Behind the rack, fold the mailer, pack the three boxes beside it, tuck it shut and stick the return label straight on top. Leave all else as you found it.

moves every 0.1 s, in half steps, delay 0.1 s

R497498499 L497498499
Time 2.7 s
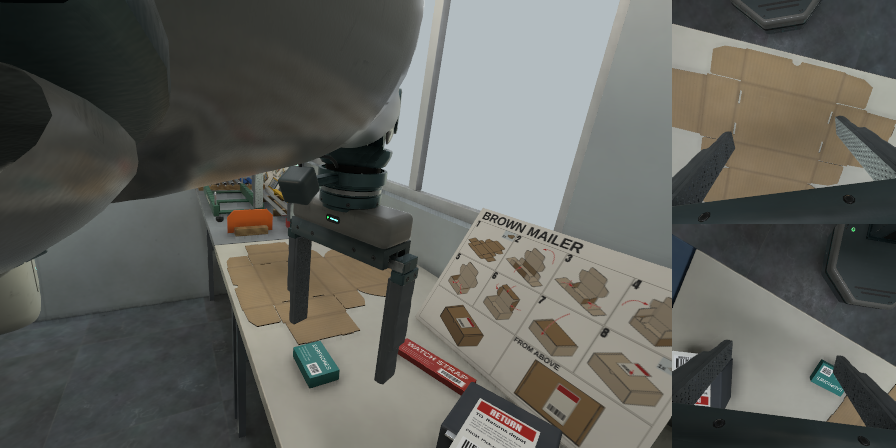C518 R506569335500600500427500569128e481498254 L467564454500600500427500569128e392513490

R497494499 L497494499
R497486499e503490503 L496486500e504490499
R497472499e503476503 L496474501e502476499
R496458500e503462503 L496460501e502462499
R496446500e503454503 L496448500e503454497
R496438500e501448504 L497438499e503448497
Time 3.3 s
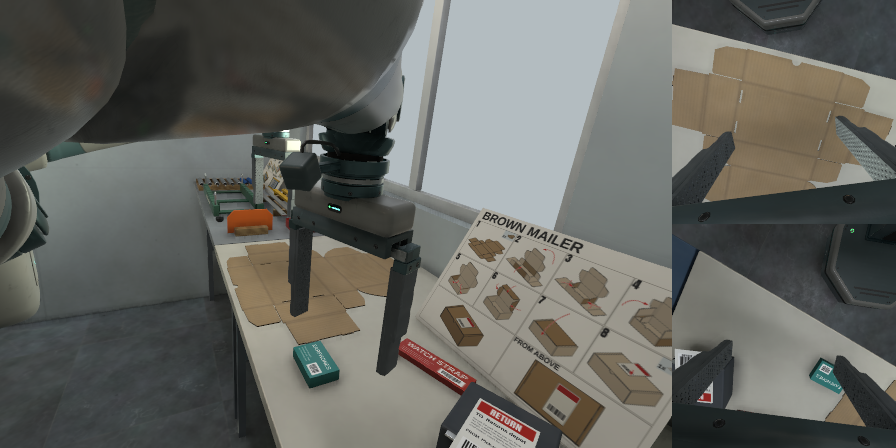C518 R505564335500600500427500569128e481492254 L467559454500600500427500569128e392507490

R497438499e503448503 L497436499e503446497
R498440501e503448503 L498438501e503444497
R498446501e505450502 L496446500e504450499
R498444501e503448503 L496446500e504448499
R496448500e503450503 L496448500e504450499
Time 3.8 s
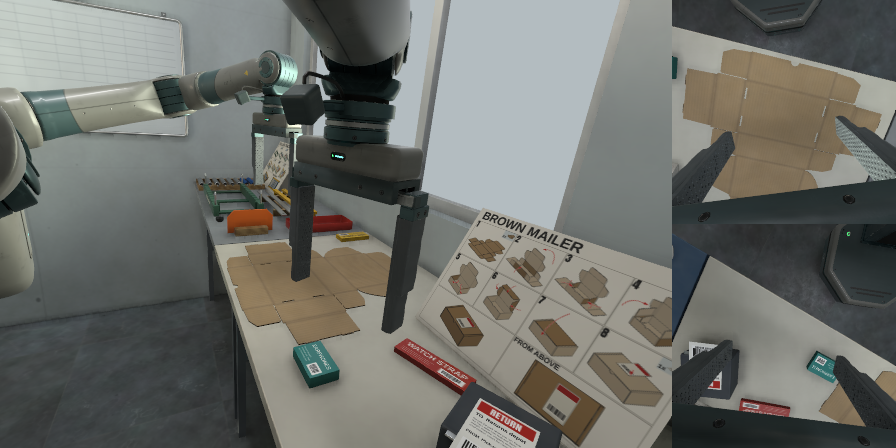C518 R506551335500600500427500569128e481480254 L467546454500600500427500569128e392495490

R496446500e503450503 L498446501e503450497
R496450500e503454503 L498450501e504454499
R497448499e503454503 L497450499e504454499
R497450499e503454503 L496450500e504452499
R497452499e505454502 L496452500e504454499
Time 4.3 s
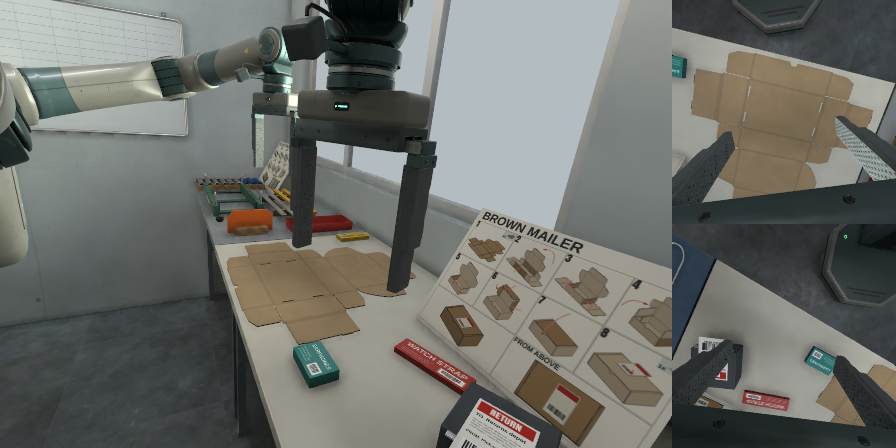C518 R506540335500600500427500569128e481469254 L467535454500600500427500569128e392484490

R496448500e503450503 L496446500e504450499
R496446500e503450503 L497446499e504450499
R496446500e503450503 L497446499e503450497
R497448499e505454502 L496450500e504452499
R497454499e505454502 L496454501e502454499
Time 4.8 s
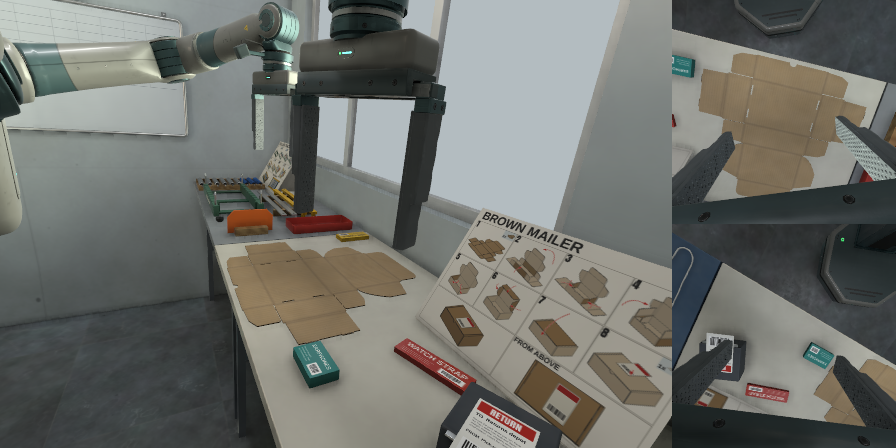C518 R505529335500600500427500569128e481458254 L467524454500600500427500569128e392473490

R498462501e507458501 L496464501e503460501
R496476500 L498476501
hold
R496494500
L496496500
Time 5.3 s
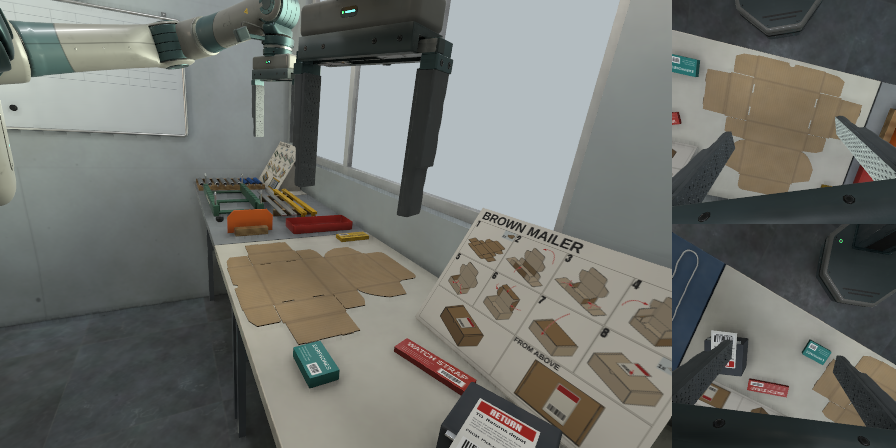C518 R505524335500600500427500569128e481452254 L467519454500600500427500569128e392467490

hold
hold
hold
R497498499 B500502497
B500510486
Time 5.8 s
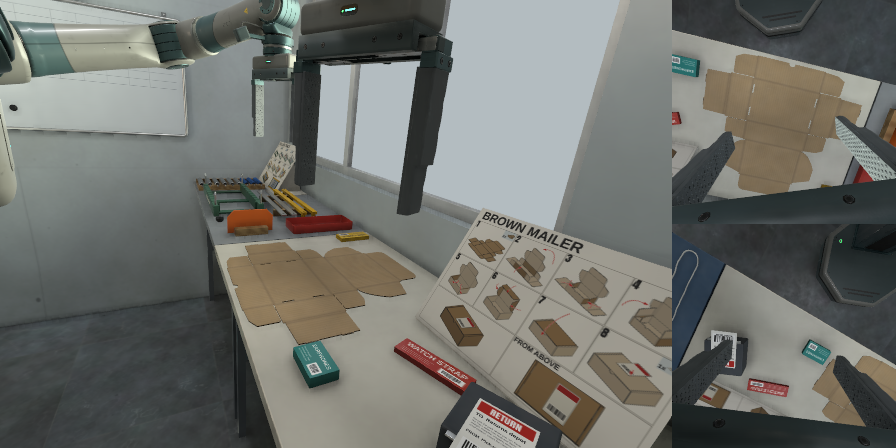C518 R505523335500600500427500569128e480452254 L467518454500600500427500569128e392467490

B501522469
B503534453
B504543441
B504549434
B504551431
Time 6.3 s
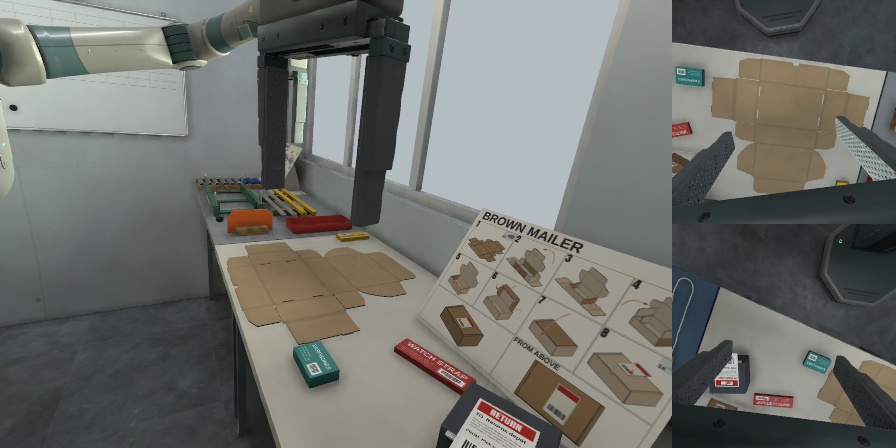C518 R490523325500600500439500579128e449452248 L470518448500600500439500579128e403467497

B504549433
B504543440
B503534451
B502523466
B501511483
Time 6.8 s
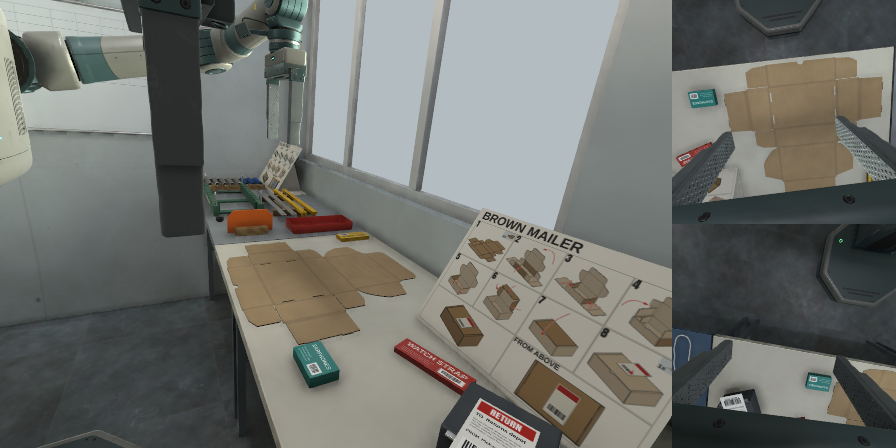C518 R467523315500600500457500590128e413453247 L473518439500600500457500590128e417467499

hold
hold
hold
hold
hold
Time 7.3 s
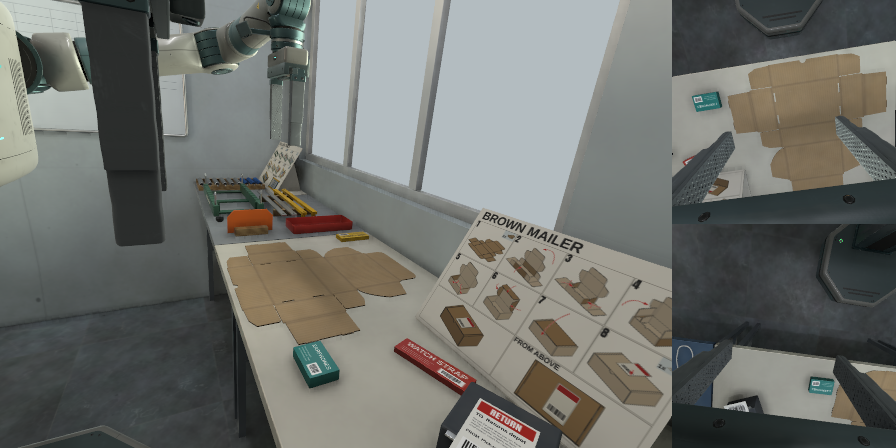C518 R466524313500600500458499591128e412452247 L474519437500600500458500591128e418467500

hold
hold
hold
hold
hold
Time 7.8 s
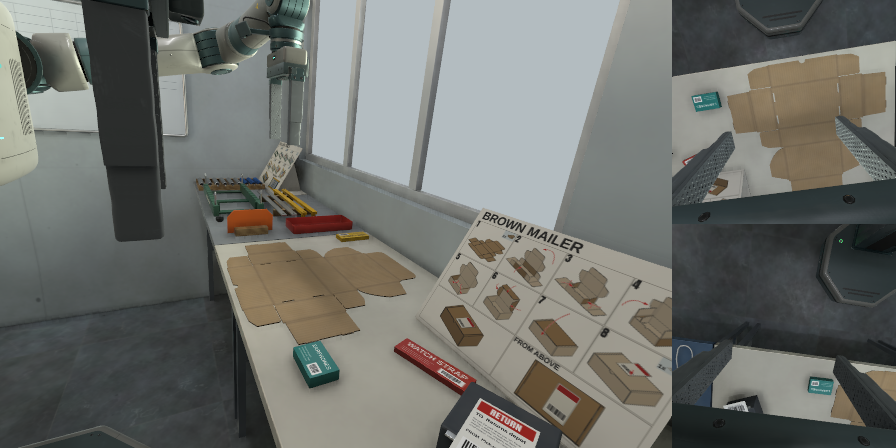C518 R465523313500600500458500591128e412452247 L474518438500600500458500591128e418467500

L493498499496498501500
L490500491493496503500
L486504482489494504500e498508505
L483506473483492507500e500508504
L478504466480488508500e499510507
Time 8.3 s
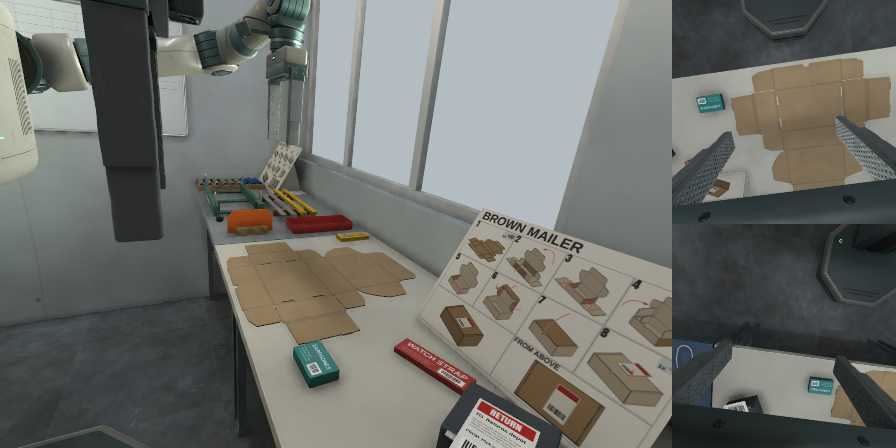C518 R465523314500600500458500591128e412452247 L473519436498600496456503590128e417468501

L472502457474484510500e499514509
L469498450469482514500e496516512
L464494443464480519500e495518515
L462490438461476522500e494522517
L460482432458472525500e493524520
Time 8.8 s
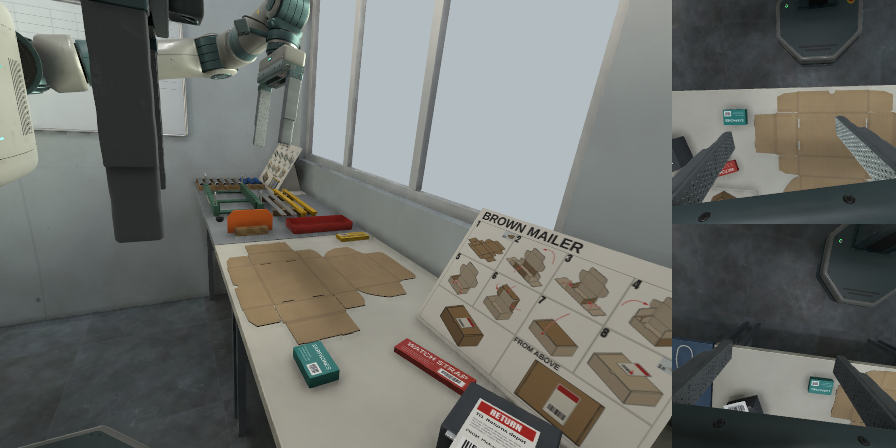C518 R465523313500600500458500591128e412452247 L467519425490596474444516581128e416471504

L458472426454468531500e495528519
L459460424452464536500e492532523
L459446426451462543500e490532523
L465434430448458549500e487532527
L471420434447456556500e487536527
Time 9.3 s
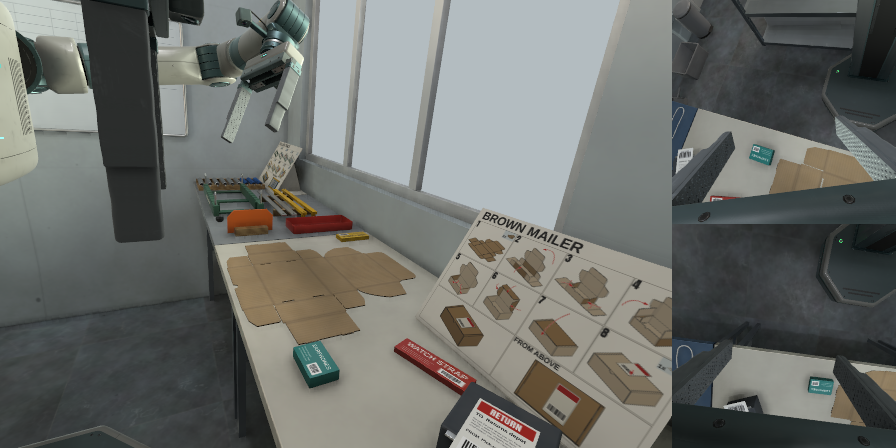C518 R465523313500600500458500591128e412452247 L459512409479577439420523556128e414477510

L481406441445454563500e487538527
L490396452446454569500e482542531
L504386466446454575500e483542528
L518382480445454582500e481544529
L535380497445456589500e478544530
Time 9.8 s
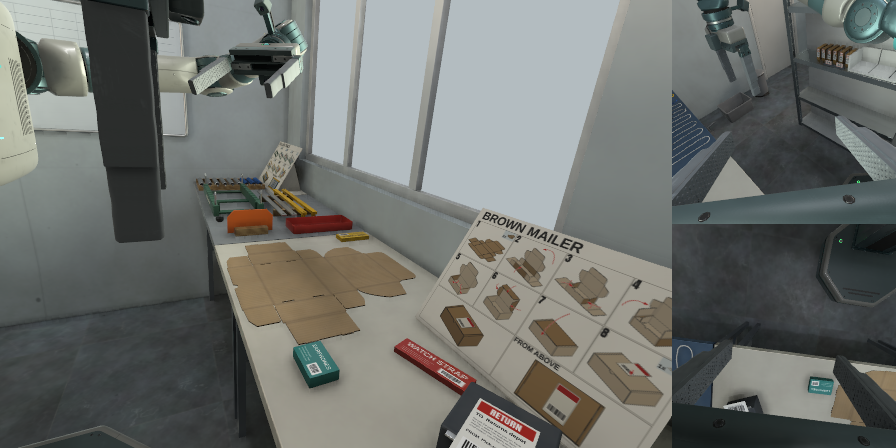C518 R465523313500600500458500591128e412452247 L457491397478535409402492520128e409484516

L551382514443458594500e477548533
L567390533443460600500e474546532
L581402552443462605500e470548533
L595422565445464610500e471542531
L611446572445466615500e475538525
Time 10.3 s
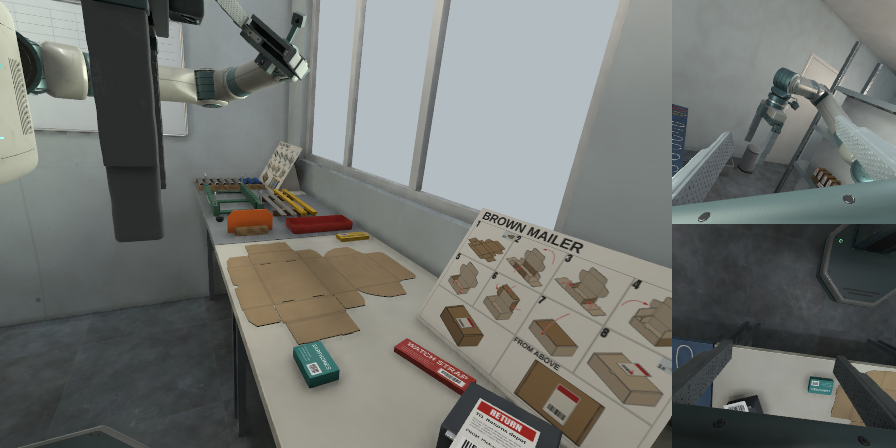C518 R465523313500600500458500591128e412452247 L471467402503485401428431508128e403492524

L626474577447466620500e477530522
L631506579448468622500e480524519
L627536585448468624500e480520519
L617568587448470624500e483520516
L600594587448472624500e481520516
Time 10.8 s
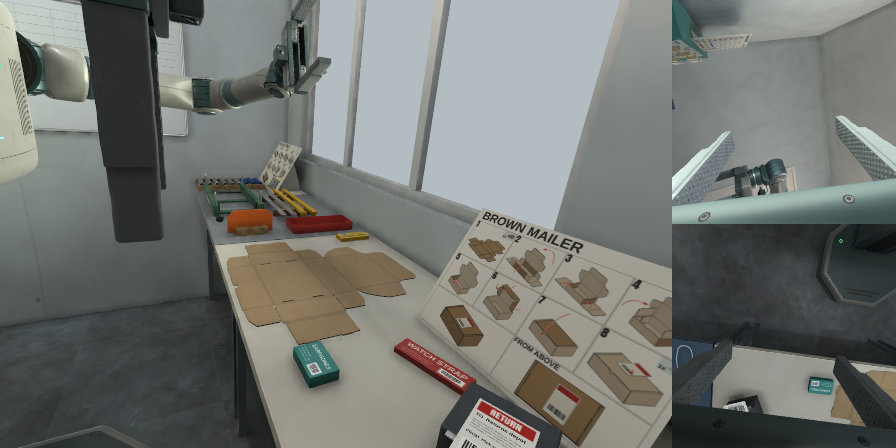C518 R465523313500600500458500591128e412453247 L498466419549472417505406535128e398496528

L578620583448472622500
L556638576449474620500e479516517
L536654569454474616500e484512513
L523664562460472611500e488508509
L508672557467470606500
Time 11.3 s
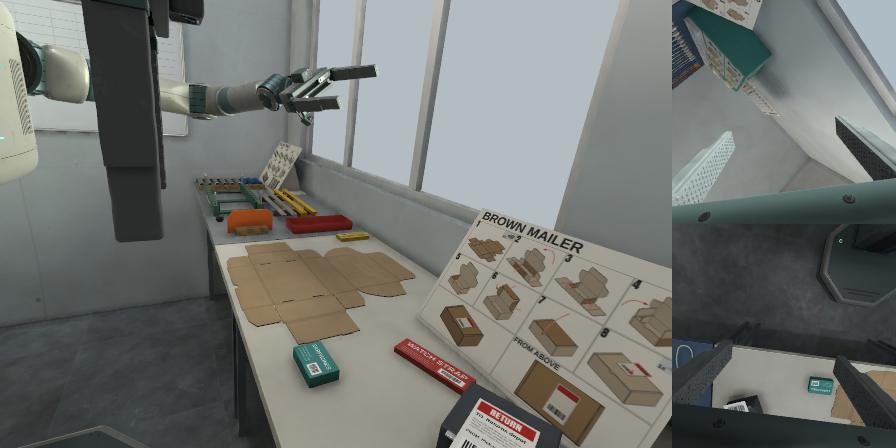C518 R465523313500600500458500591128e412453247 L513494437577503436560461570128e394500532

L494672556472468602500
L478674569473466599500
L463676579474462597500
L445672584475462594500
L432658577475462588500
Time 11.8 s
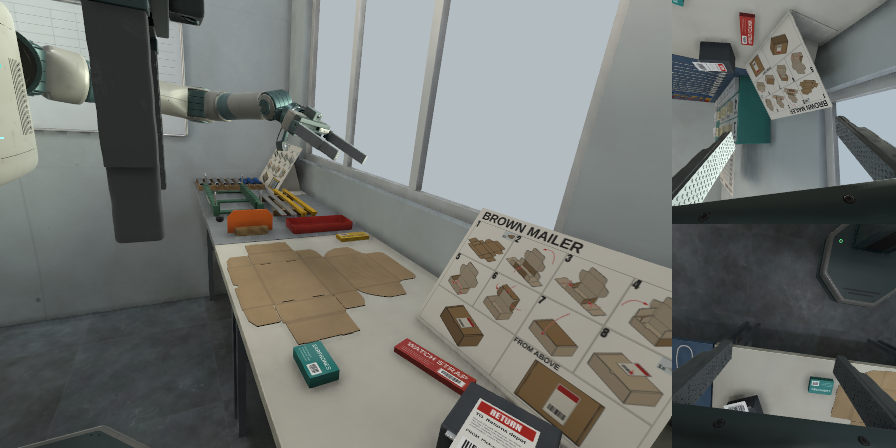C518 R465523313500600500458500591128e412453247 L511533451572548450544524587128e391503534

L420640569477464582500
L415620556481468577500
L413602546483472569500
L415584536484476562500
L419570530486478555500
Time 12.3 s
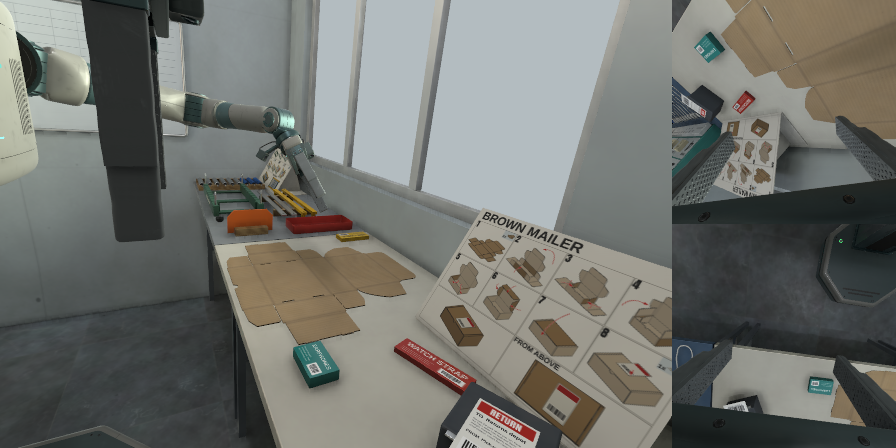C518 R465523313500600500458500591128e412453247 L493562464547576454498552585128e387507536

L428554525489480548500
L436542519490484540500
L448532515494488533500
L459524510495492526500
L470514506497494519500
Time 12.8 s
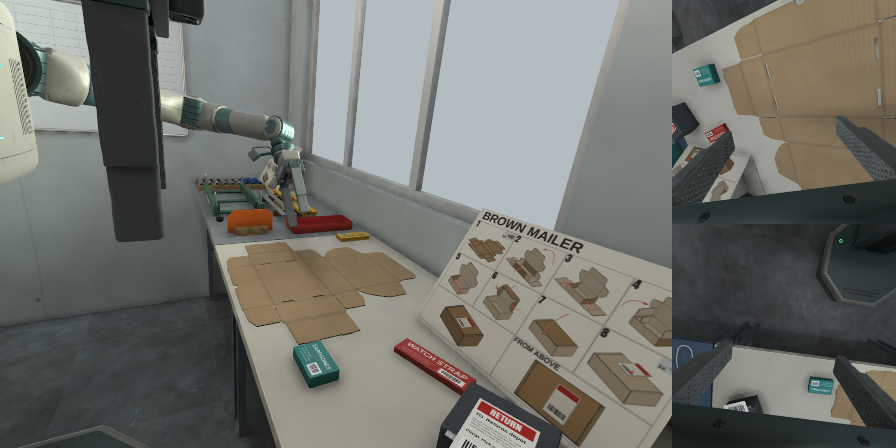C518 R465523313500600500458500591128e412453247 L480573469526584453469554578128e385509537

L480508504
hold
hold
hold
hold
hold
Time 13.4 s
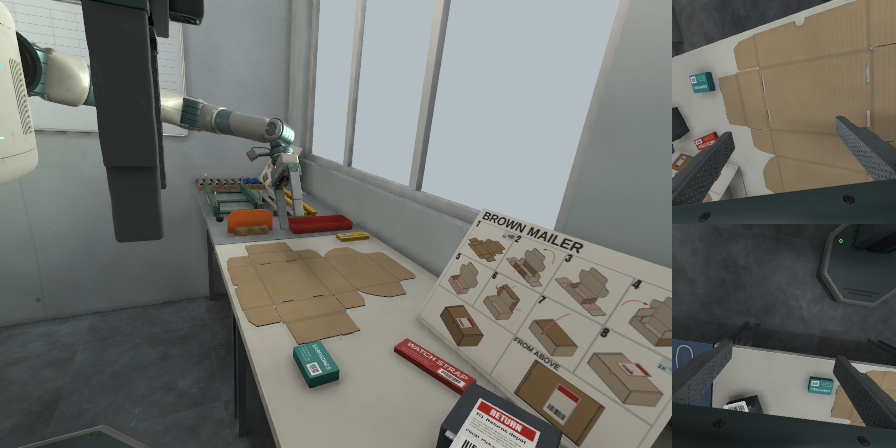C518 R465523313500600500458500591128e412453247 L477575469522585452464553577128e384509537

L498496501
L496494501
hold
hold
L496498501
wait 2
R496498501
R496500506503502501500
R493502514507506501500
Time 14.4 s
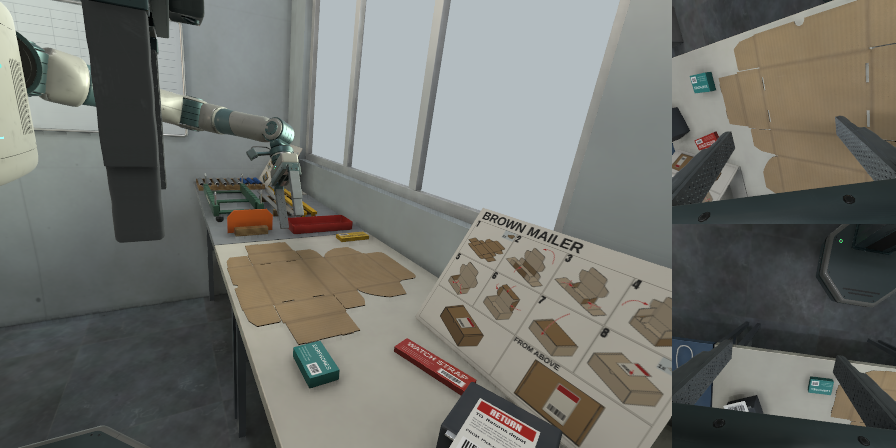C518 R465523314499600500458499591128e412453247 L476574469522585452464553577128e384509537

R491506525512510504500
R490510539520516507500e507520495
R489512554528522510500e511526496
R488512567536528514500e513536495
R488510582542532518500e516548491
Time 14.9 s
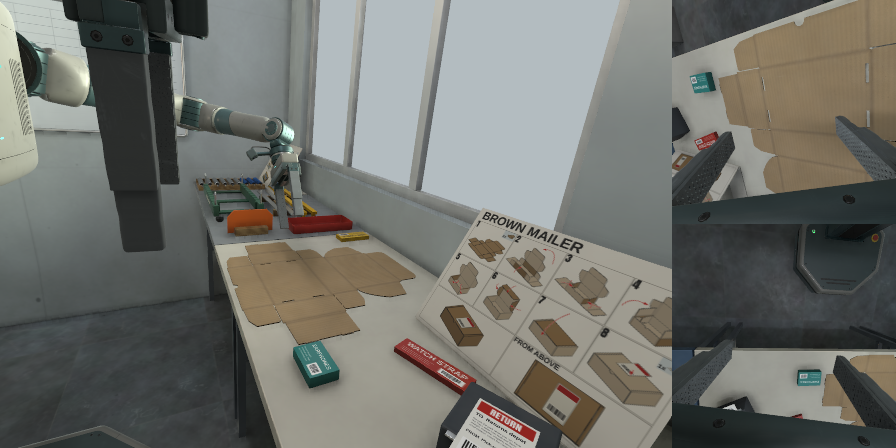C518 R464526323494598517471482594128e413457246 L476574469522585452464553577128e384509537

R489504595546538524500
R491496607551544531500
R497484617555550536500e526568494
R503472626560554543500e529576497
R511458629562558553500e532582498
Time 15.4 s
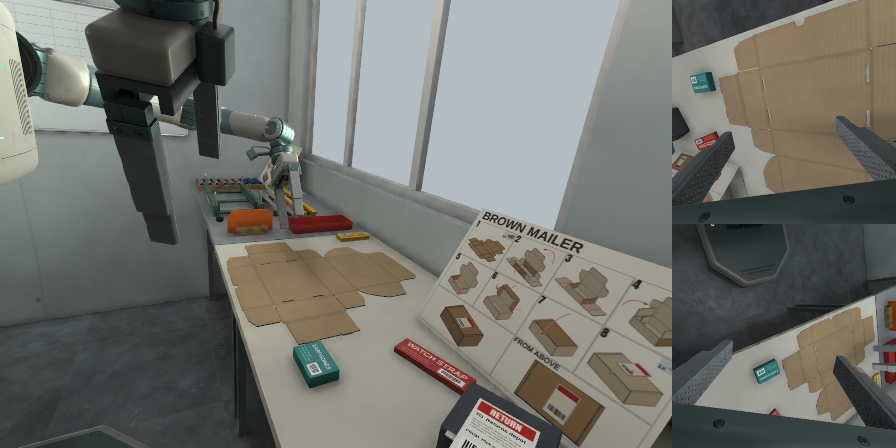C518 R463525346485582556512446583128e417470244 L476574469522585452464553577128e384509537

R524442630564560563500e538584504
R538430627564562574500e545586510
R554422623564562584500
R570418616564560595500
R586418608561558605500e562588531
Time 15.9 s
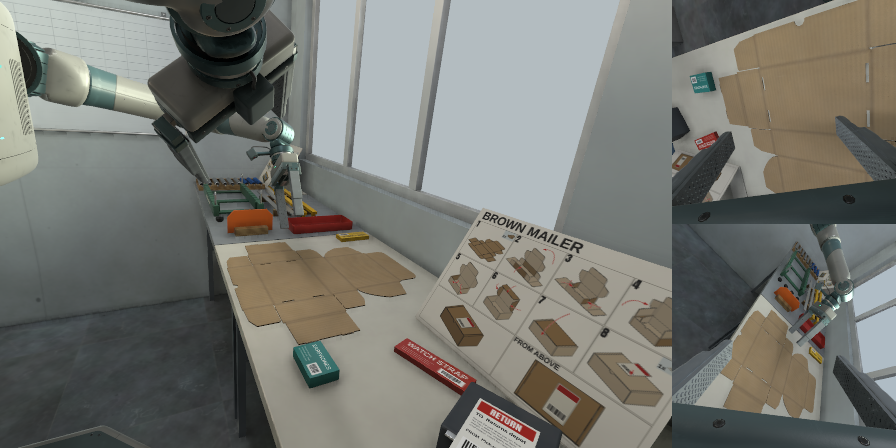C518 R472511373486537592575444534128e426488246 L476574469522585452464553577128e384509537

R603428601559556614500e566582540
R617442593556552624500e573574553
R627466591551546633500e579572563
R633492591546542637500e582564571
R631520596539538641500e587556582
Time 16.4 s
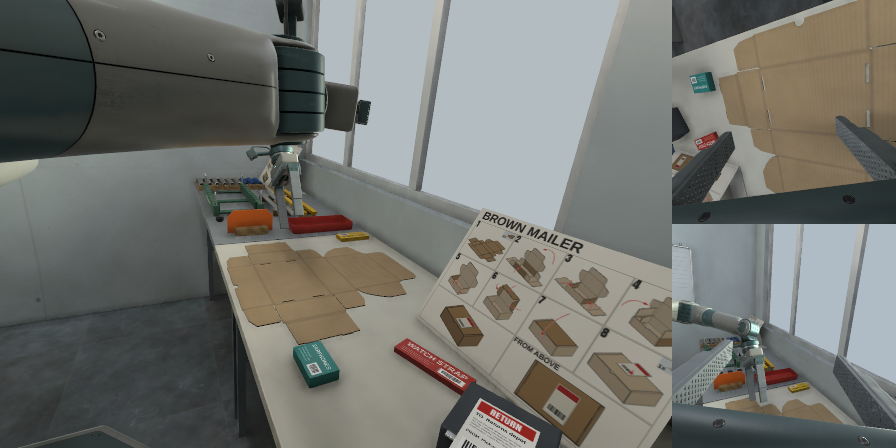C518 R498500394510495599595529492128e441504258 L476574469522585452464553577128e384509537

R621548604533534642500e588548590
R606574615526532640500
R584598624517530640500
R556620630507528637500
R529638626497530633500
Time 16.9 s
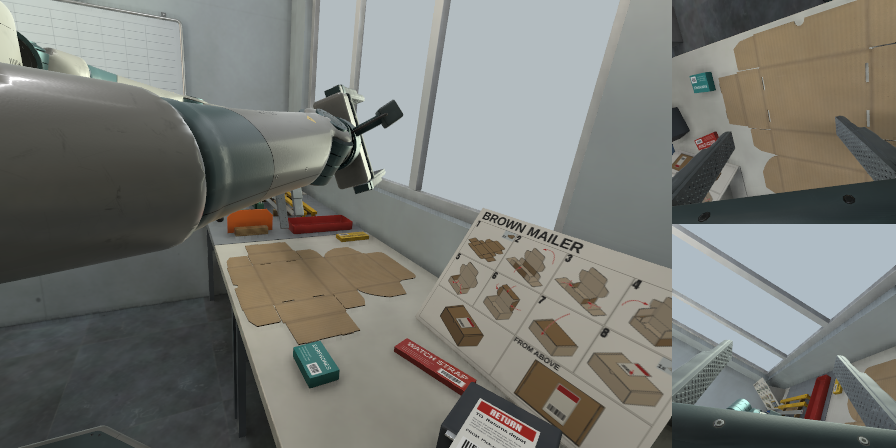C518 R520517419536505593517598489128e460511279 L476574469522585452464553577128e384509538

R507650614487534630500e582478624
R496654586481540626500e571470618
R495646552478548618500e559464610
R500632515478556606500e545464592
R502612488478562595500e536466578
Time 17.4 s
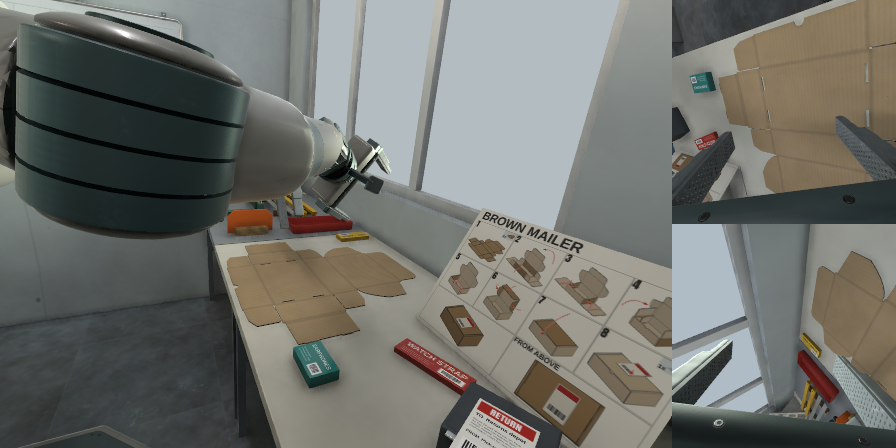C518 R522549436538551577428568490128e474506302 L476574469522585452464553577128e384509538

R501598470478566586500e528466564
R499582460480568579500e523470558
R494572453479568571500e520472555
R489560451478568565500e517478553
R481548454478566558500e515480554
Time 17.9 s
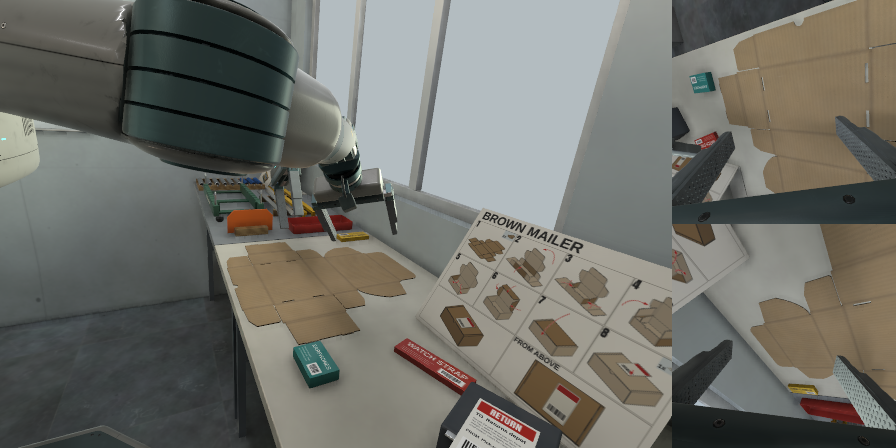C518 R522568428529582549406517528128e479500314 L476574469522585452464553577128e384509538

R476538451478564552500e514482551
R473528455477560546500e512480545
R471520455477556539500e510478541
R469514461477552535500e509480544
R470508462480548530500e509482539
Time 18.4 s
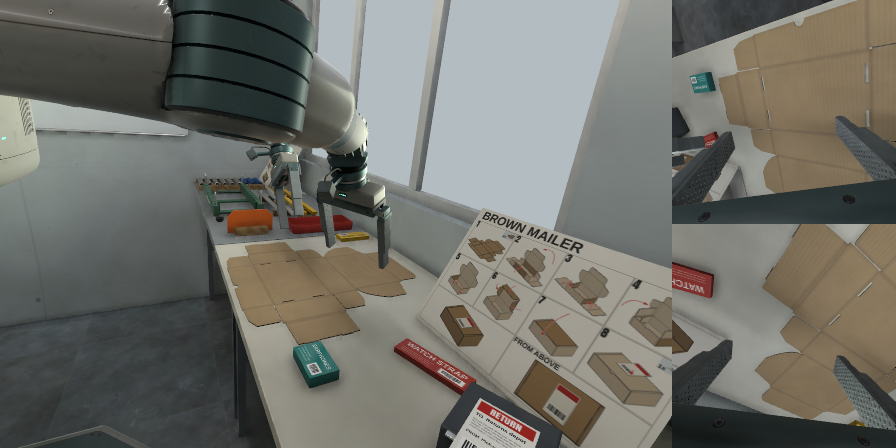C518 R516575418515596524426495567128e481495322 L476574469522585452464553577128e384509538

R470504467481544527500e506486536
R473500470481538523500e506490532
R475494475484534519500e505486528
R478498478485528517500
R483492483487522512500
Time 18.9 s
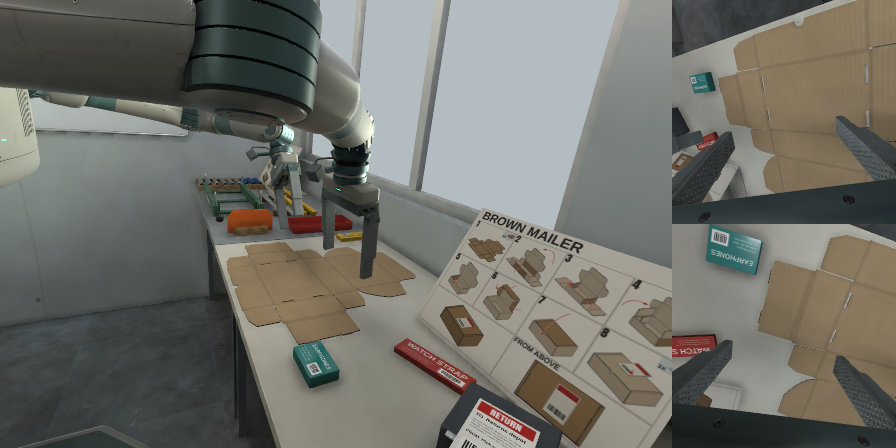C518 R511576412503600508450494586128e482492327 L476575469522585452464553577128e384510538

R486494486490516508500
R487496490493512505500
hold
hold
hold
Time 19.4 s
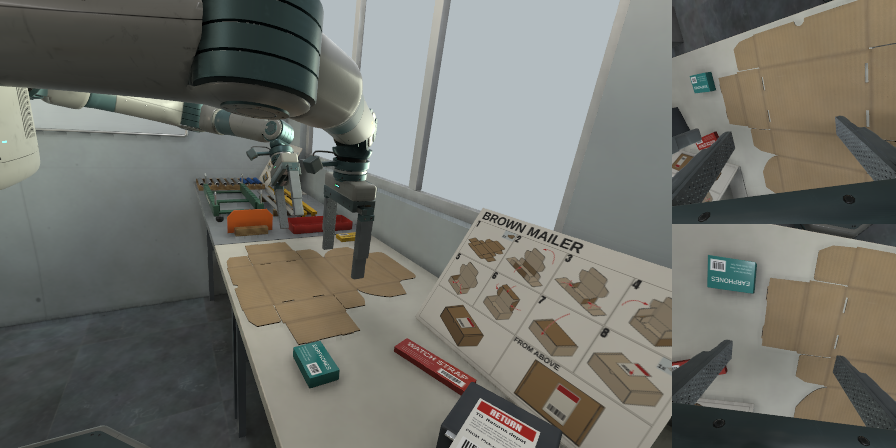C518 R509575410499600503458497591128e482491329 L476574469522585452464553577128e384510538

hold
hold
R497496499
R497496497
hold
R497496499
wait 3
R510522513500500500466 L497536499500500500460
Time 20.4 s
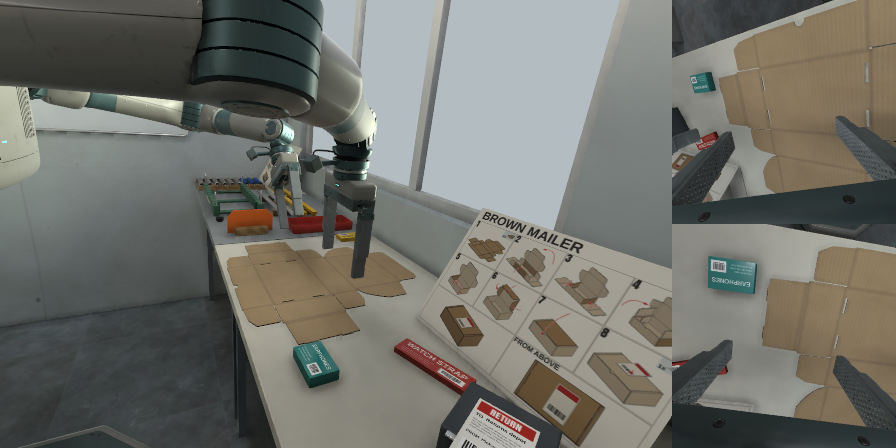C518 R509575410499600503458497591128e482491329 L476574469522585452464553577128e384510538

R524548527501500502460 L497576499500500500460
R533568539499500503460 L497608499500500500460
R536572542498500501460 L500612500499500498460
R537570543499500498460 L499610498500500500460e506558476
R535570540501500497460 L497604497500498500460e507554475
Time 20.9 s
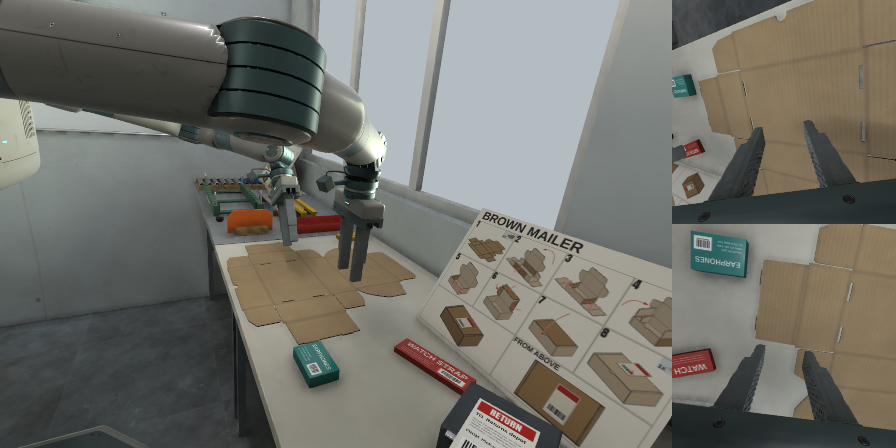C518 R516588418497600503458497591030e482500341 L477595469522585452464553577040e384521534

R531570535501500497470 L497588497500498500460e507546475
R526572528 L497576499
R517574521 L499560498
R506574510 L497552499
R501550504 L497534499
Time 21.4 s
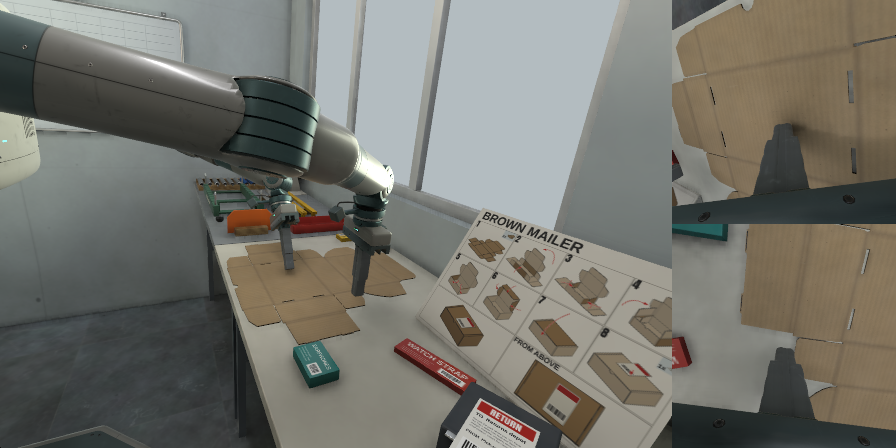C518 R521604424498600503458496591000e480510352 L476611469522584451464554576000e385530530

R500524500 L498520501502500499500
R502506499500502500500
hold
hold
R501518504e495510515
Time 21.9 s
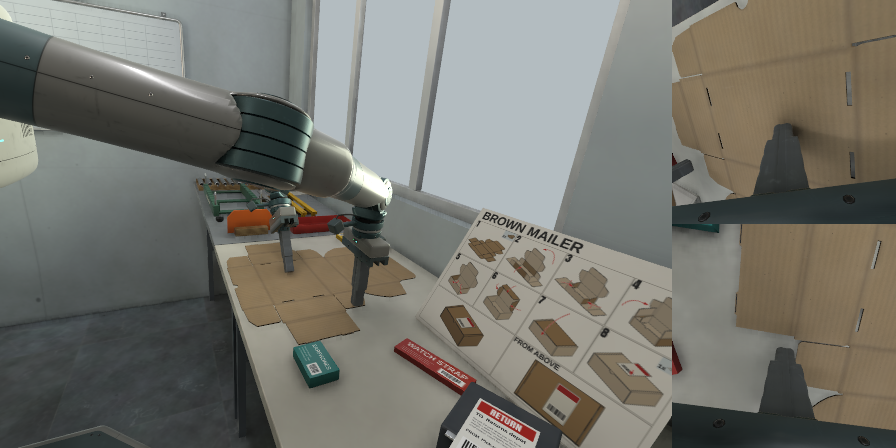C518 R521607424498600503458497591000e480513354 L476612469523584451464554576000e385530530

R502534506502498499500e495518519
R500538506
R499528507
R496514510
R493506514
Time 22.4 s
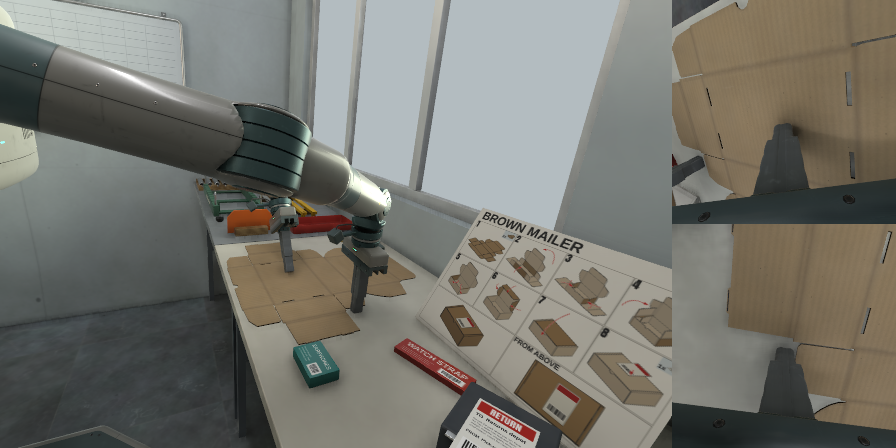C518 R522613425498600503458496591000e479516357 L476612469522584451464554576000e385531530

R493502514
R493502514500500500500
R495496509
R495490509
R495484509503500501500
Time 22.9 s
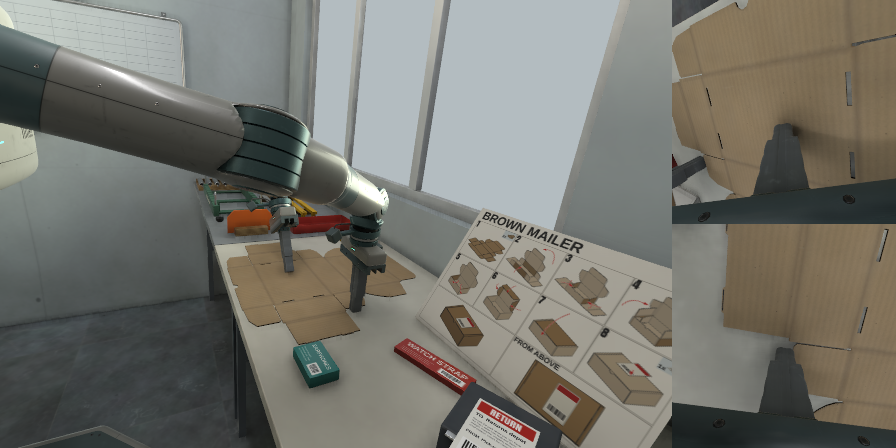C518 R521613426499600502458497591000e478515358 L476612469522584451464554576000e385531530

R495476509505500502500
R494472511510500504500
R493468514513500506500
R490466519514498507500
R487464522516498507500
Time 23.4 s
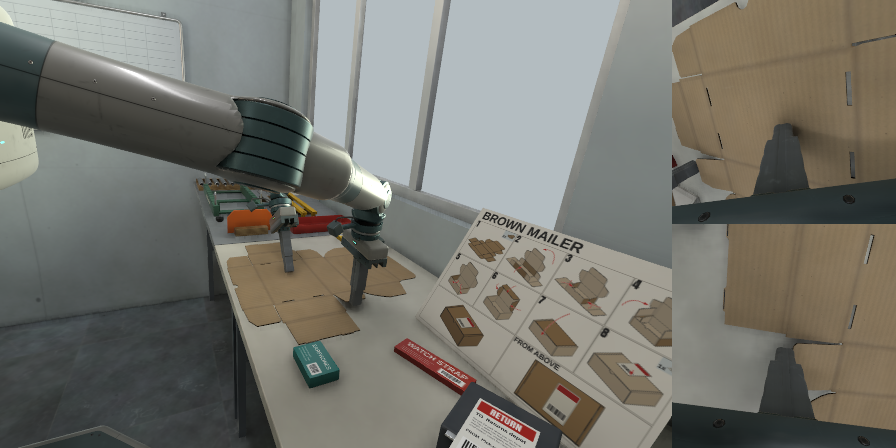C518 R521607427496600508458491590000e480513354 L476612469522584451464554576000e385531530

R484462530516500509500
R481460538518500508500
R475466551519500510500
R471474561521500509500e499500509
R468490566e495506526
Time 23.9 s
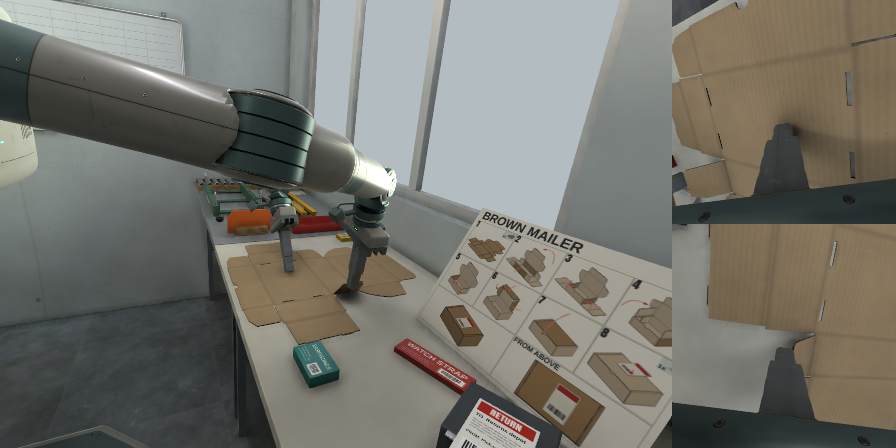C518 R517598434491598520459478589000e480512351 L476612469523584451464554576000e385531530

R468504566
R470518564
R476510557503500501500
R477512550
R477520546
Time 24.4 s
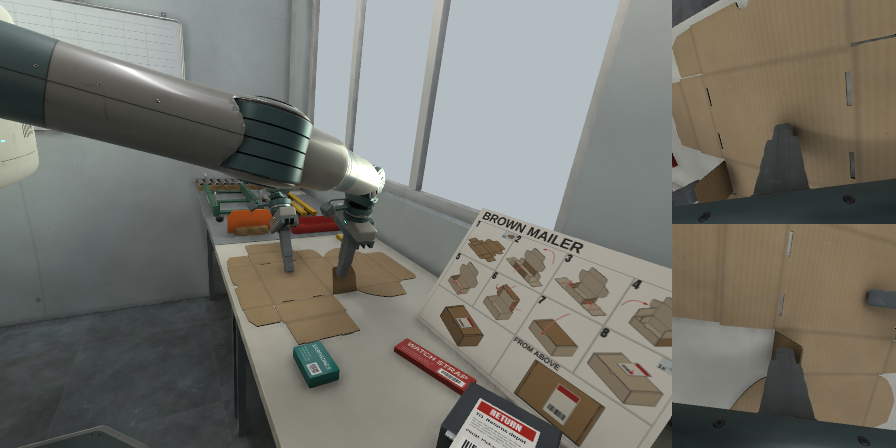C518 R511600448489597523460474588000e478514360 L476612469522584451464554576000e385531530

R480530540
R482540535497500499500
R486550529487500494500
R488552524478500489500
R491538514479500491500
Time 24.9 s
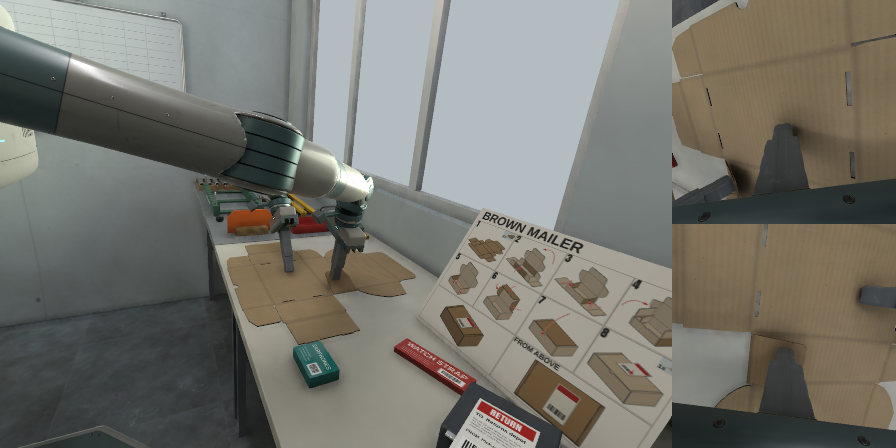C518 R508609455491598518459480589000e474518372 L476612469522584451464554576000e385530530

R498512501490500496500
R512470471507500501500e519480460
R524438443520500507500
R536426408518500508500
R531440389
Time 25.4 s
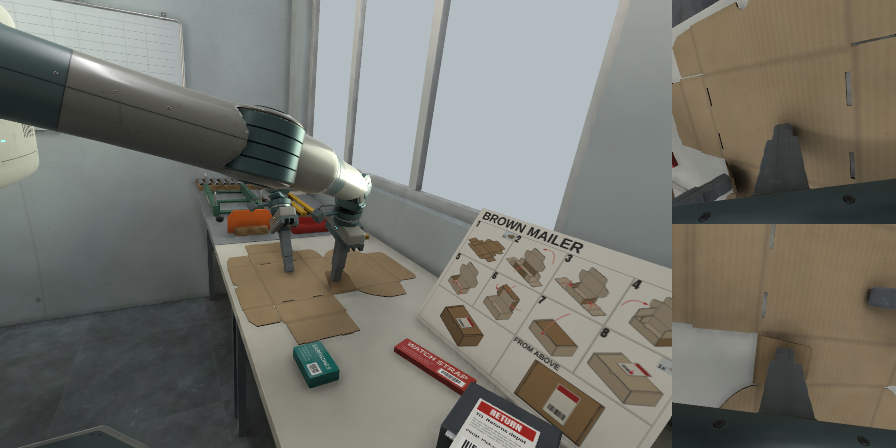C518 R511603448491597521459478588000e478514362 L476612469523584451464554576000e385531530

R497470385498500501500
R460492389488500496500e513470393
R422508396482500492500
R401512398480500493500
R391516399480500493500
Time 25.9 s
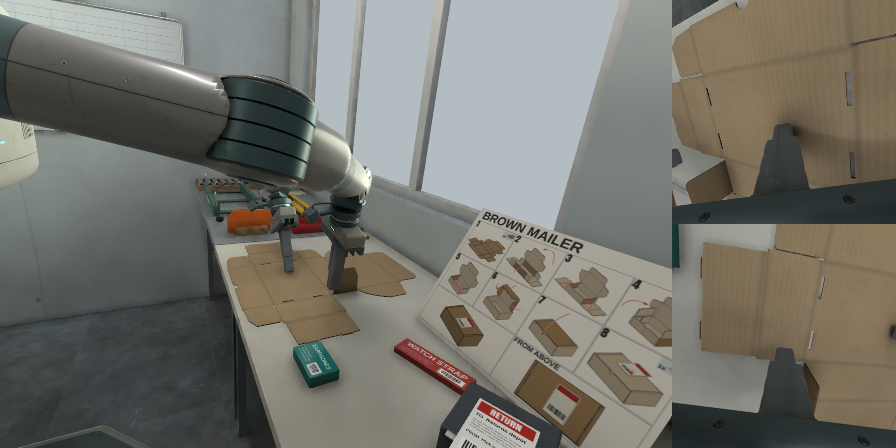C518 R502601424495599514458485590000e481508338 L476612469522584451464554576000e385531530

R389520400481500495500e497484432
R387528405483500496500
R392534414
R423526442494500500500
R460514471
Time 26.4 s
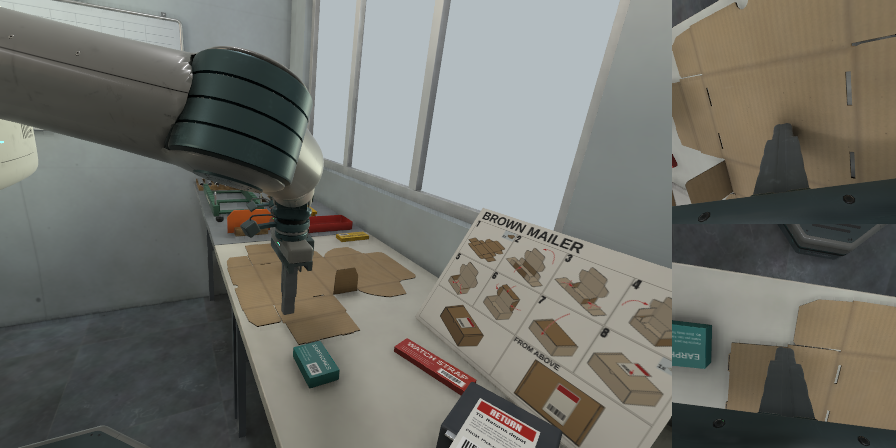C518 R479606405499600504458496591000e480508323 L476612469523584451464554576000e385531530

hold
R497502499
hold
hold
hold
hold
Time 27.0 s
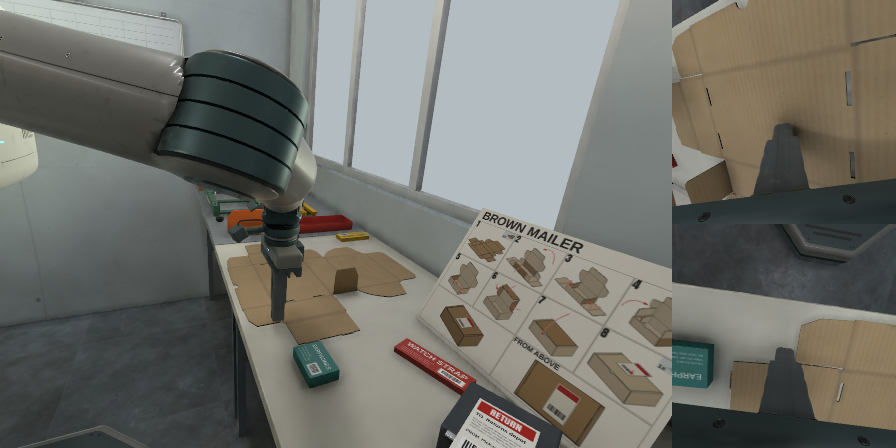C518 R478607404498600503458496591000e480508323 L476612469522584451464554576000e385531530

R503502501
hold
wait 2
R498518501
R497534503499498498500
R495538504
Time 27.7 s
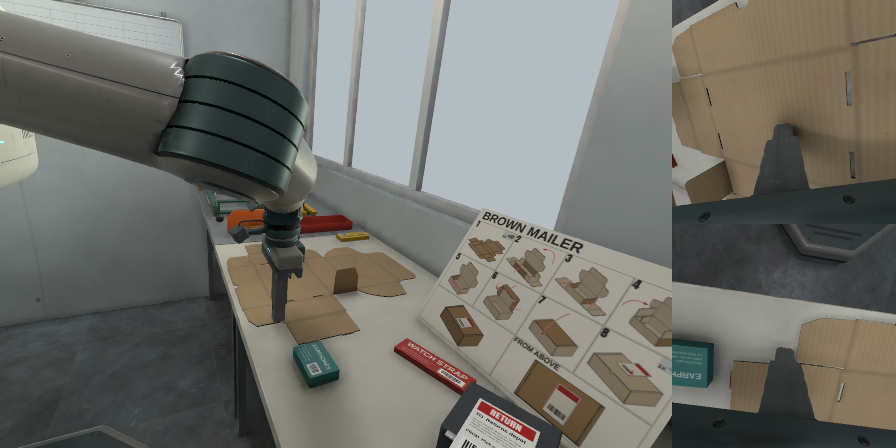C518 R478609404498600503458496591000e480510324 L476612469522584451464554576000e385531530

R495528509
R494514511
R493506516
R493502516
R494500513
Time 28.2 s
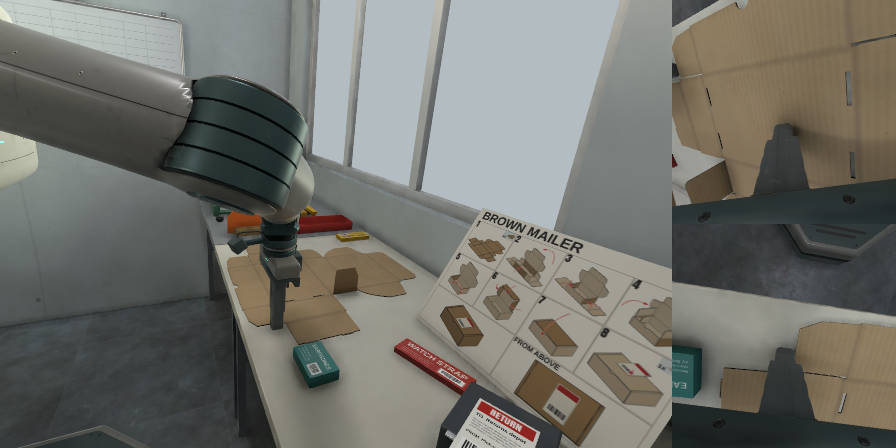C518 R477613405499600502457497590000e480512326 L476612469522584451464554576000e385531530

R497496508
R497490508503500501500
R495482509505500502500
R496476510507500501500e501486491
R494472513510500503500e500484485
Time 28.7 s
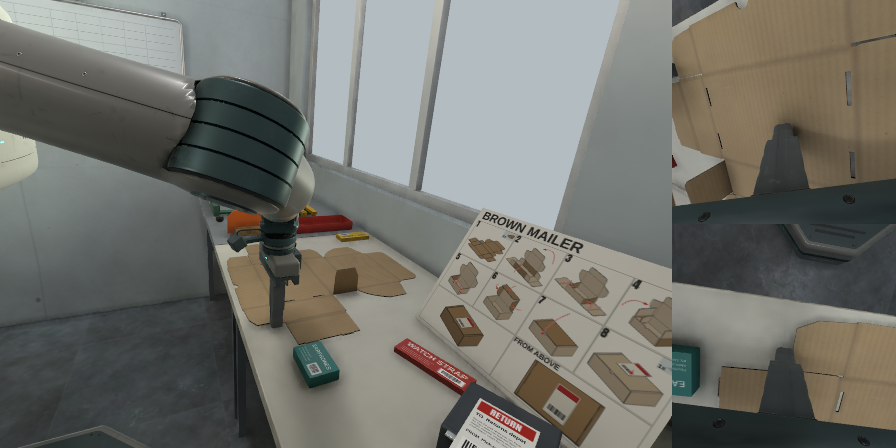C518 R477612406499600503458497591000e480511326 L476612469522584451464554576000e385531530

R493468514510500504500
R492466518514500507500 L497518499
R490464523516498509500
R486462529518498508500
R481460540518500508500
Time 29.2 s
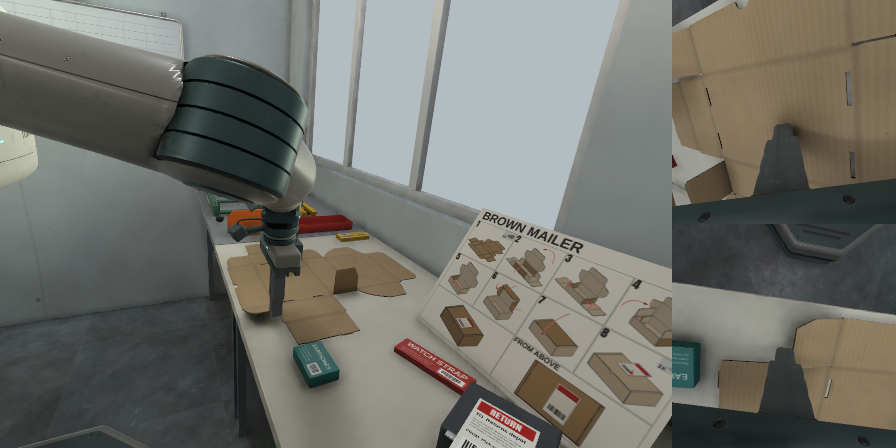C518 R476605408495599510458488590000e479508321 L476612469522584451464554576000e385530530

R477466550521500509500
R473474561521500509500
R470490564516500507500
R470502564e506512543
R472502559e507506551
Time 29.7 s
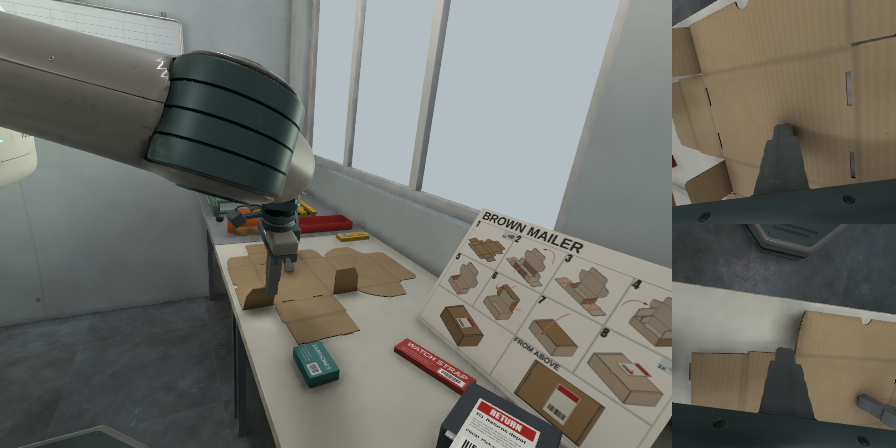C518 R471599419490597523459475588000e480509323 L476612469523584451464554576000e385531530

R474506553e506508553
R477514550e504516552
R478524548e501522551
R480532542e499526546
R482540535e497526546
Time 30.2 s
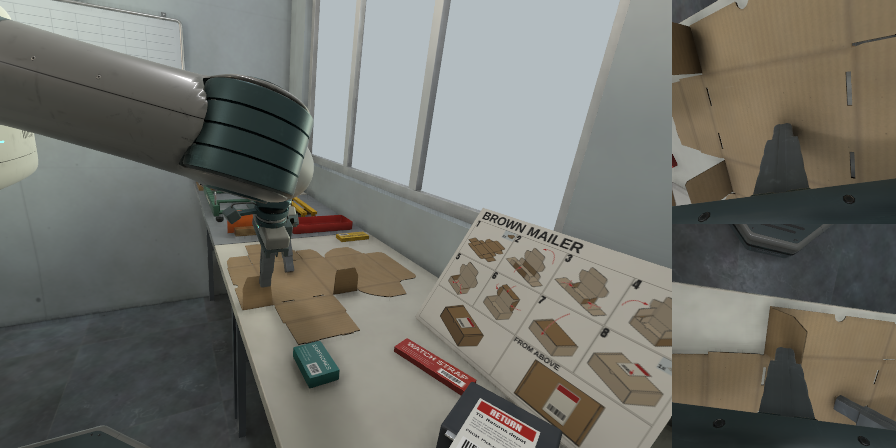C518 R466602430490597523459475588000e480512335 L476612469523584451464554576000e385531530

R486548529490500496500e496524566
R490552523478500489500
R493538516479500491500
R499514503
R512470476508500503500
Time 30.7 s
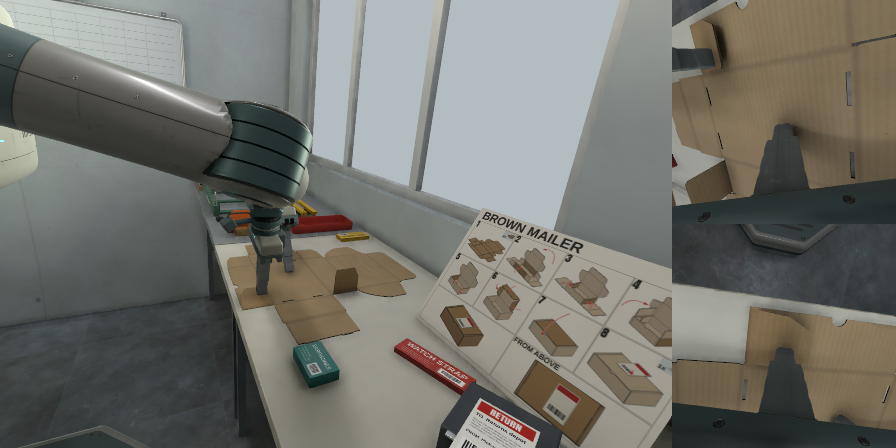C518 R463611435494599513458485590000e480515348 L476612469523584451464554576000e385530530

R524438447520500507500
R543426420521500509500
R553440412513500506500e497462379
R572462439508500503500e496474424
R589480480507500501500e498484468
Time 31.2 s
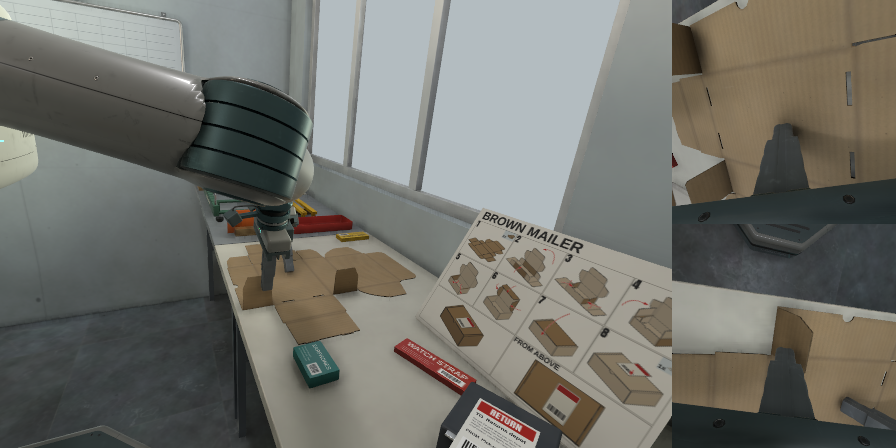C518 R471600423490597523459475588000e480509325 L476612469523584451464554576000e385531530

R594494529509500501500
R587504571513502501500
R556514602516502502500
R528526618520502503500
R498532624520502501500e495546584
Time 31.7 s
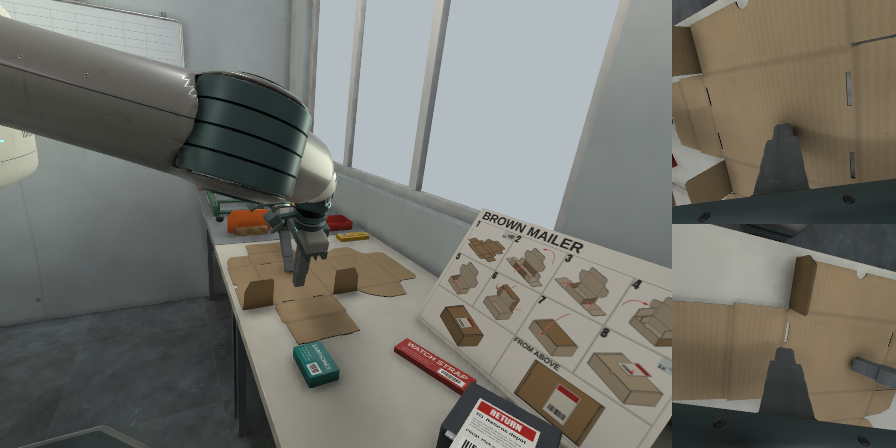C518 R488600433488594532460466585000e480513334 L476612469523584451464554576000e385530530

R479538614520504501500e492546577
R474542590
R476546559511502500500
R487548531
R496546510 L497516499
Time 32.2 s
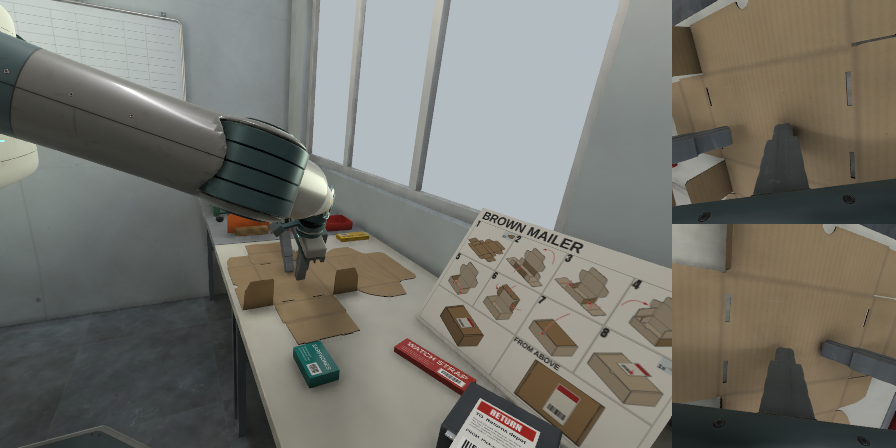C518 R484609453488590542462457582000e478522346 L476612469523584451464554576000e385530530

R499532503 L497504499
L497490499
L497468499
L499450507503500501500
L502450549517500506500e516444513
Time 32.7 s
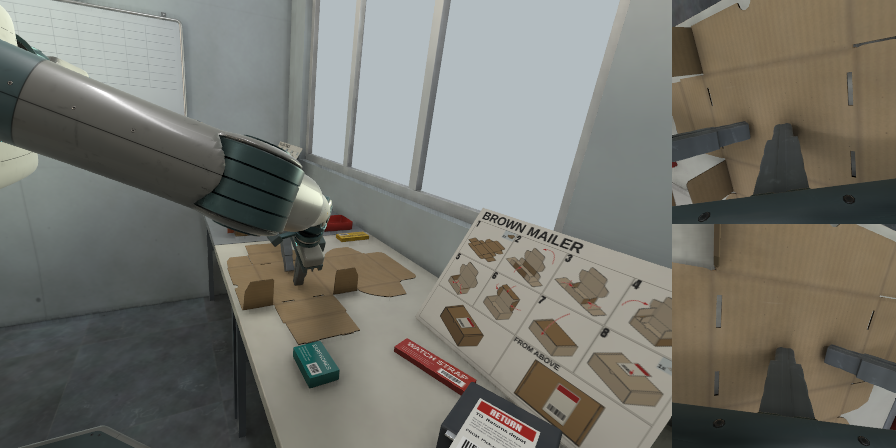C518 R484612454487589543462455581000e477524346 L476609469522585452464553577000e385528531

L501470594534500514500
L502484629545500521500
L503490641548500524500
L502492644548500524500
L503496643545500521500e544456476
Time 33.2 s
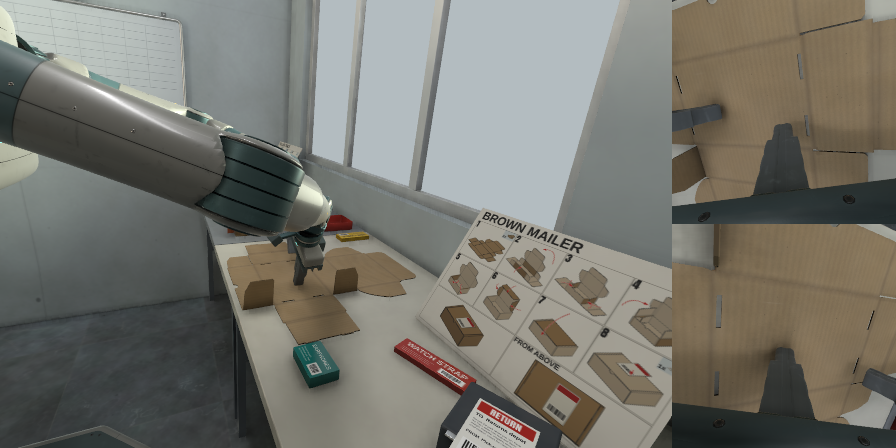C518 R484612454487589543462456581000e477524346 L477603491512596476459527587000e391515531

L506512638536500516500
L508526628526500511500
L504528587
L503516544
hold
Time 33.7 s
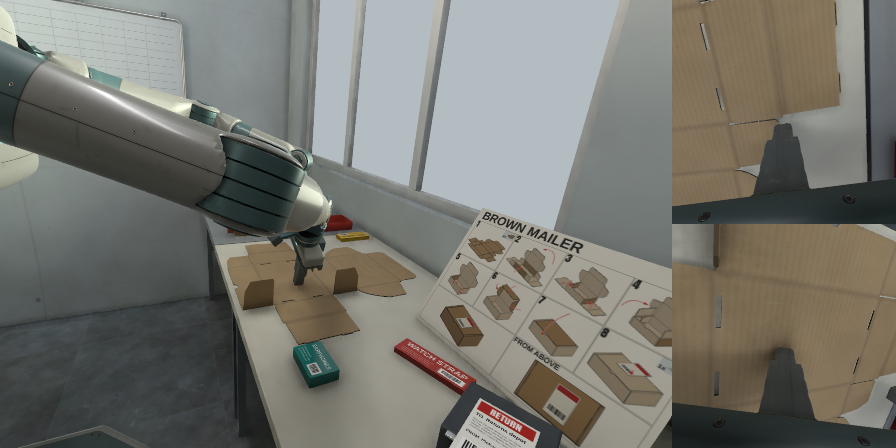C518 R484612454487589543462456581000e477524346 L478607517502600496458505590000e396513528

hold
hold
hold
hold
L502502499
hold
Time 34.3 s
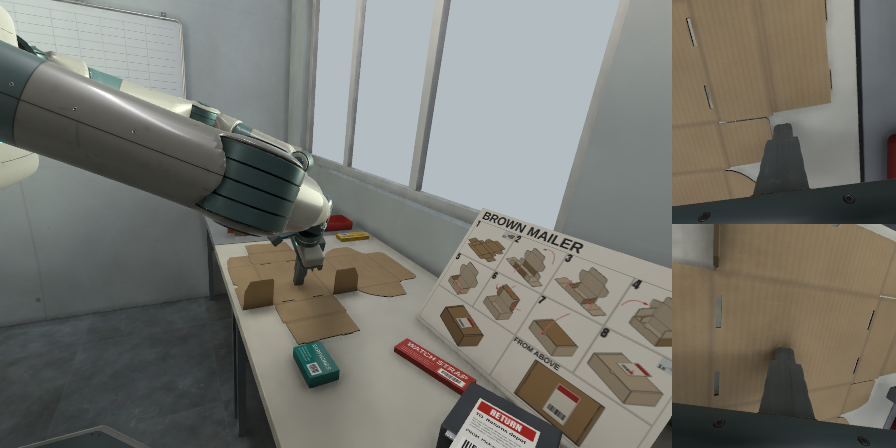C518 R484612454487589543462456581000e477524346 L478607518502600497458504591000e396513528

L501502497
hold
hold
L500500500
hold
L500510500
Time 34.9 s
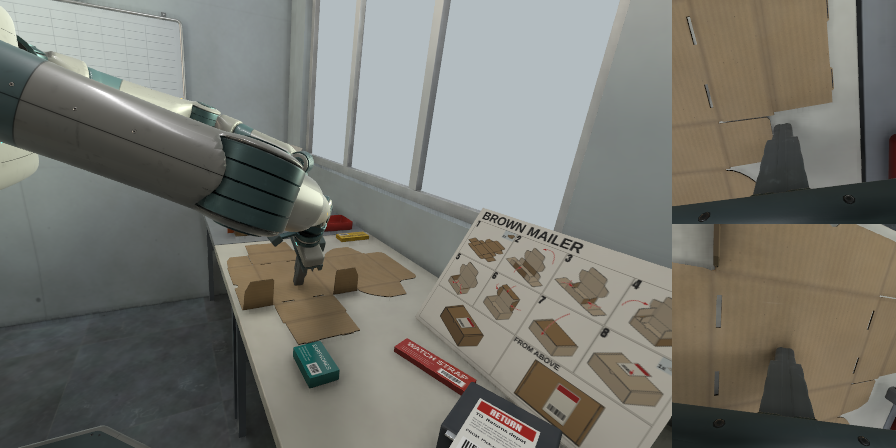C518 R484612454487589543462456581000e477524346 L478607518502600497458504591000e396513527

L502528499501500502500
L503538497
L504534494
L505520491
L505510485
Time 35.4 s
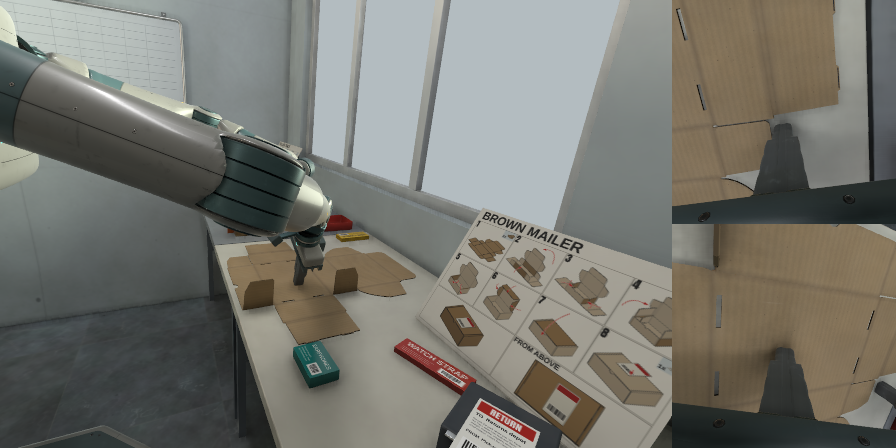C518 R484612454487589543462456581000e477524346 L479613517501600497458503591000e398517525

L507504484
L507504484
L504500488
L503494492
L503488490
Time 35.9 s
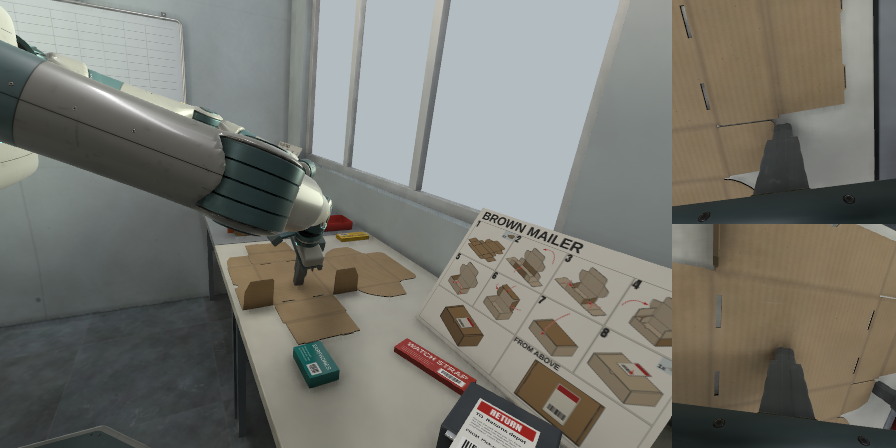C518 R484612454487589543462456581000e477524346 L479613516501600498457502590000e399517524

L503480490495500498500
L502474488492500497500
L503470486490500496500e493488509
L506468483487502494500e493488509
L508466477484502493500e491490510
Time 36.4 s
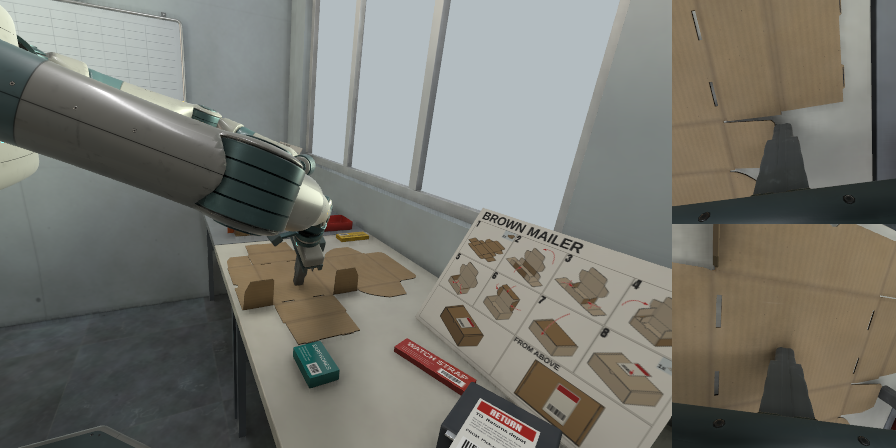C518 R484612454487589543462456581000e477524346 L480608515503600494458507590000e397515526

L510464472484500491500e494492511
L514460464482500492500
L520462453482500492500
L524470441479502491500
L528482435482500492500
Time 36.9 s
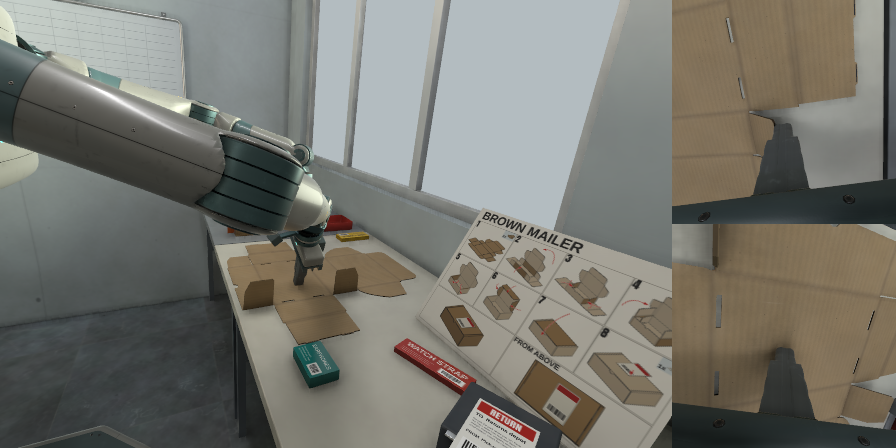C518 R484612454488590543462456581000e477524346 L483599509508598482458520589000e395512529

L529498432
L529506437495500498500
L524504443
L522510448
L521518451
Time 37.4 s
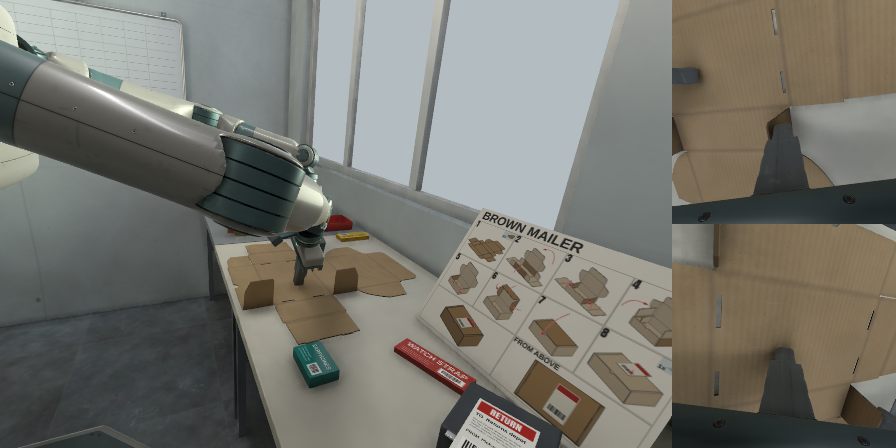C518 R484612454487589543462455581000e477524346 L489600496510597477459525588000e400515524

L519528456
L516536459e526518464
L513544467505500502500
L510552472518500508500
L508546482523500510500
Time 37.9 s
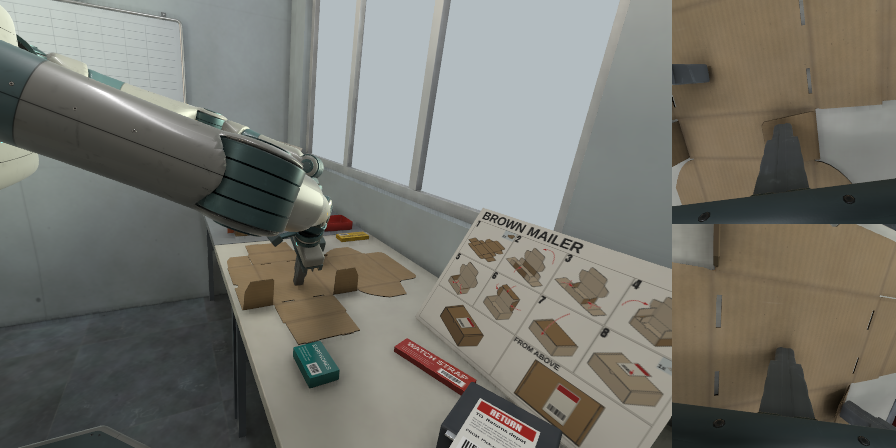C518 R484612454487589543462456581000e477524346 L493608488509598480459522588000e406518515

L504528488
L494490513502500499500
L481454540484500493500
L464430572479500491500
L447430594e428466594
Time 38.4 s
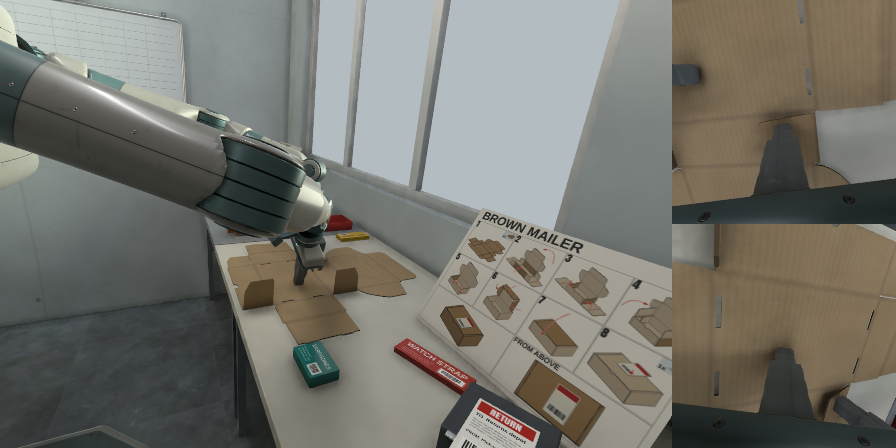C518 R484612454487589543462455581000e477524346 L491605492509598481458521589000e404517519

L423456587497500499500e426468585
L401482559508500503500
L379500525514500507500
L363510501517500510500
L355514487519500510500
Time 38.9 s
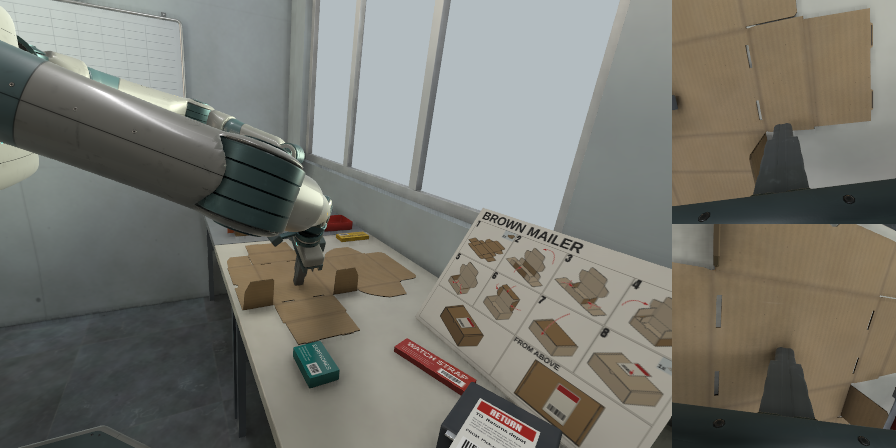C518 R484612454487589543462456581000e477524346 L469601503507599486458516589000e385511537

L351516482519500510500e437488542
L354522479514500509500e438492538
L357530476510500509500e438502533
L383532478507500506500e449510525
L429522485
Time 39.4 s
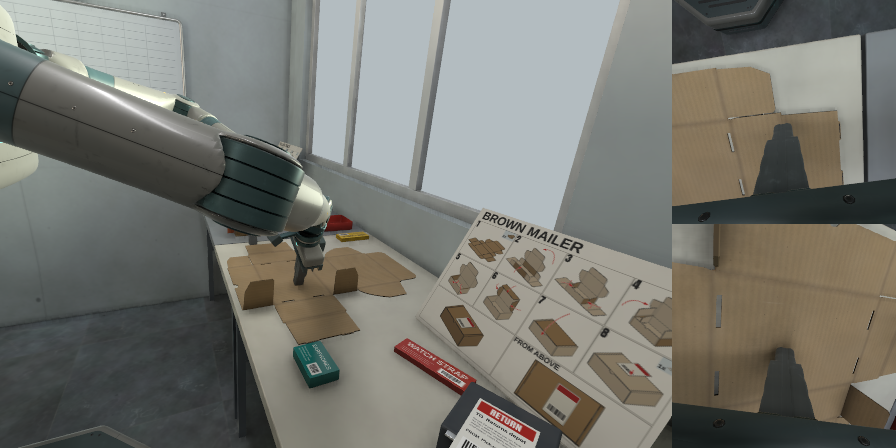C518 R484612454488589543462456581000e477524346 L438606498502600497458504590000e370510546

L474508493
hold
hold
hold
L499518498498502501500
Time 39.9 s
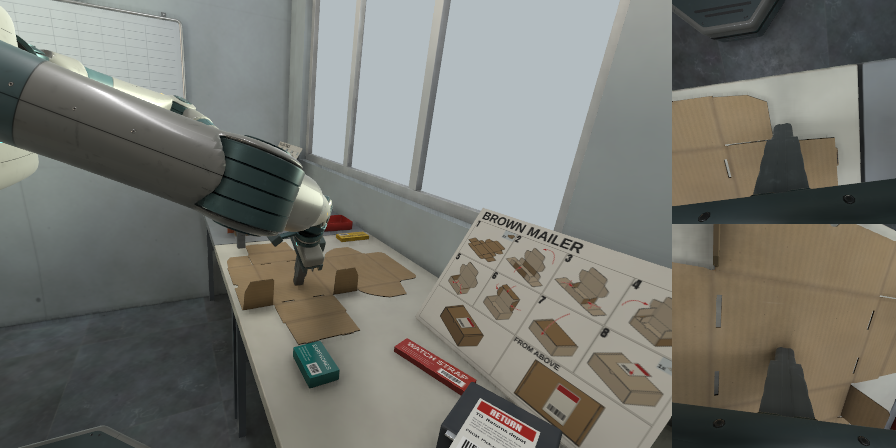C518 R484612454487589543462456581000e477524346 L434607497501600497458503590000e369510546

L500536496
L501542493
L503530492
L506514489
L507506484
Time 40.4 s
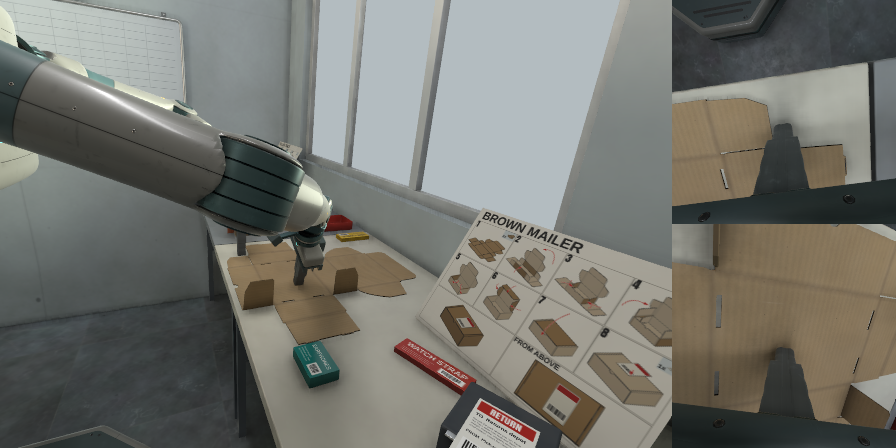C518 R484612454487589543462456581000e477524346 L435613497501600497458503591000e370514545

L506504483
L505502485
L502498488
L503492490
L503484490496502500500
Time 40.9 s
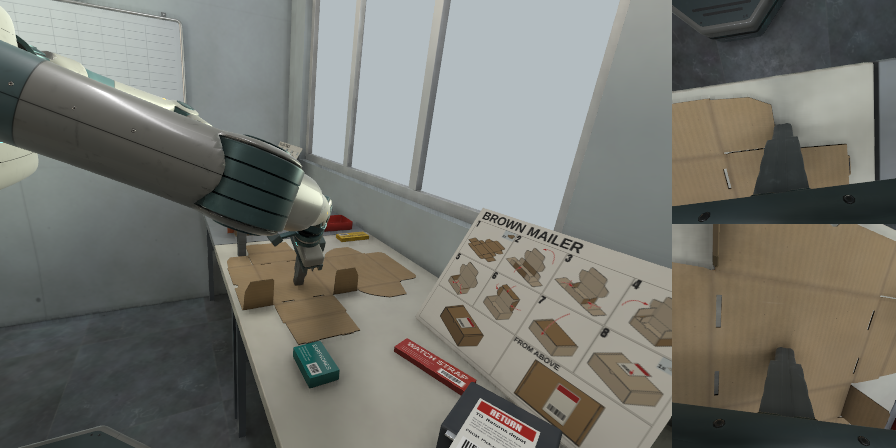C518 R484612454488590543462456581000e477524346 L435613495501600498458503591000e372514544

L504476490495502498500
L506470487492500497500
L505468485489500494500
L508466482484500493500
L510464477484500491500
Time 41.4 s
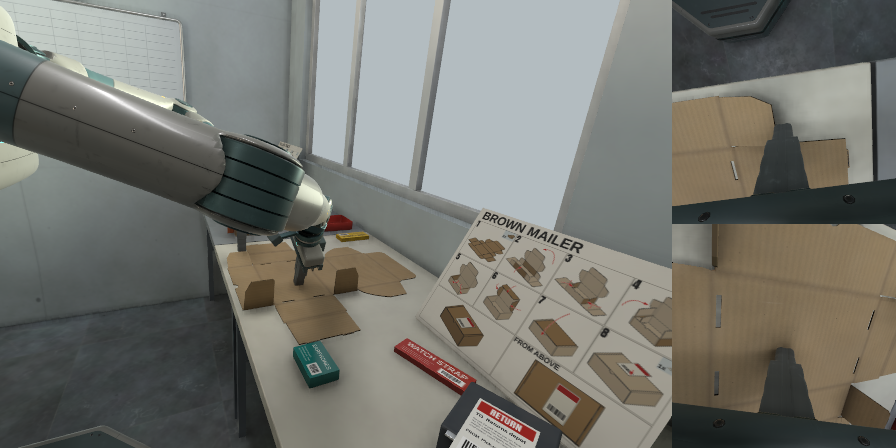C518 R484612454488590543462456581000e477524346 L436607494503600493458508591000e369512546

L513460469482500492500e490488506
L519460460482500492500e495488504
L522464448479500491500e502496499
L527474439479500491500e509508494
L530488434484502493500e523516487
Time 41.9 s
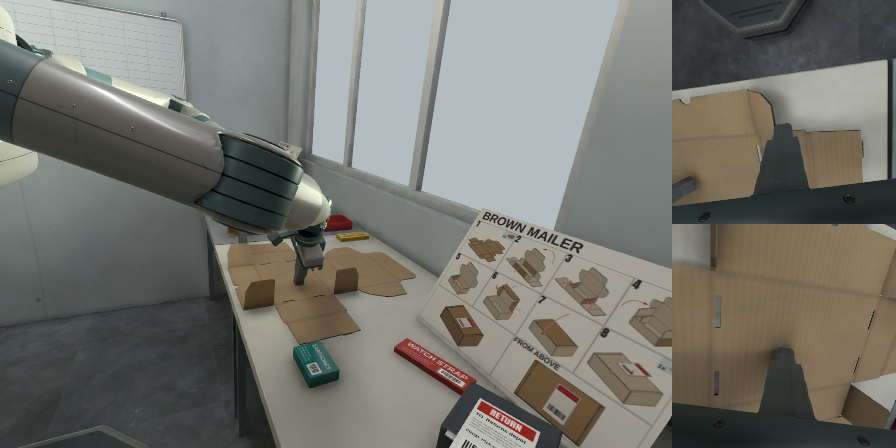C518 R484612454488590543461456581000e477524346 L439599487509598480459522589000e367509547

L529502432e539518478
L527506438497500497500e542514477
L523506445
L520514449
L520522453
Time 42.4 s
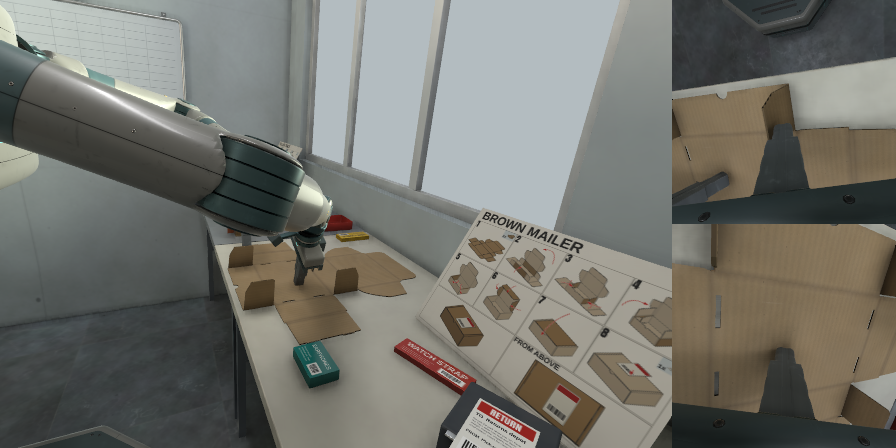C518 R484612454488589543462456581000e477524346 L445600474510597476460526588000e375512542

L517532457
L515540462501500502500
L512550470511500506500
L509552475522500511500
L507538484521500509500
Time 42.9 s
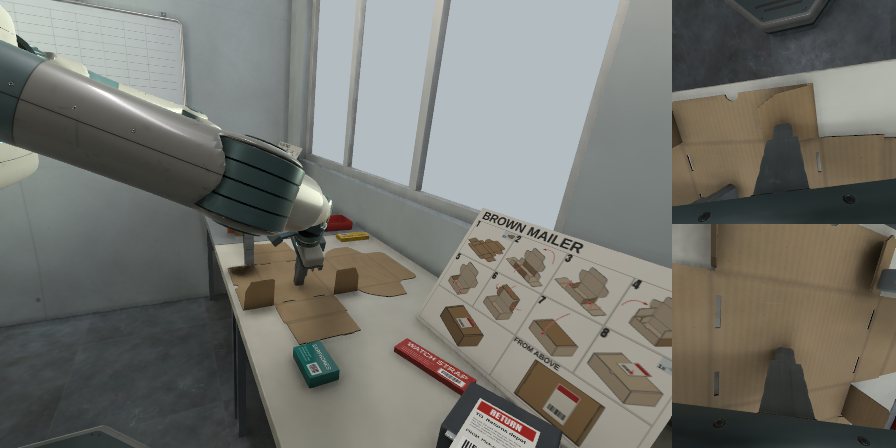C518 R484612454488589543462456581000e477524346 L448609467507598482459520589000e385518535

L500512496510500504500
L490468523494500496500e469478530
L478430552481500490500e426460562
L468402575487500488500
L461402576499500487514
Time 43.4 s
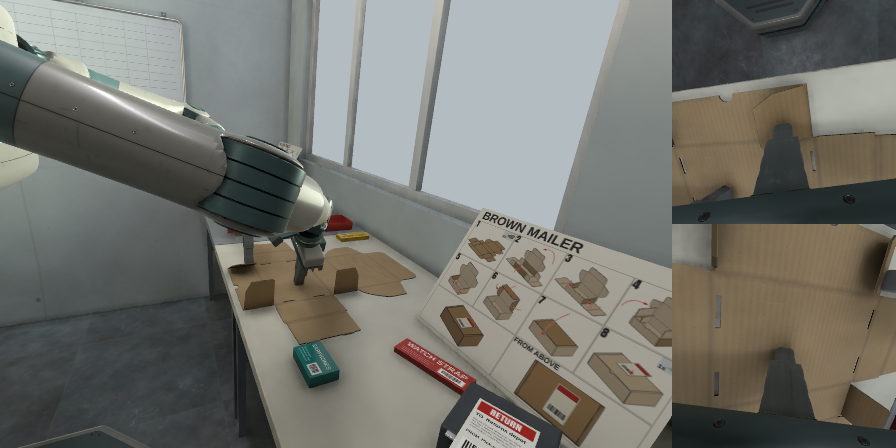C518 R484612454487589543462455581000e477524346 L446602473509598480459522589000e379513541

L464428551520496475511e442446543
L470454521534492461500e466472522
L475476493541490447513e489508504
L481486480542490442500
L483490474541490441500
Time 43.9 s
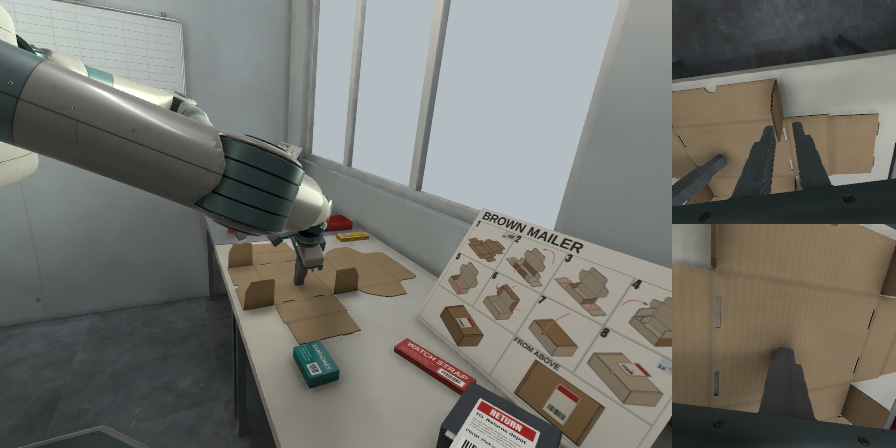C518 R484612454488589543462456581000e477524346 L439592478538592504460513591024e371509546

L486490471540490443500
L491490478527494459500
L497492486513496478500
hold
hold
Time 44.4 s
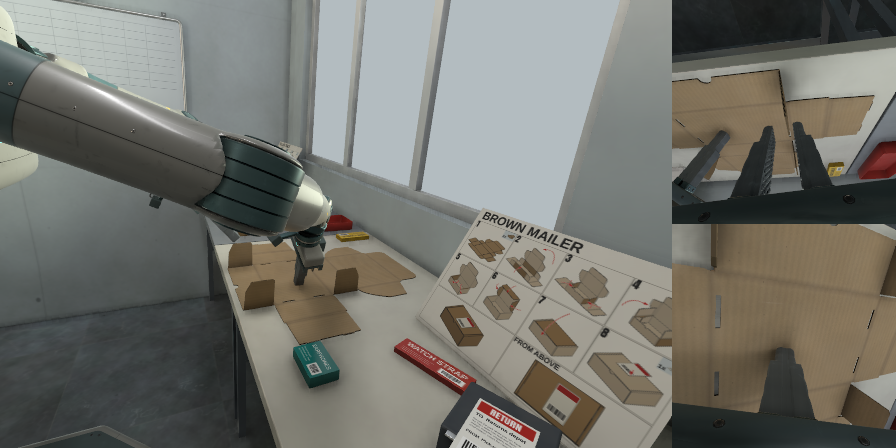C518 R484612454488589543462456581000e477524346 L437590474560577521458507591024e375522540

hold
L500530500e499510498
L500560500499500503500e493526494
L500582500497500503500e490538491
L500580500497500503492e488538492
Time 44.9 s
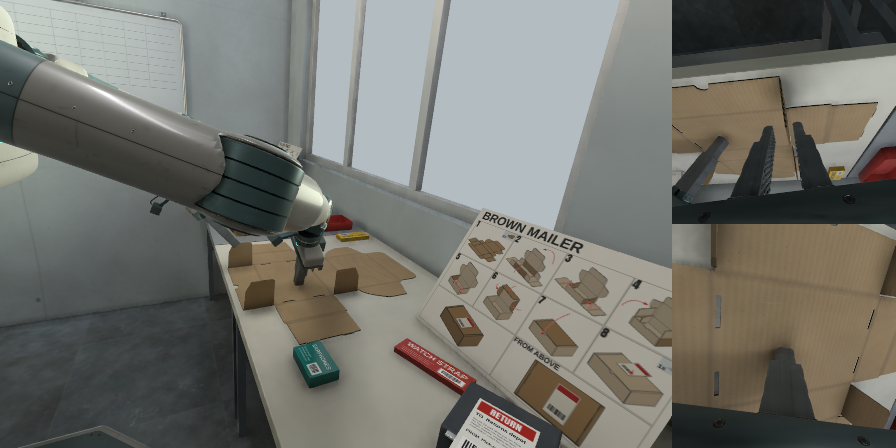C518 R484612454488589543462456581000e477524346 L437598474559578521458507591024e375526539

L500556500
L500528500498500501500
hold
L497500499500500500484
hold
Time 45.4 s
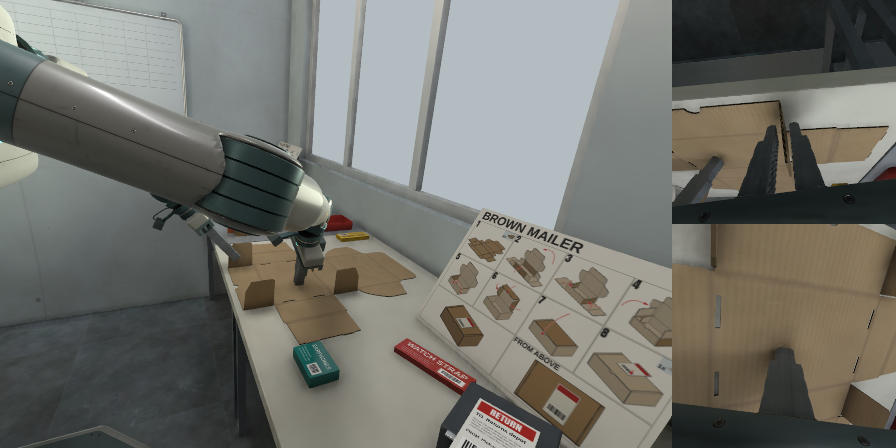C518 R484612454488589543462456581000e477524346 L437605474559578520458508590002e373529538

L500498500499500503500
L503494501494500513500
L508488503489500526500
L513484506482500542500e525424514
L517480510476500553500e527414513
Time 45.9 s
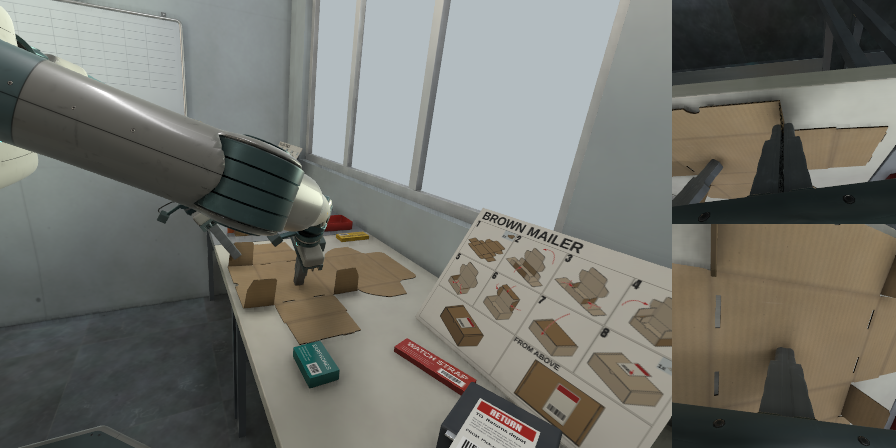C518 R484612454488589543462456581000e477524346 L438604475547587516457507590002e376522539

L522480513472500559500e522436506
L527480513471498561500e519478494
R497504499 L529486514470498564500e532504478
R497490499 L531490513471498561500
R495470498 L525494509479498545500
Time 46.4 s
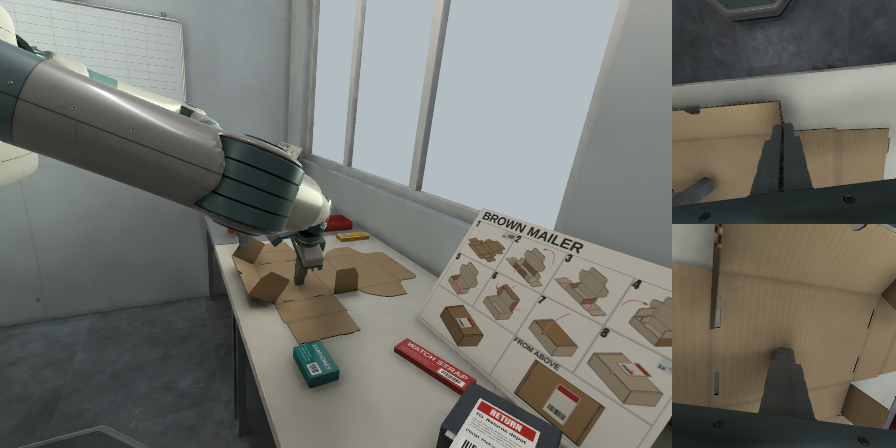C518 R484611454488589543462456581000e477524346 L444599477500600493454506588002e382514538

R495448498497500499514 L515500505489498522500
R494420479497504486508e516440476 L500502500
R493402455494510468500
R491394435490514454500
R485400426490514448512
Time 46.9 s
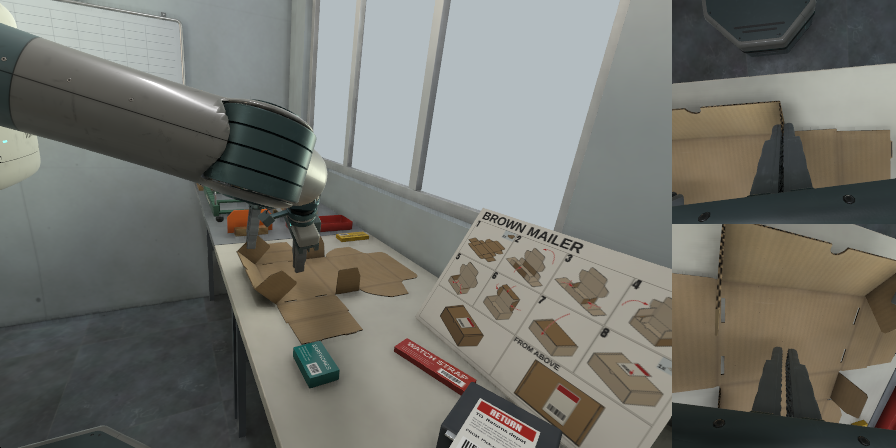C518 R483595448504591540460465584006e481511339 L446599478492599489452506588002e385514536

R474420420489516446500
R457446414488516444505
R440470410490518442500
R431488407490518442500e497534536
R444516430494514457500e494546539
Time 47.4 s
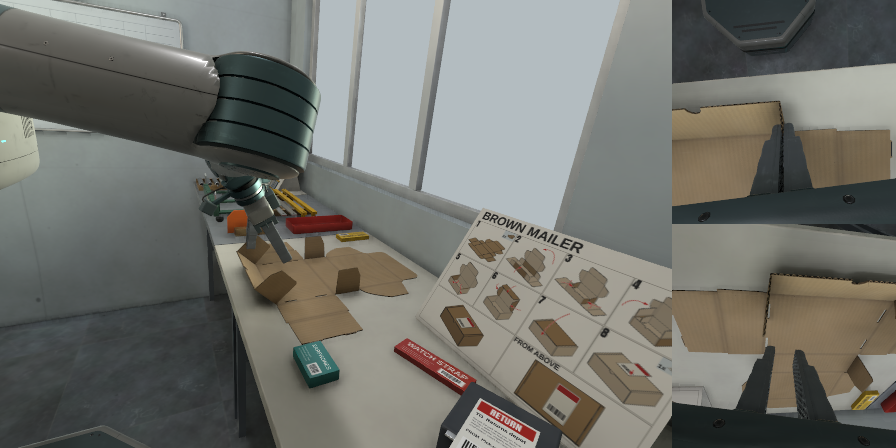C518 R474584429546583531460488591023e481507336 L446599478492599489452506588002e385514536

R469548461
R490574487497504493500
R499584496497502499492
R497562499e490540508
hold
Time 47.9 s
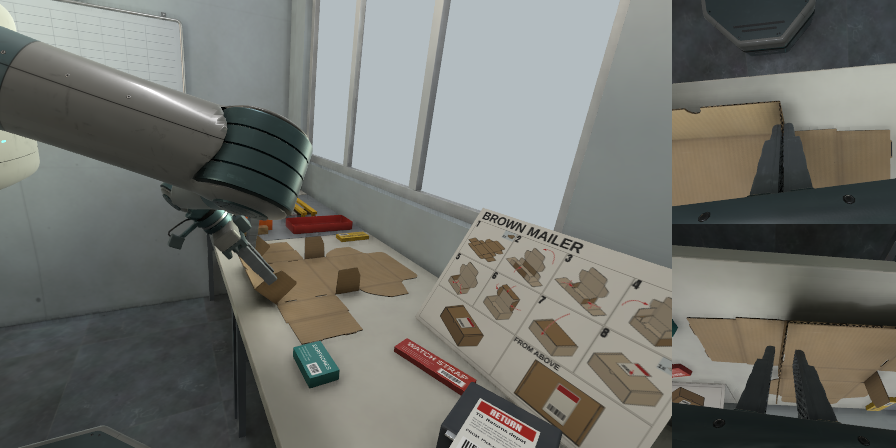C518 R471597425555579527463494593015e479519340 L446599478492599489452506588002e385514536

hold
R497500499500500500484
hold
L497502499499500503522
hold
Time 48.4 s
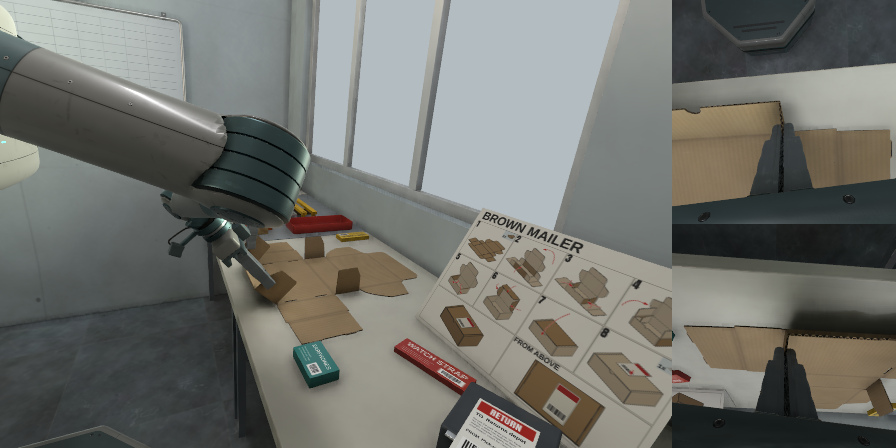C518 R471598424555579527463494593001e479519340 L446599478492599489452506588007e385515536

hold
hold
L497496499
L505462502
R499500498 L516418507
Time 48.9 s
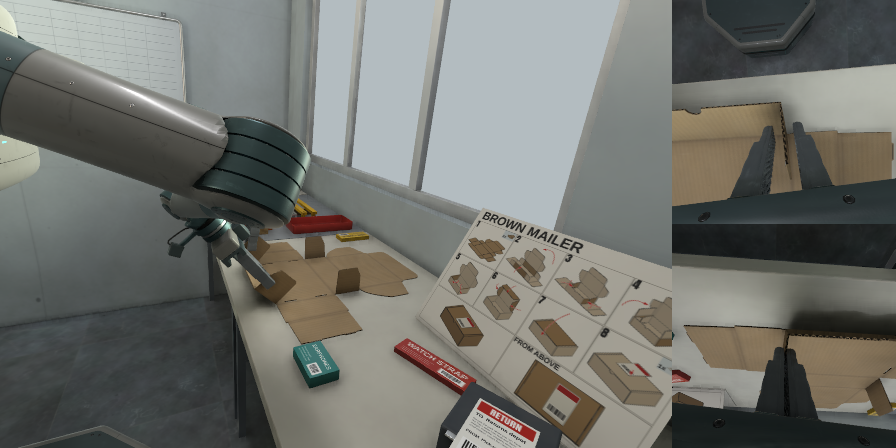C518 R470598425556578527463494593001e479520340 L446598478490599488452506588024e386514536

R507500501493500516500 L547408520500502496500
R515502505485500532500 L574434535501502491500e526458490
R525504509475500551500 L603474547500504489500
R531508513471500563500e508462503 L622498557499504487500
R536514514467500569500e505478517 L634512560500504485500
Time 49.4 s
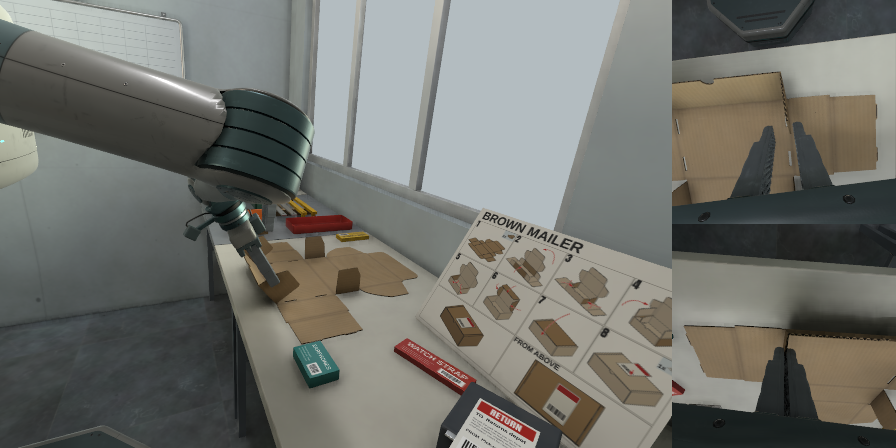C518 R474598426534593516464497593002e481511340 L463586486496599488454509589024e391507533

R536518514468500571500 L640518565502504484500
R530522512473500561500 L640518565501504482500
R523522510478502548500 L637518563501502482500
R514518507486500529500 L604512549501502487500
L556506527
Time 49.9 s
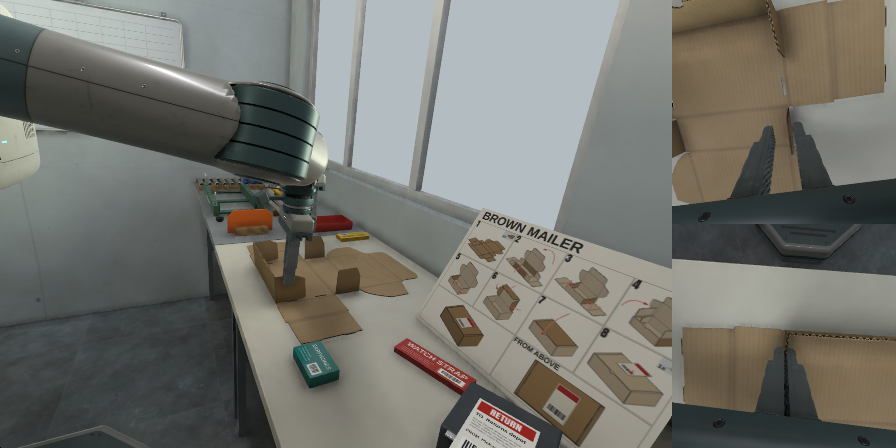C518 R481599429487599496465500594001e480511350 L492590500505599487458514590024e404510520

R500512500
hold
hold
L500502500501500497500
hold
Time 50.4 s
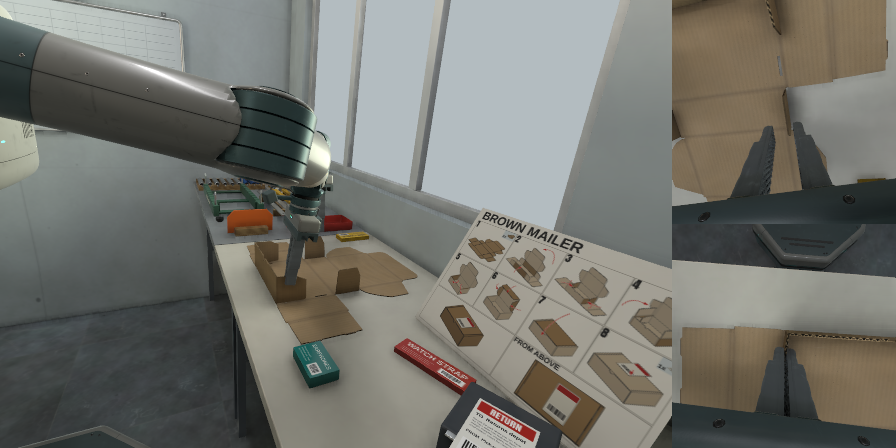C518 R481600429486599495465500594001e480511351 L494590501507599488458514590024e405511519

L502520499502500499500
L503548501505500502500e517518472
L504574500507500501500
L506582500510500503492
L504564500
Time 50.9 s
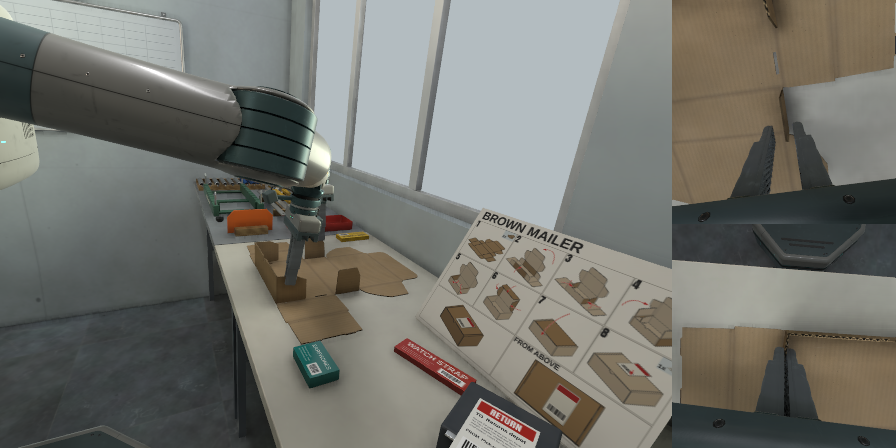C518 R481600429486599495465500594001e480511351 L495601501506599491458511590015e408515514

L502534499504500500485
hold
hold
L496500500504498490500
L493494499511498478500
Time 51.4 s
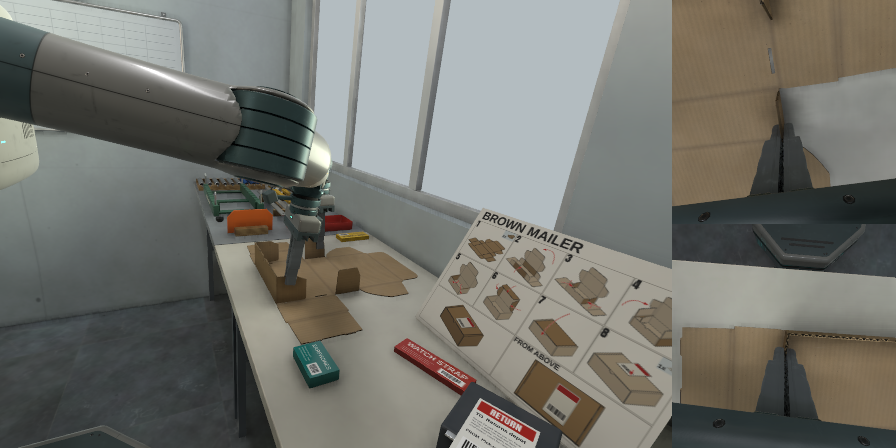C518 R481600429486599495465500594001e480511351 L496605501507600494458509590002e409517513

L488490496517500463500
L483488496520500453500
L481486495522500448500e422488581
L475490493523500445500e428494568
L472492490526500442500
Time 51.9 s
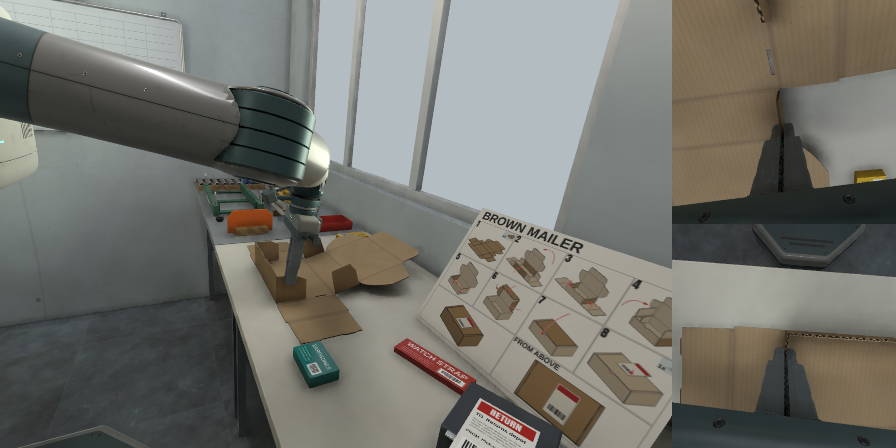C518 R481599430487599495465500594001e480511351 L493601500539592509461507592002e394514529

L470496488526500440500
L469500487526500442500
R499512496499500498522 L471504488521500451500
L479508491513500469500
hold
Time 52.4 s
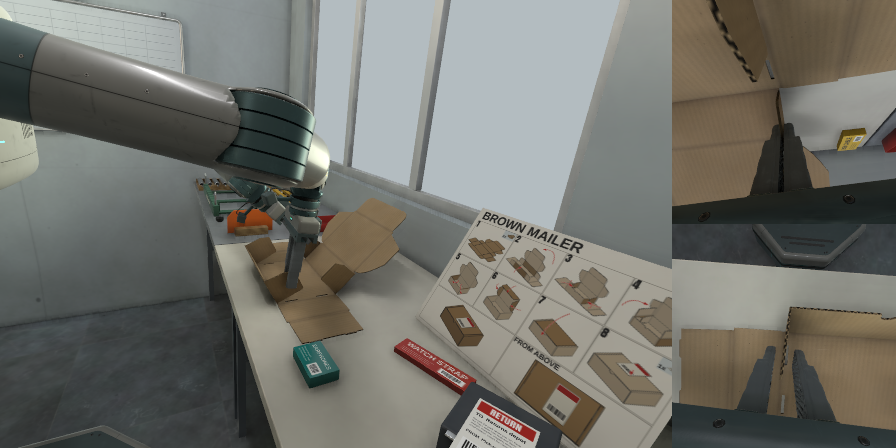C518 R481601430487599495465500594023e480512351 L488598497572565525463506593002e380527535

hold
R500486500
R505444502
R518408508502498499500e508446499
R542402520505496496500
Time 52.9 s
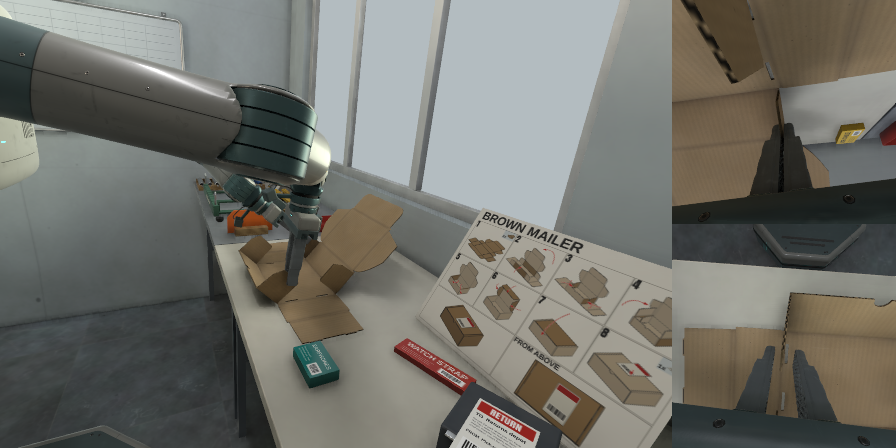C518 R482594430488599495465500594023e481508351 L487598497573564525464505593002e379527535

R566424532508492493500
R593456545511488489500
R615480551514484486500
R626492555515484483500e493502552
R615504551515484483500e492508555
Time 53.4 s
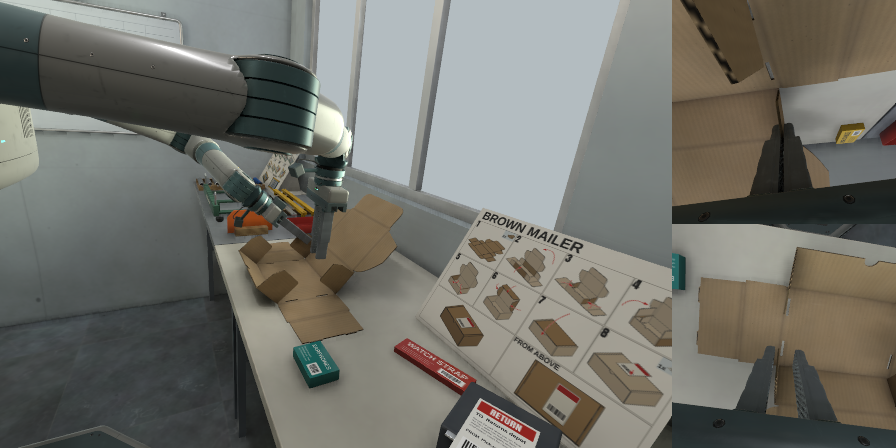C518 R502584440495600503456495590023e481502357 L487598497573564525463505593002e379527535

R576530534510490487500e491520542
R536560516e490534523
R510580503
R502578499501500497492
R499550498
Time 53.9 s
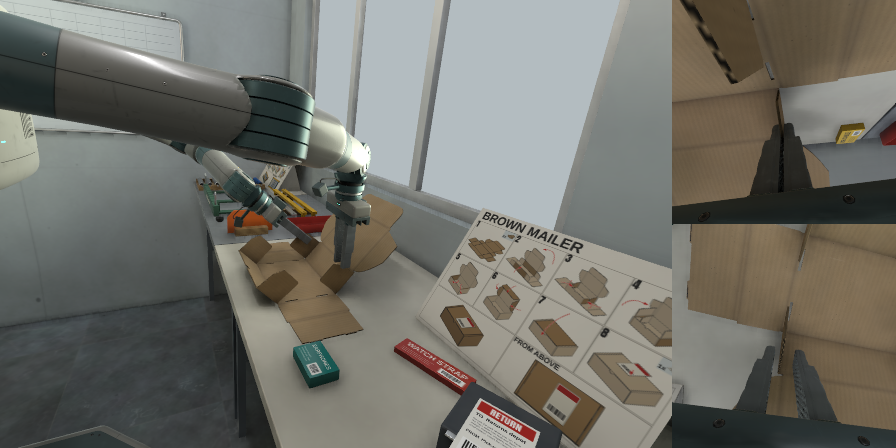C518 R512595444500600507452494588015e479509363 L487598497573564525463505593002e379527535

R499524498
hold
R497500499499500498484
hold
hold
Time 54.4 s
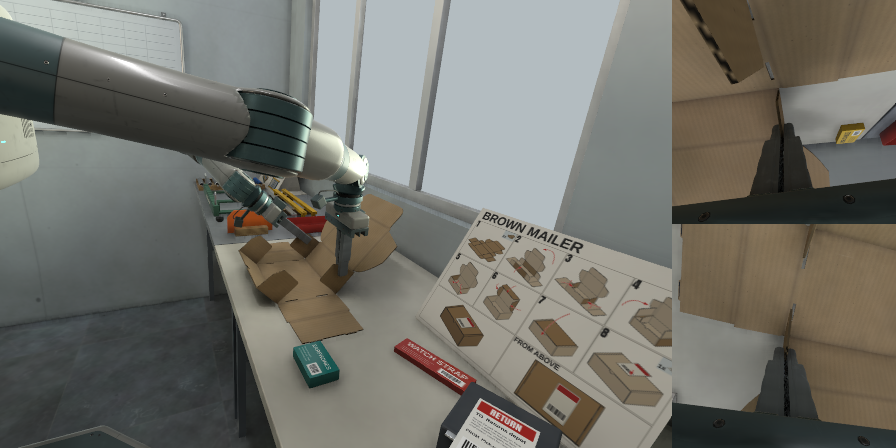C518 R512598444501600507452494588001e478510363 L487598497573564525463505593002e379527535

hold
L495514498498502501524
hold
hold
L497514497499500503500
hold
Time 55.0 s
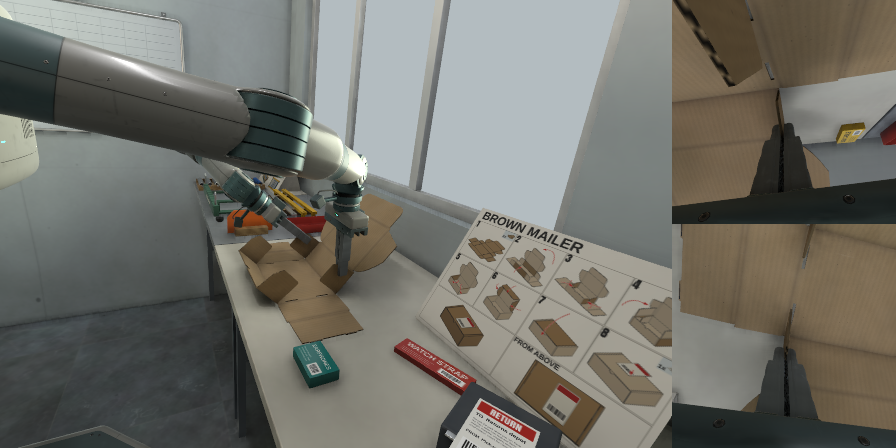C518 R512598444501600507452495588001e478510363 L487599497573564524464506593017e379528535

R499498498502500499500
L485486495
L455460484e486484514
R497500497504500494500 L426440471505496496508e477482522
R491500495511500478500 L410440458513492488500e485506506
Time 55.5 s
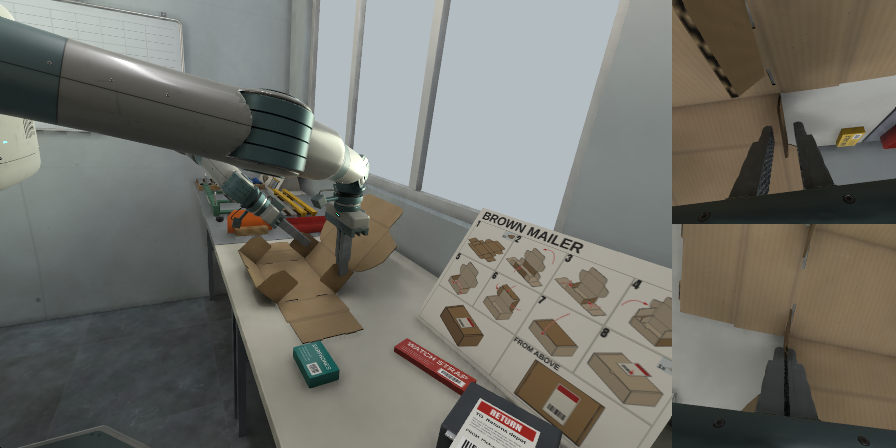C518 R512598444500600507452494587001e479510363 L483596496573564524464506593034e377526537

R483500490517500461500 L412454451520486481500e499536486
R475502486523500450500 L437472461519488482500e506542478
R469506482527500444500e508498423 L469484476
R467510483526498442500
R464512484526498442500
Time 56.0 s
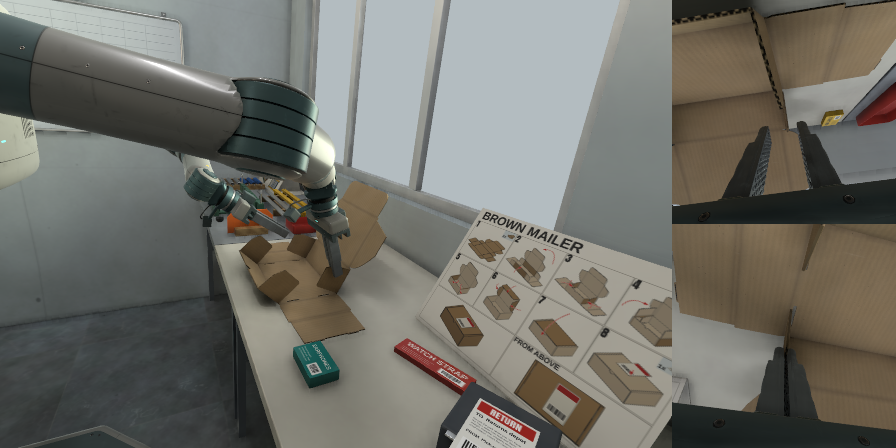C518 R508598442532592521451497587001e481509346 L469588489576554535458500591034e376531535

R465514488524498447500
R470514490523498454500
R480512493516500465500
R490506496510500481500
hold
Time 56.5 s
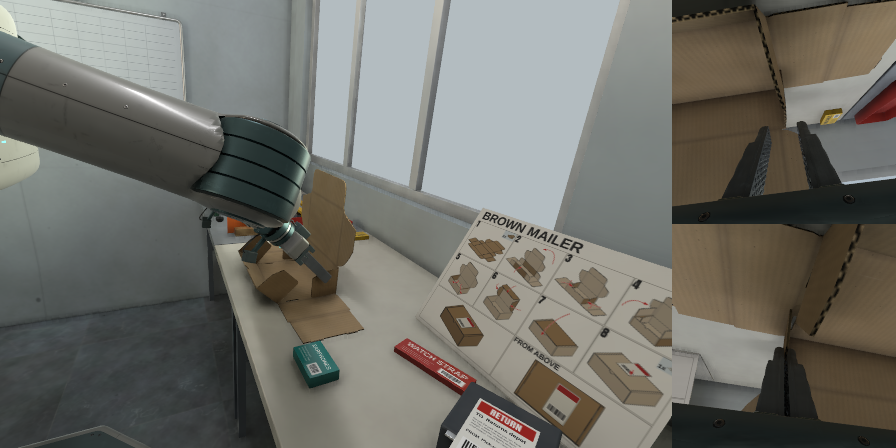C518 R502600440562570536450500586001e478522338 L469588488576554536458500591034e376531535

R497502499
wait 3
L497498499
hold
L496496500
hold
hold
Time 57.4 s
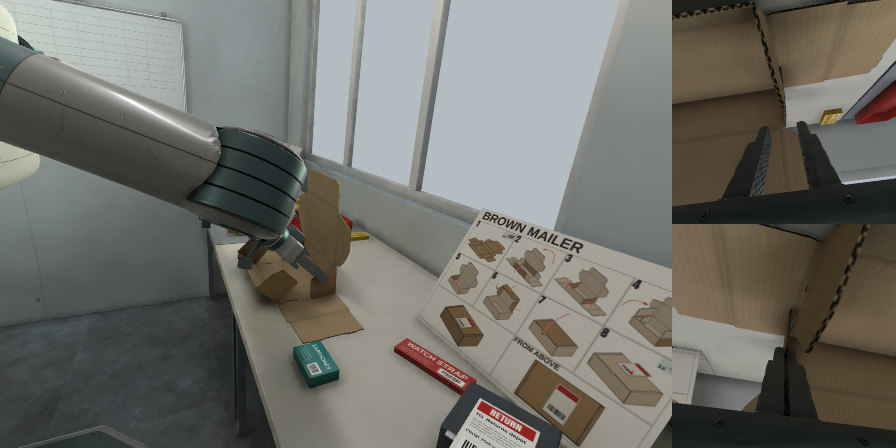C518 R502600439562569536450500586001e478522338 L469588489576554536458500591034e376531535

L499498498
hold
L499502498
L497522497
L494548496500500500496
L492568497e494534485
L493574499e496534484
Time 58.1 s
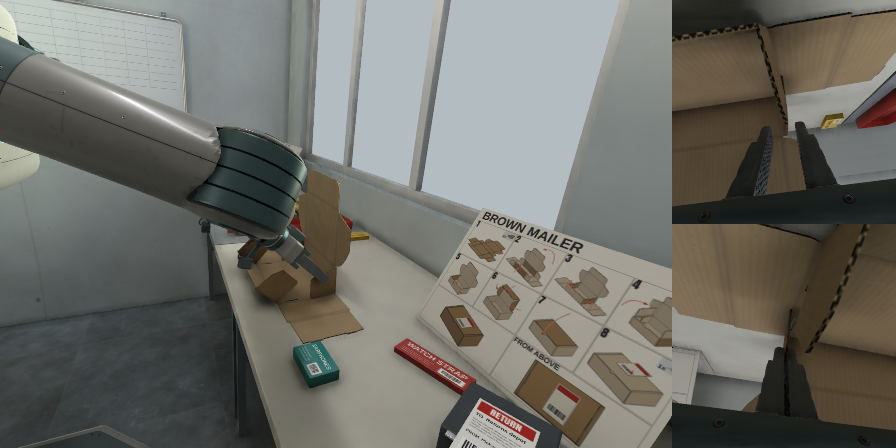C518 R502600439562569536450500586001e478522338 L469595488576554536458500591030e375535534

L495574498
L494574496498500501494
L499556498
L505534502
L516510507
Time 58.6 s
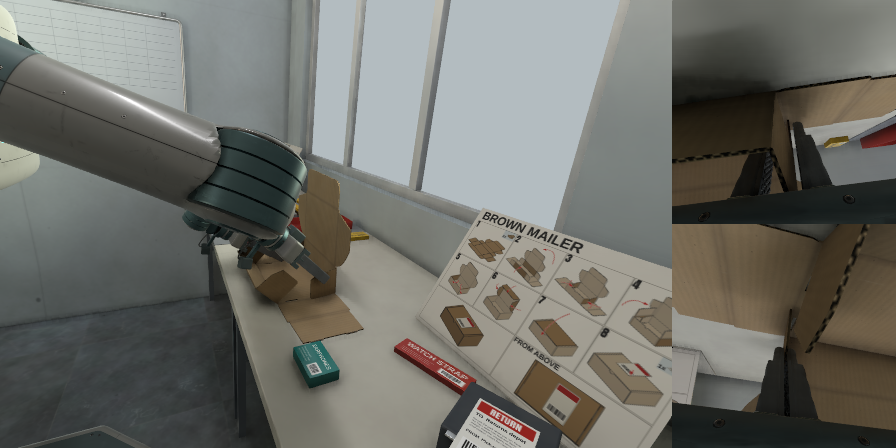C518 R502600439562569536450500586001e478522338 L469609488576554536458500591024e374542531

L526496511e514488499
L531490513e519482499
L535490516
L535494518
L535496518
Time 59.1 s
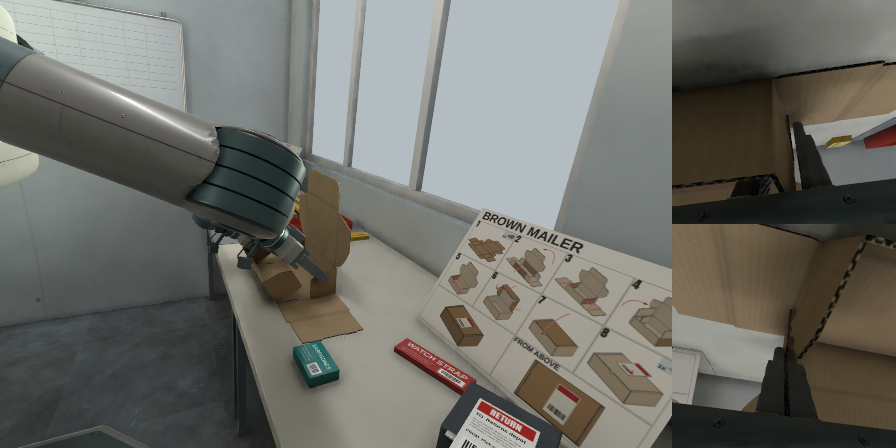C518 R502600439563569536450500587001e478522338 L475608491576555535458500591024e377539531

L535500518
L535504516
L524504512
L514504507501500497476
hold
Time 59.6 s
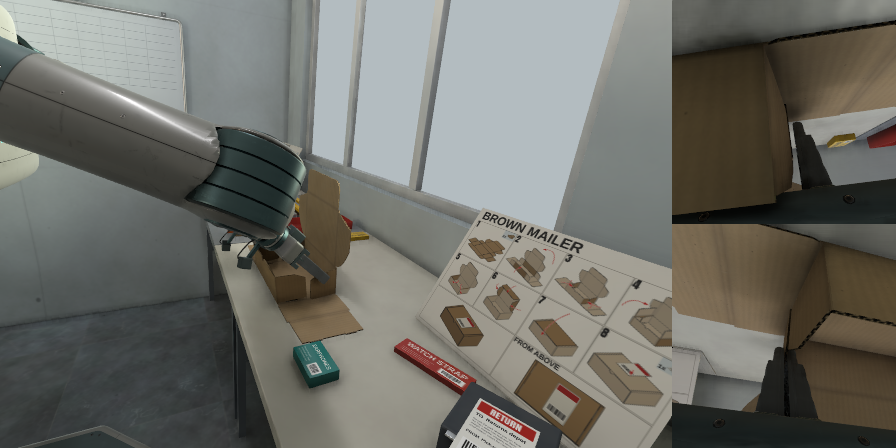C518 R502600439563569536450500587001e478522338 L481608494575556535458500591013e379538530

hold
L500502500
R500502500500500500520
hold
hold
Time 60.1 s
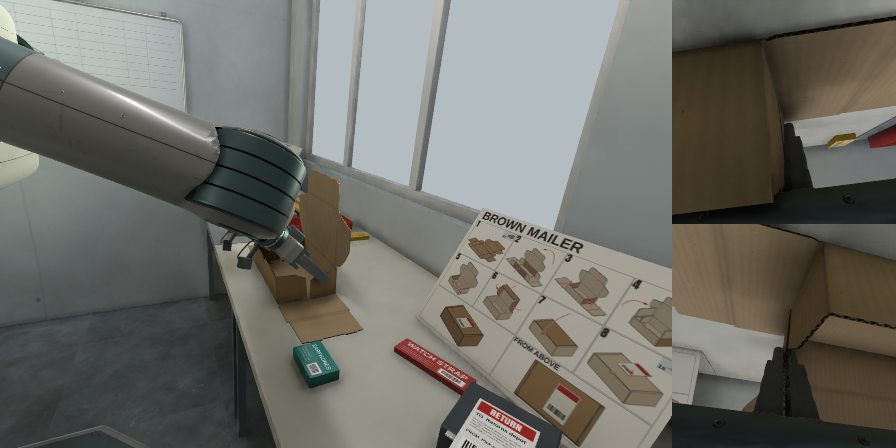C518 R502601439562569536450500587021e478522338 L481608494575556535458500591003e379538530

R500498500
R497496499
R480478488e504486494
R461454477e507474484
R444432468e508466477
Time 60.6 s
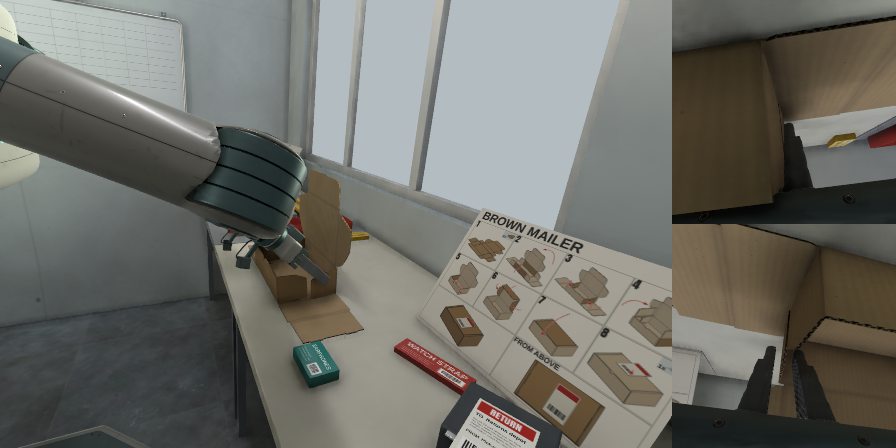C518 R499598438562569536450500587021e478521337 L481608494575556535458500591003e379538530

R444424462499500503494e509460473
R479444442496498523500e508438439
R522466420493498546490e505414399
R552490404493498563500e497408385
R558502402494498567500e490426399
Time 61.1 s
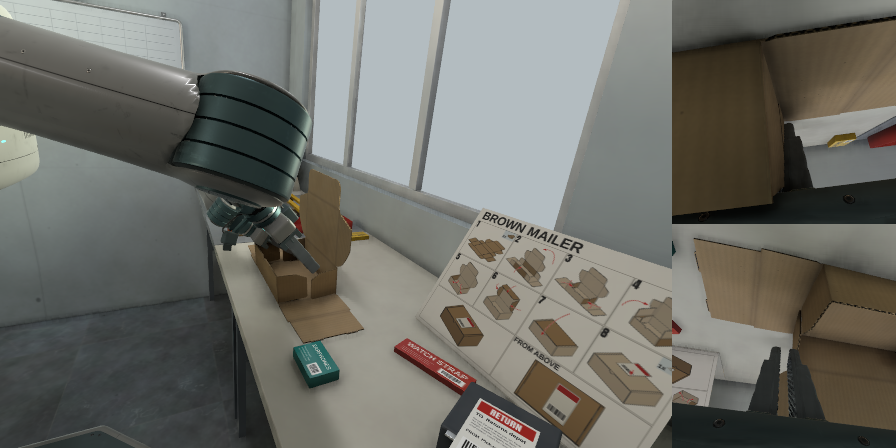C518 R497588424546582534450493586010e480507322 L481608494576555535458500591003e379538530

R558516402494498567500e483468414
R558530402494498565500e482506438
R559544399494496565490
R557552395494496565500
R544540416497496553500
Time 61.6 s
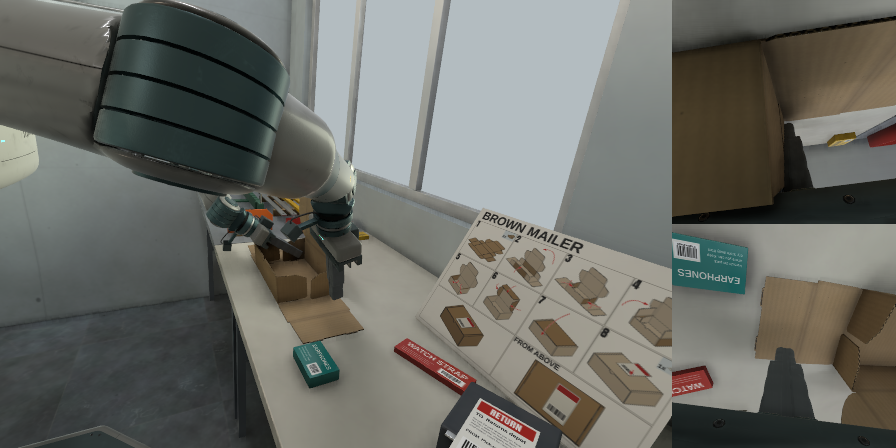C518 R511595402501596529456475586000e477505309 L481608494576555535458500591003e379538530

R522522452
hold
R497498499499500503500
hold
R498498501
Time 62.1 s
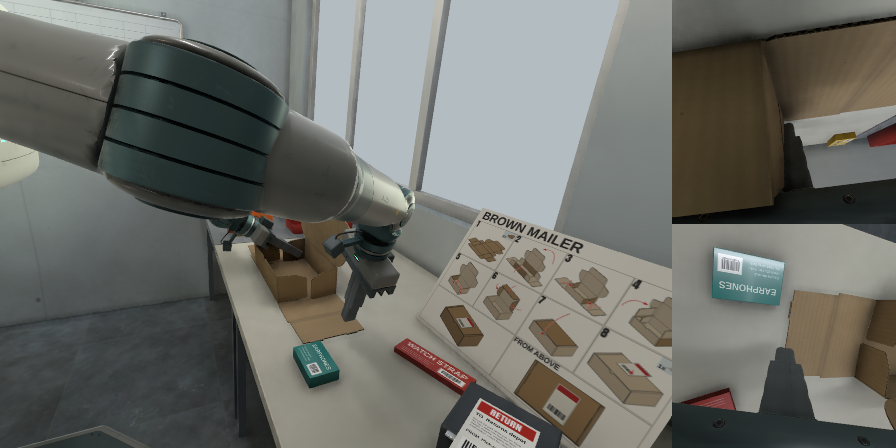C518 R514598396487595528460469586000e477508310 L481608494576555535458500591003e379538530

hold
R498512501499500498500 L498504501499500496500
R498536505 L498502501493500494500
R497556508 L497504503486500493500e485502510
R496566510 L497502503483500490500
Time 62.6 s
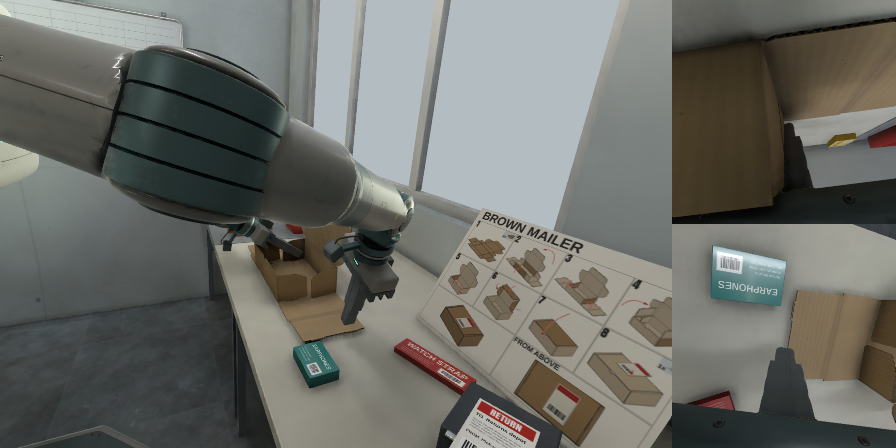C518 R514604396487595528460469586000e477511311 L481608494577555534458504590003e378539531

R494558511 L498502505486500491500
R491540514 L497502503
R490518517499502498500e504508522
R490506519e506498521 L498504501499500498500
R493500514e504500516 L498504501502500499500
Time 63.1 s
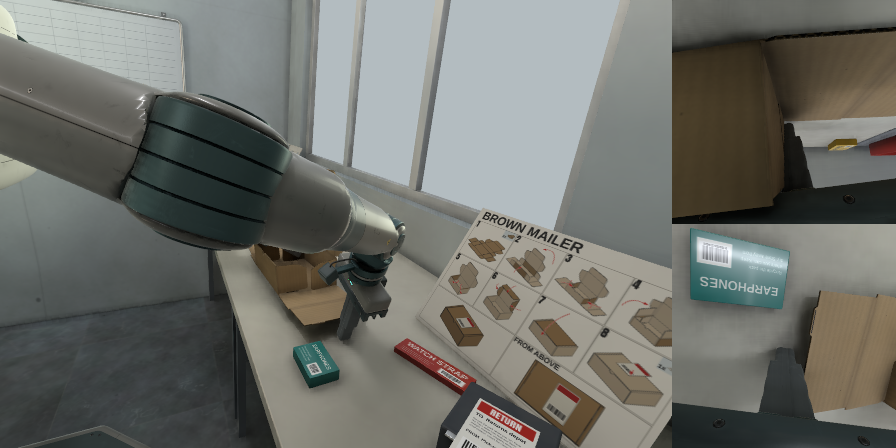C518 R513612399488595528460470586000e477515315 L481608494578555530458511590003e375538532

R495498509500500500500e503502512 L497504499507500501500
R495492509503500501500 L499504498512500504500
R493482514505500502500 L499504498516500507500
R487470522506500504500 L499504498515500505500
R483460533505500502500
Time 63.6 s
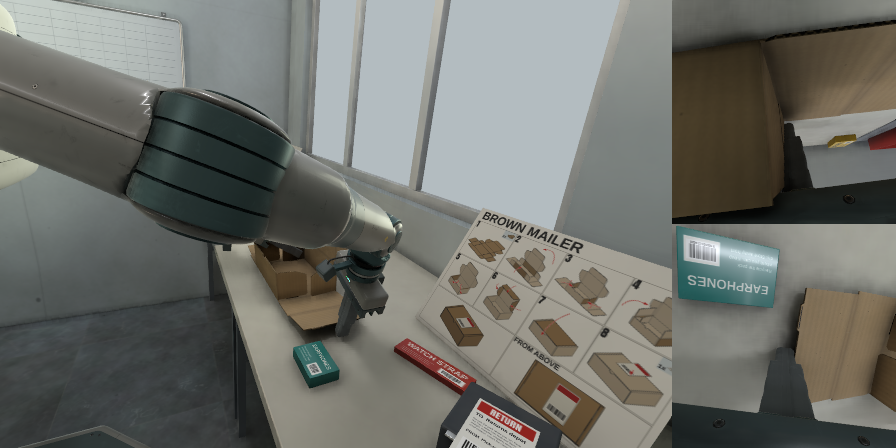C518 R512610402487595530460467586000e477514315 L481608494576555535458501591003e379538530

R480460540505500502500
R476464548507500501500
R475476551508500503500
R476486548
R480492540500500500500
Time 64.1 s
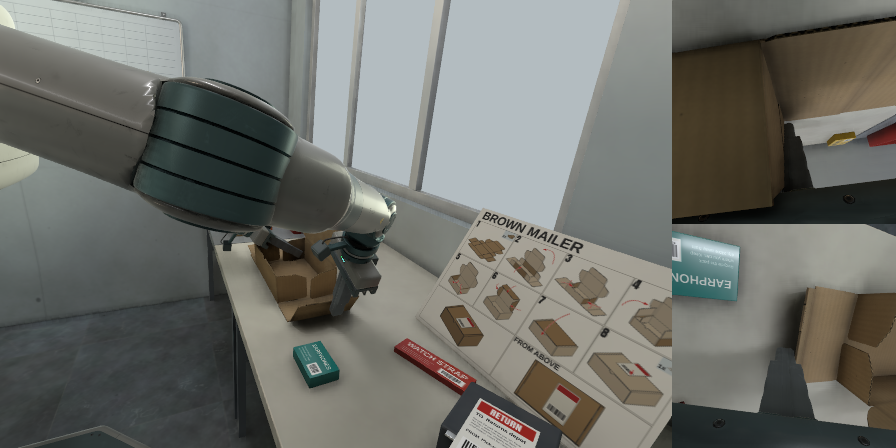C518 R508603410485593534461463584000e478513318 L481608494576555535458500591003e379538530

R484494530495500498500
R484484526
R483468528495500498500e511474528
R480454536497500499520
R480448542
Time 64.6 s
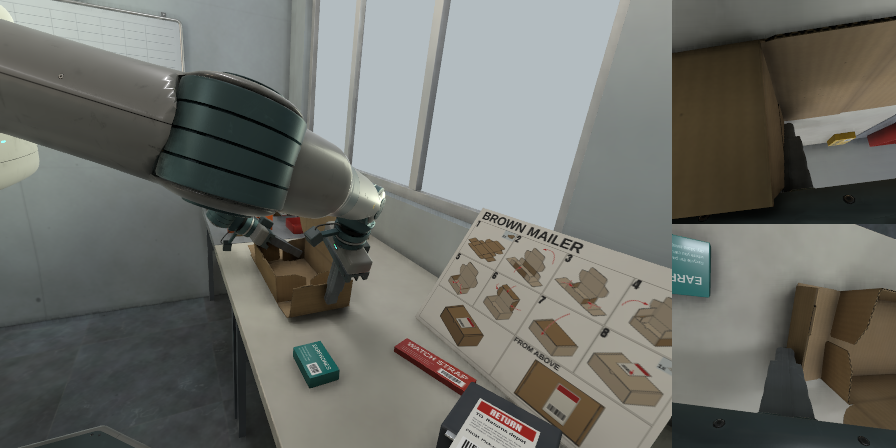C518 R505599417487594530461467586002e479509322 L481608494576555535458500591003e379538530

R477452546501498502540
R475462551503498501526
R474476553500500500518
R473492556495500498500
R473500556490500496500
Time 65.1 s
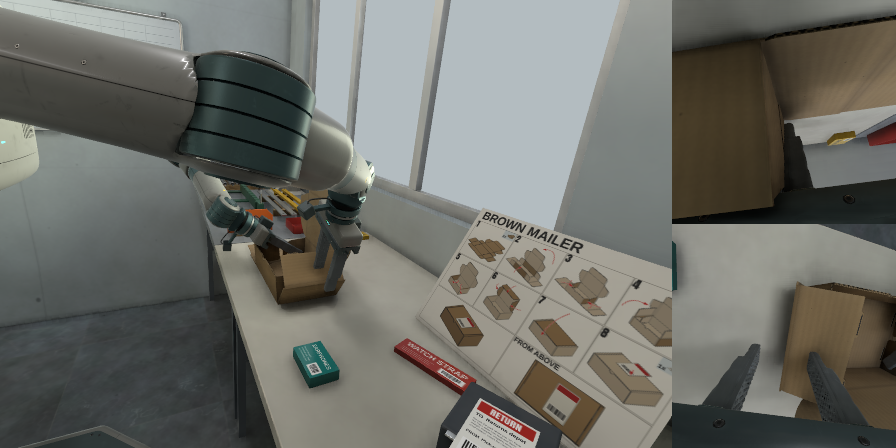C518 R500592427486594530460467586060e481506330 L481607494576554535458500591003e379538530

R473508556487500494500
R476512548489500494496
R483516533e502500553
R490518519497500497494
R495522509
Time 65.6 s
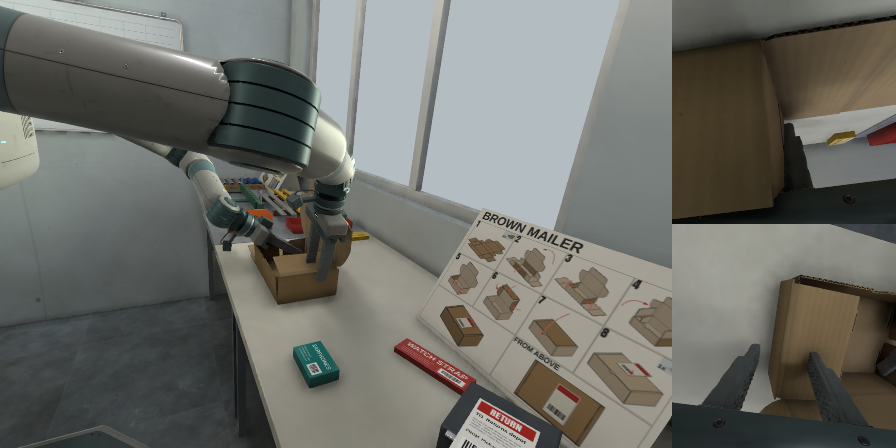C518 R495594437490597524459474588060e482505342 L481607494576554535458500591003e379538530

R497524503
R498524501497500499495
R498522501493500499487 L499504498
R498524501488500496500
R498530501482500492493
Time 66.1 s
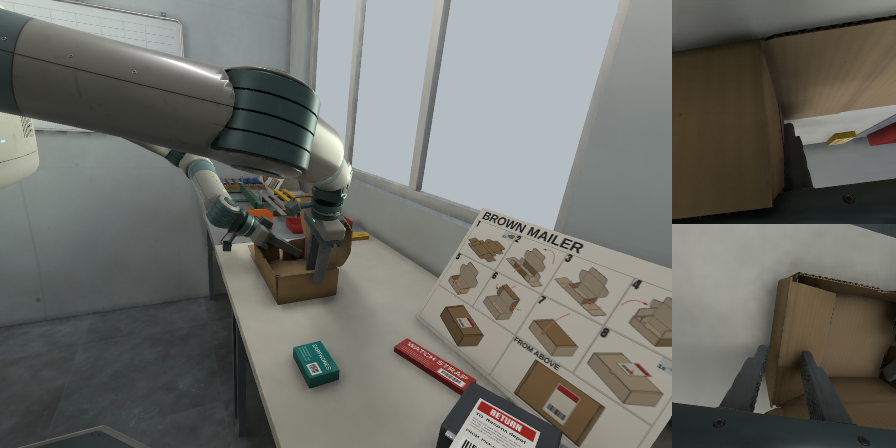C518 R495599438491597521459477588041e481507345 L481607494576554535458500591003e379538530

R496536501476500488500
R498540501471500486496
R499544503471500486500
R500536500476500488500
R499522498
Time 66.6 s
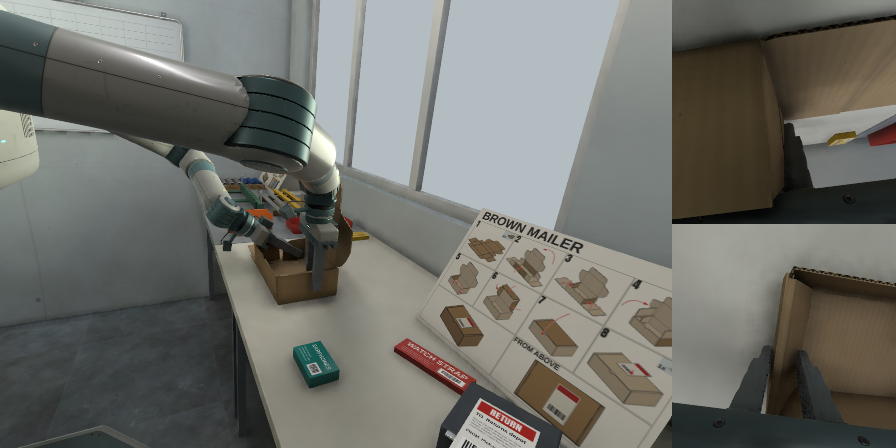C518 R494607439499600502458497591031e480508360 L481607494576555535458500591003e379538530

R500508496
R503498490495500498500
R504496488495500498490
R504492488
hold
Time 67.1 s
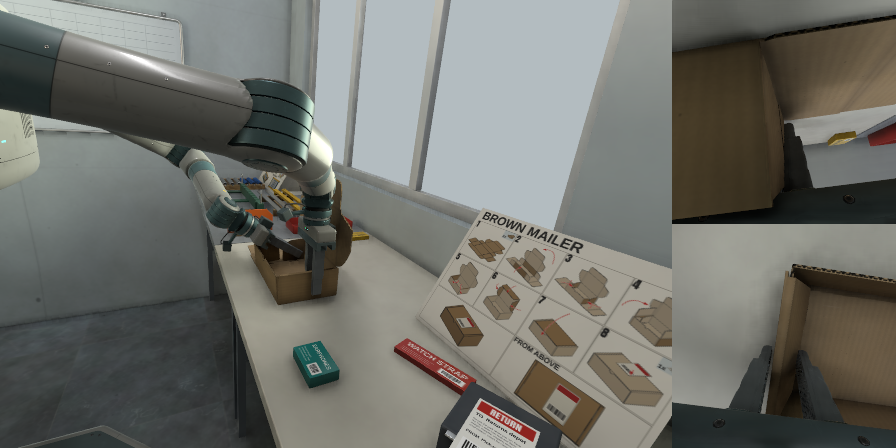C518 R495608438501600499458502591023e479508361 L481607494576555535458500591003e379538530

R503496490
hold
hold
R501498493497500499490
R502498495499500498490
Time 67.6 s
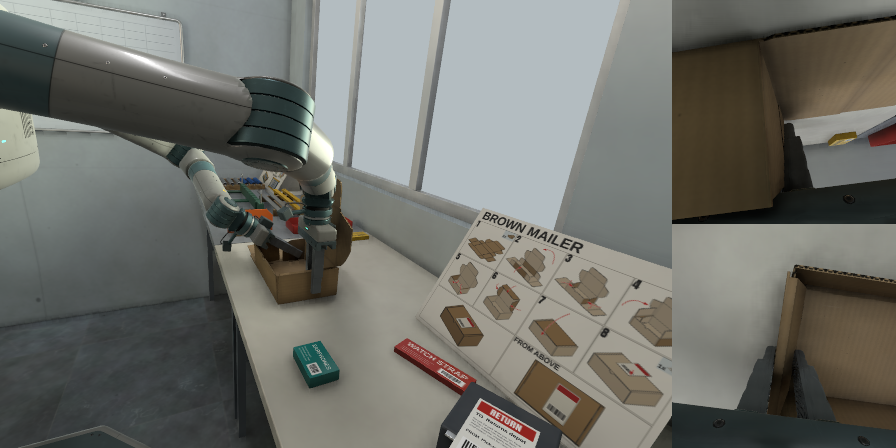C518 R495607437501600499458502591015e479508361 L481607494576555535458501591003e379538530

R499500498499500498494
R499500498
hold
hold
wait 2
R494502507500500500520
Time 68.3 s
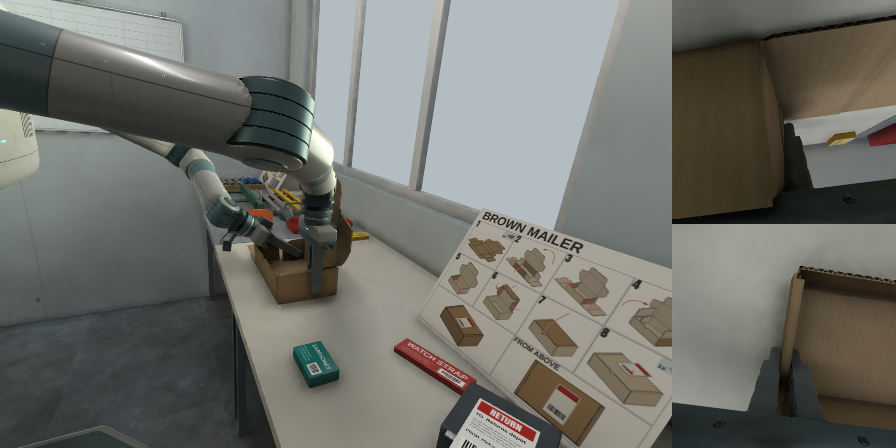C518 R495607437501600499458501591010e480508360 L481608494576555535458500591003e379538530

R492506512501500502500
R494506511
hold
hold
hold
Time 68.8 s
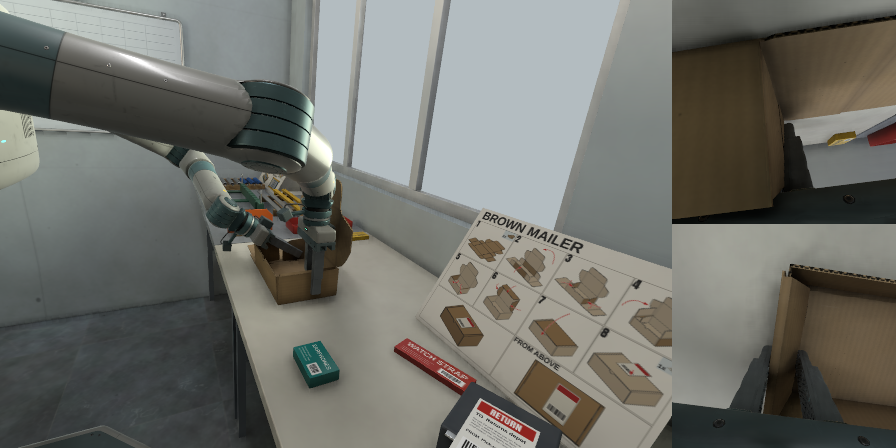C518 R494608439500600499458501591030e479509362 L481607494576554535458500591003e379538530

R500496496499500498500
R503494492497500499491e500492506
R504494488
R504492490
R501494493499500498497
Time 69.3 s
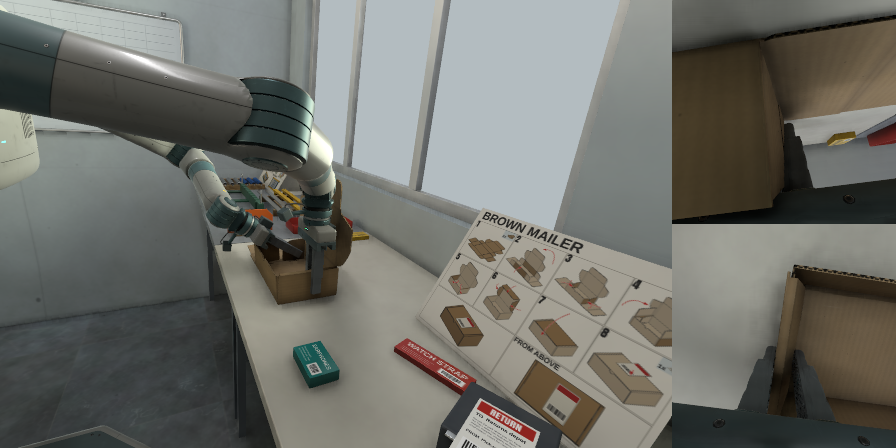C518 R495608438501600498458502591022e479507361 L481607494576554535458500591003e379538530

hold
hold
R499498496500500500490
hold
hold
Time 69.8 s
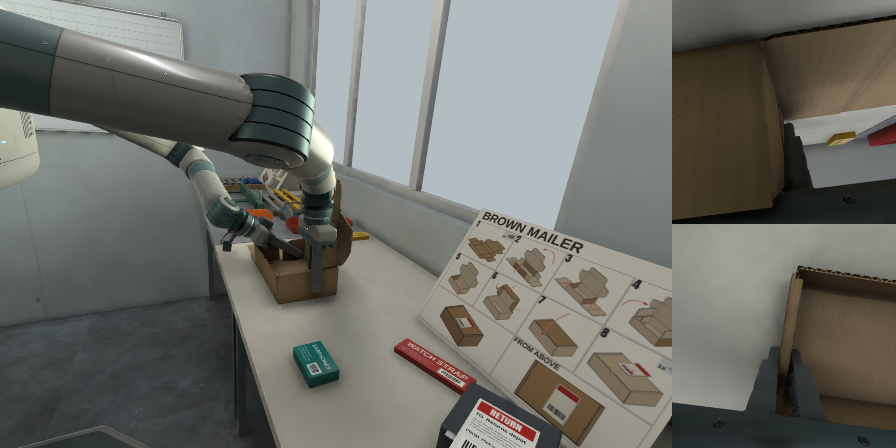C518 R495607437501600499458501591009e480507360 L481607494576555535458500591003e379538530

hold
hold
L500504500500500500522
hold
hold
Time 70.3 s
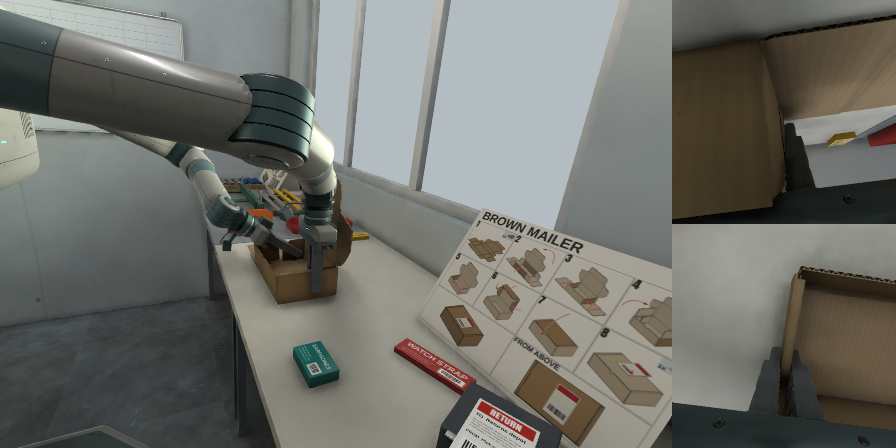C518 R495607437501600499458501591009e480507360 L481608494576555535458500591025e379538530

hold
L495494498
L473456487e496486510
L448412478e490468523
L441370472e491448532
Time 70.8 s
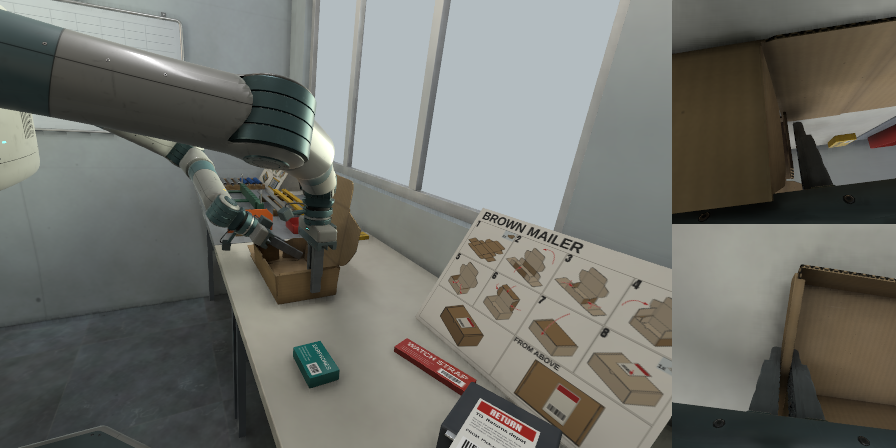C518 R495607437501600499458501591009e480507360 L479605493576555535458500591025e378536532

L448360471499502498497e497440529
L466378453494510500500e503442525
L483410429488522503497e504450520
L496452392479538506500e503464514
L501484364471552507496e501476508
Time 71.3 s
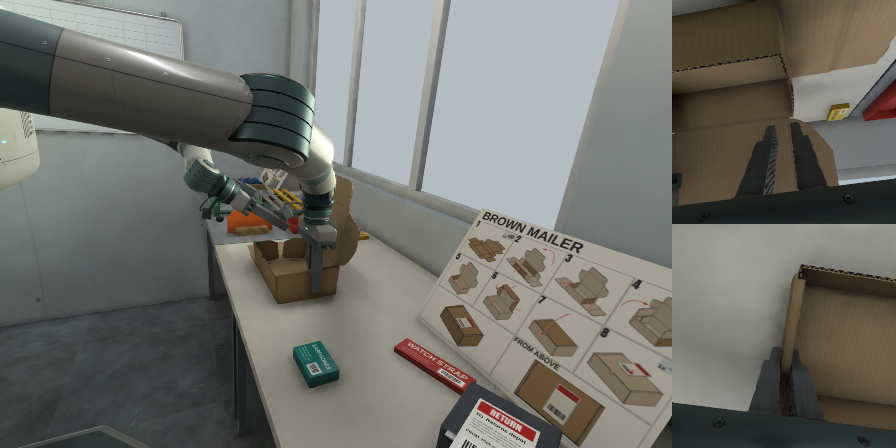C518 R495607437501600499458502591009e480507360 L470581482578557526465505594018e378525537

L501506347466558507500e503486503
L501512342464560508496e510490498
L511516345466556507500e526494485
L525522352473548507490
L552534365481534506500
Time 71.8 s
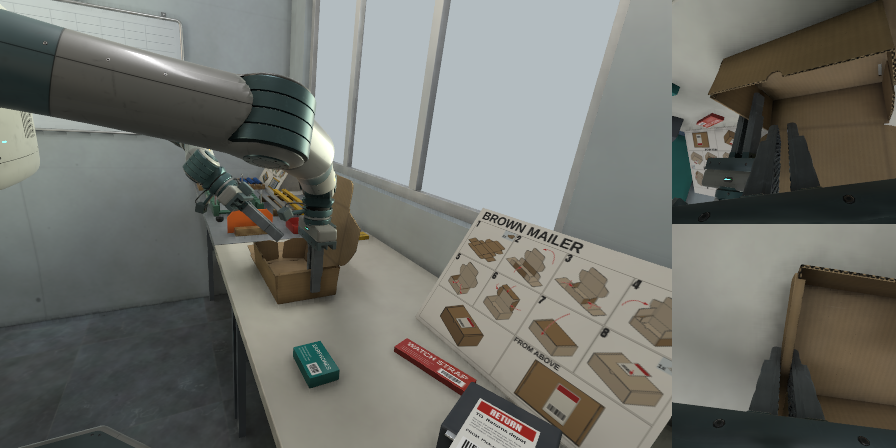C518 R495607437501600499458502591009e480507360 L472582450576562479504527596000e382524535

L571544386e580530425
L558544425e561530437
L530538462
L506532489
L497528499499502498500
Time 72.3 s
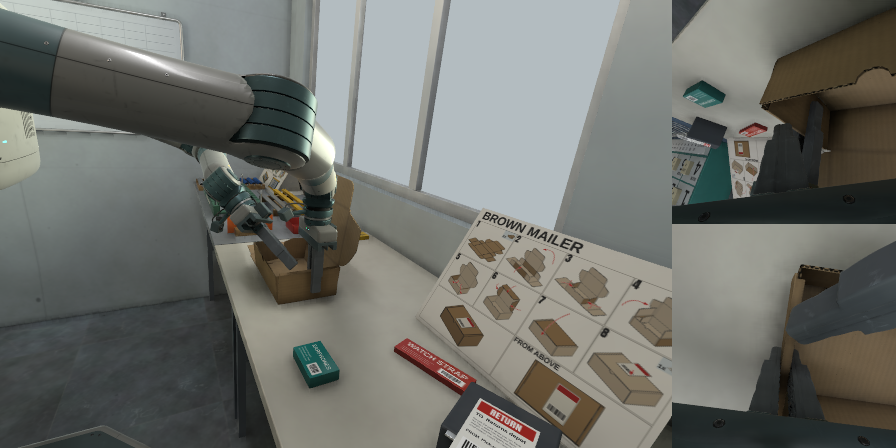C518 R495607437501600499458501591009e480507360 L483591432572562467514533593000e392529525

L496534501
L496542501
L498544501
hold
hold
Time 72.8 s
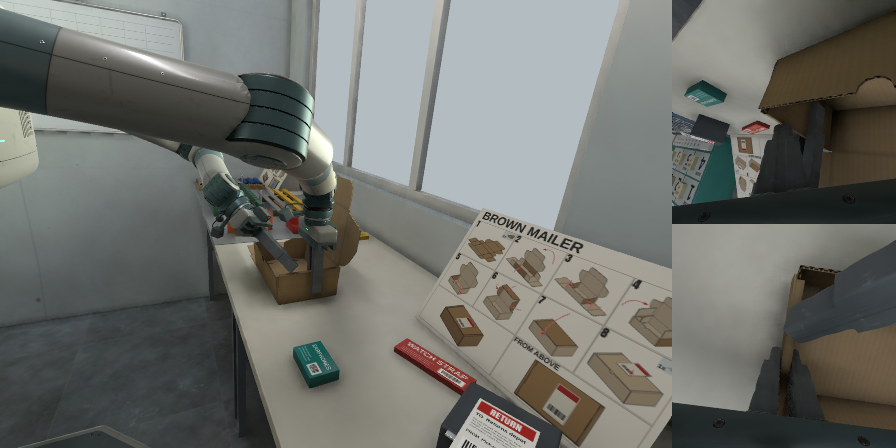C518 R495607437501600499458501591009e480507360 L483591432574558465517534593000e390533525

L497544499504498509500
hold
R498498501498500501504
L497542499
hold
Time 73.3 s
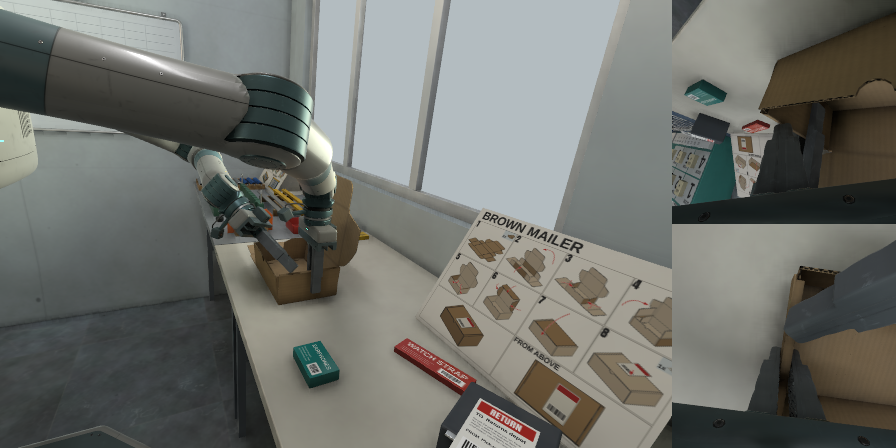C518 R495607437501600499458502591014e479507361 L483592432574558465517535592000e390533525

hold
hold
hold
hold
hold
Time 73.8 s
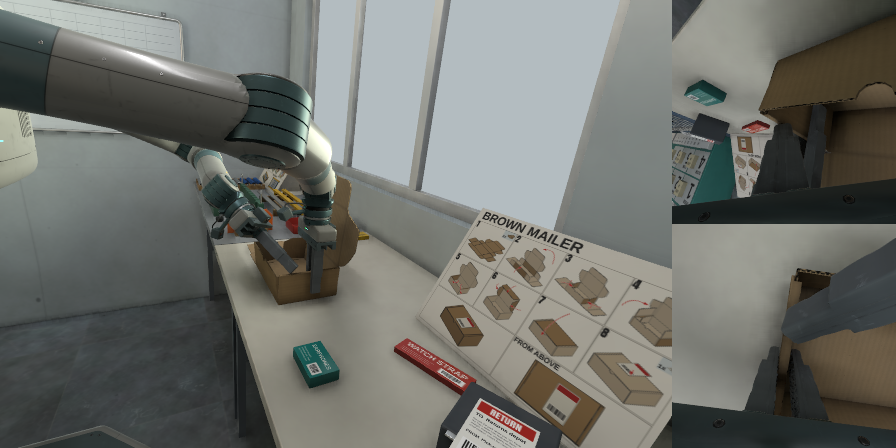C518 R495607437501600498458502591014e479507361 L483592432574558465516534592000e390533525

hold
hold
R500498500500500500497 L483496517e503468514
L465458538e490436540
R499498498500500500497 L443434572504498511500
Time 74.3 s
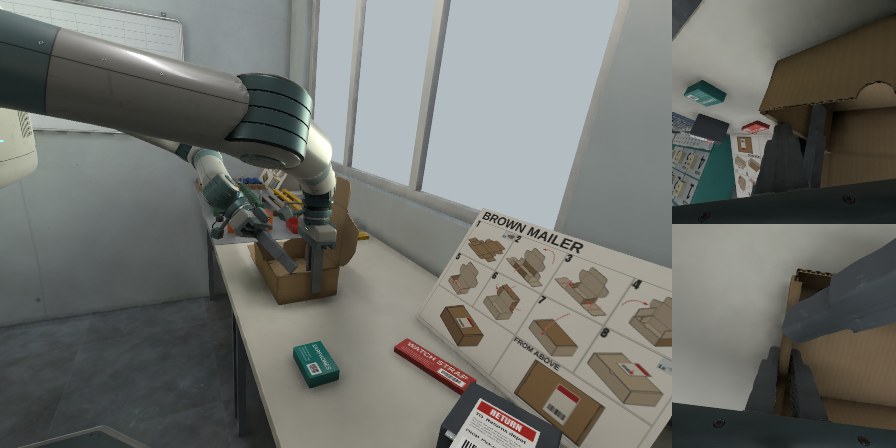C518 R495607437501600498458502591011e479507361 L482592433573560466515534593000e389530527

R497496497 L428420600502498510500
L425450629498494522500e425388586
L435474644496490534500
L452494655496486545500
L460502654496484549500
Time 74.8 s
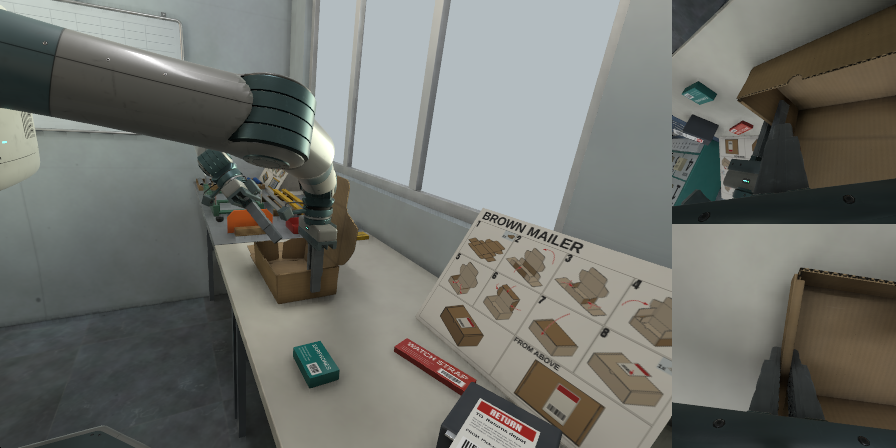C518 R495607437501600498458502591009e480507361 L468581458565570469506536593000e374506544

Re498504505 L465504650496482549500e469372525
Re498506505 L466502647495482547500e471408518
Re498508505 L464510648496484545500e465454516
L463524649496486543500
L463542650497486540500
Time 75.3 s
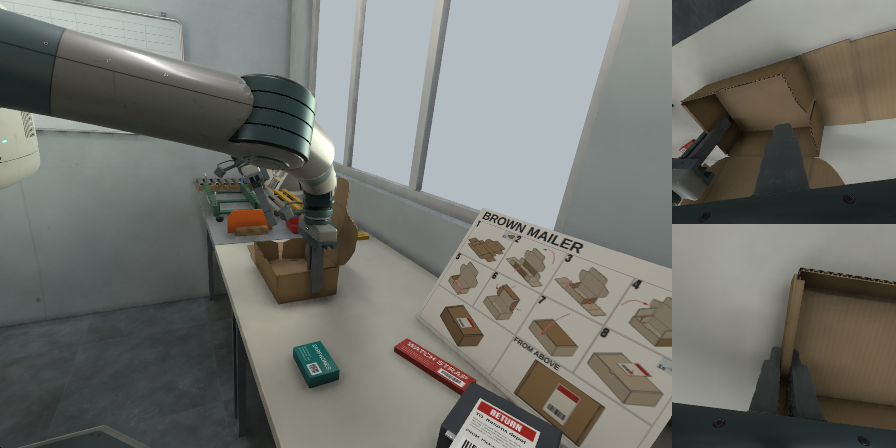C518 R495607437501600498458502591009e480507360 L460583491541587472481538591000e365490550

L465554650496486538500
L467562649497488536500
L467566649497488536500e516538491
L473554621499490529500
L483532571
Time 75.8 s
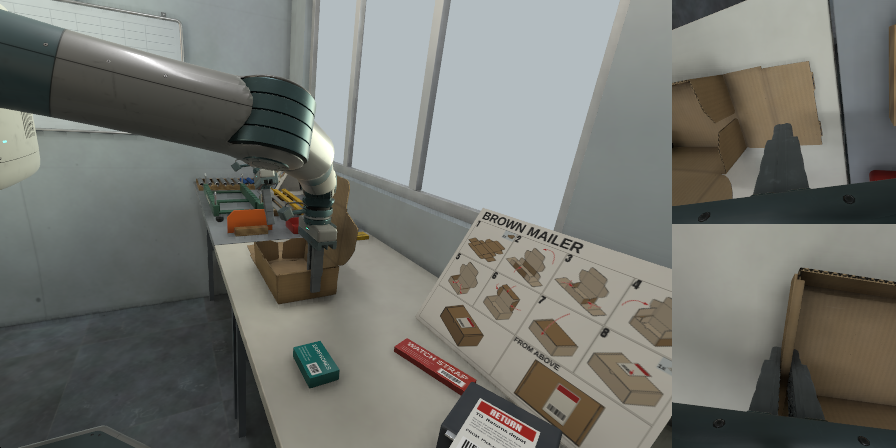C518 R495607437501600498458502591009e480507360 L453596524518594471463533587000e364497550

hold
hold
hold
hold
hold
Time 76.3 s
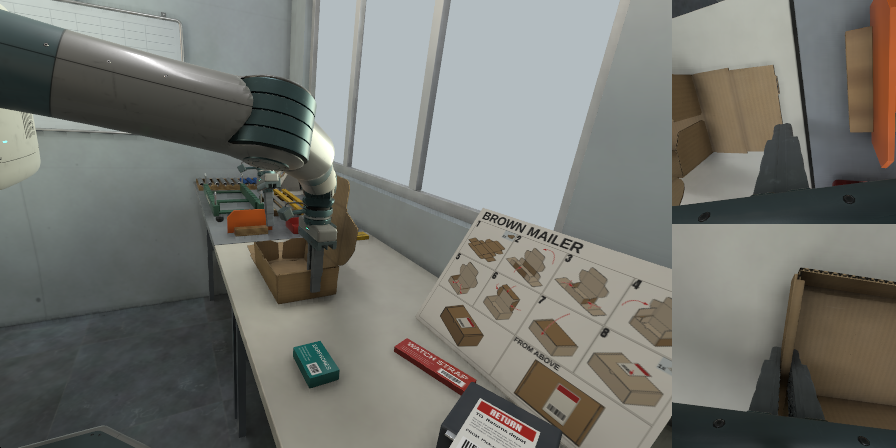C518 R495607437501600498458502591009e480507360 L451599530513595472460531586000e365498549

hold
R499498496 L500496496
hold
hold
L499498498
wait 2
R498498494505500502495 L500522494
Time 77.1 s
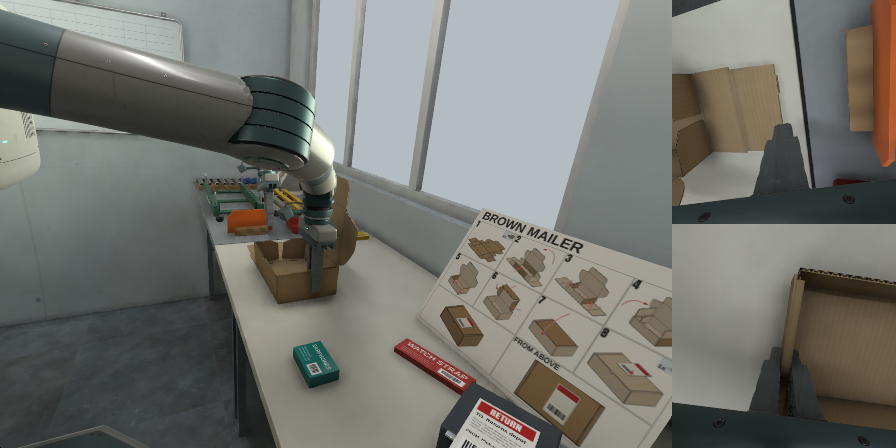C518 R495607437501600498458502591009e480507360 L452599530513595472460531586000e365498549

R500498494510500504495 L501544491
R501498493516500507500 L502564488
R502498495516500507500 L504562488
R500498496512500504500 L505548485
R499498496 L504528483500500500500
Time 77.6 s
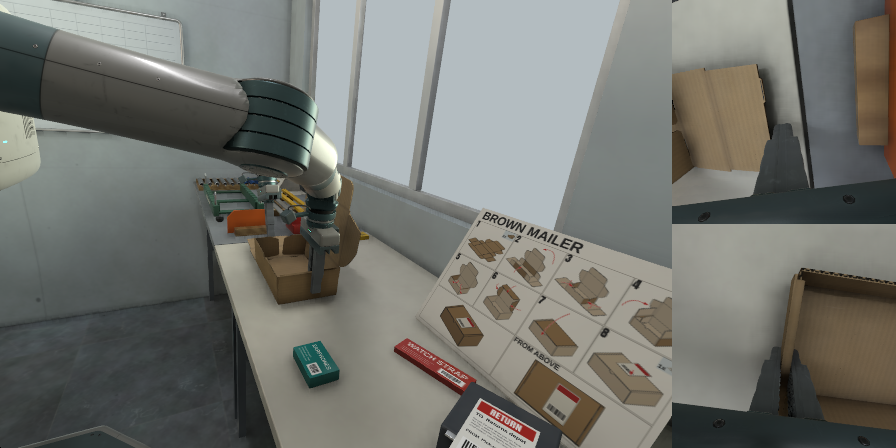C518 R496607436497600507458492590008e480509353 L453610528513595472460531586000e368505547

L505510481e523506488
L507500480
R497498499495500498500
R498498501490500496500 L503496490
R496498501484500493500e495488547 L502488488497500499500
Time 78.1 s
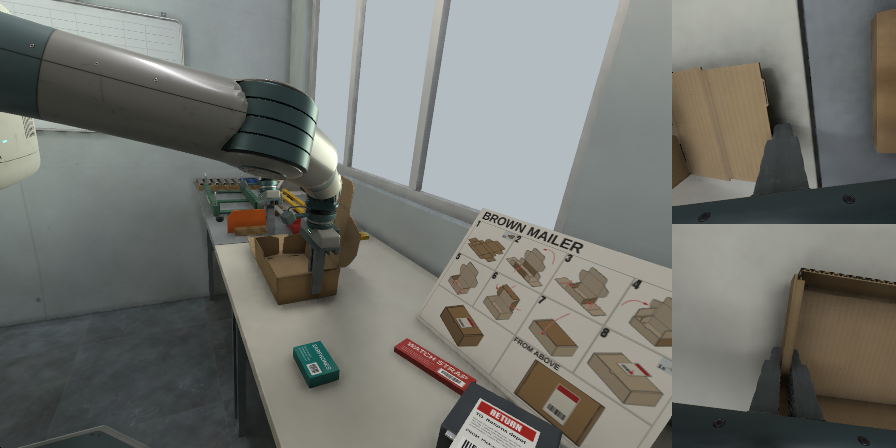C518 R495607436498600505458495591008e480509355 L454612525513595472460531586000e371505546

R497498503484500493500 L505476481495500498500
R497496503 L510464470494500496500
L515458462
L519462451495500498500
L522472446493502499500
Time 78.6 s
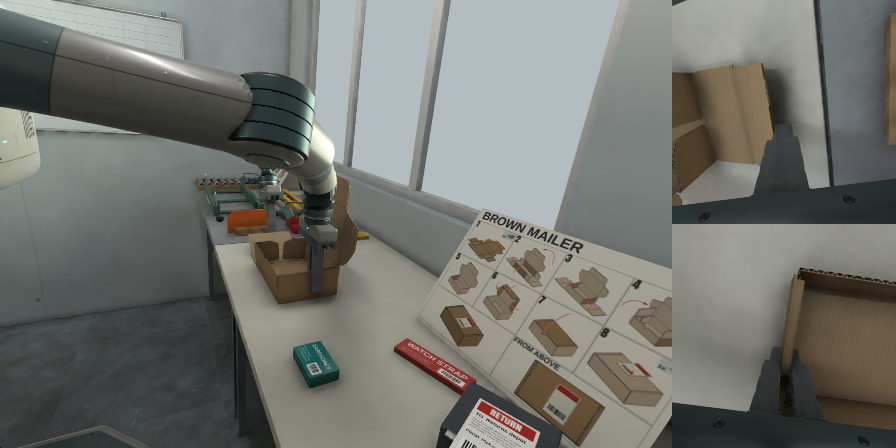C518 R495607437501600498458502591008e480507360 L456605520515594469460534585000e370502547

L520484449493500499500
L518490454
L514492464502500499500
L510488472505500502500e531484486
L510474470505500502500
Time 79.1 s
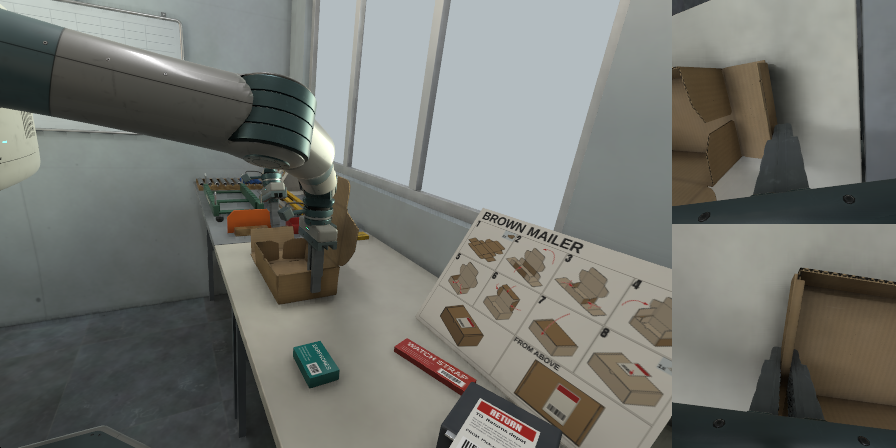C518 R495607437501600498458502591008e480507360 L460603512515593468461536585000e374501545

L512460465503500501520
L515450457
L518450454500500500539
L520458449
L522470446500500500515
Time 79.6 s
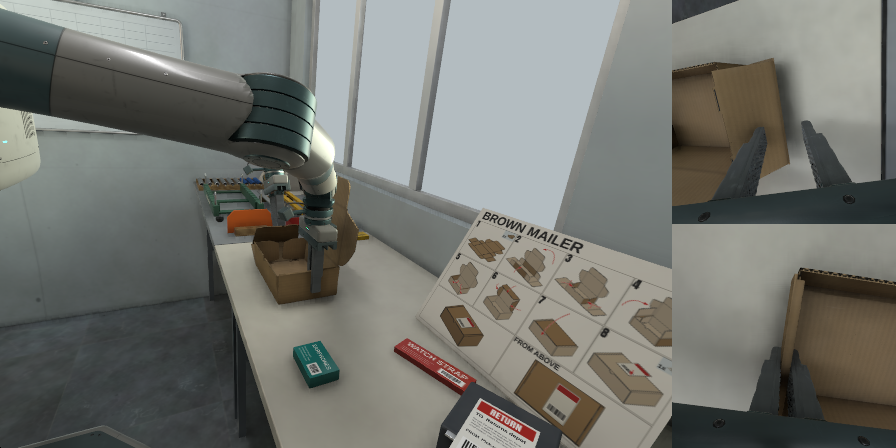C518 R495607437501600498458502591008e480507360 L464594504514594469460534585045e378495543

L523484444503502501500
L523494444508502503500e555486465
L523504444511500506500e565482457
L523508444513500506496e568484454
L517514457510500504500e551502460
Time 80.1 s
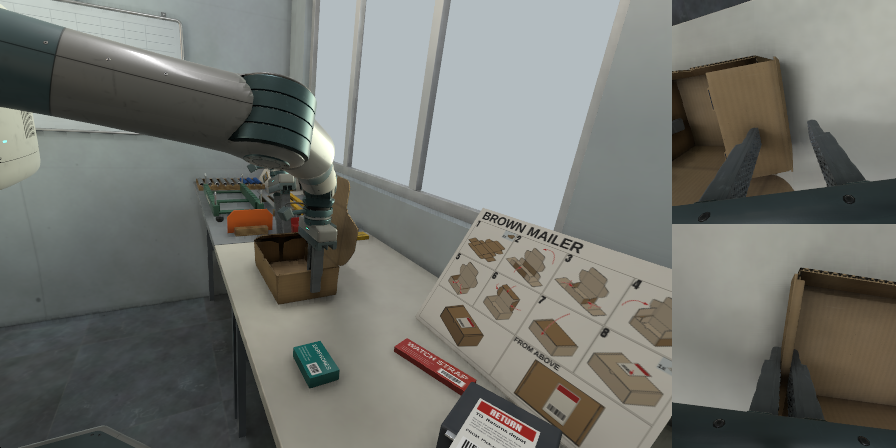C518 R495607437501600499458502591008e480507360 L469593492512596474459529587058e389491536

L510516472505500502496e535508473
L503520486503500501500e521518483
L500524494500500500495
L499524496503500501500
L499522496505500502492
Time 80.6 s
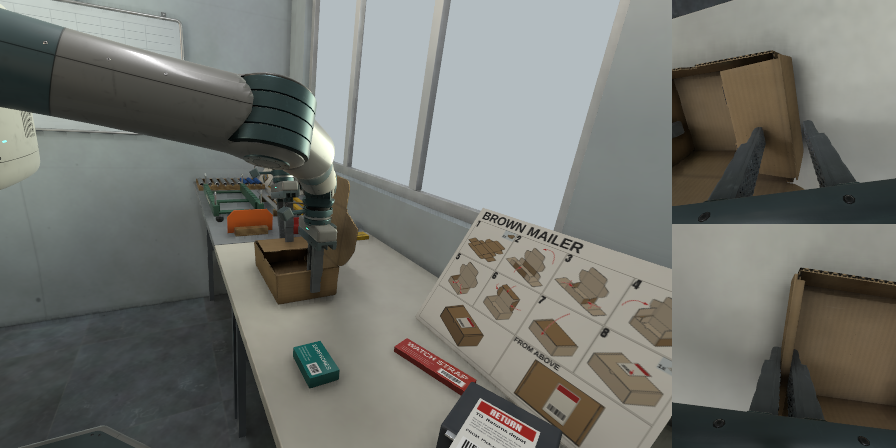C518 R495607437501600498458502591008e480507360 L471597489511597476459526587050e393493533

L499522496510500504500
L499524496514500507493
L498532494521500509500
L499538496527500513496
L500540496529500512500
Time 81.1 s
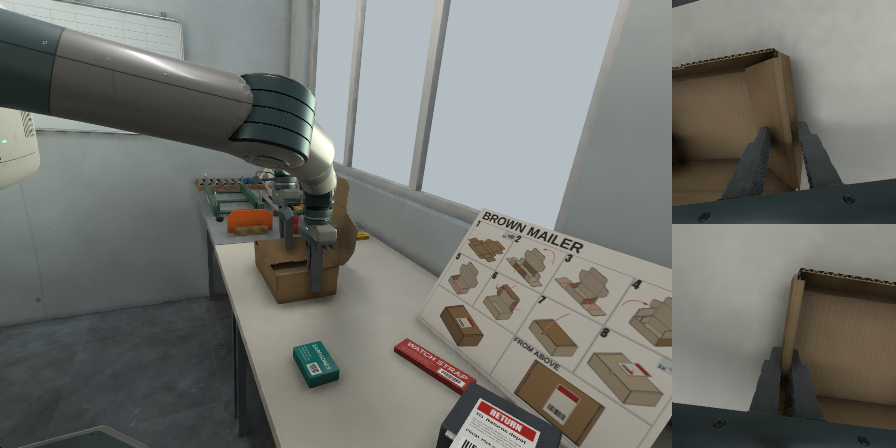C518 R495607437501600499458502591008e480507360 L472602487506599487458514590031e400493527

L500540496529500512500
R499498496 L499528498
L497516499510500504500
L495504504505500502500e510502487
L492498507505500502490e507496491
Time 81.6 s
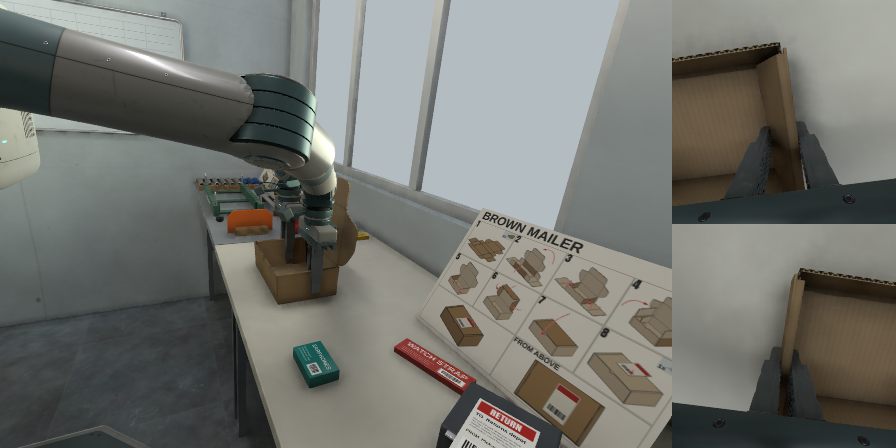C518 R495607437501600499458501591008e480507360 L472608487500600500458500591031e407494519

L493494509e506496493
L493492509
hold
hold
hold
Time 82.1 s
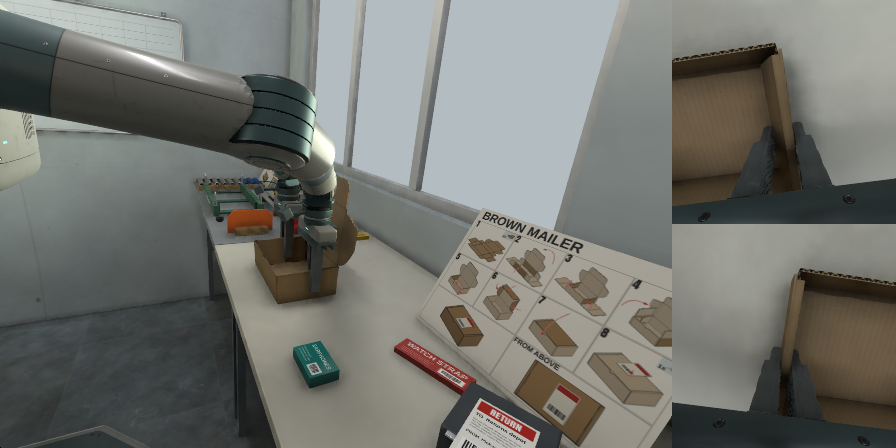C518 R495607437500600500458501591008e480507360 L471607488500600500458500591024e407492520

L497498503503500503490
L497498503503500503490
L497498503504500500490
L496500501504500500491
hold
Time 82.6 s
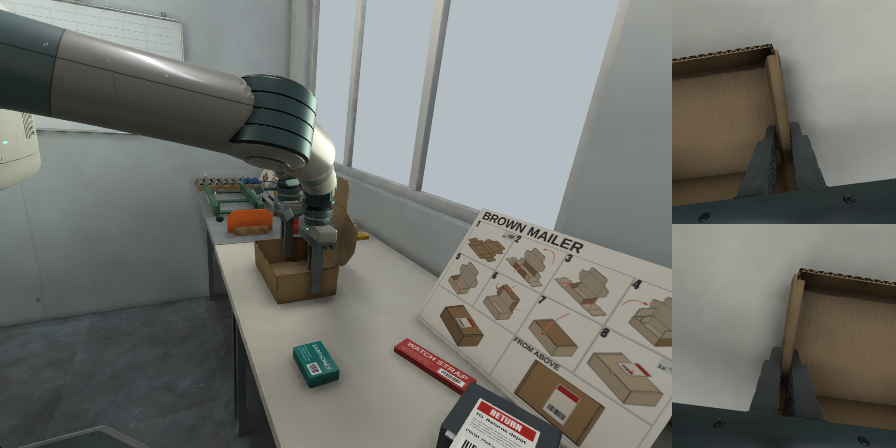C518 R495607437501600499458501591008e480507360 L471607489500600500458500591012e406492520

L497498499
hold
hold
L501502491501500502520
L503504486500500500500
L505506485
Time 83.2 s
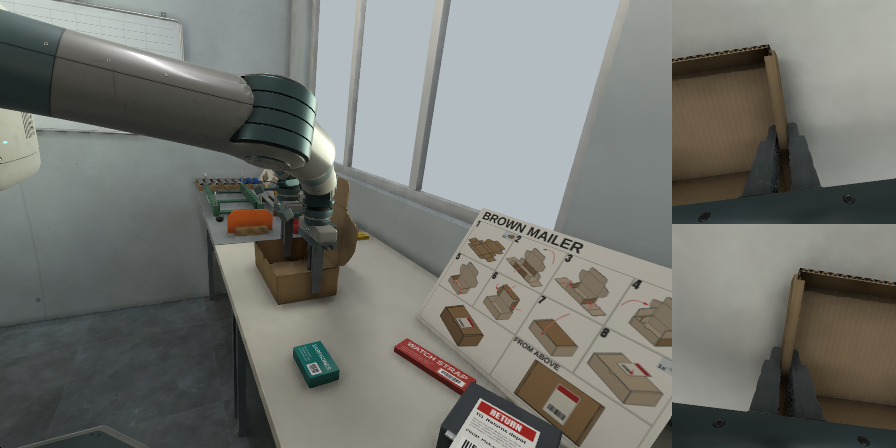C518 R495607437501600499458502591008e480507360 L471607488500600500458500591031e407493519

hold
L499500498500500500497
L498498501
L497496503502500499500
L494494507504500500493
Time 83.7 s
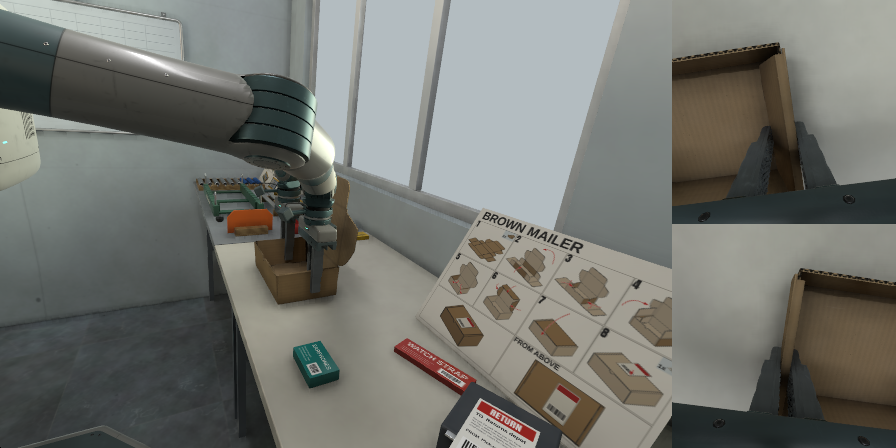C518 R495607437501600499458502591008e480507360 L472608487500600500458500591029e407494519

L495492509
L494492507503500501497
hold
hold
L496496501
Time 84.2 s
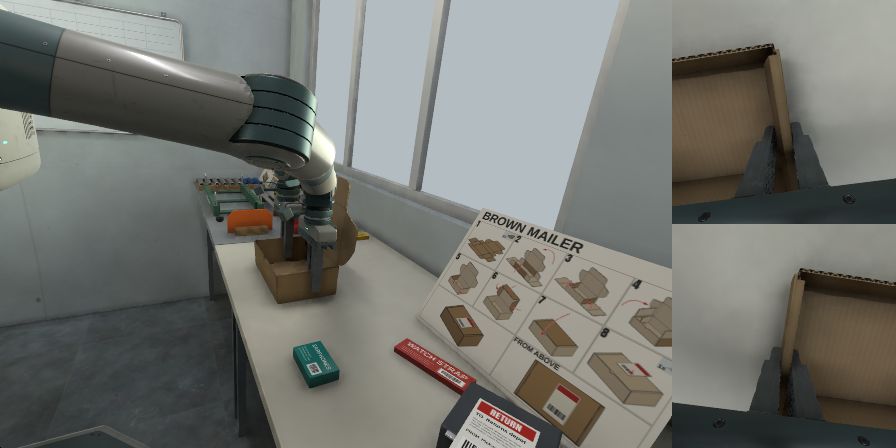C518 R495607437500600499458501591008e480507360 L471607489500600501458499591020e407493520

L498496501501500502490
hold
hold
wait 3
L501500491499500498520
L503504486
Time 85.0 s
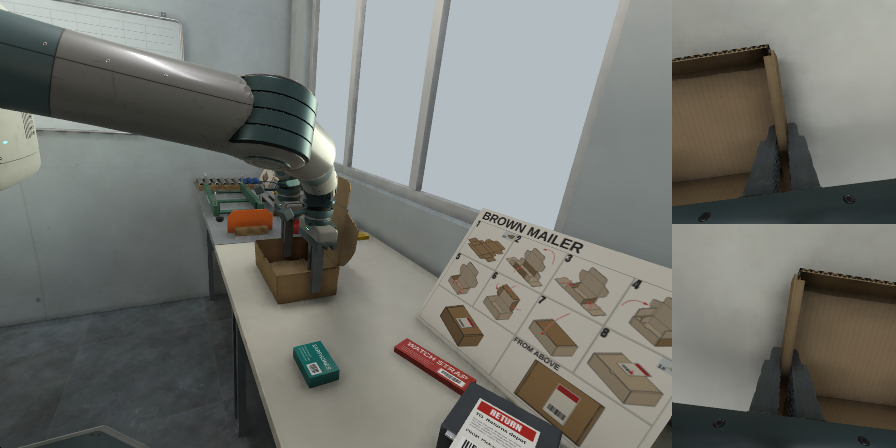C518 R495607437500600499458501591008e480507360 L471607489499600501458499591011e407493520

L502504484497500499500
hold
L499500498
hold
L497496503503500501500
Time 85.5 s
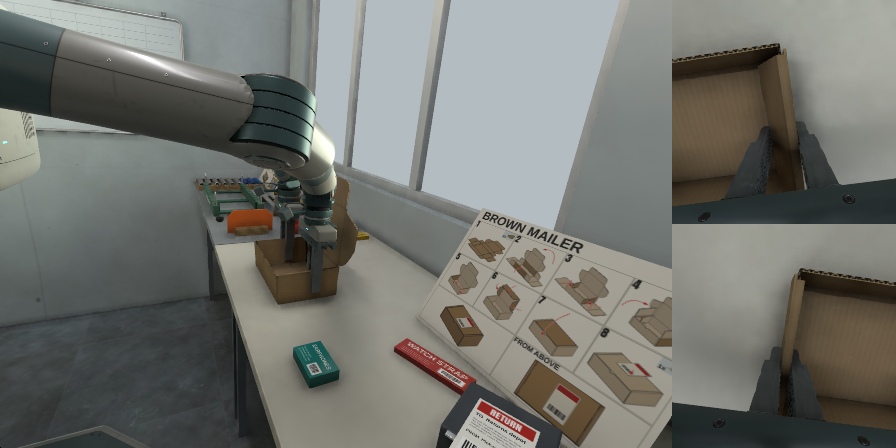C518 R495607437501600499458502591008e480507360 L472608487500600500458500591031e407494519

L496494506504500500490
L495492509
L494490507
hold
hold
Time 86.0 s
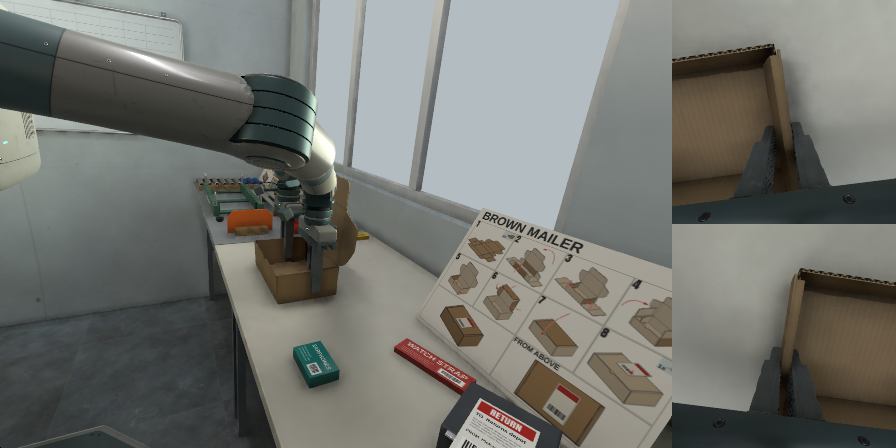C518 R495607437501600499458501591008e480507360 L471607489500600501458499591021e407493520

hold
L497498499501500502488
hold
L497498499
hold
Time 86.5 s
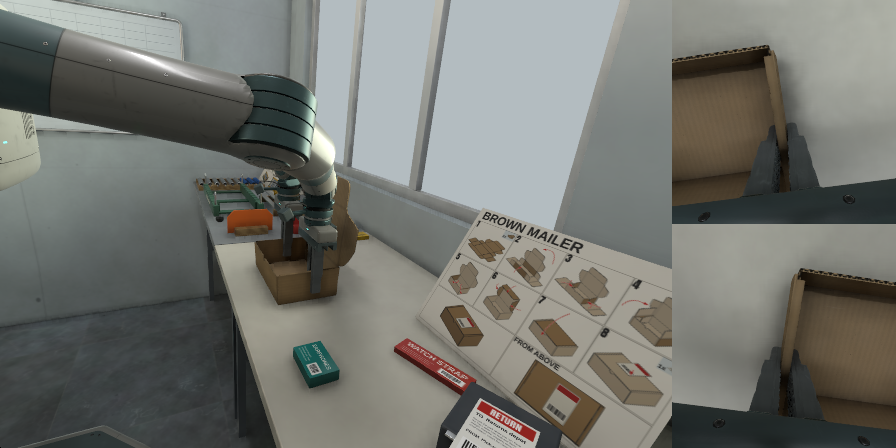C518 R495607437501600499458501591008e480507360 L471607489499600501458499591010e407493520

hold
hold
R498498501499500498519
hold
hold
hold
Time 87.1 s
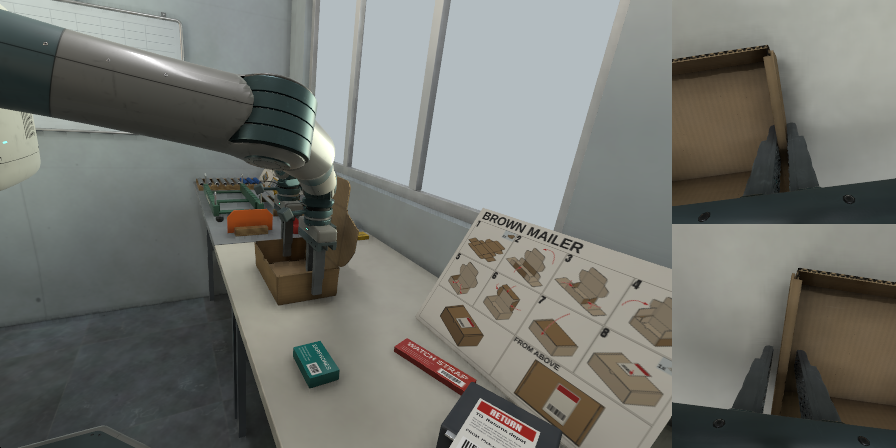C518 R495607437501600498458502591027e480507360 L471607489499600501458499591009e407493520

R496474500
R495434498
R492394497500500500504e509440490
R491376495e508426488
R473396513512494493500
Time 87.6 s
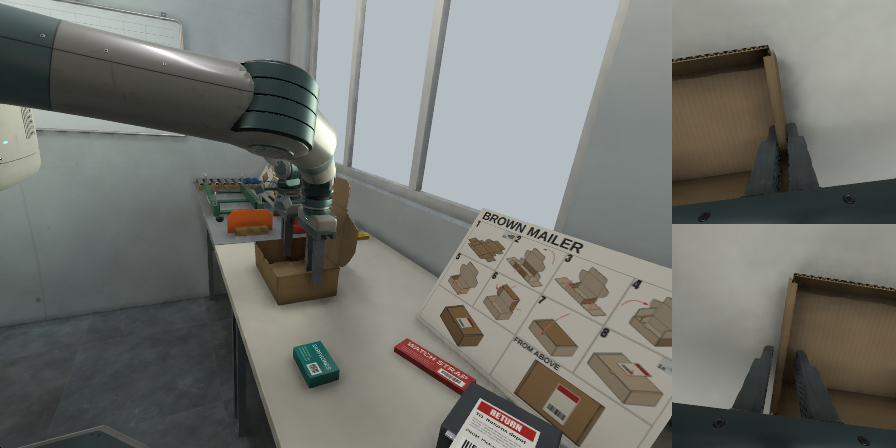C518 R495596437502600498458502591031e481498358 L471607489499600501458499591009e407493520

R443438546536480481497
R416478575557470471493
R402492589568464466500
R397492593572464465500
R395490594572462465500
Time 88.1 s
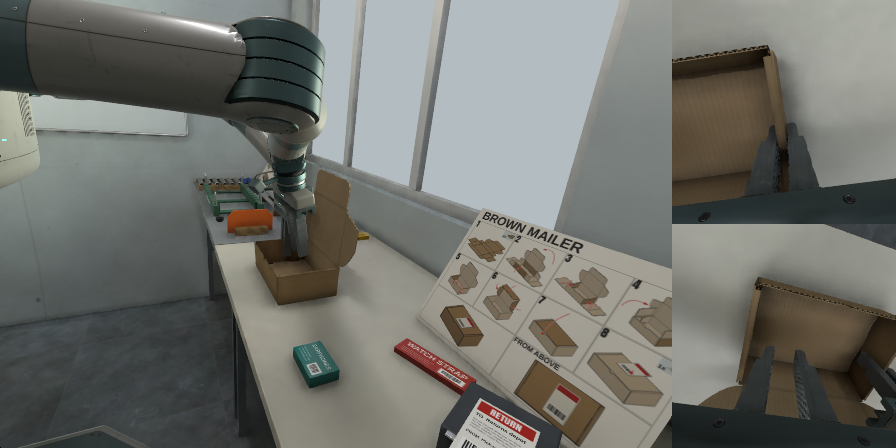C518 R481585449516593532442483580024e482499346 L471607489499600501458499591009e407493520

R398490595569464468490
R408496599560470472500e475630493
R426508607549476478485e471620525
R453526618531486486500
R474540614516492491500
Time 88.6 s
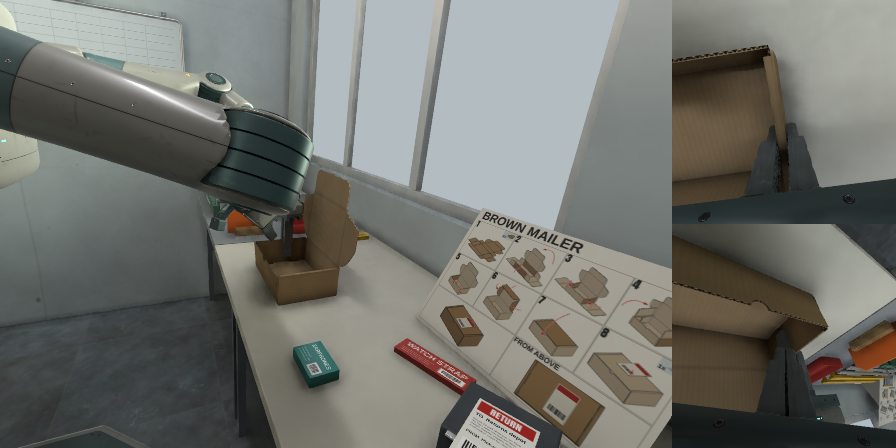C518 R461585470521566573421468552000e477523347 L471607489499600501458499591009e407493520

R491542579
R497540536
R500534506
R499532498
R499540498e491522504
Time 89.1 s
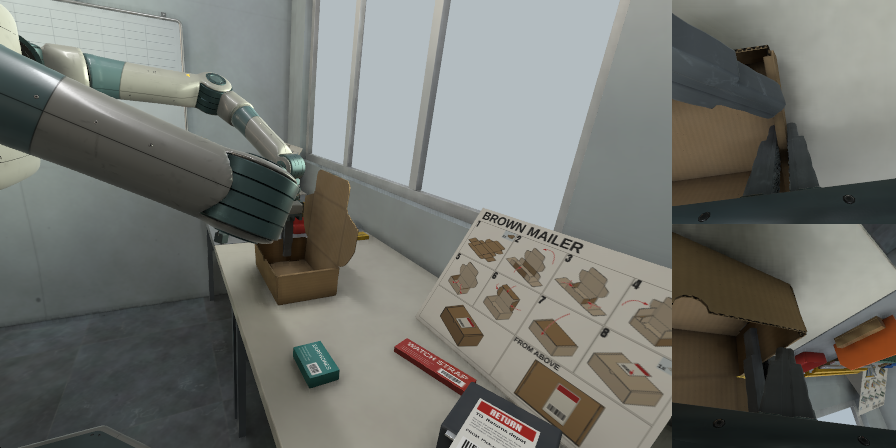C518 R459591483521561576419467548000e474531354 L471607489499600501458499591010e407493520

R499546498e491520506
R499546498e493514509
hold
hold
hold
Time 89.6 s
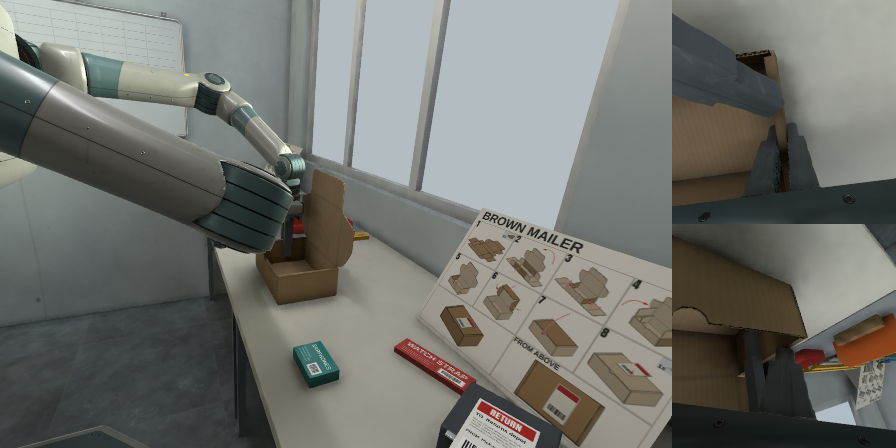C518 R459592483521558578419466547000e473533353 L471607489499600501458499591010e407493520

hold
L499498496502500499505
hold
hold
hold
L500500500
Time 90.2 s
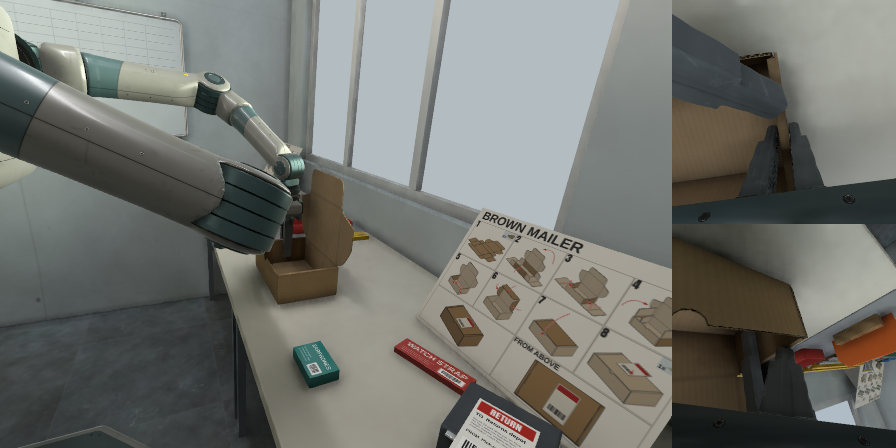C518 R459592483521558579418466547000e473533353 L471607488500600502458498591015e407493519

hold
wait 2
R501520497
R501496491
R500482457483502500500e520450492
R502472419475504497514e530424477 L498496501500500500514
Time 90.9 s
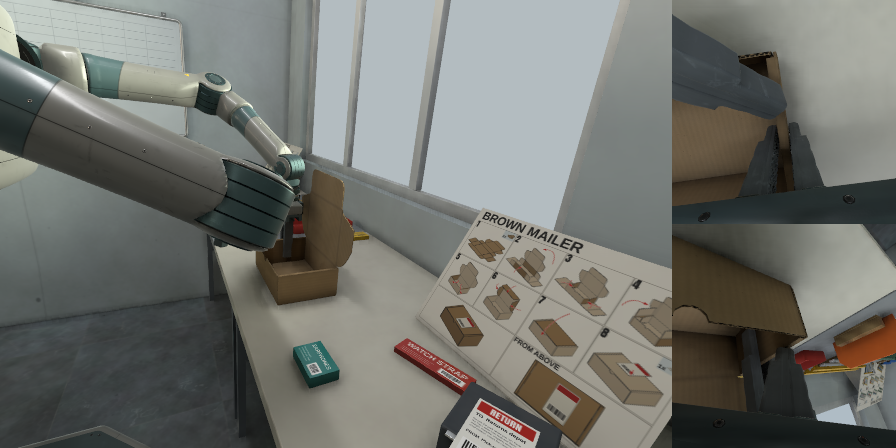C518 R459592482521562576419467549000e474530353 L471607489499600502458498591015e407493519

R512468400452506489510 L496494500
R519474402426508482514 L495488498
R530478413402510477500 L495456498
R536482417394508478510 L494418500500500500504
R539492409408490500500 L493396499e490432508
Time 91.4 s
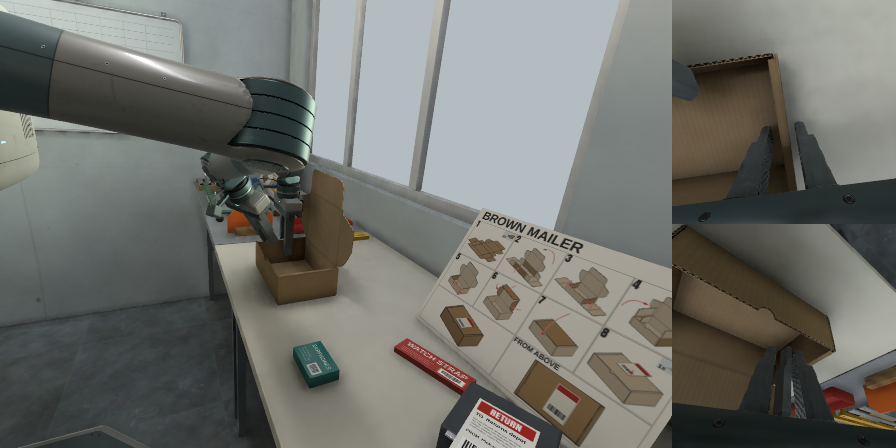C518 R465586462534587535420507560030e479501367 L471601488499600502458498591033e406489521

R542504399430474530500 L490396497e488430507
R549512386450462552511 L485414510501500497509e477442518
R556514372464456551500 L472442548504500490500e448456547
R560510364475452540512 L457470592508500482508e415480577
R560504360485452521500 L450486623507500475500e392506595
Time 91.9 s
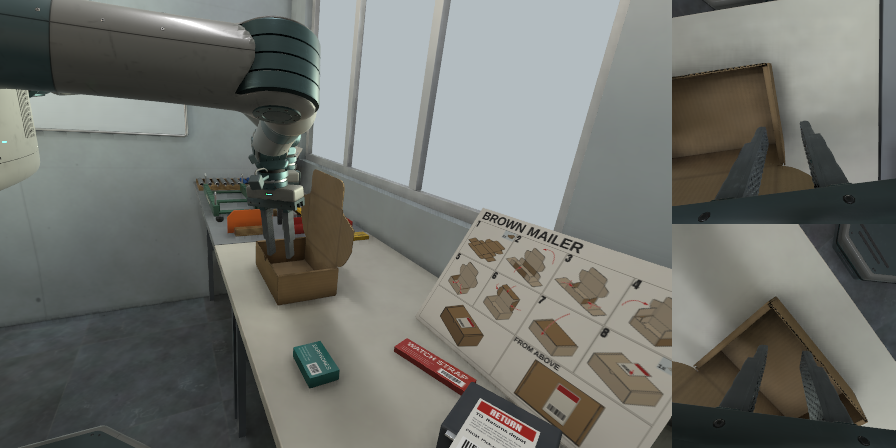C518 R476588437505600502405503532053e482492356 L467584496505600504458498591050e396475529

R562500359493452509510 L462492631509500473512e391526589
R569496360496452501500 L488496632510500472500e409532569
R582498366497450499500 L517500629512500471512e434528546
R600500378499452498500 L542504626512500471500
R616502391500452500504 L559506621514500471500
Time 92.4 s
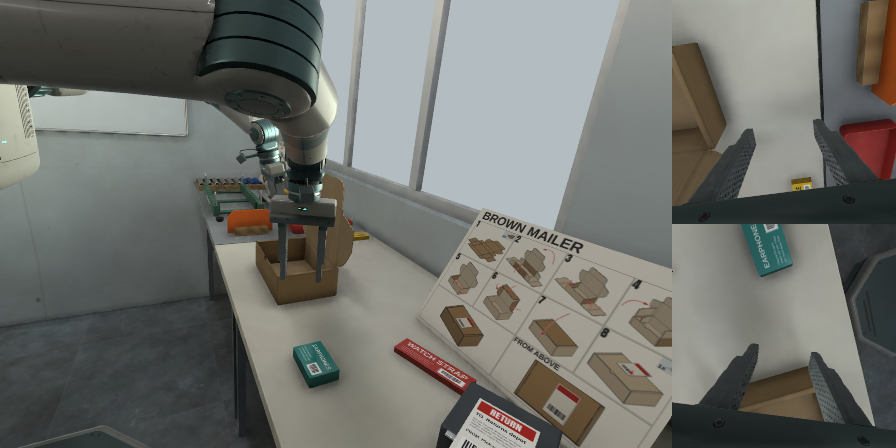C518 R493588408501600500400501496063e482491329 L465584525526596511458500591074e376480544

R621502400498452501500 L575510608516500470500
R625500403498452501500e492506458 L593514592517500467500e517540493
R625498405499452498500 L610518575516500465500
R629498407499450498503 L621522561516500465503
R629502418499450498500 L626528546515498468500e571568457
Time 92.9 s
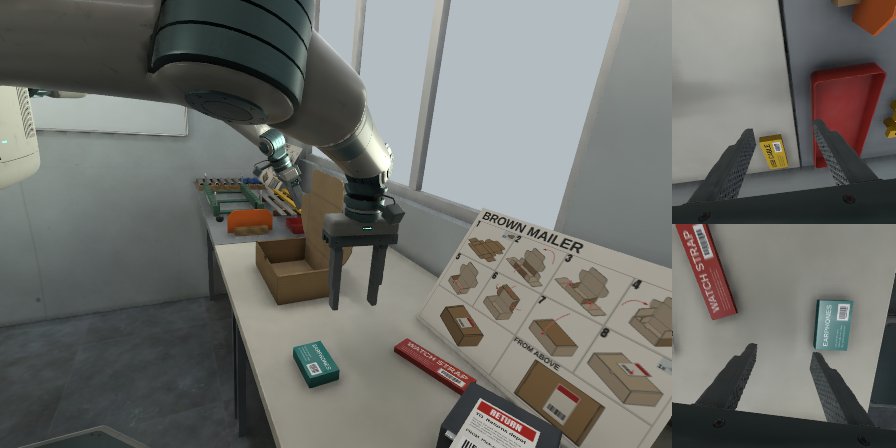C518 R521588387500600500408499460070e480492317 L485587545547586522458500591077e379489543

R625510441499452498500e506528536 L626534534512498471500e577568445
R616518477499458498500e509534572 L617534524510498477500
R607524509499462498500e511542608 L606534518508500482500
R578520523499470496500 L577526510506500487500
R542512518 L543514504
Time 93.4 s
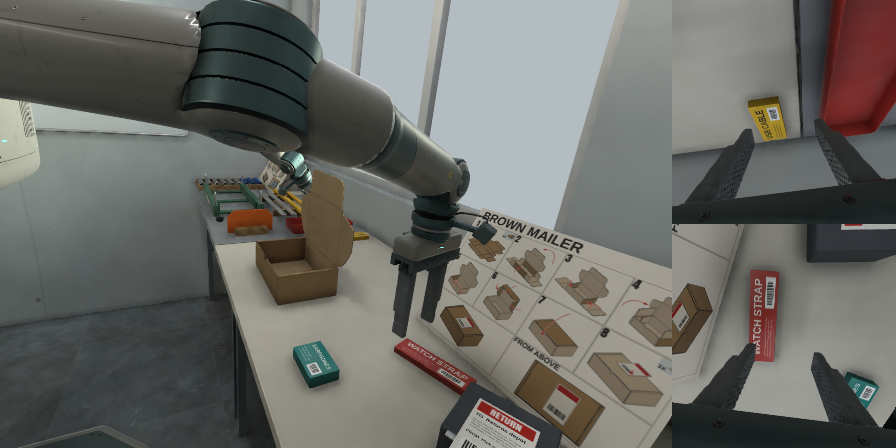C518 R546593381499600500425499434070e482500331 L510595552559576528458500591077e394502531

hold
R499496503
L498496494501500497500
hold
hold
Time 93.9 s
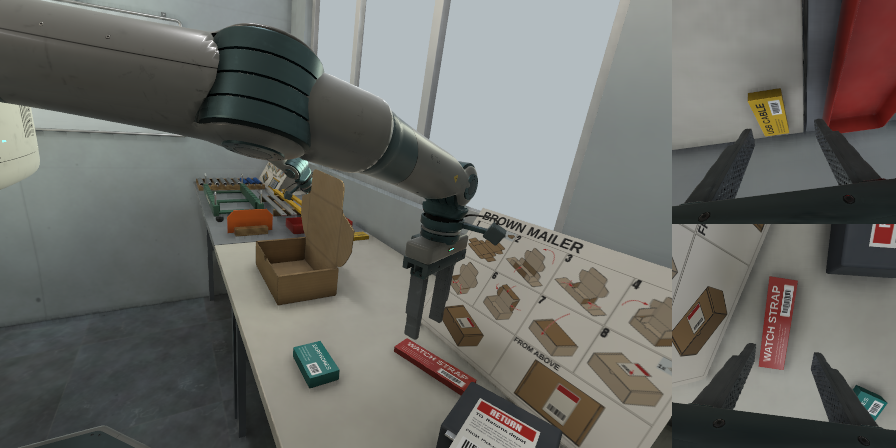C518 R548593382501600499427500432070e482500334 L512596552560574528457500591077e396504530

hold
hold
L495496498
R494494500 L493494499
L493496499
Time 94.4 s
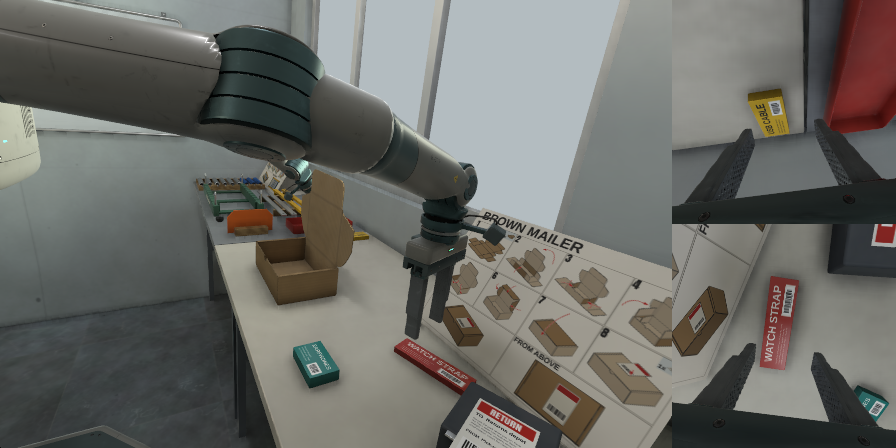C518 R548593383501600499427500432070e482500334 L512596552560574528458500591077e396504530

hold
hold
hold
B503497500
B510490501
B516485502
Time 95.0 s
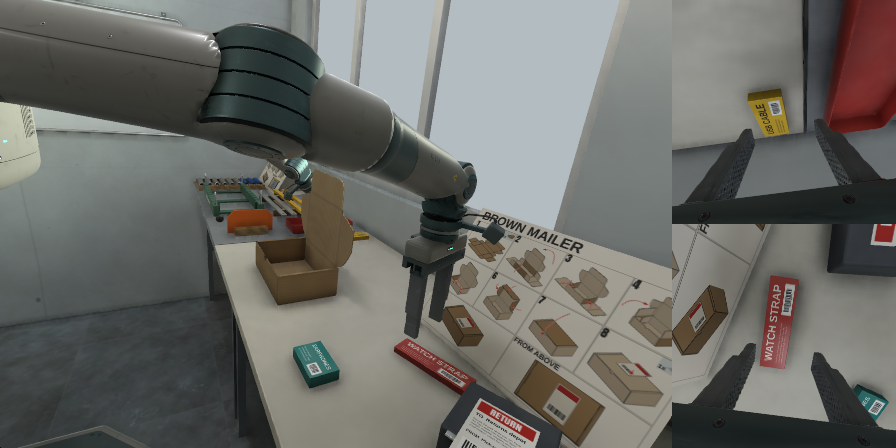C518 R549592383501600499427500432070e484500333 L512595552561574528458500591077e398504529

B515486502
hold
hold
hold
hold
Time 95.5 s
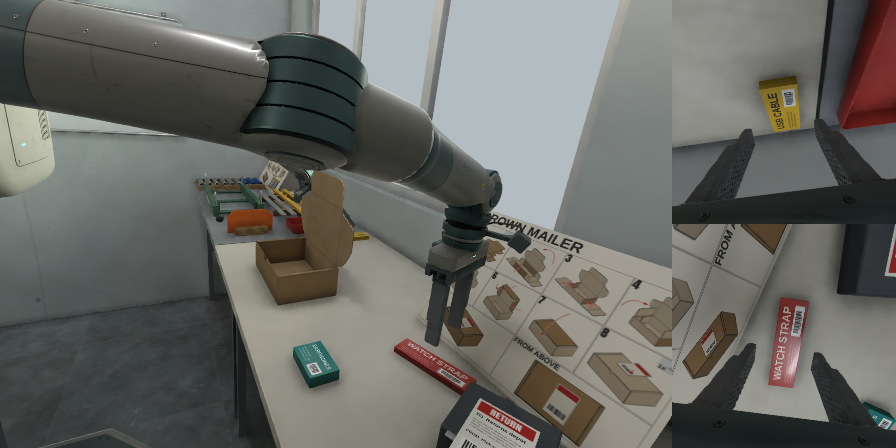C518 R556593381500600499427500432070e489500331 L519596550560574529457500590077e402503528

hold
R504506499501500502500
hold
hold
hold
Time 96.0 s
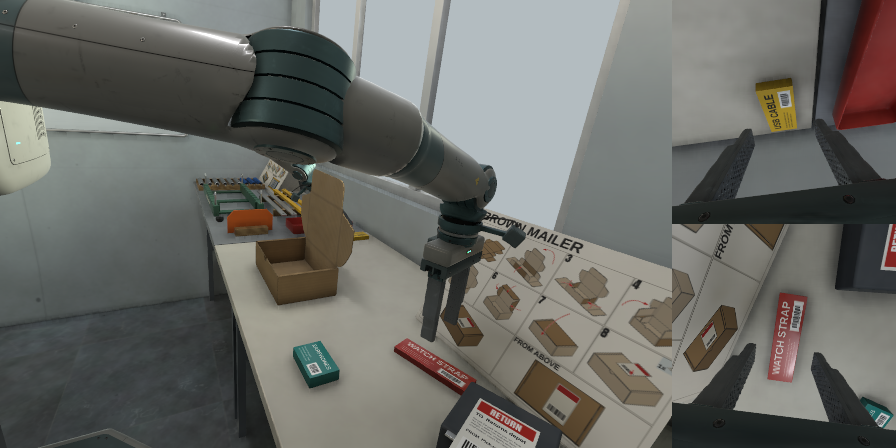C518 R556593381500600500427500431070e489500332 L519596550560575529457500590077e402504528

hold
hold
hold
R497534497500500500497 L497498499
R496568495
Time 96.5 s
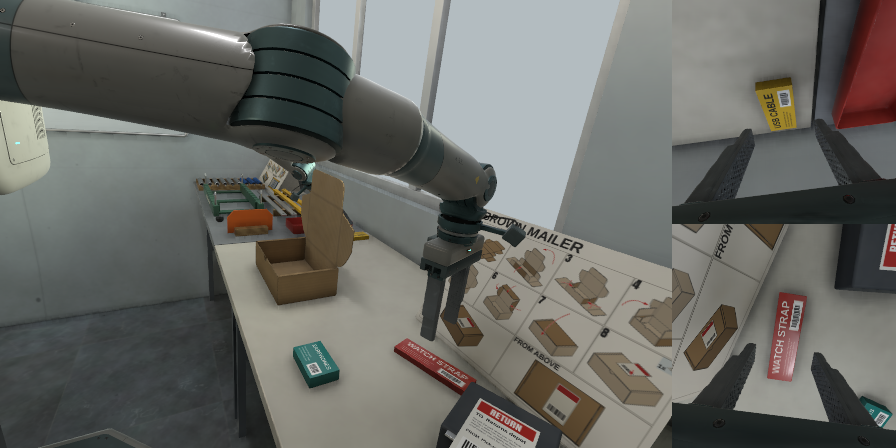C518 R555593381500600500427500431070e489501332 L518596550560574529457500590077e402504528

R493596494500500500497
R493596494500500500496
R494572496
R495544498502502499494
hold
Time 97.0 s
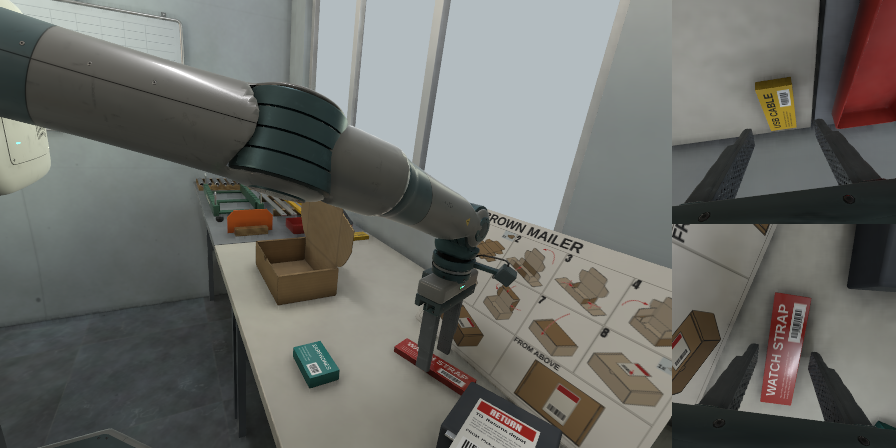C518 R555611381499600500427499431057e488513337 L518596550560574529457500590077e402504528

R497504497501500497481
hold
hold
hold
R497496499
R497480499
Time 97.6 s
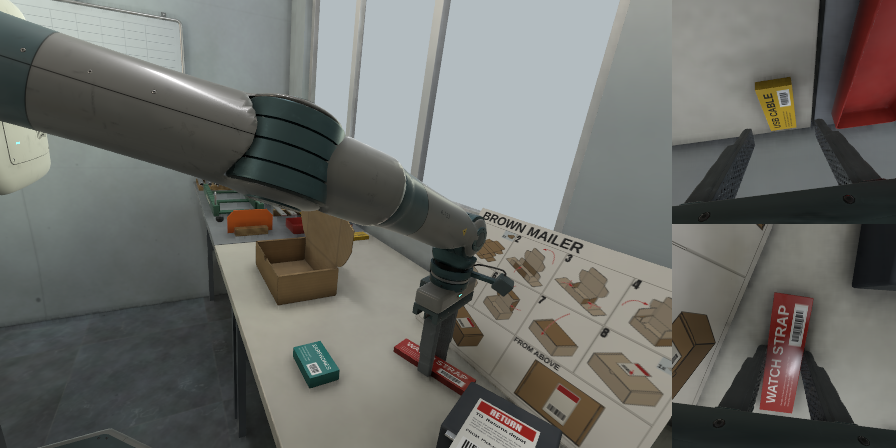C518 R555612381500600501427500432042e487513336 L518595550560574529457500590077e402504528

R497456499e508474503
R490414497500504500500e508442477
R480382493501508502500
R449386480501510502500
R418410473501510502500
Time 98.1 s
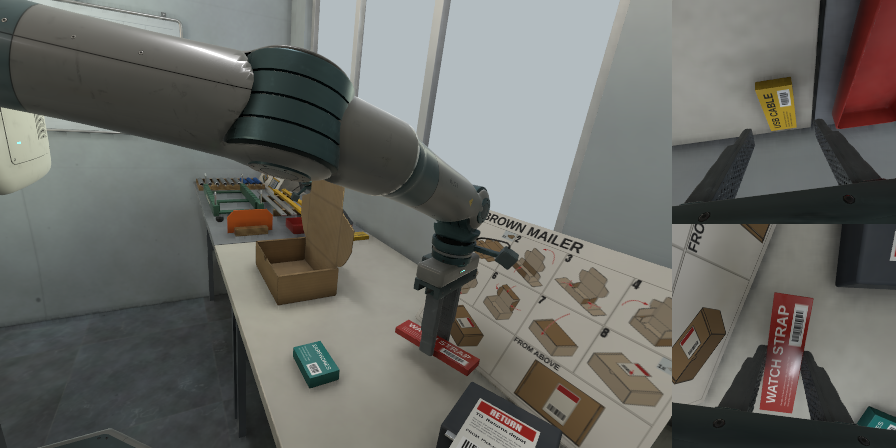C518 R552596379501600500425501434042e489501326 L518595550560574529457500590077e402504528

R388444489499510503500e487450413
R375466516499510503500e490466444
R367484555499510503500e496476484
R367494583499510503500e505488517
R369496602501510502500e511490543
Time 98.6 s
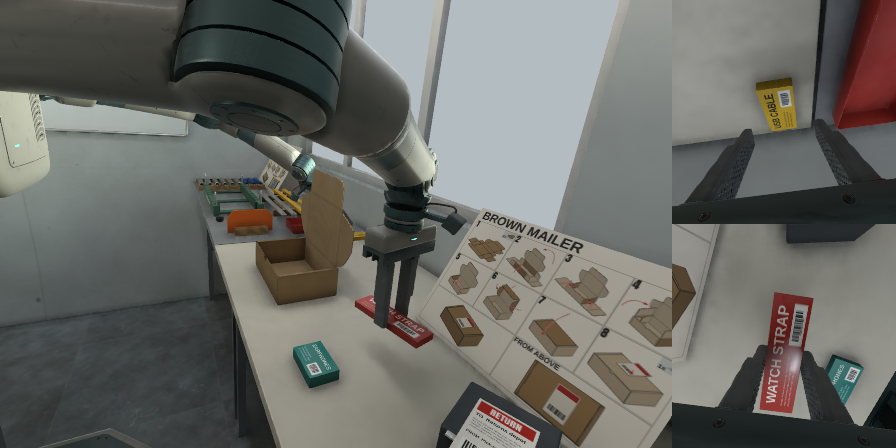C518 R526588384501600500420501440042e487492313 L518595550560574529457500590077e402504528

R371500608501510502500
R373496609501510502500
R374496611501510502500
R385498617501510502500e512504601
R398498627501510502500e509504619
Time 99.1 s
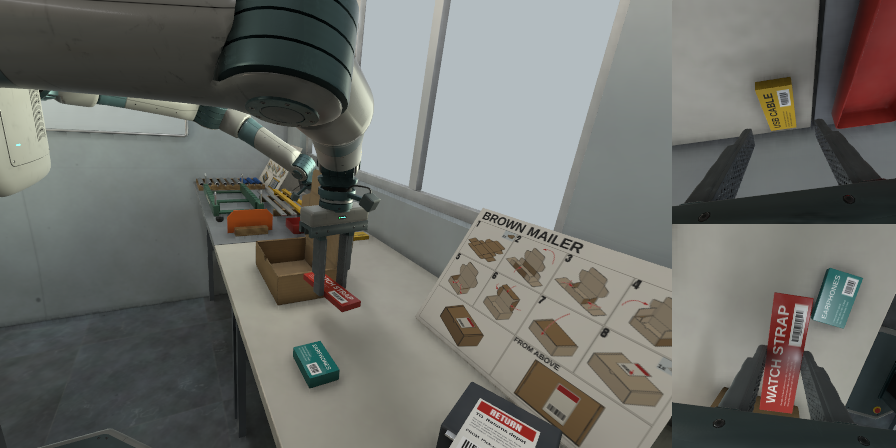C518 R499588408500600500415500447042e489492328 L518595550560574529457500590077e402504528

R412498636501510502500e503510632
R422500643500510500500e496514646
R429500647500510500500e487516650
R437498650502510499500e478518649
R447496653502510499500e467520649
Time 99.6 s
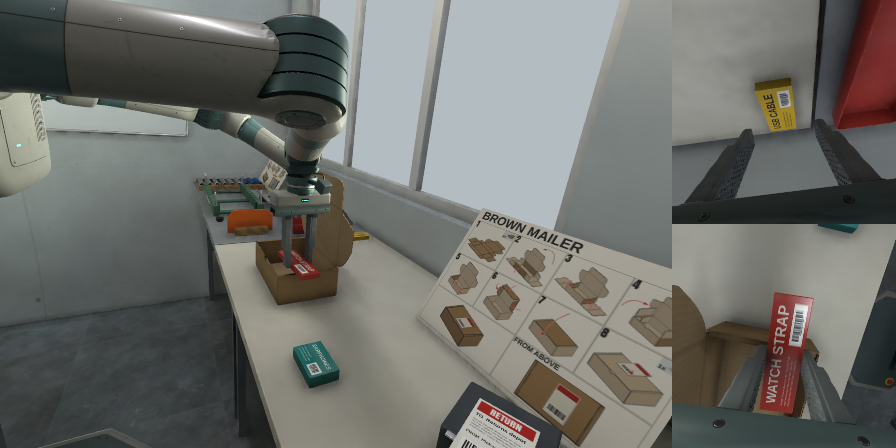C518 R482588439500600499411499454042e488493359 L518596551560574529457500590077e402504528

R458500648502510499500e458522648
R472502608
R486500555
hold
R500498496
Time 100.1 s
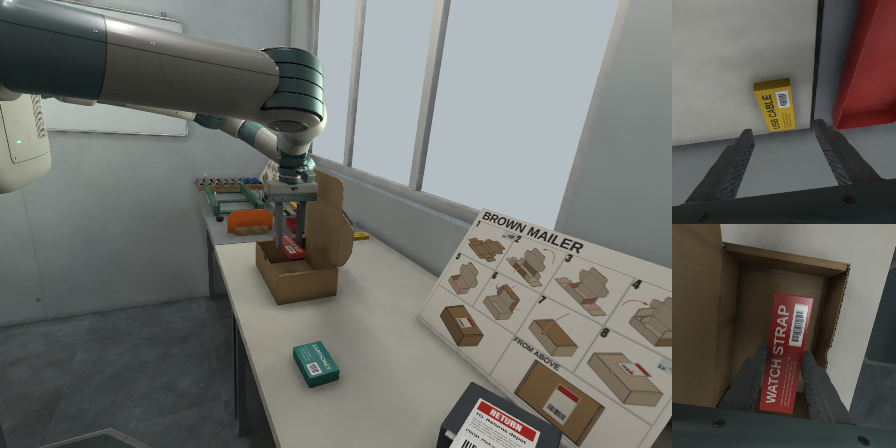C518 R476589461500600499409500458042e482496379 L518596551560574528457500590077e402504528

hold
hold
hold
R499498498
R501500497
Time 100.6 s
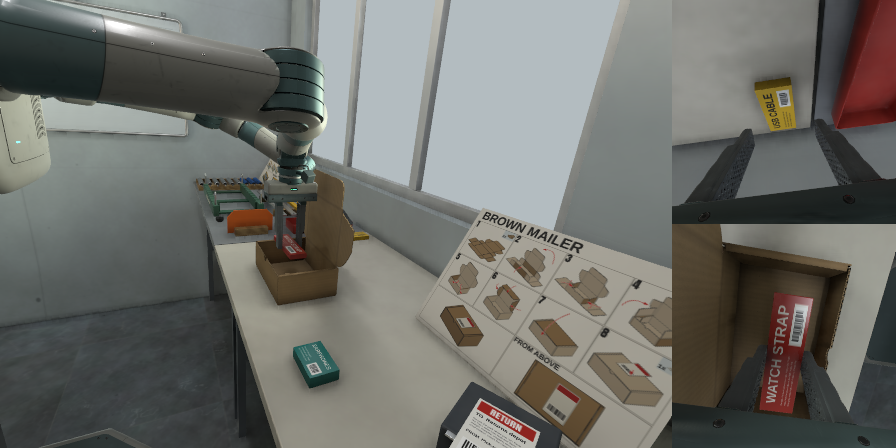C518 R476589460500600500410500457042e482496379 L518596551560574529457500590077e402504528

hold
hold
hold
hold
R499538496500502500500 L511522500501500502496
R498578494 L525548503499500503493
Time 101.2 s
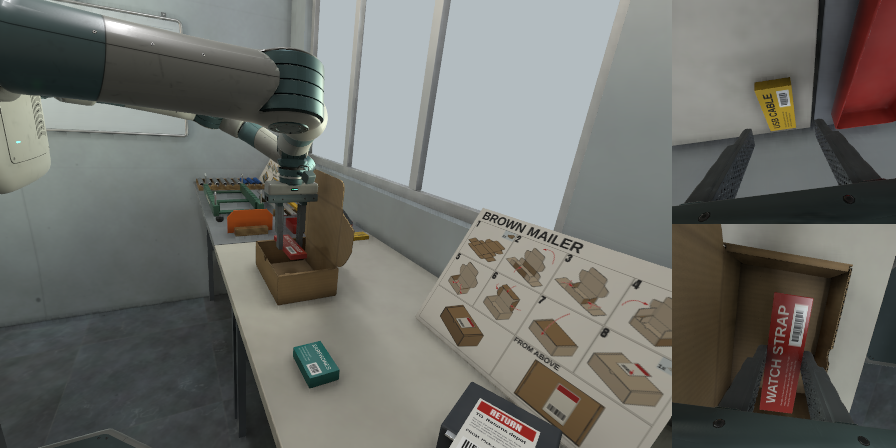C518 R477589460500600500409500457042e482497379 L518596551560574529457500590075e403504527

R497610493502502499500 L538570502498500505500
R500610496e486570512 L540570503
R500584496 L529556501499498503500
R499550496 L513536501500498500493
R497518497 L500516500
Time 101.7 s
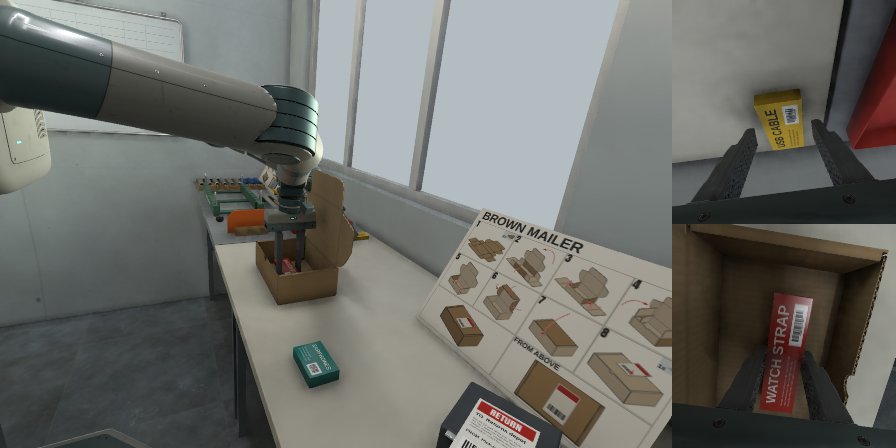C518 R477610460500600500409500459042e479510381 L526610552558577527457501590062e412521512

R497504497500500500517 L495504498502500499482
hold
hold
hold
hold
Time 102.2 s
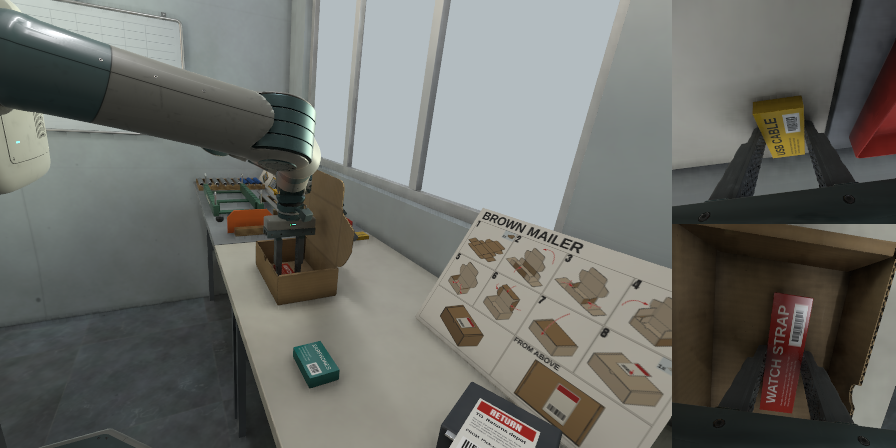C518 R476612460500600500409500459042e479510381 L526611553558577528457500590049e413522510

hold
R499492498 L495492493
R499454498 L493476492
R499414498 L488456492
R499396496 L470434488e477424561
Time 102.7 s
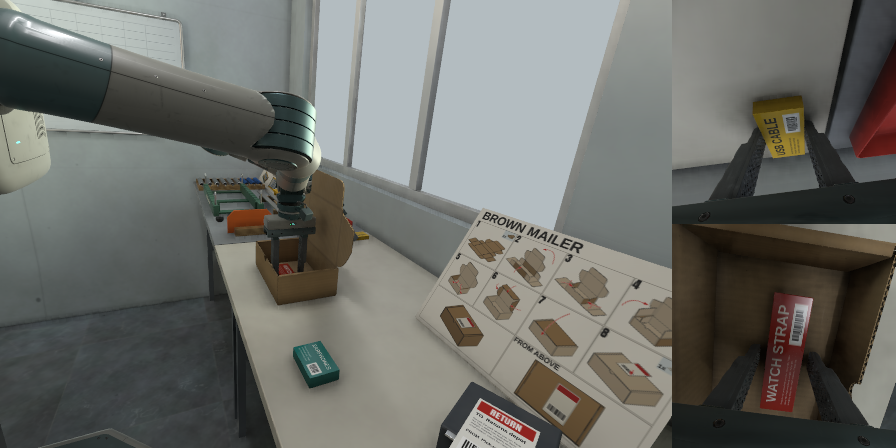C518 R477608460500600500409500459059e480507380 L526610552558577528457500590049e412519513

R497404497e509442496 L449424486
R496416495500500500507 L431424483499500503500
R505436459 L409428478496500506500
R518460405500500500511 L387432472494502511500
R534482359e537480373 L366438467493504514500
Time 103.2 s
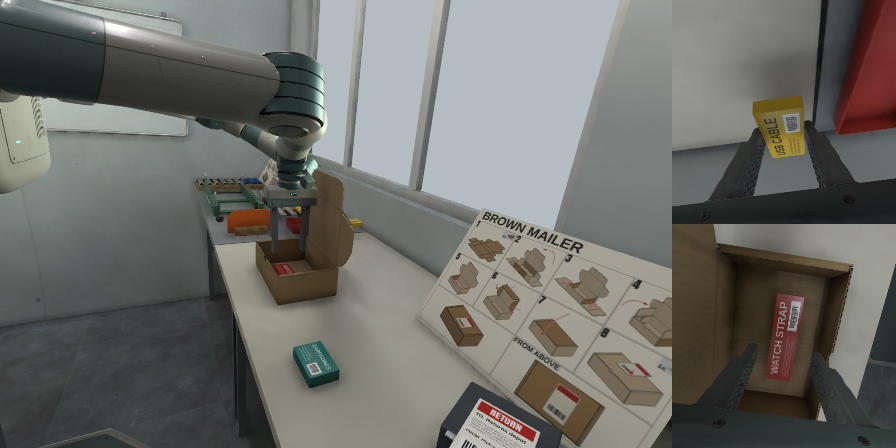C518 R477590456500600500409501458072e484495372 L514595550557577528456500590049e399498531

R545492342500500500506e533484356 L354444459492508518500e394444579
R555496340e524486355 L350454454493518520500e389454568
R560498343498498501500e513494355 L349466451494530522500e389456557
R559502345e506494358 L350476444494544522500
R552506345e497498357 L354484436494556522500e390484544
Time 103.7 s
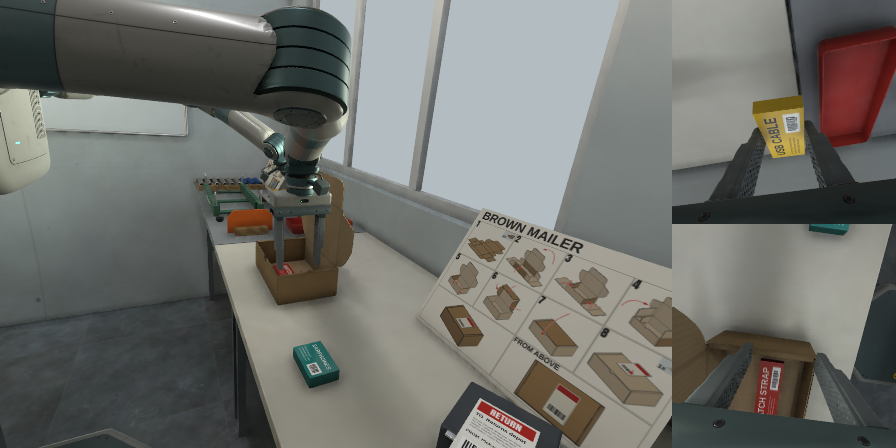C518 R488588423501600501409501458078e490492339 L483585541550585518468499595049e373486546

R542512341e488498358 L364488419496572521500
R532518338498500501503 L379488402499588520500
R527520336 L401490382501602514500
R523522338500498500500e462506362 L424492369501608513500
R517518375 L461494360501608508500
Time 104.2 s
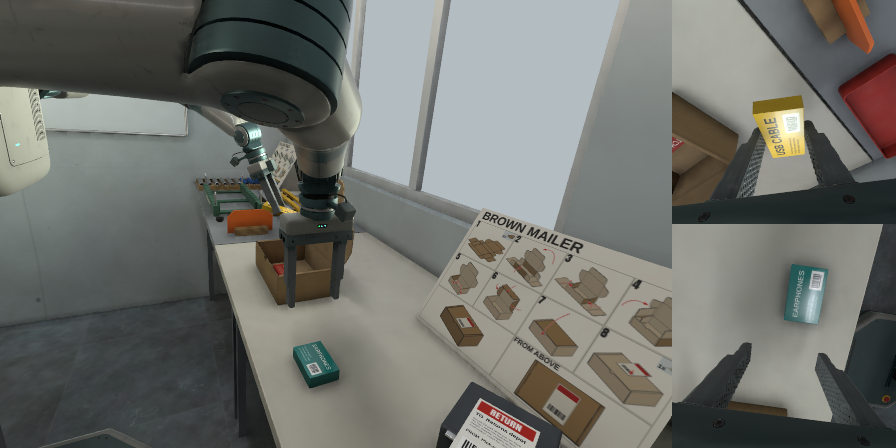C518 R497591389500600500409501458081e485492307 L457583521539591490527498596049e357484552

R509510430 L499494352500604504500e583502475
R502502478498500501500 L530498350496594501500e609512465
L550502351492582497500e617524458
L559508356486562491500e606544458
Re501504504 L566510357479540485500e591558457
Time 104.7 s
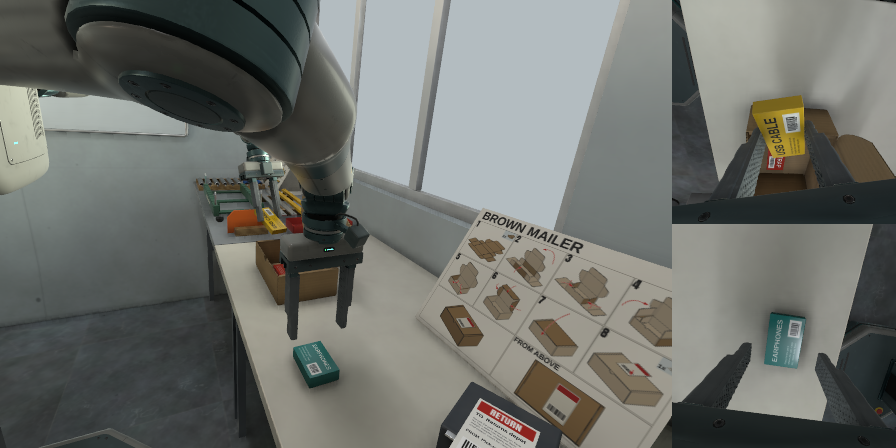C518 R499593377500600500410500457081e483492300 L460583490521592466584501554049e377487545

L571514360472520483500e578568458
L574516363467510483500e567582458
L560510396473504487500e550566465
R500498500 L533506444
L512500482
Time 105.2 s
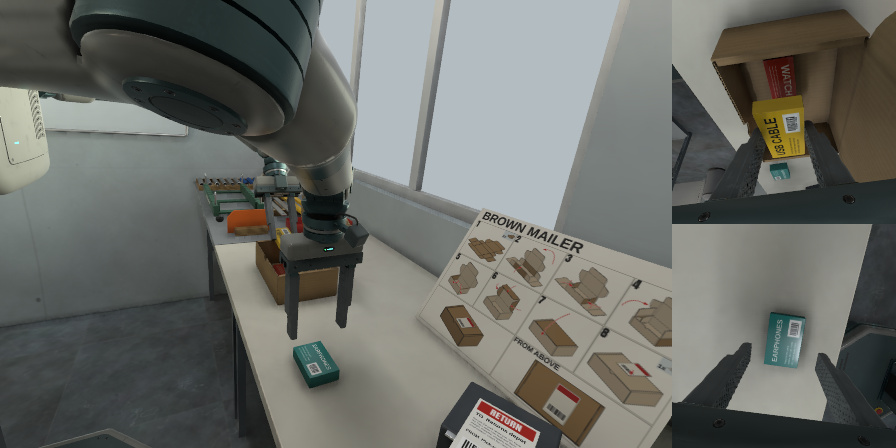C518 R499593376500600500410500457081e482492300 L475586462523581446591501541049e390500537

L499498498
L496496501499498498500
hold
hold
hold
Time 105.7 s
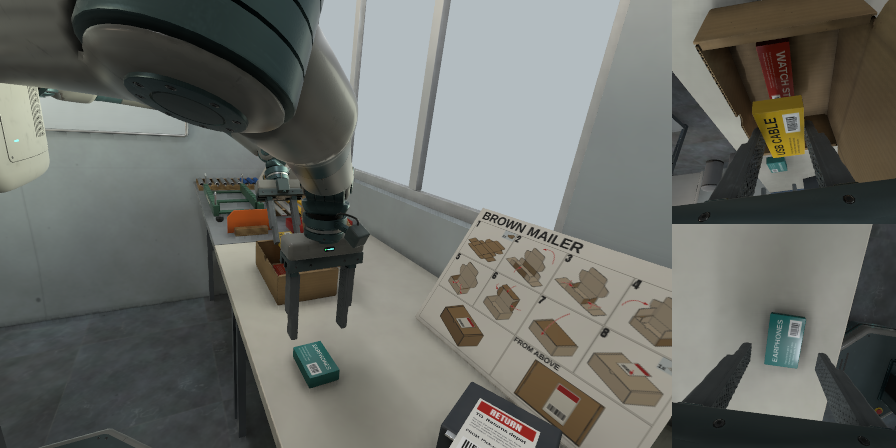C518 R499593376500600500410500457081e482492300 L476586461525580445591500542049e390500537

hold
hold
L498498501
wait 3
R497532499500500500496 L498536501497500499500
R497564497500500500493 L498572501495500498500
R497592497 L496604501492500497500e500592485
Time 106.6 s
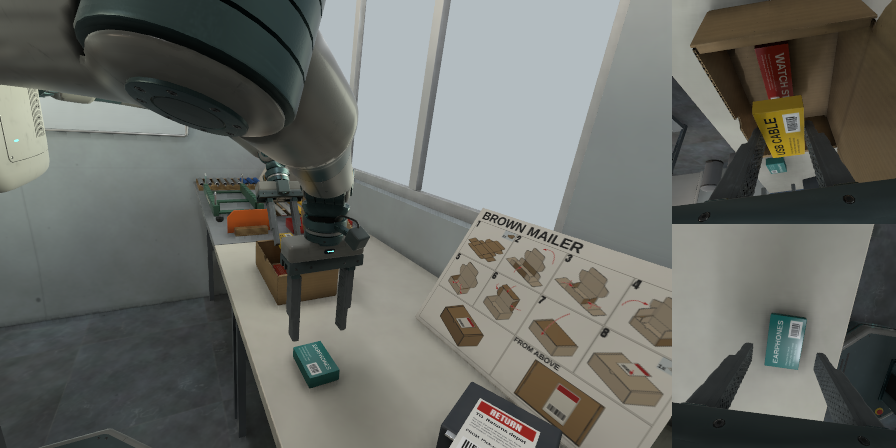C518 R499598376500600500410500457074e483495301 L476591461525579444591500541049e390505537

R499592498 L498602501491500495500e496588484
R497570499 L498578501
R496542500500500500492 L497546499
L496518500
R497504499499500498483 L496506500502500499515
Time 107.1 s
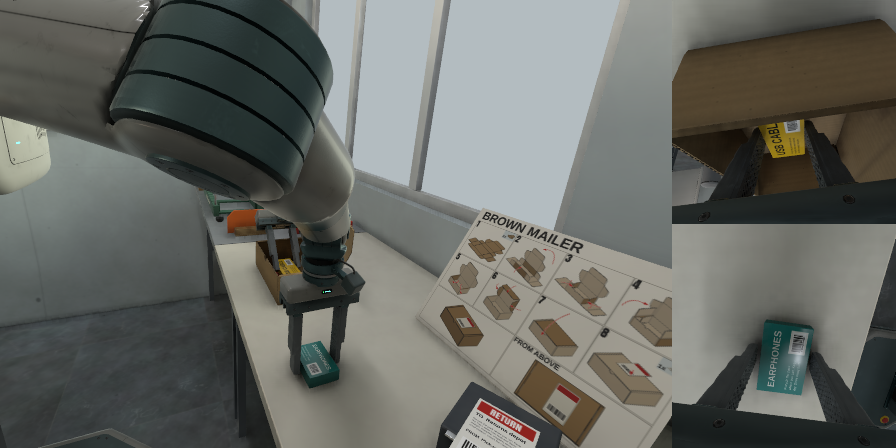C518 R499612376499600500410499457066e483503303 L476607461527576441591500541049e389517535

hold
hold
hold
R497496499 L498492501
R497480499 L496458506
R496458501e502478499 L492420512
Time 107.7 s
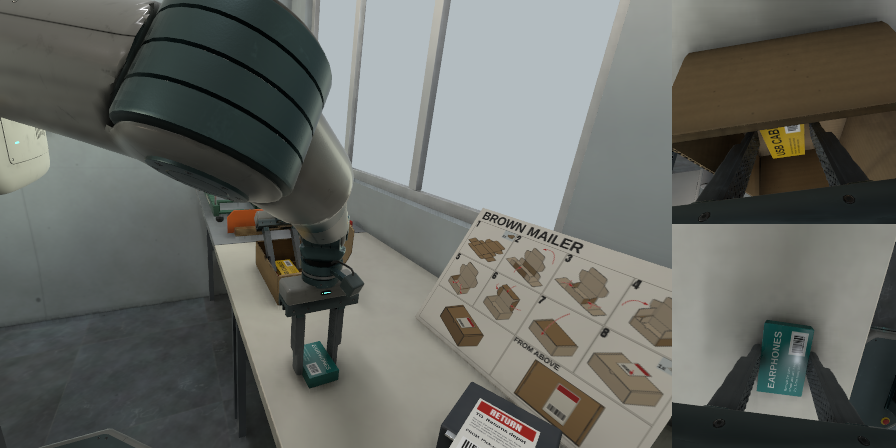C518 R499612376500600500410500457054e483503303 L476606462527577442591500541064e389516535

R493416516e504454500 L490390517
R486386536e508442514 L486384523500500500494e477430529
R485390571e520448544 L472398554501500502500e461440533
R483416604e528464581 L460414589503500503494e438450540
R483448634e534480618 L449428615504500505500e425456543
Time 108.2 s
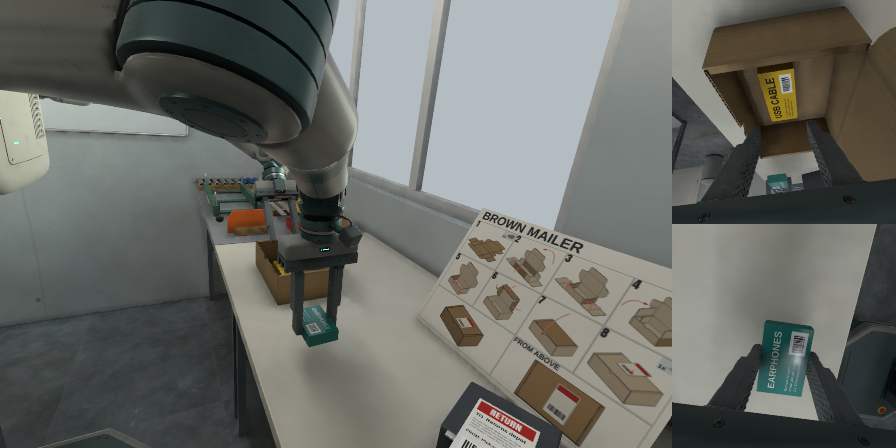C518 R497592386500600500410500457054e485492308 L472583471527578443591499542051e380502543

R479468653e529492641 L447430625506500504493
R469482659500502500500e524500652 L453428624
R457488657502502499500e515508649 L465428622505502502493
R444494652e505512647 L497430616506502504500
R437496650e496514646 L532432608508502503495
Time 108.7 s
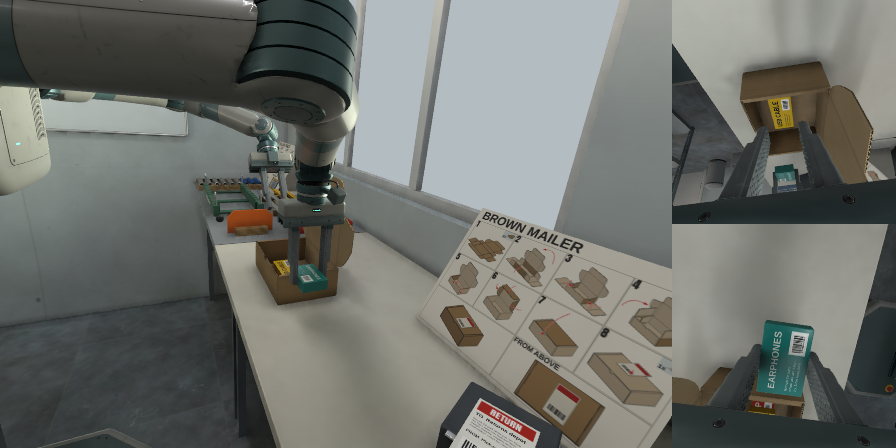C518 R490588420500600499409500458054e490492340 L463569498525580446591500542037e365493550

R437498648e487514650 L573444591508500503500
R439500649e477518652 L594460572508500503500
R449500652e467520653 L577476540e582500467
R459502646e460522641 L541488516
R474500603e467520601 L511498500
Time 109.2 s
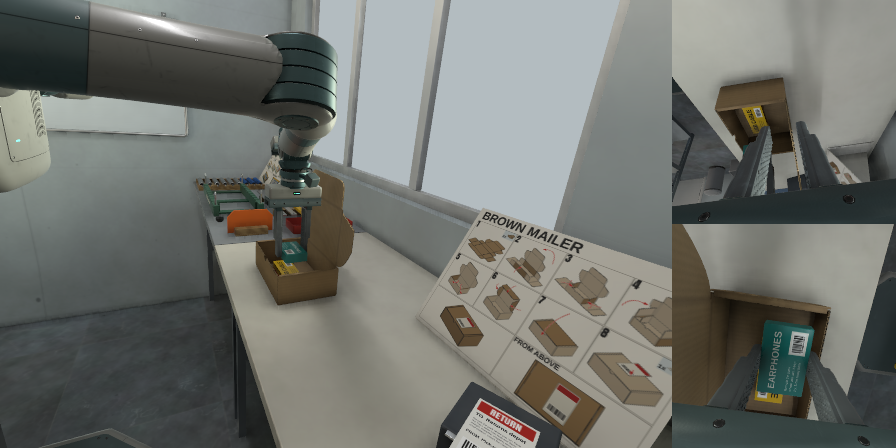C518 R478589453500600499409499458054e484495373 L478561513523583449591501541032e377490545

R486496551e483510548
hold
hold
hold
hold
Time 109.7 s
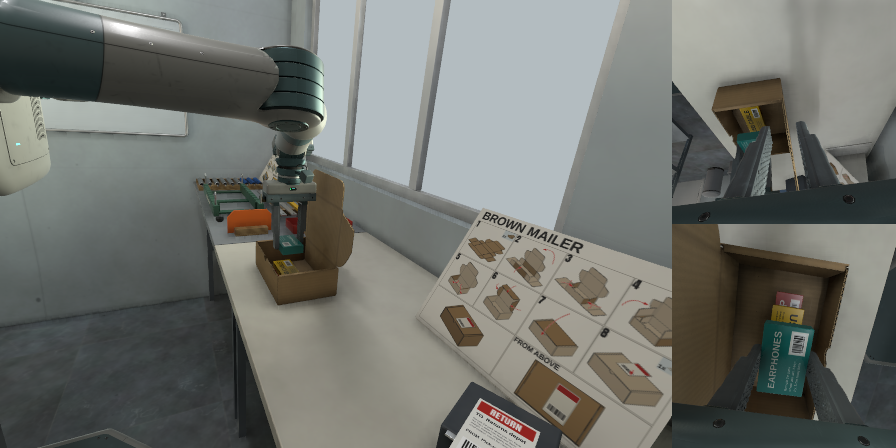C518 R476589460500600500409500458054e482496378 L478560512523583449591500541032e377490545

hold
hold
L499498498
R499496496
hold
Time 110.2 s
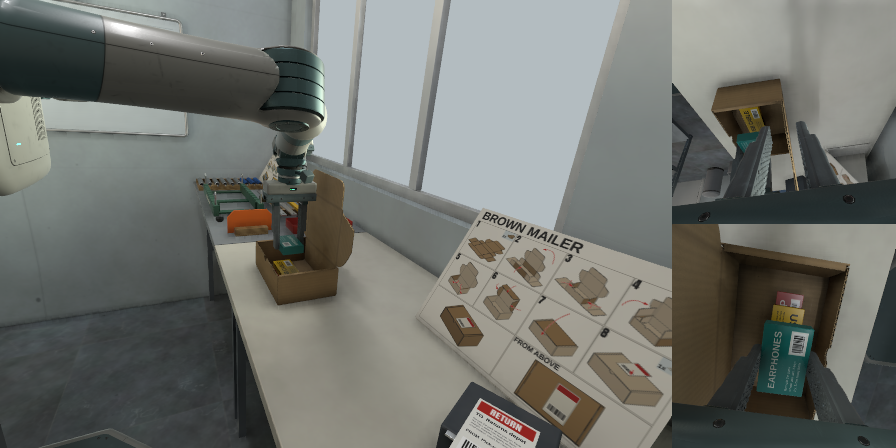C518 R476589460500600500409500458054e482496378 L478561513523583449591500542032e377491545

L499498496
hold
hold
R499526498500502500500
R501552497
R500576496
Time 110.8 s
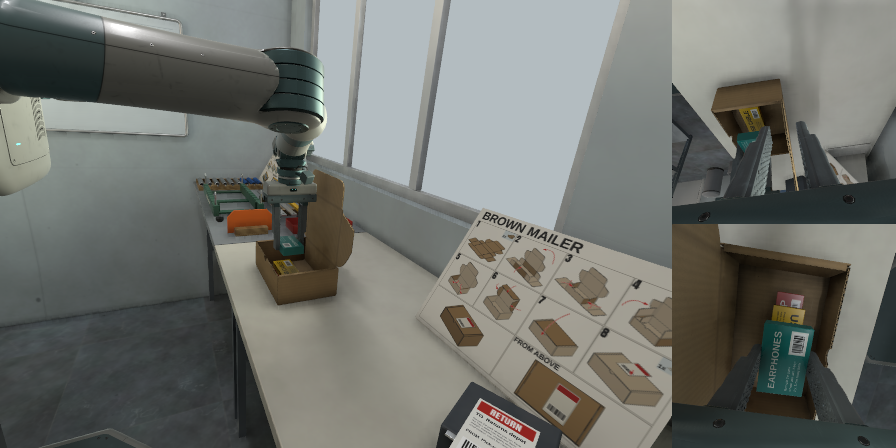C518 R476592460500600500409500458054e482498379 L478561513523583449591500542032e377491545

R501576497
R500560496
R499538496
R499516496e495510509
R499504496500502500515
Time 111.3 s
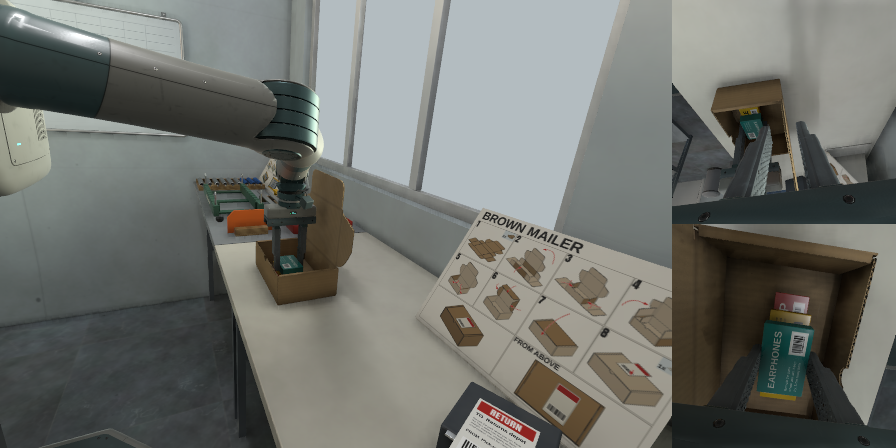C518 R476604460500600500409500459054e480506380 L478561513523583449591500542032e377490545

R499502496500502500514
hold
hold
R499486498
R499436498
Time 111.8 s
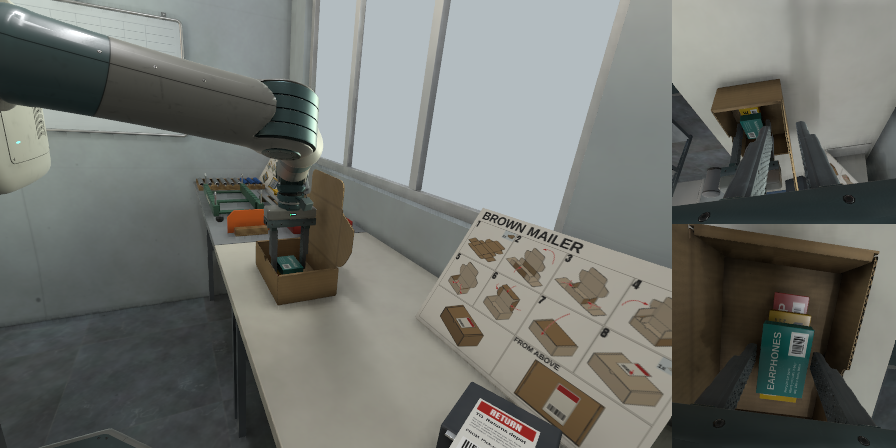C518 R476605460500600500409500459068e480506380 L478561513523583449591500542032e378490545

R501384493502500499494
R516372464508500503500e529422439
R527396429514500507494
R540422402517500510500
R544430394519500510494
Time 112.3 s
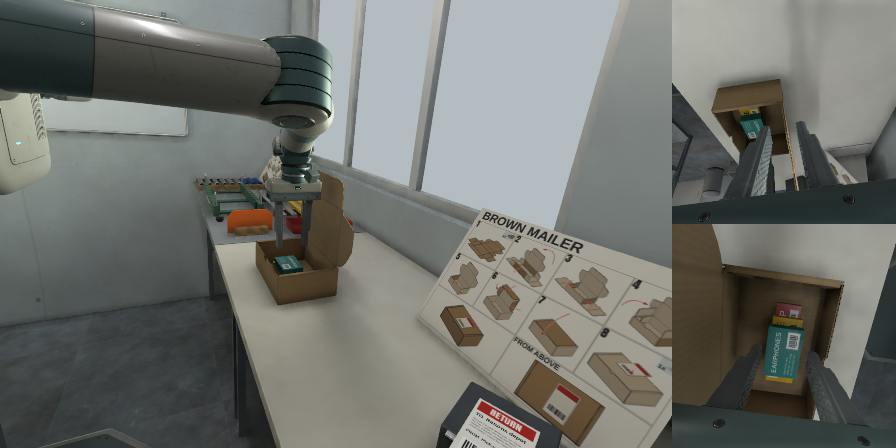C518 R481583451497600507409500459056e487493364 L478561513523583449591500542032e378490545

R546432393521498509500
R545432398521500509494
R553432412522500511500e503486367 Le508504499
R565434431520500512494
R586436457520500512500
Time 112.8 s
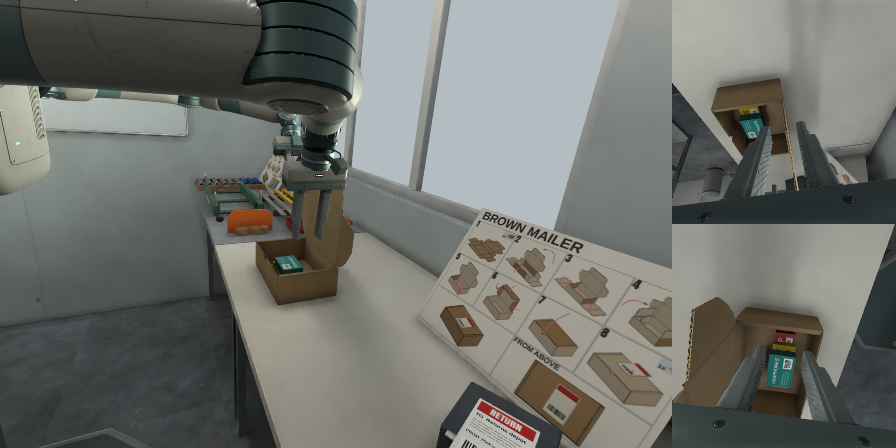C518 R492568431490597523409500459038e490488332 L478560513523583449591500542032e377490545

R601438479519500510494
R612438494521500509500
R608442500521500509500
R575458500515500505500
hold
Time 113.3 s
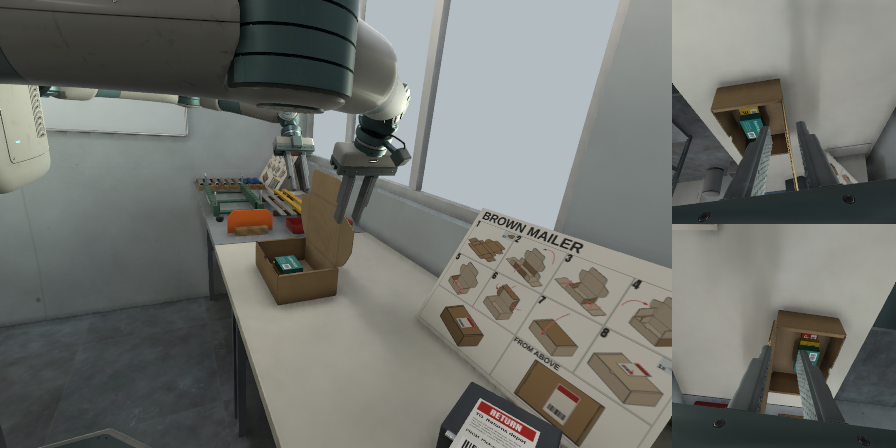C518 R515556428483592536409499459032e489490327 L478561513523583449591500542032e377491545

hold
hold
L497498499
R498504501 L500504496
R495532515e502512521 L506528478
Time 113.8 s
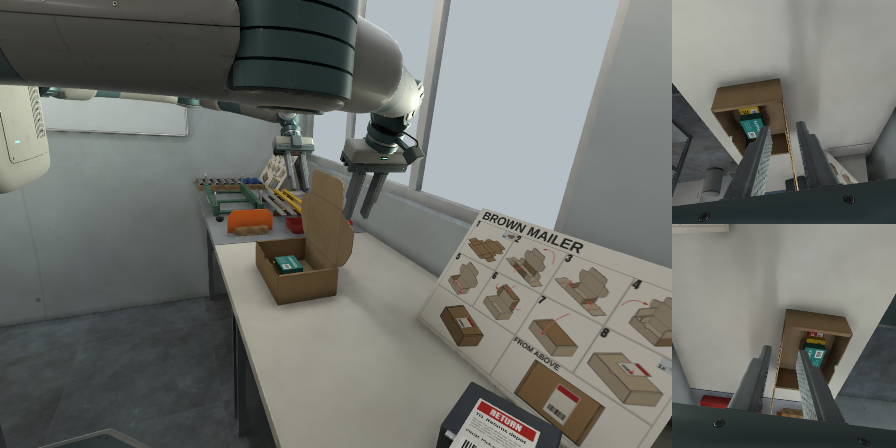C518 R516555429483591537409500459032e489490327 L478561513523583449591500542032e378491545

R490564530500500500494 L514554460500500500494
R484584536 L518574448e539540480
R484582535500500500486 L521572451500500500492e540538477
R487554522 L514548464e526528483
R493524509502500499482 L505520481499500498482e513516490
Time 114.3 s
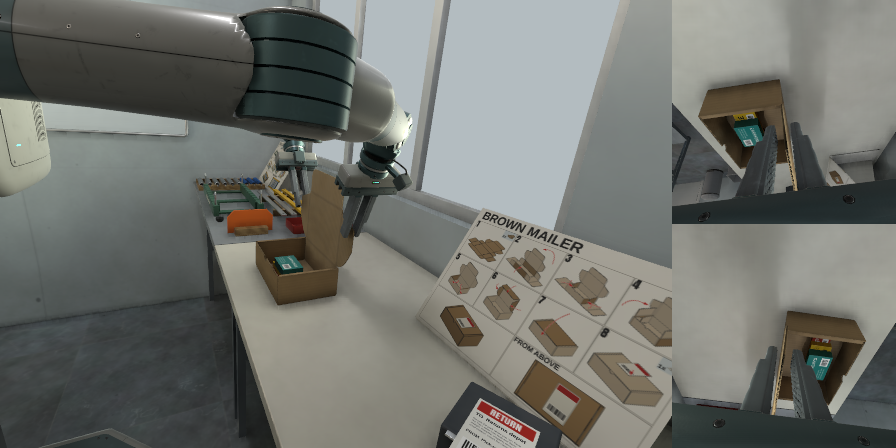C518 R514570435483591537409500459018e490497333 L482574504523583449591501541018e383497542

Le507508495
R495500498500504500500 L494500496499496498500
R490500496500524500500 L489500494500476500500
R478500494500544500500 L480500488500454500500e454472525
R472500494502556499500 L476500484500442500500e450454526
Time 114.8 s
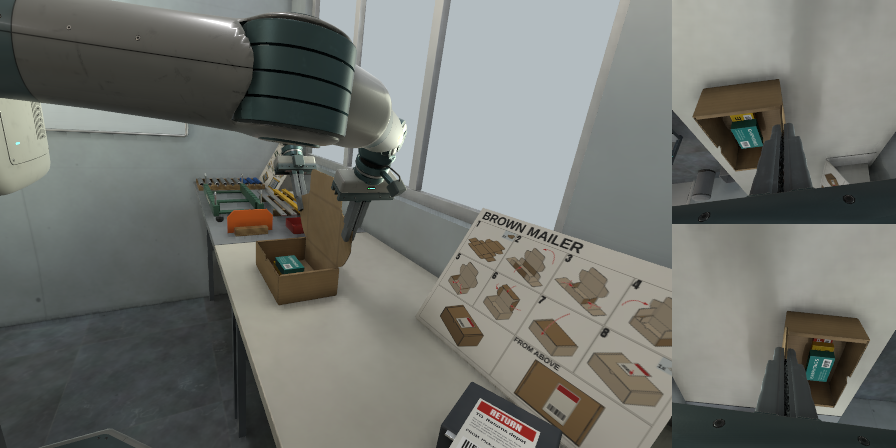C518 R512571435488591539405500470001e489497330 L481575503529583452585500552002e379495544

R470500495502558499500 L477500481500442500500e462446517
R473500498501558502500 L482500481498444501500e480444508
R478500500501556502500 L484500483499446503500e496442500
R479500502499552503500 L486500482499448503500
R480500504499548503500e501502508 L488500481499452503500e513458490
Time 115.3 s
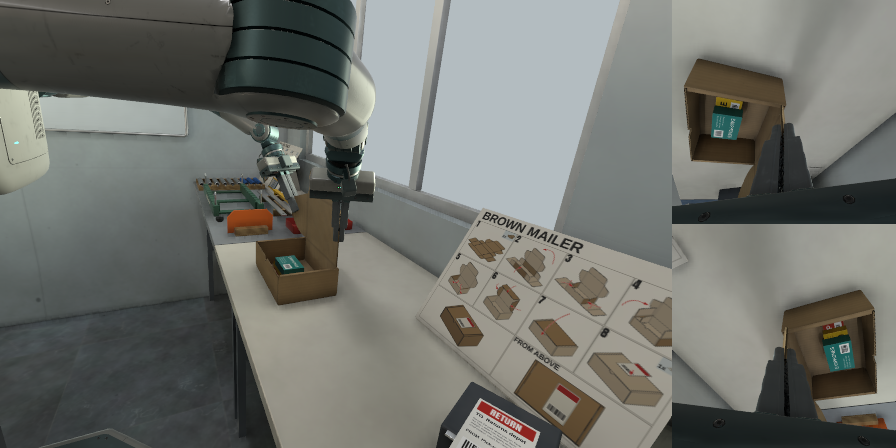C518 R507571434506591541401501512001e489492324 L477575500548582469555499583002e372482546

R481500506499546503500e500522511 L487500479499456503500e510488494
R481500506499546503500e501538514 L489500478499456503500e504522500
R481500506499544503500e500546517 L489500478499458503500e501548504
R480500508501550502500e500556526 L493502477499452503500e508568503
R477500513500562500500e497576542 L496502474499440503500e521590494
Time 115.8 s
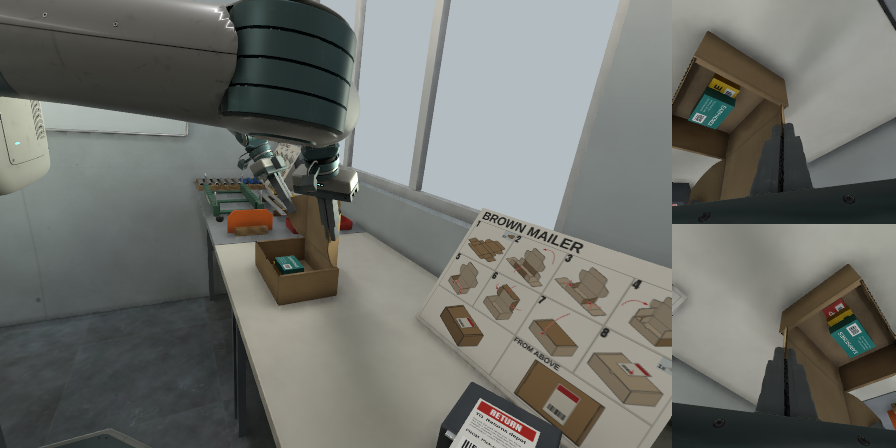C518 R504571435519591536412500547001e489499326 L475574496555583488523499597002e372486547

R475500519500574500500e494596565 L498502468498426501500e543598478
R476500520500582500500e489596586 L502502467498416501500
R478500526501586502500 L506500465498414501500
R478504520505576496500 L504506468500426496500
R473512509510550483500 L494514474505452481500
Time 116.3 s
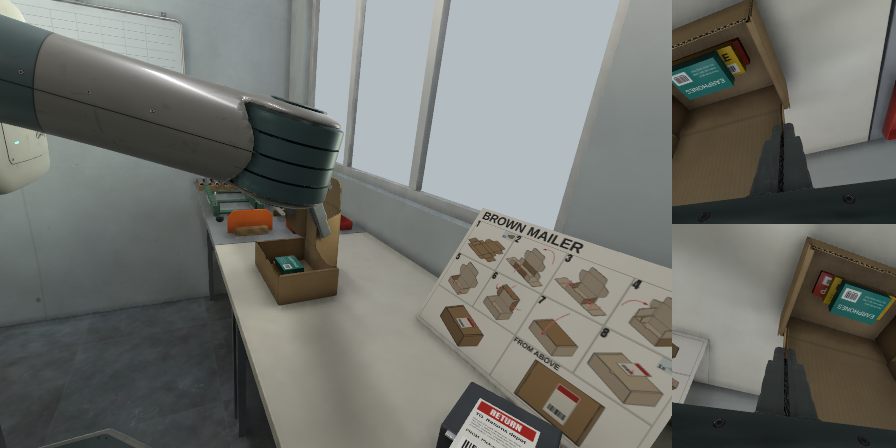C518 R499571440537591519454500589001e487515343 L476574489553582522463500593002e387501539

R467522494516524465500e484562509 L481524480514478464500
R459532484522506452500 L469532482520494453500
R456540481523500445500 L465538484523498445500e485602484
R458546480526500440500 L468544485524500443500
R461544483523500445500 L471544486523500445500
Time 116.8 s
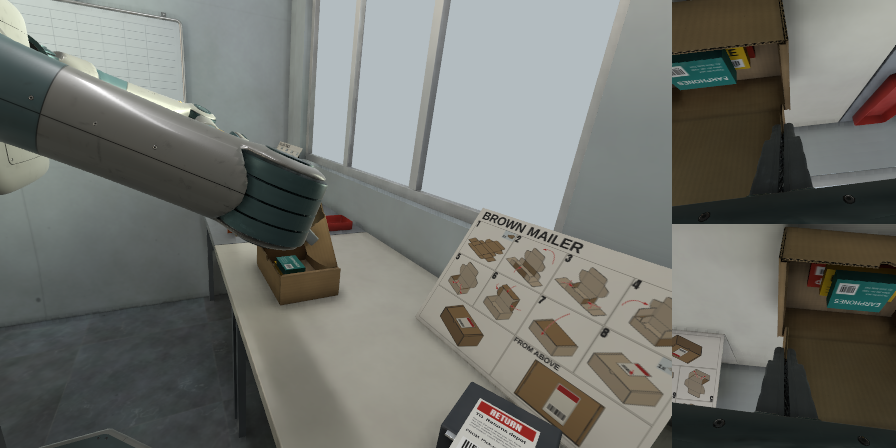C518 R492577438569567529463498593002e482530342 L471580486576553538454502589002e388520534

R474532489516500464500 L478530489516500464500
R485516495 L486516493
hold
hold
R497502499499500503522
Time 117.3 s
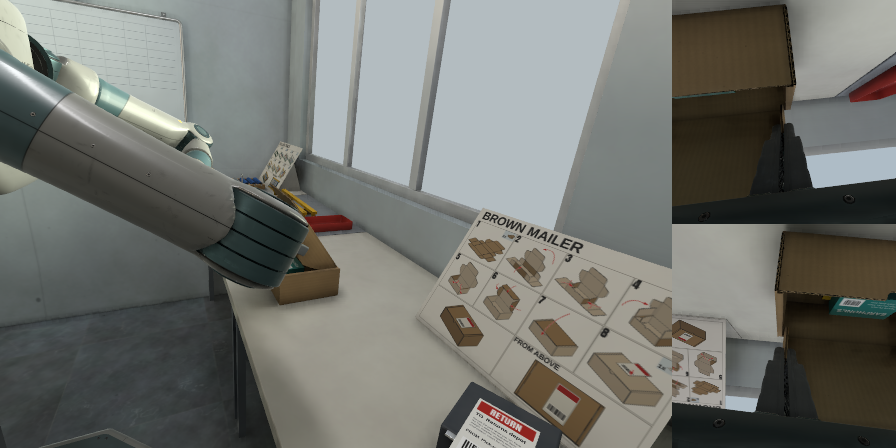C518 R489581436579552533463497593001e479538342 L468584485583536542454503589002e386531531

hold
hold
hold
R499496498
R478482489496496500500e506488500
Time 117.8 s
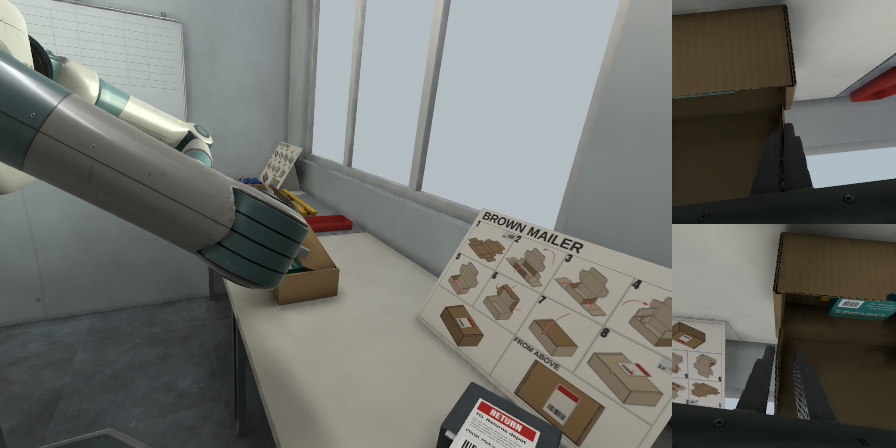C518 R488581436578553533463497593023e479538342 L468584484583536542454503589002e386531531

R448456473492490501509e510478498
R446440461478472504500e527440470
R471438455460446512517e542384427
R506442457441426515500
R525448460434416518500
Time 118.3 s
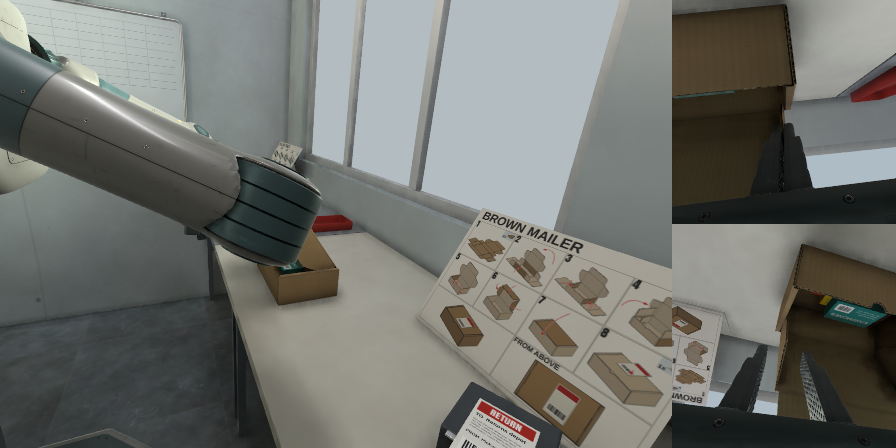C518 R482571429565564540439513578042e485522332 L468584484583537541454503589002e386531531

R532450466435414520509
R534448482437418521500
R536444499441422519500
R537440511443424519509
R540438519443426519500e502376564
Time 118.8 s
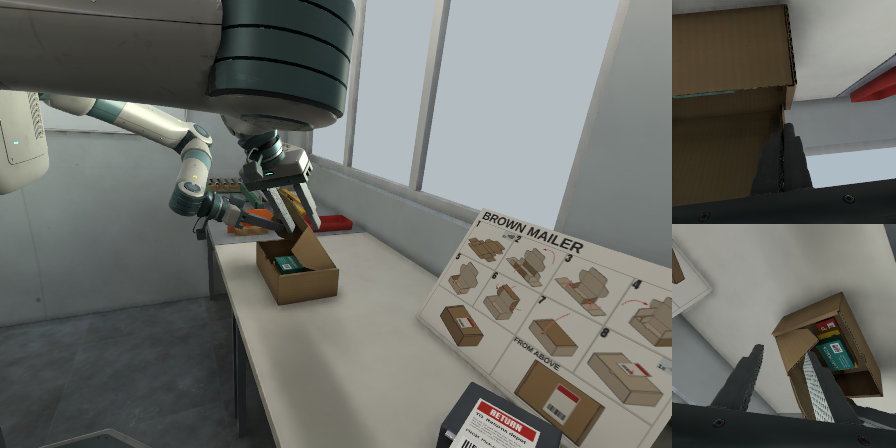C518 R490560426532589533405527518060e489488323 L468584484583537541454503589002e386531531

R538436526443426519503e500394592
R529438546448432516500e498420624
R511444575458442513500e493450649
R487458602469458508500e487472660
R464474620482474503500e480486659
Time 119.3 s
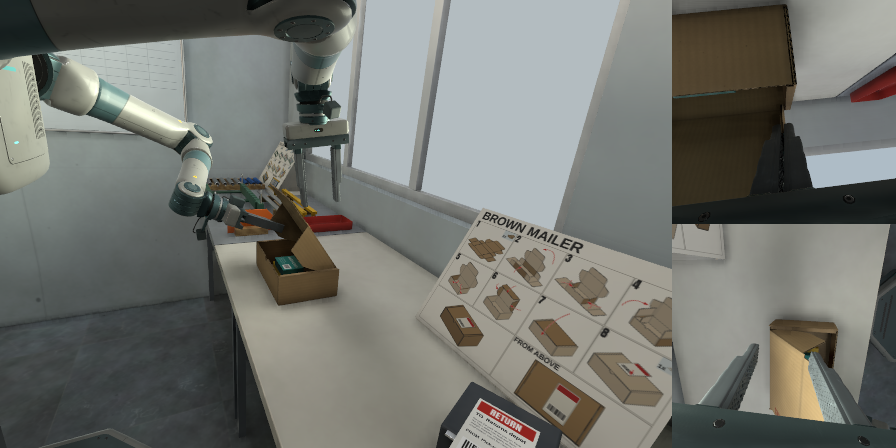C518 R496548438510599508408513464063e487471349 L468584484583537542454503589002e386531531

R445490627492488501500e473496649
R433500628
R426514601
R422528557
R433542516
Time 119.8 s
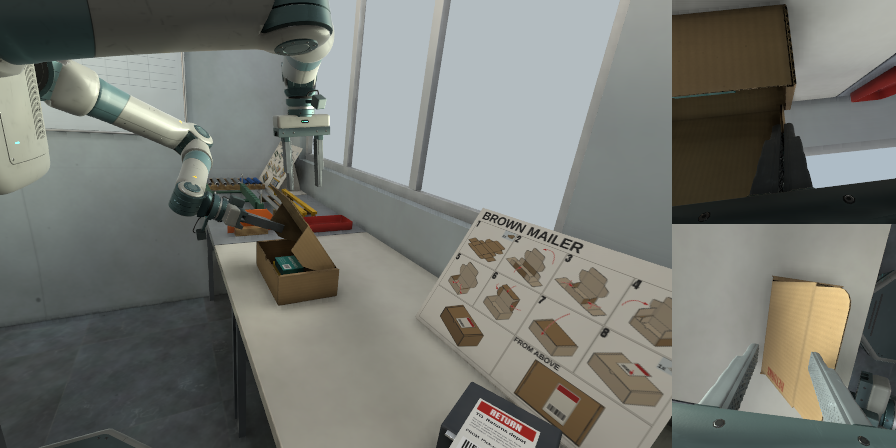C518 R482549463509599504409510459063e481471375 L468584484583537541455503589002e386531531

R450552494502500499504
R472562490501500502500e503532507
R489570494499500503496
R499570498499500503500
R506564500501500502493
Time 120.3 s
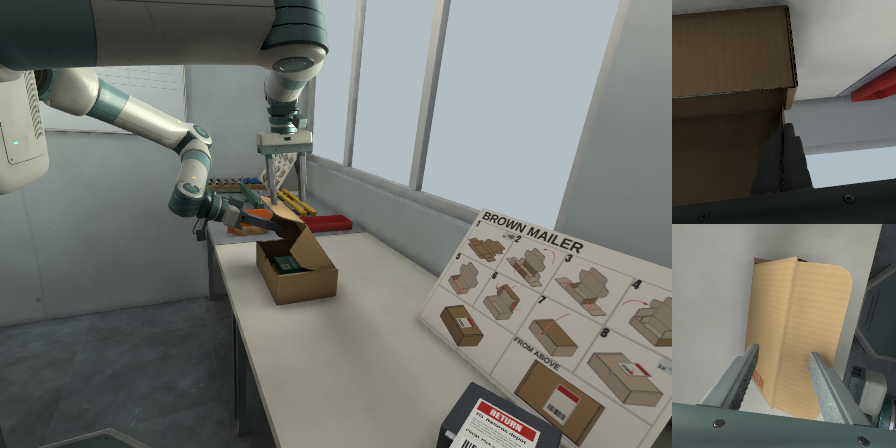C518 R475562462508600503409509458060e482477377 L468584484584536541455503589002e385531531

R509550501
R509534501502500499507
R504514499
R499492496499500498506
R494476496
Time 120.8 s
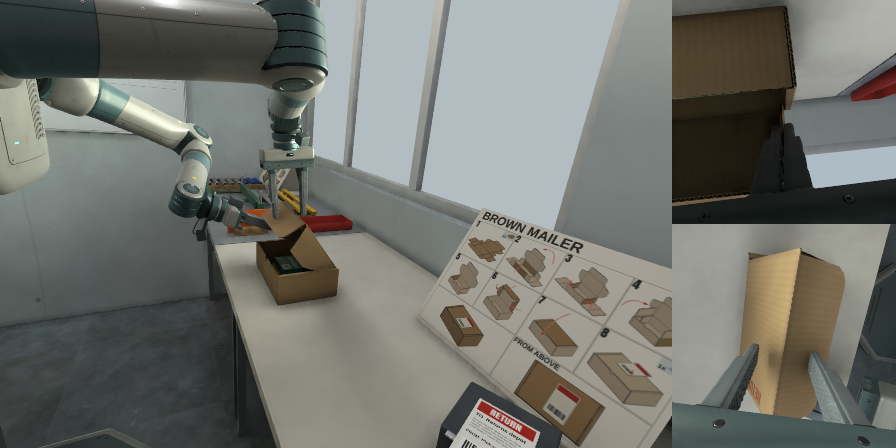C518 R476567462507600503409508458069e482481378 L468584484584536541455503589002e385531531

R496468495 L498500501499500503520
R497474497 L498502501499500503500
R499484498
hold
L499496498
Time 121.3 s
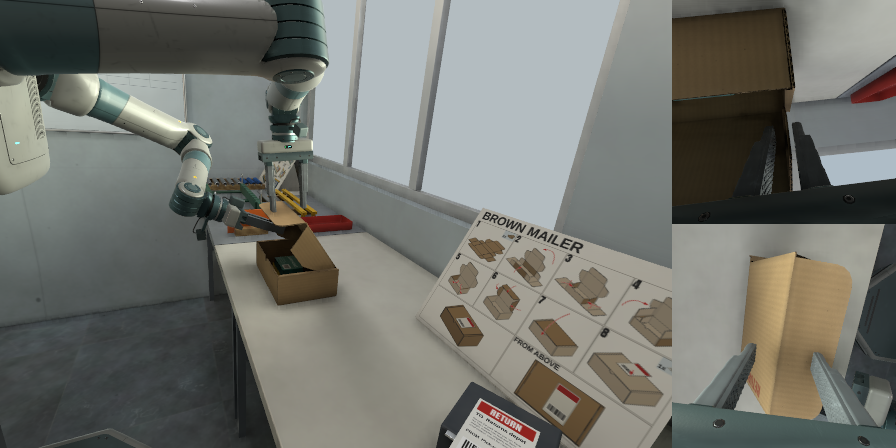C518 R475563462508600503410508458069e482479377 L468585485583537541455503589022e385531532

L483488490e504496499
L454478477e501500497
L432468465e500508496
L420464461500500500496e499514492
L434472492491502510500e471484525
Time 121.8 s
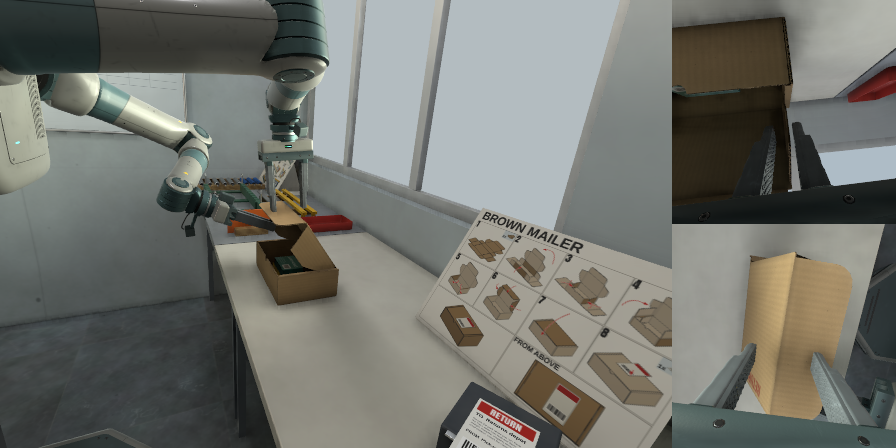C518 R475563462508600503409508458069e482479377 L458580480583538541455503589020e385532532

L457486543478508526489e421428572
L489504574463512541500e394382596
L516520567453514549500e407368585
L534526542450516552500e439374557
L542524524452516552491e470388533
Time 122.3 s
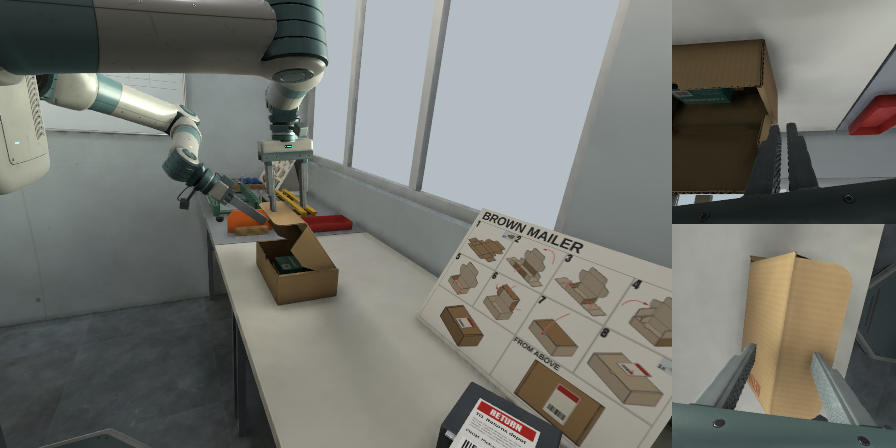C518 R475563462508600503409508458069e482479377 L456582490571567521460514590009e369511546

L543518515456514546500e496400517
L539516510460512540500e516420502
L538514509463510536500e528430495
R500498496 L535514507465510536500e536458488
L535510506468510532500e539482484
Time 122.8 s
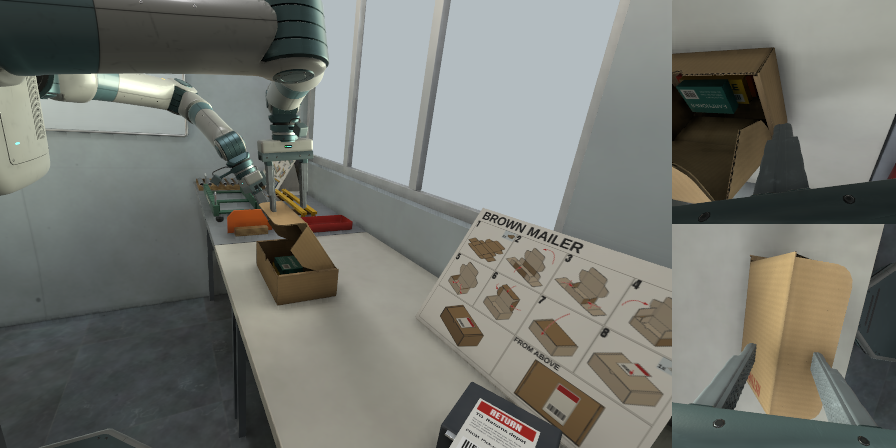C518 R475563462508600503409508458069e482479377 L465587494547588491461529588000e371494547

L524506501477508522500
L511502496487504512500
L500500496
hold
hold
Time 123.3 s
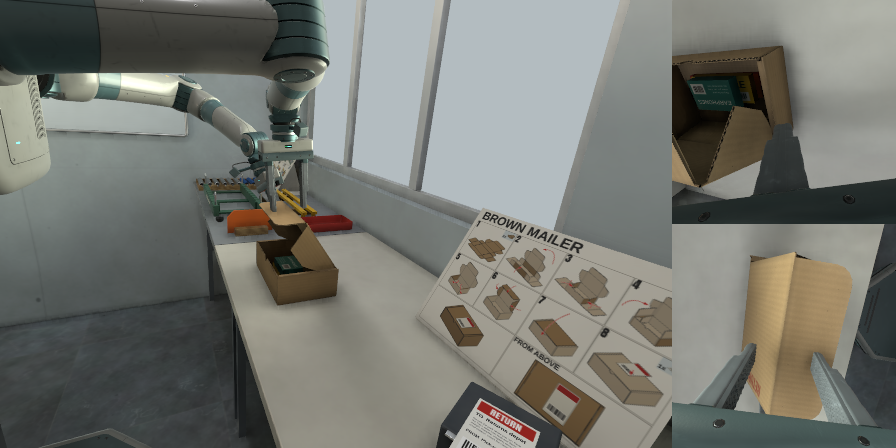C518 R475563462508600503409508459069e482479377 L468588494538591480461535585000e374494546

hold
hold
L498498494
L500496494
L500496494
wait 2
L507520484
L511540474
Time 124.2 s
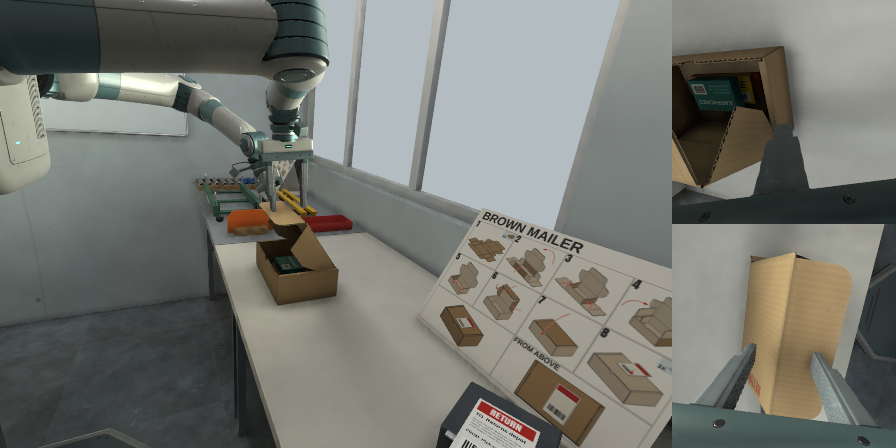C518 R475563462508600503409508459069e482479377 L468588494538591480461535585000e375494546

L512550471
R499504496502500499494 L509540479
R491526493 L502524488
R481552490501502497492 L500520494503500501500
R481570490504502488500e500530506 L500520494
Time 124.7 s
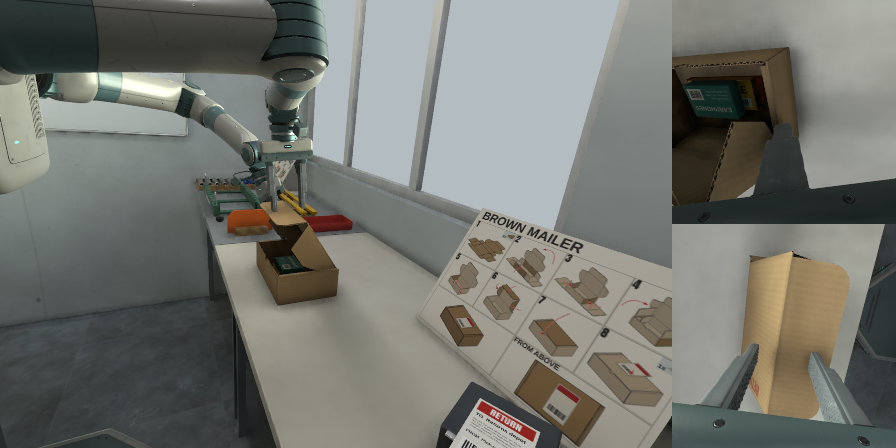C518 R474565462508600504409509459055e482481377 L470594490538590480461535585000e378498544

R488570492509502475496e500518504
R493554494516500465500e498502505
R496536495519500460496e496498510
R499524498519500460500
R501520497518500458496
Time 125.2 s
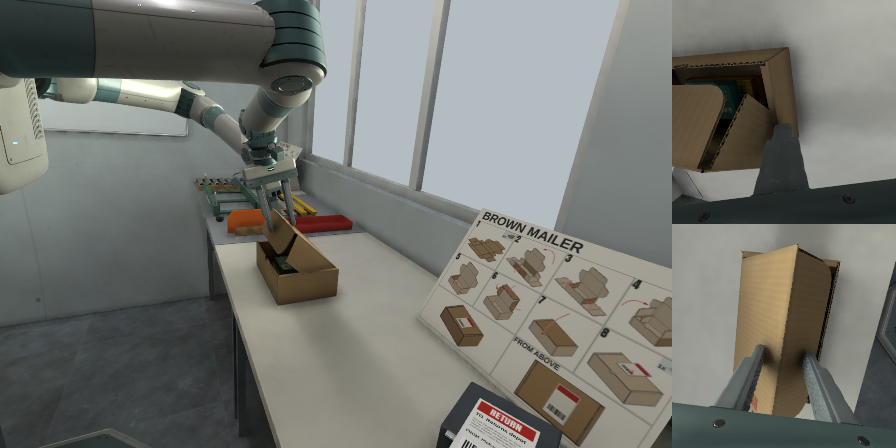C518 R471577460528595513413531461048e482482378 L470594490538590481461535585000e379499544

R504520499518500458500
R502520499518500458496
R502518499517500461500
R499518498516498464500
R502512499511498474500
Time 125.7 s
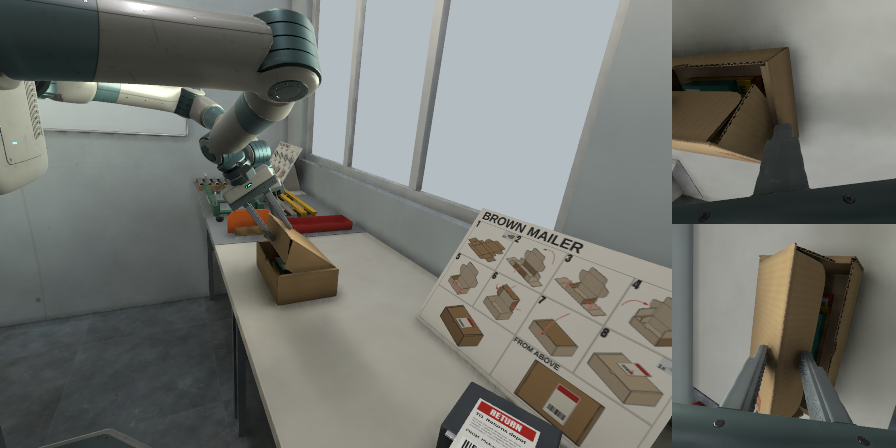C518 R471581460555580524427560467041e479487385 L470594490538590481461535585000e379499544

R502506499507500486500
hold
hold
hold
R496520495506500483500
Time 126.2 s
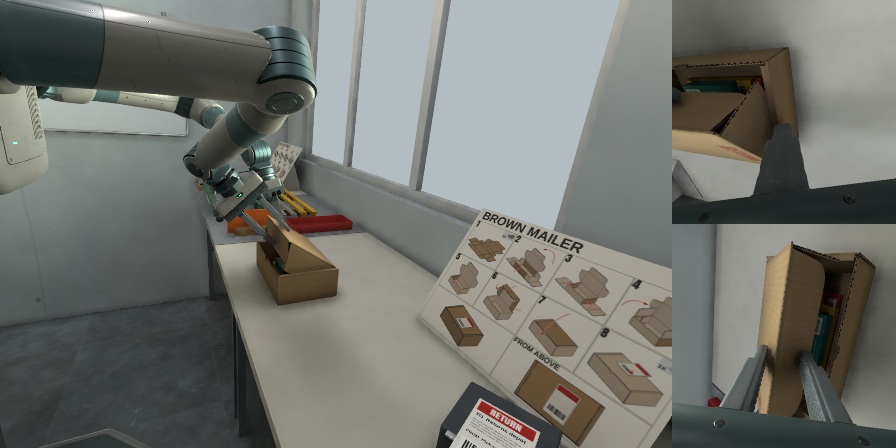C518 R471582460562574528433567470041e479489387 L470594490538591481461535585000e379498544

R491538493511500474507
R483540490500500496500e491534516
R485524489487500531508e511488478
R485510489474500560500
R482506488471500572511
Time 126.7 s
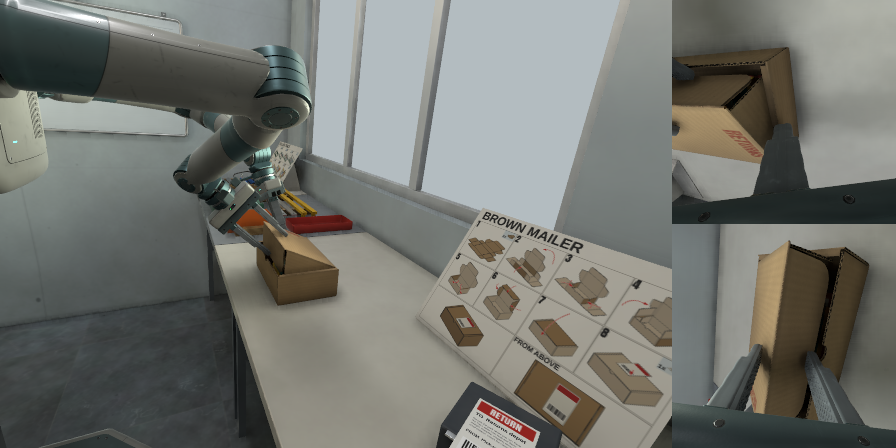C518 R468587459560575526431566469055e479492386 L470594490538590481461535585000e379498544

R478506487468502575500
R475508491470500575500
R475516493476500564500
R481526497483500548500
R488534496488500530500
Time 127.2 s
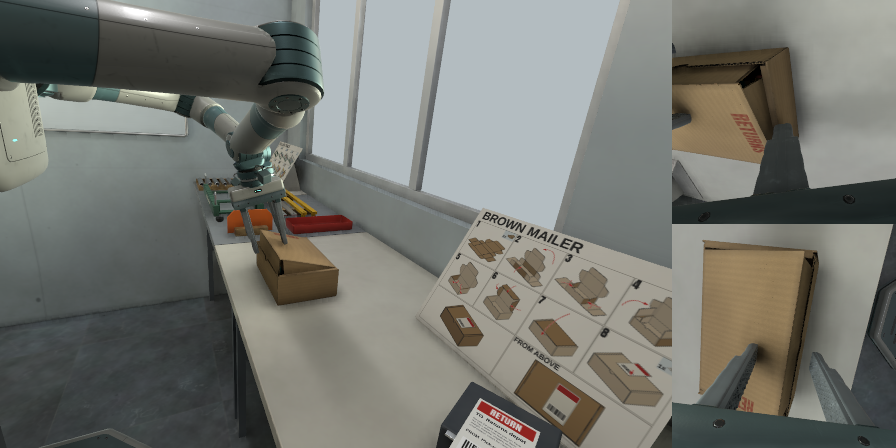C518 R464589457515599506410516460066e482491379 L470594490538591481461534585000e379498544

R493534499494500517500
R497526497497500510500
R501508493500498504497
R514474471504498499500
R530448441508496493500e524452432 Le512512493
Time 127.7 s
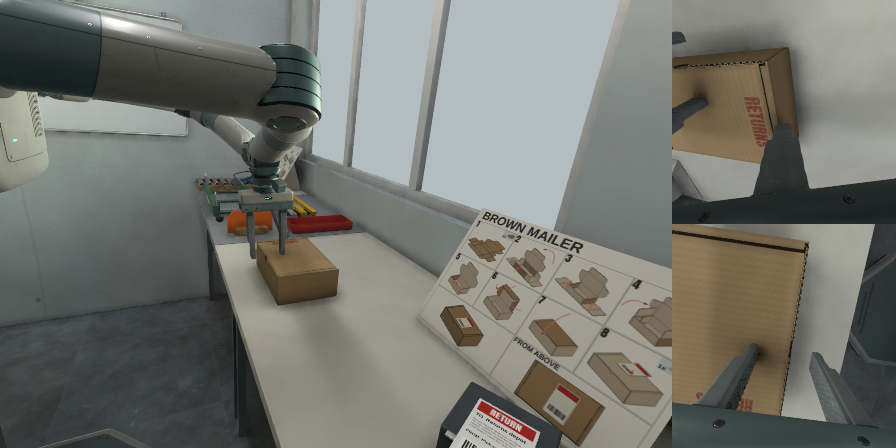C518 R463594456503600502409504459063e482495377 L470594490538591481461535585000e379498544

R554446403512492487500
R568466374515490483495
R576484356518488480500
R577490353520486479497e517486312
R575492354520486479500e502490312
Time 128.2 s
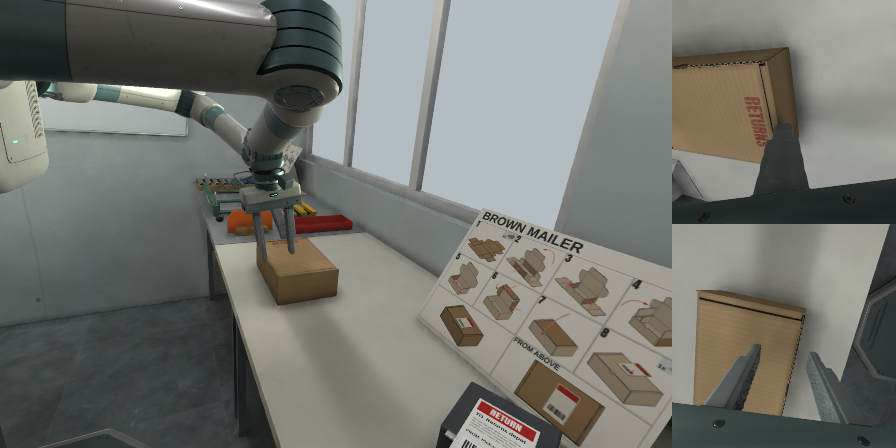C518 R476586433515598513413519454055e490487345 L470594490538591481461534585000e379498544

R576492356518488480497
R578490355518488480500
R577492353518488480496
R577490353519486477500e434508298
R575492354519488477500
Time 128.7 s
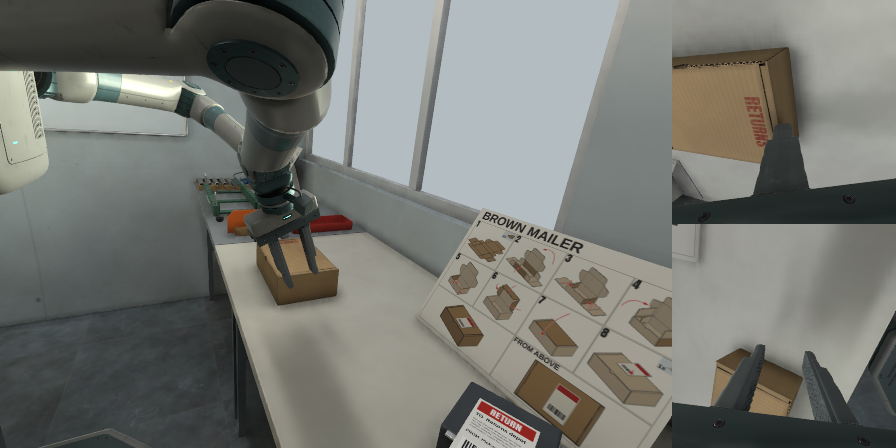C518 R493584401527592529422539450048e483487300 L470594490538591481461534585000e379498544

R576492356519488477500
R576498356520488479494e390528328
R576504356520488479500e384530350
R574510356520488479497e384532372
R572512361518488480500e397524399
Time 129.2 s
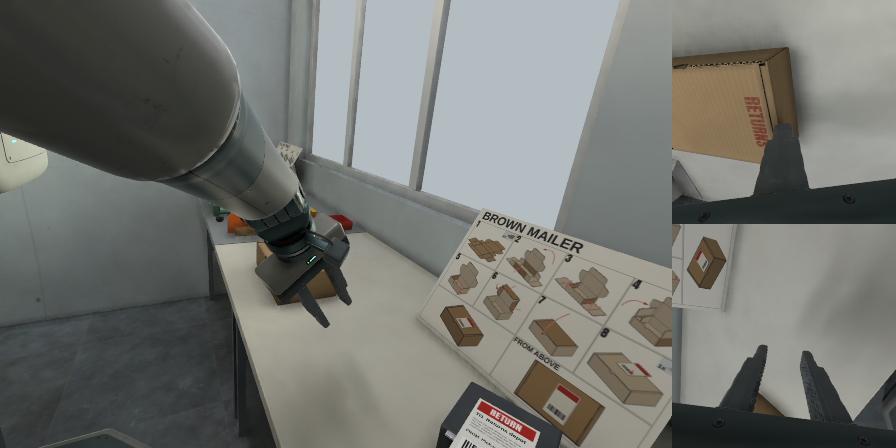C518 R510584370537581546435558451039e460492264 L470594490538591481461534586000e379498544

R566514370518488480497e414518425
R555510394515490483500
R540506423510494487500
R529504449507496491500
R521504461503496492500
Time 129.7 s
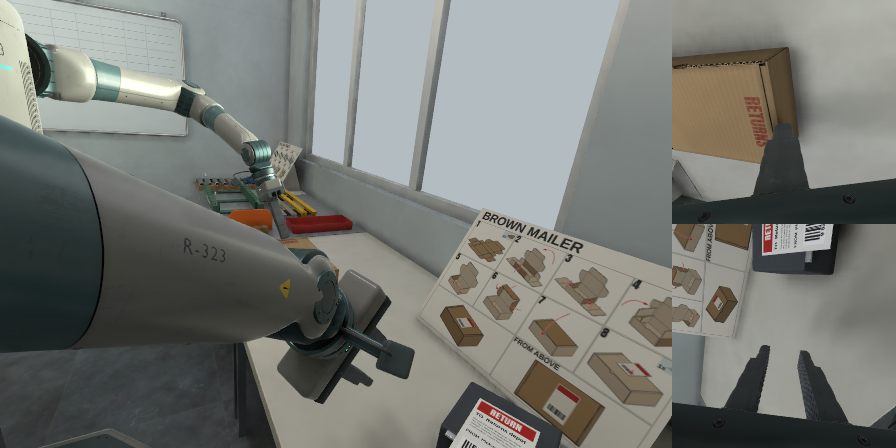C518 R522586346542570558446571454036e447494253 L470594490538591481461534586000e379498544

R520504464504498494500
R519502462504498494500
R519504462504498494500
R518504465504496494500
R513502478
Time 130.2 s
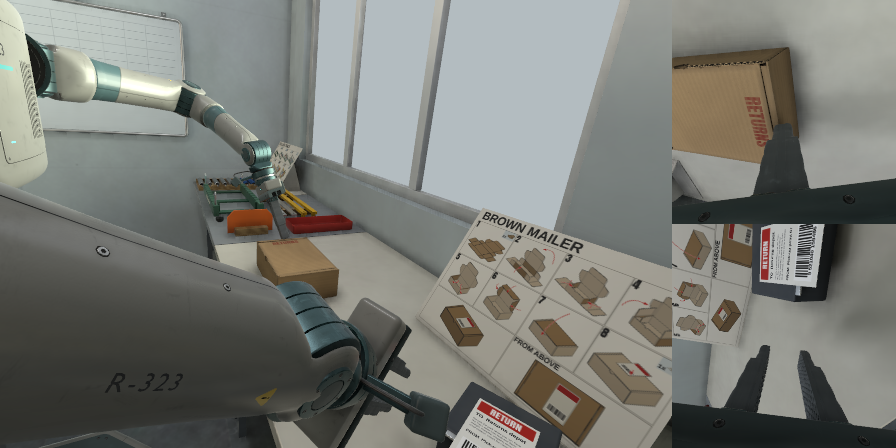C518 R527587338544566561450574455036e443495250 L470594490538591481461534586000e379498544

Re490516496
hold
hold
Re495510498 Le508510493
hold
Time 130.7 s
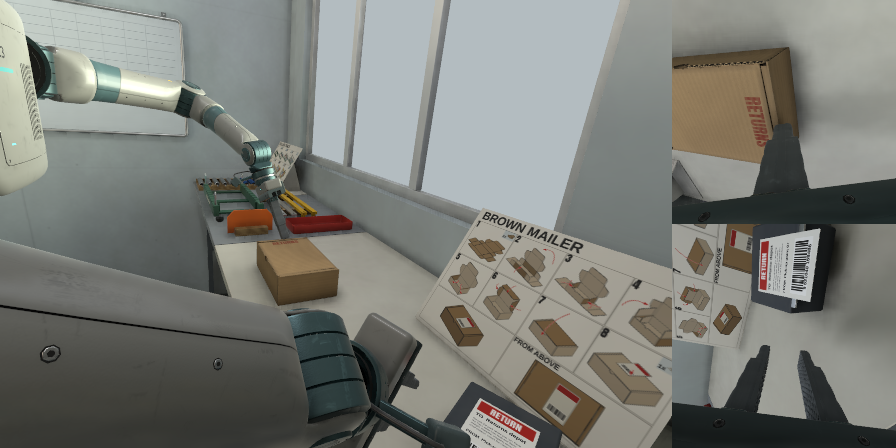C518 R528588336544565562452575455036e442498250 L470594490538591481461534586000e379498544

hold
Re493512499
R500498500
hold
Re496508500
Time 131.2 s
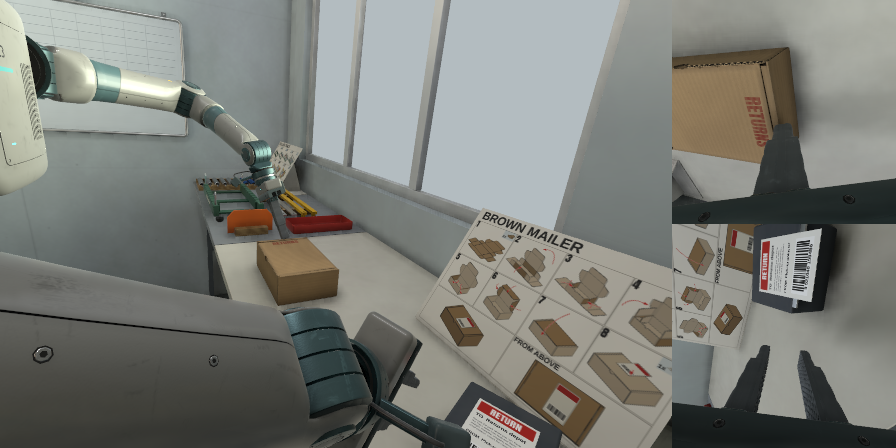C518 R528588336544565562452575455036e441500249 L470594490538591481461534585000e379499544

hold
Re493512499
hold
Re494516500
hold
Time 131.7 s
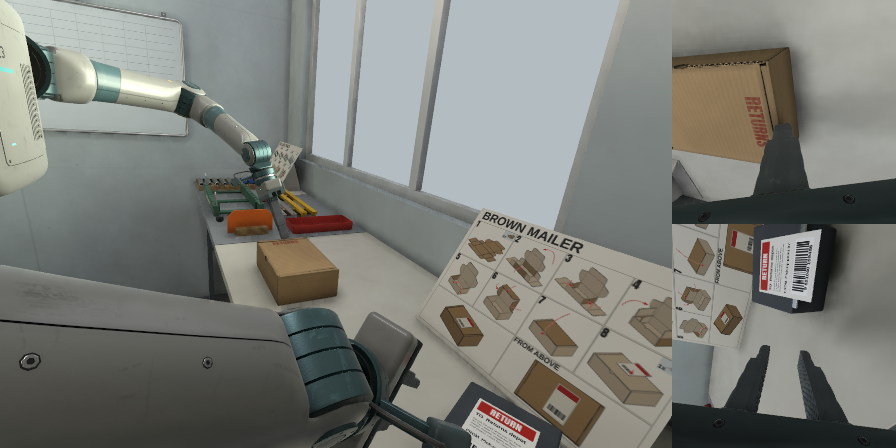C518 R528588336544565562452575455036e440501248 L470594490538591481461534585000e379498544

hold
Re496516500
hold
Re493520499
hold
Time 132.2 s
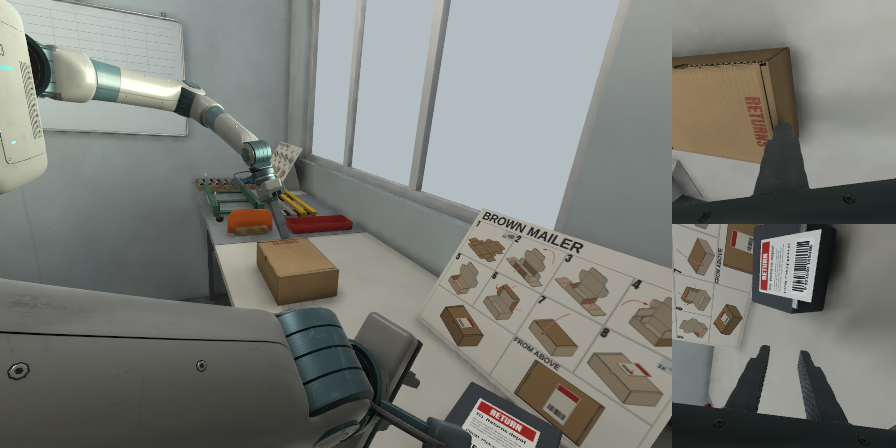C518 R528588336544565562452575455036e439504248 L470594490538591481461534585000e379498544

Re493516499
hold
Re493518499
hold
Re491526499
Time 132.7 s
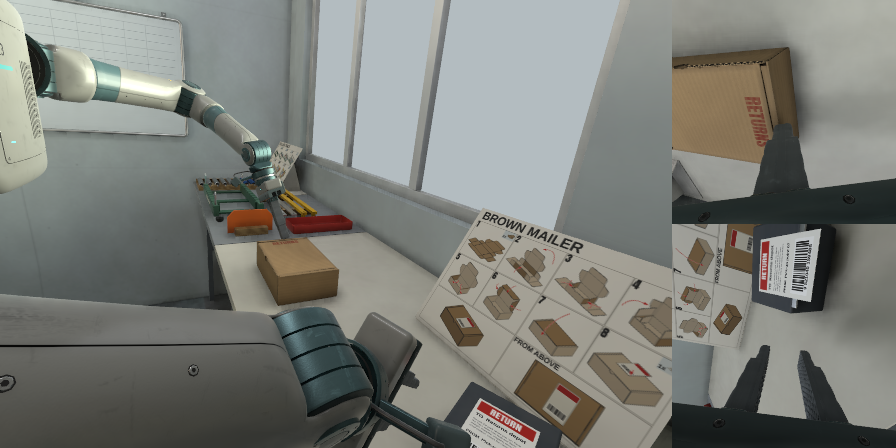C518 R528587336544565562452575455036e437507248 L470594490538591481461534585000e379498544

hold
Re487530499
Re487530499
Re485536500
Re485536500
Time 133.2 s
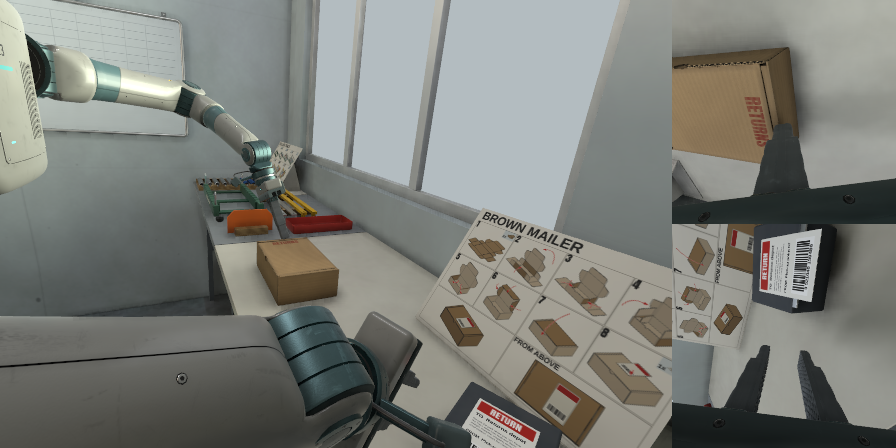C518 R528588336544565562452575455036e434512247 L470594490538591481461534585000e379498544

Re483538500
Re482544503
Re480548504
Re479554506
R503500492501500497497e475560508
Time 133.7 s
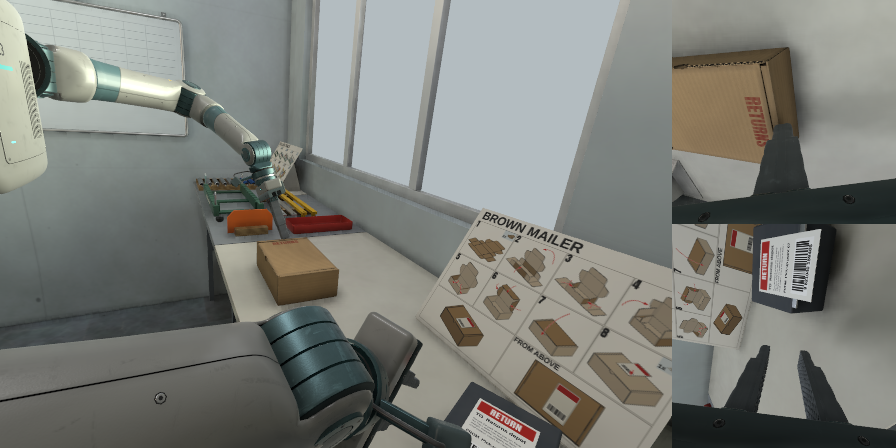C518 R528588336544565562452575455036e430521248 L470594490538591481461534585000e379498544

R523504456506496493500e463584515
R542508416512492487497e458602523
R558514382515490483500
R564516369518490480500
R552510397515492483500
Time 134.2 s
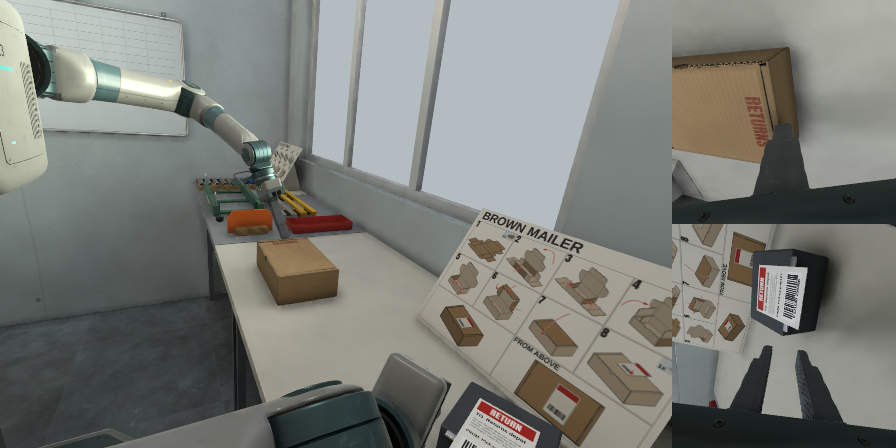C518 R535589321546557568459581458030e424541253 L470594490538591481461534585000e379498544

R529506443
hold
hold
hold
R501498502500500500500
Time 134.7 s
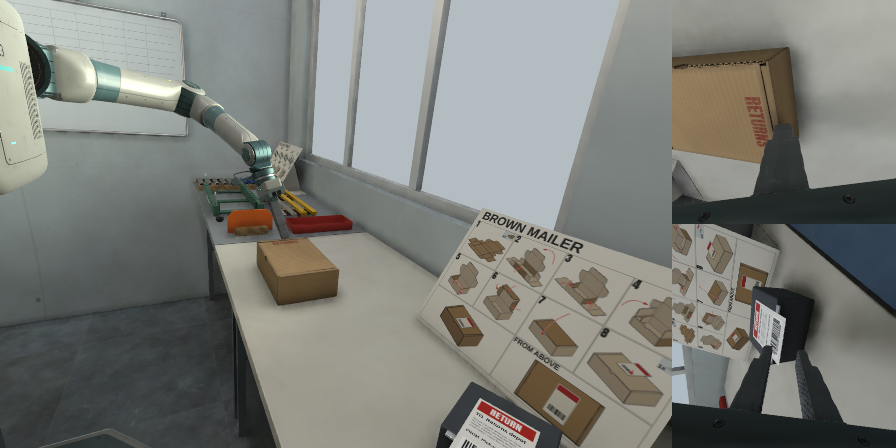C518 R541590310547551572466586462030e425546256 L470594490538591481461534585000e379498544

hold
R505502507
R519516520
R532526537
R542522546
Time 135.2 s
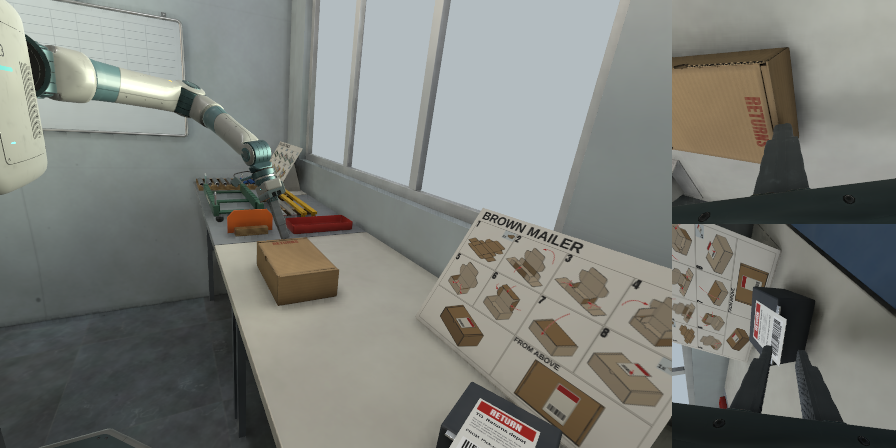C518 R542592312547551573466586462030e428548260 L470594490538591481461534586000e379498544

R539512543498500501492
R524500527
R509496512500502500485
R501492502
R500490500500500500490
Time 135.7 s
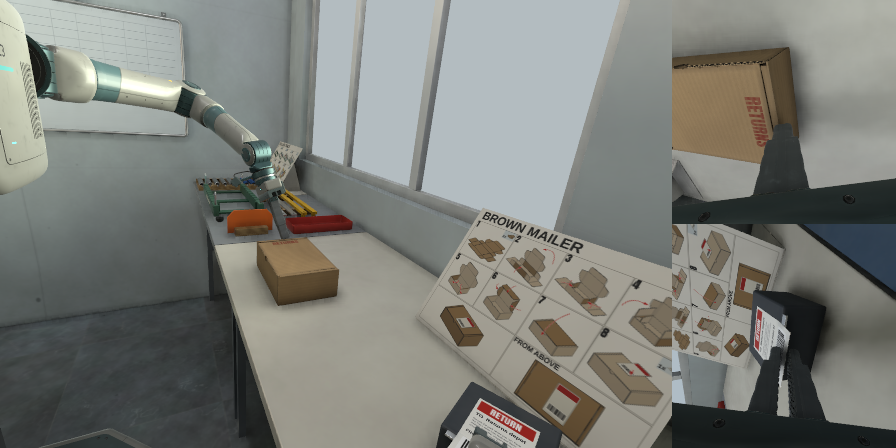C518 R548594319547551572465586462010e433550264 L470594490538591481461534585000e379498544

R500492500
R499506498
hold
R497508497
R493504494
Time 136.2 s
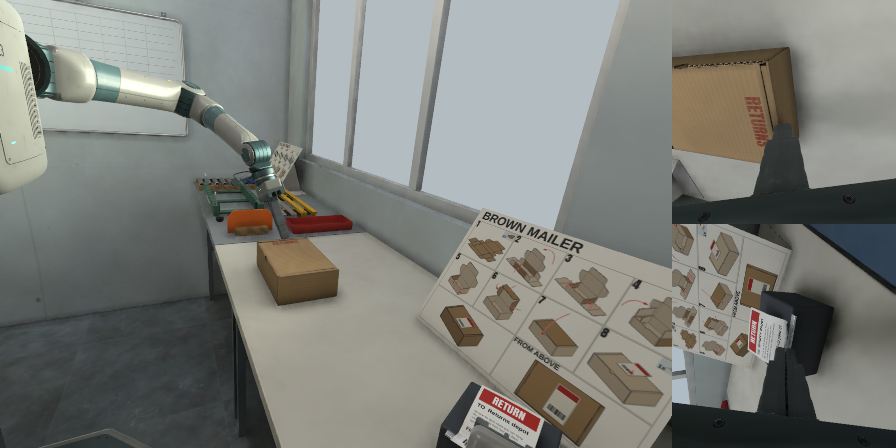C518 R549591319547549573467587463000e433549264 L470594490538590481461535585000e379498544

R489492489e493480483
R485466484e490466470
R485438484e491452461
R492416490
R493412505
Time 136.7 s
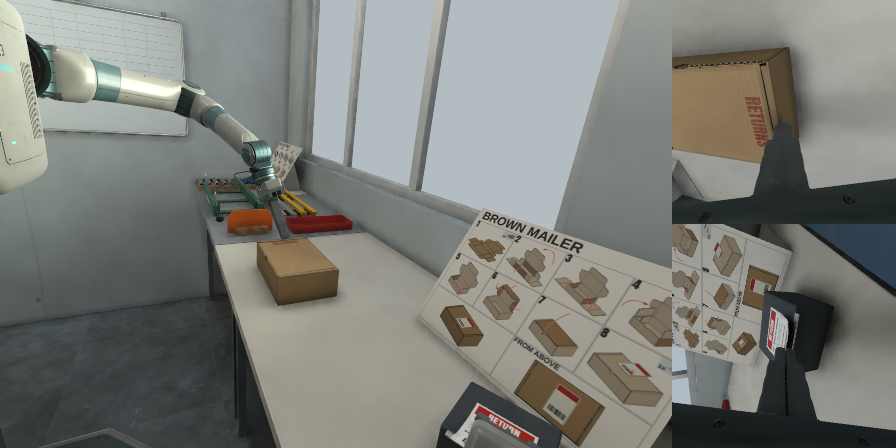C518 R547585316547551572465586462000e431543258 L470594490538591481461534586000e379498544

R488414529500502500500
R476428559500504500500
R459454592500508500500e484458470
R445478617500510500500e485460474
R437494629502510499500e494462481
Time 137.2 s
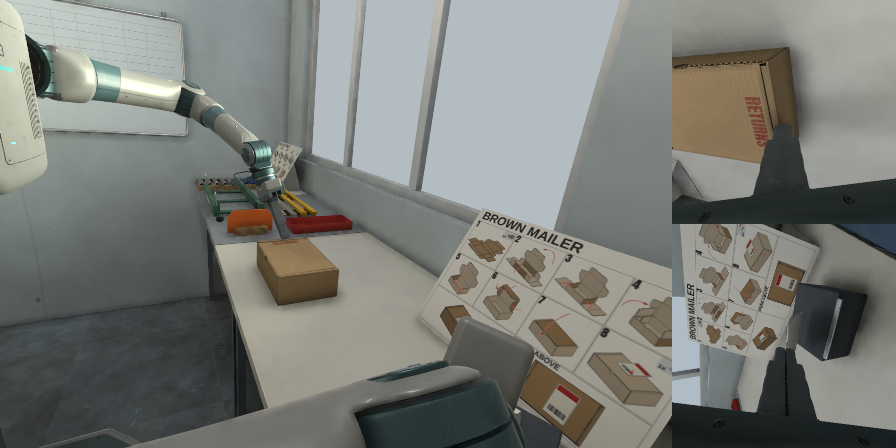C518 R542570327549552570464585463000e428532251 L470594490538591481461534586000e379498544

R435498634502510499500e505476491
R436498631502508499500e510508509
R436498631502508499500e508558531
R438498630502510499500e503604555
R438498630502510499500e501630577
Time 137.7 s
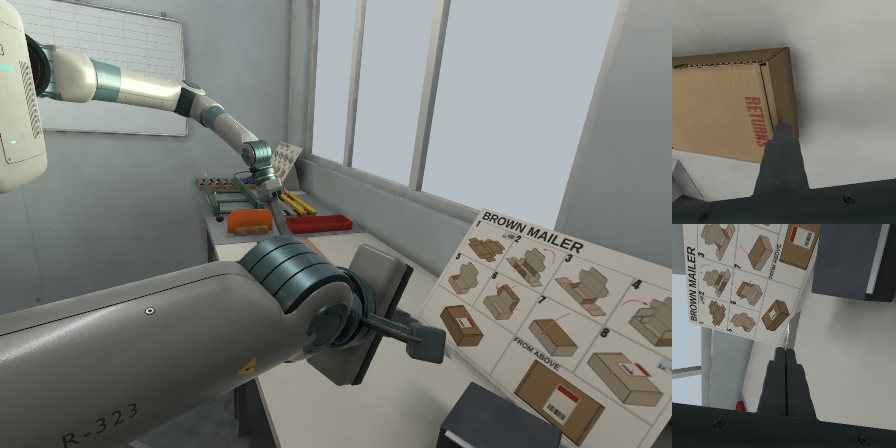C518 R528570355554551567461586465000e429538254 L470594490538591481461534585000e379498544

R440496630500512500500e504636597
R440496630500512500500e508630611
R438498630500512500500e511622625
R438498630500510500500e510614634 L497516497
R436498631500510500500 L499506496
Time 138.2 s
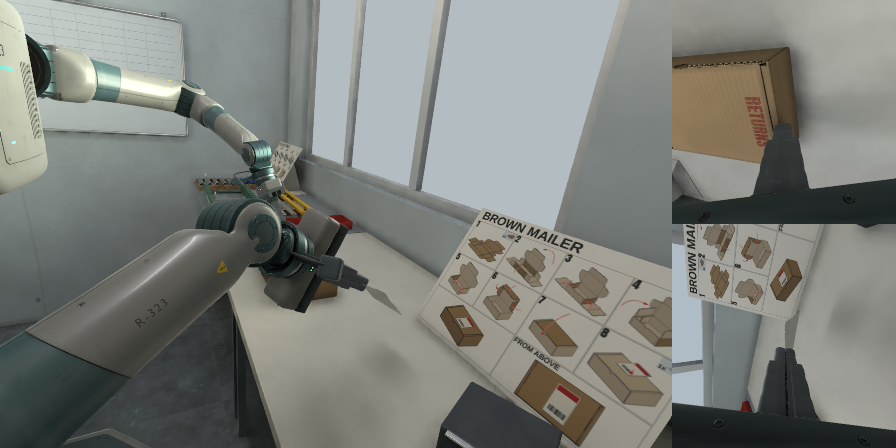C518 R514570384560551561459586469000e430566278 L470594490538591481461534585000e379498544

R436498631500510500500 L499490496
R436498631500512500500 L499468496
R435496629502512499500e492574667 L503450492496502501500
R434496630502510499500e482564671 L528446474483506505500
R432496631500510500500 L554458452467512509500
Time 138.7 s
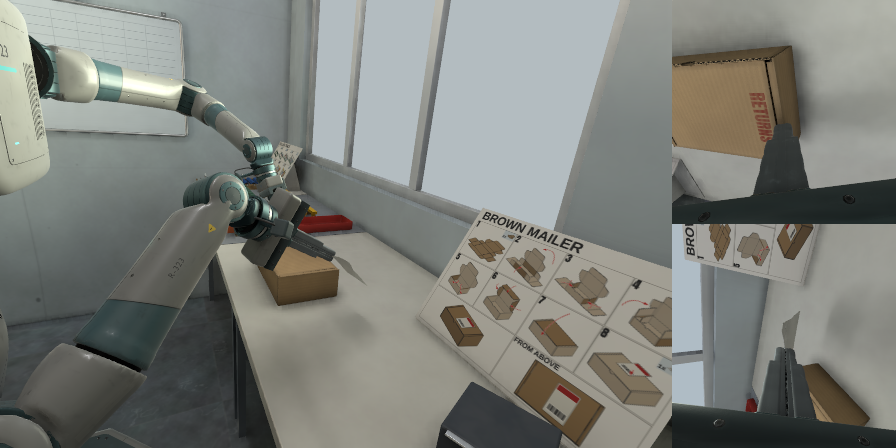C518 R500570412565551556456586473000e430584313 L471589489537591480461535585000e379495544

R434500630500510500500 L576468437455514512500
R437500629500512500500 L579474438454514510500
R437500629500510500500 L553480455467510504500
R437500627500510500500
R437508618500510500500
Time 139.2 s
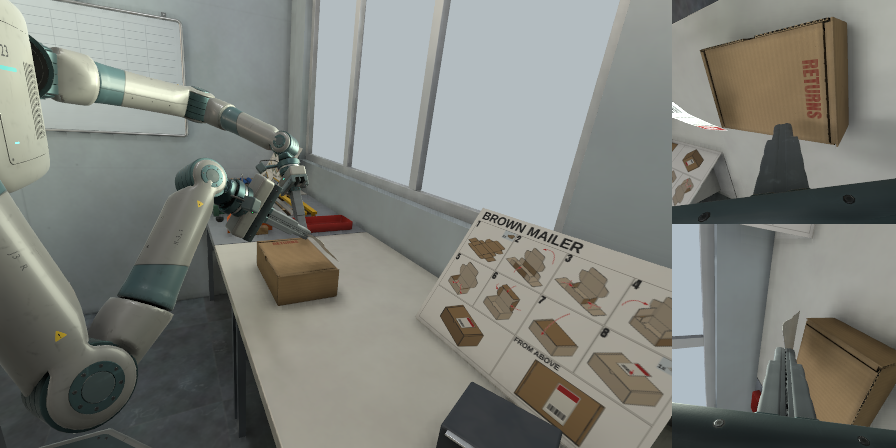C518 R486570441569551551454586477000e422590347 L485583479527583452466555576000e389503538

R445518600500508500500
R464516562 L499500498500500500500
R485510527 L501500497
hold
hold
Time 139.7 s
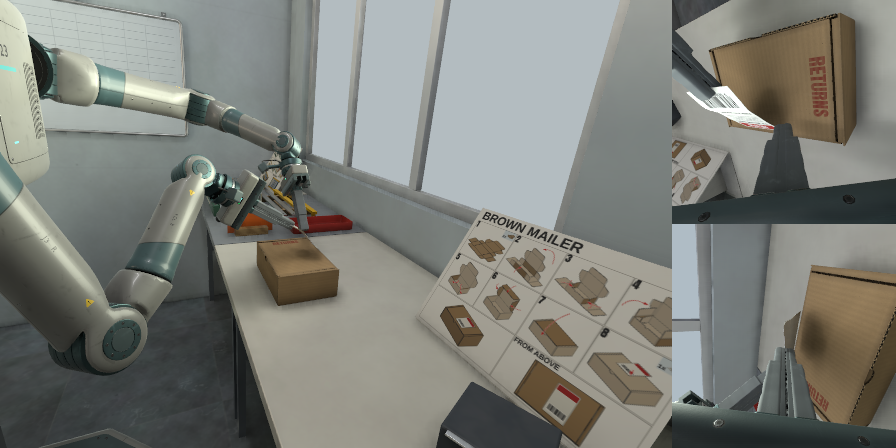C518 R478573458572551547453586478000e416591360 L485583478527583451466556576000e389503537

hold
hold
hold
hold
L499498498
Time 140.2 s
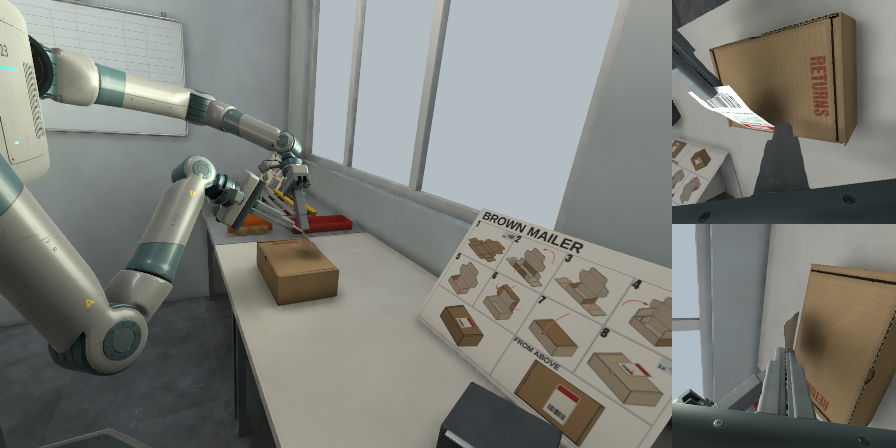C518 R478573458571551548453586478000e416591360 L485583478527583451466556576000e389503538

hold
L497498499
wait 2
R499502496
R497516493502502499500
R494534490 L501500493
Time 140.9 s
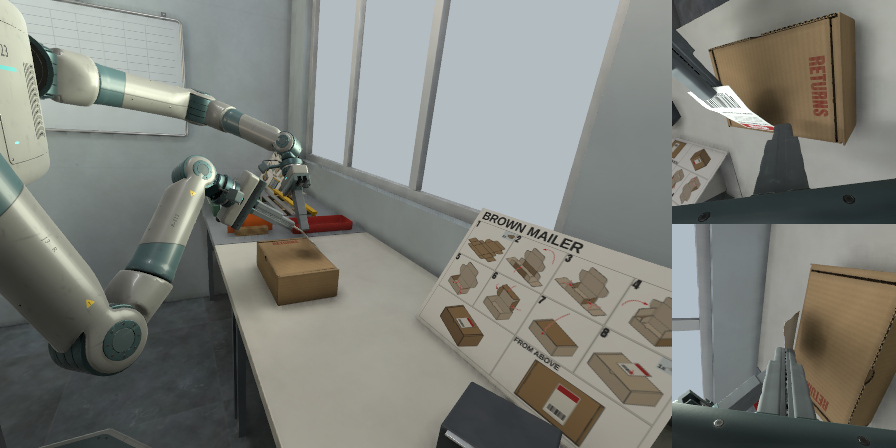C518 R478573458572551548453586478000e415591360 L485583479527583451466556576000e389503538

R488546487 L510508472e522500485
R485548489 L519516449
R483548490 L524526436
R483548490 L523532439
R484544491 L517536457
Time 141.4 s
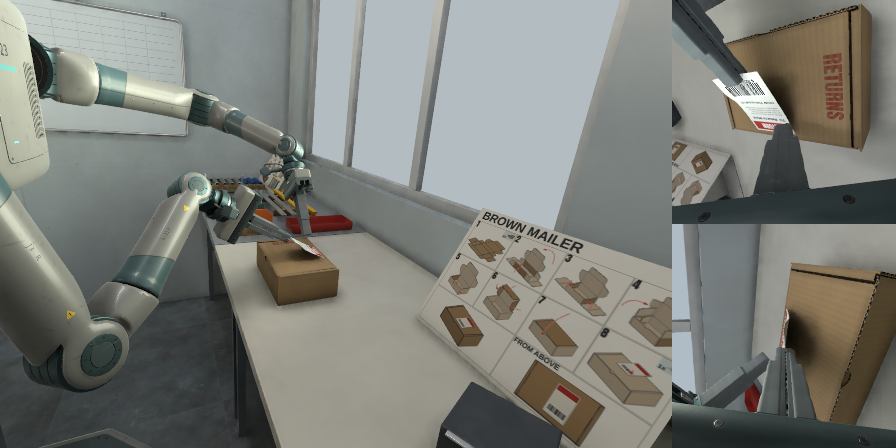C518 R475583456572551547453586479000e410594353 L489586471527583451466556576000e395505533

R486538493 L509536475
R490524496 L503536490
L499532496
L499520498
R497498499501500502516
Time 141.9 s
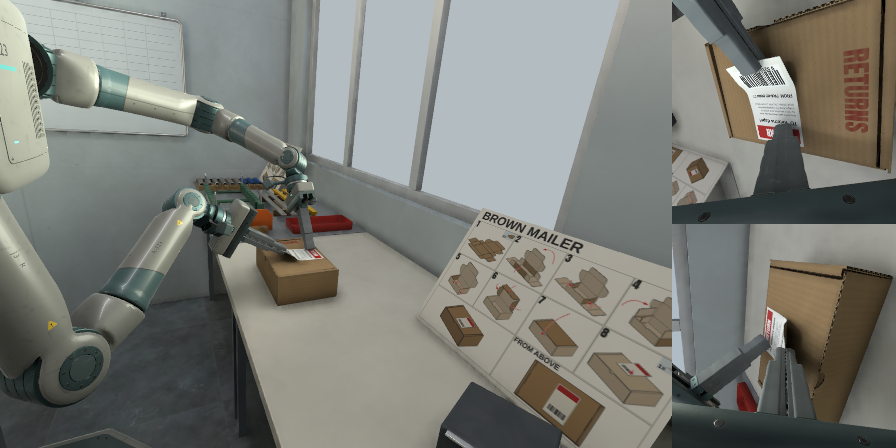C518 R473589455572550547454586479000e407595350 L490593467528583451466556575000e397509531

hold
R494496496
R478494489
R460494480
R445494475
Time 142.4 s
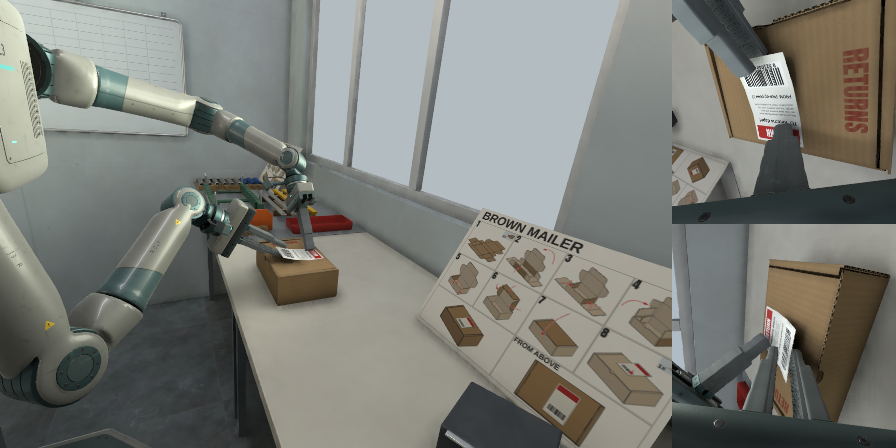C518 R471589454572551547453586480016e405595349 L491593467528582451466557575000e397510530

R450492473496502501500
R500474483487512510500
R558460498476522520500
R608462522476520520500
R625482538483514516500
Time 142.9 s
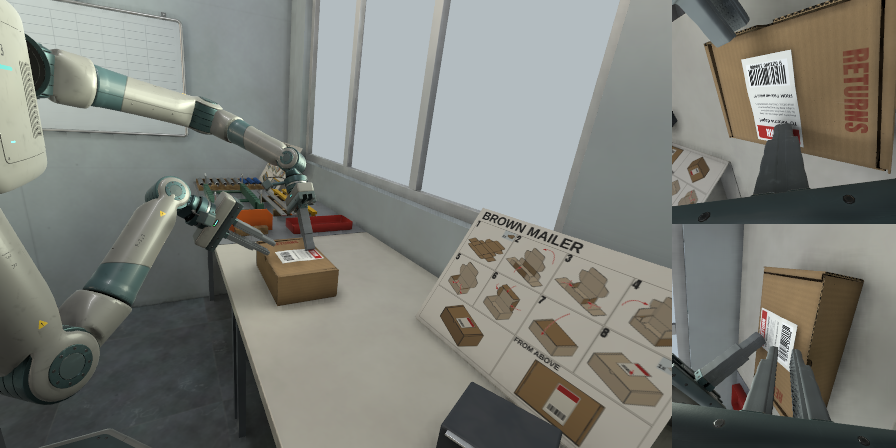C518 R470584451572559537446581476016e408592362 L491593467528582451467556575000e398510530

R628512546 L497516497
R619532545
R582546532
R538548513
R489534494
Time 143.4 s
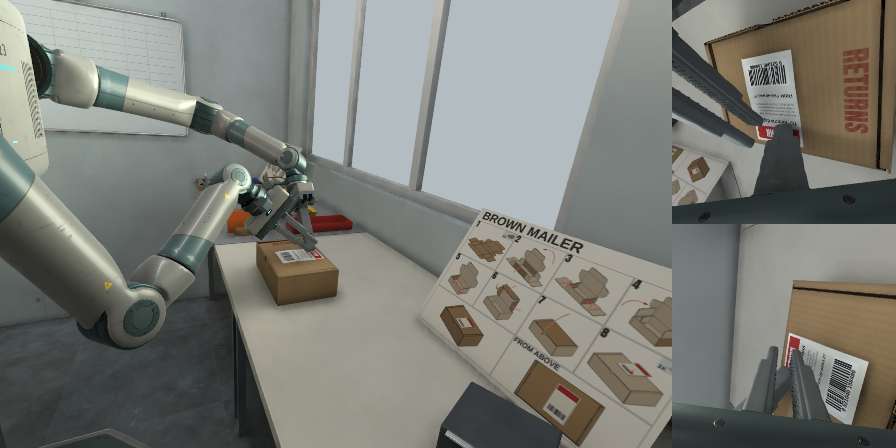C518 R494589460570565530441576474016e420586370 L491593467528582451466557575000e397510531

R460516480
R439512471
R429512468e450526477
R426512467
R425514468
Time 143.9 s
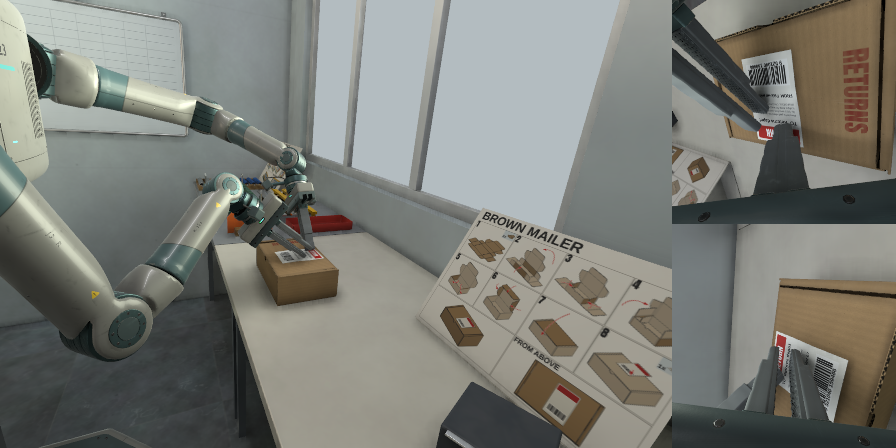C518 R486590457572562532443578475014e412591365 L490593467528582451466557575000e397510531

R424514466
R430512470
R452508476
hold
R489506494
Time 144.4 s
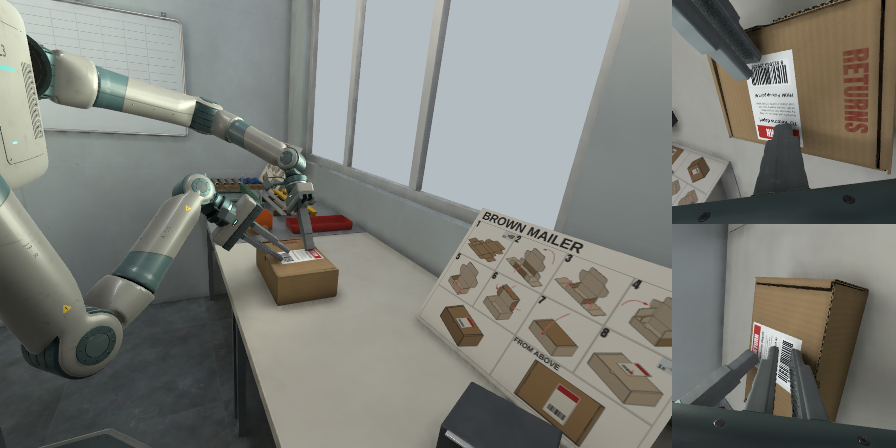C518 R473591451571563531442577475015e404594361 L490593467528582451467557575000e397510531

hold
hold
R494492496 L499502496e509494494
R494476496 L499488496e506486498
R497456497 L499466496e503472503
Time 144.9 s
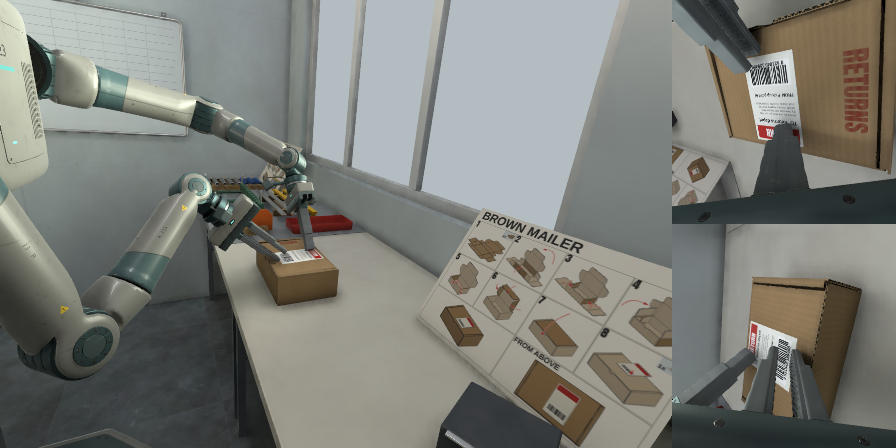C518 R472590451570564531441577474016e404593362 L490592467528583451466556575000e398509530

R501440491500500500518 L493444503502500499523
R517434461 L465432538
R533436426500500500525 L435432575500500500540
R549440401 L414436603500500500524e400468568
R555440394500500500517 L409438612500500500527e389470566
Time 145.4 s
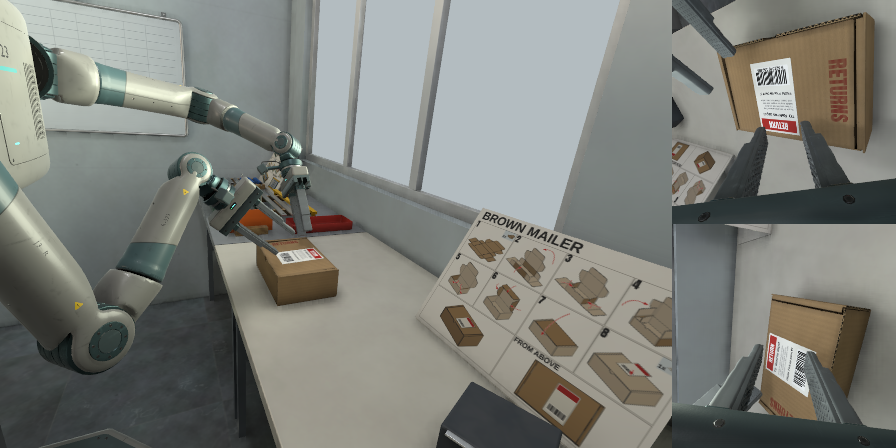C518 R477577441570564531441577474052e411592361 L482580477528583452466556576047e386501539

R556440393 L407440613e392466558
R552446397e558492455 L413444606
R536462428 L437460573
R517478463
hold
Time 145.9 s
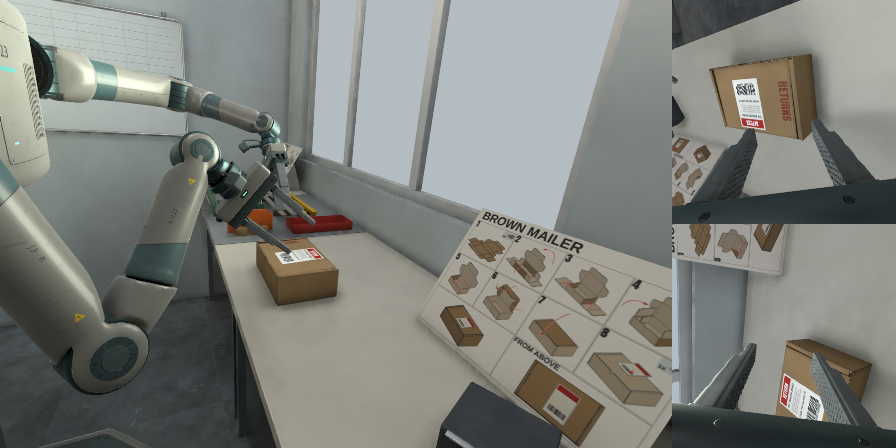C518 R487567423570564531441577474069e421590353 L466570497529583452466556576070e366494549

L499500498
hold
hold
hold
R499498496
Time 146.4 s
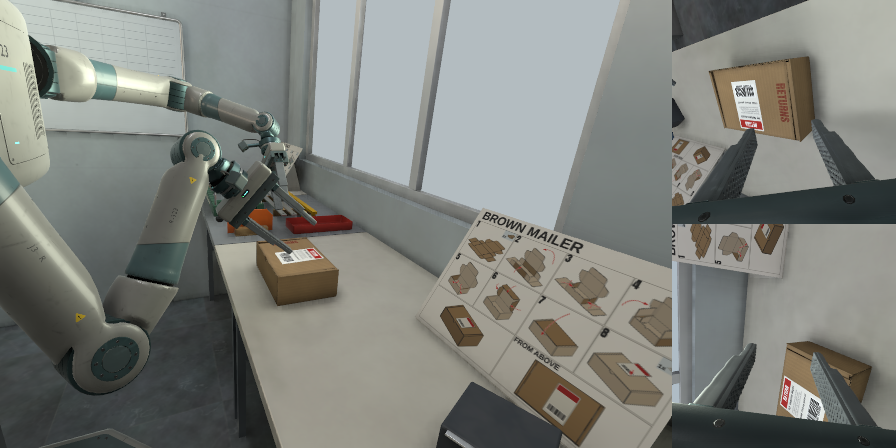C518 R487567423570564531441577474069e421590353 L466570497528583451466556576070e366494549

hold
hold
hold
R499498496
hold
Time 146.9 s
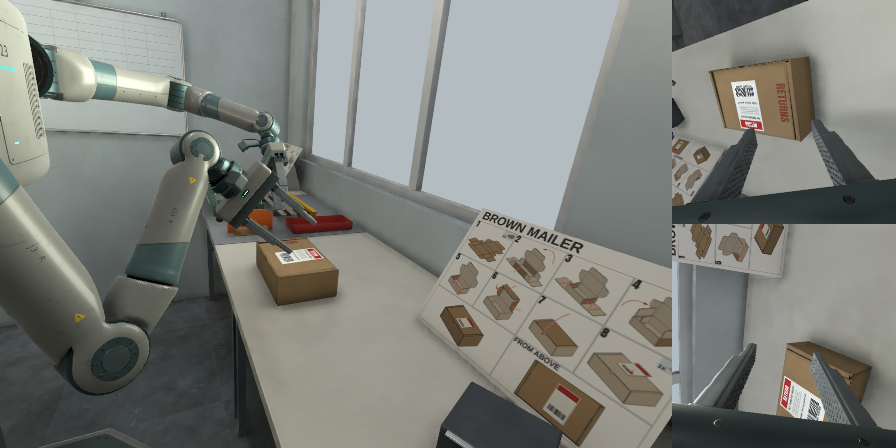C518 R487567423570564531441577474069e421590353 L466570497528583451466556576070e366494549

done
